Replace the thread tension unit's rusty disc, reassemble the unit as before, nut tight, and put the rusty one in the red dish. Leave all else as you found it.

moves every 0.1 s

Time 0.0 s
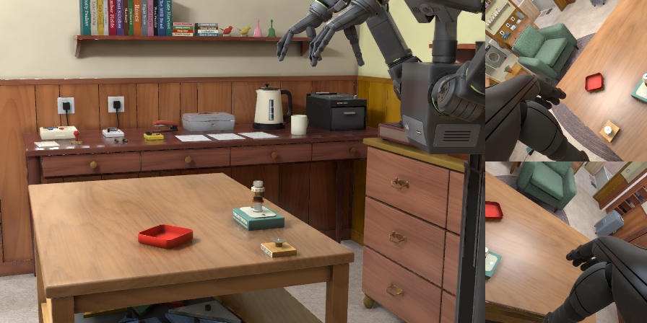C510 R535505687500600500400500496081t513490603i518589604m503590605r489590602l476588586e590460758 L547505600500600500600500504081t513510603i518411604m503410605r489410602l476412586e641483587

R501499501 L501499501
B500505495
B502516482
B503529467
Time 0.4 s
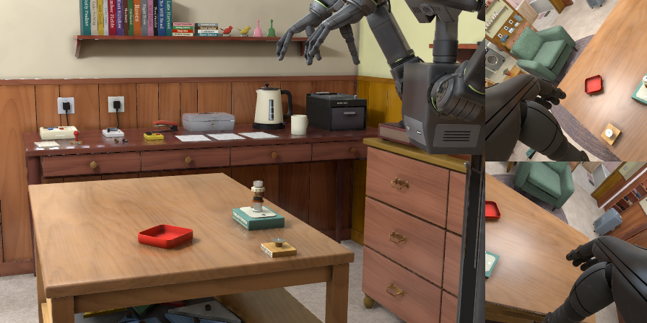C510 R534505688500600500400500500081t513490603i518589604m503590605r489590602l476588586e591460756 L543504600500600500600500500081t513510603i518411604m503410605r489410602l476412586e638483584

B504537458
B504536460
B503526471
B501512487
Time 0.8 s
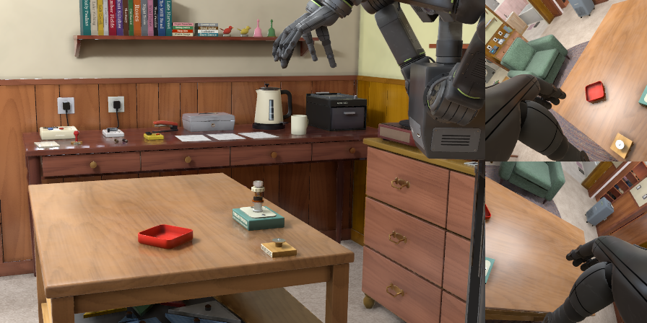C510 R531505683501600501401501510081t513490603i518589604m503590605r489590602l476588586e596460748 L531506594500600501599500490081t513510603i518411604m503410605r489410602l476412586e623483572

hold
L504496508
hold
hold
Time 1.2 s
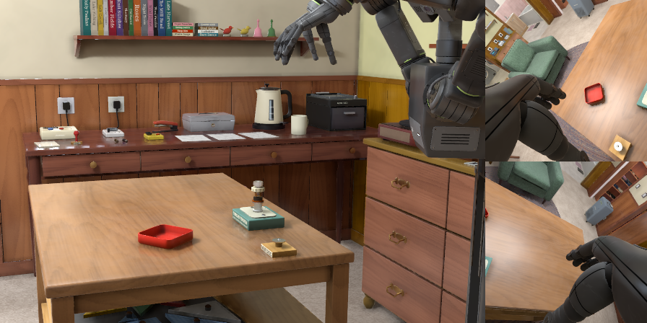C510 R532505686500600500401500510081t513490603i518589604m503590605r489590602l476588586e596460748 L532505598500600500599500490081t513510603i518411604m503410605r489410602l476412586e623482571

hold
R501500500
hold
hold
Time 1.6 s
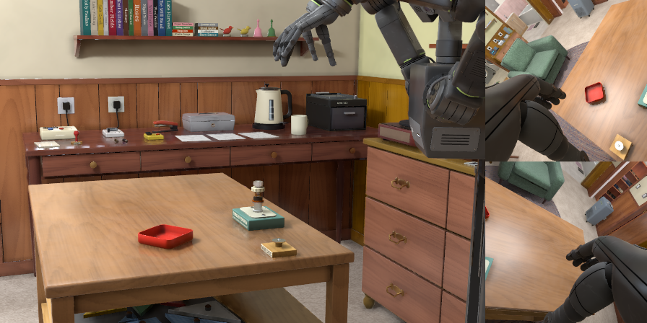C510 R532505685500600500401500510081t513490603i518589604m503590605r489590602l476588586e596460748 L532505597500600500599500490081t513510603i518411604m503410605r489410602l476412586e623482571

hold
hold
hold
hold
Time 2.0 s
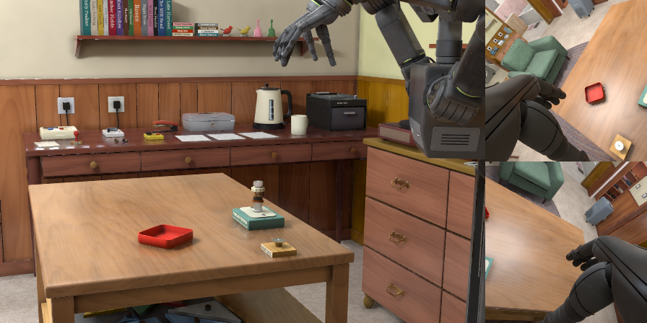C510 R532505685500600500401500510081t513490603i518589604m503590605r489590602l476588586e596460748 L532505596500600500599500490081t513510603i518411604m503410605r489410602l476412586e623483571

hold
Lr500501500
Li501500500m501500500r500517501l501507503
Li502500500r501544490l503531505
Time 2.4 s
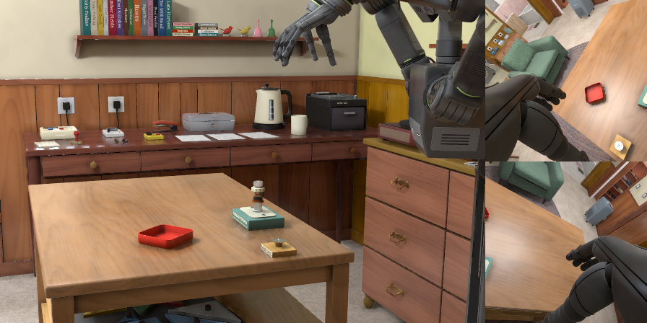C510 R532505685500600500401500510081t513490603i518589604m503590605r489590602l476588586e596460748 L532505597500600500599500490081t513510603i518411604m504410605r490420603l477416588e623482571

Lm502500500r502553464l506551489
Lr502538456l505546465
Ll504524460
Ll501504475
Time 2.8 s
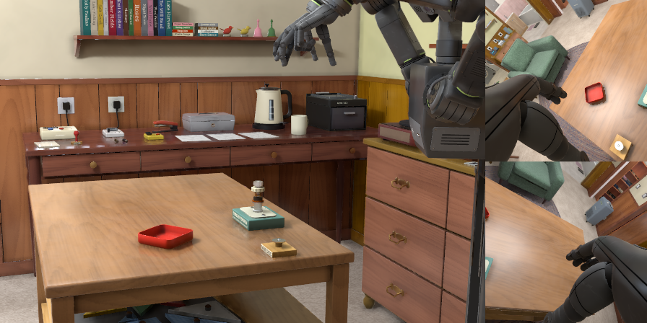C510 R532505685500600500401500510081t513490603i518589604m503590605r489590602l476588586e596460748 L532505597500600500599500490081t513510603i520411604m505410605r492467560l482468555e623483571

Ll500499491
Lr500499496
L501500499r500499497
L502504493502498500500l500500499
L502509486504495501500
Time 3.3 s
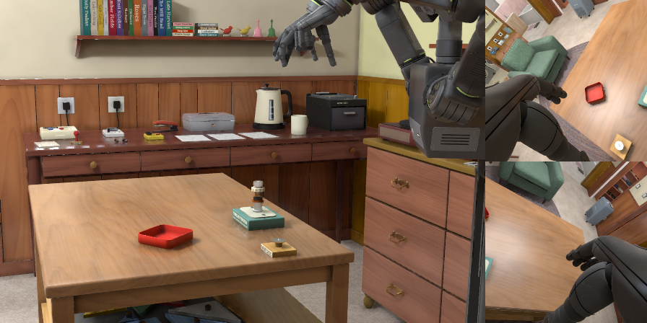C510 R532505685500600500401500510081t513490603i518589604m503590605r489590602l476588586e596460748 L532505596500600500599500490081t513511603i520411604m505410605r492466556l483467551e623483571

L503516478507493501500
L502525472509491501500
L501534470511490500500
L497544473513490500500e503544479
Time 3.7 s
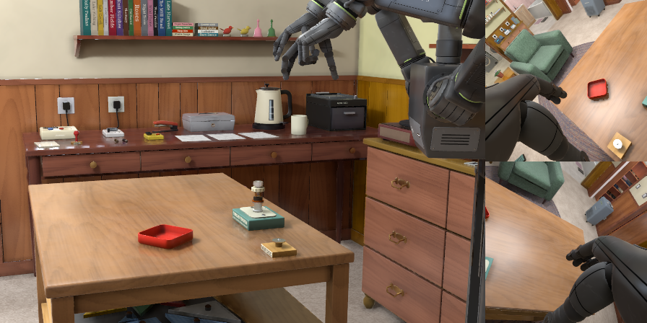C510 R532505685500600500401500510081t513490603i518589604m503590605r489590602l476588586e596460748 L532513587499599511600501500081t513511603i520411604m505410605r492466556l482467550e626492565

L493552482514492499500e497552478
L488559495515494498500e487556480
L482564510514497497500e479556484
L476564528513501497500e469557488
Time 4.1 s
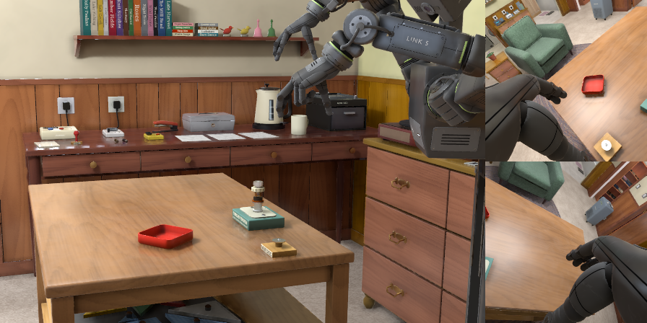C510 R532505685500600500401500510081t513490603i518589604m503590605r489590602l476588586e596460748 L528533583499596529600499508081t513511603i520411604m505410605r492466556l482467550e623510559

L471560547511505497500e459552493
L469553564507509498500e449542501
L470545576503512498500e442533507
Re499499499 L474536583499514499500e440520513
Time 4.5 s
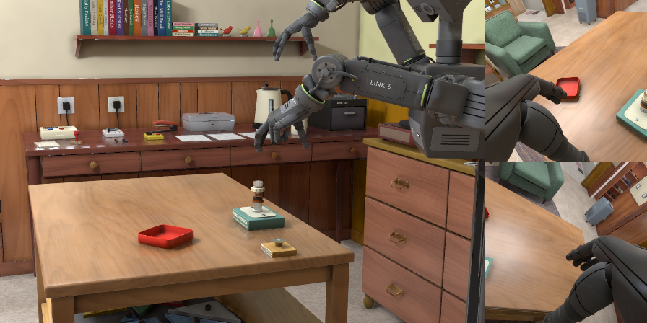C510 R532505685500600500401500510081t513490603i518589604m503590605r489590602l476588586e596460748 L518552602505592538600495499081t513511603i520411604m505410605r492466556l482467550e608526558

Re499500499 L479527585495515501500e440507517
Re499502498 L484519582491516503500e442493521
L489514574487516505500e446483525
L493510561485514506500e454476525
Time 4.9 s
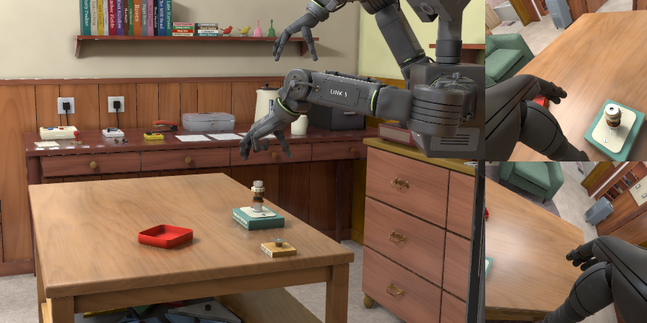C510 R532505685500600500401500510081t513490603i518589604m503590605r489590602l476588586e596460748 L512560626510594531599495484081t513511603i520411604m505410605r492466556l482467550e588526564

L496507549484512507500e463470524
L498504537484510507500e471469522
L499502526486508507500e478469521
L499501517487506506500e485474516
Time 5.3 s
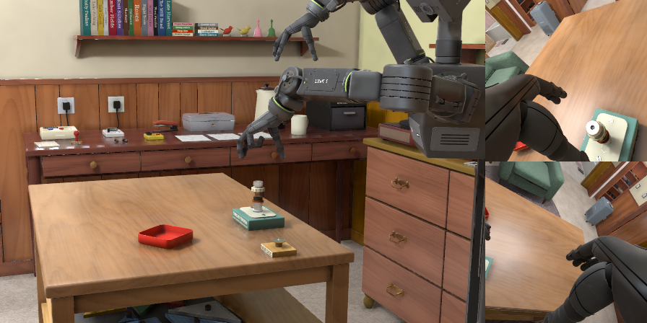C510 R532505685500600500401500510081t513490603i518589604m503590605r489590602l476588586e596460748 L510562642505599512596498471081t513511603i520411604m505410605r492466556l482467550e577516572

L500500510490504505500e490478513
L500500506493502503500e493484510
L500499503496501502500
hold
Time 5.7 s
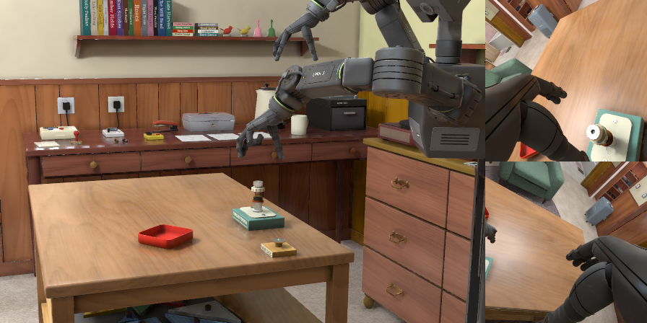C510 R532505685500600500401500510081t513490603i518589604m503590605r489590602l476588586e596460748 L509563645500600501594500466081t513511603i520411604m505410605r492466556l482467550e574510575

L501499501
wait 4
L502499501
L502498502
hold
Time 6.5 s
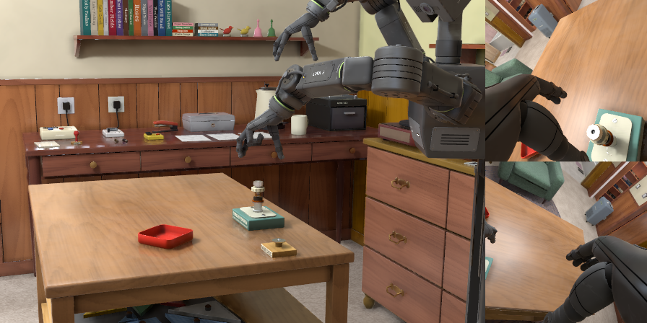C510 R532505685500600500401500510081t513490603i518589604m503590605r489590602l476588586e596460748 L509563645500600500594500466081t513511603i520411604m505410605r492466556l482467550e574509576

hold
hold
L501499501500510500500t500497501i500506501m500503500
L502499500500521500500t500491501i500512501m500509500
L502500500500538500500t500488501i500514501m500512500
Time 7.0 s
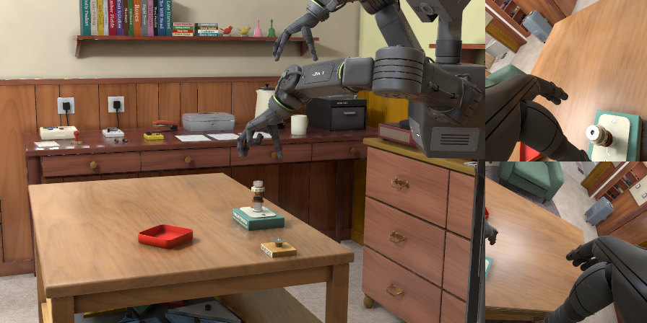C510 R532505685500600500401500510081t513490603i518589604m503590605r489590602l476588586e596460748 L509563645500600500590499457079t513507604i520417605m505414605r492466556l482467550e575510575

L501500500500551500500t500488500i500512500m500512500
L500499500501559501500t500489500i500511500m500512500
L500498501501563501500t500488500i500509500m500512500
L500498502501565501500t500493500i500504500m500507500e475513519
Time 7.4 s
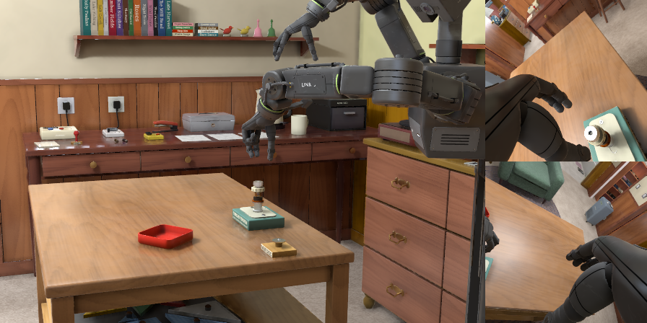C510 R532505685500600500401500510081t513490603i518589604m503590605r489590602l476588586e596460748 L509563645501600499548498412049t513493605i520432606m505429605r492466556l482467550e573515575

L501499502502563501500t500495500i500503500m500505500
L501501503502547500500t500499500m500501500
L500505502502530500500t500494499i500504499m500503499r500500499l500500499
L499510501501519500500t500501500i500501500m500501500l500501500
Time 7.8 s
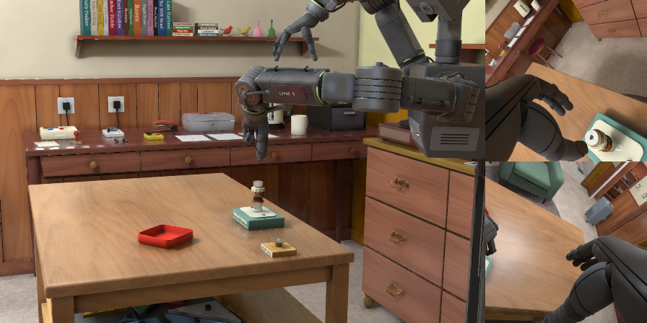C510 R532505685500600500401500510081t513490603i518589604m503590605r489590602l476588586e596460748 L509563645500600500494500400042t513488605i520435606m505433605r492466556l482467550e565519581

L499515501500516501500t500495500i500503500m500504500l500500499
L498519501500517501500t500500501i500499500m500500501l500500501
L497521501499518500500r500500501e486509517
L497521501499519500500t500501500m500499500e485507519
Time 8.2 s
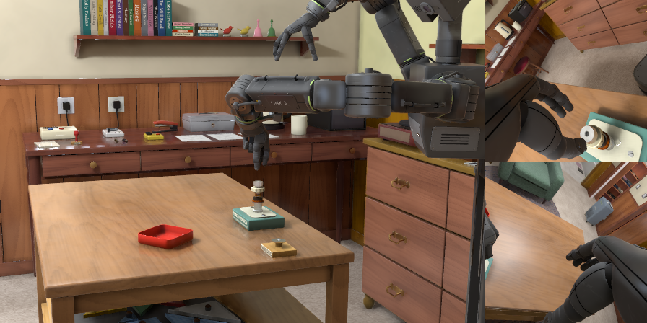C510 R532505685500600500401500510081t513490603i518589604m503590605r489590602l476588586e596460748 L508568645500600501473501404037t513485605i520437605m505436605r492466555l482467550e561522586

L497519501499518500500e485504520
L498515501500515501500e489500516
L499511501500511501500e491500513
Le496499507
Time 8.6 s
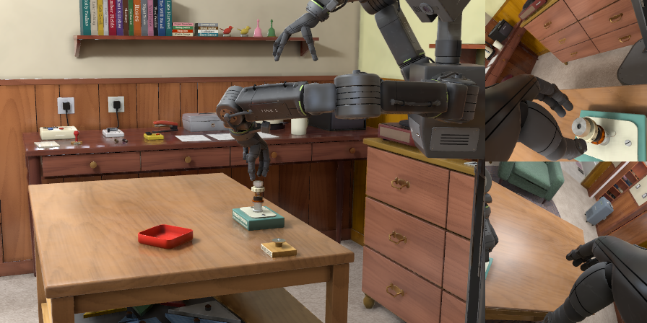C510 R532505685500600500401500510081t513490603i518589604m503590605r489590602l476588586e596460748 L507576645500600501453500412038t513486605i520435605m505435605r492466556l482467550e557523591

hold
L501500500
hold
hold
L502506501
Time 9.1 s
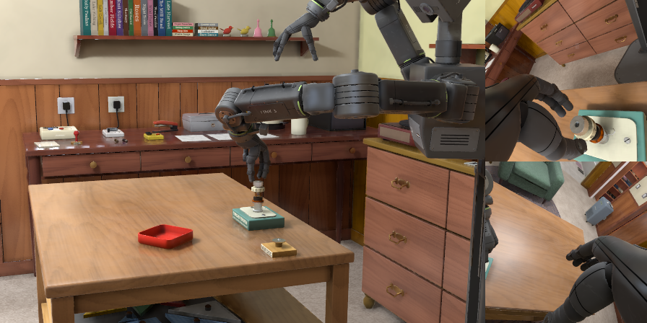C510 R532505685500600500401500510081t513490603i518589604m503590605r489590602l476588586e596460748 L507576645500600500451500413038t513486605i520435605m505435605r492466556l482467550e557522592

L503511502t500497500i500502500m500503500
L503512502t500491500i500508500m500509500
L503508501t500488500i500511500m500512500
L502504501t500498499i500501500m500501499
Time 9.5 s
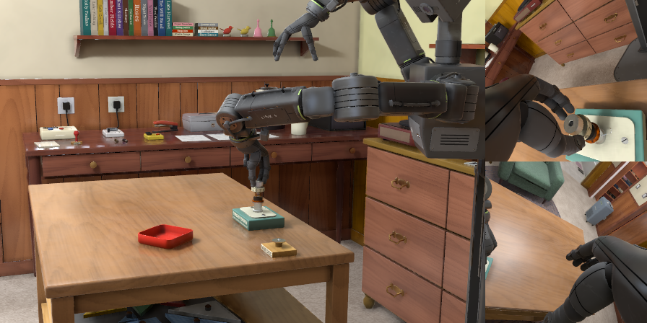C510 R532505685500600500401500510081t513490603i518589604m503590605r489590602l476588586e596460748 L507580646500600500452500413024t513479605i520442605m505443605r492466556l482467550e557524591

Lt500493498i500503499m500503498r500500498l500500499
Lt500501500i500504500m500501500r500500499
Lt500497500i500502500m500503500
Lt501492498i500503499m500504499r500499499l500500499
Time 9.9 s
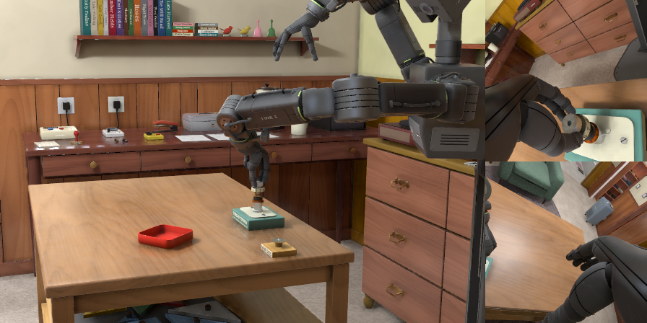C510 R532505685500600500401500510081t513490603i518589604m503590605r489590602l476588586e596460748 L507580646500600500452500413020t513477604i520444605m505445605r492467555l482467550e557524591

Lt501485496i499505499m500506498r500500497l501500498
L501500501500495500500t501486496i499505499
L501499501499486499500i499506499m499506498r500500498l501499498
L501499501499475500500t501487496r500500498l501500498
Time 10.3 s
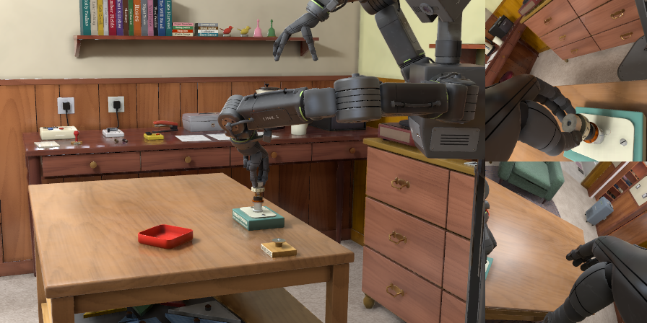C510 R532505685500600500401500510081t513490603i518589604m503590605r489590602l476588586e596460748 L507580646500600500460500408018t512475604i520445605m505446604r492466552l483467547e558524590

L501500501500464500500r500500498e516493478
L501500501500454500500m500506498r500500498l500500498
L501500500500445500500
L501499501501451500500i499506498r500500498l500500498
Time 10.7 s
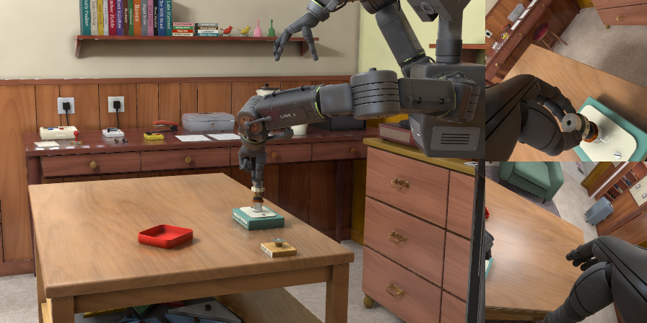C510 R532505685500600500401500510081t513490603i518589604m503590605r489590602l476588586e596460748 L507580645501600498513498401017t513475604i520445605m505446604r492466550l482467545e565521582

L501499502502468501500
hold
hold
L501499501500499500500r499499499l500499499
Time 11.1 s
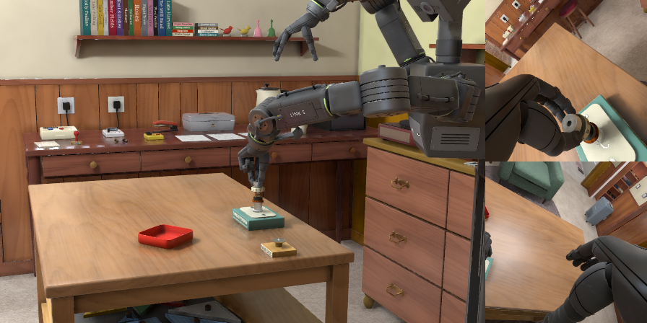C510 R532505685500600500401500510081t513490603i518589604m503590605r489590602l476588586e596460748 L507580646500600500533500405017t513476604i520446605m505446604r492466548l482467544e569520578

hold
L501499501499499500500
L501500501499492500500e500494501
L501500501499483500500i499505499r500499499l500499500
L501499501500470500500
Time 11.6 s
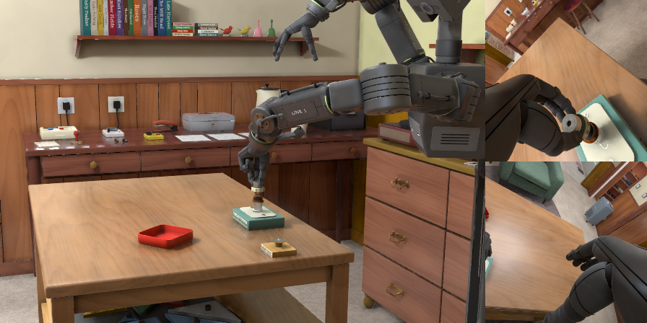C510 R532505685500600500401500510081t513490603i518589604m503590605r489590602l476588586e596460748 L507580646500600499540499408017t513476604i520446605m505446604r491466548l482466543e569518578

L501499501500459500500
L502500501500450500500e504489499
L501500501500444500500
L500499501501440501500t502488497r500499500
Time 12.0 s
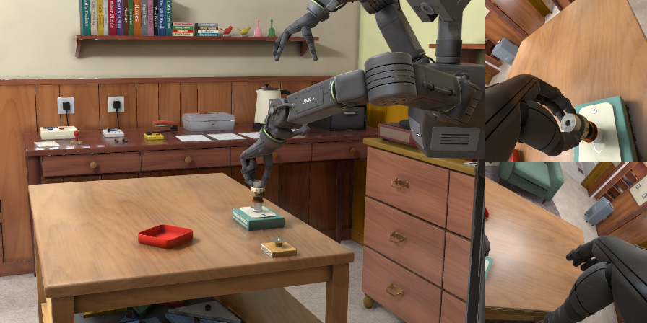C510 R532505685500600500401500510081t513490603i518589604m503590605r489590602l476588586e596460748 L508581646502600499581498441017t512475604i520445605m505445605r491465547l482465543e571513577

L500499501501437502500
L500499501500436502500
L500499501500435502500e470491537
L500499501499444501500t501494498i500503499m500503499e472484540
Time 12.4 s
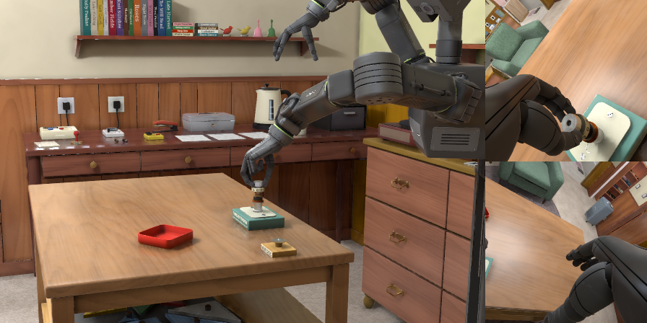C510 R532505685500600500401500510081t513490603i518589604m503590605r489590602l476588586e596460748 L507580646501600501599499510017t513476604i519445605m505446604r492464547l482465543e565513584

L500499501499460501500t500499500i500499500m500499500e479484534
L500499500499477501500t500501500
Li500497500m500498500
L501500500t501501500i500497500m500497500
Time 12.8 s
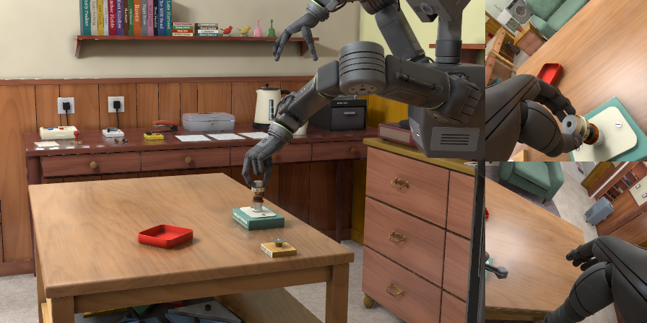C510 R532505685500600500401500510081t513490603i518589604m503590605r489590602l476588586e596460748 L507580646500600501590500544021t511478604i520445605m505445605r492464547l482465543e560508592

Lt501501500i500496500m500497500
Lt501504500i500496500m500495500r500502502l500500501
Lt501505500r500502503l501502503
Lt501504500i500498500r500501505l500502504
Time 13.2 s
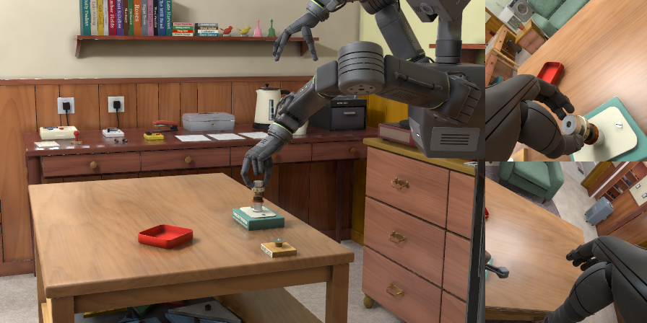C510 R532505685500600500401500510081t513490603i518589604m503590605r489590602l476588586e596460748 L507580646500600500589500545028t512480604i520440605m505441605r492465548l482465544e559508592

L502499501499503500500r500500504l500501502
L502499501499507500500l500500501
L501498500500522499500r500500502l500500501e510499486
L501499501500542499500e520508470
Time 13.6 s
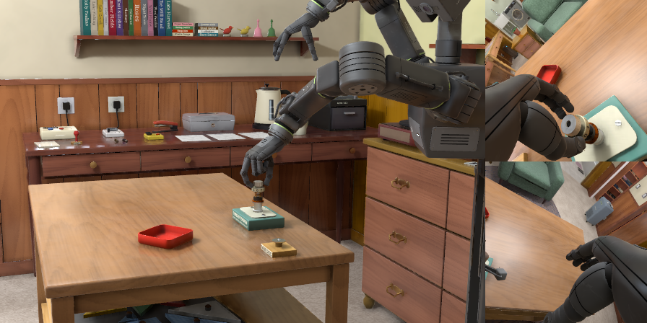C510 R532505685500600500401500510081t513490603i518589604m503590605r489590602l476588586e596460748 L507580646500600500593500537032t513483604i520439605m505439605r492466553l482467547e560508591

L501498500500558499500r500500502l500500501
L502499500501565500500l501500501
L501498500501566500500l501500501e524518470
L501498500501564501500r500500501l500500501
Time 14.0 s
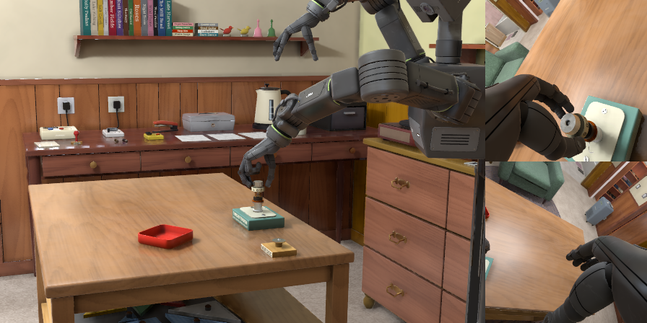C510 R532505685500600500401500510081t513490603i518589604m503590605r489590602l476588586e596460748 L508581646503600499595497468032t513483604i520439605m505439605r492466555l482467548e569513579

L499498500502561501500l500500502
L498498500502560501500e500522496
L498497501503560501500
L500497502503563501500
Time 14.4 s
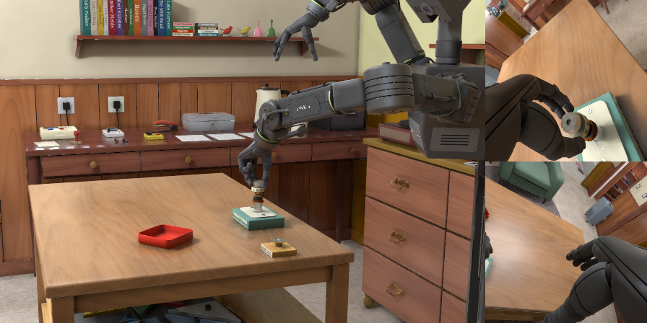C510 R532505685500600500401500510081t513490603i518589604m503590605r489590602l476588586e596461748 L507581645502600497551497414032t513483604i520439605m505439605r492466555l482467550e570519577

L501498502503566501500t500497500i500502500m500502500
L502498503502569500500t500495500i500504500m500504500
L502498503502565500500e465511541
L502498503502549500500t500496500i500504500m500504500
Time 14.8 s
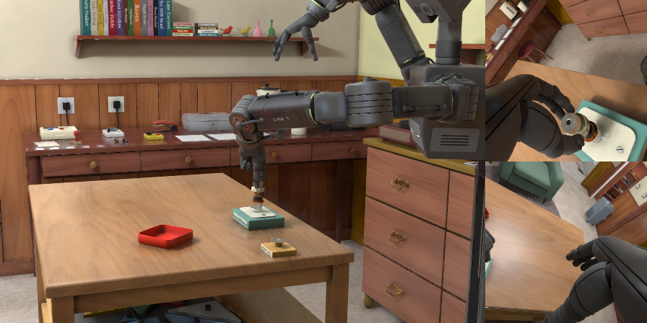C510 R532505685500600500401500510081t513490603i518589604m503590605r489590602l476588586e596461748 L507580645500600499477499403025t513480604i520442605m505442605r492466555l482467550e561526586

L502498502501530500500t500496500i500504500m500504500
L502499501500515500500t499500500i500499500m500499500
Lt500496499i500501500m500501500r500500499l500500499
Lt501491498i500503499m500503499r500500497l500500498
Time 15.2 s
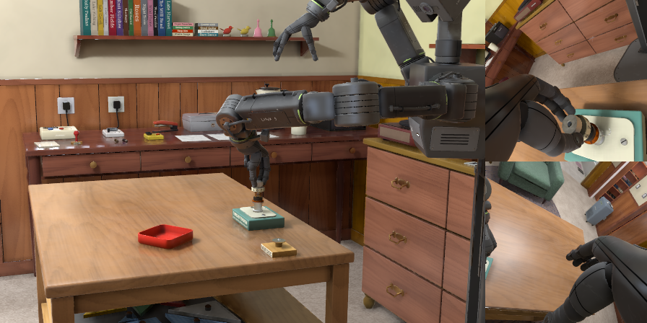C510 R532505685500600500401500510081t513490603i518589604m503590605r489590602l476588586e596460748 L507580646500600500451500413022t513478604i520443605m505444605r492466555l482467550e557527591

Lt501487497i499505499m500505499l501500498
Lt501490498m500503499l501500498
L501499501t501489497i499505499m500504499r500500498l501499498
L501499501500494500500t501488497i500506499m500505499r500500498e502495498
L501499501500484500500r500500498l500500498
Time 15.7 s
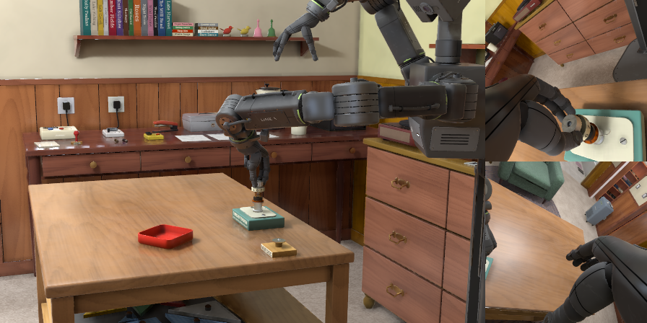C510 R532505685500600500401500510081t513490603i518589604m503590605r489590602l476588586e596460748 L507580646500600500452500412018t513476604i520445605m505446605r492466552l483466547e557526591

L501499501499469500500t501487496m500505498r500500498l500500498
L501499501499453501500r500500498e522491471
L501499500500442501500
L501499501501437501500r500499498l500500498
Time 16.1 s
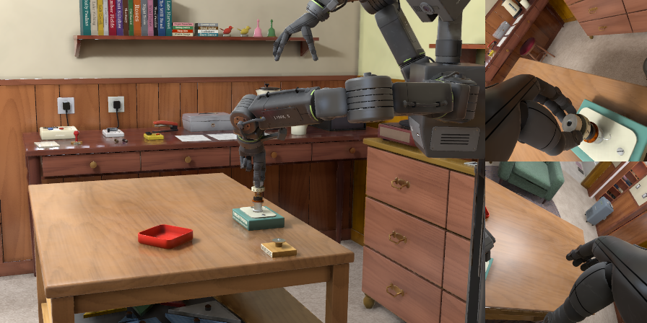C510 R532505685500600500401500510081t513490603i518589604m503590605r489590602l476588586e596460748 L507580645500600498498498400018t513475604i520445605m505446604r492466549l482466545e564523582

L501499501501437501500e524480478
L501499501501440501500
L502499502501441501500e511483493
L502499502501441501500t500489497i498507498r499499499l500499500
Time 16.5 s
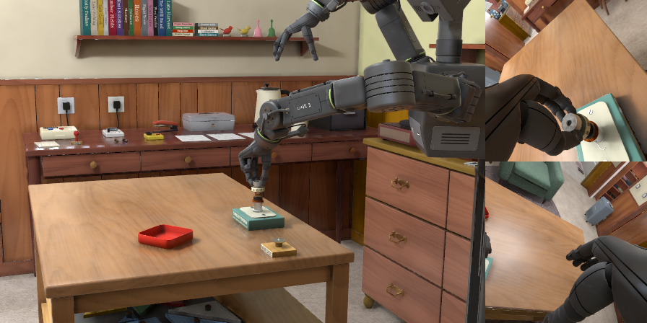C510 R532505685500600500401500510081t513490603i518589604m503590605r489590602l476588586e596460748 L507580645501600498564498423018t513475604i520445605m505445604r492465548l482466543e571516576

L501499502501439501500
L500499501501436502500
L499499501500434502500
L499499501500433502500e470491535
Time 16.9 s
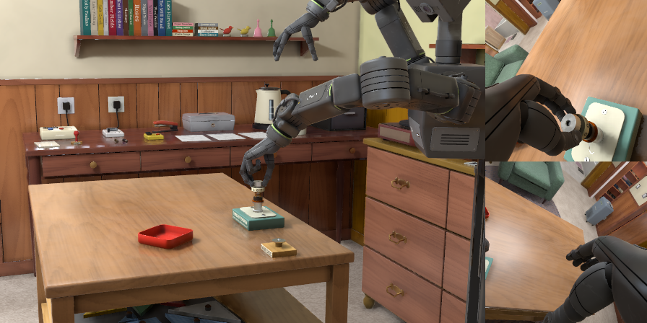C510 R532505685500600500401500510081t513490603i518589604m503590605r489590602l476588586e596460748 L508580646502600500599498485018t512475604i520445605m505445605r491464547l482465543e568515580

L500499501500439502500t501493498i499504499m500504499e469481543
L500499500499455502500t500498500i500501500m500501500e476479539
L500498500498473501500t501500500i500499500m500499500
L501499500498490500500t501500500i500498500m500498500
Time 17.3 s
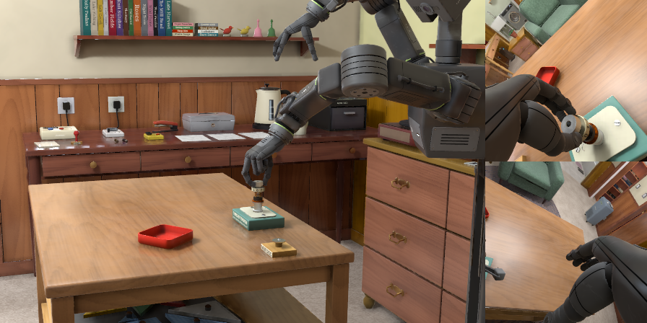C510 R532505685500600500401500510081t513490603i518589604m503590605r489590602l476588586e596460748 L507580646500600500591500541020t511477604i520445605m505445605r491464547l482465543e560509591

L501499500499508500500t501501500i500497500m500497500
L501500500500531499500t501501500i500497500m500497500e514501480
L501500500500550499500t500503499i500496500m500497500
L501499500500562500500t500504499e528513463
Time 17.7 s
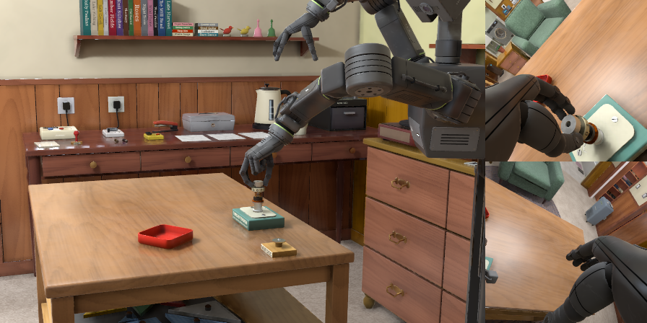C510 R532505685500600500401500510081t513490603i518589604m503590605r489590602l476588586e596460748 L507580646501600500597499524024t512479604i520442605m505442605r491464547l482465543e563509586

L501499500500566500500t500503500i500497500m500498500r500500501l500500501e527519465
L501498499501565500500r500501504l500501503
L500498499501563501500t500501500m500498500r500501503
L499497500502560501500t501501500r500501505l501501505e504520492
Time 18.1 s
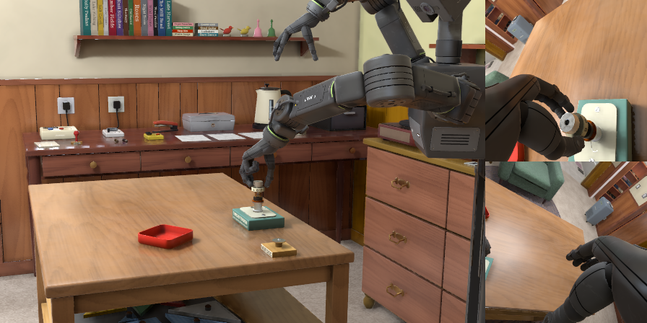C510 R532505685500600500401500510081t513490603i518589604m503590605r489590602l476588586e596460748 L508581645502600498582497443031t512482604i520439605m505439605r491465550l481466546e571514577

L498497501502559501500
L499498501502561501500r500501504l501501503
L500498501503565500500
L501498502503568500500t500496500i500505500m500504500l500500501e471520529
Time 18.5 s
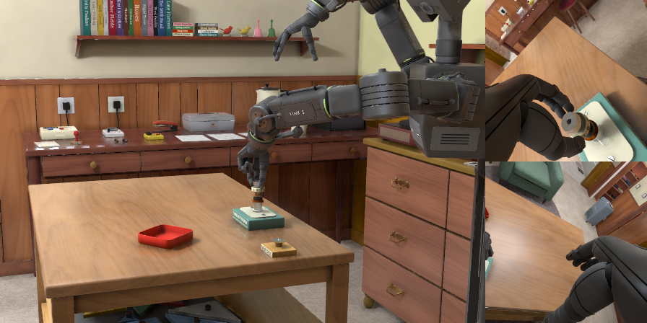C510 R532505685500600500401500510081t513490603i518589604m503590605r489590602l476588586e596460748 L507580645501600497526497403032t513483604i520438605m505438605r491466555l482467549e568522579

L501498503503569500500
L502498503502558500500m500504500e470508538
L502498503501540500500t500497500i500504500m500504500
L502498502500522500500t500497500i500499500m500504500e486497520
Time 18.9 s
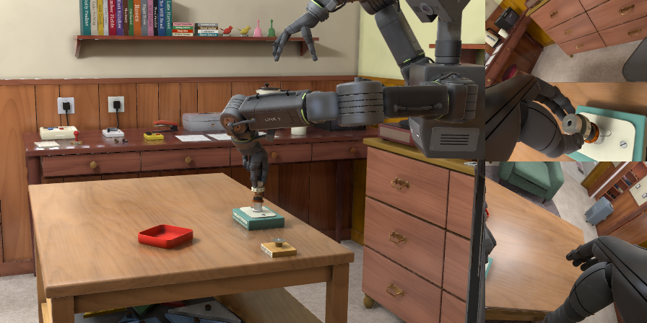C510 R532505685500600500401500510081t513490603i518589604m503590605r489590602l476588586e596460748 L507580646500600500459500409023t513479604i520444605m505443605r491466555l482467550e558526589

hold
Lt500499500i500501500m500499500
Lt500494499i500505499m500501499r500500499l501500499
Lt501489497i499508498m500504498r500500497l501500498
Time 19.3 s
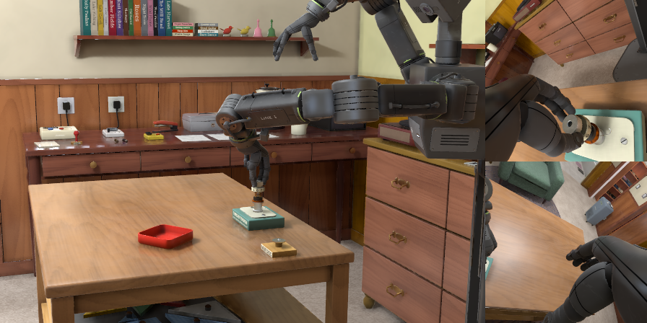C510 R532505685500600500401500510081t513490603i518589604m503590605r489590602l476588586e596461748 L507580646500600500451500413021t513478604i520444605m505444605r491466555l482467550e557525592

Lt501488497m500505498
L501499501500498500500t500488497i499507499m500505499l501500498
L501499501500489500500r500500498l501500498
L501499500500477500500r500500498
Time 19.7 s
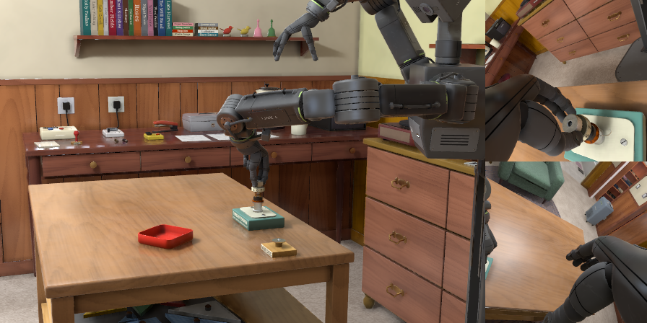C510 R532505685500600500401500510081t513490603i518589604m503590605r489590602l476588586e596461748 L507580646501600500457500409018t513476604i520446605m505446605r491466552l483467547e557525591

L501499500500461501500r500500498l500500498e520494473
L501500500500448501500t501488497i499506498r500500498l500500498
L501499500500439501500
L501499501501436501500t502490497r500499498l500500498e527480474
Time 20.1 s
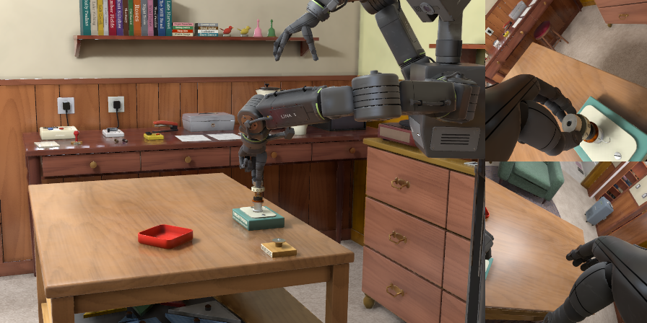C510 R532505685500600500401500510081t513490603i518589604m503590605r489590602l476588586e596460748 L507580645500600498507498400018t512476604i520446605m505445605r492467550l482467545e565522581

L501499501501438501500
L501499501501441501500e514477491
L502500501501441500500e508493494
L502500502501440501500i499507498m499505498r500499499l500499499
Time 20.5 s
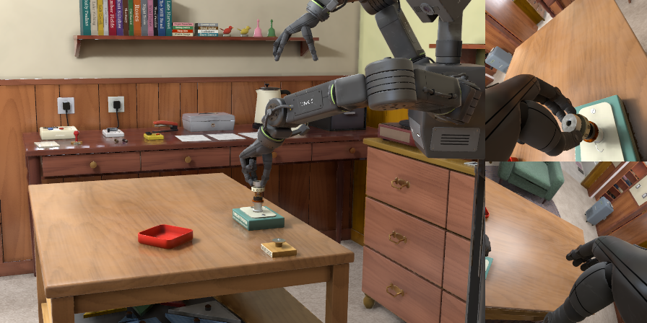C510 R532505685500600500401500510081t513490603i518589604m503590605r489590602l476588586e596460748 L507580646502600498576497435017t512475604i520446605m505445605r492466548l482467544e571516576

L501499501501437502500
L500499501501435502500
L500499501500434502500e473495529
L500499501500434502500r500499499l500499500e468483541
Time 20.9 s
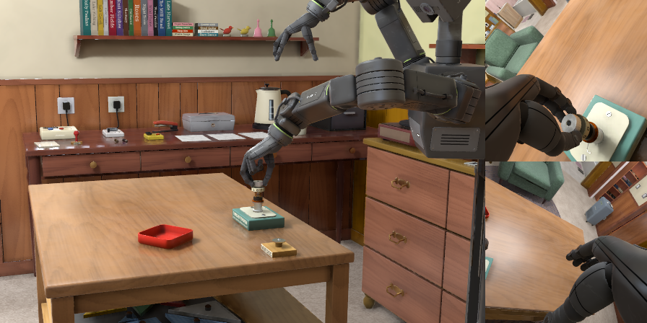C510 R532505685500600500401500510081t513490603i518589604m503590605r489590602l476588586e596460748 L507580646502600500600498504017t512476604i520446605m505446604r492465548l482466543e567516580

L500499501499446502500t501496499i499503499m500502499e472475542
L500498501499463501500t500499500i500499500m500499500r500501500l500501500
L501498500498483501500t500501500i500498500m500498500r500501501l500501500e490486520
L501499500499498500500t501501500i500497500m500498500
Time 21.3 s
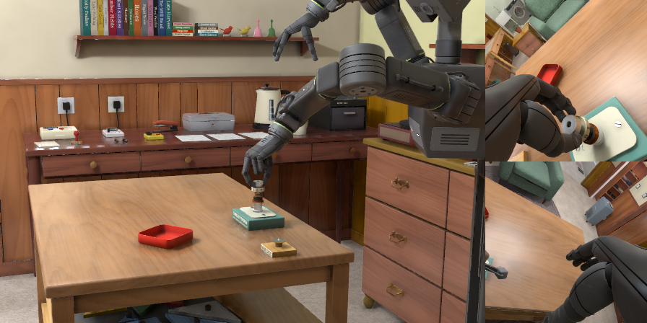C510 R532505685500600500401500510081t513490603i518589604m503590605r489590602l476588586e596460748 L507580646500600500590500543021t511478604i520445605m505444604r492465548l481466543e560509591

L501499500499520500500t501501500i500497500m500498500
L501500500500541499500t501503500i500496500m500496500
L501499500500558499500t501505500i500495500m500496500r500501502l501501502
L502499500500565500500m500496500r500501505l501501504e529518462
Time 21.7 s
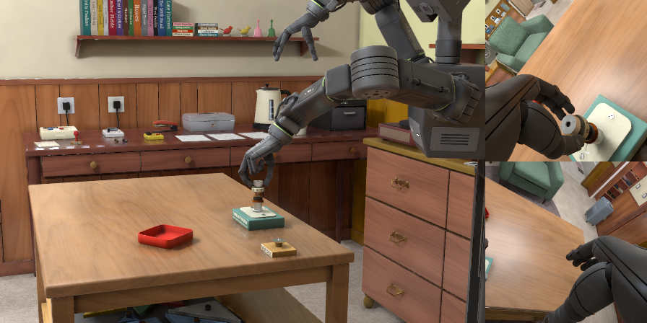C510 R532505685500600500401500510081t513490603i518589604m503590605r489590602l476588586e596460748 L507580646501600500600499507027t512481604i520441605m505441604r492465548l481467543e565510584

L502499500500566500500
L501499499501564501500t500501500l500499504
L499498500501561501500m501499500r500500502l500499503e508515489
L498497500502560501500m501500500r500500502
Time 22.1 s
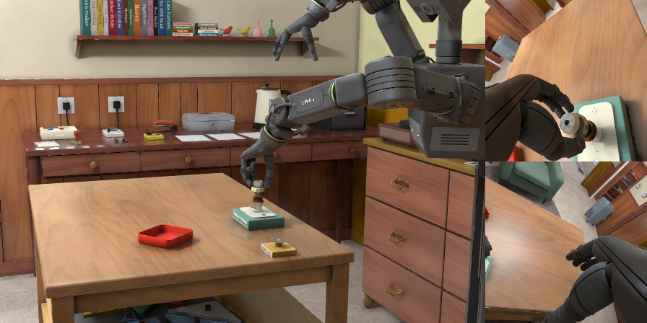C510 R532505685500600500401500510081t513490603i518589604m503590605r489590602l476588586e596460748 L508580645502600498571497430032t513483604i520438605m505438604r492466553l482467549e571515577

L498498501502560501500m501500500
L499498501503563501500r500500502
L501498502503566500500t500497500i500503500m500502500l500501501
L502498503502568500500t500496500i500504500m500504500
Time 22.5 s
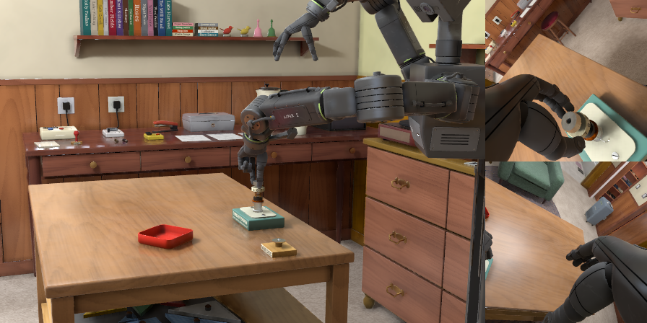C510 R532505685500600500401500510081t513490603i518589604m503590605r489590602l476588586e596460748 L507580645501600498506498400030t513482604i520440605m506439604r492466555l482467550e567523580

L502498503502565500500t500496500i500504500m500504500e468512539
L502498503502549500500t500497500i500504500m500504500
L501498502501531500500t500497500i500504500m500504500e481499526
L501498501500515500500t500497500
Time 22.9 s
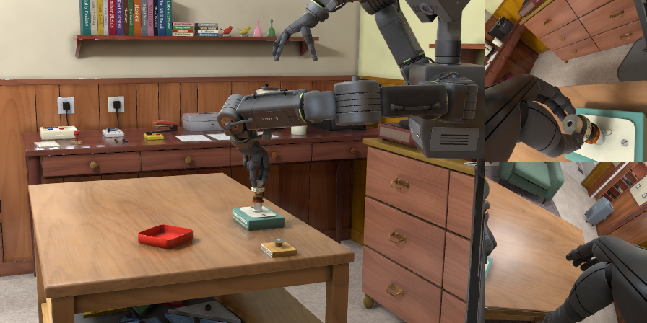C510 R532505685500600500401500510081t513490603i518589604m503590605r489590602l476588586e596460748 L507580646500600500454500411022t513478604i520444605m506444605r492466556l482467550e558526590

L501499500t500497500
Lr500500499
Lt500493498i499503499m499502499r500500498l501499498
Lt501490498i499505499m499503499r500500497
Lt501491497
L502499501500494500500t501490497i499507498m500505498r500500498l500500498
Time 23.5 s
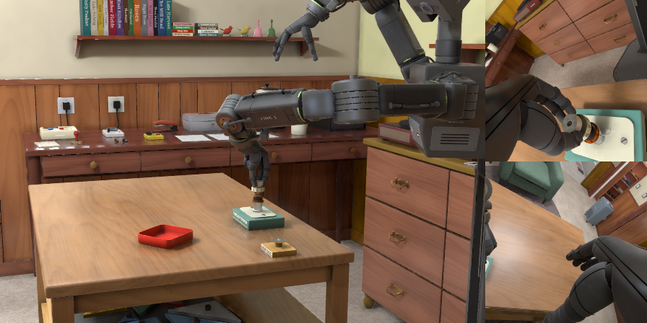C510 R532505685500600500401500510081t513490603i518589604m503590605r489590602l476588586e596460748 L507580646500600500451500413018t513476604i520445605m505445604r492466553l482466548e557525592

L502499501499484500500t501489497i499508498r500500498
L501499501499469500500r500500498l500500498
L501499500499454501500m500505499r500500498l500500498e524491470
L501499500500442501500t501488497r500500498
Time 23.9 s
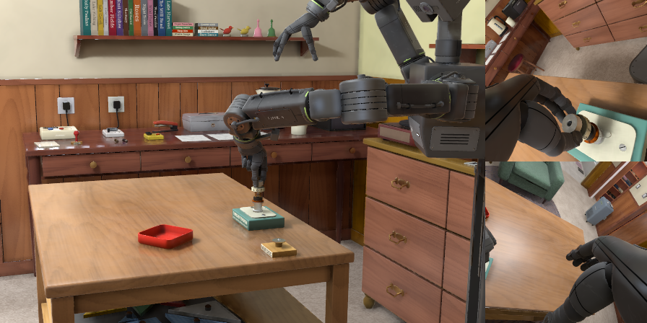C510 R532505685500600500401500510081t513490603i518589604m503590605r489590602l476588586e596460748 L507580646500600498480498402018t513476604i520446605m505446604r492466551l482466546e561524585

L501499500501437501500r500500498l500499498
L501499501501437501500e524480478
L501499501502439501500
L502499501501441501500t501489497r500499499l500499499e511482493
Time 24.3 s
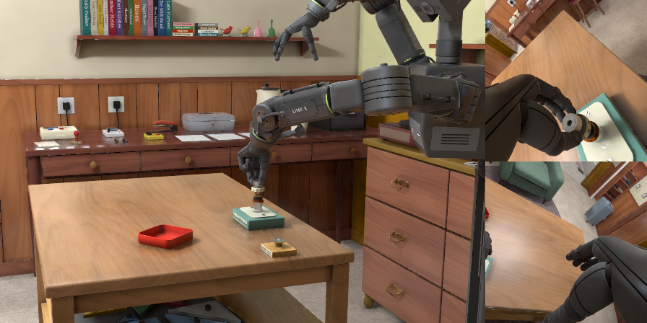C510 R532505685500600500401500510081t513490603i518589604m503590605r489590602l476588586e596460748 L507580645501600498551498414017t513476604i520445605m505446605r492466549l482466544e570518577

L502499502501441501500e504496497
L501499502501439501500
L500499501501436502500
L500499501500435502500m500506498r499499499l500500499e477496524
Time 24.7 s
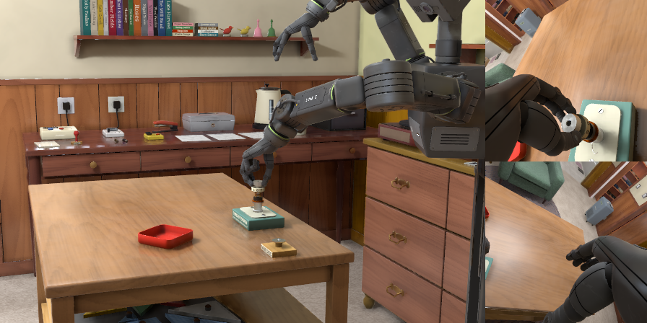C510 R532505685500600500401500510081t513490603i518589604m503590605r489590602l476588586e596460748 L507580646502600499591498458017t512475604i520445605m505446605r492466548l482465543e570517577

L500499501500434502500e470487536
L500499501499439502500t501493499i499505499m500504499e469476544
L501499501499454502500t500498500i500501500m500501500r501500501l500500501e476476539
L501499500498473501500t501500500i500499500m500499500r501501501l500500501
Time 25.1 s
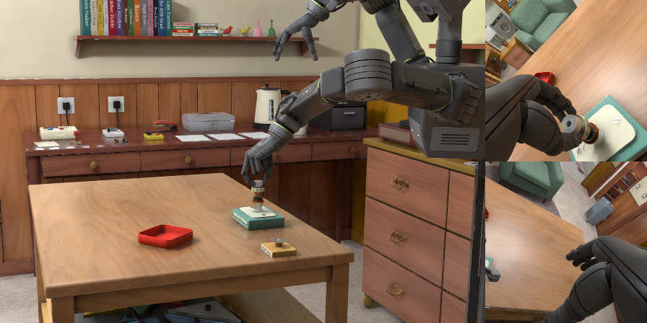C510 R532505685500600500401500510081t513490603i518589604m503590605r489590602l476588586e596460748 L507580646501600501596499529018t511477604i520446605m505446605r491465547l481465543e561511589

L501499500499491500500t501500500i500498500m500498500
L501499500499508500500t501501500i500497500m500498500
L501499500499530499500t501502500i500497500m500497500e514501480
L501500500500550499500t501505500i500494500m500495500r500500502l500500501
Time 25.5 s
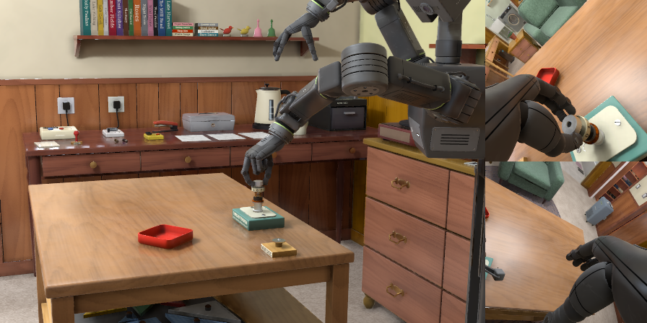C510 R532505685500600500401500510081t513490603i518589604m503590605r489590602l476588586e596460748 L507580646500600500595500531023t511479604i520443605m505443605r492466548l481465544e561509589

L501500500500562499500t501505500l501502503e529514461
L502499500500566500500t501503500i500497500m500497500r499499504l500501503
L501499500501565501500r499500503
L500498500501563501500r499500503l501501503e512511486
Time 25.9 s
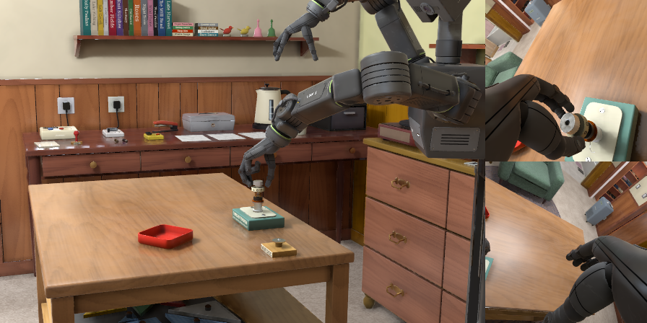C510 R532505685500600500401500510081t513490603i518589604m503590605r489590602l476588586e596460748 L508580646502600498591497459032t512483604i520438605m505439605r492465552l481466547e570513578

L498497500502560501500e504520492
L498497501502559501500r500500502l501501502
L499497501502561501500l500500502
L500498501502565500500t500499500i500501500r500501502
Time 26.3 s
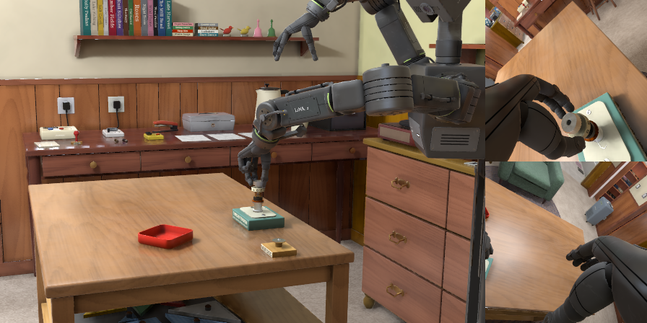C510 R532505685500600500401500510081t513490603i518589604m503590605r489590602l476588586e596460748 L507580645501600497544497410032t513483604i520438605m505439605r491466554l482467549e570520577

L501498502502568500500t500495500i500505500m500504500
L502498503503569500500e466516538
L502498503503558500500t500495500i500506500m500504500
L502498502502540500500t500496500m500504500e479501529
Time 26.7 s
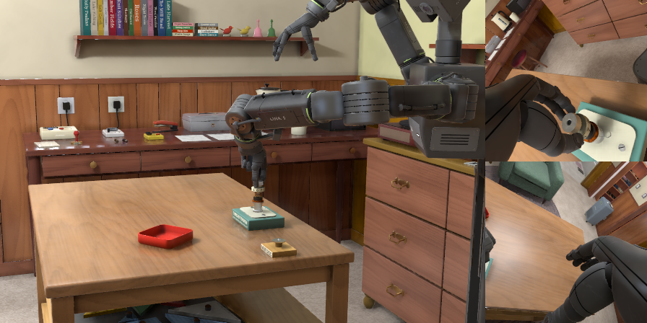C510 R532505685500600500401500510081t513490603i518589604m503590605r489590602l476588586e596460748 L507580645500600500469500405023t513478604i520443606m505443605r491467556l482467550e560526587

L502499501500522500500t500496499m500502499r500500499l500500499
Lt501492498i499504499m500503499r500500498l500500498
Lt500491498r500500497l501500498
L501499501t500492498m500503499l501500498
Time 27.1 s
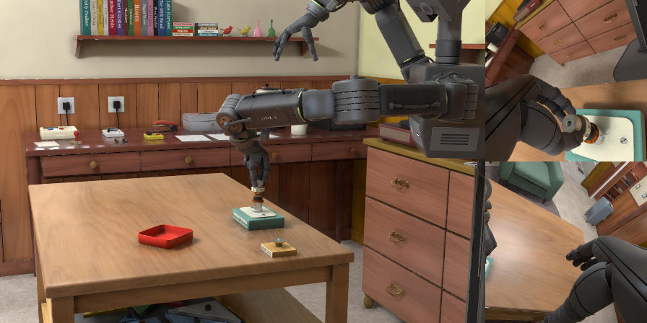C510 R532505685500600500401500510081t513490603i518589604m503590605r489590602l476588586e596460748 L507580646500600500451500413019t513476604i520445605m505444605r491467554l482467549e557525591

Lt500492498i500505499m500504499r500500498l501500498
Lr500500498
L501499501500498500500t500492498r500500498l500500498
L501499501500489500500t500491498r500500498l500500498
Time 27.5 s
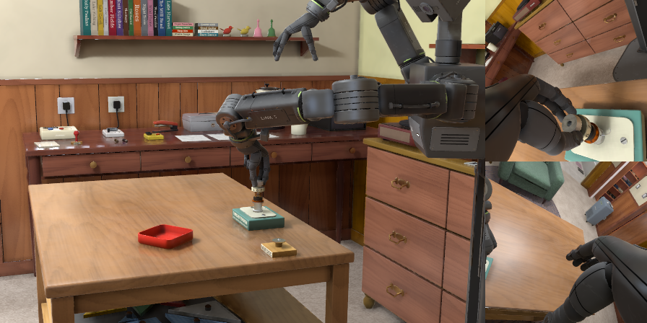C510 R532505685500600500401500510081t513490603i518589604m503590605r489590602l476588586e596460748 L507580646500600500452500412018t513476604i520445606m505445605r491467552l482467547e557525591

L501499501500477500500
L501499501500461500500r500500498l500499498e520493474
L501499501500448500500
L501499501500439501500
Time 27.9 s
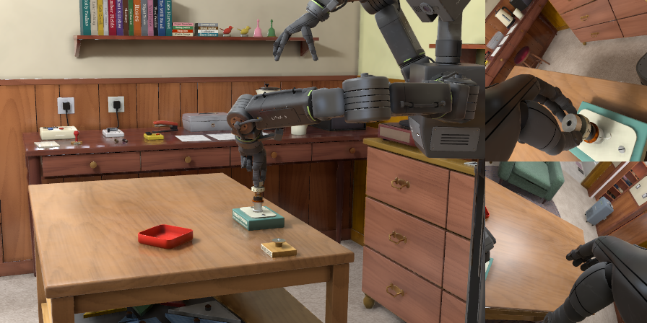C510 R532505685500600500401500510081t513490603i518589604m503590605r489590602l476588586e596460748 L507580645500600499489499401018t512476604i521446606m505445605r492467549l482466544e563523584

L501499501500436501500i498505498r500499499l500499499
L501498501501438501500r500499499l500499499e522476482
L502499501502441501500i499506498
L502499502502442501500t501489497i499507498m500505499r500499499e508489495
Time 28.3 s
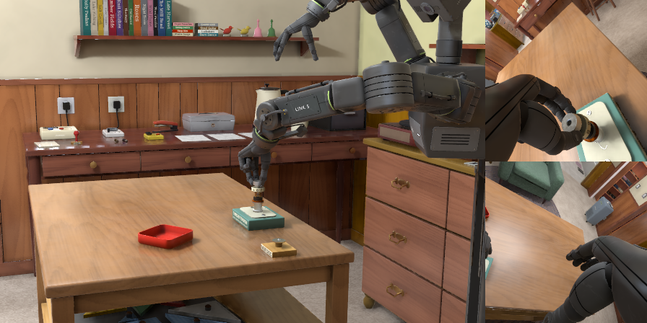C510 R532505685500600500401500510081t513490603i518589604m503590605r489590602l476588586e596460748 L507580645500600497551498414018t513476604i520445605m505445605r492466548l482465543e571516577

L501499502501440501500t501488496e500503499
L500498501501437501500m500506498r500499499
L500498501501435502500t504489497r500499499e481502518
L500498501500434502500e473492530
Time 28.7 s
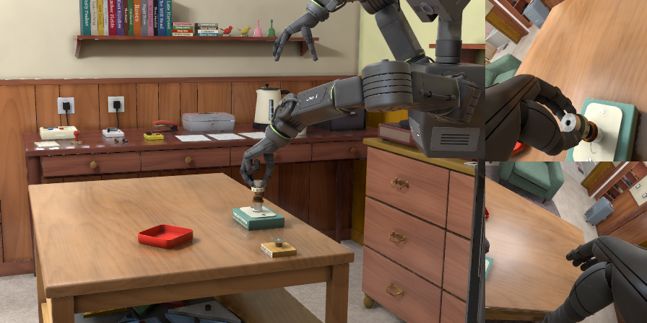C510 R532505685500600500401500510081t513490603i518589604m503590605r489590602l476588586e596460748 L508580646502600500597498476017t512475604i520445605m505445605r492465547l482465543e569517578

L500498501500434502500t503490497e468479543
L500498501499446502500t501495499i499503499m500502499e472474543
L500498501498463502500t499500500i500499500m500499500
L500498500498483501500t500501500e490487519
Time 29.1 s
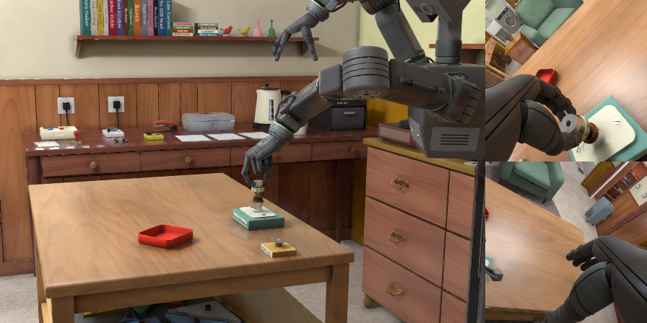C510 R532505685500600500401500510081t513490603i518589604m503590605r489590602l476588586e596460748 L507580646500600501592500538019t511476604i520445605m505445605r492465547l482465543e560510590

L501498500499498500500t500501500i500498500m500498500
L501499500499519499500t501501500i500497500m500497500
L501500500500541499500t501503500i500495500m500496500
L501500500500557499500t501505500i500495500m500496500r500501504l501502502
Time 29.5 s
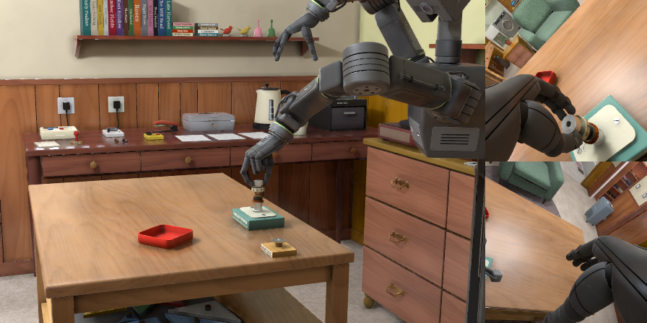C510 R532505685500600500401500510081t513490603i518589604m503590605r489590602l476588586e596460748 L507580646501600500597499524024t512478604i520442605m505441605r492465547l482465543e562509588

L501499500500565500500r500501503l501502503e529517462
L501499500500566500500r500501506l500501505
L500498499501564501500l500500503
L499498500502561501500l500500502e508516489
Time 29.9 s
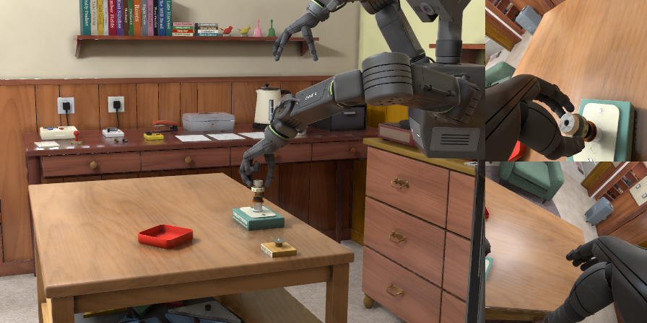C510 R532505685500600500401500510081t513490603i518589604m503590605r489590602l476588586e596460748 L508580646502600498587497451031t512482604i520439605m505439605r492466553l482467547e570513578

L498497500502560501500r500500502l500500501
L499498501502560501500r500500502l500500501
L500498501502563501500l500500501
L501498502503566500500t501497500i500503500m500503500l501500502
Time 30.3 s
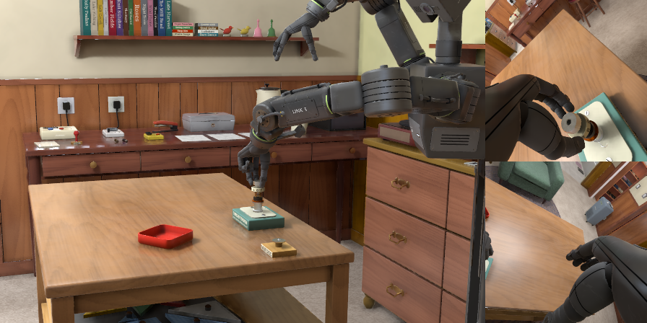C510 R532505685500600500401500510081t513490603i518589604m503590605r489590602l476588586e596460748 L507580645501600497535497406031t512483604i520439605m505439605r492466555l482467549e569521578

L501498502503569500500t501495500i500504500m500504500
L502498503502565499500i500504500m500504500e467511540
L502498503502549500500t500496500i500504500m500504500
L502498502501530500500t499500500i499500500m500500501
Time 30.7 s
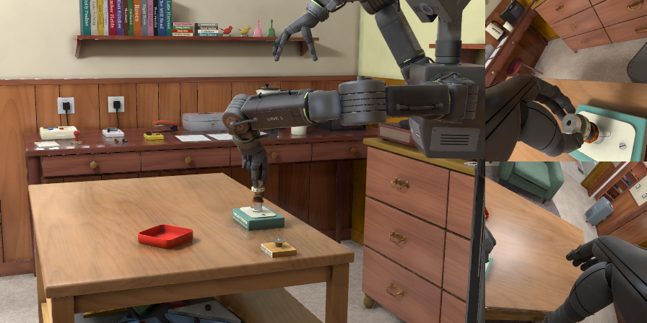C510 R532505685500600500401500510081t513490603i518589604m503590605r489590602l476588586e596460748 L507580646500600500463500407022t513478604i520443605m505443605r492466555l483467550e559526588

L502498501500515500500t500495499i499502500m500502500r500500499l500500499
Lt501490497i499503499m500503498r500500497l500500498
L501499501t501487497i500505499m500505498
Lt501488497l500500498
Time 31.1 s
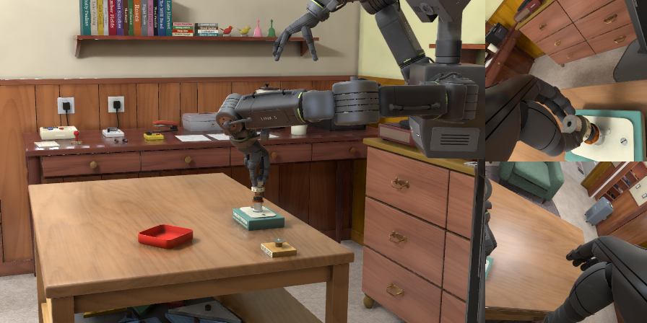C510 R532505685500600500401500510081t513490603i518589604m503590605r489590602l476588586e596460748 L507580646500600500451500413019t513476604i519445605m505445604r492466553l482467549e557526591

Lt501488497i500505499m500505499r500500498l500500498
Lr500500498
L501499501500494500500i499505499r500500498l501500498e503496497
L501499501500484500500r500500498
L501499501500469501500r500500498l500500498
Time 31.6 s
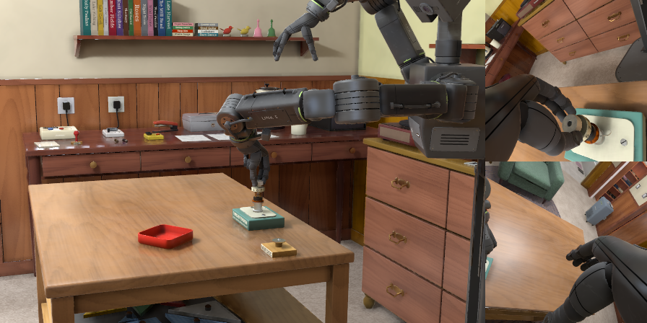C510 R532505685500600500401500510081t513490603i518589604m503590605r489590602l476588586e596460748 L507580646500600500457500410018t513476604i520445605m506446605r492466550l483467546e558525590

L501499501499453501500t501492498i499503499m499502499r500500498
L501499501500442501500r500499498l500500498e530488466
L501499501500437501500t501491498m500503499l500499498
L501499501501437501500t500490497i499505499m500504499l500499499
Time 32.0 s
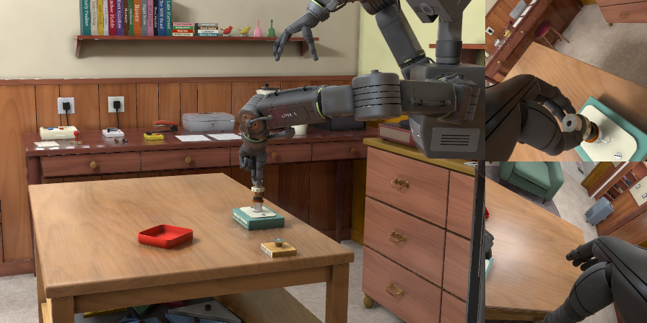C510 R532505685500600500401500510081t513490603i518589604m503590605r489590602l476588586e596461748 L507580645500600498517498401018t513476604i520444605m505445605r492465548l482466544e567521580

L501499501502440501500t500489497i499506499r499499499
L502499502502441500500m500505499l500499500e511482493
L502500502502441500500t500489497m500505498e502496499
L500499502501439501500i499506498r500499499
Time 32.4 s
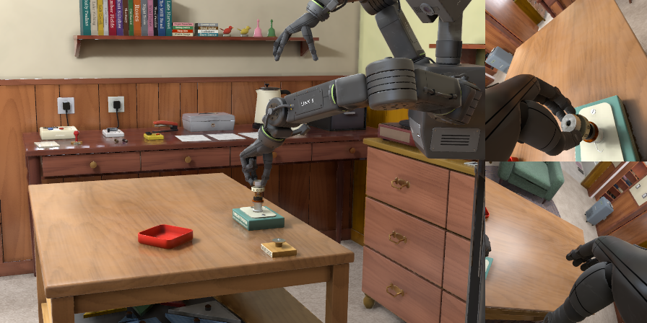C510 R532505685500600500401500510081t513490603i518589604m503590605r489590602l476588586e596461748 L508580646501600498570498429018t512475604i520445605m505445605r491465547l482465543e571516576

L500499501501436502500t502489497
L499498501500434502500e477498523
L500499501500433502500e470489535
L500499501499439502500t501493498i500504499m500504499e469476544
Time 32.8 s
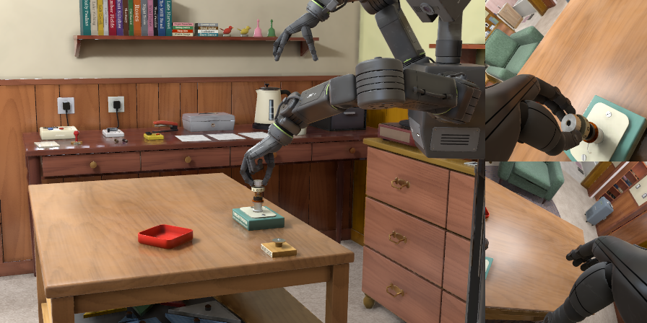C510 R532505685500600500401500510081t513490603i518589604m503590605r489590602l476588586e596460748 L508580646502600501600498504018t512475604i520445605m505445604r492464547l482465543e566515582

L500499501499454502500t500498500i500501500m500501500e476475539
L500498500498473501500t500501500i500499500m500499500
L500499500499491500500t500501500i500498500m500498500
L501499500499508500500t501501500i500497500m500498500
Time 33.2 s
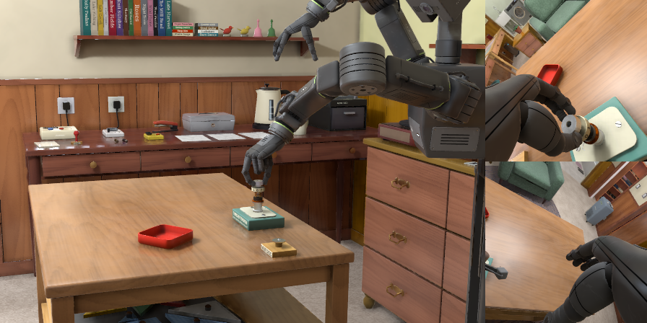C510 R532505685500600500401500510081t513490603i518589604m503590605r489590602l476588586e596460748 L507580646500600500590500543021t511478604i520444605m505443605r492464547l482465543e560509591

L501499500499530500500t501501500i500497500m500497500e514500481
L501499500500550499500t501503500i500497500m500497500
L501499500500562499500e529514461
L501499500500566500500t500503500m500498500r500500501l500500501
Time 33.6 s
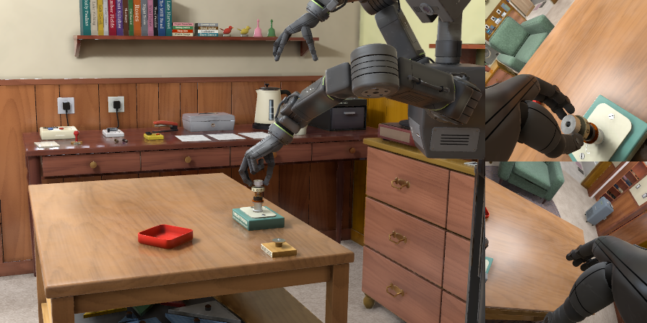C510 R532505685500600500401500510081t513490603i518589604m503590605r489590602l476588586e596460748 L507580646502600499600498497027t512480604i520441605m505440605r492464547l482465543e566510583

L501499499501565501500t500502500i500499500r500501504l500502502
L500499499501562501500t500502500i500498500r500503504l501503503e512513485
L499498500501560501500m500499500r500502505l501501504e504520492
L498497501502560501500r500500503l500500503
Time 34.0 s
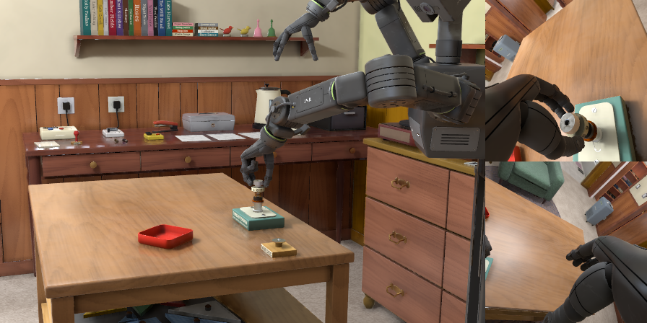C510 R532505685500600500401500510081t513490603i518589604m503590605r489590602l476588586e596460748 L508580645502600498572497430031t512482604i520439605m505439605r492466551l482467546e571515576

L499498501502562501500r500500503l500500502
L500498502503565500500t501500500r500500503l500500503
L501498502502567500500t501495500i500504500m500504500
L502498503502569500500e465514539
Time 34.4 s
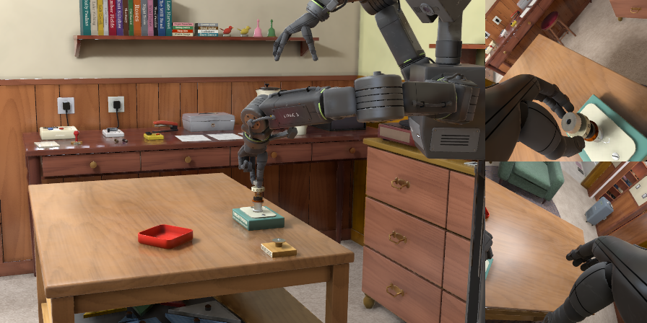C510 R532505685500600500401500510081t513490603i518589604m503590605r489590602l476588586e596461748 L507580645501600498506498400030t513482604i520439605m505439605r492466555l482467550e565524581

L502498503502558500500m500504500
L502498503502540500500t500496500i500504500m500504500
L502499501501521500500m500504500e487500518
L502499500500509500500t499500500i500499500m500499500
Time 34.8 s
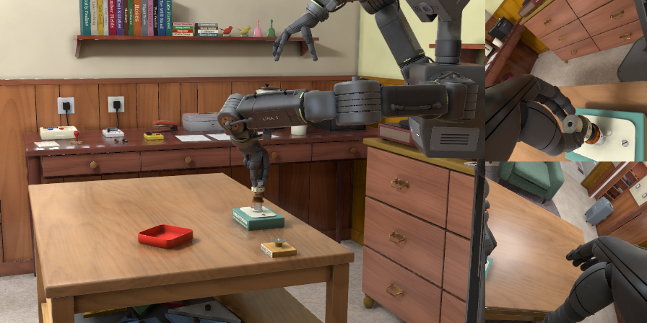C510 R532505685500600500401500510081t513490603i518589604m503590605r489590602l476588586e596460748 L507580646500600501454501411021t513478605i520444605m505445605r492466555l482467550e558526590

Lt500496499i500499500m500500499r500500499l500500499
L501499501499501500500t500491497i499502499m500503498r500500498l500500498
Lt500489497i499504499l501500498
Lt500494499i500501500m500502500r500500498l501500498
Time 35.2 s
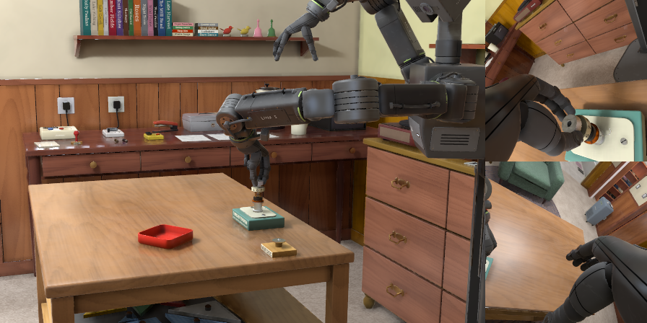C510 R532505685500600500401500510081t513490603i518589604m503590605r489590602l476588586e596460748 L507580646500600500452500413019t513476604i519444605m505444604r492466554l482467549e557525591

L501499501500498500500t500493499i500501500m500503500r500500498l501499498
L501499502499489500500t500492498i500502500r500500498
L501499501499477500500t500490497i500503499m500504499r500500498l500500498
L501499501499461501500t500493498i500501500m499503499r500500498l500500498e521494473
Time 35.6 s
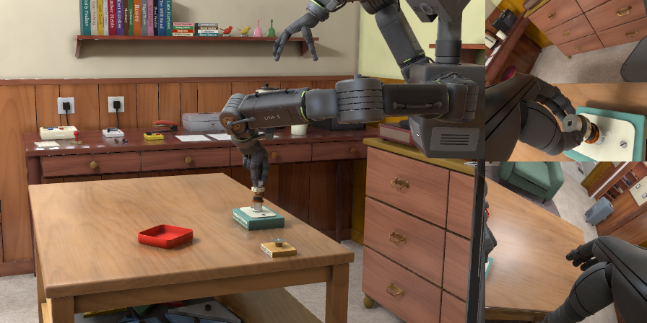C510 R532505685500600500401500510081t513490603i518589604m503590605r489590602l476588586e596460748 L507580646500600499466499406018t513476604i520445605m506445605r492466551l482466546e558525589

L501499501500448501500r500500498
L501499501500439501500r500500498l500500498e529486468
L501499501501437501500t500492498i499503499m500503499r500500498
L501499502502438501500t500491498i499504499r500499498l500499498e521475483
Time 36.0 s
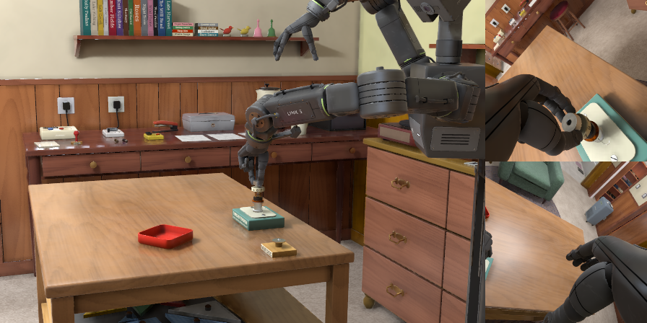C510 R532505685500600500401500510081t513490603i518589604m503590605r489590602l476588586e596460748 L507580645500600497534497406018t513475604i520444605m505445605r492466549l482466544e568520579

L502499502502441501500t500490497m500504498e514477491
L502499502502441501500e508490495
L501499502501440501500t501488497i499506499m500506498r500499499
L500498502501437502500t502489497
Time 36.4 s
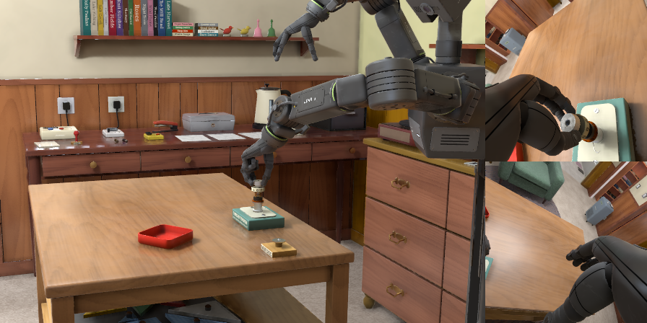C510 R532505685500600500401500510081t513490603i518589604m503590605r489590602l476588586e596460748 L508580646502600499586498450017t512474604i520445605m505445604r492465547l482465543e571515576

L499498501501435502500
L499498501500434502500e473496529
L499499502500434502500t503490497m500506498r499499500e468482541
L500498501499446502500t501495499i500502499m500502499e472476542
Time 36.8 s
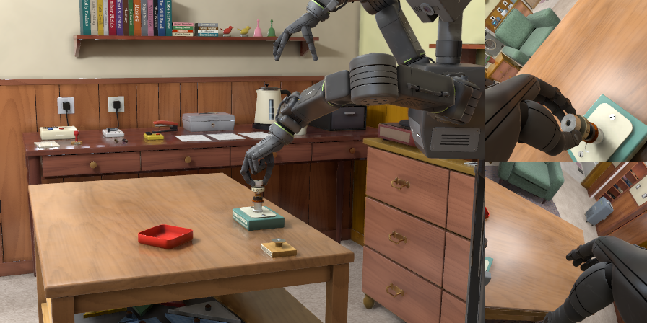C510 R532505685500600500401500510081t513490603i518589604m503590605r489590602l476588586e596460748 L508580646501600501597499522017t512475604i520445605m505445604r492464547l482465543e564514584

L500498501499463501500t499500500i500499500m500499500r500501500e481478533
L500498500499482501500t500501500i500498500m500498500r501501500
L500499500499498500500t500501500i500497500m500498500
L500499500499519500500t501501500i500497500m500497500
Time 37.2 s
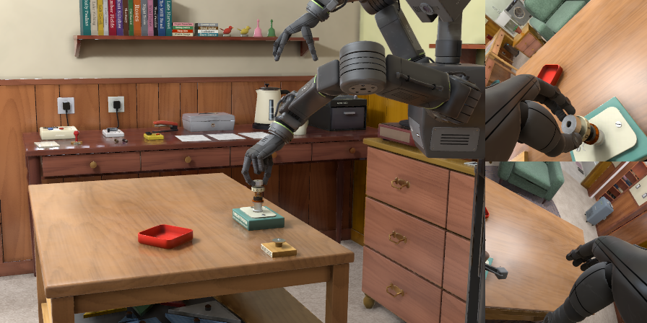C510 R532505685500600500401500510081t513490603i518589604m503590605r489590602l476588586e596460748 L507579646500600500591500540022t511478604i520443605m505443605r492465547l482465543e560508591

L501500500499541499500t501503500i500496500m500496500
L501499500499557499500m500497500
L502499500500565500500e529518462
L502499499500566500500t501502500r499500502l500500502
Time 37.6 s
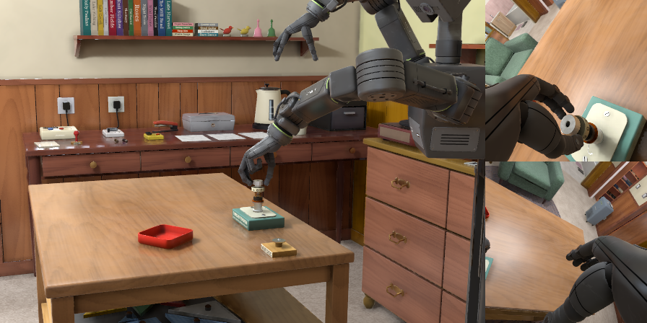C510 R532505685500600500401500510081t513490603i518589604m503590605r489590602l476588586e596460748 L508580646502600499599498487028t512480604i520440605m505440605r492465547l482465543e567511581

L501499499501564501500t501502500i500499500m500499500r499501503l500501503
L499498500501561501500t501502500l500502505e508514489
L498497500502560501500r500501505
L498498501502560501500t500501500l500500503
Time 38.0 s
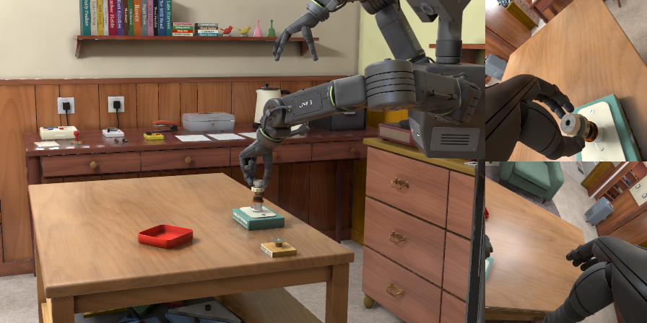C510 R532505685500600500401500510081t513490603i518589604m503590605r489590602l476588586e596460748 L507580645501600497558497419031t513482604i520439605m505439605r492466552l482467548e571516576

L499498501502563500500l501500501
L501498502502566500500t500497500i500502500m500502500r500500503l501500502
L501498503502569500500t500496500i500504500m500504500r500500502
L502498503503565500500t500496500e467513539
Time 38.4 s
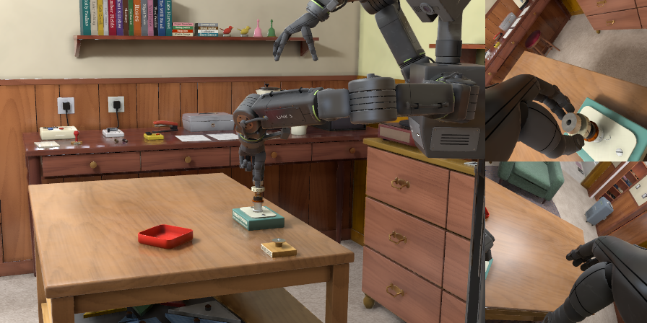C510 R532505685500600500401500510081t513490603i518589604m503590605r489590602l476588586e596460748 L507580645500600498496498400027t513480604i520440605m505440605r492466555l482467550e564524582

L502498503502549500500t500496500i500504500m500504500
L502498502501530500500t500497500i500504500m500504500e484499523
L502499501500515500500t500499500i500499500m500499500
Lt500495499i500500499m500500499r500500499l500500499
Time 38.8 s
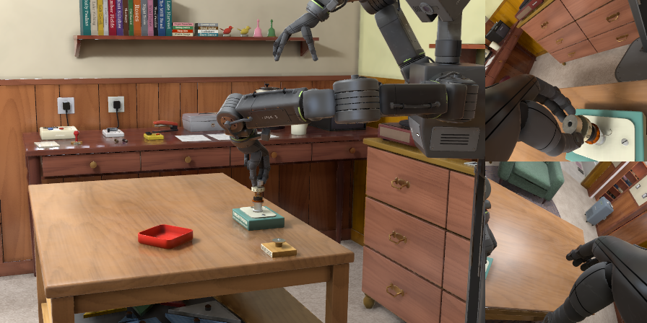C510 R532505685500600500401500510081t513490603i518589604m503590605r489590602l476588586e596460748 L507579646500600500452500412022t513478604i520444605m505444605r492466556l482467550e557525591

Lt501492498i500502499m500501499r500500497l500500498
Lt500493498i500502500
L501499501t500493498l501500498
Lt500491498i499502500m500502500r500500498l501500498
L501499501499494500500t501490497i499504499m500503499r500500498
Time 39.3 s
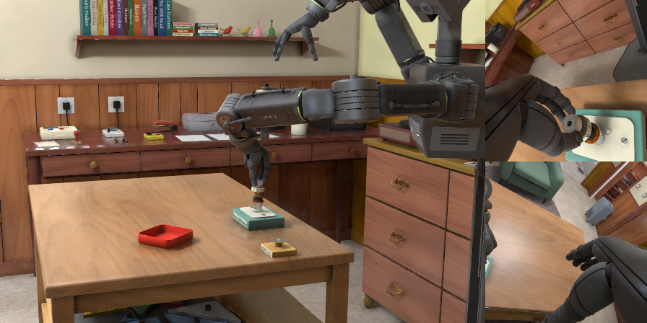C510 R532505685500600500401500510081t513490603i518589604m503590605r489590602l476588586e596460748 L507579646500600500452500412019t513476604i520444605m505445604r492466552l483467547e557525591

L501499501499484500500t501489497r500500498l500500498
L501499501499469500500t501488497i500506499m500505499r500500498l500500498
L501499501500453501500r500500498e525492469
L502499501500442501500r500500498l500500498
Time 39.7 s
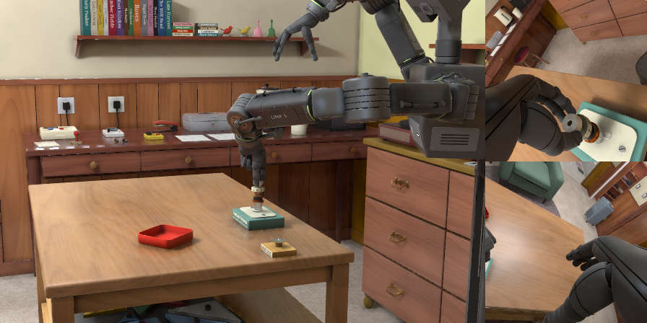C510 R532505685500600500401500510081t513490603i518589604m503590605r489590602l476588586e596460748 L507580646500600498489498401018t513476604i520445605m505446604r492467550l482467545e561524585

L502499501501437501500r500499498l500499498
L502499501501437501500e525477478
L501499501502440501500
L502499502502442501500e510482494
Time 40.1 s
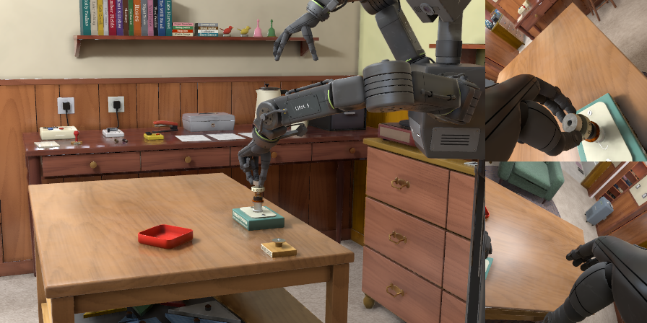C510 R532505685500600500401500510081t513490603i518589604m503590605r489590602l476588586e596460748 L507580645500600498558498418018t512476604i520445605m505445604r492466548l482466543e570517577

L502500502501441500500t502489497r499499499l500499500e504498496
L501499502501439501500
L500499501501436502500
L500498501500434502500e477496524
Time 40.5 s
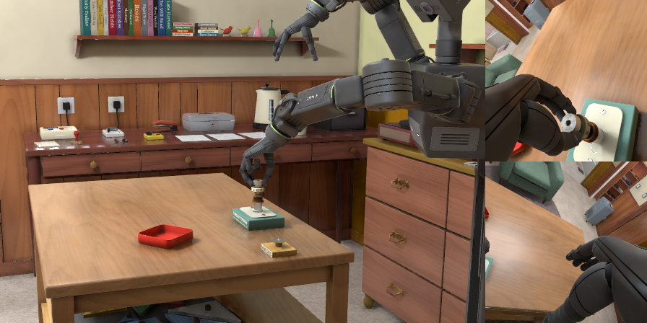C510 R532505685500600500401500510081t513490603i518589604m503590605r489590602l476588586e596460748 L508580646502600500597498476018t512475604i520445605m505445605r491465547l482465543e570516577

L499499501500433502500e470489535
L499499501499438502500t502493499i499504499m500504499r500499500e469480542
L500499501499454502500t500498500i500501500m500501500r500499500e476480537
L500499500498473501500t500500499i500499500m500499500r500501500
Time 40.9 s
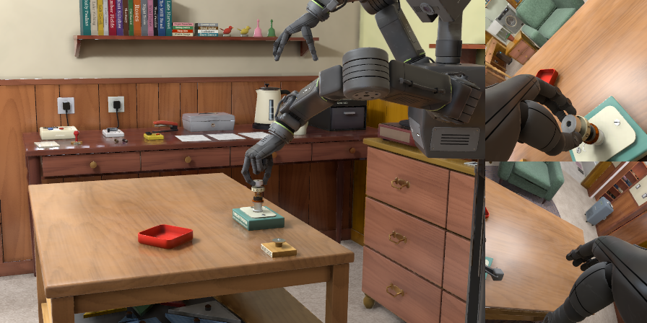C510 R532505685500600500401500510081t513490603i518589604m503590605r489590602l476588586e596460748 L507579646500600501592500539019t511477604i520446605m505445605r491464547l482465543e561511589

L501499500499491500500t500500499i500498500m500498500r500501500
L501499500499508500500t501501500i500497500m500497500
L501499500499531499500t501502500i500496500m500497500e514500481
L501499500499550499500t501504500i500495500m500497500
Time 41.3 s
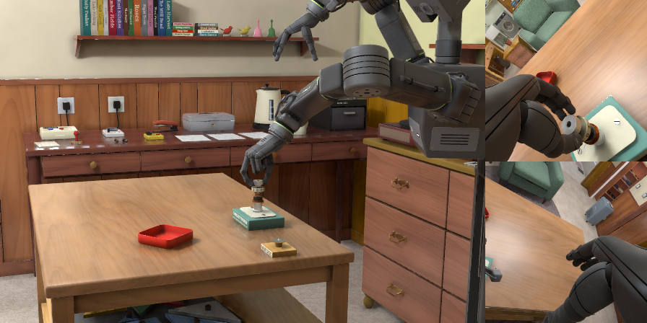C510 R532505685500600500401500510081t513490603i518589604m503590605r489590602l476588586e596460748 L507579646500600500597500524025t511479604i520442605m505441605r491465548l482465543e561510589

L501499500500562499500
L501499500500566500500m500498500r500500501l500500501
L501499500501565501500t501502500l500501503e521515475
L500498500501562501500r500501505
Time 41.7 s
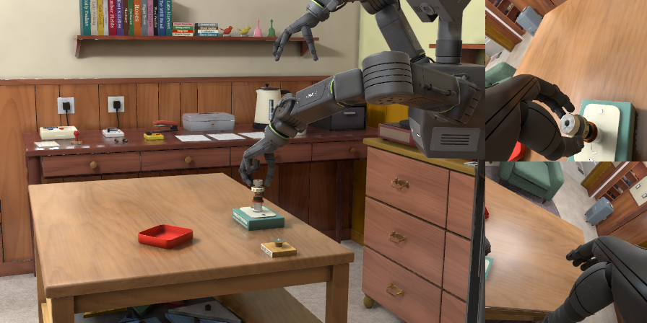C510 R532505685500600500401500510081t513490603i518589604m503590605r489590602l476588586e596460748 L508580646502600498587497451031t512482604i520439605m505439605r491465549l482466545e570513578

L499498500501560501500r500501504l501502505e504524491
L498497500502560501500m500499500
L499498501502562500500r500500502
L500498501502565500500r500500503l500500502
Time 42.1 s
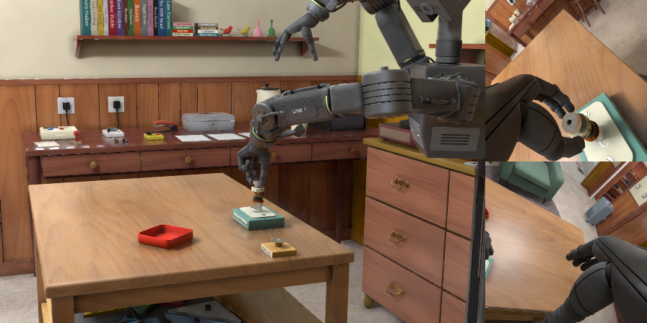C510 R532505685500600500401500510081t513490603i518589604m503590605r489590602l476588586e596460748 L507580645501600497535497406032t512483604i520439605m505438605r492466553l482467549e570520577

L501498502502567500500t500496500i500504500m500504500
L502498503503568500500e466515538
L502498503502558499500i500504500m500504500
L502498503502540500500t500497500i500504500m500504500
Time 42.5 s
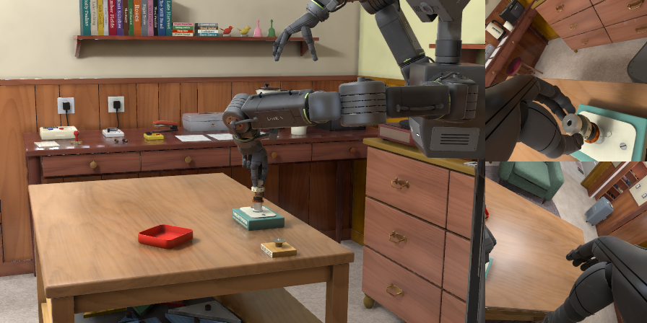C510 R532505685500600500401500510081t513490603i518589604m503590605r489590602l476588586e596460748 L507579646500600500463500407024t513479604i520443605m505442605r492466555l482467550e560526587

L502498501500522500500m500504500
L502499500t500497500
Lt500499500i499501500m500500499
Lt501494499i499503499m500502499r500500499l500500498
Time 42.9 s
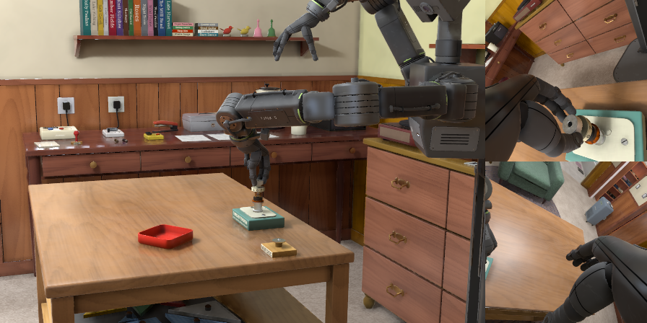C510 R532505685500600500401500510081t513490603i518589604m503590605r489590602l476588586e596460748 L507579646500600500452500413020t513478604i520445605m505445604r492466555l482467550e557527591

Lt501489497i499505498m500504498r500500497l501500498
L501499501500500500500
L501499501500498500500t501489497i499506499m500505499l501499498e500496501
L501499501500489500500r500500498e505492494
L501499501500478500500r500500498l500500498
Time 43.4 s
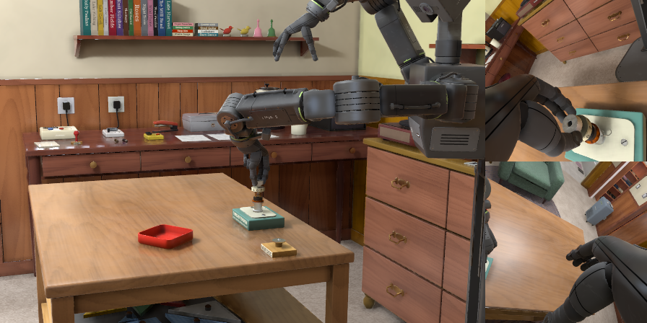C510 R532505685500600500401500510081t513490603i518589604m503590605r489590602l476588586e596460748 L507579646500600500458500409018t513476604i520446605m505446605r492466552l482466547e557525591

L501500501500461501500t501489497i499507498m500505498r500500498l500500498
L501500500500447501500i499506498r500500498
L501500500500439501500e530486467
L501499500501436501500r500499498l500499498
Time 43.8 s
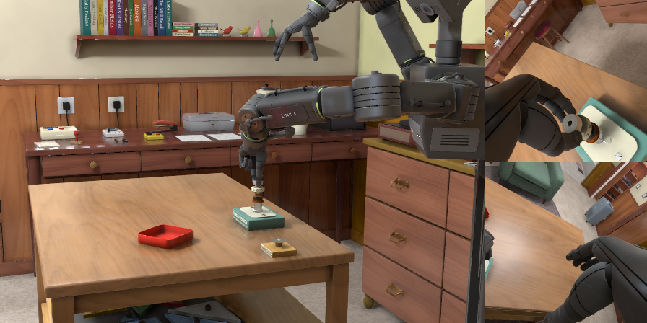C510 R532505685500600500401500510081t513490603i518589604m503590605r489590602l476588586e596461748 L507579646500600498507498400017t513476604i520446605m505446604r492466550l482466545e565523581

L501499501501438501500
L502499501502441501500
L502500502501442501500e507488496
L502500502501440501500r500499499l500499499
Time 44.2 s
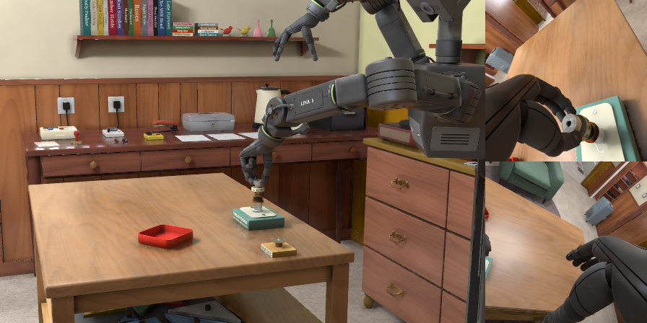C510 R532505685500600500401500510081t513490603i518589604m503590605r489590602l476588586e596460748 L507579646501600498570498429017t512476604i520446605m505446604r492466548l482466544e571516576

L501499501501437501500
L500499501501435502500
L500499501501434502500e473494530
L500499501500434502500t502491498r500499499e468485541
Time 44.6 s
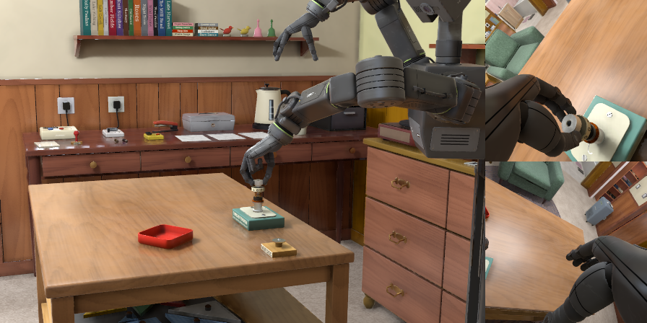C510 R532505685500600500401500510081t513490603i518589604m503590605r489590602l476588586e596460748 L507579646501600501600499505017t512476604i520446605m505446604r492465547l482465543e567515581

L500499501499446502500t501496499i500503499m500502499e472480541
L500499501498463501500t500500499i500499500m500499500r500501500e480482533
L501499501499483501500t500501500i500498500r500501501
L501499500499498500500t501501500i500497500m500498500
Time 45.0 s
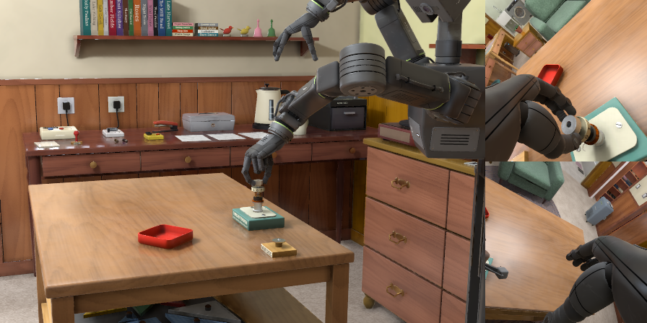C510 R532505685500600500401500510081t513490603i518589604m503590605r489590602l476588586e596460748 L507579646499600500590500543021t511478604i520445605m505444604r492465547l482465543e560509591

L501499500499520499500t501501500i500497500m500497500
L501500500499541499500t501503500i500496500m500496500e519502474
L501500500500558500500t501503500
L502499500500565500500t500502500i500497500m500498500e529513463
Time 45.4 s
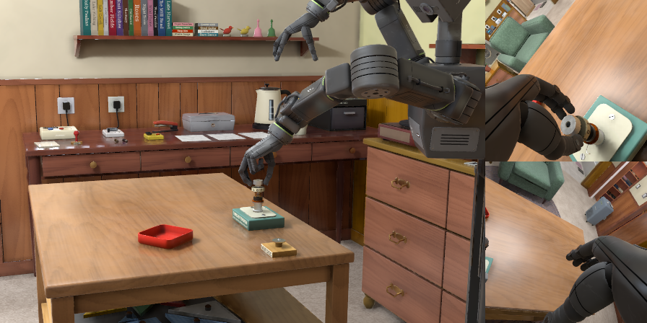C510 R532505685500600500401500510081t513490603i518589604m503590605r489590602l476588586e596460748 L507580646501600499600499507027t512480604i520441605m505441604r492465548l482465543e565510585

L502499500500566500500t500502500m500498500r500500503l500500502e524517470
L501498500501564500500t501502501m500498501r500501503l500502504
L499498500501561501500i500499501r500502504l501502505
L498497500502560501500r500501505l500501503e499524496
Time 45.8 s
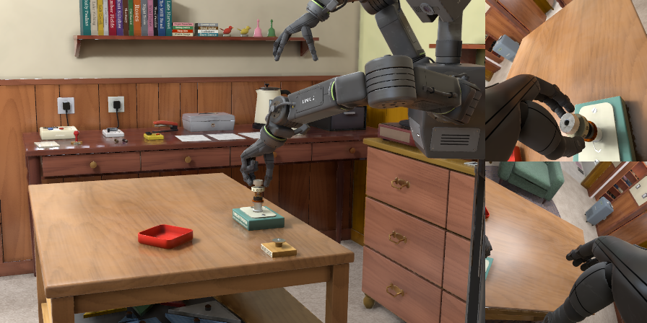C510 R532505685500600500401500510081t513490603i518589604m503590605r489590602l476588586e596460748 L508580646502600498571497430032t512483604i520439605m505438605r492467551l482467547e571514577

L499497501502560501500i500499500
L500498501502563500500l500500501
L501498502503566500500t500496500i500505500m500504500r500500502l501501502
L501498503503569500500t500494500m500505500e467516535
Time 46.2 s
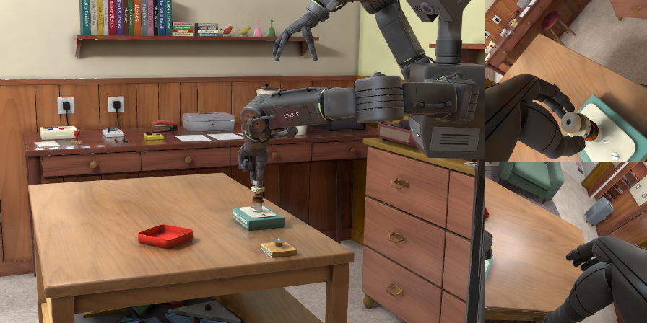C510 R532505685500600500401500510081t513490603i518589604m503590605r489590602l476588586e596460748 L507580645501600498506498400028t513481605i520441605m505440605r492467555l482467549e567523580

L501498503503565500500m500505500
L501498503502549500500t500499500m500501500l500500501
L502498502501530500500t500495499i499504499m500503499r500499499l500499500e483500524
L502499501500515500500t501490497i499506498m500505498r500500498l500500498
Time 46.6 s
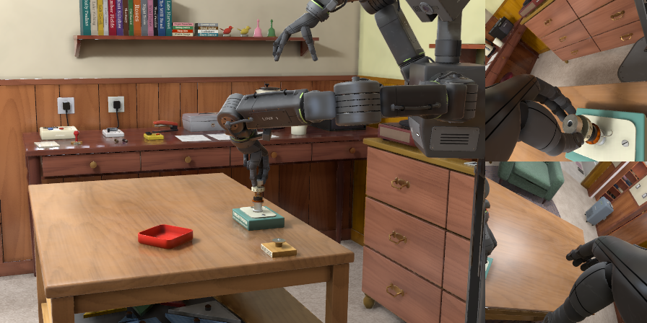C510 R532505685500600500401500510081t513490603i518589604m503590605r489590602l476588586e596460748 L507579646500600501456501410022t513478605i520444605m505443605r492467556l482467550e558526590

Lt501486496i499507498m500507498r500500497
Ll500500498
Lr500500497l501500498
hold
Lr500500498l501500498
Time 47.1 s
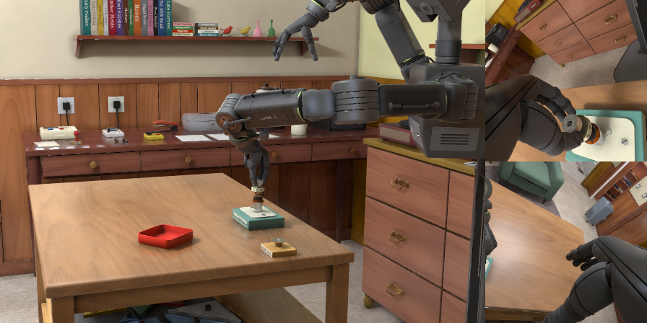C510 R532505685500600500401500510081t513490603i518589604m503590605r489590602l476588586e596460748 L507579646500600500451501413018t513477604i520446605m506446605r492467552l483467547e557525591

L501499501499494501500r500500498l500500498
L501498501499484501500
L501498500499469501500r500500498l500500498
L501499500500454501500e525492469
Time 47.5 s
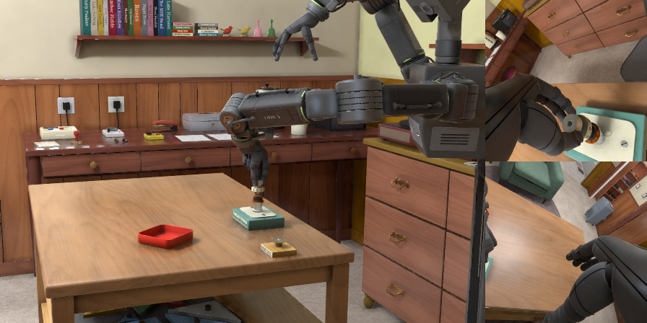C510 R532505685500600500401500510081t513490603i518589604m503590605r489590602l476588586e596460748 L507579646500600499466499406018t513476604i520446605m506446605r492467550l482467545e559525588

L501499500500443501500
L501499501501437501500r499499499l500499499
L501498501501436501500e525478478
L501498501502438501500
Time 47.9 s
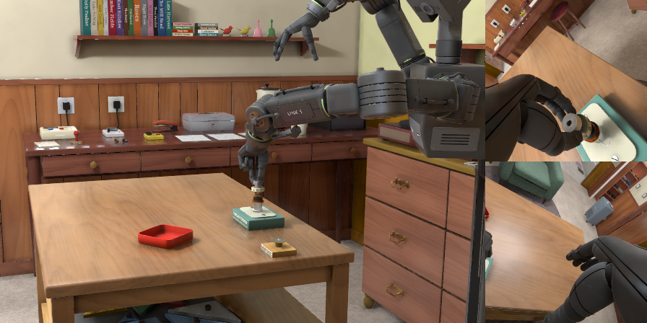C510 R532505685500600500401500510081t513490603i518589604m503590605r489590602l476588586e596460748 L507580645500600497535498406018t513476604i520445605m506446605r492466548l482466543e569520578

L502499501502439501500e511482493
L502499502502439501500i499507498m499505498r500499499l500499500
L501499502501438501500
L500498502501436502500
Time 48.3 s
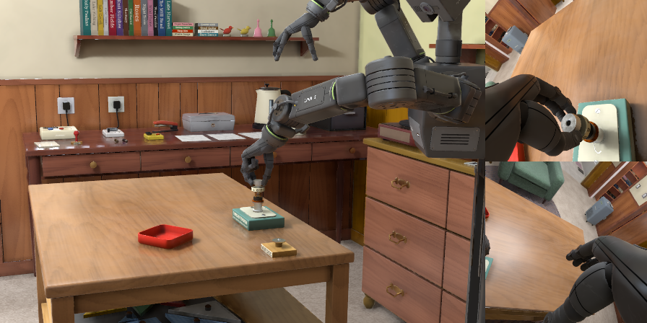C510 R532505685500600500401500510081t513490603i518589604m503590605r489590602l476588586e596460748 L508580646502600499588498452018t512475604i520445605m505445605r492465548l482465543e571515577

L500498501501435502500e476496526
L500498501500434502500e470488537
L500498501499440502500e470479543
L500498501499456502500e477479538
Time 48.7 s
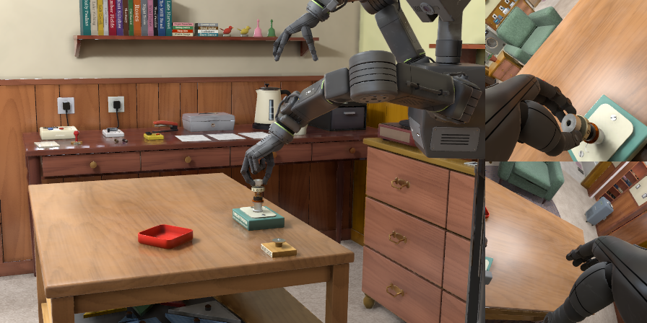C510 R532505685500600500401500510081t513490603i518589604m503590605r489590602l476588586e596460748 L507579646501600501597499524018t512476604i520446605m505445605r492465548l482465543e563511586

L500498500499473501500
L501496500e493488517
L501495500e497489511
L501496500499498500500e499492506
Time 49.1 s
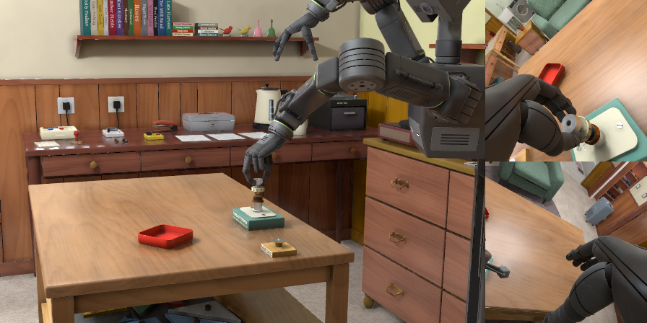C510 R532505685500600500401500510081t513490603i518589604m503590605r489590602l476588586e596460748 L507579646500600500589500545018t512476604i520446605m505445605r492465548l482465543e560506593

hold
hold
hold
L501495501
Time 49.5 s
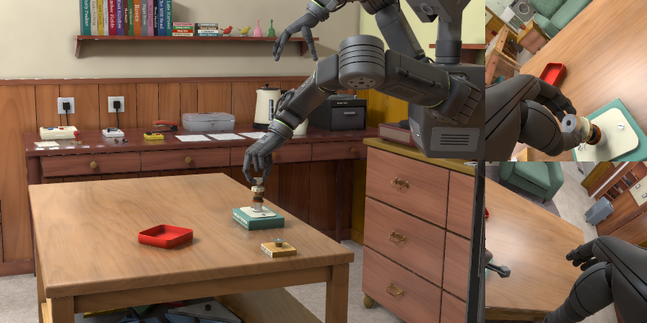C510 R532505685500600500401500510081t513490603i518589604m503590605r489590602l476588586e596460748 L507578646500600500589501546018t512476604i520446605m505445605r492465548l482465543e560505593

L501490500t502491498i499505499r500499499e502492502
L499488498m500504498e503490501
L498490493500501500500t502492498
L493494482500505500500
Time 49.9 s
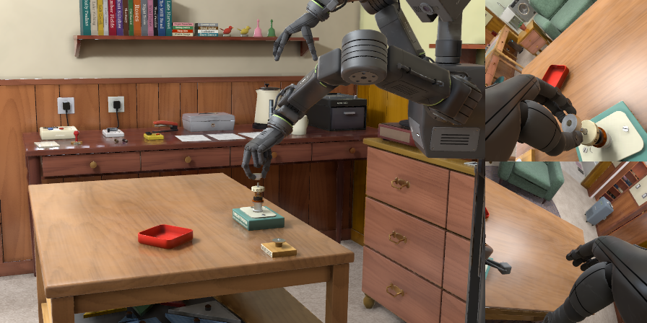C510 R532505685500600500401500510081t513490603i518589604m503590605r489590602l476588586e596460748 L507575644500600500589500545018t513476604i520446605m505446604r492464547l482465543e561503593

L487497469500510500500i499505499
L481500455500516500500t501492498m500503499
L478501446500520500500e529527457
L477503443499522500500e531535457
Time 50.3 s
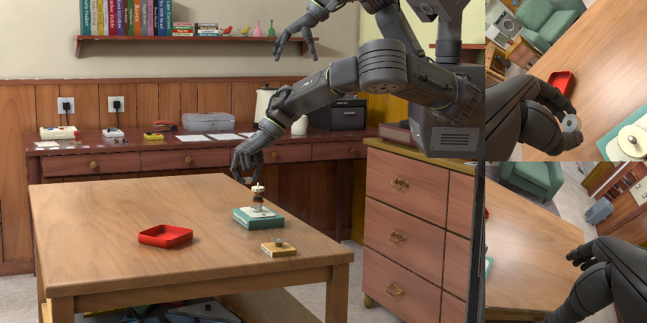C510 R532505685500600500401500510081t513490603i518589604m503590605r489590602l476588586e596460748 L500575629500600500596499528018t513476604i520446605m505446604r492464547l482465543e568507582

L478506444499522501500e528533465
L479510449499523501500
L481515455500523501500
L484526462500523501500
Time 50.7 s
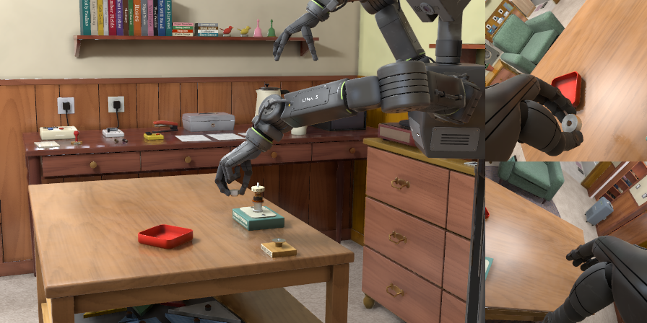C510 R532505685500600500401500510081t513490603i518589604m503590605r489590602l476588586e596460748 L493579612501600500600499501018t513476604i520446605m505446604r492464547l482465543e577516572

L487538469500523501500
L492549479499522501500
L497552490499520501500
L500544497499515501500
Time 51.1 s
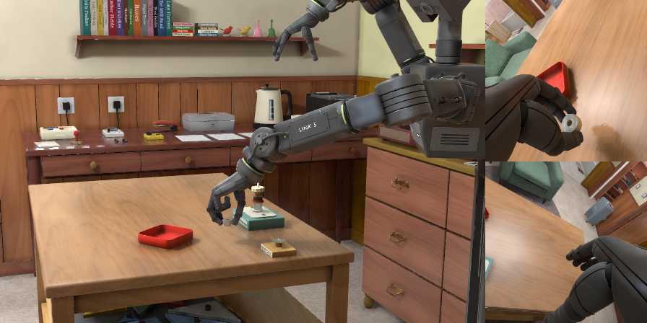C510 R532505685500600500401500510081t513490603i518589604m503590605r489590602l476588586e596460748 L490596605500600499597500476018t513476604i520446605m505446604r492464547l482465543e576523571

L501531501500511501500
L501518501
L502510501t500495499i499504499m501502500
L502504501500501500500t500498500i500501500m500501500
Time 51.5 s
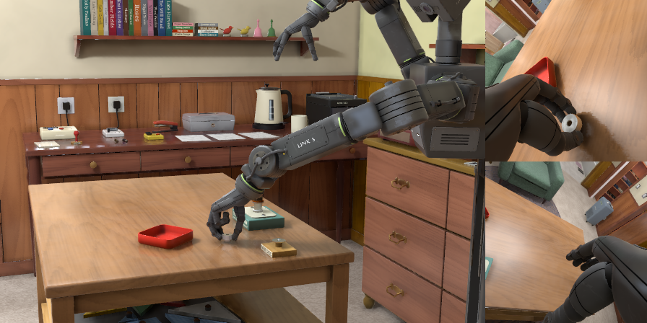C510 R532505685500600500401500510081t513490603i518589604m503590605r489590602l476588586e596460748 L490602605500600500595500470019t513477604i520446605m505445605r492464547l482465543e575526572

Lt500501500i500499500m500499500
Lt500501500i500499500
Lt500502500i500498500m500498500
L501499501t500502500i500497500m500497500
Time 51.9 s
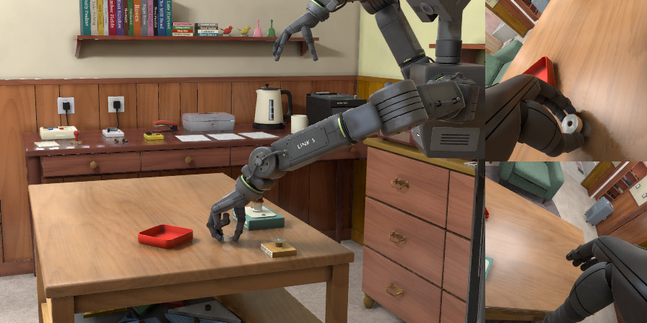C510 R532505685500600500401500510081t513490603i518589604m503590605r489590602l476588586e596460748 L490603605500600500595500469023t513479604i520444606m505444605r492464547l482465543e575527572

Lt500503500i500496500m500496500
Li500496500r500501502l500501502
Lr500502505l500501503
L501494501500501500500t500501500r500500504l501502503
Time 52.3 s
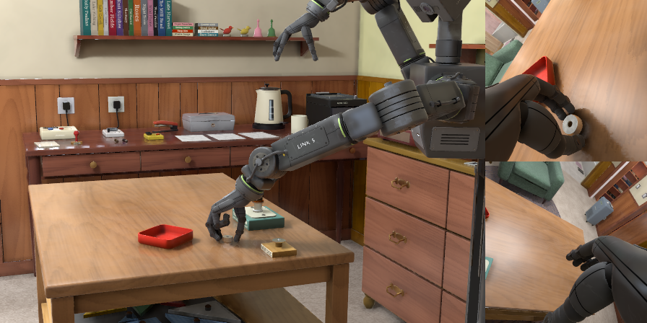C510 R532505685500600500401500510081t513490603i518589604m503590605r489590602l476588586e596460748 L490603605500600500595500469029t513481604i520440606m505440605r492465549l482466545e575527572

L501485501500503500500r500501503l500501504
L502471502500506500500r500500502
L503457504500509500500m500499501l500500503
L505447511500512500500t500506500i500495500m500494501r500500502
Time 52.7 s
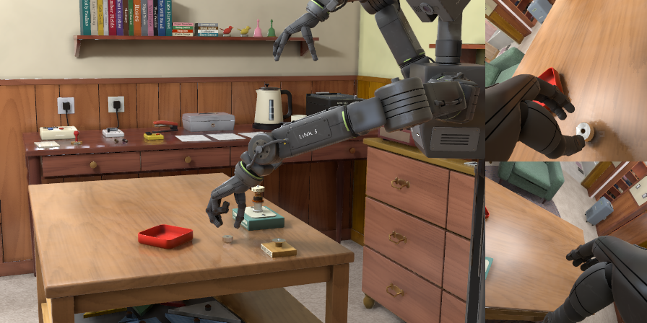C510 R532505685500600500401500510081t513490603i518589604m503590605r489590602l476588586e596460748 L490593606500600500593500462030t513482604i520439606m505439605r492466553l482467549e577525571

L510445521500514500500t500507500i500494500m500493500
L515451533500516500500r500500502
L520463544500518500500r500500502
L524476553500519499500
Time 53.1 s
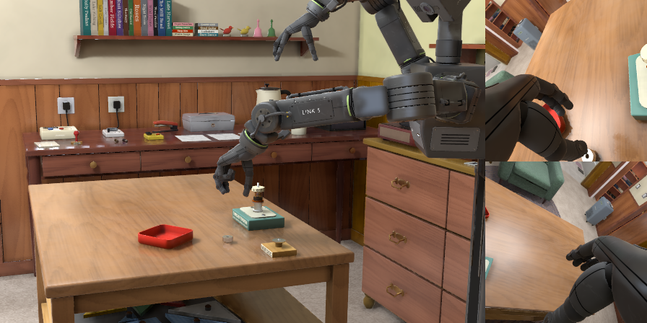C510 R532505685500600500401500510081t513490603i518589604m503590605r489590602l476588586e596460748 L495577617499600500584501446042t513488604i520433606m505433605r492466555l482467550e579521569

L526488558500517499500e490492508
L527496559500516499500e489492509
L527500559500514500500e485494512
L524501553500512500500e485496512
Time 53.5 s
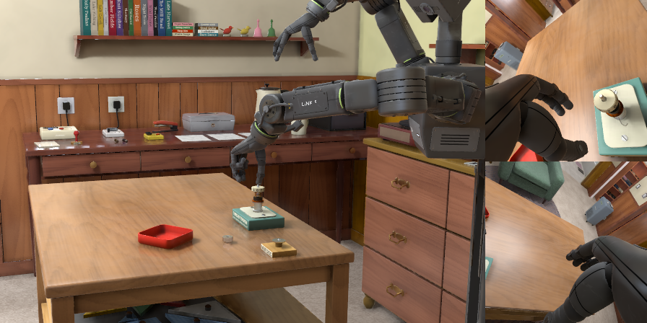C510 R532505685500600500401500510081t513490603i518589604m503590605r489590602l476588586e596460748 L503576636500600499573500431042t513488604i520433606m505433605r492466555l482467550e576519572

L520501542501509500500e487496511
L514501528501506500500
L508500515
L504500507500502500500
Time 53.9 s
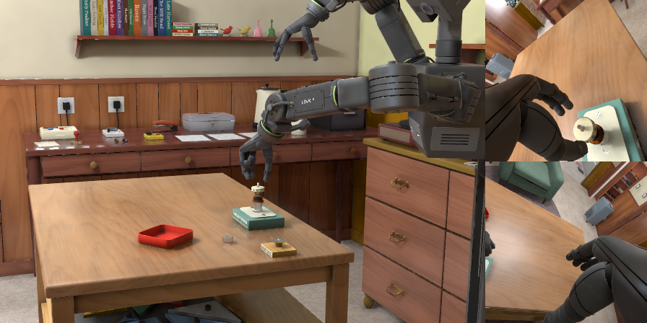C510 R532505685500600500401500510081t513490603i518589604m503590605r489590602l476588586e596460748 L507576645500600500568500426042t513488604i520433606m505433605r492466555l482467550e573518575

hold
L501499501
hold
hold
L501507501t500497500i500503500m500502500
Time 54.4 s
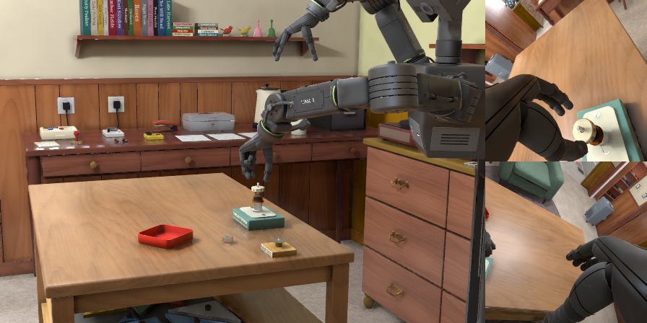C510 R532505685500600500401500510081t513490603i518589604m503590605r489590602l476588586e596460748 L507576646500600499567500426042t513488604i520433606m505433605r492466555l482467550e572517575

L501515501t500495500i500502500m500501500
L501518500t500491499i500504499m500503499r500500498l500500498
L501516500t500496500i500504500m500504500r500501500l500500501
Lt500496500i500505500m500504500r500500501
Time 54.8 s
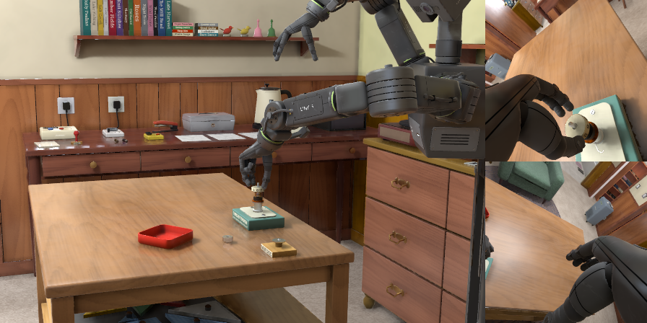C510 R532505685500600500401500510081t513490603i518589604m503590605r489590602l476588586e596460748 L507581646500600500567500426032t513481604i520437605m505436604r492466554l482467549e572519575

Lt500498500i500504500m500504500r500500501
L501501501i500504500m500504500
Lt500501500i500501500m500502500
Lt500497499i499503499r500500499l501500499
Lm500499500r500500498l501500498
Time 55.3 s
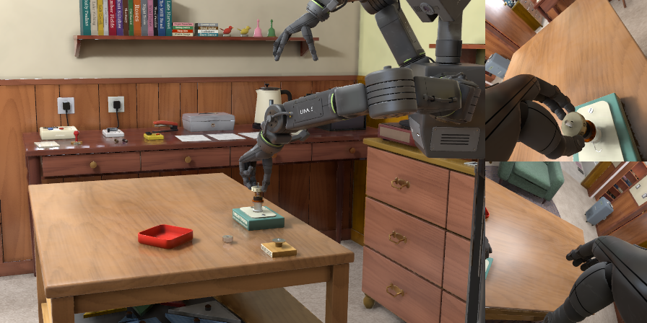C510 R532505685500600500401500510081t513490603i518589604m503590605r489590602l476588586e596460748 L507583646500600499567500426028t513481604i520441605m505440605r492466555l482467550e571520575

Lt500495500m501500500r500500497
Li500502500l500500498
L501495501m500501500r500500498l500500498
L501488501r500499498
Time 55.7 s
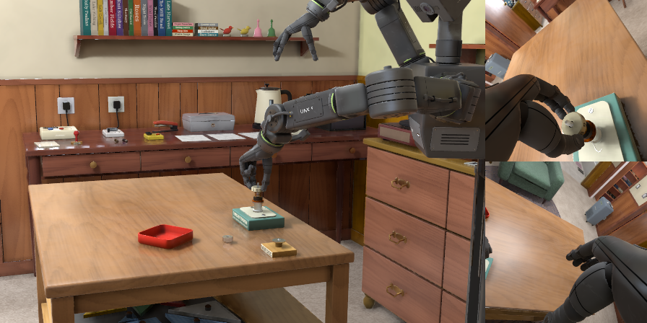C510 R532505685500600500401500510081t513490603i518589604m503590605r489590602l476588586e596460748 L507582646500600499567500426027t512480605i520441605m505440605r492466552l482467547e571520575

L501482501
L501479501
L502480500t501495499i500504500m500502500l500499499
L504484497
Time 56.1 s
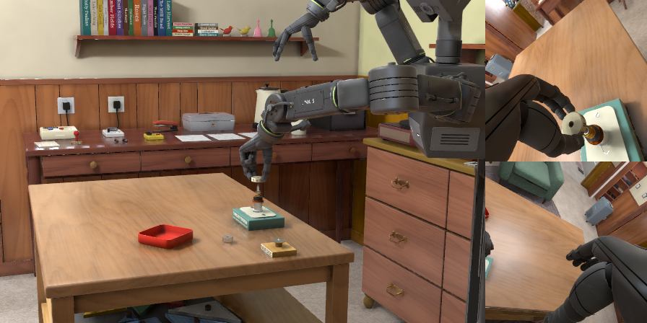C510 R532505685500600500401500510081t513490603i518589604m503590605r489590602l476588586e596460748 L507576646499600499567500426027t512480605i520441606m505440605r492465551l482466546e572518575

L509490489t501494498i500505499
L515496479t501494499i499505499r500500499
L522500467m500502499
L528503457
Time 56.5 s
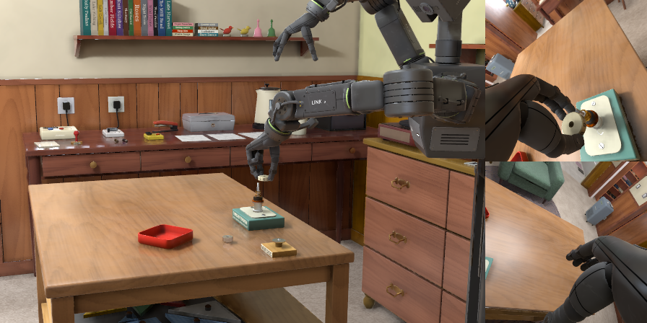C510 R532505685500600500401500510081t513490603i518589604m503590605r489590602l476588586e596460748 L512575637499600500567500426026t513480605i520441606m505441605r492465550l482466546e579519570

L532509452
L532517451500500499500t501493499l500500499
L528529458t501492499m500502500r500499499
L521542469t501492498
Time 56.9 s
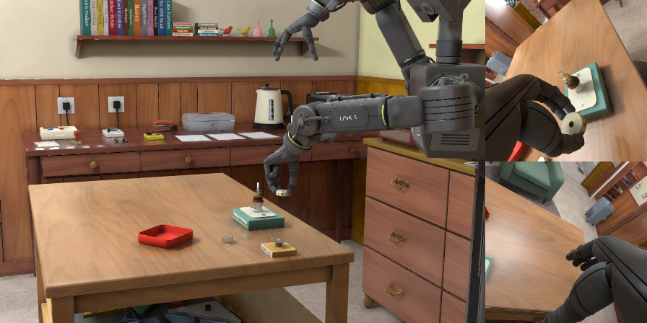C510 R532505685500600500401500510081t513490603i518589604m503590605r489590602l476588586e596460748 L522581622500600500567500426026t513480605i520441606m505441605r492465550l482466545e595525561

L513551481t501493499r499499499l500500499
L507554491t501495499m500501499
L503546497r500501500l501500500e490504503
L502533500r500501501e490502503
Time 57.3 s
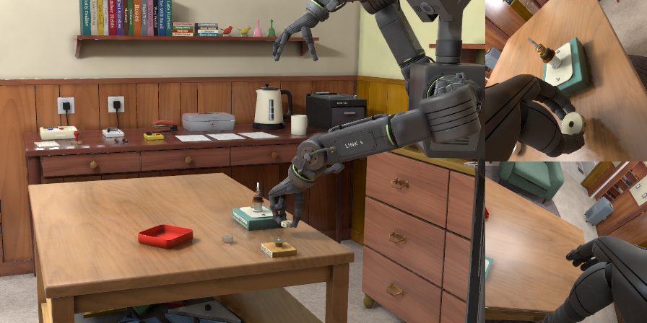C510 R532505685500600500401500510081t513490603i518589604m503590605r489590602l476588586e596460748 L524597618500600500567500426026t513480605i520441606m505441605r491465549l482466545e596529561

L502520500t500495499l500500501e492501502
L502511501t500493499m500502500e495500501
L501505501t500496499i500503499m500501500
Lt501500500i500499500m500500499l501500499
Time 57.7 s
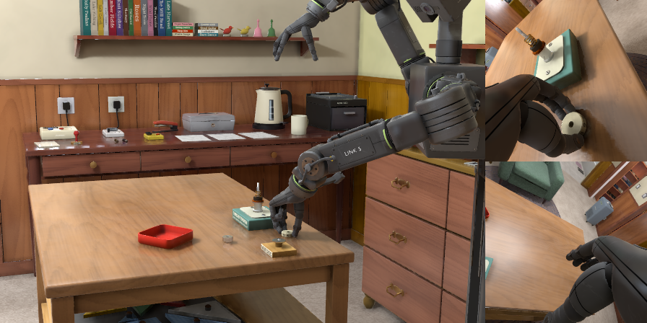C510 R532505685500600500401500510081t513490603i518589604m503590605r489590602l476588586e596460748 L525603618500600500567500426027t512480605i520441606m505441605r491465550l482466545e595529561

Lt501501500m500499500r500500499l501500499
Lt500502500i500498500m500498500
Lt500502500i500498500m500497500
Lt500503500i500497500m500497500
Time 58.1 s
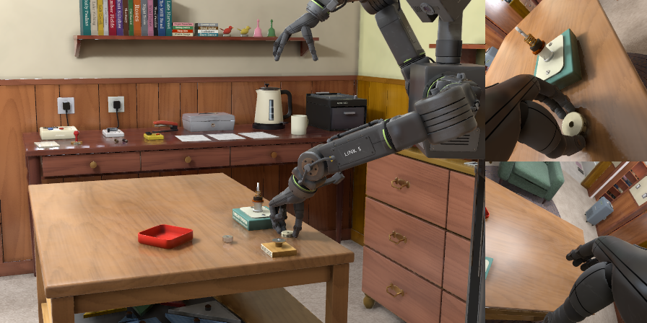C510 R532505685500600500401500510081t513490603i518589604m503590605r489590602l476588586e596460748 L525603618500600500567500426031t513482605i520439606m505438605r492465549l482466545e594529561

Lt500505500i500495500m500496500r500500502l500500501
Lt500504500i500496500m500498501r500500503l500502502
Li500498500r500500503l501502503
L501493500r500499503
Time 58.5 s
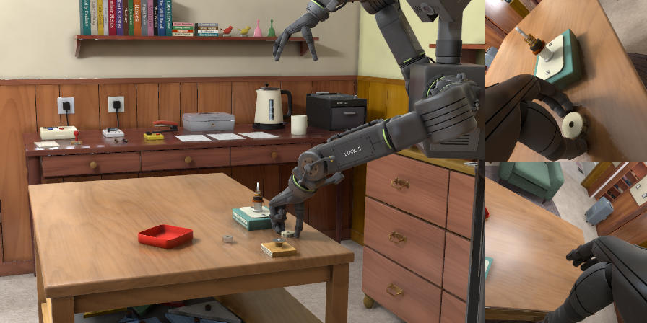C510 R532505685500600500401500510081t513490603i518589604m503590605r489590602l476588586e596460748 L525603618500600500567500426039t513486605i520435606m505435605r492465552l482468547e594529561

L501483501r500500502l500500501
L500468502r500500502l500500501
L500453504t500498500i500502500m500502500r500501502l500499502
L496445510t500494500i500506500m500505500
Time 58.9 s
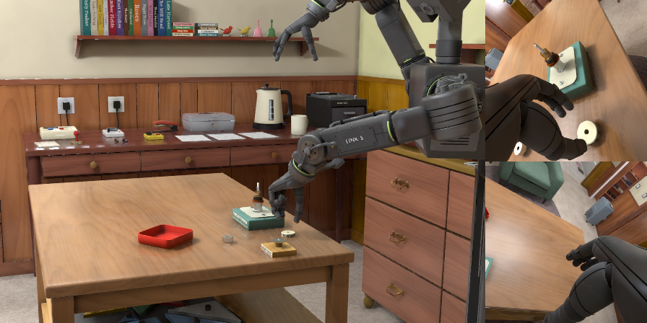C510 R532505685500600500401500510081t513490603i518589604m503590605r489590602l476588586e596460748 L524592619500600500567500426037t513486605i520436606m505436606r492466555l482468549e597528560

L491442518
L482452531t500495499i499504499m500503499
L475466542t500499500i500501500m500501500e460480518
L470482550e450479526
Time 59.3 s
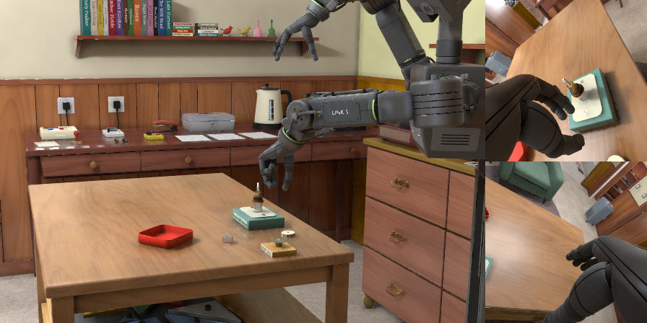C510 R532505685500600500401500510081t513490603i518589604m503590605r489590602l476588586e596460748 L518577629501600500567499426028t513481604i520441605m505440605r492466555l482467550e591523563

L469492553e449480531
L473499547
L479501538t500499500
L487500524
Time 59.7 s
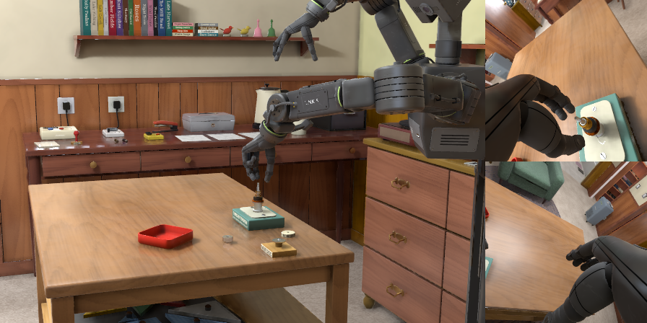C510 R532505685500600500401500510081t513490603i518589604m503590605r489590602l476588586e596461748 L508576644501600499567499426028t513481605i520440606m505440606r492466555l482467550e575518573

L494500513
hold
hold
hold
L501506500t500498500i500503500m500502500
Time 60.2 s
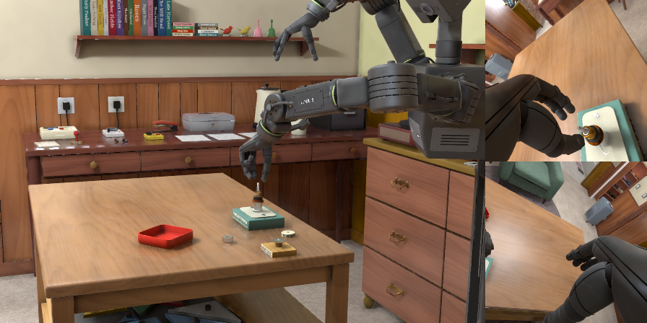C510 R532505685500600500401500510081t513490603i518589604m503590605r489590602l476588586e596461748 L507576646500600500567500426028t513480605i520440606m505440606r492466555l482467550e572517575

L501512500t500497499i500503499
L501519500t500492499i499505499m500504499r500500499l500500499
L501522500t500499500i500502500m500501500r500501500l500500501
L502520501t500496499i500503500m500502499r500500499l500500499
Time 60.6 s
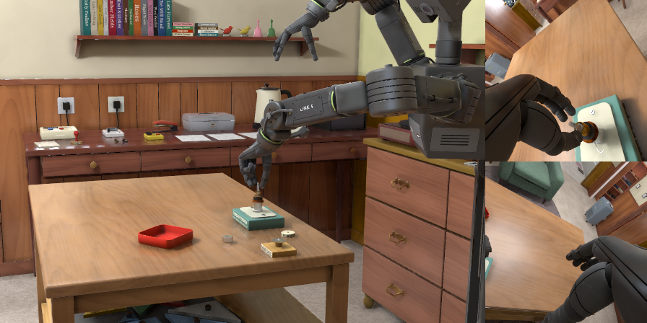C510 R532505685500600500401500510081t513490603i518589604m503590605r489590602l476588586e596461748 L507582646500600500567500426019t513475604i520445605m505443605r492466555l482467549e571520575

L502514501t500501500i500501500m500502500r500500501l500500501
Lt500497500i500505500m500505500
L501502501
Li500504500m500504500
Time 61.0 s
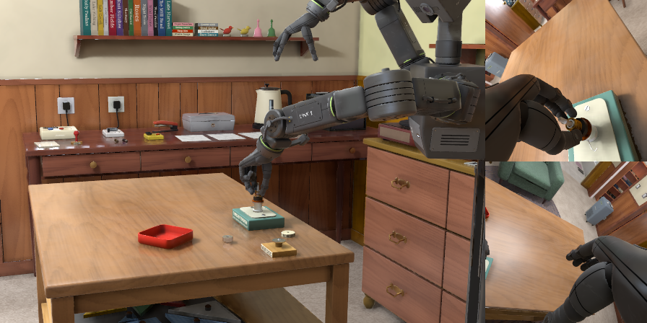C510 R532505685500600500401500510081t513490603i518589604m503590605r489590602l476588586e596461748 L507586646500600500567500426014t513474604i520448605m505447605r492466556l482467550e571521576

Lt500497500m500503500
Lt500497499i499502499m500501499r500500499l500500499
Lr500500497l500500498
Lt500497499i500503499m500502499
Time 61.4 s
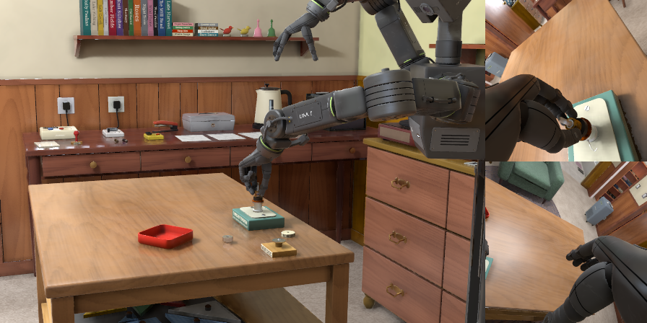C510 R532505685500600500401500510081t513490603i518589604m503590605r489590602l476588586e596461748 L507586646500600500567500426011t513473604i520450605m505449604r492466555l482467549e571521576

Lm500502500l501500498
L501496501r500500498l501499498
L501491501
L501484501t500496499r500499498
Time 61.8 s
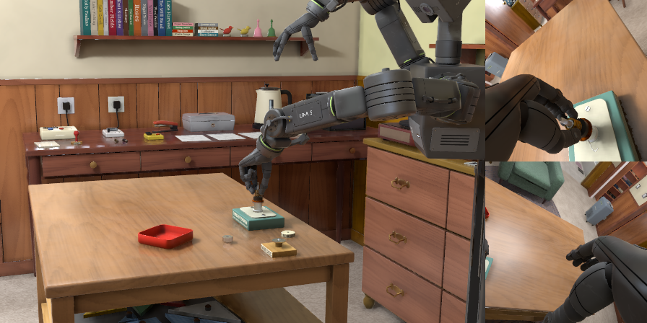C510 R532505685500600500401500510081t513490603i518589604m503590605r489590602l476588586e596461748 L507585646500600500567500426010t513473604i520450605m505450605r492466552l482466547e571521576

L501476501l500500499
L501473501
L502476500t501496499e503490499
L502481499
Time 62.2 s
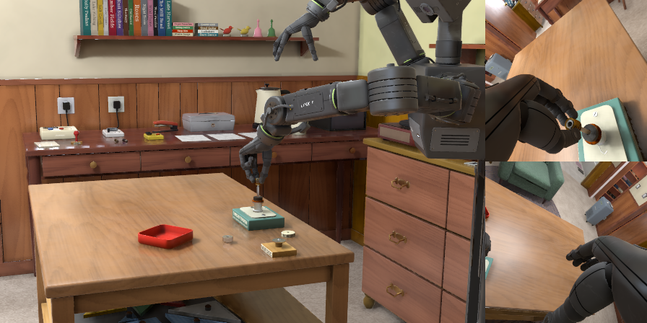C510 R532505685500600500401500510081t513490603i518589604m503590605r489590602l476588586e596461748 L507578646500600500567500426010t512473604i520450605m505450605r492465551l482466546e572518575

L502486496
L503491487
L505496475
L508500462
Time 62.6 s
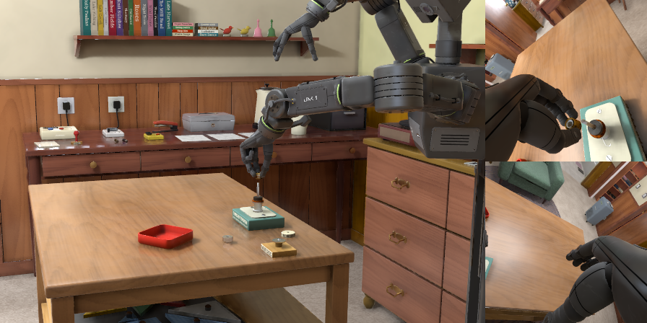C510 R532505685500600500401500510081t513490603i518589604m503590605r489590602l476588586e596461748 L508574642500600500567500426010t513473604i520450605m505450605r492465551l482466546e575518573

L510503450
L511510444
L511518443
L509530451
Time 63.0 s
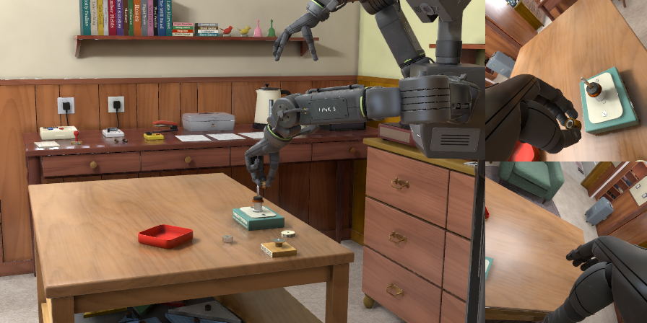C510 R532505685500600500401500510081t513490603i518589604m503590605r489590602l476588586e596461748 L511577624500600500567500426010t513473604i520450605m505450605r492465551l482466546e587523565

L507542464e515510493
L505550479
L503553490
L502546497t501495499m500503498r500500499
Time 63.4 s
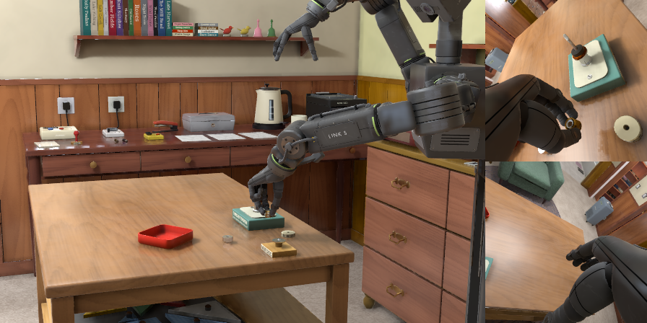C510 R532505685500600500401500510081t513490603i518589604m503590605r489590602l476588586e596460748 L513592614500600500567500426010t513473604i520450605m505450605r492465551l482466546e590526563

L501533499i499503499l500500499
L501520500500500501500t501494498i499504499r500499498l500499499
L501511501t500495499i499503499l500499499
L501505501t500498500i500501500m500501500r500500499
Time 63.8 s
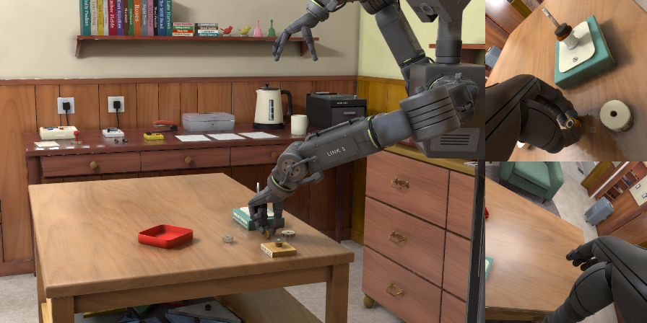C510 R532505685500600500401500510081t513490603i518589604m503590605r489590602l476588586e596460748 L513602614500600500567500426009t513472604i520450605m505451604r492465549l482466545e588529564

L501502501t500501500i501500500m500500501r500501501l500501501
Li500499500m500499500l500501501
Lt500501500i500498500m500498500
Lt500502500i500497500m500497500
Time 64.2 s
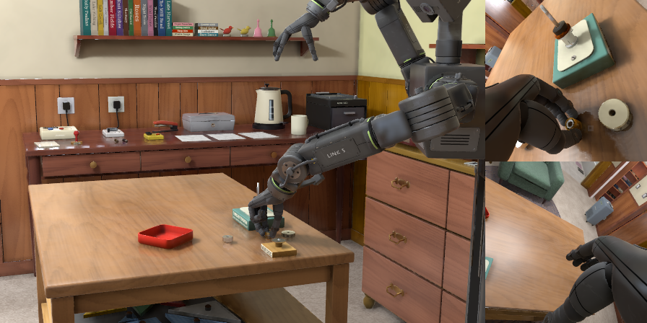C510 R532505685500600500401500510081t513490603i518589604m503590605r489590602l476588586e596460748 L513603614500600500567500426012t513474604i520449605m505450604r492466550l482466546e587529564

Lt500503500i500497500m500497500
Li500496500m500496500r500500501l500500501
Lt500502500r500500503l501501502
L501498501i500497500m500497500l501501502
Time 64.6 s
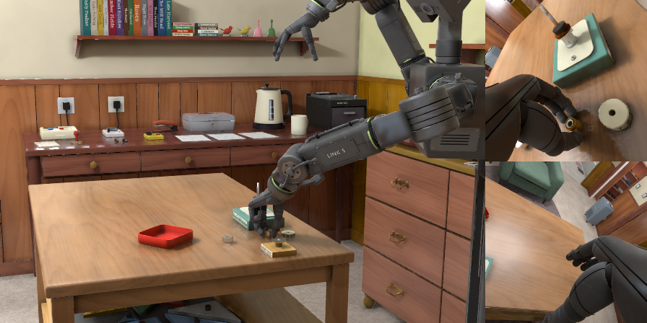C510 R532505685500600500401500510081t513490603i518589604m503590605r489590602l476588586e596460748 L513603614500600500567500426019t513477604i521445605m505445604r492466551l482467547e587529564

L501490501t500501500r500500503l501501502
L501479501i499499500
L501463503m500499501r500500502l500500501
L501450506t500504500i500497500m500497501l500500501
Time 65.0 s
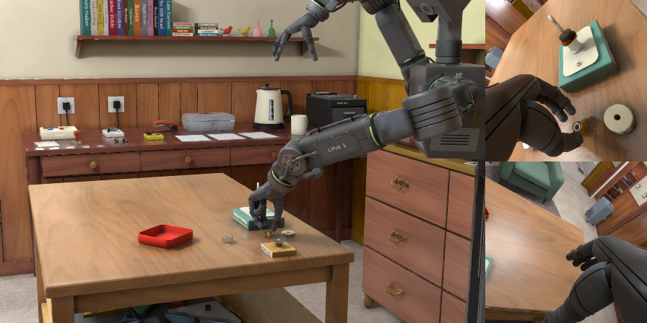C510 R532505685500600500401500510081t513490603i518589604m503590605r489590602l476588586e596460748 L513597614500600500567500426021t513477604i520443605m505444605r492466554l483468549e589528564

L499444514t500507500i500494500m500493500l500500501
L497445525m500494500l500500501e492484505
L494457540
L492471552
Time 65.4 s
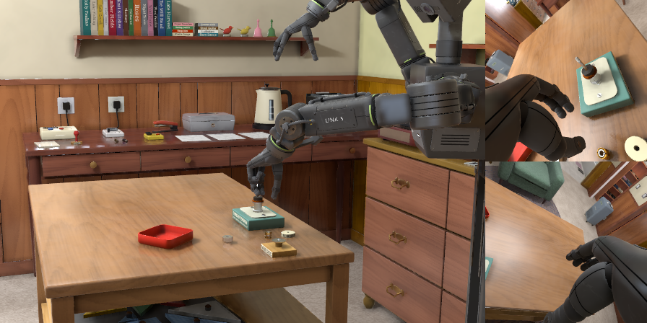C510 R532505685500600500401500510081t513490603i518589604m503590605r489590602l476588586e596461748 L511579621499600500567500426034t513484604i520438605m505437605r492466555l482468550e588523564

L492486559
L492495560
L493500551
L495501539e475491520
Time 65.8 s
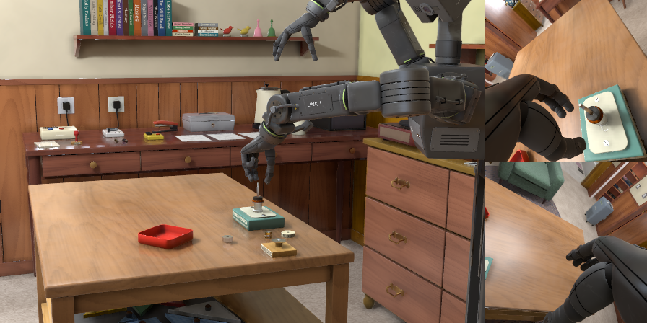C510 R532505685500600500401500510081t513490603i518589604m503590605r489590602l476588586e596461748 L508576640500600499567499426034t513484604i520437605m505437605r492466555l482468550e576519572

L498500523
hold
hold
hold
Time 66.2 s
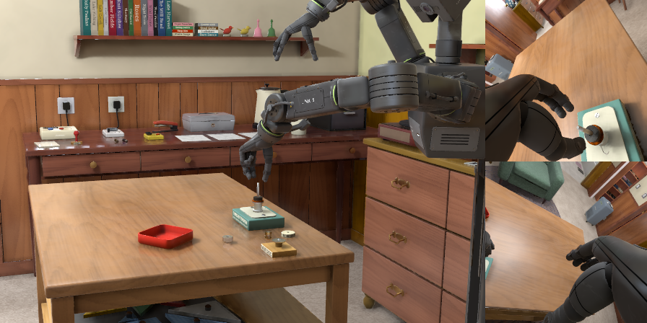C510 R532505685500600500401500510081t513490603i518589604m503590605r489590602l476588586e596460748 L507576646500600500567500426034t513484604i520437605m505437605r492466555l482468550e572517575

hold
hold
L501508501
L501516501t500495500i500502500m500503500l500500499
L501525501t500498500m500502500l500500501
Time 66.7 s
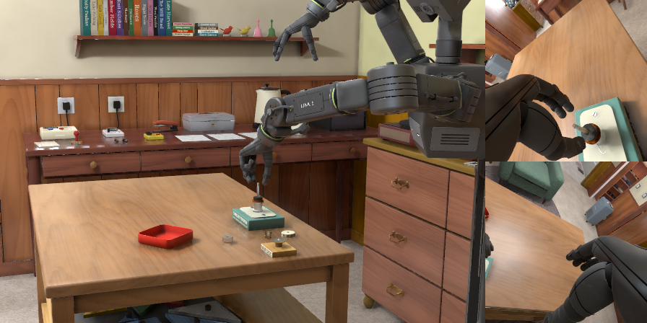C510 R532505685500600500401500510081t513490603i518589604m503590605r489590602l476588586e596460748 L507580646500600500567500426031t513482604i520438605m505438605r492466555l482468549e572518575

L501529501t500498500i500501500l500499500
L501526500t500494499i500504499m500503499r500500499l500499499
L501519500t500497500i500504500m500504500r500500501l501500500
L501510501t500497500i500504500m500505500l500500501
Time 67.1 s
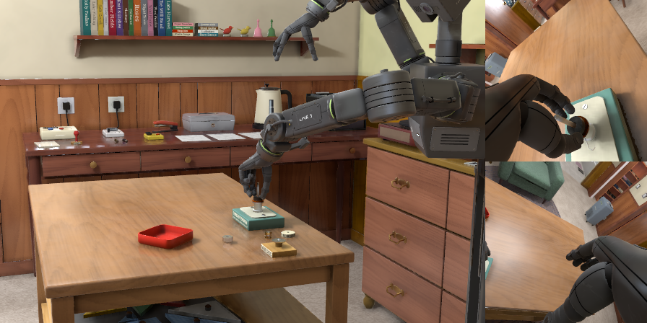C510 R532505685500600500401500510081t513490603i518589604m503590605r489590602l476588586e596460748 L507588646500600500567500426024t513478604i520442605m505442605r492466555l482467549e571521576

Lt500498501i500503501m500504501
Li500504500m500504500
Lt500497500
Li500501499m500501499r500500499l500500499
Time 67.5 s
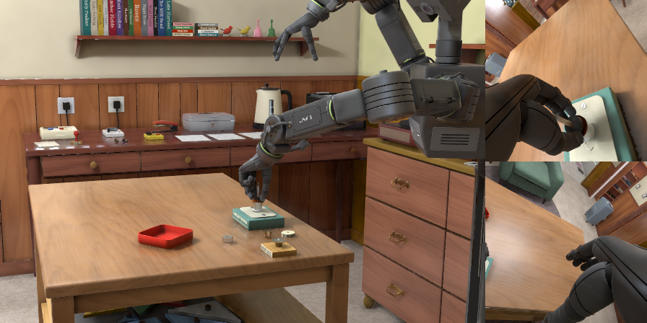C510 R532505685500600500401500510081t513490603i518589604m503590605r489590602l476588586e596460748 L507589646500600500567500426019t513477605i520445605m505446605r492466556l482467550e570522576

Lt500494498i499502499m500502499r500500497l500500498
Ll501500498
Lt500493498i500504499m500504499l501500498
L501496501r500500498l501500498
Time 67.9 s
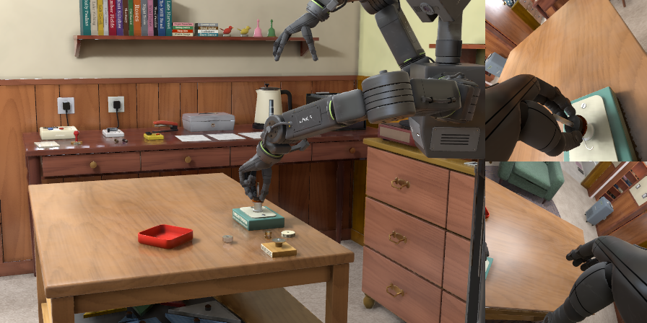C510 R532505685500600500401500510081t513490603i518589604m503590605r489590602l476588586e596460748 L507589646500600500567500426018t513476604i520445605m505446605r492466553l482467548e570522576

L501489501r500500498l500500498
L502480501t501494499m500503499r499500498l500500498
L502471501r499500498l500500498
L501468501e504488498
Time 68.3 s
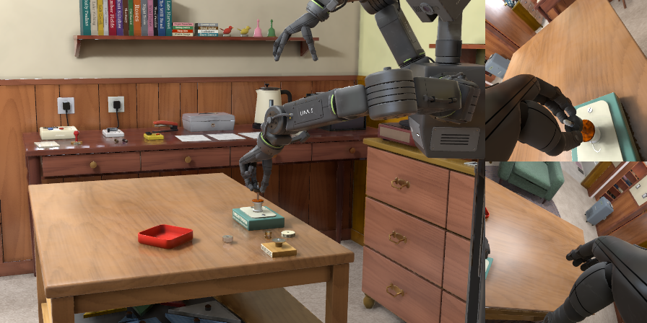C510 R532505685500600500401500510081t513490603i518589604m503590605r489590602l476588586e596460748 L507583646500600500567500426018t513476604i520446605m505447605r492466551l482467546e572520575

L501471501r500499498l500499498e503489499
L501478499e503491499
L500484496
L499490487
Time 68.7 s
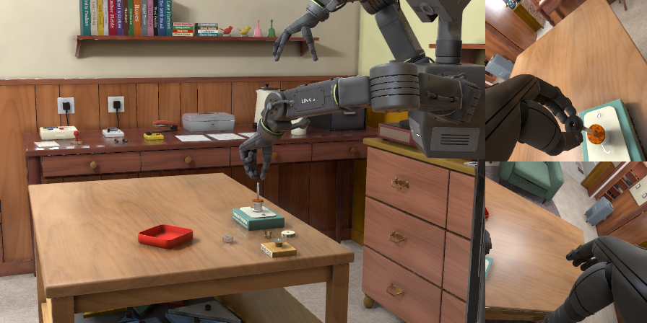C510 R532505685500600500401500510081t513490603i518589604m503590605r489590602l476588586e596460748 L507575645500600500567500426018t513476604i520446605m505447605r492465549l482466544e573517575

L497495476
L495500463
L493503452
L491506444
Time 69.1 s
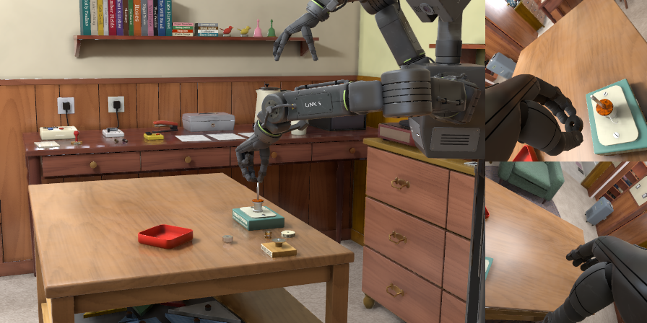C510 R532505685500600500401500510081t513490603i518589604m503590605r489590602l476588586e596460748 L505575632500600500567500426018t513476604i520446605m505447605r492465549l482466544e578519571

L491510442
L492519445e513510491
L493531452
L495542464
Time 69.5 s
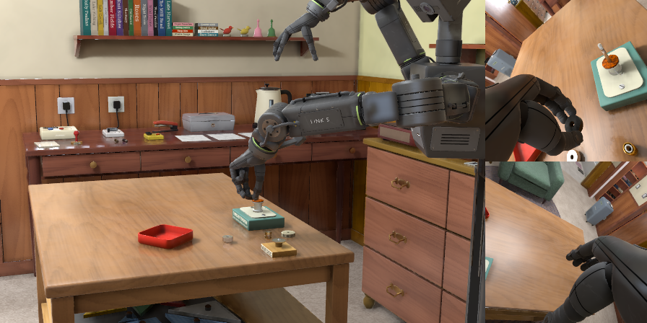C510 R532505685500600500401500510081t513490603i518589604m503590605r489590602l476588586e596460748 L502583613500600501567500426018t513476604i520446605m505447605r492465549l482466544e583523567

L497551479499499500500
L500551491
L501544498
L501531500
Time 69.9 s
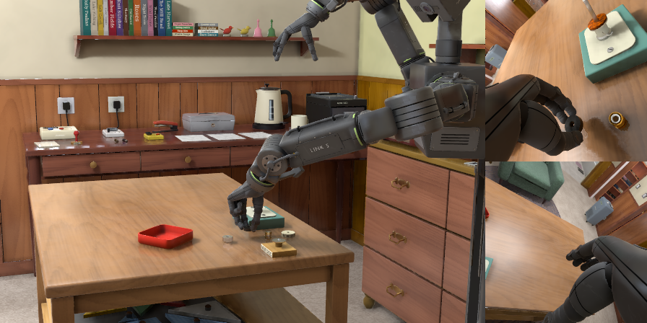C510 R532505685500600500401500510081t513490603i518589604m503590605r489590602l476588586e596460748 L501599609500600500567500426018t513476604i520446605m505447605r492465549l482466544e581529568

L501518501
L501510501
L501506501
Lt500497500i499501500m500501500
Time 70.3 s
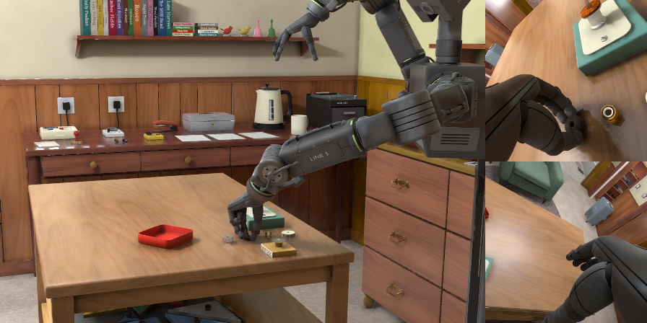C510 R532505685500600500401500510081t513490603i518589604m503590605r489590602l476588586e596460748 L501603609500600500568500426018t513476604i520446605m505447605r492465549l482466544e580531569

Lt499500500i500501500m500501500
Lt500501500i500499500m500499500
Lt500502500i500498500m500498500
Lt500502500i500497500m500497500
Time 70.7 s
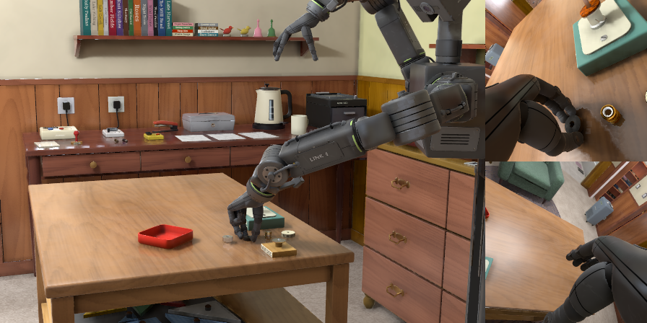C510 R532505685500600500401500510081t513490603i518589604m503590605r489590602l476588586e596460748 L501603609500600500568500426021t513478604i520444605m505445605r492465549l482466544e580531569

Lt500503500i500497500m500497500
Lt500504500m500497500
Lt500504500
L502498501t500504500
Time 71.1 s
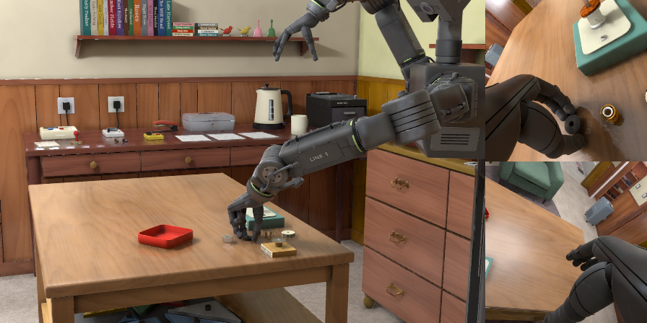C510 R532505685500600500401500510081t513490603i518589604m503590605r489590602l476588586e596460748 L501603609500600500568500426027t513481604i520441605m505442605r492465549l482466544e580531569

L502489501e500494499
L501477501t500501500m500498500r500500501l500500501e502490498
L501459503t500499500i500499500l500501503e506485497
L502446507t500501500i500496500m500496500r500500502
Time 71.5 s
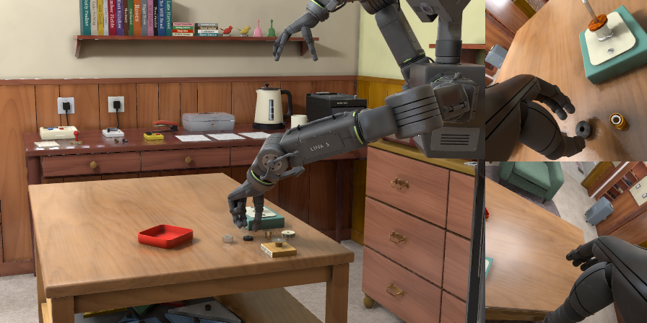C510 R532505685500600500401500510081t513490603i518589604m503590605r489590602l476588586e596460748 L501595610500600500568500426029t513482604i520441605m506440605r492465550l482466546e581528568

L504441518t500505500i500493500m500494500l500500503
L506444531t500505500r500500502l500500502
L509458547
L511473558r500500502l500500501e485484511
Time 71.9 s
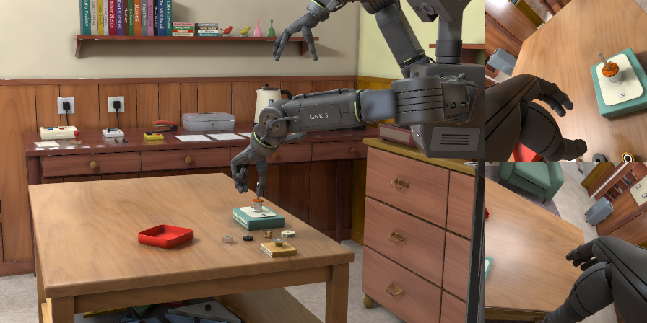C510 R532505685500600500401500510081t513490603i518589604m503590605r489590602l476588586e596460748 L503578621500600500568500426040t513487604i520434605m506435605r492465552l481467548e582523567

L512487565l501500501
L512496565r500500502
L511500555
L509501542l500500501
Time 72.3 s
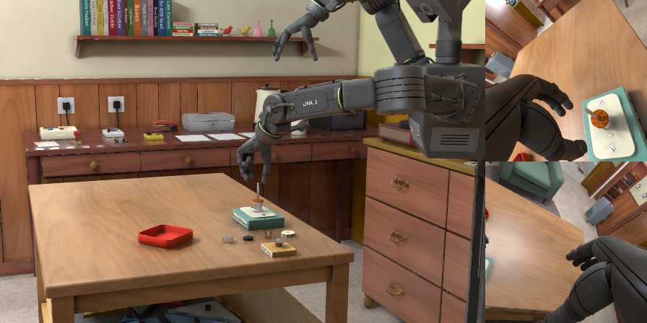C510 R532505685500600500401500510081t513490603i518589604m503590605r489590602l476588586e596460748 L506576641500600499568499426040t513487604i520434605m506434605r492465554l482467549e575518573

L506500525r500501501
L503500513
hold
Lr500500501
L501499501
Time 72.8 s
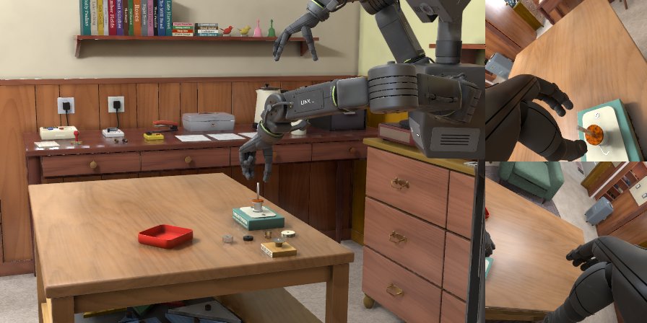C510 R532505685500600500401500510081t513490603i518589604m503590605r489590602l476588586e596460748 L507577646500600500568500426040t513487604i520434605m506434605r492466555l482467550e572518575

hold
L501503501t500498500i499501500m500501500
L501512500t500497500r500500499l500500499
L501522500t500498500i500502500m500502500r500501500l500501500e496504503
L502531500t500498500i500501500
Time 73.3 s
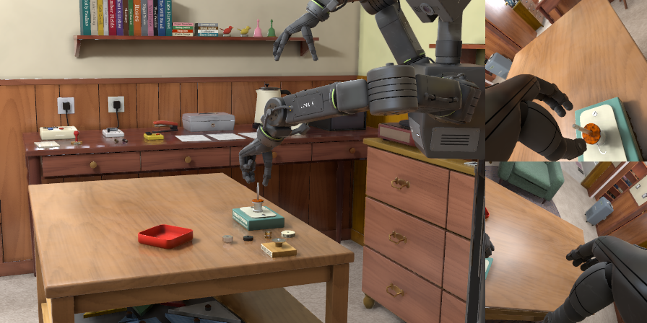C510 R532505685500600500401500510081t513490603i518589604m503590605r489590602l476588586e596461748 L507580646500600500568500426037t513485604i520435605m506435605r492466555l482467549e572519575

L502532500t500498500i500501500r500500499l501500499
L502527501t500499500r500499500l501500500
L502518501t500498500i500501500m500501500r500499499l500500499
L501509501t499500500i500502500r500500501l500500501
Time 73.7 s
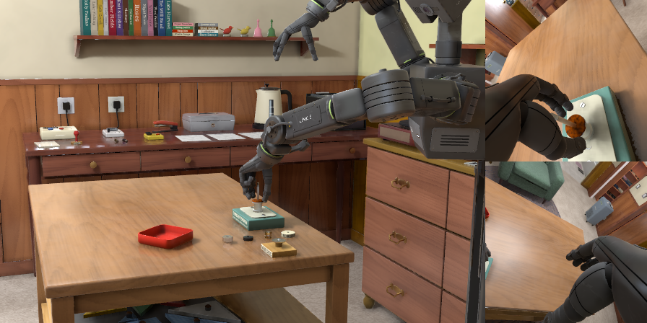C510 R532505685500600500401500510081t513490603i518589604m503590605r489590602l476588586e596461748 L507590646500600500568500426035t513484604i520436605m506437605r492466555l482467549e570521576

L501504501t500496500i500504500m500505500
Lt500496500i500504500
Lt500496500i500504500m500505500
L501499500t500496500i500504500m500504500
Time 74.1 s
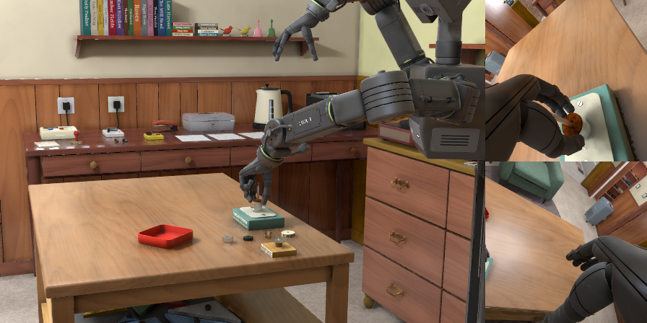C510 R532505685500600500401500510081t513490603i518589604m503590605r489590602l476588586e596461748 L507591646500600500568500426027t513480604i520440605m505441605r492466556l482467550e570522577

Lt500498500i500501500m500501500
Lr500500499l500500499
Lt500497499i500501500m500502499r500500498l500500498
hold
L501498501r500500498
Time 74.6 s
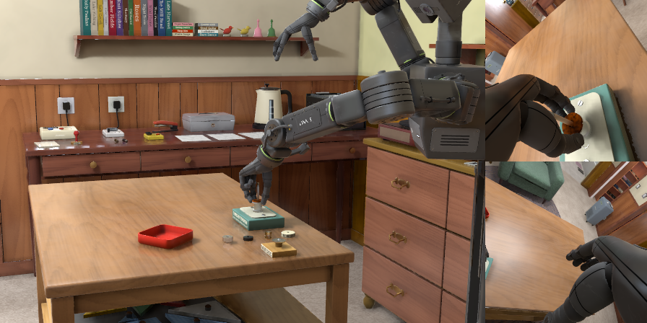C510 R532505685500600500401500510081t513490603i518589604m503590605r489590602l476588586e596461748 L507591645500600500568500426025t513479604i520441605m506442605r492466554l482467549e570522576

L501491501
L501482501
L501471501
L502465501
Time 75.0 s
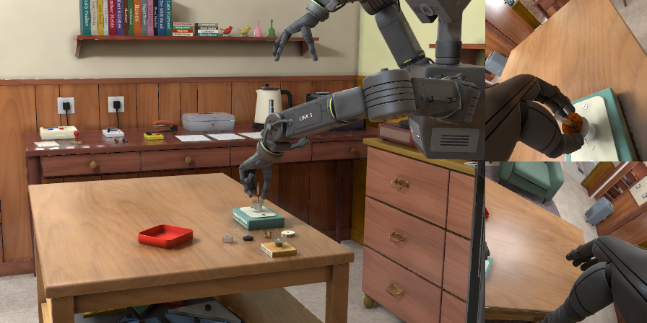C510 R532505685500600500401500510081t513490603i518589604m503590605r489590602l476588586e596461748 L507586645500600500568500426025t513479604i520442605m506443605r492466553l482467548e571521576

L502465501
L501470501e503489499
L498478499e501492500
L494486496e500493501
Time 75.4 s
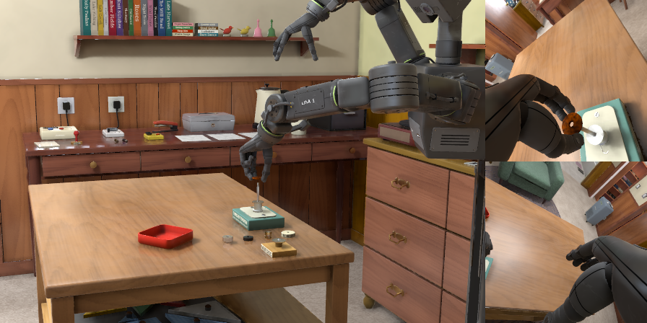C510 R532505685500600500401500510081t513490603i518589604m503590605r489590602l476588586e596460748 L507576645500600500568500426025t513479604i520442605m506443605r492466553l482467548e573517575

L486493489500495500500
L478497482500490500500
L468499475500484500500
L461500470500481500500
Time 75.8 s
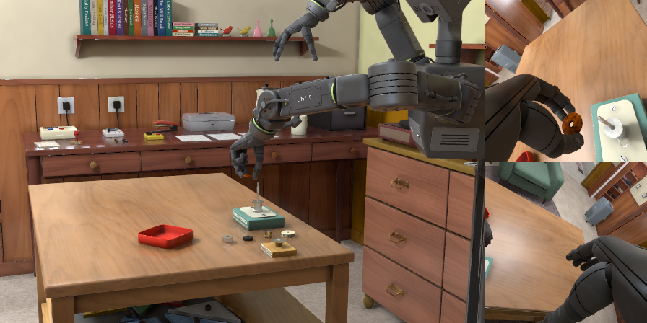C510 R532505685500600500401500510081t513490603i518589604m503590605r489590602l476588586e596460748 L502574641500600500573500431025t513479604i520442605m506443605r492466553l482467548e572516576

L457500467500478501500
L456500465499477501500
L455500465499477501500
L455501465499477501500e484499517
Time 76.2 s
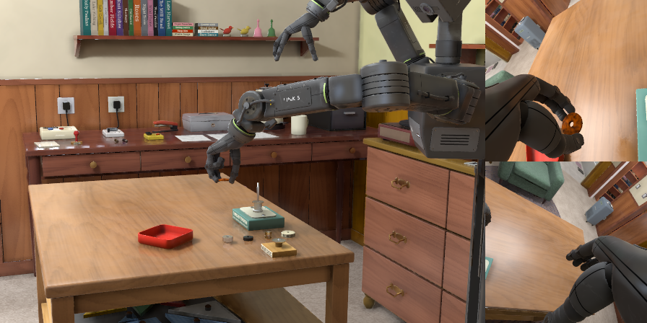C510 R532505685500600500401500510081t513490603i518589604m503590605r489590602l476588586e596460748 L485575628501600500589500454025t513479604i520442605m506443605r492466553l482467548e568517579

L458502467499477501500
L461502469499477501500
L465503472499477501500
L468505475499477501500
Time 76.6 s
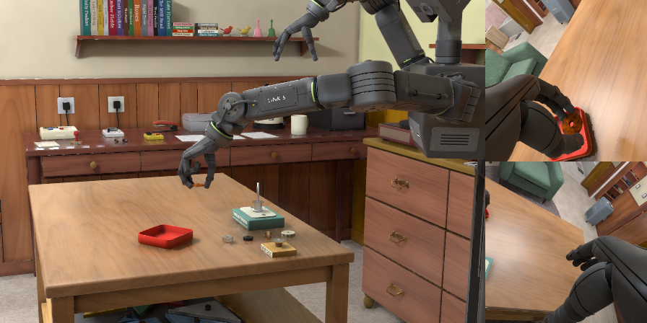C510 R532505685500600500401500510081t513490603i518589604m503590605r489590602l476588586e596460748 L471576617501600500598499479025t513479604i520442605m506443605r492466553l482467548e562517585

L470509476499478501500
L470514477500478501500
L473525479500479501500
L477534482499479501500
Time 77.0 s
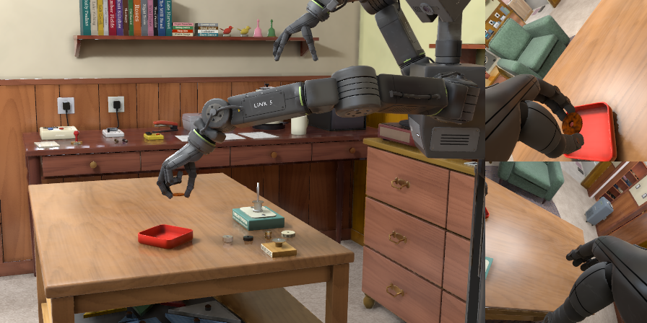C510 R532505685500600500401500510081t513490603i518589604m503590605r489590602l476588586e596460748 L461580609501600501600499505025t513479604i520442605m506443605r492466553l482467548e556521593

L486536488499482501500
Re497501499 L494531494499486501500e489516521
L499519499
hold
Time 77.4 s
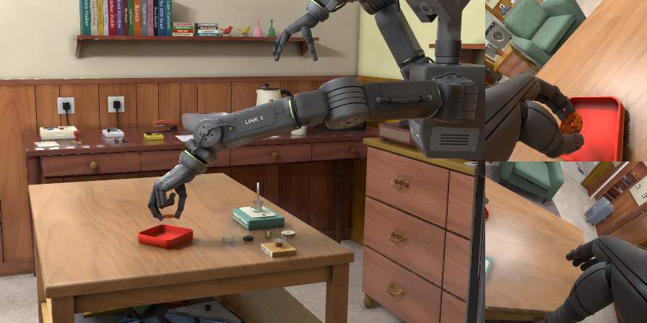C510 R532505685500600500401500510081t513490603i518589604m503590605r489590602l476588586e596460748 L457591606500600500598500521025t513479604i520442605m506443605r492466553l482467548e552527600

hold
hold
hold
L499505503
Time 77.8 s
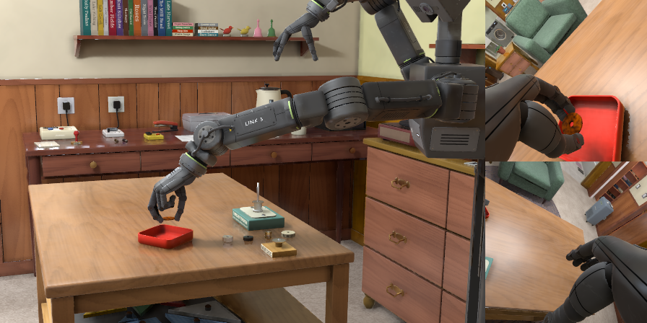C510 R532505685500600500401500510081t513490603i518589604m503590605r489590602l476588586e596460748 L457592606500600500597500523025t513479604i520442605m506443605r492466553l482467548e552527601

L496511504
L497519504
L499523503
L501520501
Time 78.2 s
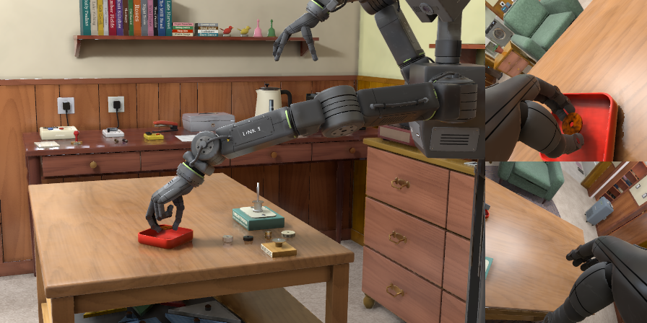C510 R532505685500600500401500510081t513490603i518589604m503590605r489590602l476588586e596460748 L455599607500600500597500523025t513479604i520442605m506443605r492466553l482467548e550532604

L501513501
L502508501
L502504501t500498500m500501500
L502502501t500499500i500501500
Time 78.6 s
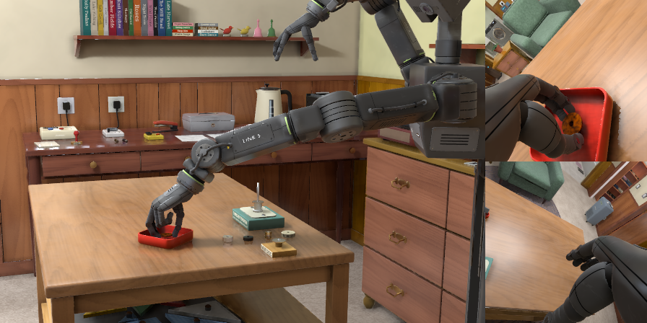C510 R532505685500600500401500510081t513490603i518589604m503590605r489590602l476588586e596460748 L455602607500600500597500523025t513480604i520442605m506442605r492466553l482467548e550535606

Lt500501500i500499500m500499500
Lt500501500i500498500
Lt500502500i500497500m500498500
Lt500503500i500497500m500497500
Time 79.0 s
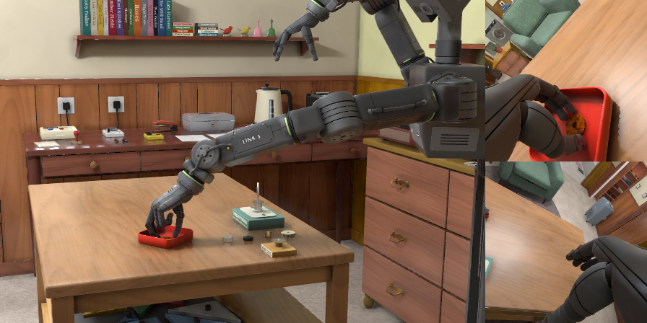C510 R532505685500600500401500510081t513490603i518589604m503590605r489590602l476588586e596460748 L455602607500600500597500523028t513481604i520439605m506441605r492466553l482467548e550535606

Lt500503500i500497500m500496500r500500501l500500501
Lt500503500r500500502
Lm500498500
Ll500500501
Lr500500501
hold
L503498501
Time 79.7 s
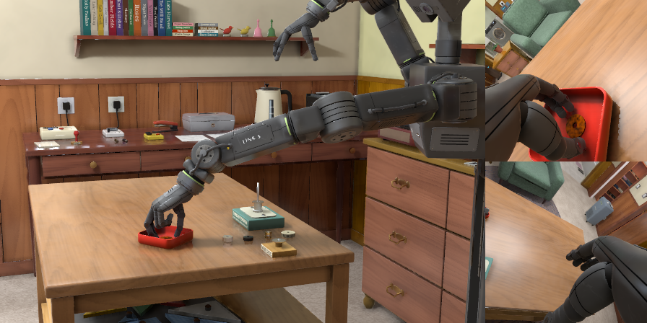C510 R532505685500600500401500510081t513490603i518589604m503590605r489590602l476588586e596460748 L455602607500600500597500523035t512484604i520437605m506437605r492466555l482467550e550535606

hold
hold
hold
L502490501500501500500
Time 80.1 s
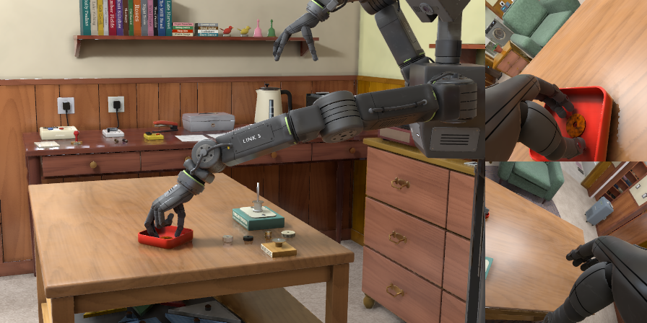C510 R532505685500600500401500510081t513490603i518589604m503590605r489590602l476588586e596460748 L455602607500600500597500523035t512484604i520437605m506437605r492466555l482467550e550535606

L503480500500502500500
L512469497500504500500
L525465493500506500500t500503500i500497500m500497500e517467462
L541472488500509500500e529469447
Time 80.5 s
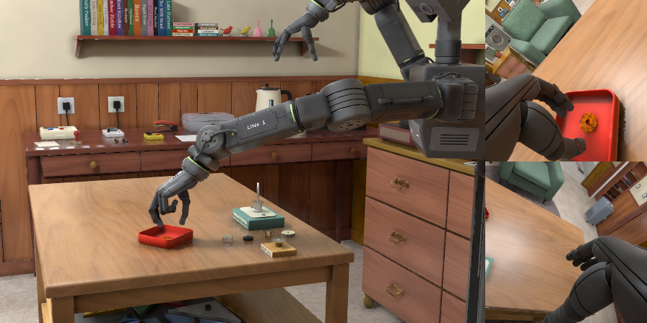C510 R532505685500600500401500510081t513490603i518589604m503590605r489590602l476588586e596460748 L460593605500600500598501518037t512485604i520436605m506436605r492466555l482467550e553528598

L554483485500511499500i500498500e541480440
L561492484500512499500e547489441
L564496483500512500500e550494446
L564499483501512500500
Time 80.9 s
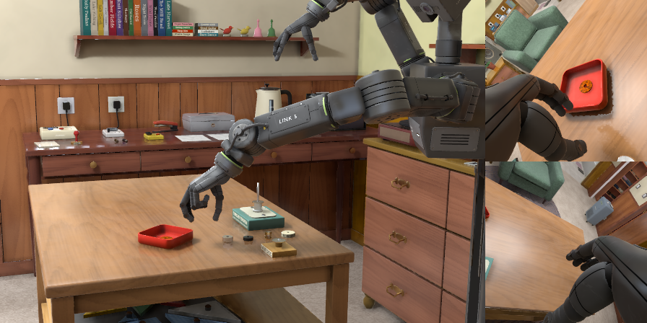C510 R532505685500600500401500510081t513490603i518589604m503590605r489590602l476588586e596460748 L479590599499600499600501504040t512487604i520434605m506434605r492466555l482467550e568522578

L565502483501511499500
L564503483501510499500
L564504482500510499500
L562503482500510499500
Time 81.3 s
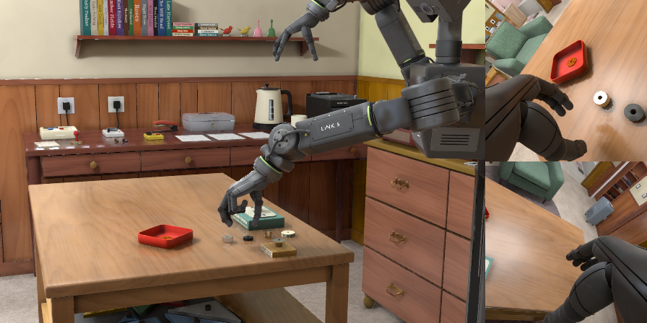C510 R532505685500600500401500510081t513490603i518589604m503590605r489590602l476588586e596461748 L498591594499600500600501494040t512487604i520434605m506434605r492466555l482467550e588524564

L559503483500509499500
L549503487500507499500
L537502490500506499500
L523501494
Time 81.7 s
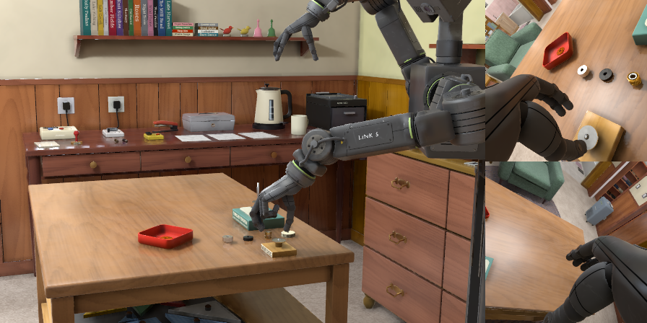C510 R532505685500600500401500510081t513490603i518589604m503590605r489590602l476588586e596461748 L515592588499600499599501485040t512487604i520434605m506434605r492466555l482467550e606529558

hold
hold
hold
hold
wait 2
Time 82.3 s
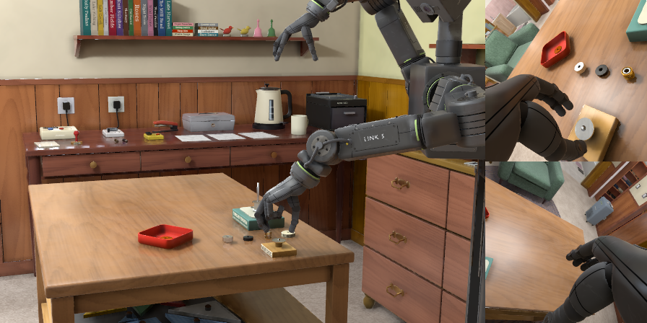C510 R532505685500600500401500510081t513490603i518589604m503590605r489590602l476588586e596461748 L518592588500600500599500483040t512487604i520434605m506434605r492466555l482467550e608530558

hold
L500499501
hold
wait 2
L502507501t500497500i500503500m500503500
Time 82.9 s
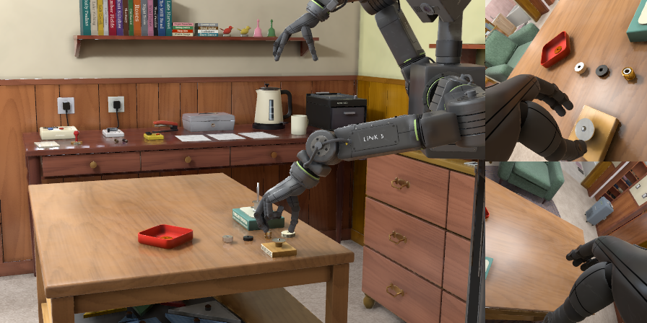C510 R532505685500600500401500510081t513490603i518589604m503590605r489590602l476588586e596461748 L517592588500600500599500483040t512487604i520434605m506434605r492466555l482467550e608530558

L502513502t500496500i500502500m500502500
L502516502r500500498l501500499
L502515502i500501500m500501500r499500500l501500500
L502510502t500497500i500502500m500502500r500500499l500500499
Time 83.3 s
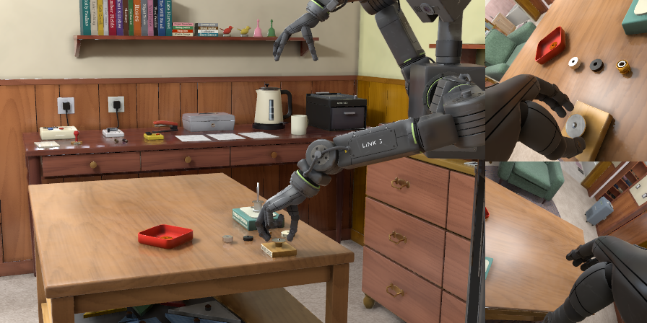C510 R532505685500600500401500510081t513490603i518589604m503590605r489590602l476588586e596461748 L518598588500600500599500483034t512483604i520437605m506437605r491466555l482467549e607530558

L501505501t500498500i500503500m500503500r500500501l500500501
L501501501t500496500i500505500m500505500
Lt500496500i500505500m500505500
Lt500496500i500505500m500504500
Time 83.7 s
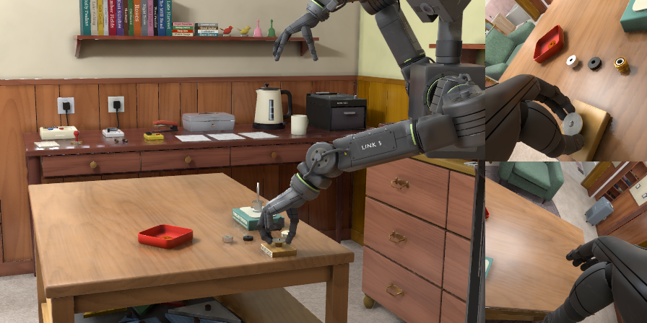C510 R532505685500600500401500510081t513490603i518589604m503590605r489590602l476588586e596461748 L518599588500600500599500483026t513480604i520442606m506442605r492466555l482467550e606530558

Li500502500m500501500r500500499l500500499
Lr500500498l500500498
Lt500496499i500502499m500502499
Lr500499498
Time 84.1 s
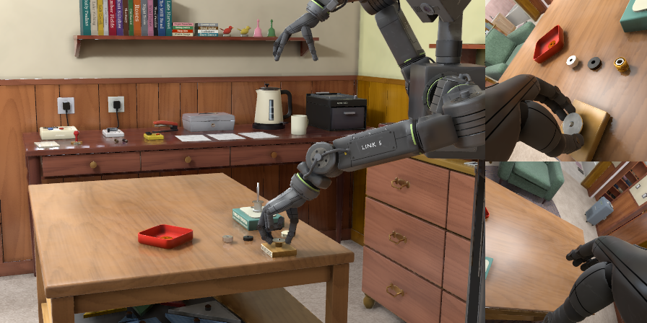C510 R532505685500600500401500510081t513490603i518589604m503590605r489590602l476588586e596461748 L518599588500600500599500483025t512479605i520442605m506442605r492466554l482467548e606530558

Ll500499499
L501494501500501500500
L501485501500503500500
L501471502500506500500
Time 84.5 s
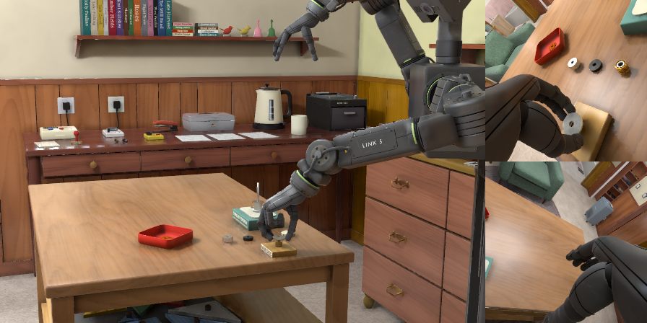C510 R532505685500600500401500510081t513490603i518589604m503590605r489590602l476588586e596461748 L518596588500600500598500481025t512479604i520442605m506442605r492465553l482466548e607530558

L500457505500510500500
L499448514500513500500
L497446526500515500500
L494453539500516500500
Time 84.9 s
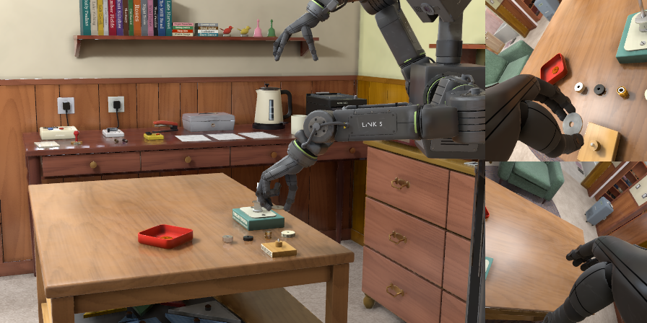C510 R532505685500600500401500510081t513490603i518589604m503590605r489590602l476588586e596461748 L517579593500600499594500467025t512479604i520442605m506442605r492465553l482466548e608529558

L492464549500519500500
L491476556501520500500
L491485561501519500500
L491492564501517500500e459483516
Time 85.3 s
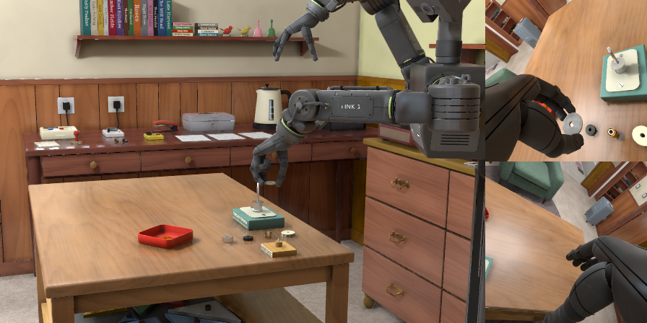C510 R532505685500600500401500510081t513490603i518589604m503590605r489590602l476588586e596461748 L513571612500600500585500447025t512479604i520442605m506442605r492465553l482466548e598525560

L490496565500516500500e457482519
L490498565500515500500t501496500r500500499e454483524
L490499564500514500500e456485526
L491500557501513501500
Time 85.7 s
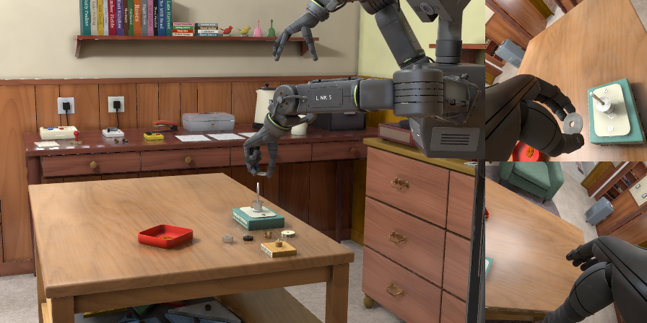C510 R532505685500600500401500510081t513490603i518589604m503590605r489590602l476588586e596460748 L509571634500600499574499433024t513479605i520442605m506442605r492465552l482466547e583519568

L494500546501511501500
L496501533501508500500
L498503522
L499504513
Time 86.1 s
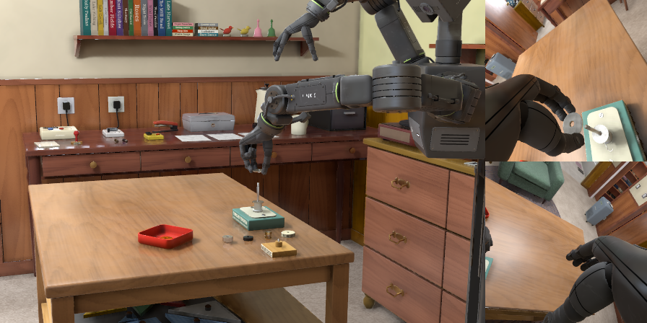C510 R532505685500600500401500510081t513490603i518589604m503590605r489590602l476588586e596460748 L507572645501600500568500426024t513479605i520442605m506442605r492465552l482466547e574517574

L500503507500501501500
hold
hold
hold
L501505500
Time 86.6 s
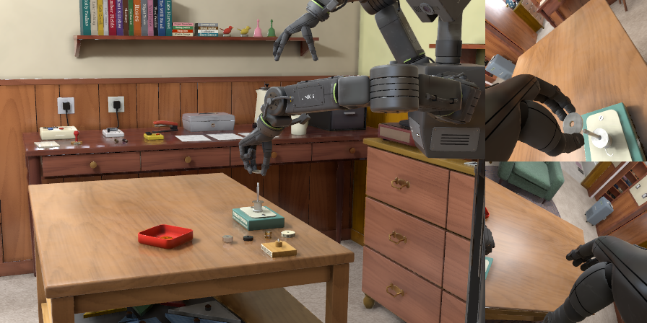C510 R532505685500600500401500510081t513490603i518589604m503590605r489590602l476588586e596460748 L507573646500600500567500426024t513479605i520442605m506442605r492465552l482466547e573518575

L501511500
L502515499
L502515500
L501511500
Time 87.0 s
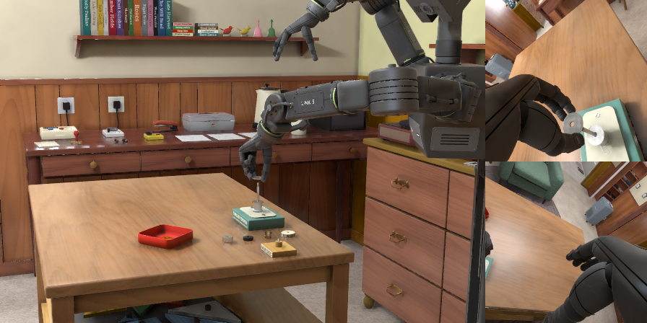C510 R532505685500600500401500510081t513490603i518589604m503590605r489590602l476588586e596460748 L507577645500600500567500426024t513479605i520442605m506442605r492465552l482466547e573519575

L500506501
L501503502
hold
L503500501
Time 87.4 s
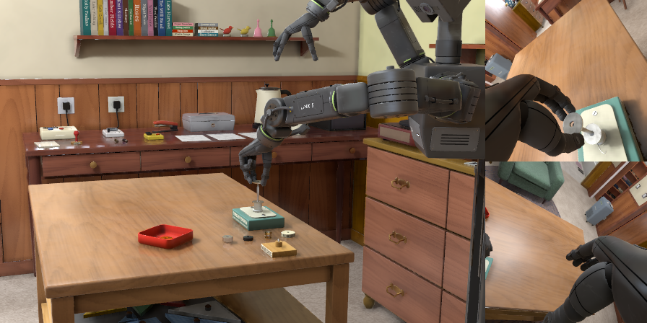C510 R532505685500600500401500510081t513490603i518589604m503590605r489590602l476588586e596460748 L507579646500600500567500426024t513479605i520442605m506442605r492465552l482466547e572520575

L502500500
L501500499
L500500499
L500500500
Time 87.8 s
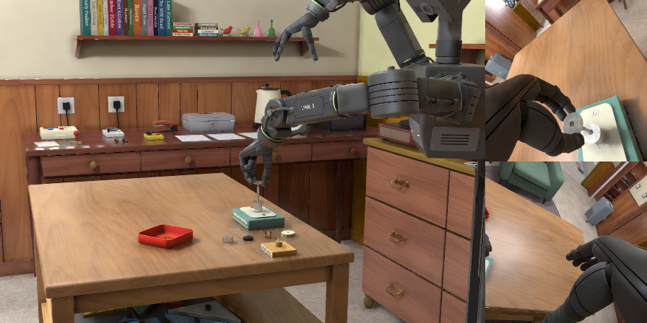C510 R532505685500600500401500510081t513490603i518589604m503590605r489590602l476588586e596460748 L507579645500600500567500426024t513479605i520442605m506442605r492465552l482466547e572520575

L500500502
L501500502
hold
L502500501
hold
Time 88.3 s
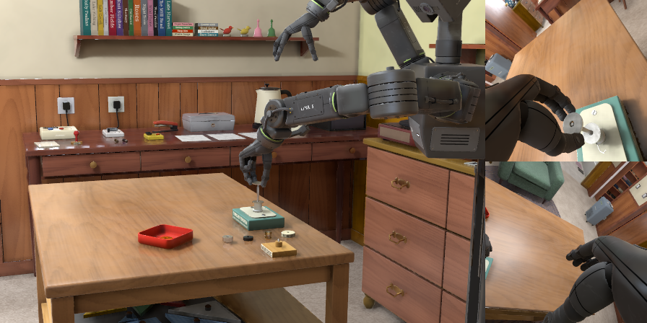C510 R532505685500600500401500510081t513490603i518589604m503590605r489590602l476588586e596460748 L507580645500600500567500426024t513479605i520442605m506442605r492465552l482466547e572520575

hold
hold
L501508500
L501517500
L501525501e495505504
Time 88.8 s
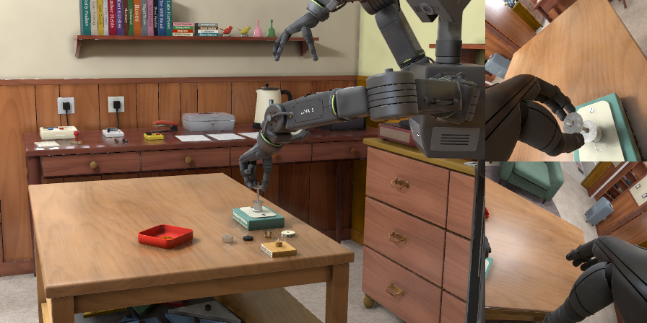C510 R532505685500600500401500510081t513490603i518589604m503590605r489590602l476588586e596460748 L507583645500600500567500426024t513479605i520442605m506442605r492465552l482466547e572521575

L501527501
L501521501
L501513501t500497499m500501500
L502506501t500499500i500501500
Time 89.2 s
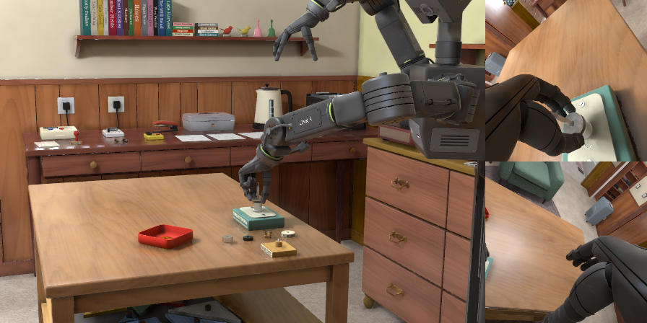C510 R532505685500600500401500510081t513490603i518589604m503590605r489590602l476588586e596461748 L507590645500600500567500426025t513479605i520442605m506442605r492465552l482466547e571523576

Lt500501500i500499500m500499500
Lt500501500i500498500m500499500
Lt500502500i500497500m500498500
Lt500503500i500497500m500497500
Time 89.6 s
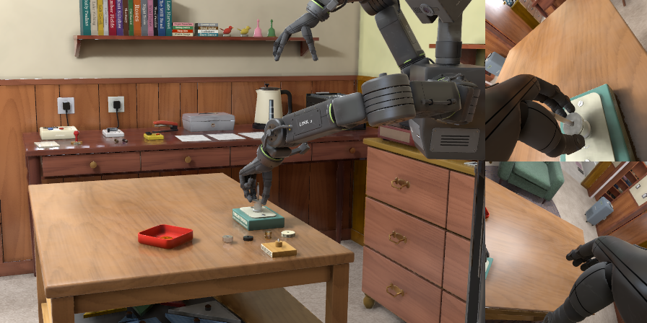C510 R532505685500600500401500510081t513490603i518589604m503590605r489590602l476588586e596461748 L507591645500600500567500426028t513481605i521440605m506441605r492465552l482466547e570523576

Lt500505500i500496500m500496500r500500501
Lt500504500i500498500r500500502l500500501
Lt500502500r500501502
L501495501r500500502l500500501
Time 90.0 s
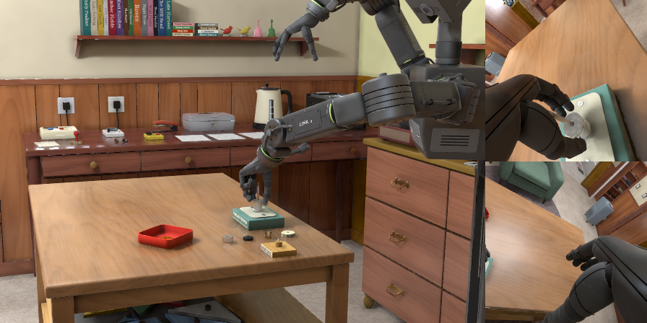C510 R532505685500600500401500510081t513490603i518589604m503590605r489590602l476588586e596461748 L507591645500600500567500426035t513485605i521437605m506437605r492466554l482466548e570523576

L501487501i499500500
L501477501r500500501l501501502
L501468501
L501465501l500500501
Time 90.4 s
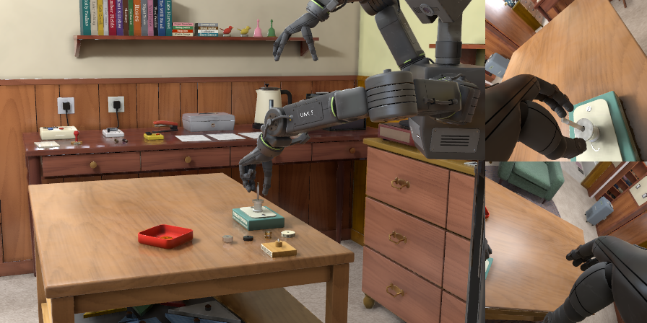C510 R532505685500600500401500510081t513490603i518589604m503590605r489590602l476588586e596461748 L507583645500600500567500426035t513485605i520437605m506437605r492466555l482467550e572521575

L501468501r500500501
L501474499
L500482495l501500500
L498489486
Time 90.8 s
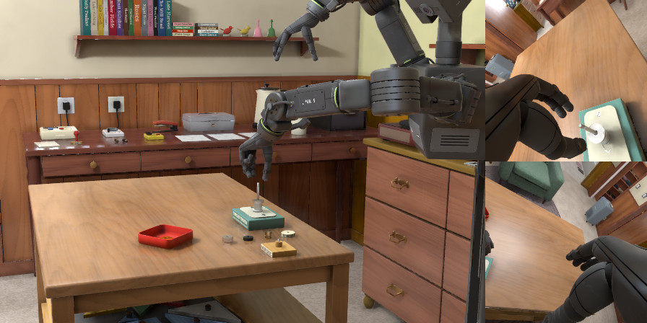C510 R532505685500600500401500510081t513490603i518589604m503590605r489590602l476588586e596461748 L507575644500600500567500426035t513485605i520437605m506437605r492466556l482467550e573519574

L496495473e512501490
L494501458e516504487
L492505445
L491511438
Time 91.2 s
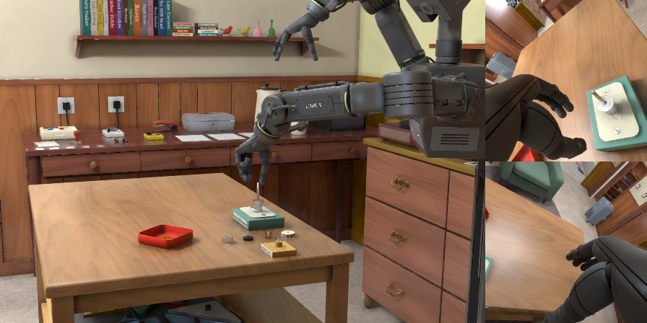C510 R532505685500600500401500510081t513490603i518589604m503590605r489590602l476588586e596460748 L505575630500600500567500426035t513485605i520437605m506437605r492466556l483467550e578520570

L490519437
L491531445
L494544458
L497548473
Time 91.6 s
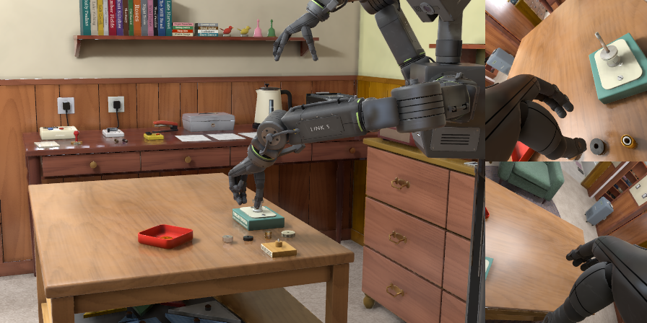C510 R532505685500600500401500510081t513490603i518589604m503590605r489590602l476588586e596460748 L502587612500600500567500426035t513485605i520437605m506437605r492466556l483467550e583526567

L499544486
L500531495e493507504
L501516500
hold
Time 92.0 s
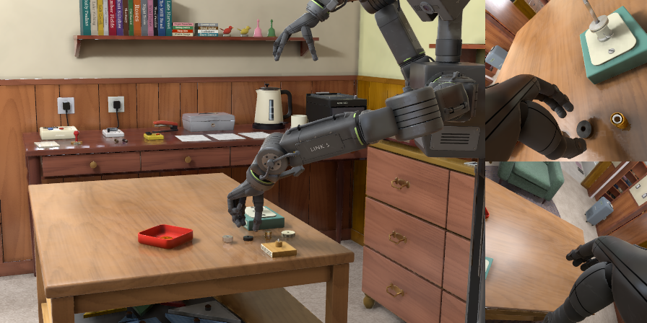C510 R532505685500600500401500510081t513490603i518589604m503590605r489590602l476588586e596460748 L501597609500600500567500426035t513485605i520437605m506437605r492466556l483467550e581529568

hold
L501499501
hold
L501500501t500496499i500502500m500503500
L501507501t500495499i500501500m500501500
L501514502t500491498i500503499m499503499r500500498l500500498
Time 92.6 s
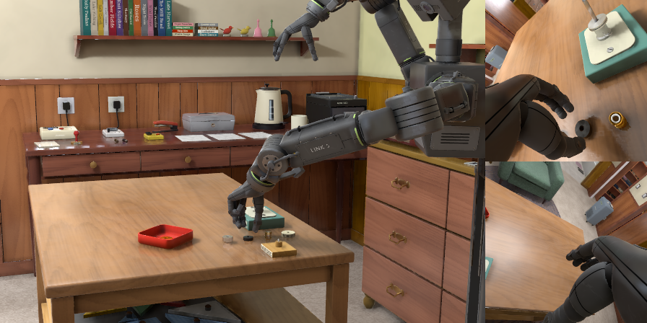C510 R532505685500600500401500510081t513490603i518589604m503590605r489590602l476588586e596460748 L501598609500600500567500426031t513482604i520438605m506439605r492466556l483467550e581529568

L501516502t500500501i501500500m499500500r499500500l500501500
L501514501t500497500i500502500m500502500r500500499l500500499
L501508501t500501501i500500501r500500501l500500501
Lt500496500i500504500m500504500
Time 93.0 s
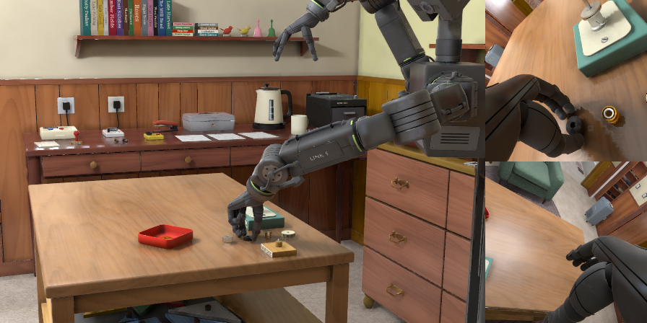C510 R532505685500600500401500510081t513490603i518589604m503590605r489590602l476588586e596460748 L501603610500600500567500426026t513479604i520440605m505440605r492466555l482467549e580531569

Lt500496500i500505500m500504500
Li500505500m500504500
Lt500499500m500502500
Lt500496499r500500499
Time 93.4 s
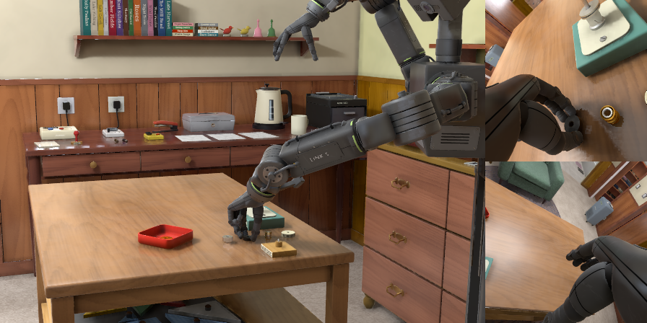C510 R532505685500600500401500510081t513490603i518589604m503590605r489590602l476588586e596460748 L501603610500600500567500426020t513476605i520444606m505444605r492466556l482467550e580531569

Lt501493498i500502499m500502499r500500497l500500498
hold
L501494501t500493498i499504499m500504499
L501484501t500494499r500500498l501500498
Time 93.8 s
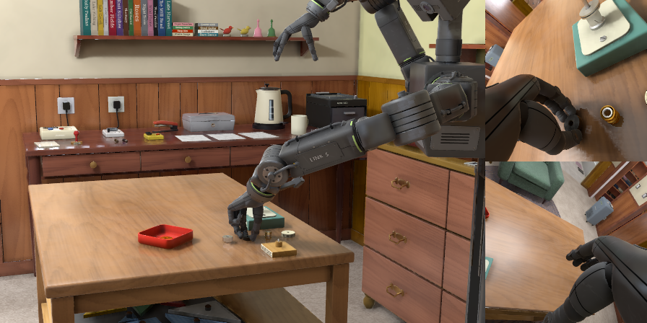C510 R532505685500600500401500510081t513490603i518589604m503590605r489590602l476588586e596460748 L501603610500600500567500426018t513474604i520444605m505444605r492466553l482467548e580531569

L501469501r500500498
L501453503r500500498l501500498
L502441508m500503499r500500498l500500498
L504436516e505480498
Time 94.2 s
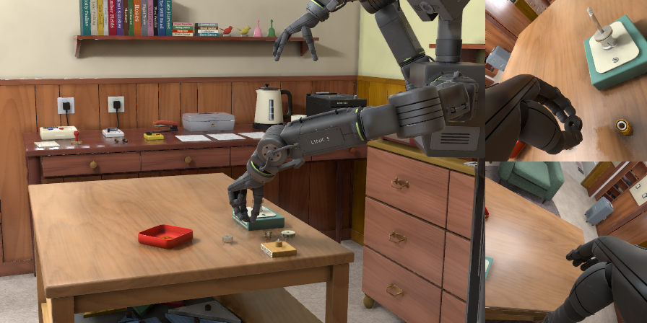C510 R532505685500600500401500510081t513490603i518589604m503590605r489590602l476588586e596460748 L501590611500600500567500426018t513475604i520445605m505445605r492466551l483467546e583527567

L506442529e500480501
L509453543i500503499r500499499l500499499e494481505
L510468555
L511482563
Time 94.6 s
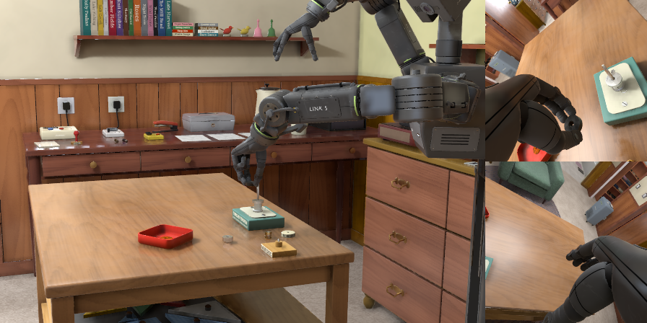C510 R532505685500600500401500510081t513490603i518589604m503590605r489590602l476588586e596460748 L503573623500600500567500426018t513475604i520445605m505445605r492466549l482466545e582521568

L511492562
L511497554r499499499
L509500541
L507503528e487496511
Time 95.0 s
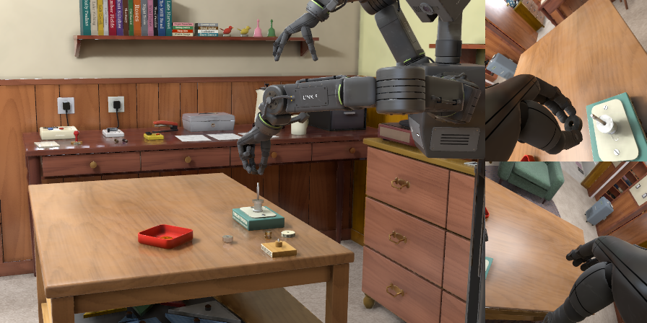C510 R532505685500600500401500510081t513490603i518589604m503590605r489590602l476588586e596460748 L506571641500600499567500426018t513475604i520445605m505445605r491465549l482466544e575518573

L504505517e492496507
hold
hold
hold
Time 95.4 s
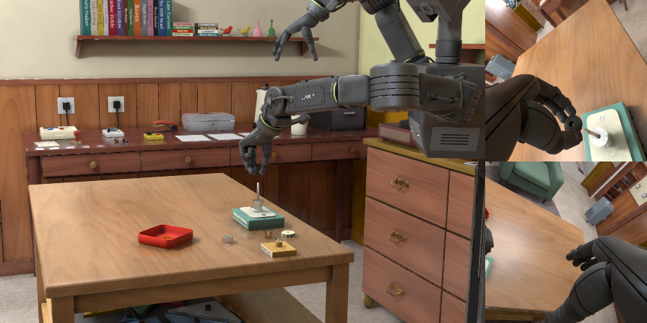C510 R532505685500600500401500510081t513490603i518589604m503590605r489590602l476588586e596460748 L507573646500600500567500426018t513475604i520445605m505445605r491465549l482466544e573517575

hold
L502506501
L503512500
L503514500
L502512500
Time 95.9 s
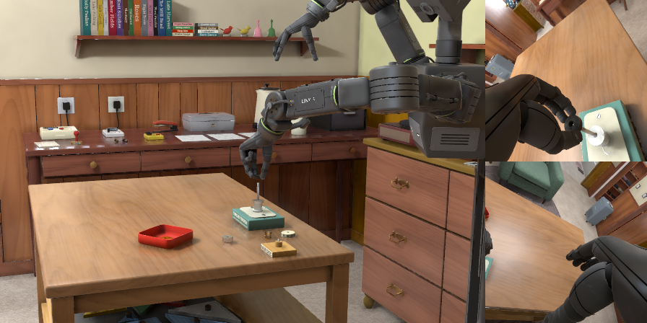C510 R532505685500600500401500510081t513490603i518589604m503590605r489590602l476588586e596460748 L507576646500600500567500426018t513475604i520445605m505445605r491465549l482466544e573518575

L502510501
L501510501
L501516501
L501521501
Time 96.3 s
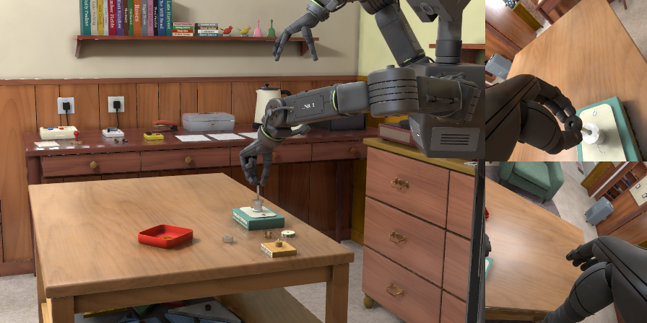C510 R532505685500600500401500510081t513490603i518589604m503590605r489590602l476588586e596460748 L507580646500600500567500426018t513475604i520445605m505445605r491465549l482466544e572520575

L501523501
L501521501
L501515501500500500500
L501509501t500495499i500502500m500502500
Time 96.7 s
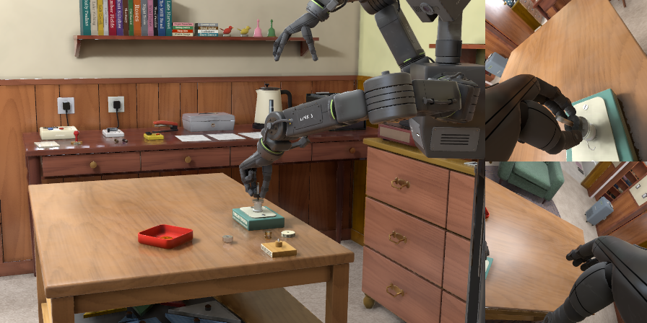C510 R532505685500600500401500510081t513490603i518589604m503590605r489590602l476588586e596460748 L507587645500600500567500426018t513475604i520445605m505445605r491465549l482466544e571523575

Lt500498500i500501500m500501500
Lt500501500i500499500m500499500
Lt500501500i500499500
Lt500502500i500498500m500498500
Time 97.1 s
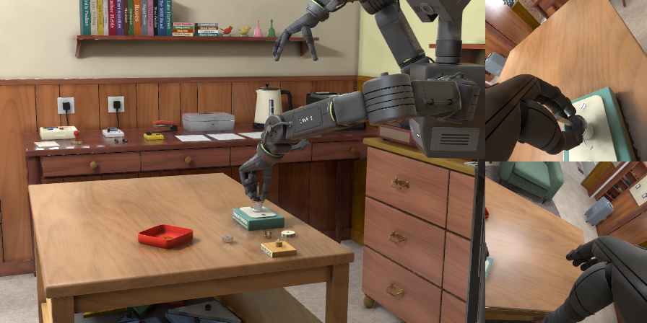C510 R532505685500600500401500510081t513490603i518589604m503590605r489590602l476588586e596460748 L507589646500600500567500426020t513477605i520444605m505444605r491465549l482466544e571523576

Lt500502500i500497500m500497500
Lt500504500i500496500m500496500
Lt500504500i500498500r500500502l500500501
Lr500501504l500502502
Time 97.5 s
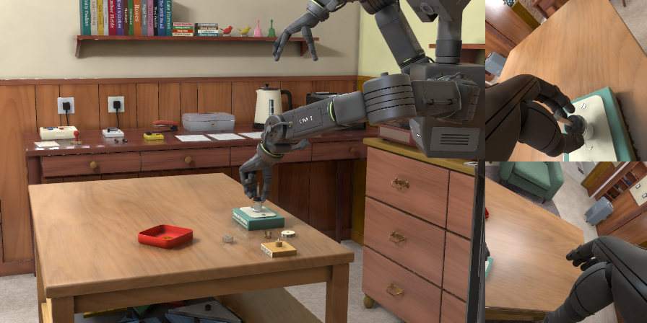C510 R532505685500600500401500510081t513490603i518589604m503590605r489590602l476588586e596460748 L507589646500600500567500426027t512480605i520440605m505440605r491465549l482466545e571523576

L501497501l501502503
L502491501r500500503l501501503
L502483501i500499500r500500502l501501502
L501474501r500500502e503488499
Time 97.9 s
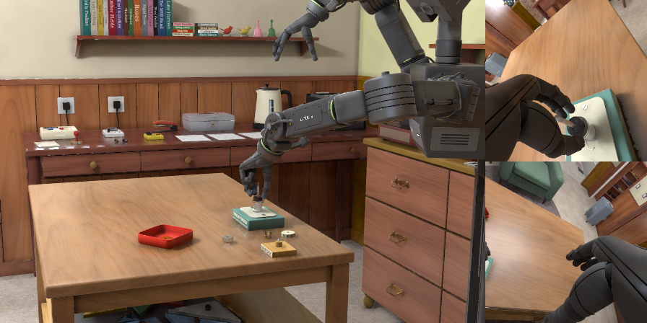C510 R532505685500600500401500510081t513490603i518589604m503590605r489590602l476588586e596460748 L507586646500600500567500426029t512481605i520440605m505440605r491466553l482467548e571522575

L501470500l500500501
L501471500r500500502
L501476499
L502482497l500500501
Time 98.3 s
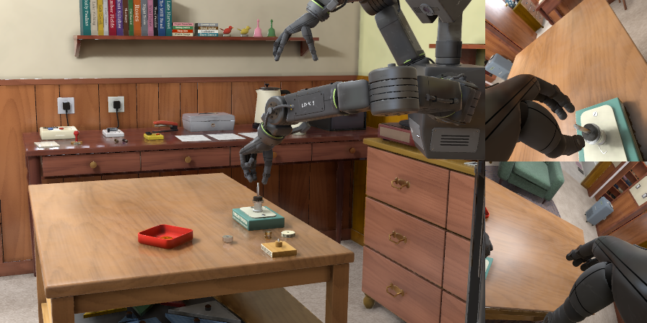C510 R532505685500600500401500510081t513490603i518589604m503590605r489590602l476588586e596461748 L507578645500600500567500426029t512481605i520439605m505440605r491466555l482468549e573519575

L503489491t500499500i500501500m500501500
L505494479
L507499466
L509503453
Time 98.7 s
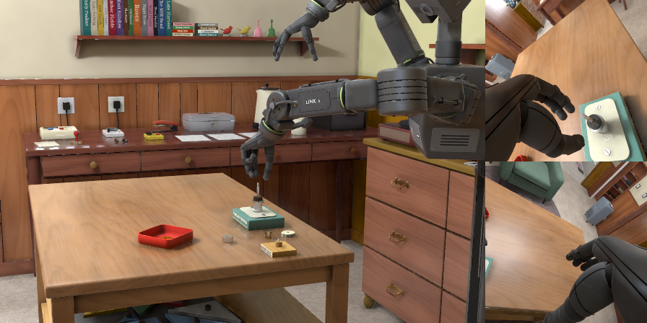C510 R532505685500600500401500510081t513490603i518589604m503590605r489590602l476588586e596461748 L509574639500600500567500426028t513481605i520440605m505441605r491466556l482468550e577519571

L510508445
L510516443
L509527448e527513485
L507539461e517511491
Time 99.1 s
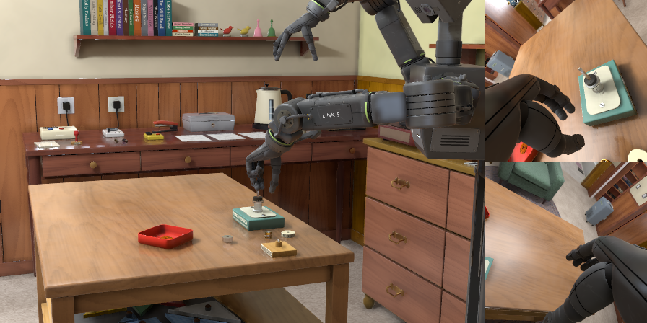C510 R532505685500600500401500510081t513490603i518589604m503590605r489590602l476588586e596461748 L512579620500600500567500426027t513480605i520440605m505441605r491466556l482468550e589524564

L506545474e507509497
L504542486
L502531495
L501518499
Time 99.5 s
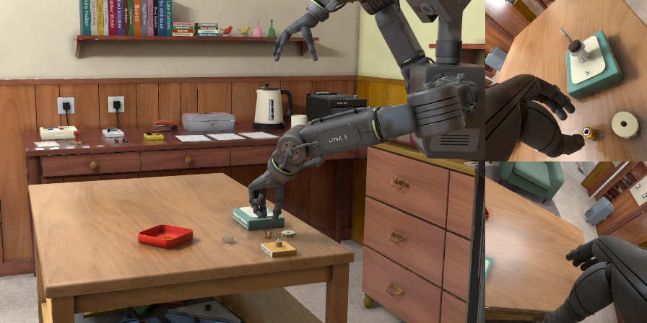C510 R532505685500600500401500510081t513490603i518589604m503590605r489590602l476588586e596461748 L513594614500600500567500426027t513480605i520440605m505441605r491466556l482468550e590527563

hold
hold
hold
L501508501t500498500i500501500m500501500
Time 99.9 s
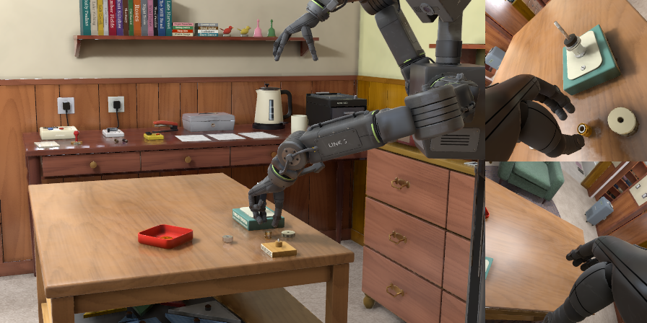C510 R532505685500600500401500510081t513490603i518589604m503590605r489590602l476588586e596461748 L513596613500600500567500426027t513480605i520440605m505441605r491466556l482468550e590528563

L501516501
L501520501t500493498i499503499m500503499r500500499l501499499
L501517501t500495500i500505500m500505500r500501500l500499500
L501510501t500496500
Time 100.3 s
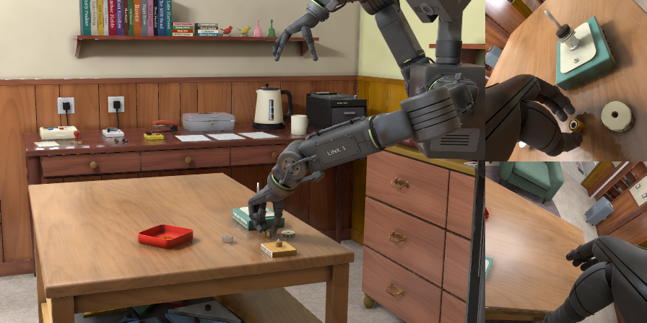C510 R532505685500600500401500510081t513490603i518589604m503590605r489590602l476588586e596461748 L513602614500600500567500426019t513475604i520443605m505444605r491466555l482467549e588529564

Lm500504501l500500501
Lt500497500i500505500m500505500
Lt500499500i500501500m500501500
Lt500494498i499503499m500503498r500499498l500500499
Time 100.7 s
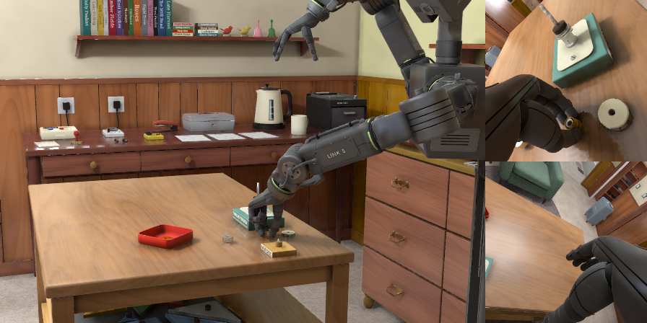C510 R532505685500600500401500510081t513490603i518589604m503590605r489590602l476588586e596461748 L513603614500600500567500426012t513473604i520448605m505449605r491467556l482467550e588529564

L501499501t500499500i500501500m500501500r500499500l501500500
Lt500496499i499503499m500503499r500500499l500500499
Lt500495499i499504499m500504499r500500498l501500498
L501494501t501494498
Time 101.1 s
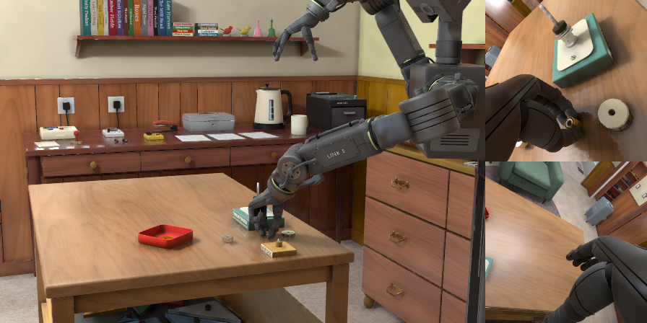C510 R532505685500600500401500510081t513490603i518589604m503590605r489590602l476588586e596461748 L513603614500600500567500426010t513472604i520449605m505449605r492466555l482467549e588529564

L501485501t501494498r500500498l501500498
L501471501r500500498l500500498
L501457502r500500498
L500446507r500500498l500500498
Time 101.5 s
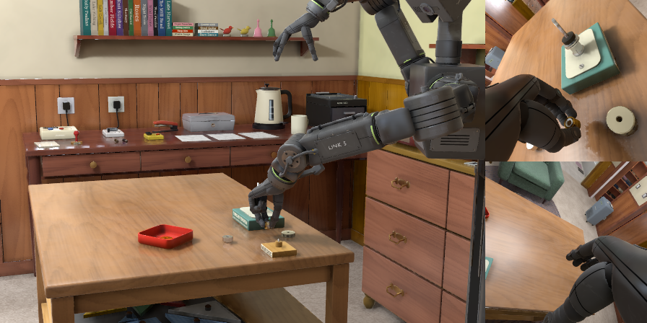C510 R532505685500600500401500510081t513490603i518589604m503590605r489590602l476588586e596461748 L513597614500600500567500426009t513471604i519449605m505450605r492466552l482467547e590528563

L499440513e502485500
L497443524t500494498r500499498l500499498
L495451537
L493465548
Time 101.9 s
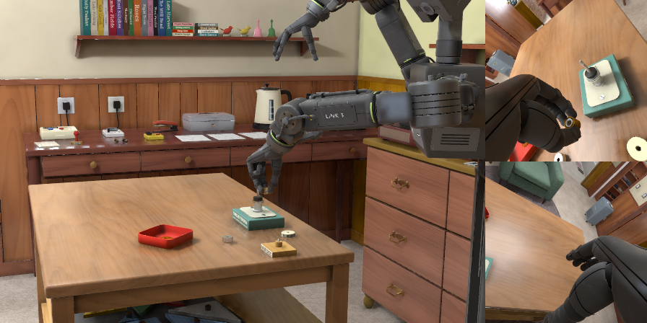C510 R532505685500600500401500510081t513490603i518589604m503590605r489590602l476588586e596460748 L512578619500600500567500426009t513471604i519449605m505450605r492466550l482466545e589523564

L492479557
L492491557t500495499i500503499r500499499
L493497551e468489523
L495500539e475489520
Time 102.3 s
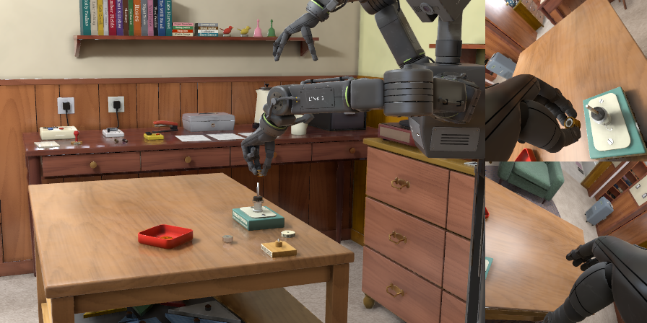C510 R532505685500600500401500510081t513490603i518589604m503590605r489590602l476588586e596460748 L508571639500600500567499426009t513472604i520449605m505450605r492465549l482466544e577519571

L497503527e483494514
L499504516
hold
L501501503
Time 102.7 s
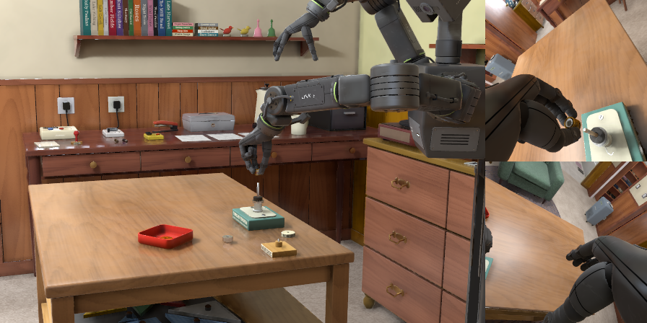C510 R532505685500600500401500510081t513490603i518589604m503590605r489590602l476588586e596460748 L507572646500600500567500426009t513472604i520449605m505450605r492465548l482466544e573517575

hold
hold
L502506500
L502512499
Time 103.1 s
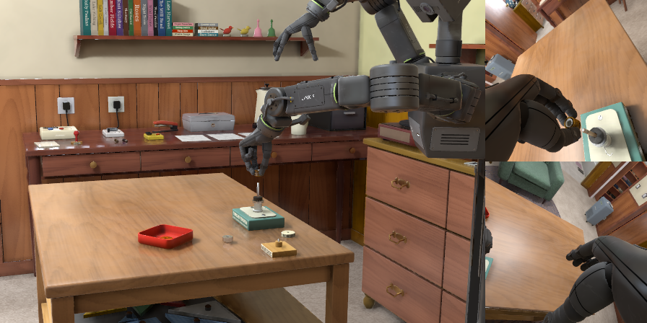C510 R532505685500600500401500510081t513490603i518589604m503590605r489590602l476588586e596460748 L507574646500600500567500426009t513472604i520449605m505450605r492465548l482466544e573517575

L502514499
L502512500
L502513501
L501515501
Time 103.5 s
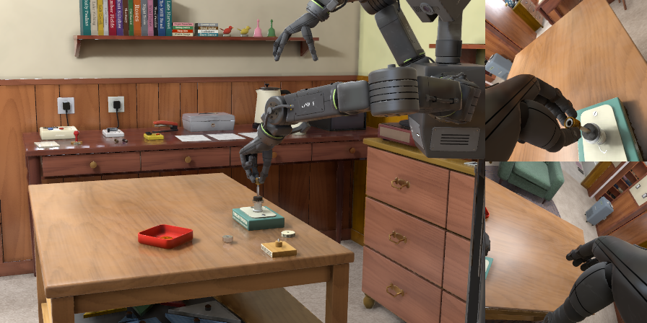C510 R532505685500600500401500510081t513490603i518589604m503590605r489590602l476588586e596460748 L507578645500600500567500426009t513472604i520449605m505450605r492465548l482466544e573519575

L501519501
L501521501
L501517501
L502511501t500495499i500502500m500502499
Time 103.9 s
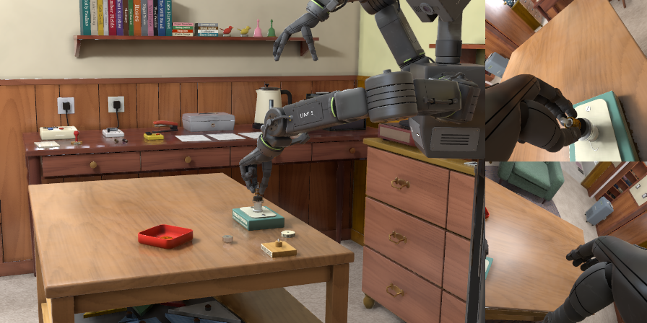C510 R532505685500600500401500510081t513490603i518589604m503590605r489590602l476588586e596460748 L507585645500600500567500426009t513472604i520449605m505450605r492465548l482466544e572522575

Lt500498500i500501500m500501500
Lt500501500i500499500m500499500
Lt500502500m500499500
Lt500502500i500498500m500498500
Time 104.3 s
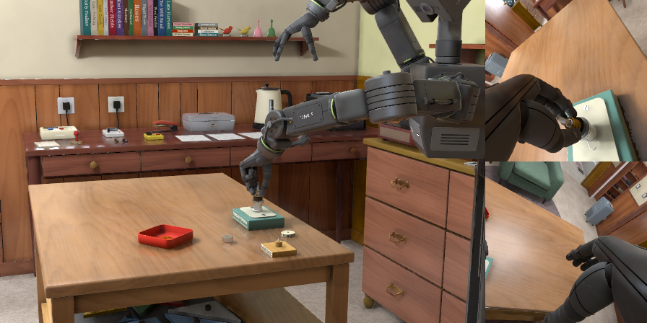C510 R532505685500600500401500510081t513490603i518589604m503590605r489590602l476588586e596460748 L508586645500600500567500426012t513473604i520448605m505449605r492465548l482466544e571522575

L501499500t500503500i500497500m500497500
Lt500503500i500496500m500496500
Lt500503500i500498500m500496500r500500502l500500501
Li500498500r500500503l500501503
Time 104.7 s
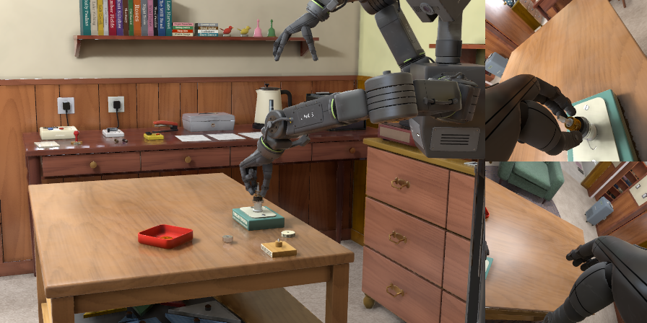C510 R532505685500600500401500510081t513490603i518589604m503590605r489590602l476588586e596460748 L508586645500600500567500426019t512476604i520445605m506444605r492465549l482466545e572522575

L501496501t500502500
L501491501r500500503
L501483501l500500501e501493500
L501476501l500500501e502488500
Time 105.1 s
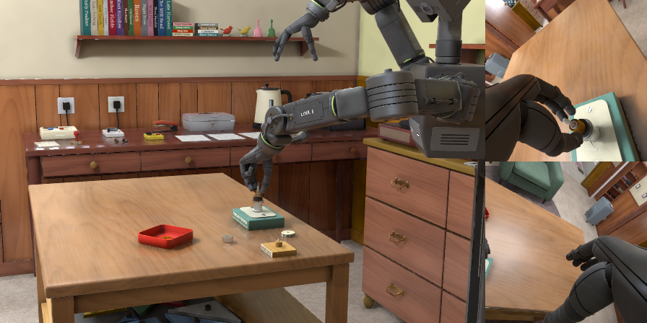C510 R532505685500600500401500510081t513490603i518589604m503590605r489590602l476588586e596460748 L507583645500600500567500426022t512478604i520444605m506443605r492465553l482467547e572521575

L501473501r500500502l500500501e502488500
L501475501l500500501e502493499
L502481499l501500501e503496498
L504486497r500501502l501500502e504498497
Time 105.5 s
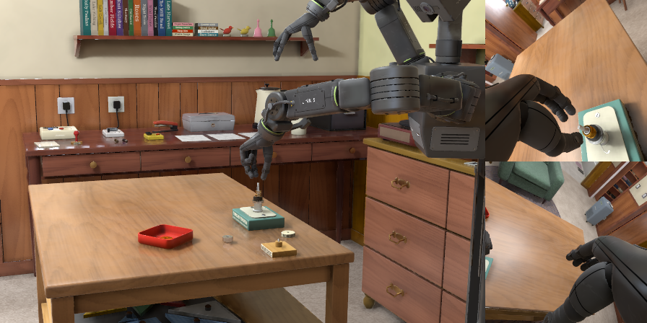C510 R532505685500600500401500510081t513490603i518589604m503590605r489590602l476588586e596460748 L508575645500600500567500426022t512478604i520444605m506443605r492465554l482467549e573518574

L509492489t500506500i500494500m500494500r500501501e510501492
L515496479t500511500i500489500m500489500e521502484
L523500466
L529504456
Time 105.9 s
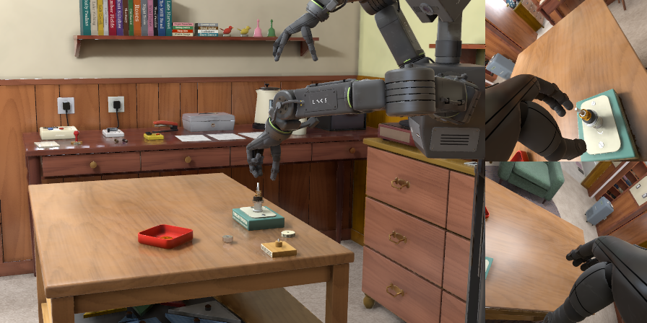C510 R532505685500600500401500510081t513490603i518589604m503590605r489590602l476588586e596461748 L513574637500600500567500426041t512487604i520434605m506434605r492466555l482467550e579519570

L532512451
L532523452
L527536460
L520547471
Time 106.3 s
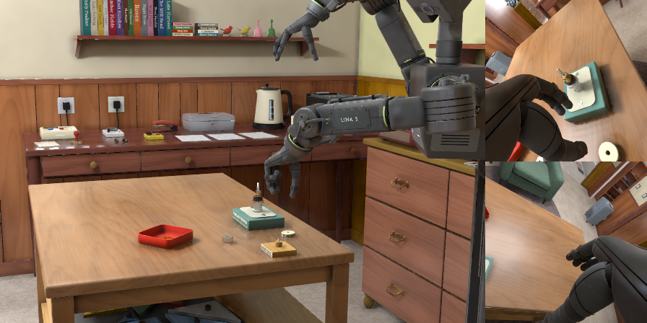C510 R532505685500600500401500510081t513490603i518589604m503590605r489590602l476588586e596461748 L523583621499600500567501426043t512489604i520433605m506433605r492466555l482467550e595526561

L512549483
L506542492
L503529497
L502515500
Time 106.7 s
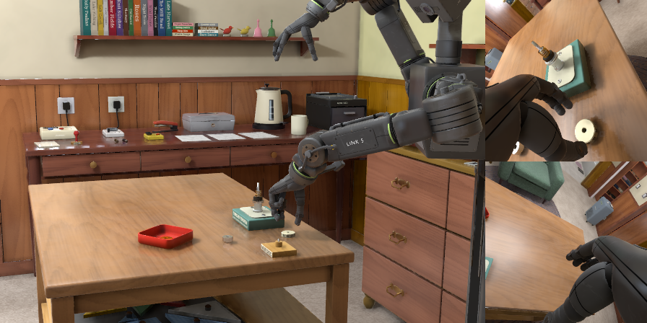C510 R532505685500600500401500510081t513490603i518589604m503590605r489590602l476588586e596461748 L525596618500600500567500426043t512489604i520433605m506433605r492466555l482467550e597529560

hold
hold
hold
hold
L500507501t500498500m500501500
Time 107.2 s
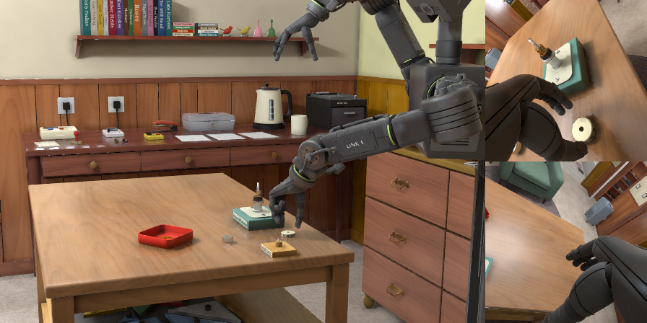C510 R532505685500600500401500510081t513490603i518589604m503590605r489590602l476588586e596461748 L525597618500600500567500426043t512489604i520433605m506433605r492466555l482467550e597529560

L500514501t501493500i499503500m500503500r500500499l500500499
L501518501t500497500i500502500m500502500r500501500l500501500
L501515501t500497500l500501500
L501509501t500494499i500504500m500504499r500500498l500500499
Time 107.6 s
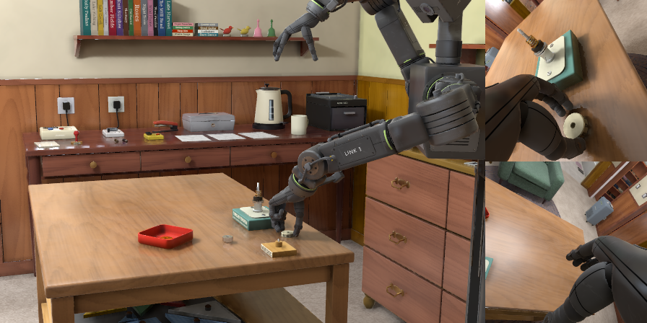C510 R532505685500600500401500510081t513490603i518589604m503590605r489590602l476588586e596461748 L525603618500600500567500426037t513484604i520435605m506435605r492467555l482468550e595530561

Lt500496500i500505500m500505500r500500501l500499500
Lt500497500r500500501
Lt500498500i500504500m500504500l500500501
Li500501500m500501500
Lt500494499i500503500m500502499r500500498l500500499
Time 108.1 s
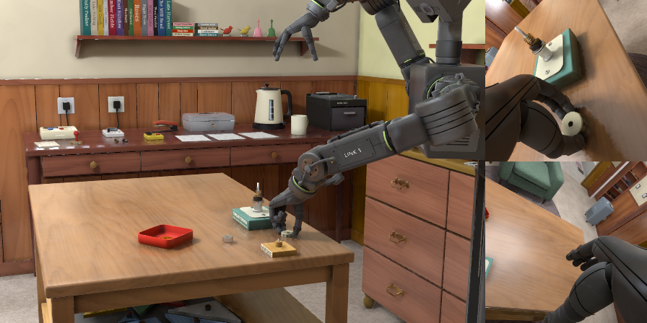C510 R532505685500600500401500510081t513490603i518589604m503590605r489590602l476588586e596461748 L525603618500600500567500426028t513481604i520440605m506440605r492467556l482467550e595530561

Lt500493499l501500498
Li499503499m500503499r500500497
L501494501t501494499i499504499m500504499l501500498
L501485501r500500498l500500498
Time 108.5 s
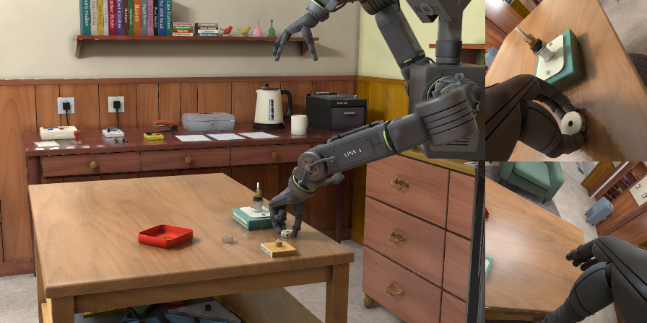C510 R532505685500600500401500510081t513490603i518589604m503590605r489590602l476588586e596461748 L525603618500600500567500426026t512479604i520440605m505440605r492467553l483467548e595530561

L501470501t501494499r500500498l500500498
L500455502r500500498l500500498
L498443505
L496438510r500499498l500499498e500488501
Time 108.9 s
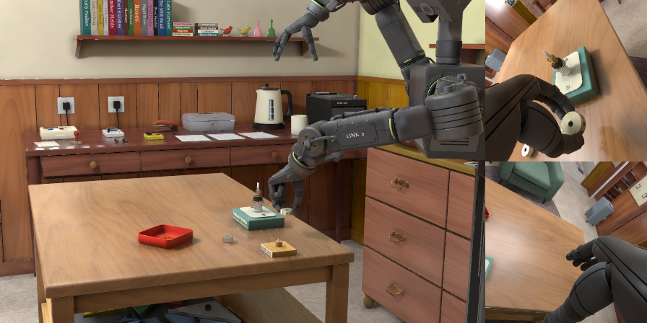C510 R532505685500600500401500510081t513490603i518589604m503590605r489590602l476588586e596461748 L524587619500600500567500426026t513479604i520440605m505441605r492467551l482467545e598528560

L491440519e489484505
L483446529e473481511
L476460540e462478517
L471475549m500503500r499499499l500499500
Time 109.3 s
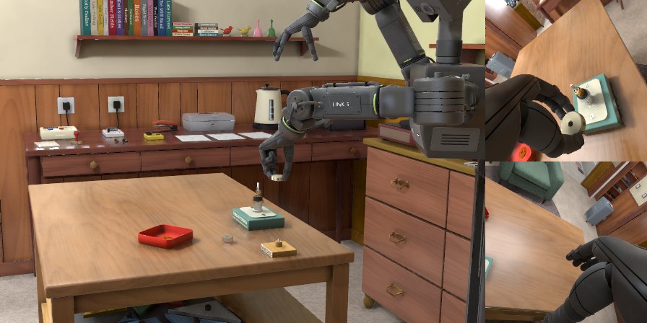C510 R532505685500600500401500510081t513490603i518589604m503590605r489590602l476588586e596461748 L518571629500600500567500426026t513479604i520441605m505441605r492466549l482466544e591522563

L471488551
L474495546
L480500536
L487504524
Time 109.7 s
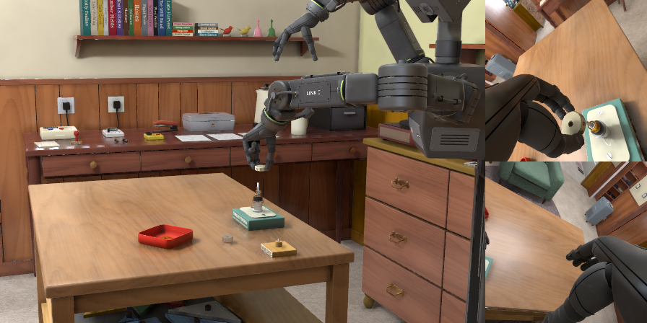C510 R532505685500600500401500510081t513490603i518589604m503590605r489590602l476588586e596461748 L509569643501600500567499426026t513479604i520440605m506441605r491465549l482465544e576517572

L493505514
L497504507
hold
hold
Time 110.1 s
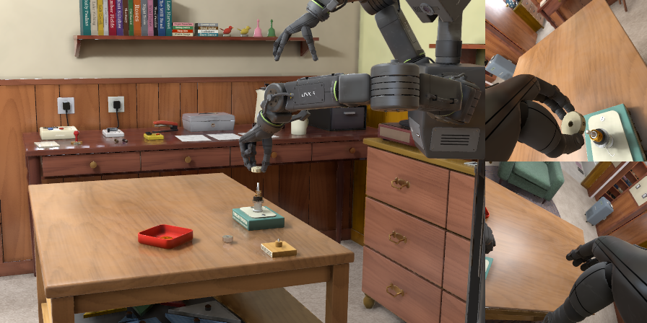C510 R532505685500600500401500510081t513490603i518589604m503590605r489590602l476588586e596461748 L507571646500600500567500426026t513479604i520440605m506441605r491465549l482465544e573517575

hold
hold
L502507500
L502515500
L502519500
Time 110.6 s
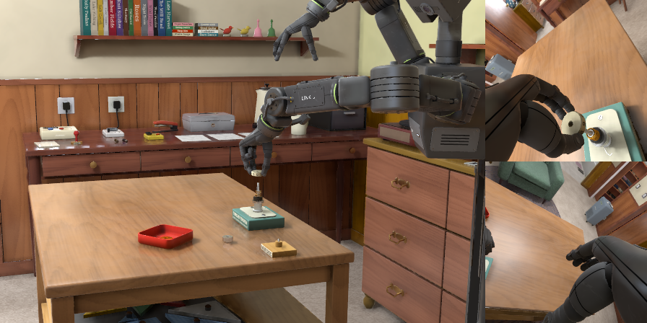C510 R532505685500600500401500510081t513490603i518589604m503590605r489590602l476588586e596461748 L507574646500600500567500426026t513479604i520440605m506441605r491465549l482465544e573518575

L502517500
L502513501
L502510501
L501511501e497502502
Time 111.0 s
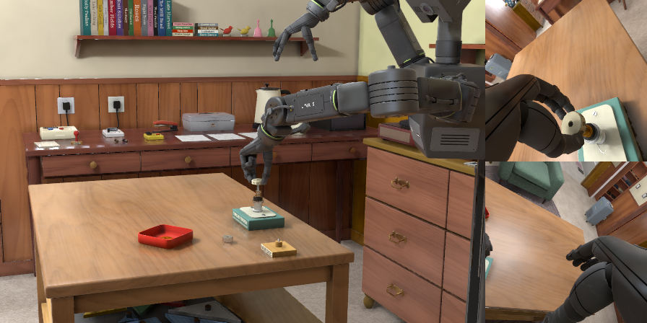C510 R532505685500600500401500510081t513490603i518589604m503590605r489590602l476588586e596461748 L507579645500600500567500426026t513479604i520440605m506441605r491465549l482465544e572520575

L501513501e497502502
L501512501t499493499i500503500r500499499e497502502
L501508501t500495499i500502500m500502499e498502502
Lt500498500i500501500m500501500r500500499
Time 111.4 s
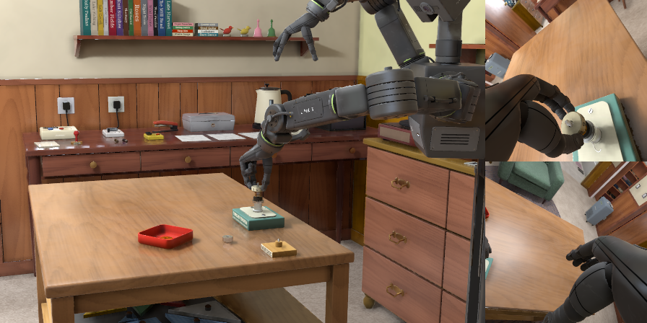C510 R532505685500600500401500510081t513490603i518589604m503590605r489590602l476588586e596460748 L507583646500600500567500426027t512479604i520440605m506440605r491464548l482465544e572520575

Lt501501500i500499500m500499500r500501500
Lt501502500m500499500
Lt500502500i500498500m500498500
Lt500502500i500497500m500497500
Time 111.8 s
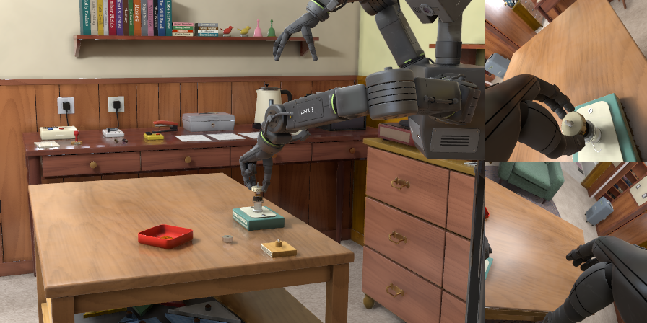C510 R532505685500600500401500510081t513490603i518589604m503590605r489590602l476588586e596461748 L507583646500600500567500426030t513482605i520439605m506439605r491465548l482465544e572520575

Lt500504500i500496500m500496500r500500501
Lt500504500i500498500l500502502
Li500499500r500501505l500501502
L501496500
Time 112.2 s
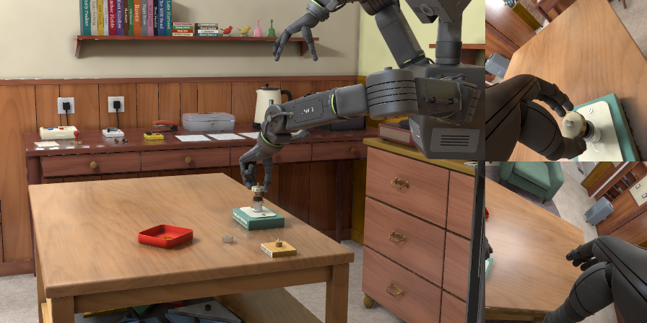C510 R532505685500600500401500510081t513490603i518589604m503590605r489590602l476588586e596461748 L507583646500600500567500426037t513485605i520436605m506435605r492466551l482466546e572520575

L501489500t500501500l501501503
L501483501r500500502
L502479501r500500502
L501480499l500500502
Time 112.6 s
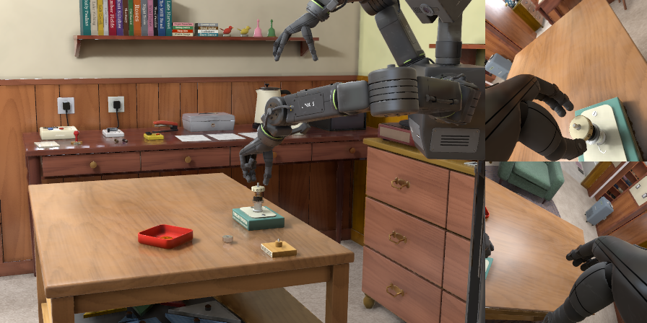C510 R532505685500600500401500510081t513490603i518589604m503590605r489590602l476588586e596461748 L507577645500600500567500426038t513486605i520436605m506435605r492466555l482467548e572519575

L499484496
L495490488500498500500t500499500i500501500m500502500
L490496477500495500500
L485499464500491500500e510500492
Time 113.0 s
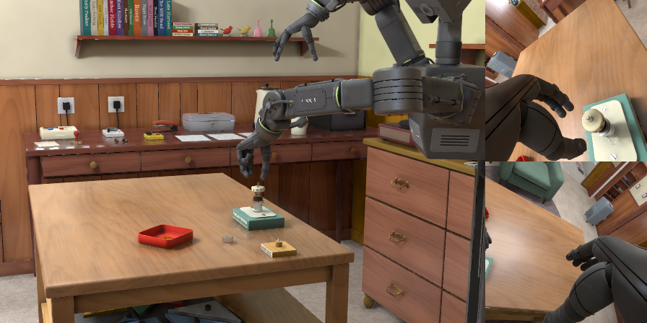C510 R532505685500600500401500510081t513490603i518589604m503590605r489590602l476588586e596461748 L505574640500600500570500428036t513485605i520437605m506437605r492466555l482467550e574519573

L480501453500487500500
L477503446500484500500
L476506443500482500500
L477511444499481500500
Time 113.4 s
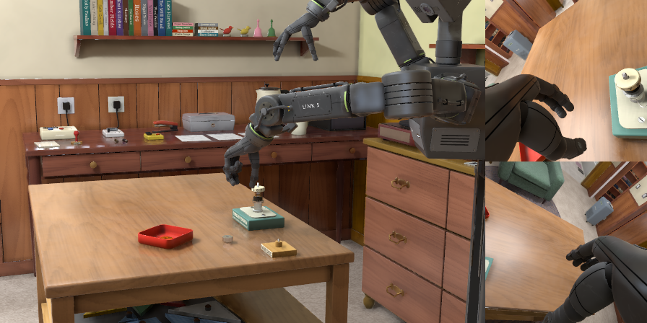C510 R532505685500600500401500510081t513490603i518589604m503590605r489590602l476588586e596461748 L497576622501600501582500442036t513485605i520437605m506437605r492466555l482467550e578520570

L478518447499481501500
L481529455499481501500
L485540465499482501500e494510503
L491544477499485500500e492508505
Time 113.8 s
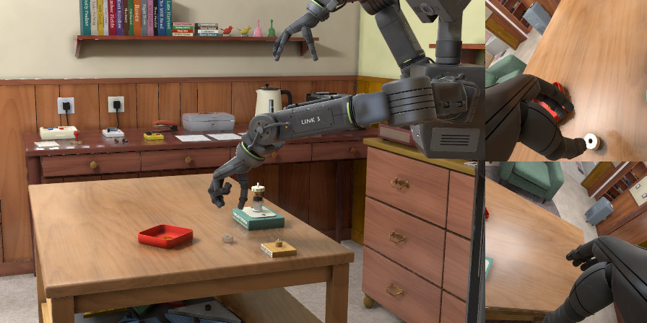C510 R532505685500600500401500510081t513490603i518589604m503590605r489590602l476588586e596461748 L491587607500600501592500461036t513485605i520437605m506437605r492466555l482467550e579523569

L496539489499488500500
L500528497
L501515500500496501500
hold
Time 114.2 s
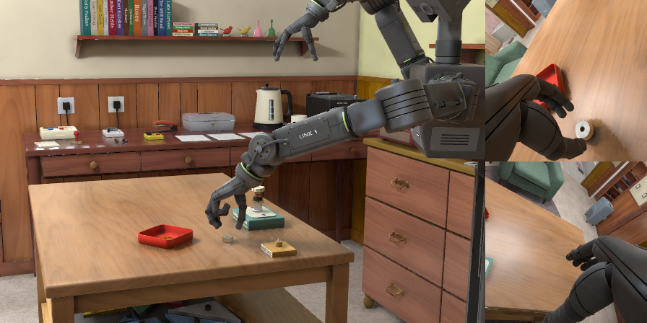C510 R532505685500600500401500510081t513490603i518589604m503590605r489590602l476588586e596460748 L490596605500600500595500469036t513485605i520437605m506437605r492466555l482467550e577525571

hold
hold
hold
L501508501t500499500i500501500m500501500
L501516501t500494499i500503499m500503499
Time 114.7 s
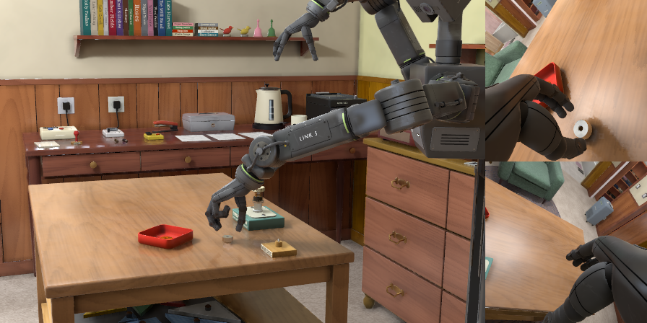C510 R532505685500600500401500510081t513490603i518589604m503590605r489590602l476588586e596460748 L490597605500600500595500470035t513485605i520437605m506437605r492466555l482467550e577526571

L501520501t500498500i500503500m500503500
L501517501t500498500m500502500
L501510501t500494499i500503500m500503499r500500499l500500499
Lt500496500i500504500m500504500r500500501l500500501
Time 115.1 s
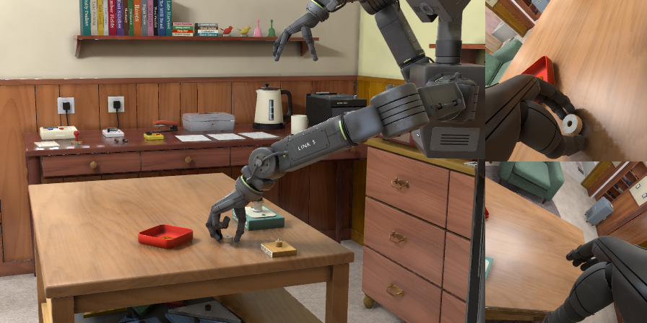C510 R532505685500600500401500510081t513490603i518589604m503590605r489590602l476588586e596460748 L490603605500600501595500470026t513479604i520441605m505441605r492466555l482467549e575528572

Lt500496500i500505500m500505500
Lt500498501i500504500r500500501l500500501
Lt500497500i500503500m500503500
Lm500501499r500500499
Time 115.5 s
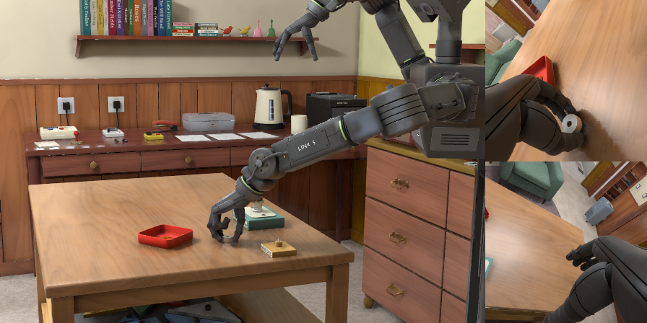C510 R532505685500600500401500510081t513490603i518589604m503590605r489590602l476588586e596460748 L490603605500600500595500470020t513477605i520445605m506445605r492466556l482467550e575528572

Lt500493498i499503499m500503499r500500498l501500498
Lr500500497
L501494500499498500500t501492498i499505499m500505499
L501484501499495500500r500500498l501500498
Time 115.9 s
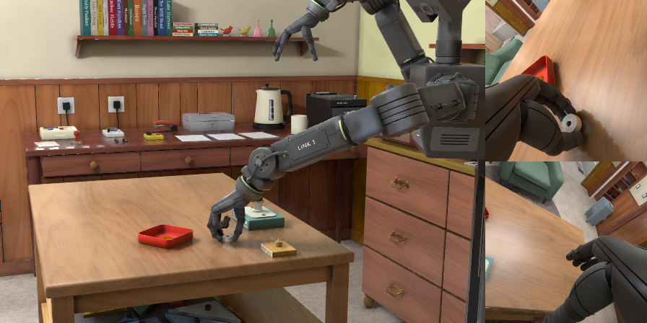C510 R532505685500600500401500510081t513490603i518589604m503590605r489590602l476588586e596460748 L490602605500600500596500471019t513476604i520445605m506445605r492466553l482467548e575528572

L501468502500490500500r500500498
L502452504500485500500r500500498l500500498
L505441509500481500500r500500498l500500498e509479495
L508439517500479500500e504477499
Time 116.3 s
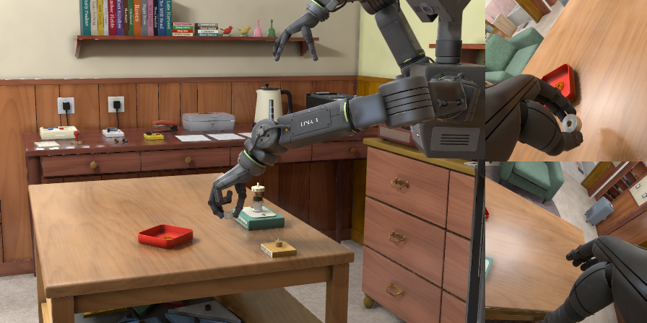C510 R532505685500600500401500510081t513490603i518589604m503590605r489590602l476588586e596460748 L491587607500600500599500488018t513476604i520446605m506445605r492467551l482467546e578524570

L512445526500477500500r500500498l500500498
L515456534499476500500
L519469542499476500500
L522480551500477500500t500492498r500499498l500499499
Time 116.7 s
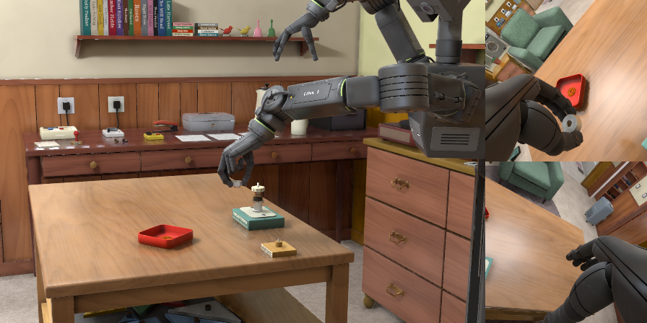C510 R532505685500600500401500510081t513490603i518589604m503590605r489590602l476588586e596460748 L495573618500600500599500515018t513476604i520446605m506445605r492467549l482467544e576517572

L525489558500477500500e471484528
L528495564500478500500e466474539
L526498559500480500500e467468545
L522499547500483500500e473469543
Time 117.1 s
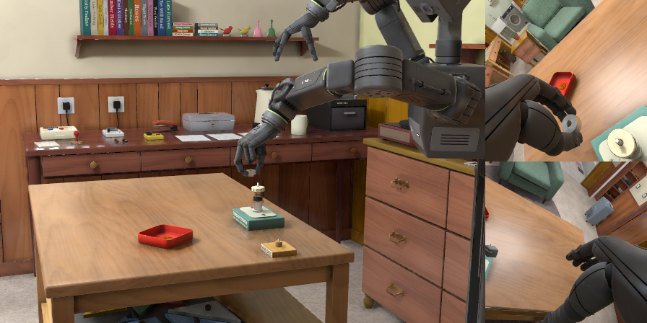C510 R532505685500600500401500510081t513490603i518589604m503590605r489590602l476588586e596460748 L504571638500600500592500539018t512476604i520446605m506445605r492466548l482466544e566510583

L516501533500487500500e480476537
L511503522e487484526
L507504513e492491517
L504503507500499499500
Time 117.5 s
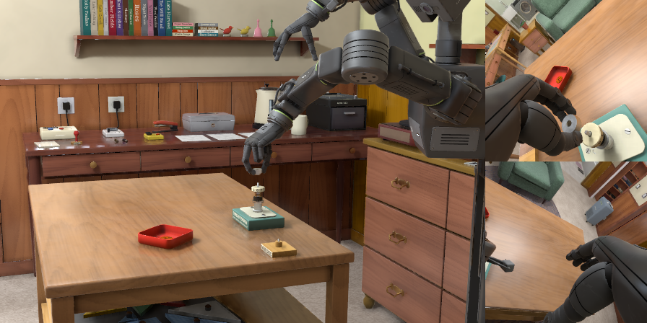C510 R532505685500600500401500510081t513490603i518589604m503590605r489590602l476588586e596460748 L507572645500600500588500547018t512476604i520446605m506445605r492466548l482466544e561503592

hold
hold
hold
L502505501e498498505
L502511501e497495508
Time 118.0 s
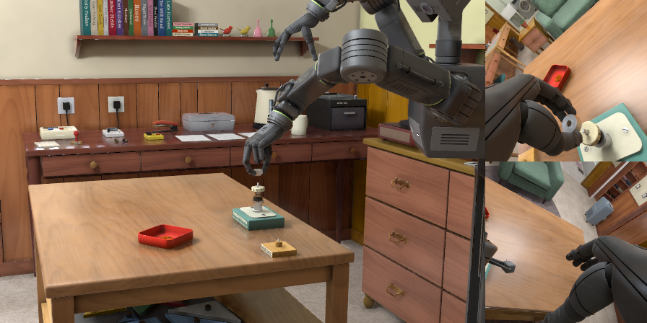C510 R532505685500600500401500510081t513490603i518589604m503590605r489590602l476588586e596460748 L507573646500600500588500548018t512476604i520446605m506445605r492466548l482466544e561502594

L502513501e497497507
L502510501
L502508501
L502506501
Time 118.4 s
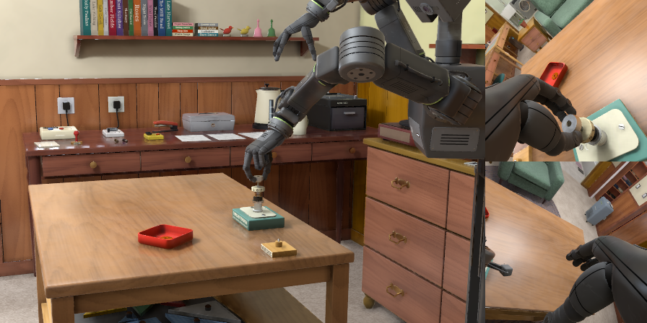C510 R532505685500600500401500510081t513490603i518589604m503590605r489590602l476588586e596460748 L507577646500600500588500548018t512476604i520446605m506445605r492466548l482466544e560502595

L501505501
L501504501
L501503501
L501502501
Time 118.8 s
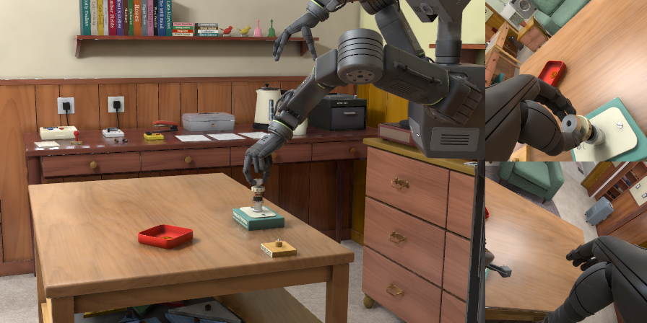C510 R532505685500600500401500510081t513490603i518589604m503590605r489590602l476588586e596460748 L507579646500600500588500548018t512476604i520446605m506445605r492466548l482466544e559503596

Lt502492498m499505498r500499499l500499499
hold
L502500501
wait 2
L501500501500510500500t502489497i499506498m500506498r499499500
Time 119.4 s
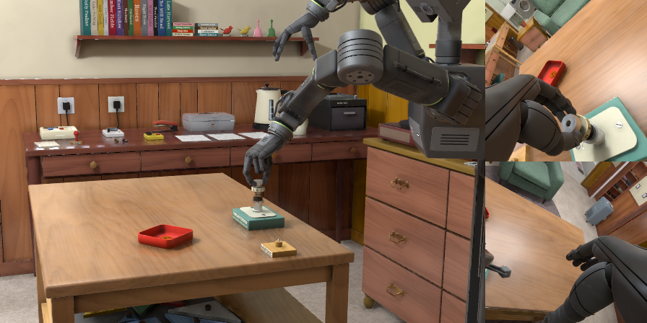C510 R532505685500600500401500510081t513490603i518589604m503590605r489590602l476588586e596460748 L507579646500600500588500548018t512476604i520446605m505445605r492465547l482465543e559503596

L501500501500521500500m500507498
L501500501500538500500t502488497e517519465
L501500501500552500500e524533454
L501500500500560500500
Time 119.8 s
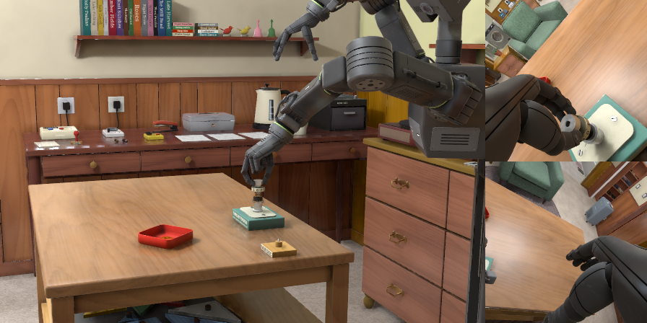C510 R532505685500600500401500510081t513490603i518589604m503590605r489590602l476588586e596460748 L507580646501600500599499512017t513475604i519446605m505445605r491464547l482465543e564508586

L501500499500564501500
L501500500501562501500
L501500500501560501500
L500499500502558501500
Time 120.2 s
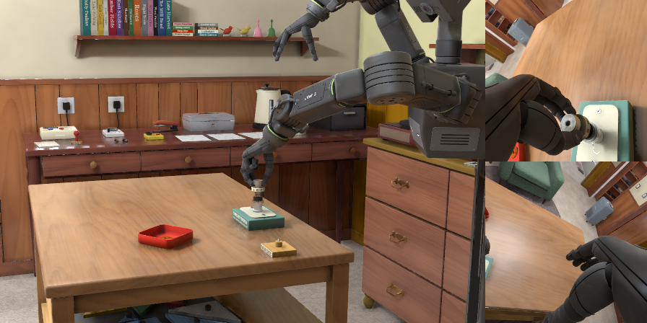C510 R532505685500600500401500510081t513490603i518589604m503590605r489590602l476588586e596460748 L508580646502600498582498443017t513475604i520445605m505445605r491464547l482465543e571513577

L499499500502557501500
L499499500502558501500e487521508
L500499501502561500500t499489497i499507498
L500499502502564500500
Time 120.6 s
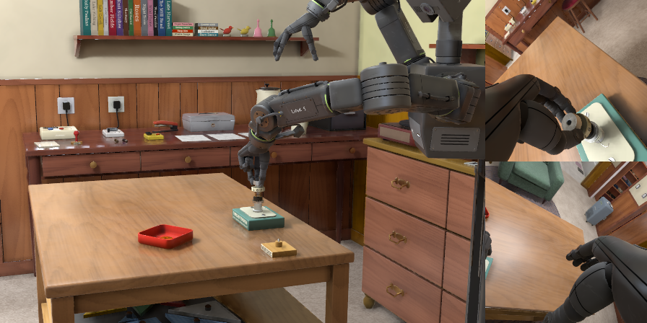C510 R532505685500600500401500510081t513490603i518589604m503590605r489590602l476588586e596461748 L507580645500600498528498404017t515475604i520445605m505446605r491464547l482465543e568519579

L501500502502566499500
L501499502502558499500t499494499i500504499m500504499e468512538
L501499502501542499500t500499500i500501500m500501500
Lt500501500i500499500m500499500
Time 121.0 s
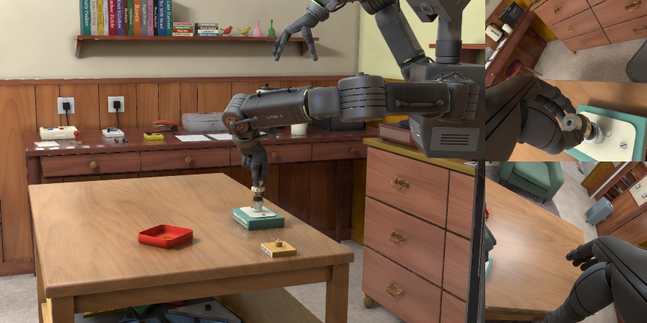C510 R532505685500600500401500510081t513490603i518589604m503590605r489590602l476588586e596460748 L507580646500600500463500407018t515476605i520444605m505446606r491464547l482465543e559524589

L502499501500506500500t500501500i500498500m500498500
L502499501500487500500t500502500i500497500m500497500
L501499501500465500500t500502500i500497500m500497500
L501499501500447500500t499506500i500496500m500494500r500501502l500501502e526491468
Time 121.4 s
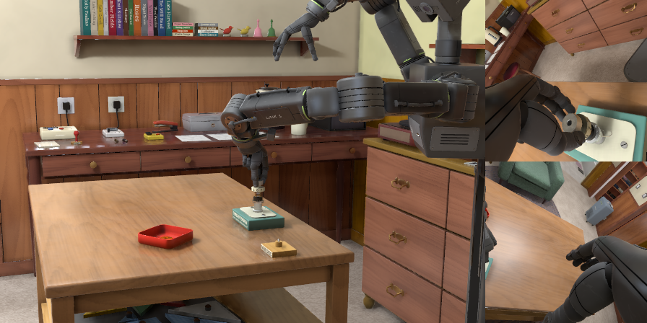C510 R532505685500600500401500510081t513490603i518589604m503590605r489590602l476588586e596460748 L507580646500600500465500406023t515478605i520442605m505443606r491464547l482465543e560524587

L501499500500436500500t498505500r500501503l501502505
L502498501500435501500r501503504l500501503e528476474
L502498502501438501500r500501505
L502498502502442501500l500500501
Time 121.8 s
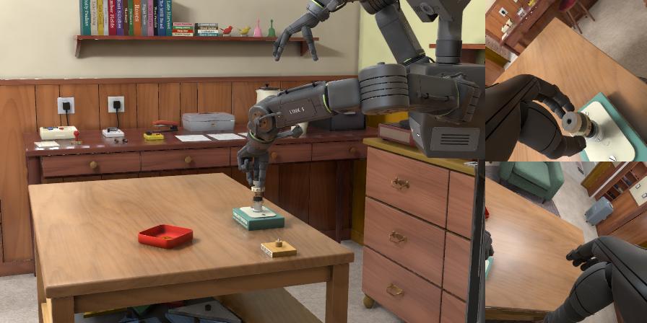C510 R532505685500600500401500510081t513490603i518589604m503590605r489590602l476588586e596461748 L507580645500600497543497410032t513483605i520439605m505438606r492467552l482467546e569517578

L503498503502444501500e508488495
L503498502502444501500r500500502
L500497502501441502500l500500501
L498497501501437502500l500500501
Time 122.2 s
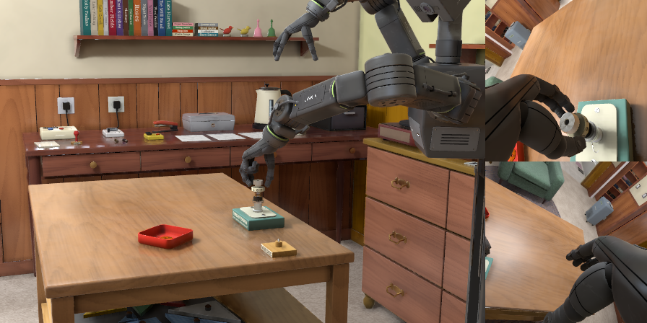C510 R532505685500600500401500510081t513490603i518589604m503590605r489590602l476588586e596460748 L508580645502600499589498455032t513483605i520439605m505438606r491466555l482467547e571514577

L498497502500434502500t499495500i500505500m501506500r500500501l501500503
L499498502500432502500e469493537
L500498501499441502500t500495500i500505500m500506500e471484541
L500498501499458502500t500499500i500501500m500501500e479483534
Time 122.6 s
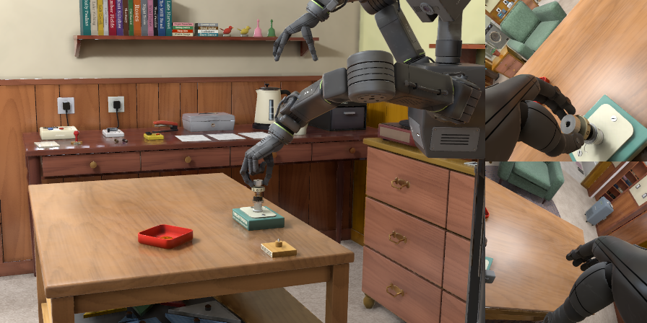C510 R532505685500600500401500510081t513490603i518589604m503590605r489590602l476588586e596460748 L507580646501600501598499520024t512479605i520443605m506443606r491466555l482467550e562512587

L501498500499476501500t500495499i500503499m500503499r500500499l500500499
Lt501490498i499505499m500505498r500500498l500500498
L501499500499496500500t501486496i499507498m500507497r500500497
Ll501500498
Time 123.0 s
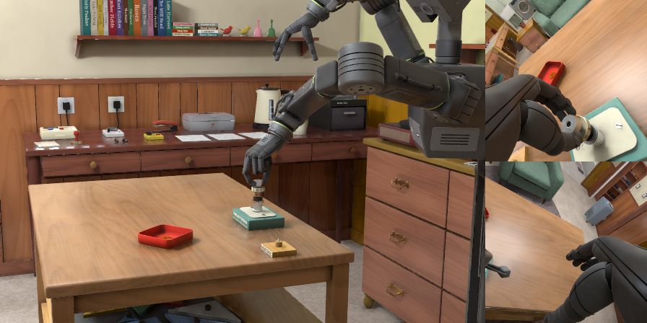C510 R532505685500600500401500510081t513490603i518589604m503590605r489590602l476588586e596460748 L507579646500600500588500547019t512477604i520446605m506445605r492466554l482467549e559509592

Lt501487496m499507498r500500498l501500498
Lr500500498
L501499500500503500500r500500498l500500498
L501499500500523500500m500506498r500500498l500500498e511500484
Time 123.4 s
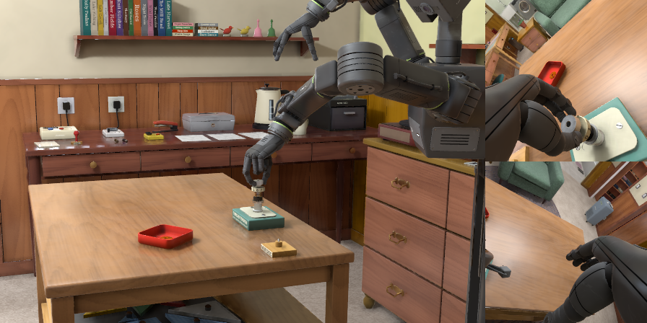C510 R532505685500600500401500510081t513490603i518589604m503590605r489590602l476588586e596460748 L507580646500600500588500547018t512476604i520447605m505446605r492467551l483467546e559509593

L501499500500545499500
L501499500500561499500r500500498l500500498e529514459
L501499500500567500500
L501499499501566501500
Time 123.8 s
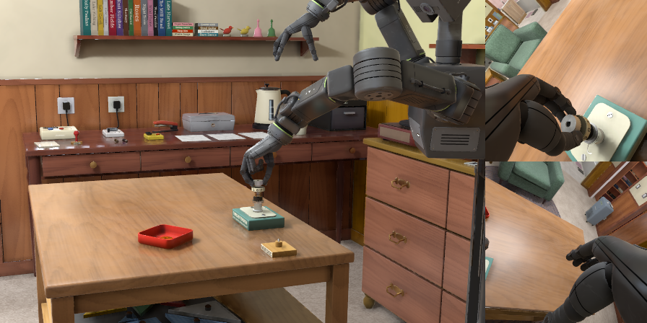C510 R532505685500600500401500510081t513490603i518589604m503590605r489590602l476588586e596460748 L507580646502600499599498489017t513476604i520446605m505446605r492467549l482467544e567512581

L501499500501563501500i499506499r500499499l500499499
L500499500501560501500e508505491
L499499500501558501500t499489497r500499499
L499499500502558501500
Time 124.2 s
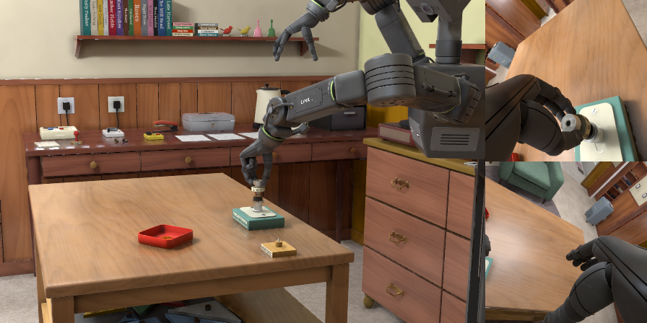C510 R532505685500600500401500510081t513490603i518589604m503590605r489590602l476588586e596460748 L507580646502600498567497426017t514476604i520446605m505446605r492466548l482466543e571514577

L500499500502562501500e484522511
L500499501503567500500
L500499501503570500500t497490497r500499499l500499499
L500499502503567499500t498493498i499505498m500504498
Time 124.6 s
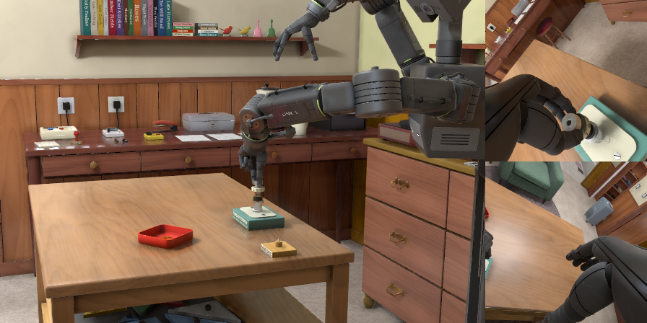C510 R532505685500600500401500510081t513490603i518589604m503590605r489590602l476588586e596460748 L507580645500600498499498400017t514475604i520445605m505446605r492465548l482466543e564522582

L501499502502550499500t499498500i500502500m500501500r499500500l500500501e472509535
L501499502501530500500t500501500i500499500m500499500r500501501l500501501
L501499501501511500500t500501500m500499500
L501499501500494500500t500502500i500498500m500498500
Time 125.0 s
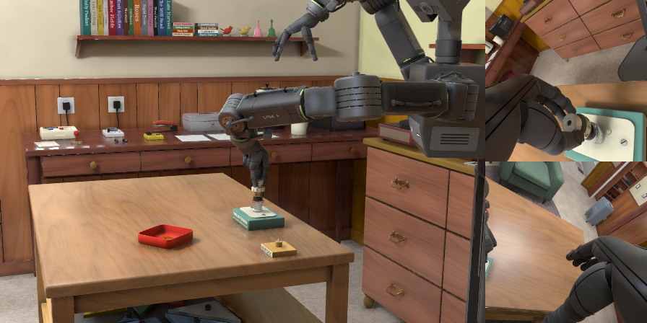C510 R532505685500600500401500510081t513490603i518589604m503590605r489590602l476588586e596460748 L507580646500600500457500410020t515477604i520444606m505444605r492466548l481466544e558524590

L501499501500472500500t499502500i500497500m500497500
L501499501499452500500t499505500i500494500m500494500r500500501l501500501e524493470
L502499500500439500500i500496500r500500502l501501502
L502498501500434501500t499504500r500500504l501501504e529480471
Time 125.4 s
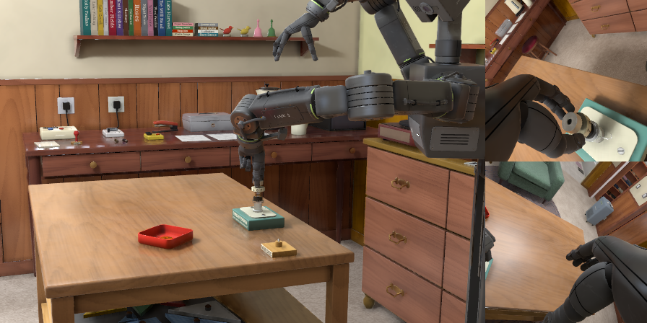C510 R532505685500600500401500510081t513490603i518589604m503590605r489590602l476588586e596460748 L507580645500600498500498400029t514481604i520439606m505439605r492466549l482466544e564522582

L502498501501437501500t499502500
L502497503502441501500
L503498503502444501500r500500502l500500501e510481495
L502498503502444501500l500500501e503494499
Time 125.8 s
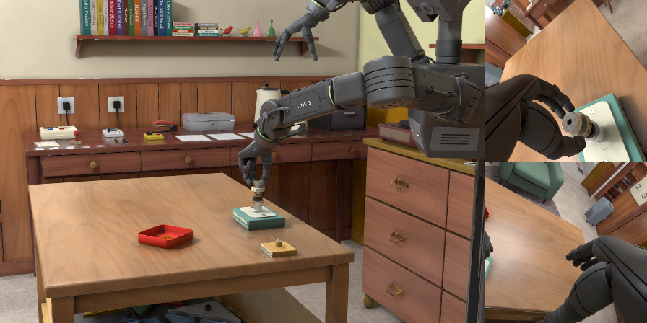C510 R532505685500600500401500510081t513490603i518589604m503590605r489590602l476588586e596460748 L507580645501600498566498425032t513483604i520438606m505438605r492466553l482467548e571514577

L501498502501443501500r500500502l500500501
L499497501501438502500l500500501
L499497501500434502500t499497500i500505500m500504500r500500502l500500502
L499498501500432502500t499496500i500506500m500505500e470493535
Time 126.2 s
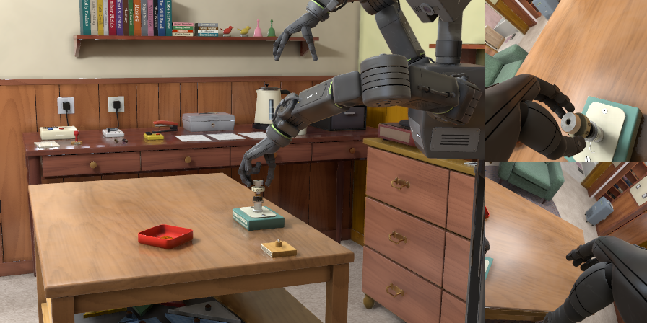C510 R532505685500600500401500510081t513490603i518589604m503590605r489590602l476588586e596461748 L508580645502600500599498485031t513482604i520439606m505439605r492466555l482467549e568514580

L499498502499437502500t500496500i500506500m500505500e469483542
L500498502499453502500t500496500i500504500m500505500e476480538
L501498501498471502500t500496500
L501498500499486501500t500497499i499503499m500501499r500500499
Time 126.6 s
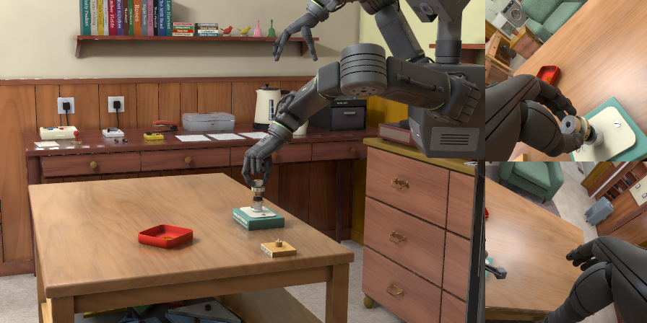C510 R532505685500600500401500510081t513490603i518589604m503590605r489590602l476588586e596460748 L507580646500600500590500543021t512478604i520445606m505444606r492466556l482467550e560509591

Lt501493498i499505498m500503498r500500498l500500498
Lt502488497i499507498m500506497r500500497l501500498
Lt501492498i499504499m500504499
Li499504499r500500498l501500498
Lr500500498
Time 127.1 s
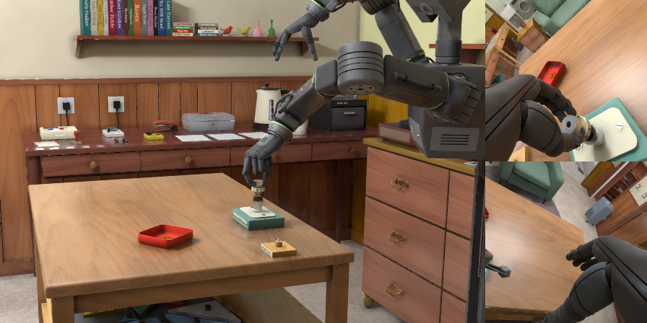C510 R532505685500600500401500510081t513490603i518589604m503590605r489590602l476588586e596460748 L507580646500600500588500547019t513477604i520447605m505445605r492466553l483467548e559508593

L501499500500516500500r500500498l500500498
L501499500500538500500r500500498l500500498e518502474
L501499500500557500500e527512461
L502499500500567500500t500491498i500505499m500503499r500500498l500500498
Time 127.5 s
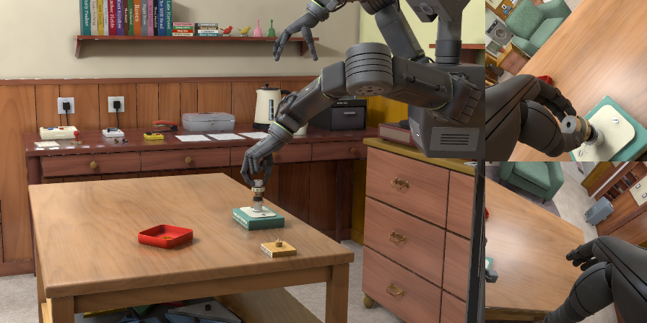C510 R532505685500600500401500510081t513490603i518589604m503590605r489590602l476588586e596460748 L507580646501600500599499515019t513477604i519447605m505446605r492466550l482467546e564509586

L502499499500568500500t500489498m500504499r500500498e527518466
L501499499500566501500t500488497i499507498m500505498l500499498
L500499499501563501500r499499498
L500499499502560501500t499491497
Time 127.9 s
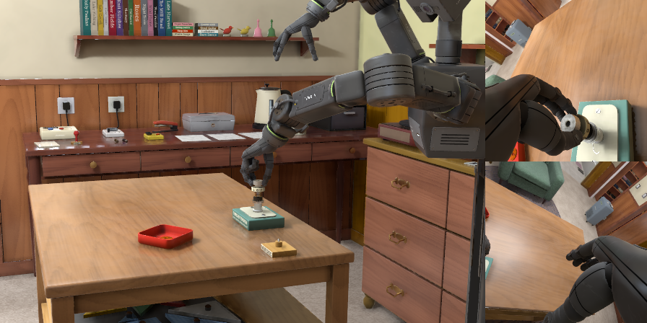C510 R532505685500600500401500510081t513490603i518589604m503590605r489590602l476588586e596460748 L508580646502600498581497441018t514476604i520446605m505445605r492466548l482466544e571514577

L499499499502559501500l500499499
L499499500502563501500r500499499
L500499501502567500500
L500499501503570500500e468520532
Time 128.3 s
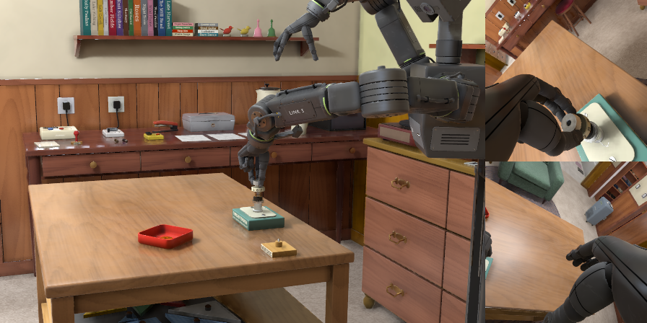C510 R532505685500600500401500510081t513490603i518589604m503590605r489590602l476588586e596460748 L507580645500600497522497403018t514476604i520445606m505445605r492465547l482465543e567521579

L500499501503568499500t498493498i499507498m500504499r500499500
L500498501503552500500t499498500i500502500m500502500r499500500
L501498501502533500500t500501500i500499500m500499500r500501500
L501498501501513500500t500501500r500501500
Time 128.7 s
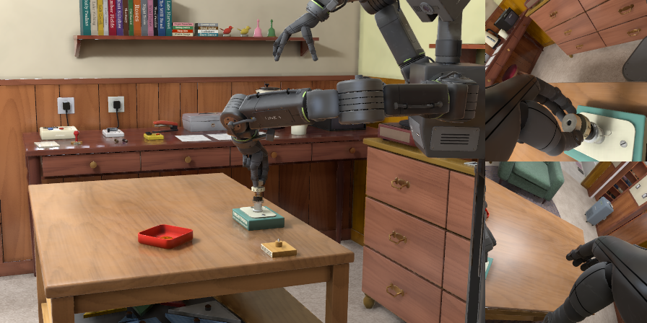C510 R532505685500600500401500510081t513490603i518589604m503590605r489590602l476588586e596460748 L507580645500600500460500409020t514476604i521444606m505444605r491465547l482465543e559525589

L501499501500497500500t500502500i500499500m500498500e499497501
L501499501499474500500t500502500i500498500m500498500e512494484
L501499501499453500500t499505500i500494500m500495500r500500501l500500501
L502499501500439500500m500496500r500500503e529489466
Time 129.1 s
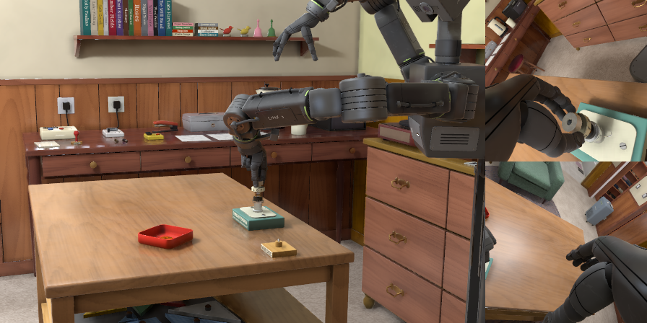C510 R532505685500600500401500510081t513490603i518589604m503590605r489590602l476588586e596460748 L507580645500600499480499402025t514479604i520441606m505441605r492466547l482465543e561524585

L502499501500434500500i499497499r500499505l500501504
L502498501501436501500t499502500r500501505l500501503e524477479
L502498502501439501500l501501505
L503498503502442501500r500501503e511485493
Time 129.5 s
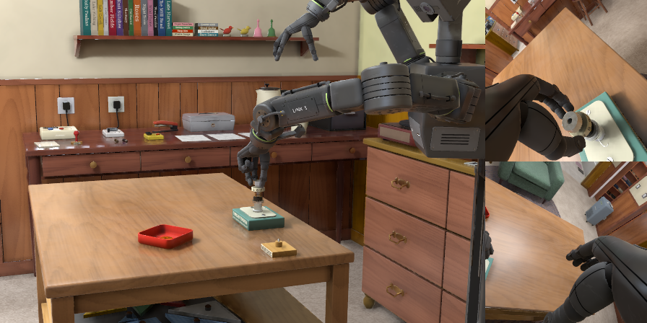C510 R532505685500600500401500510081t513490603i518589604m503590605r489590602l476588586e596460748 L507580645501600497553497415032t513483604i520438605m505439605r492466553l482466547e570517577

L503498503502442501500l501501502e504497497
L501498502502440502500r500500502l500500501
L499497501501436502500l500500501
L498497501500433502500t500496500i500503500m500504500l500500501
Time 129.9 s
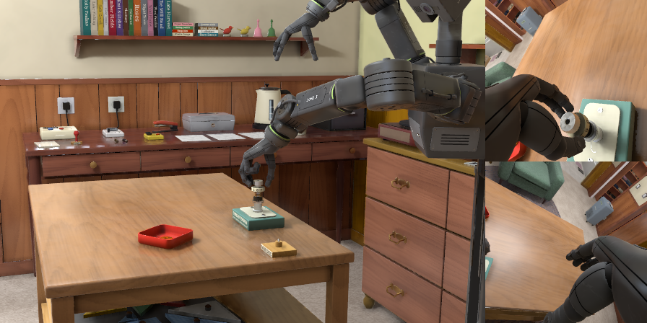C510 R532505685500600500401500510081t513490603i518589604m503590605r489590602l476588586e596460748 L508580645502600499591498459032t513483604i519438605m505439605r492467555l482467549e570516577

L499498502500432502500i500504500m500505500e468490538
L499498502499438502500m500505500e468481544
L500498501499455502500t500497500i500504500m500504500e476478539
L501498500498473501500t500497500i500504500
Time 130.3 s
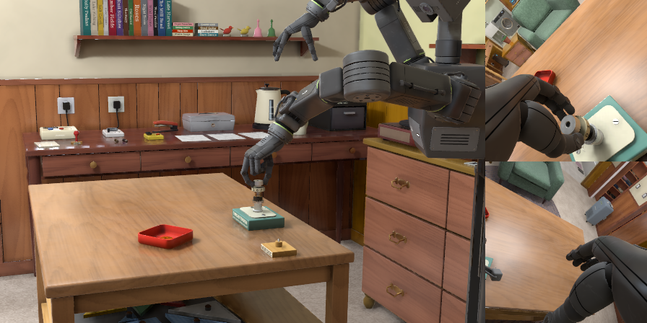C510 R532505685500600500401500510081t513490603i518589604m503590605r489590602l476588586e596460748 L507580646500600501593499537023t513479604i519442605m505444605r492467555l482467550e561511589

L501498499499487501500
Lt500499500i500499500m500502499
Lt500494499i500501500m500504499r500499498l500500499
Lt500492498i500502499m500504498r500500497l500500498
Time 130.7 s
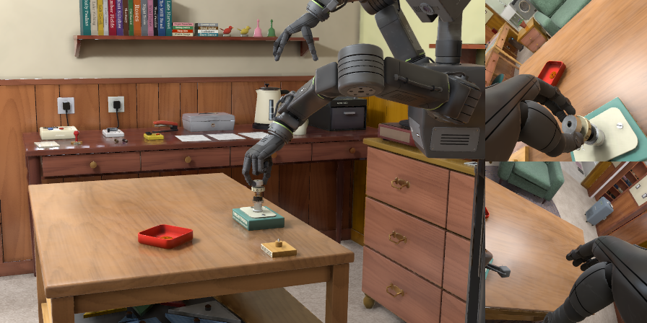C510 R532505685500600500401500510081t513490603i518589604m503590605r489590602l476588586e596460748 L507580646500600500588500547021t513478604i519444605m505446605r492466555l482467550e559510592

Lm500504498l501500498
L501499501500501500500i500503500m500504499r500500498l501500498
L501499500500518499500t501491498i500503500m500505499r500500498l501500498e508494491
L501499500500541499500r500500498l500500498
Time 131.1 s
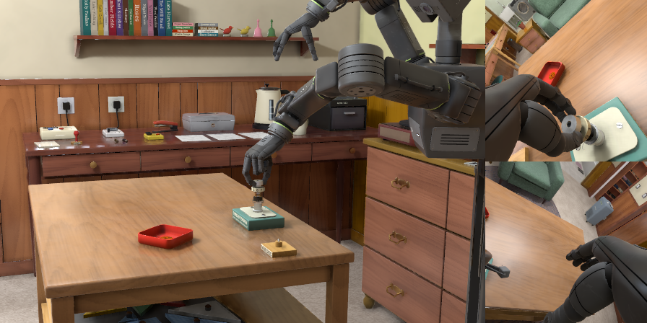C510 R532505685500600500401500510081t513490603i518589604m503590605r489590602l476588586e596460748 L507580646500600500590500543019t513477604i520446605m505446605r492466552l483467547e560509591

L501499500500559499500t501490498m500505498r500500498l500500498
L501500501500567500500t500488497i499503499m500505498r500500498l500500498e530518459
L502500500500567501500t500488497i499504499m500506498r500500498
L501500500501564501500r500499498l500499498
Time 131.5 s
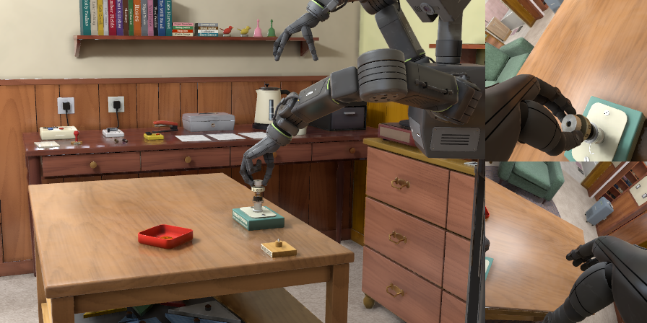C510 R532505685500600500401500510081t513490603i518589604m503590605r489590602l476588586e596460748 L507580646502600499596498473018t514476604i520446605m505446605r492467549l482467545e569512579

L501499500501560501500t499489497
L500499500502558501500t499490497i499506498
L500499500502557501500e493516503
L500499501502561500500t499491497i499505498r499499499l500499499
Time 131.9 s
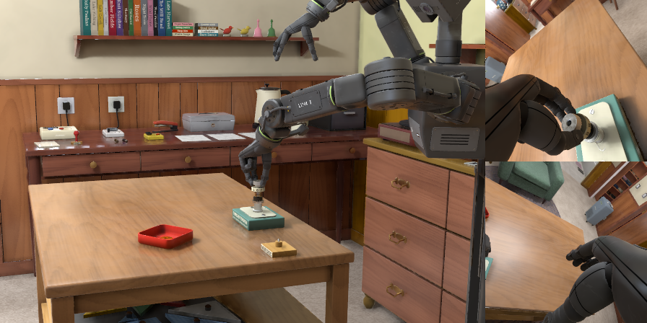C510 R532505685500600500401500510081t513490603i518589604m503590605r489590602l476588586e596460748 L507580645501600498557498418017t514475604i520445605m505446605r492466548l482466544e571516577

L500499501502565500500
L501499502502569499500t498490497i499507498m499508497
L501499502503569499500t498492498i500506499m500506498e466517539
L501499502503554499500t499497499i500502499m500503499
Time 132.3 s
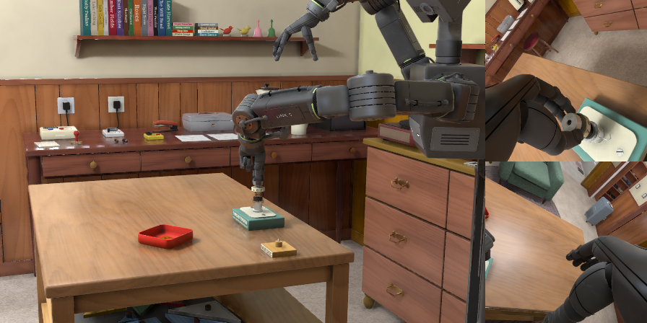C510 R532505685500600500401500510081t513490603i518589604m503590605r489590602l476588586e596460748 L507580645500600498484498401017t515475604i520444605m505446605r491465547l482465543e562523585

L502499502502535499500t500501500i500499500m501500500
L502499501501514500500t500501500m500499500
L502499501500499500500t499502500i499498500m500498500
L501499500499476500500t499502500i500497500m500497500
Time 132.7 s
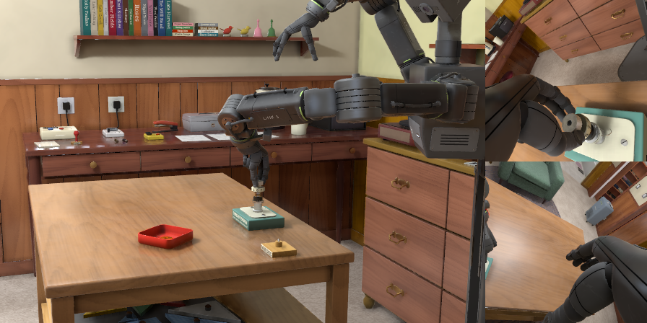C510 R532505685500600500401500510081t513490603i518589604m503590605r489590602l476588586e596461748 L507580646500600500457500410020t515477604i520443605m505445605r491465547l482465543e558524590

L501499500499455500500t499505500i500495500m500494500r500500501l500501501e522492472
L502499500500440500500t499505500i500497500m500494500r500501504l500500502
L502499501501434500500t499504500i500498500r500501503l500501503e530481469
L502498501501435501500t499502500r500501506l501502505
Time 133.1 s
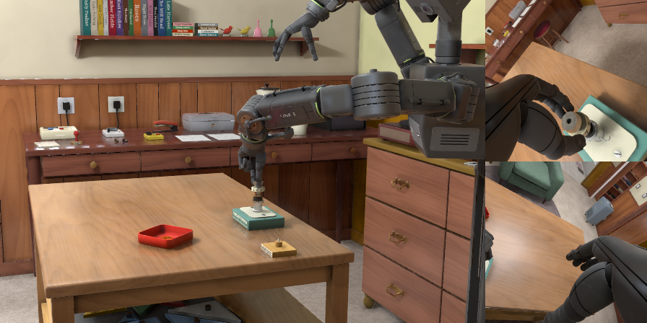C510 R532505685500600500401500510081t513490603i518589604m503590605r489590602l476588586e596460748 L507580645501600498517498401031t514482604i520439605m505438605r491466550l482466545e566521580

L502498502501439501500l500501503
L503498503501442501500l500500502e511481494
L503498503502443501500r500500502l500500501e504495498
L501498503501441501500l501500501
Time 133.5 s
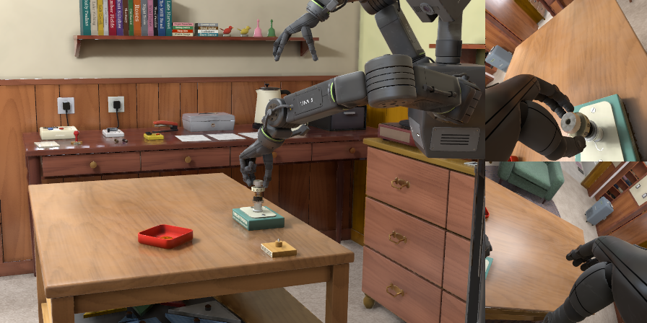C510 R532505685500600500401500510081t513490603i518589604m503590605r489590602l476588586e596461748 L508580645502600498576497435032t513483604i520439605m505438605r491466554l482467548e571514577

L499497502501437502500l501500501
L498497502500433503500t499497501i500503501m500504500l501500502
L498497501500431503500t499496501i500504501m500506500e470493535
L500498501500436502500t499496500i500505500e469485542
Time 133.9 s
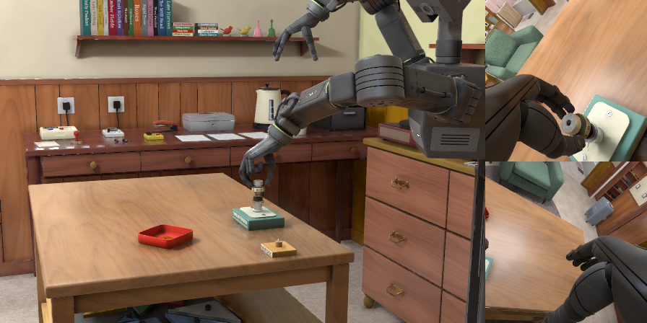C510 R532505685500600500401500510081t513490603i518589604m503590605r489590602l476588586e596460748 L507580646502600500600498505028t513481605i520441606m505441606r491466555l482467550e565514583

L500498501499453502500t500495500i500505500m500505500e476482537
L501498500498471501500t500495499i500504499m500502499l500500499
Lt501490498i500505499m500504499r500500498l500500498
L501499500499494500500t502486496i499506498m500505497
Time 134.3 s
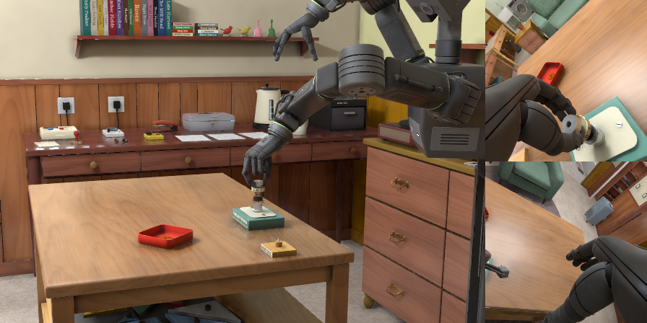C510 R532505685500600500401500510081t513490603i518589604m503590605r489590602l476588586e596460748 L507580646500600500589500546020t512477605i520445605m505445605r491466555l482467549e559510592

Lr500500497l501500498
Lt501487496i499507498m499506498l501500498
Lr500500498
L501498500500501500500r500500498l500500498
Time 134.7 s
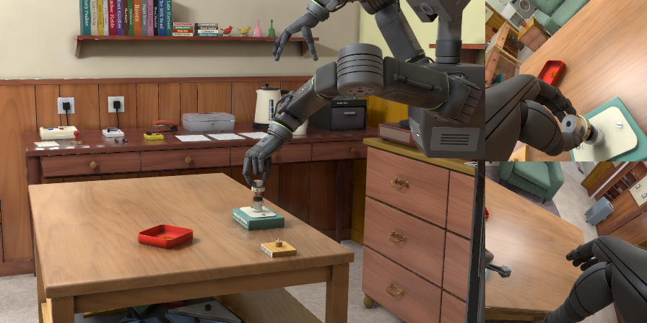C510 R532505685500600500401500510081t513490603i518589604m503590605r489590602l476588586e596460748 L507580646500600500588500548018t512476604i520447605m505446605r492466552l483467547e559509593

L500499500500517500500r500500498l500500498e508498489
L500499500500539500500
L501499500500557500500r500500498l500500498
L502499500500567500500e531515459
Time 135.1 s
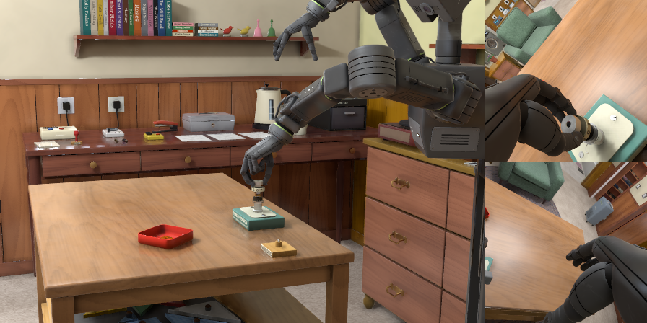C510 R532505685500600500401500510081t513490603i518589604m503590605r489590602l476588586e596460748 L507580646501600499600499505018t513477604i520447605m504446605r492467550l482467545e564510586

L502499500501567500500
L501499500501564500500r500499499l500499499
L501499500501561501500e510505489
L500498500502559502500
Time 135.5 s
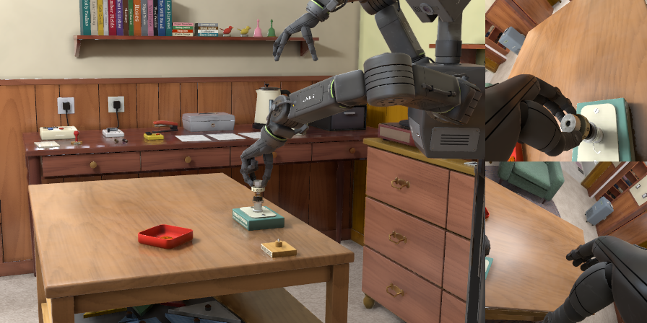C510 R532505685500600500401500510081t513490603i518589604m503590605r489590602l476588586e596460748 L508580646502600498576497436018t513476604i520446605m504445605r492466548l482466544e571513577

L499498500502557501500
L499499500502560501500t500488497m501506498r500499499l500499499
L500499501502565500500e477523519
L501499501503569500500
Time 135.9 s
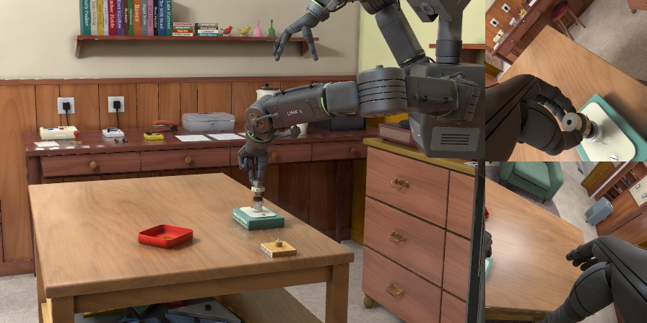C510 R532505685500600500401500510081t513490603i518589604m503590605r489590602l476588586e596460748 L507580645500600497526497403018t513475604i520445605m505445605r492465548l482465543e568520579

L501498502503570499500t499491497m500505498
L501498502503556499500t500496499i499503499m500502499
L502498502502537499500t500501500i500499500m499500500e479505528
L502499501501516500500t500501500m500499500
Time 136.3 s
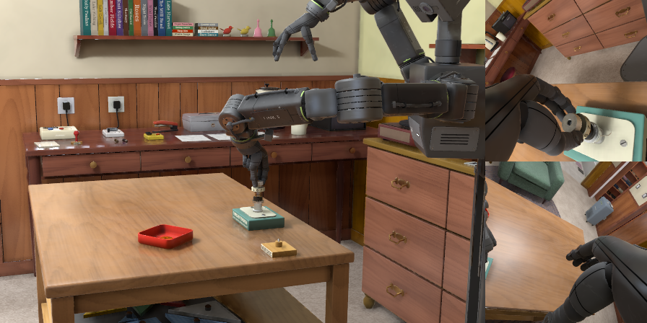C510 R532505685500600500401500510081t513490603i518589604m503590605r489590602l476588586e596460748 L507580646500600500458500409020t514477604i520443605m505444605r492465547l482465543e558525589

L502499501500501500500t500502500i500498500m500498500
L501499501499478500500t500502500i500498500m500498500
L501499501499457500500t500504500i500495500m500496500r500500501l500500501
L501499500500441501500t499505500m500496500r500502502l501502502e530488465
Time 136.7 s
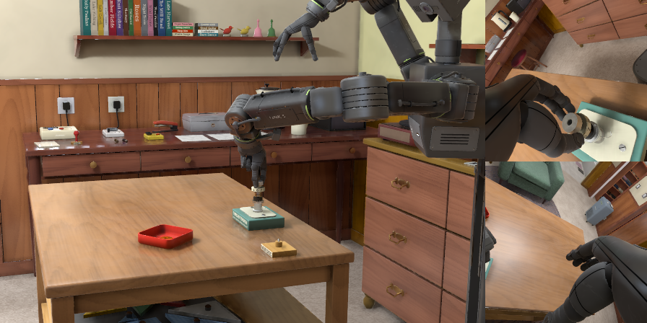C510 R532505685500600500401500510081t513490603i518589604m503590605r489590602l476588586e596460748 L507580645500600498485498401027t513480604i520440606m505441605r492465548l481465543e561524586

L502499500501435501500m500496500r500501505l501502504
L502498501501436501500l500501503
L502498502501440501500r500500503l500500502e518471488
L503498503502443501500r500500502l500500504e511479494
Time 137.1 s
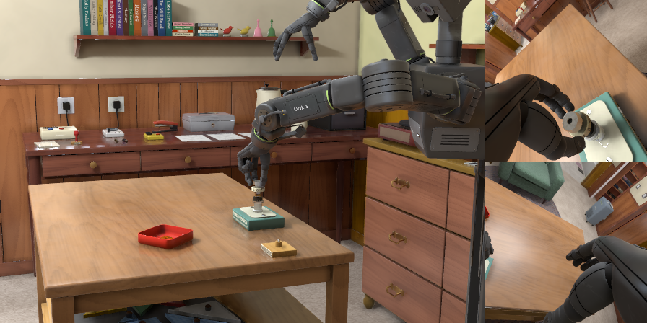C510 R532505685500600500401500510081t513490603i518589604m503590605r489590602l476588586e596461748 L507580645501600497556498417032t513483604i520438606m505438605r492466552l482467547e570516578

L503498503502444501500r500500502e505493497
L502498502502443501500l501501502
L500498501501440502500r500500502l500500501
L498497501500436502500t500498500i500503500m500502500
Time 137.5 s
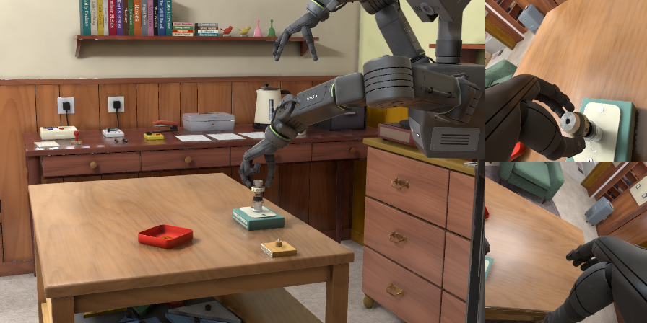C510 R532505685500600500401500510081t513490603i518589604m503590605r489590602l476588586e596460748 L508580645502600499595498470032t513483604i520438606m505438605r492466555l482467550e570515577

L498497502500432502500t500495500i500506500m500505500e471496532
L499498502500433502500e467486543
L500498502499447502500t500496500i500505500m500505500e473482540
L500497501499466502500t500497500m500504500
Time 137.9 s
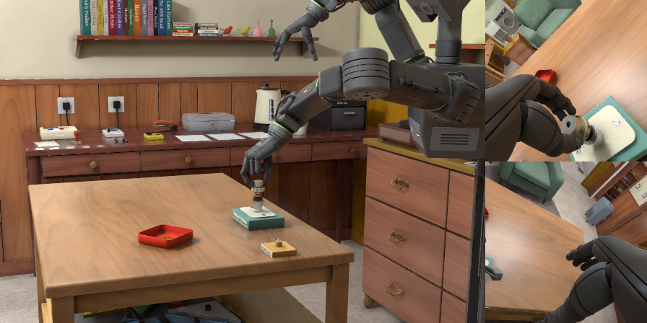C510 R532505685500600500401500510081t513490603i518589604m503590605r489590602l476588586e596460748 L507580646500600501592499538022t513479604i520444606m505444605r492466555l482467550e561511588

L501498500498483501500t500498500m500501500e491490517
L501498499499493500500t501494499i499504499m500502499r500500499l500500499
L501499500t501492498m500503498r500500497l501500498
Lt501494499m500502499
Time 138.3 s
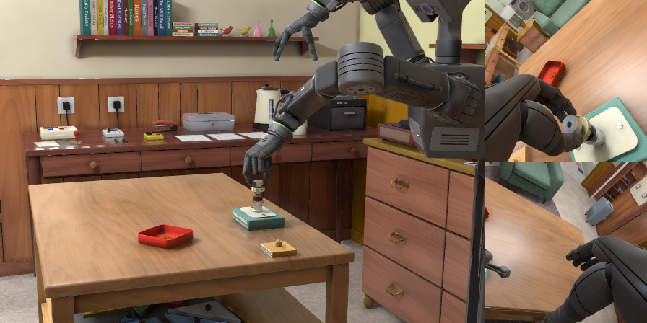C510 R532505685500600500401500510081t513490603i518589604m503590605r489590602l476588586e596460748 L507580646500600500588500547019t513477604i520446605m505446604r492466554l482467549e559509592

Lt501492498i499505499m500504499l501500498
Lt501491498r500500498l500500498
L501499500500510500500r500500498
L501500500500531500500r500500498l500500498e515502478
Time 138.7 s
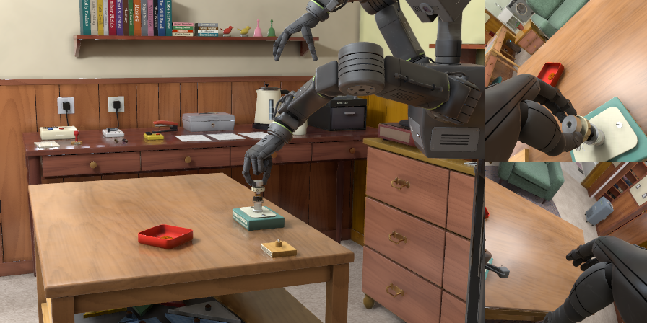C510 R532505685500600500401500510081t513490603i518589604m503590605r489590602l476588586e596460748 L507580646500600500591500541018t513477604i520447605m505446605r492466551l482467547e559509592

L501500500500552500500r500500498
L501499500500564500500t500492498m500502499r500500498l500499498e530515459
L502500500500568500500t500491498r500499498
L502500500501565500500l500499498
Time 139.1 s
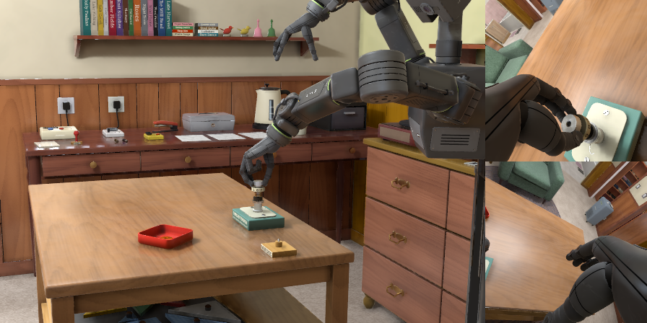C510 R532505685500600500401500510081t513490603i518589604m503590605r489590602l476588586e596460748 L507580646502600499596498471018t513476604i520446606m505446605r492466549l482466545e568512580

L501499500501562501500m500503499
L500499500501559501500t500492498i499507498m500505499r499499499e504505495
L499499500502557501500t500492498l500499499
L499499500502559501500
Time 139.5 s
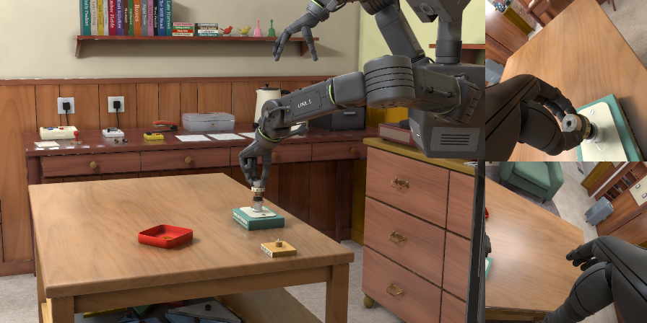C510 R532505685500600500401500510081t513490603i518589604m503590605r489590602l476588586e596461748 L507580646501600498556497417018t513476604i520446606m505446605r491465548l482465543e571515577

L500499500502563500500t499492498r500499499
L500499501502568500500t498493498i499506498m500503499e473523525
L501499501502571499500t498494498i499505498
L501499501503561499500t499497499i500503499m500502499
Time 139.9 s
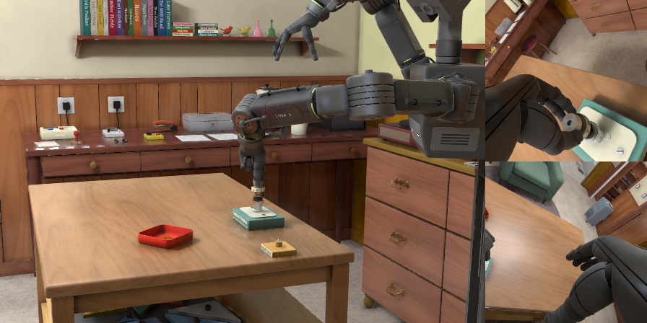C510 R532505685500600500401500510081t513490603i518589604m503590605r489590602l476588586e596460748 L507580645500600498481498402018t514475604i520445605m505445605r492464547l482465543e563522584

L501499501503543499500t500501500i500501500m500501500
Lt500501500i500499500m500499500
L502499501500505500500t500502500e496498506
L502499501499485500500t500502500i500498500m500498500e507495491
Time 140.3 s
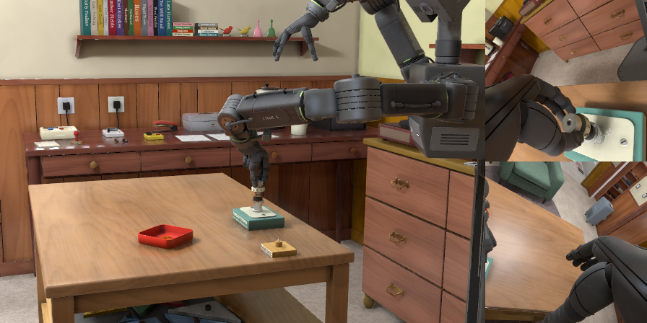C510 R532505685500600500401500510081t513490603i518589604m503590605r489590602l476588586e596460748 L507580645500600500457500410021t514477604i520443606m505444605r492464547l482465543e558525590

L501499501499463500500t500503500i500498500m500497500
L501499500500445500500t499505500i500494500m500494500r500500502l500501503e526489468
L501499500500436501500r500501503
L502499501501435501500i500497500m500497500r500503504l501502505
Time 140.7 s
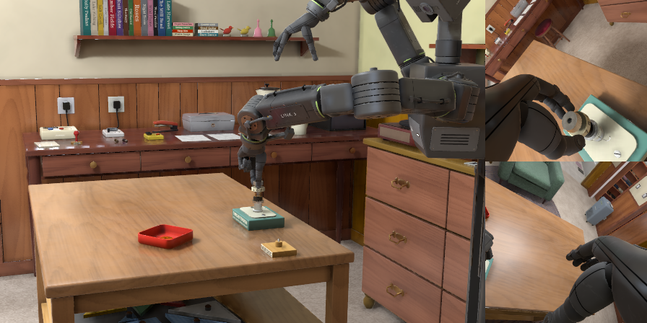C510 R532505685500600500401500510081t513490603i518589604m503590605r489590602l476588586e596460748 L507580645500600498518498402031t513482604i520438606m505439605r492465549l482466545e565521581

L502498502501438501500r500501505l500501503
L503498503502443501500l500500502
L503498503502445501500r500499503l500500501e507489496
L502498503502444501500r500500502l500500501
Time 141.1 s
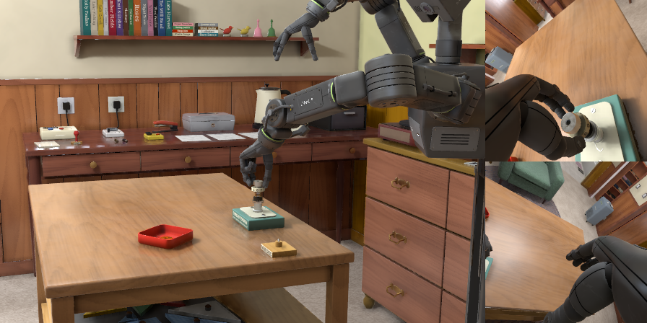C510 R532505685500600500401500510081t513490603i518589604m503590605r489590602l476588586e596460748 L508580645501600499576498435032t513483604i520438606m505438605r492466554l482467548e571514577

L500498502501440501500
L499497501500436502500i500502500l501501502
L498497501500433502500t500496500i500506500m500505500r500500501
L499497502500432502500e468491540
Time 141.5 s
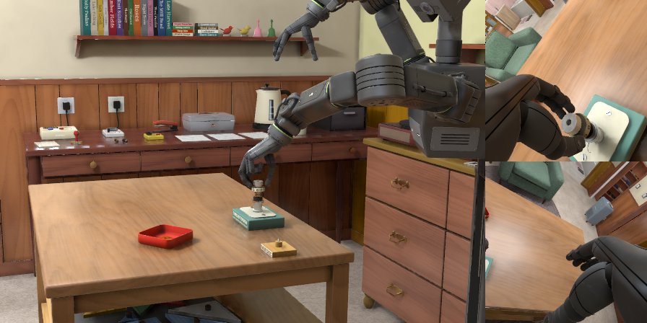C510 R532505685500600500401500510081t513490603i518589604m503590605r489590602l476588586e596460748 L507580646502600500600498503028t513481604i520441606m505441605r492466555l482468550e567514581

L500498501499443502500i500506500m500505500e471483542
L500498501498460502500t499497500m500504500e479482534
L501498500498478501500t499497500
Lt500497500
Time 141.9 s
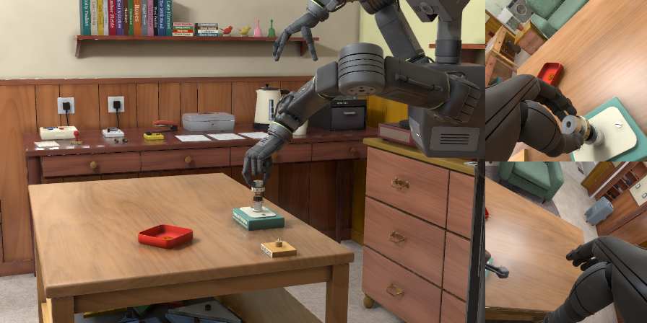C510 R532505685500600500401500510081t513490603i518589604m503590605r489590602l476588586e596460748 L507580646500600500589500546021t512478604i520445606m505444606r492466556l482468550e559509592

Lt501497499i499504499m500502499r500500499
L501499500500499500500t501492498i499506498m500505498r500500497l500500498
Lt501488497i499508498m500506498
Li499507498m500506498l501500498
L501499500500505500500t501488497i499508498m500506498r500500498l501500498
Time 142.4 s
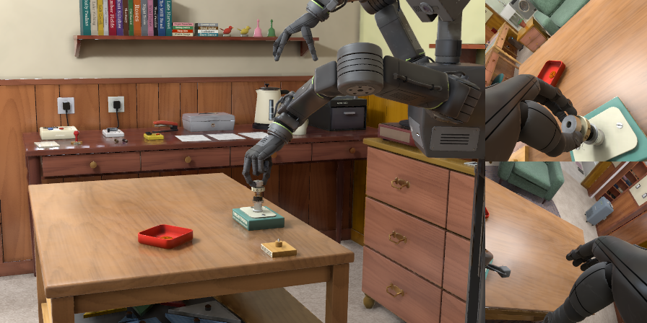C510 R532505685500600500401500510081t513490603i518589604m503590605r489590602l476588586e596460748 L507580646500600500588500547018t513477604i520447605m505446605r492466553l482468548e559509593

L501499500500525500500t501488497r500500498e512500483
L501499500500547500500r500500498l500500498
L502499500500562500500t500489497i498506498r500500498l500500498e529515460
L502499500500567500500t500491498i499505499m500504499r500500498
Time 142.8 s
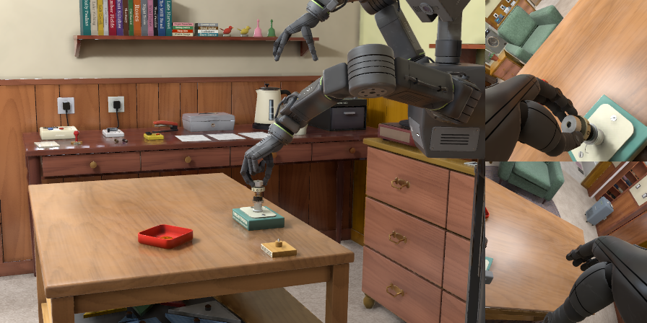C510 R532505685500600500401500510081t513490603i518589604m503590605r489590602l476588586e596460748 L507580646501600500600499507018t513477604i521448605m506446605r492466551l483467546e565510584

L502500499500566500500t500493498i499505499m500504499r500500498l500499498
L501499499501563501500t499494499i499505499m500503499r500499498
L501499500502560501500t499496499i499505499e507503493
L500499500502557501500t499498500i499505499m500503499l500499500
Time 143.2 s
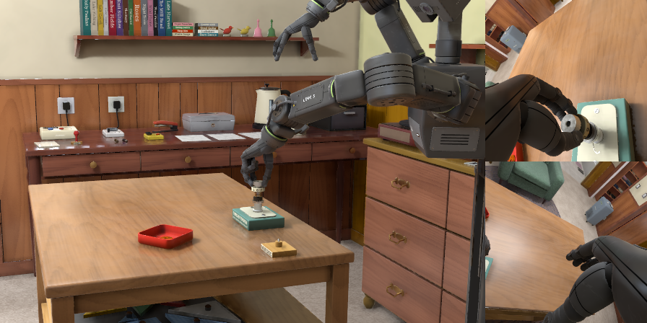C510 R532505685500600500401500510081t513490603i518589604m503590605r489590602l476588586e596460748 L508580646502600498577497437018t513476604i521446606m506445605r492466549l482467544e571513577

L499499499502557501500i499504499r499499501l500499501
L499499500502562501500t499499500
L500499500502567500500m500502500r500500502l500500502e473525523
L501499501502570500500t499500500r500501502
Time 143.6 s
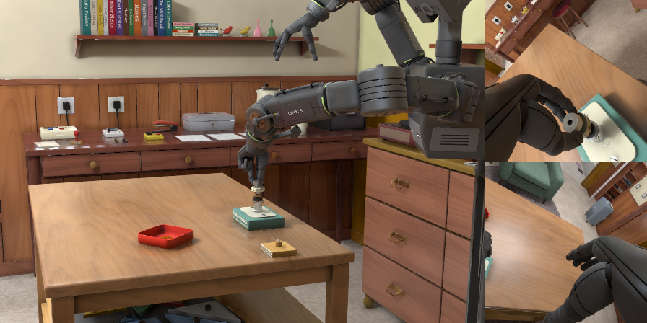C510 R532505685500600500401500510081t513490603i518589604m503590605r489590602l476588586e596461748 L507580645500600497518497402019t513477604i521444606m506445605r491465550l482466545e567520580

L502499502503566499500i499504499m500501500r500500501
L502499501502549499500i500501500r500500499l500500499e473509534
L502499501502529499500t501501500i500499500m500499500
L502499500501509500500t501502500m500498500
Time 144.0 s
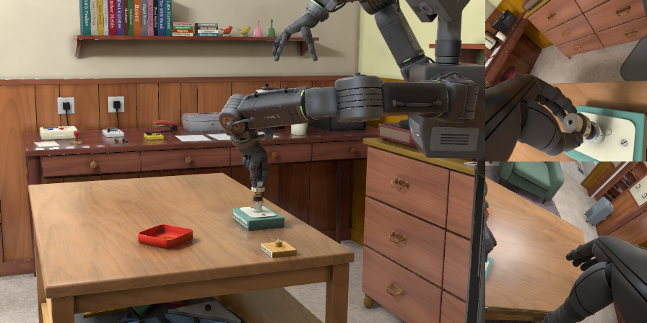C510 R532505685500600500401500510081t513490603i518589604m503590605r489590602l476588586e596460748 L507580646500600500458500409020t513477604i521444606m506445606r492465550l482466545e558524590

L502500500500492500500i500498500m500497500
L502499500499469500500t500503500i500497500m500497500
L501499501499450500500t500505500i500493499m500494499r500500501l500500501e524491470
L501499501500438501500t500504500i499495499m500496500r500500503l500500502
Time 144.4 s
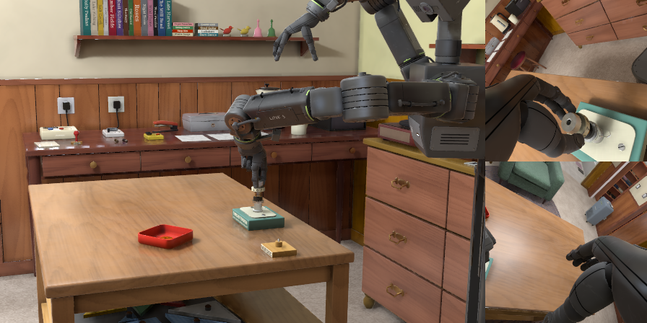C510 R532505685500600500401500510081t513490603i518589604m503590605r489590602l476588586e596460748 L507580645500600499483499401027t513481605i521440606m506441606r492465550l482466545e562523585

L502498501501434501500i499497499m500497500e529478472
L502498502501437501500i499500500r500500503
L502498502502441501500l500500501
L503498503502444501500i500501500r500500502l500500501e509485495
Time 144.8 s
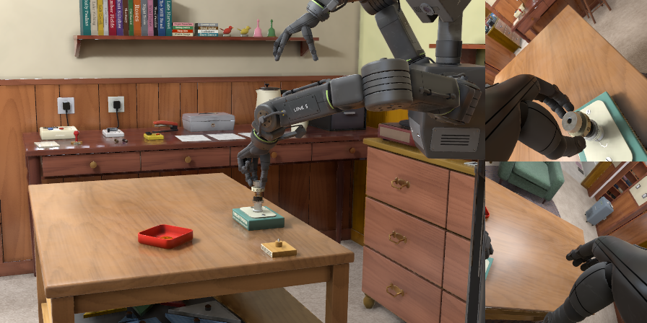C510 R532505685500600500401500510081t513490603i518589604m503590605r489590602l476588586e596461748 L507580645501600498555498416033t513483604i520438606m506438605r492466553l481466547e570515578

L503498503502444501500l500500501e503499497
L501498502501442501500r500501502l501501503
L498497501501438502500
L498497501500434502500t499495500i500505500m500505500e476497525
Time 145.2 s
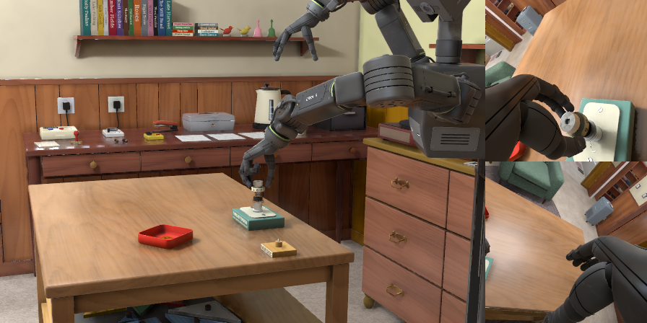C510 R532505685500600500401500510081t513490603i518589604m503590605r489590602l476588586e596460748 L508581645502600499595498468032t513483604i520438605m506438605r492466555l482467550e570514578

L498497502500432502500e469493537
L500498502499438502500t500495500i500505500m500506500e469483543
L500498501499455502500t500496500i500504500m500504500e477482537
L501498500499473502500t500496499i500503499m500503499r500500499l500500499
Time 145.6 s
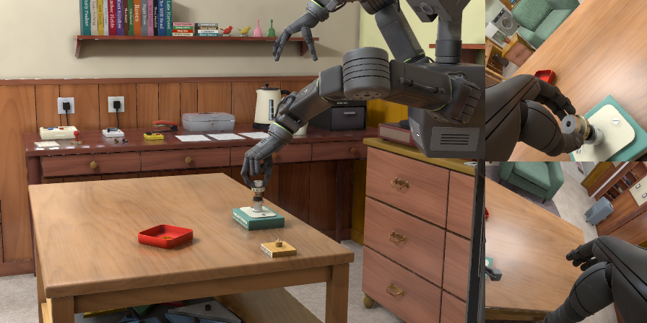C510 R532505685500600500401500510081t513490603i518589604m503590605r489590602l476588586e596460748 L507580646501600501593499537022t512478605i520444605m506444606r492467556l482467550e561510590

L501498500499487501500t501491498i499504499m499504498r500500498l500500498
Lt502487496i499505498m499506497r500500497
Ll501500498
Lt502487496i499506498m500506498r500500498l501500498
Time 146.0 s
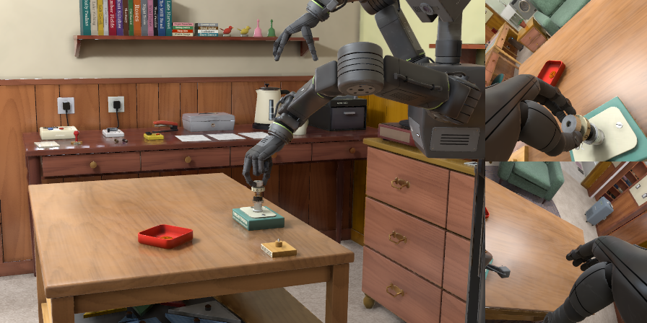C510 R532505685500600500401500510081t513490603i518589604m503590605r489590602l476588586e596460748 L507580646500600500588500547018t512476604i520446605m505446605r492467553l482467548e559509593

Lt501488497r500500498
L500499500500501500500r500500498l500500498
L500499500500518500500i500505499r500500498l500500498e508499488
L501499500500541500500
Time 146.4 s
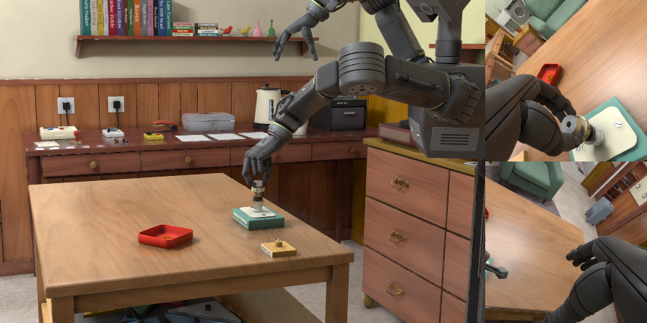C510 R532505685500600500401500510081t513490603i518589604m503590605r489590602l476588586e596460748 L507580646500600500593500538018t512477604i520447605m505446605r492467551l482467546e560509592

L501499500500559500500t501487496r500500498l500500498e528513460
L501499500500567500500
L501499500500568500500e526516468
L501499500501566501500r500499499l500499499e519517477
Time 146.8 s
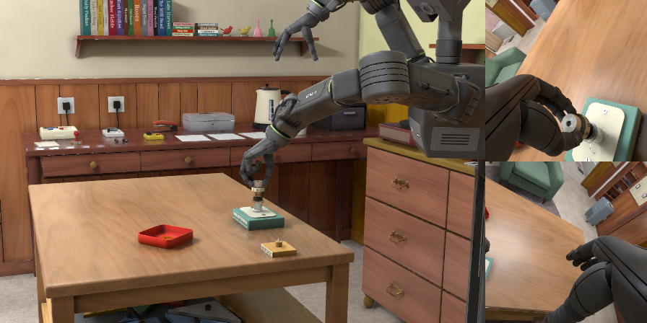C510 R532505685500600500401500510081t513490603i518589604m503590605r489590602l476588586e596460748 L507580646502600499593497464017t513476604i520446605m505446605r492467549l482467544e569512580

L501499500501563501500
L500499500502560501500
L499498500502560501500e491517505
L500498500502563501500t500489497i498507498r499499499l500499499
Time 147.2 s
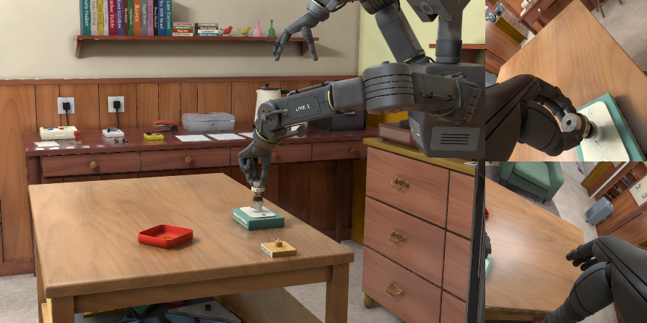C510 R532505685500600500401500510081t513490603i518589604m503590605r489590602l476588586e596460748 L507580645502600498555497416017t513475604i520445605m505446605r492466548l482466544e570518577

L500498501502567501500
L501499501503570500500e468518533
L501499502503567499500t499493499i499506499m500504499
L501498502503551499500t500498500i500502500m500501500
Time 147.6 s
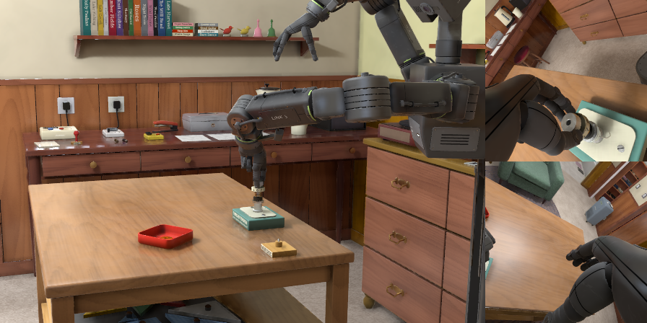C510 R532505685500600500401500510081t513490603i518589604m503590605r489590602l476588586e596460748 L507580645500600499480499402018t514475604i520445605m505445605r491465547l482465543e561524585

L501498502502531500500t500501500i501500500m500499500
L501499501500511500500t500501500i500498500
L502499501500494500500t500502500i500498500m500498500
L502499501499471500500t500502500i500497500m500498500
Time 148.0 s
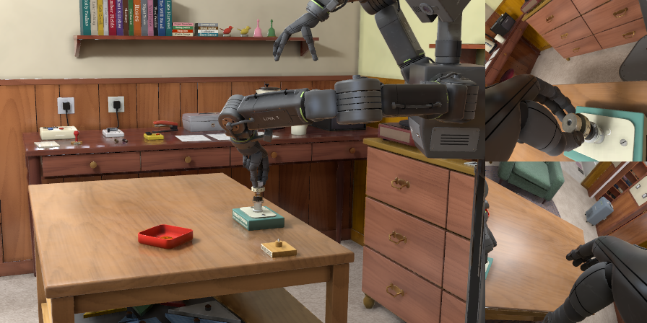C510 R532505685500600500401500510081t513490603i518589604m503590605r489590602l476588586e596460748 L507580646500600500462500408022t514478604i520443606m505443605r491465547l482465543e558525590

L501499500499452500500t499505500i500496500m500495500r500500502l500500501e524491470
L501499500500439500500r500501503l500500503
L502498500501434501500l500501503
L502498502501436501500t499502500r500501505l501502505e524477479
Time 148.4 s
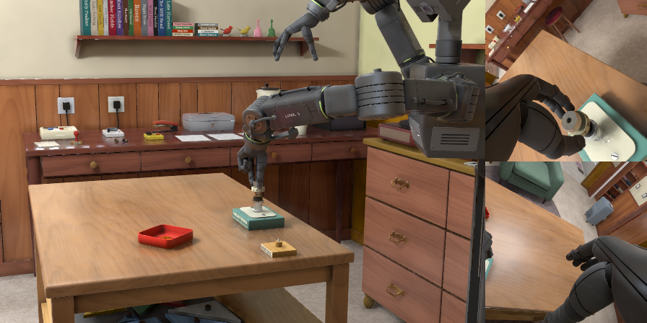C510 R532505685500600500401500510081t513490603i518589604m503590605r489590602l476588586e596460748 L507581645501600498530498405031t513482604i520439606m505439605r491466550l481466546e567521579

L502498503501439501500
L503498503502442501500l500500502e509484495
L502498503502442501500r500500502l500500501e502498499
L501498502501440502500l500500501
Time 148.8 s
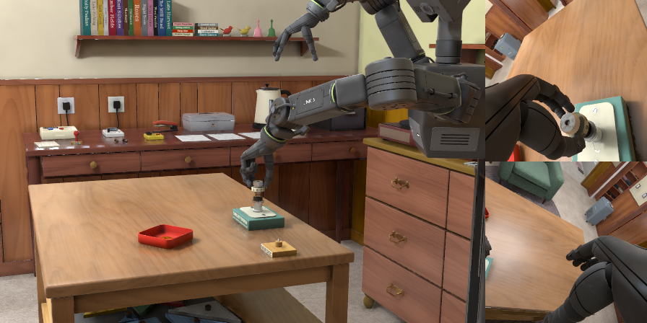C510 R532505685500600500401500510081t513490603i518589604m503590605r489590602l476588586e596460748 L508581645502600499583497445031t513483604i520439606m505439605r491467554l482467549e571516576

L499497501501436502500
L498497501500433503500t500495500i500506500m500505500r500500501l501500501
L499498502500431502500e468489538
L499498502499439502500i500506500m500505500e469479543
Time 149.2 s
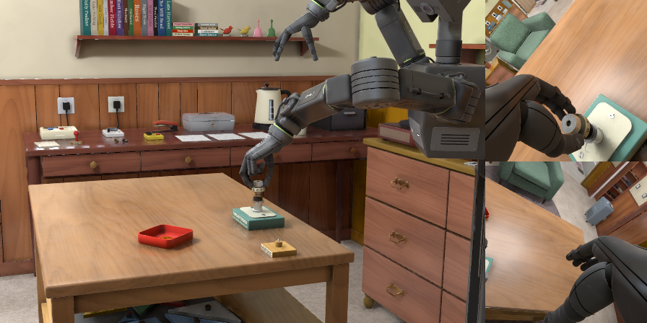C510 R532505685500600500401500510081t513490603i518589604m503590605r489590602l476588586e596460748 L507580646501600501598498518023t513479604i520444606m505443605r491467555l482467550e565515583

L500498501499456502500t500496500i500504500m500505500e477478537
L501498500499475501500t500496500i500503500
L501498499499488500500t500498499m500501499
Lt501493498i499504498m500503498r500499499l500500499
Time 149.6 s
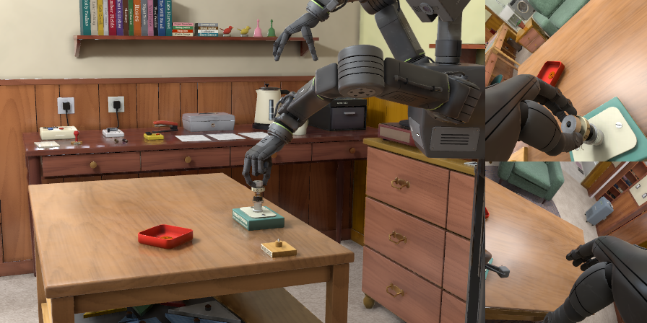C510 R532505685500600500401500510081t513490603i518589604m503590605r489590602l476588586e596460748 L507580646500600500588500547020t512478604i520446606m505445605r491467555l482467550e559510592

Lt502488497i499506498m500505498r500500497l500500498
Lt501491498i499504499m500503499
Lt501491498i499504499m500503499r500500498l501500498
L501499500500502501500i499505499r500500498l501500498e501495501
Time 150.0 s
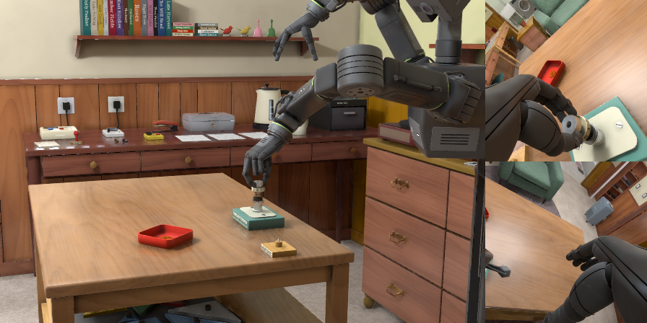C510 R532505685500600500401500510081t513490603i518589604m503590605r489590602l476588586e596460748 L507580646500600500588500547018t512477604i520447605m505446605r492466553l482467547e559510592

L501499500500517500500r500500498e508493492
L501499500500535500500r500500498l500500498
L501499500500548500500t501490497r500500498l500500498
L501499500500555500500t501488497i499505498m500503499r500500498e525517464
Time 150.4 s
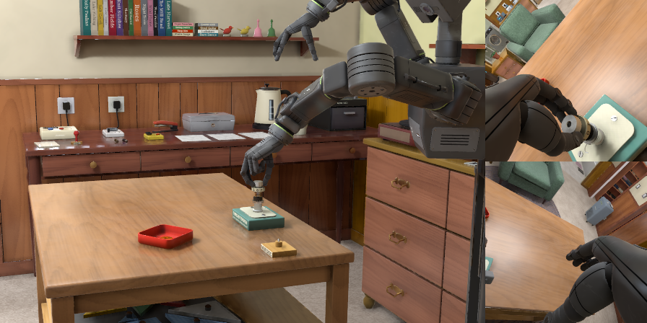C510 R532505685500600500401500510081t513490603i518589604m503590605r489590602l476588586e596461748 L507580646501600500598499518018t513477604i520447606m505446605r492467551l482467545e563509587

L501499500500557500500t501487497i499506498m500504499r500499498l500500498
L501499500500557500500i499507498r500499498
L501499500501557501500t500488497l500499499
L501499500501557501500m500505498r500499499
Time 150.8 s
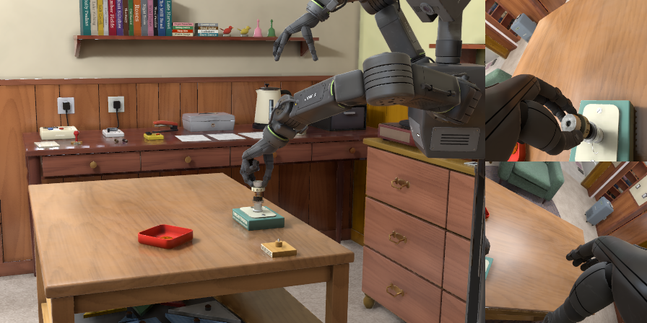C510 R532505685500600500401500510081t513490603i518589604m503590605r489590602l476588586e596460748 L507580646502600498584498446017t513476604i520446606m505446605r492466548l482466543e570513578

L500499500502557501500r500499499
L499499500502557501500
L500498500502557501500
L500499501502558500500
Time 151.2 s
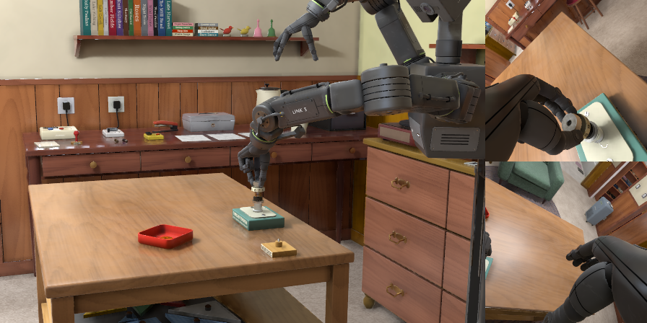C510 R532505685500600500401500510081t513490603i518589604m503590605r489590602l476588586e596460748 L507580645501600498541498409017t514475604i521446606m505446605r492465548l482466543e569519577

L500499501502558500500e475518524
L501499501502557500500t498490497i498509497r500499499l500499499e471511531
L501499501502550500500
L501499501501540500500
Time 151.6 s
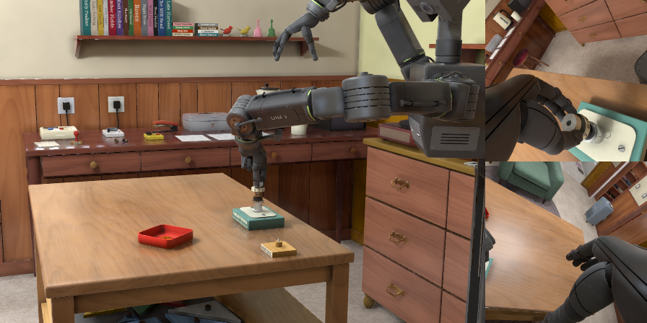C510 R532505685500600500401500510081t513490603i518589604m503590605r489590602l476588586e596460748 L507580645500600499478499402017t513475604i520446606m505446605r492464547l482465543e561523586

L501498501501525500500
L501498501500513500500
hold
hold
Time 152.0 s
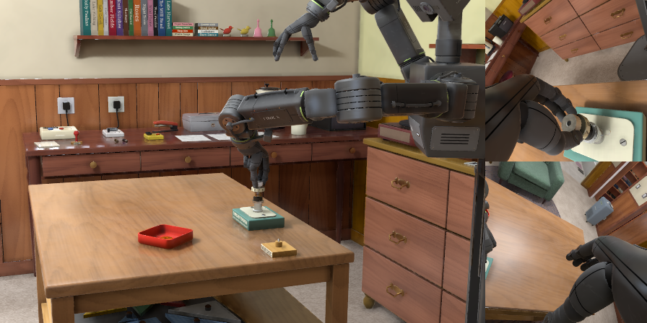C510 R532505685500600500401500510081t513490603i518589604m503590605r489590602l476588586e596460748 L507580645500600500457500410017t513476604i520446606m505446605r492464547l482465542e558525590

hold
L501499501500501500500t499491498i499507498m500504499
Lt499497499i500503499m500502499
L501499501500498500500t500501500i500499500m500499500e498497502
L500499501500491500500t500501500
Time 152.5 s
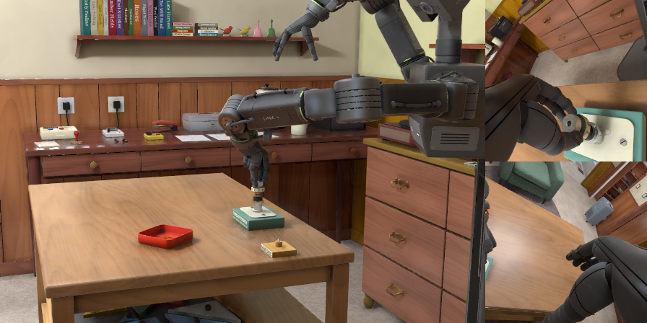C510 R532505685500600500401500510081t513490603i518589604m503590605r489590602l476588586e596460748 L507580646500600500457500410019t513477604i521445606m505445605r492464547l482465542e558524590

L501499500500472500500t500501500i499498500m500498500
L501499500500453500500t500502500i500498500m500497500e523492471
L501499500500440500500t500505500i500494500m500495500r500500501l500500501
L501499500500435500500i500493499m500495500r500501503l500501503
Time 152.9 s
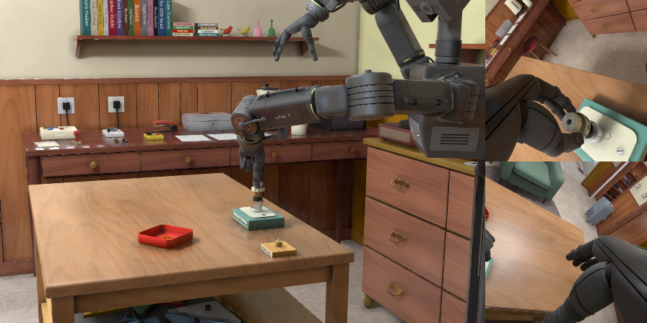C510 R532505685500600500401500510081t513490603i518589604m503590605r489590602l476588586e596460748 L507580645500600499491499400023t513478604i520443606m505442605r492464547l482465542e564522582

L502498501501437501500i499495499m500497500l501503503e523474481
L502498502501441501500i499499500r500502506l500501503
L503498503502444501500r500500504l501502503e509480496
L503498503502445501500r500500503e503495499
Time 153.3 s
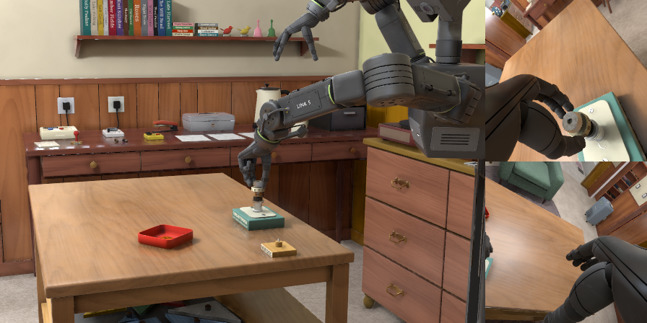C510 R532505685500600500401500510081t513490603i518589604m503590605r489590602l476588586e596460748 L507581645501600498566498424032t513482604i520438605m505439605r492466552l482467546e571513577

L501498502501443501500r500500502l501501502
L499497501501439502500
L498497502501435503500t500497500i500504500m500503500r500501502l500499502
L499497502500433503500t500495500i500506500m500505500e471495533
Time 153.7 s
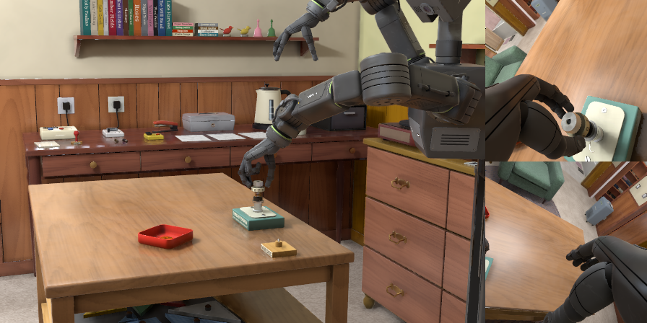C510 R532505685500600500401500510081t513490603i518589604m503590605r489590602l476588586e596460748 L508581645502600500599498483031t513482604i520439606m505439605r492466555l483468549e568513580

L500498502500436502500e469485542
L500498501499451501500t499496500i500506500m500505500e475482539
L500498500499469501500t499496500m500505500
Lt500499500i500501500m500499500e492491516
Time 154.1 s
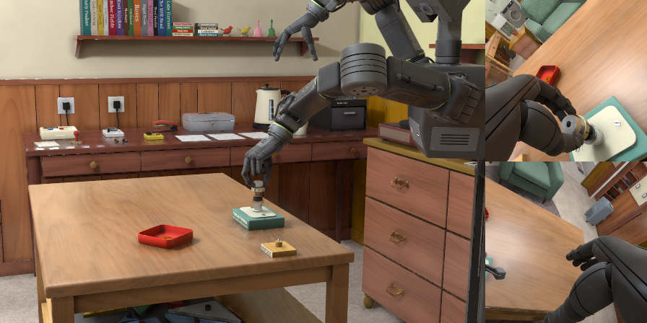C510 R532505685500600500401500510081t513490603i518589604m503590605r489590602l476588586e596460748 L507580646500600501590500543020t512478605i520446606m505445605r492467555l482467550e560509591

L501499500499494500500t501494498i500502499m500501499r500500499
Lt502489497i500504498m500504498r500500498l500500498
Lt502486496i499506498m500505498r500500497
Lt502492498i499503499m500503499
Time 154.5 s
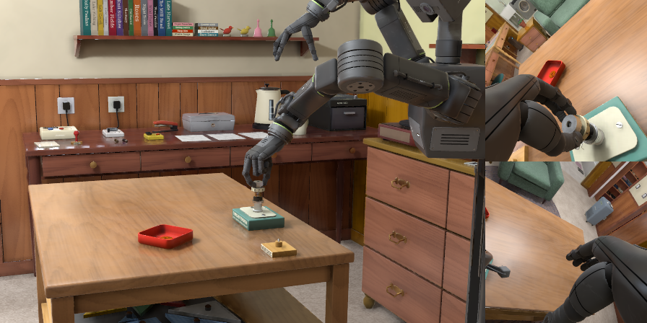C510 R532505685500600500401500510081t513490603i518589604m503590605r489590602l476588586e596460748 L507580646500600500588500547018t512477604i520446605m505446604r492467554l482467548e559508593

Lt502490498i499504499m500503499r500500498l501500498
L501499500500512500500t502489497i499505499m500504499r500500498
L501499500500529500500r500500498l501500498
L501499500500545500500t501487497i499506499r500500498l500500498
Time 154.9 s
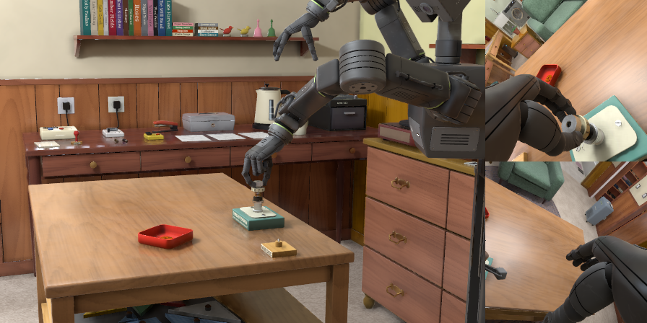C510 R532505685500600500401500510081t513490603i518589604m503590605r489590602l476588586e596460748 L507580646500600500593500536018t513477604i519446605m505446605r492467551l483467546e561508590

L501499500500553500500m500504498r500500498e525514464
L501499500500556500500t501487496i499507498r499500498l500500498
L501499500501557500500t500487496e522519472
L501499500501557500500r500499499l500499499
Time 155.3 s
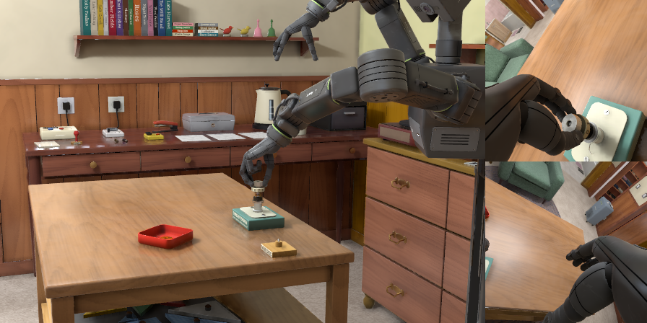C510 R532505685500600500401500510081t513490603i518589604m503590605r489590602l476588586e596460748 L507580646502600499597498474018t514476604i520446606m505446604r492467549l482467544e569512579

L501499500501558501500
L500499500501557501500
L500499500501557501500t500489497m499506499r500499499l500499499
L500498501502557501500
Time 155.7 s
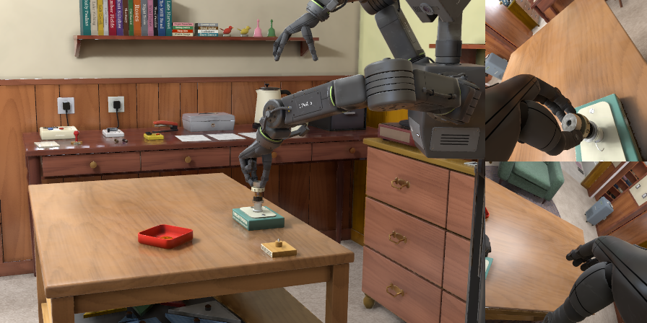C510 R532505685500600500401500510081t513490603i518589604m503590605r489590602l476588586e596460748 L507580645501600498560497420018t514475604i520445606m505445604r492466548l482466544e571517577

L500498501502557500500
L500499501503558500500e475518523
L501499501502558500500t498489497i499509497r499499499
L501499501502552500500e472508532
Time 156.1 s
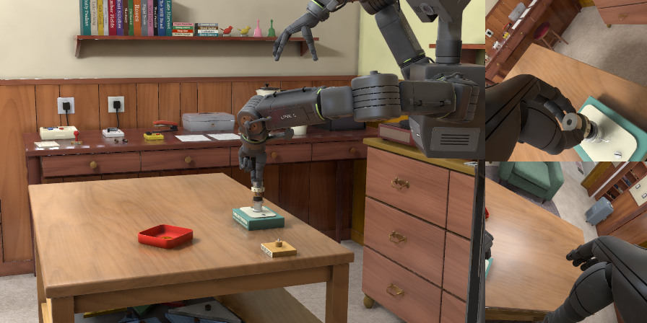C510 R532505685500600500401500510081t513490603i518589604m503590605r489590602l476588586e596460748 L507580645500600499497499400017t515475604i520444606m504446605r492465547l482465543e564523582

L501499501501543499500
L502498501501530499500
L502499501500517500500t496489497i499510497m501505498r500499500
L502499501500507500500
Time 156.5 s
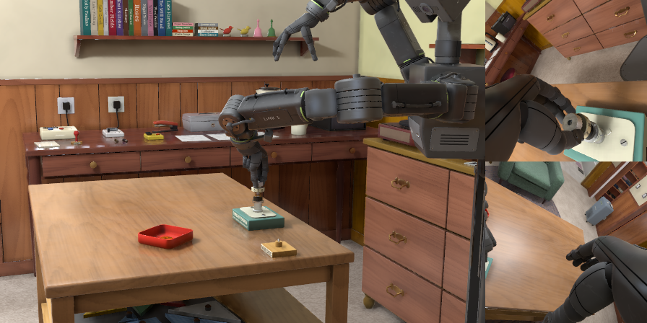C510 R532505685500600500401500510081t513490603i518589604m503590605r489590602l476588586e596460748 L507580646500600500458500409018t515476604i520445605m504446605r491464547l482465543e558525590

hold
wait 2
Lt495488496m500504498
hold
hold
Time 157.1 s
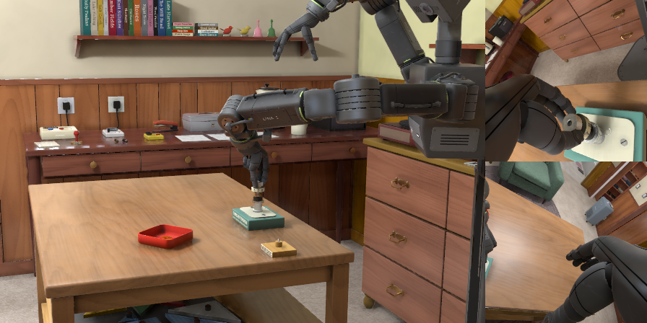C510 R532505685500600500401500510081t513490603i518589604m503590605r489590602l476588586e596460748 L507580646500600500457500410018t514476604i520445605m505447605r491464547l482465543e558525590

hold
L501499501500498500500t496491498i499507499m500503499
L501499501500497500500t499497500i500502500m500501500
L501498501500497500500t500501500i500499500m500499500
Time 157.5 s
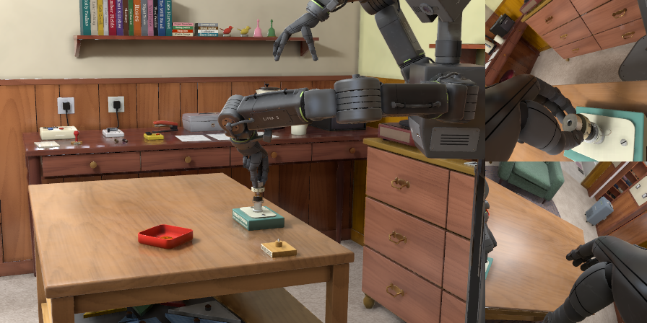C510 R532505685500600500401500510081t513490603i518589604m503590605r489590602l476588586e596460748 L507580646500600500458500409018t514476604i520445606m505446605r491464547l482465543e558525590

L501497500t500501500
L501494500t500502500i500498500m500498500
L502489501t500502500i500498500m500497500
L502478501t500505500i500494500m500494500r500501501l500500501
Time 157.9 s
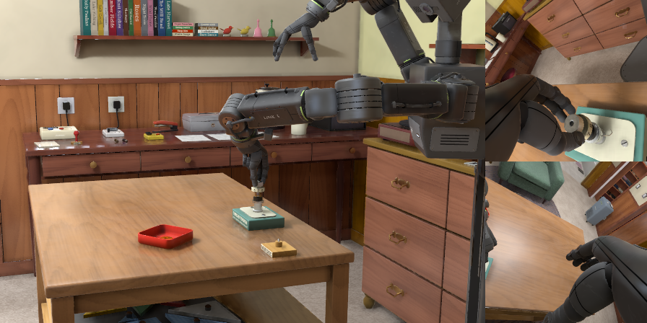C510 R532505685500600500401500510081t513490603i518589604m503590605r489590602l476588586e596460748 L507579646500600500460500408023t514478605i520442606m505444605r491464547l482465543e558524589

L503468500t499507500i500494500m500493500r500500503l501502502
L507459497r500501503l500502504e506481495
L511456494r500501506l500501503e508476493
L512461493l500500502e509476493
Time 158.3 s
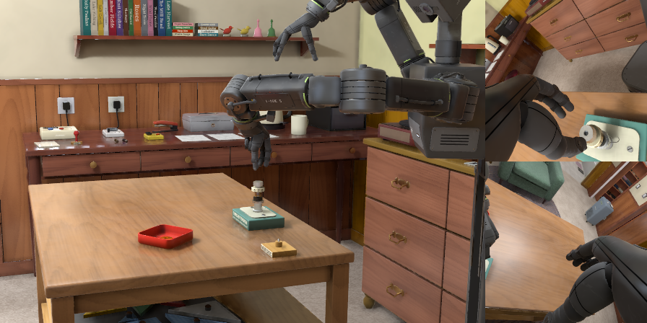C510 R532505685500600500401500510081t513490603i518589604m503590605r489590602l476588586e596460748 L508567645500600500460500408035t513485605i520436606m505437605r492465551l482467546e560519588

L511470494m500499500r500501504l500500501e508479495
L507483496l500500501e505486498
L504492499l500500501
Lr500500501l500500501
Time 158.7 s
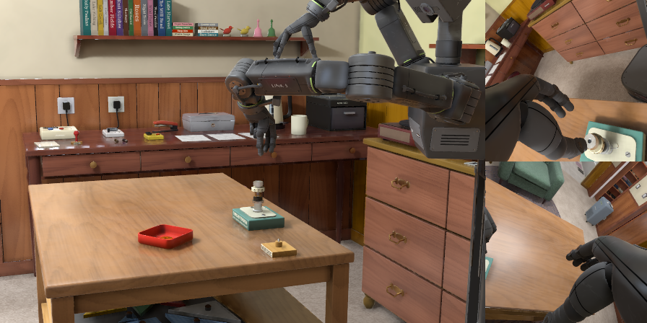C510 R532505685500600500401500510081t513490603i518589604m503590605r489590602l476588586e596461748 L511559643500600500460500408037t513485605i520436606m505436605r492466555l482467548e563513586

Ll501500501
Ll501500501
Ll500500501
Ll500500502
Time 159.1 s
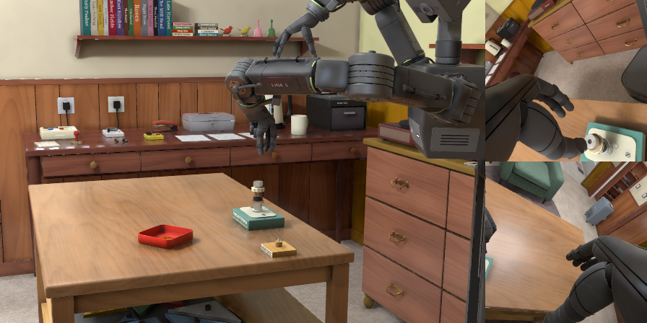C510 R532505685500600500401500510081t513490603i518589604m503590605r489590602l476588586e596461748 L511559643500600500460500408037t513485605i520436606m505436605r492466555l482467549e563513586

L501499501
hold
hold
hold
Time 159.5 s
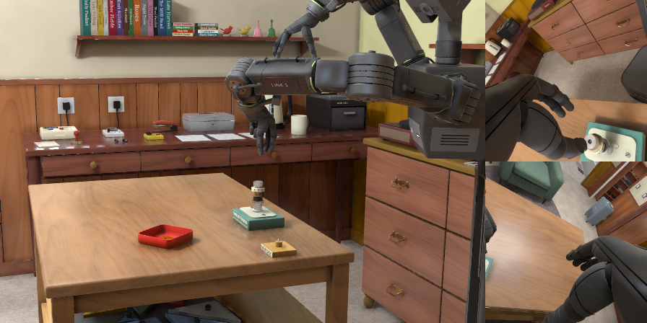C510 R532505685500600500401500510081t513490603i518589604m503590605r489590602l476588586e596461748 L511559643500600500460500408037t513485605i520436606m505436605r492466555l482467550e563513586

done
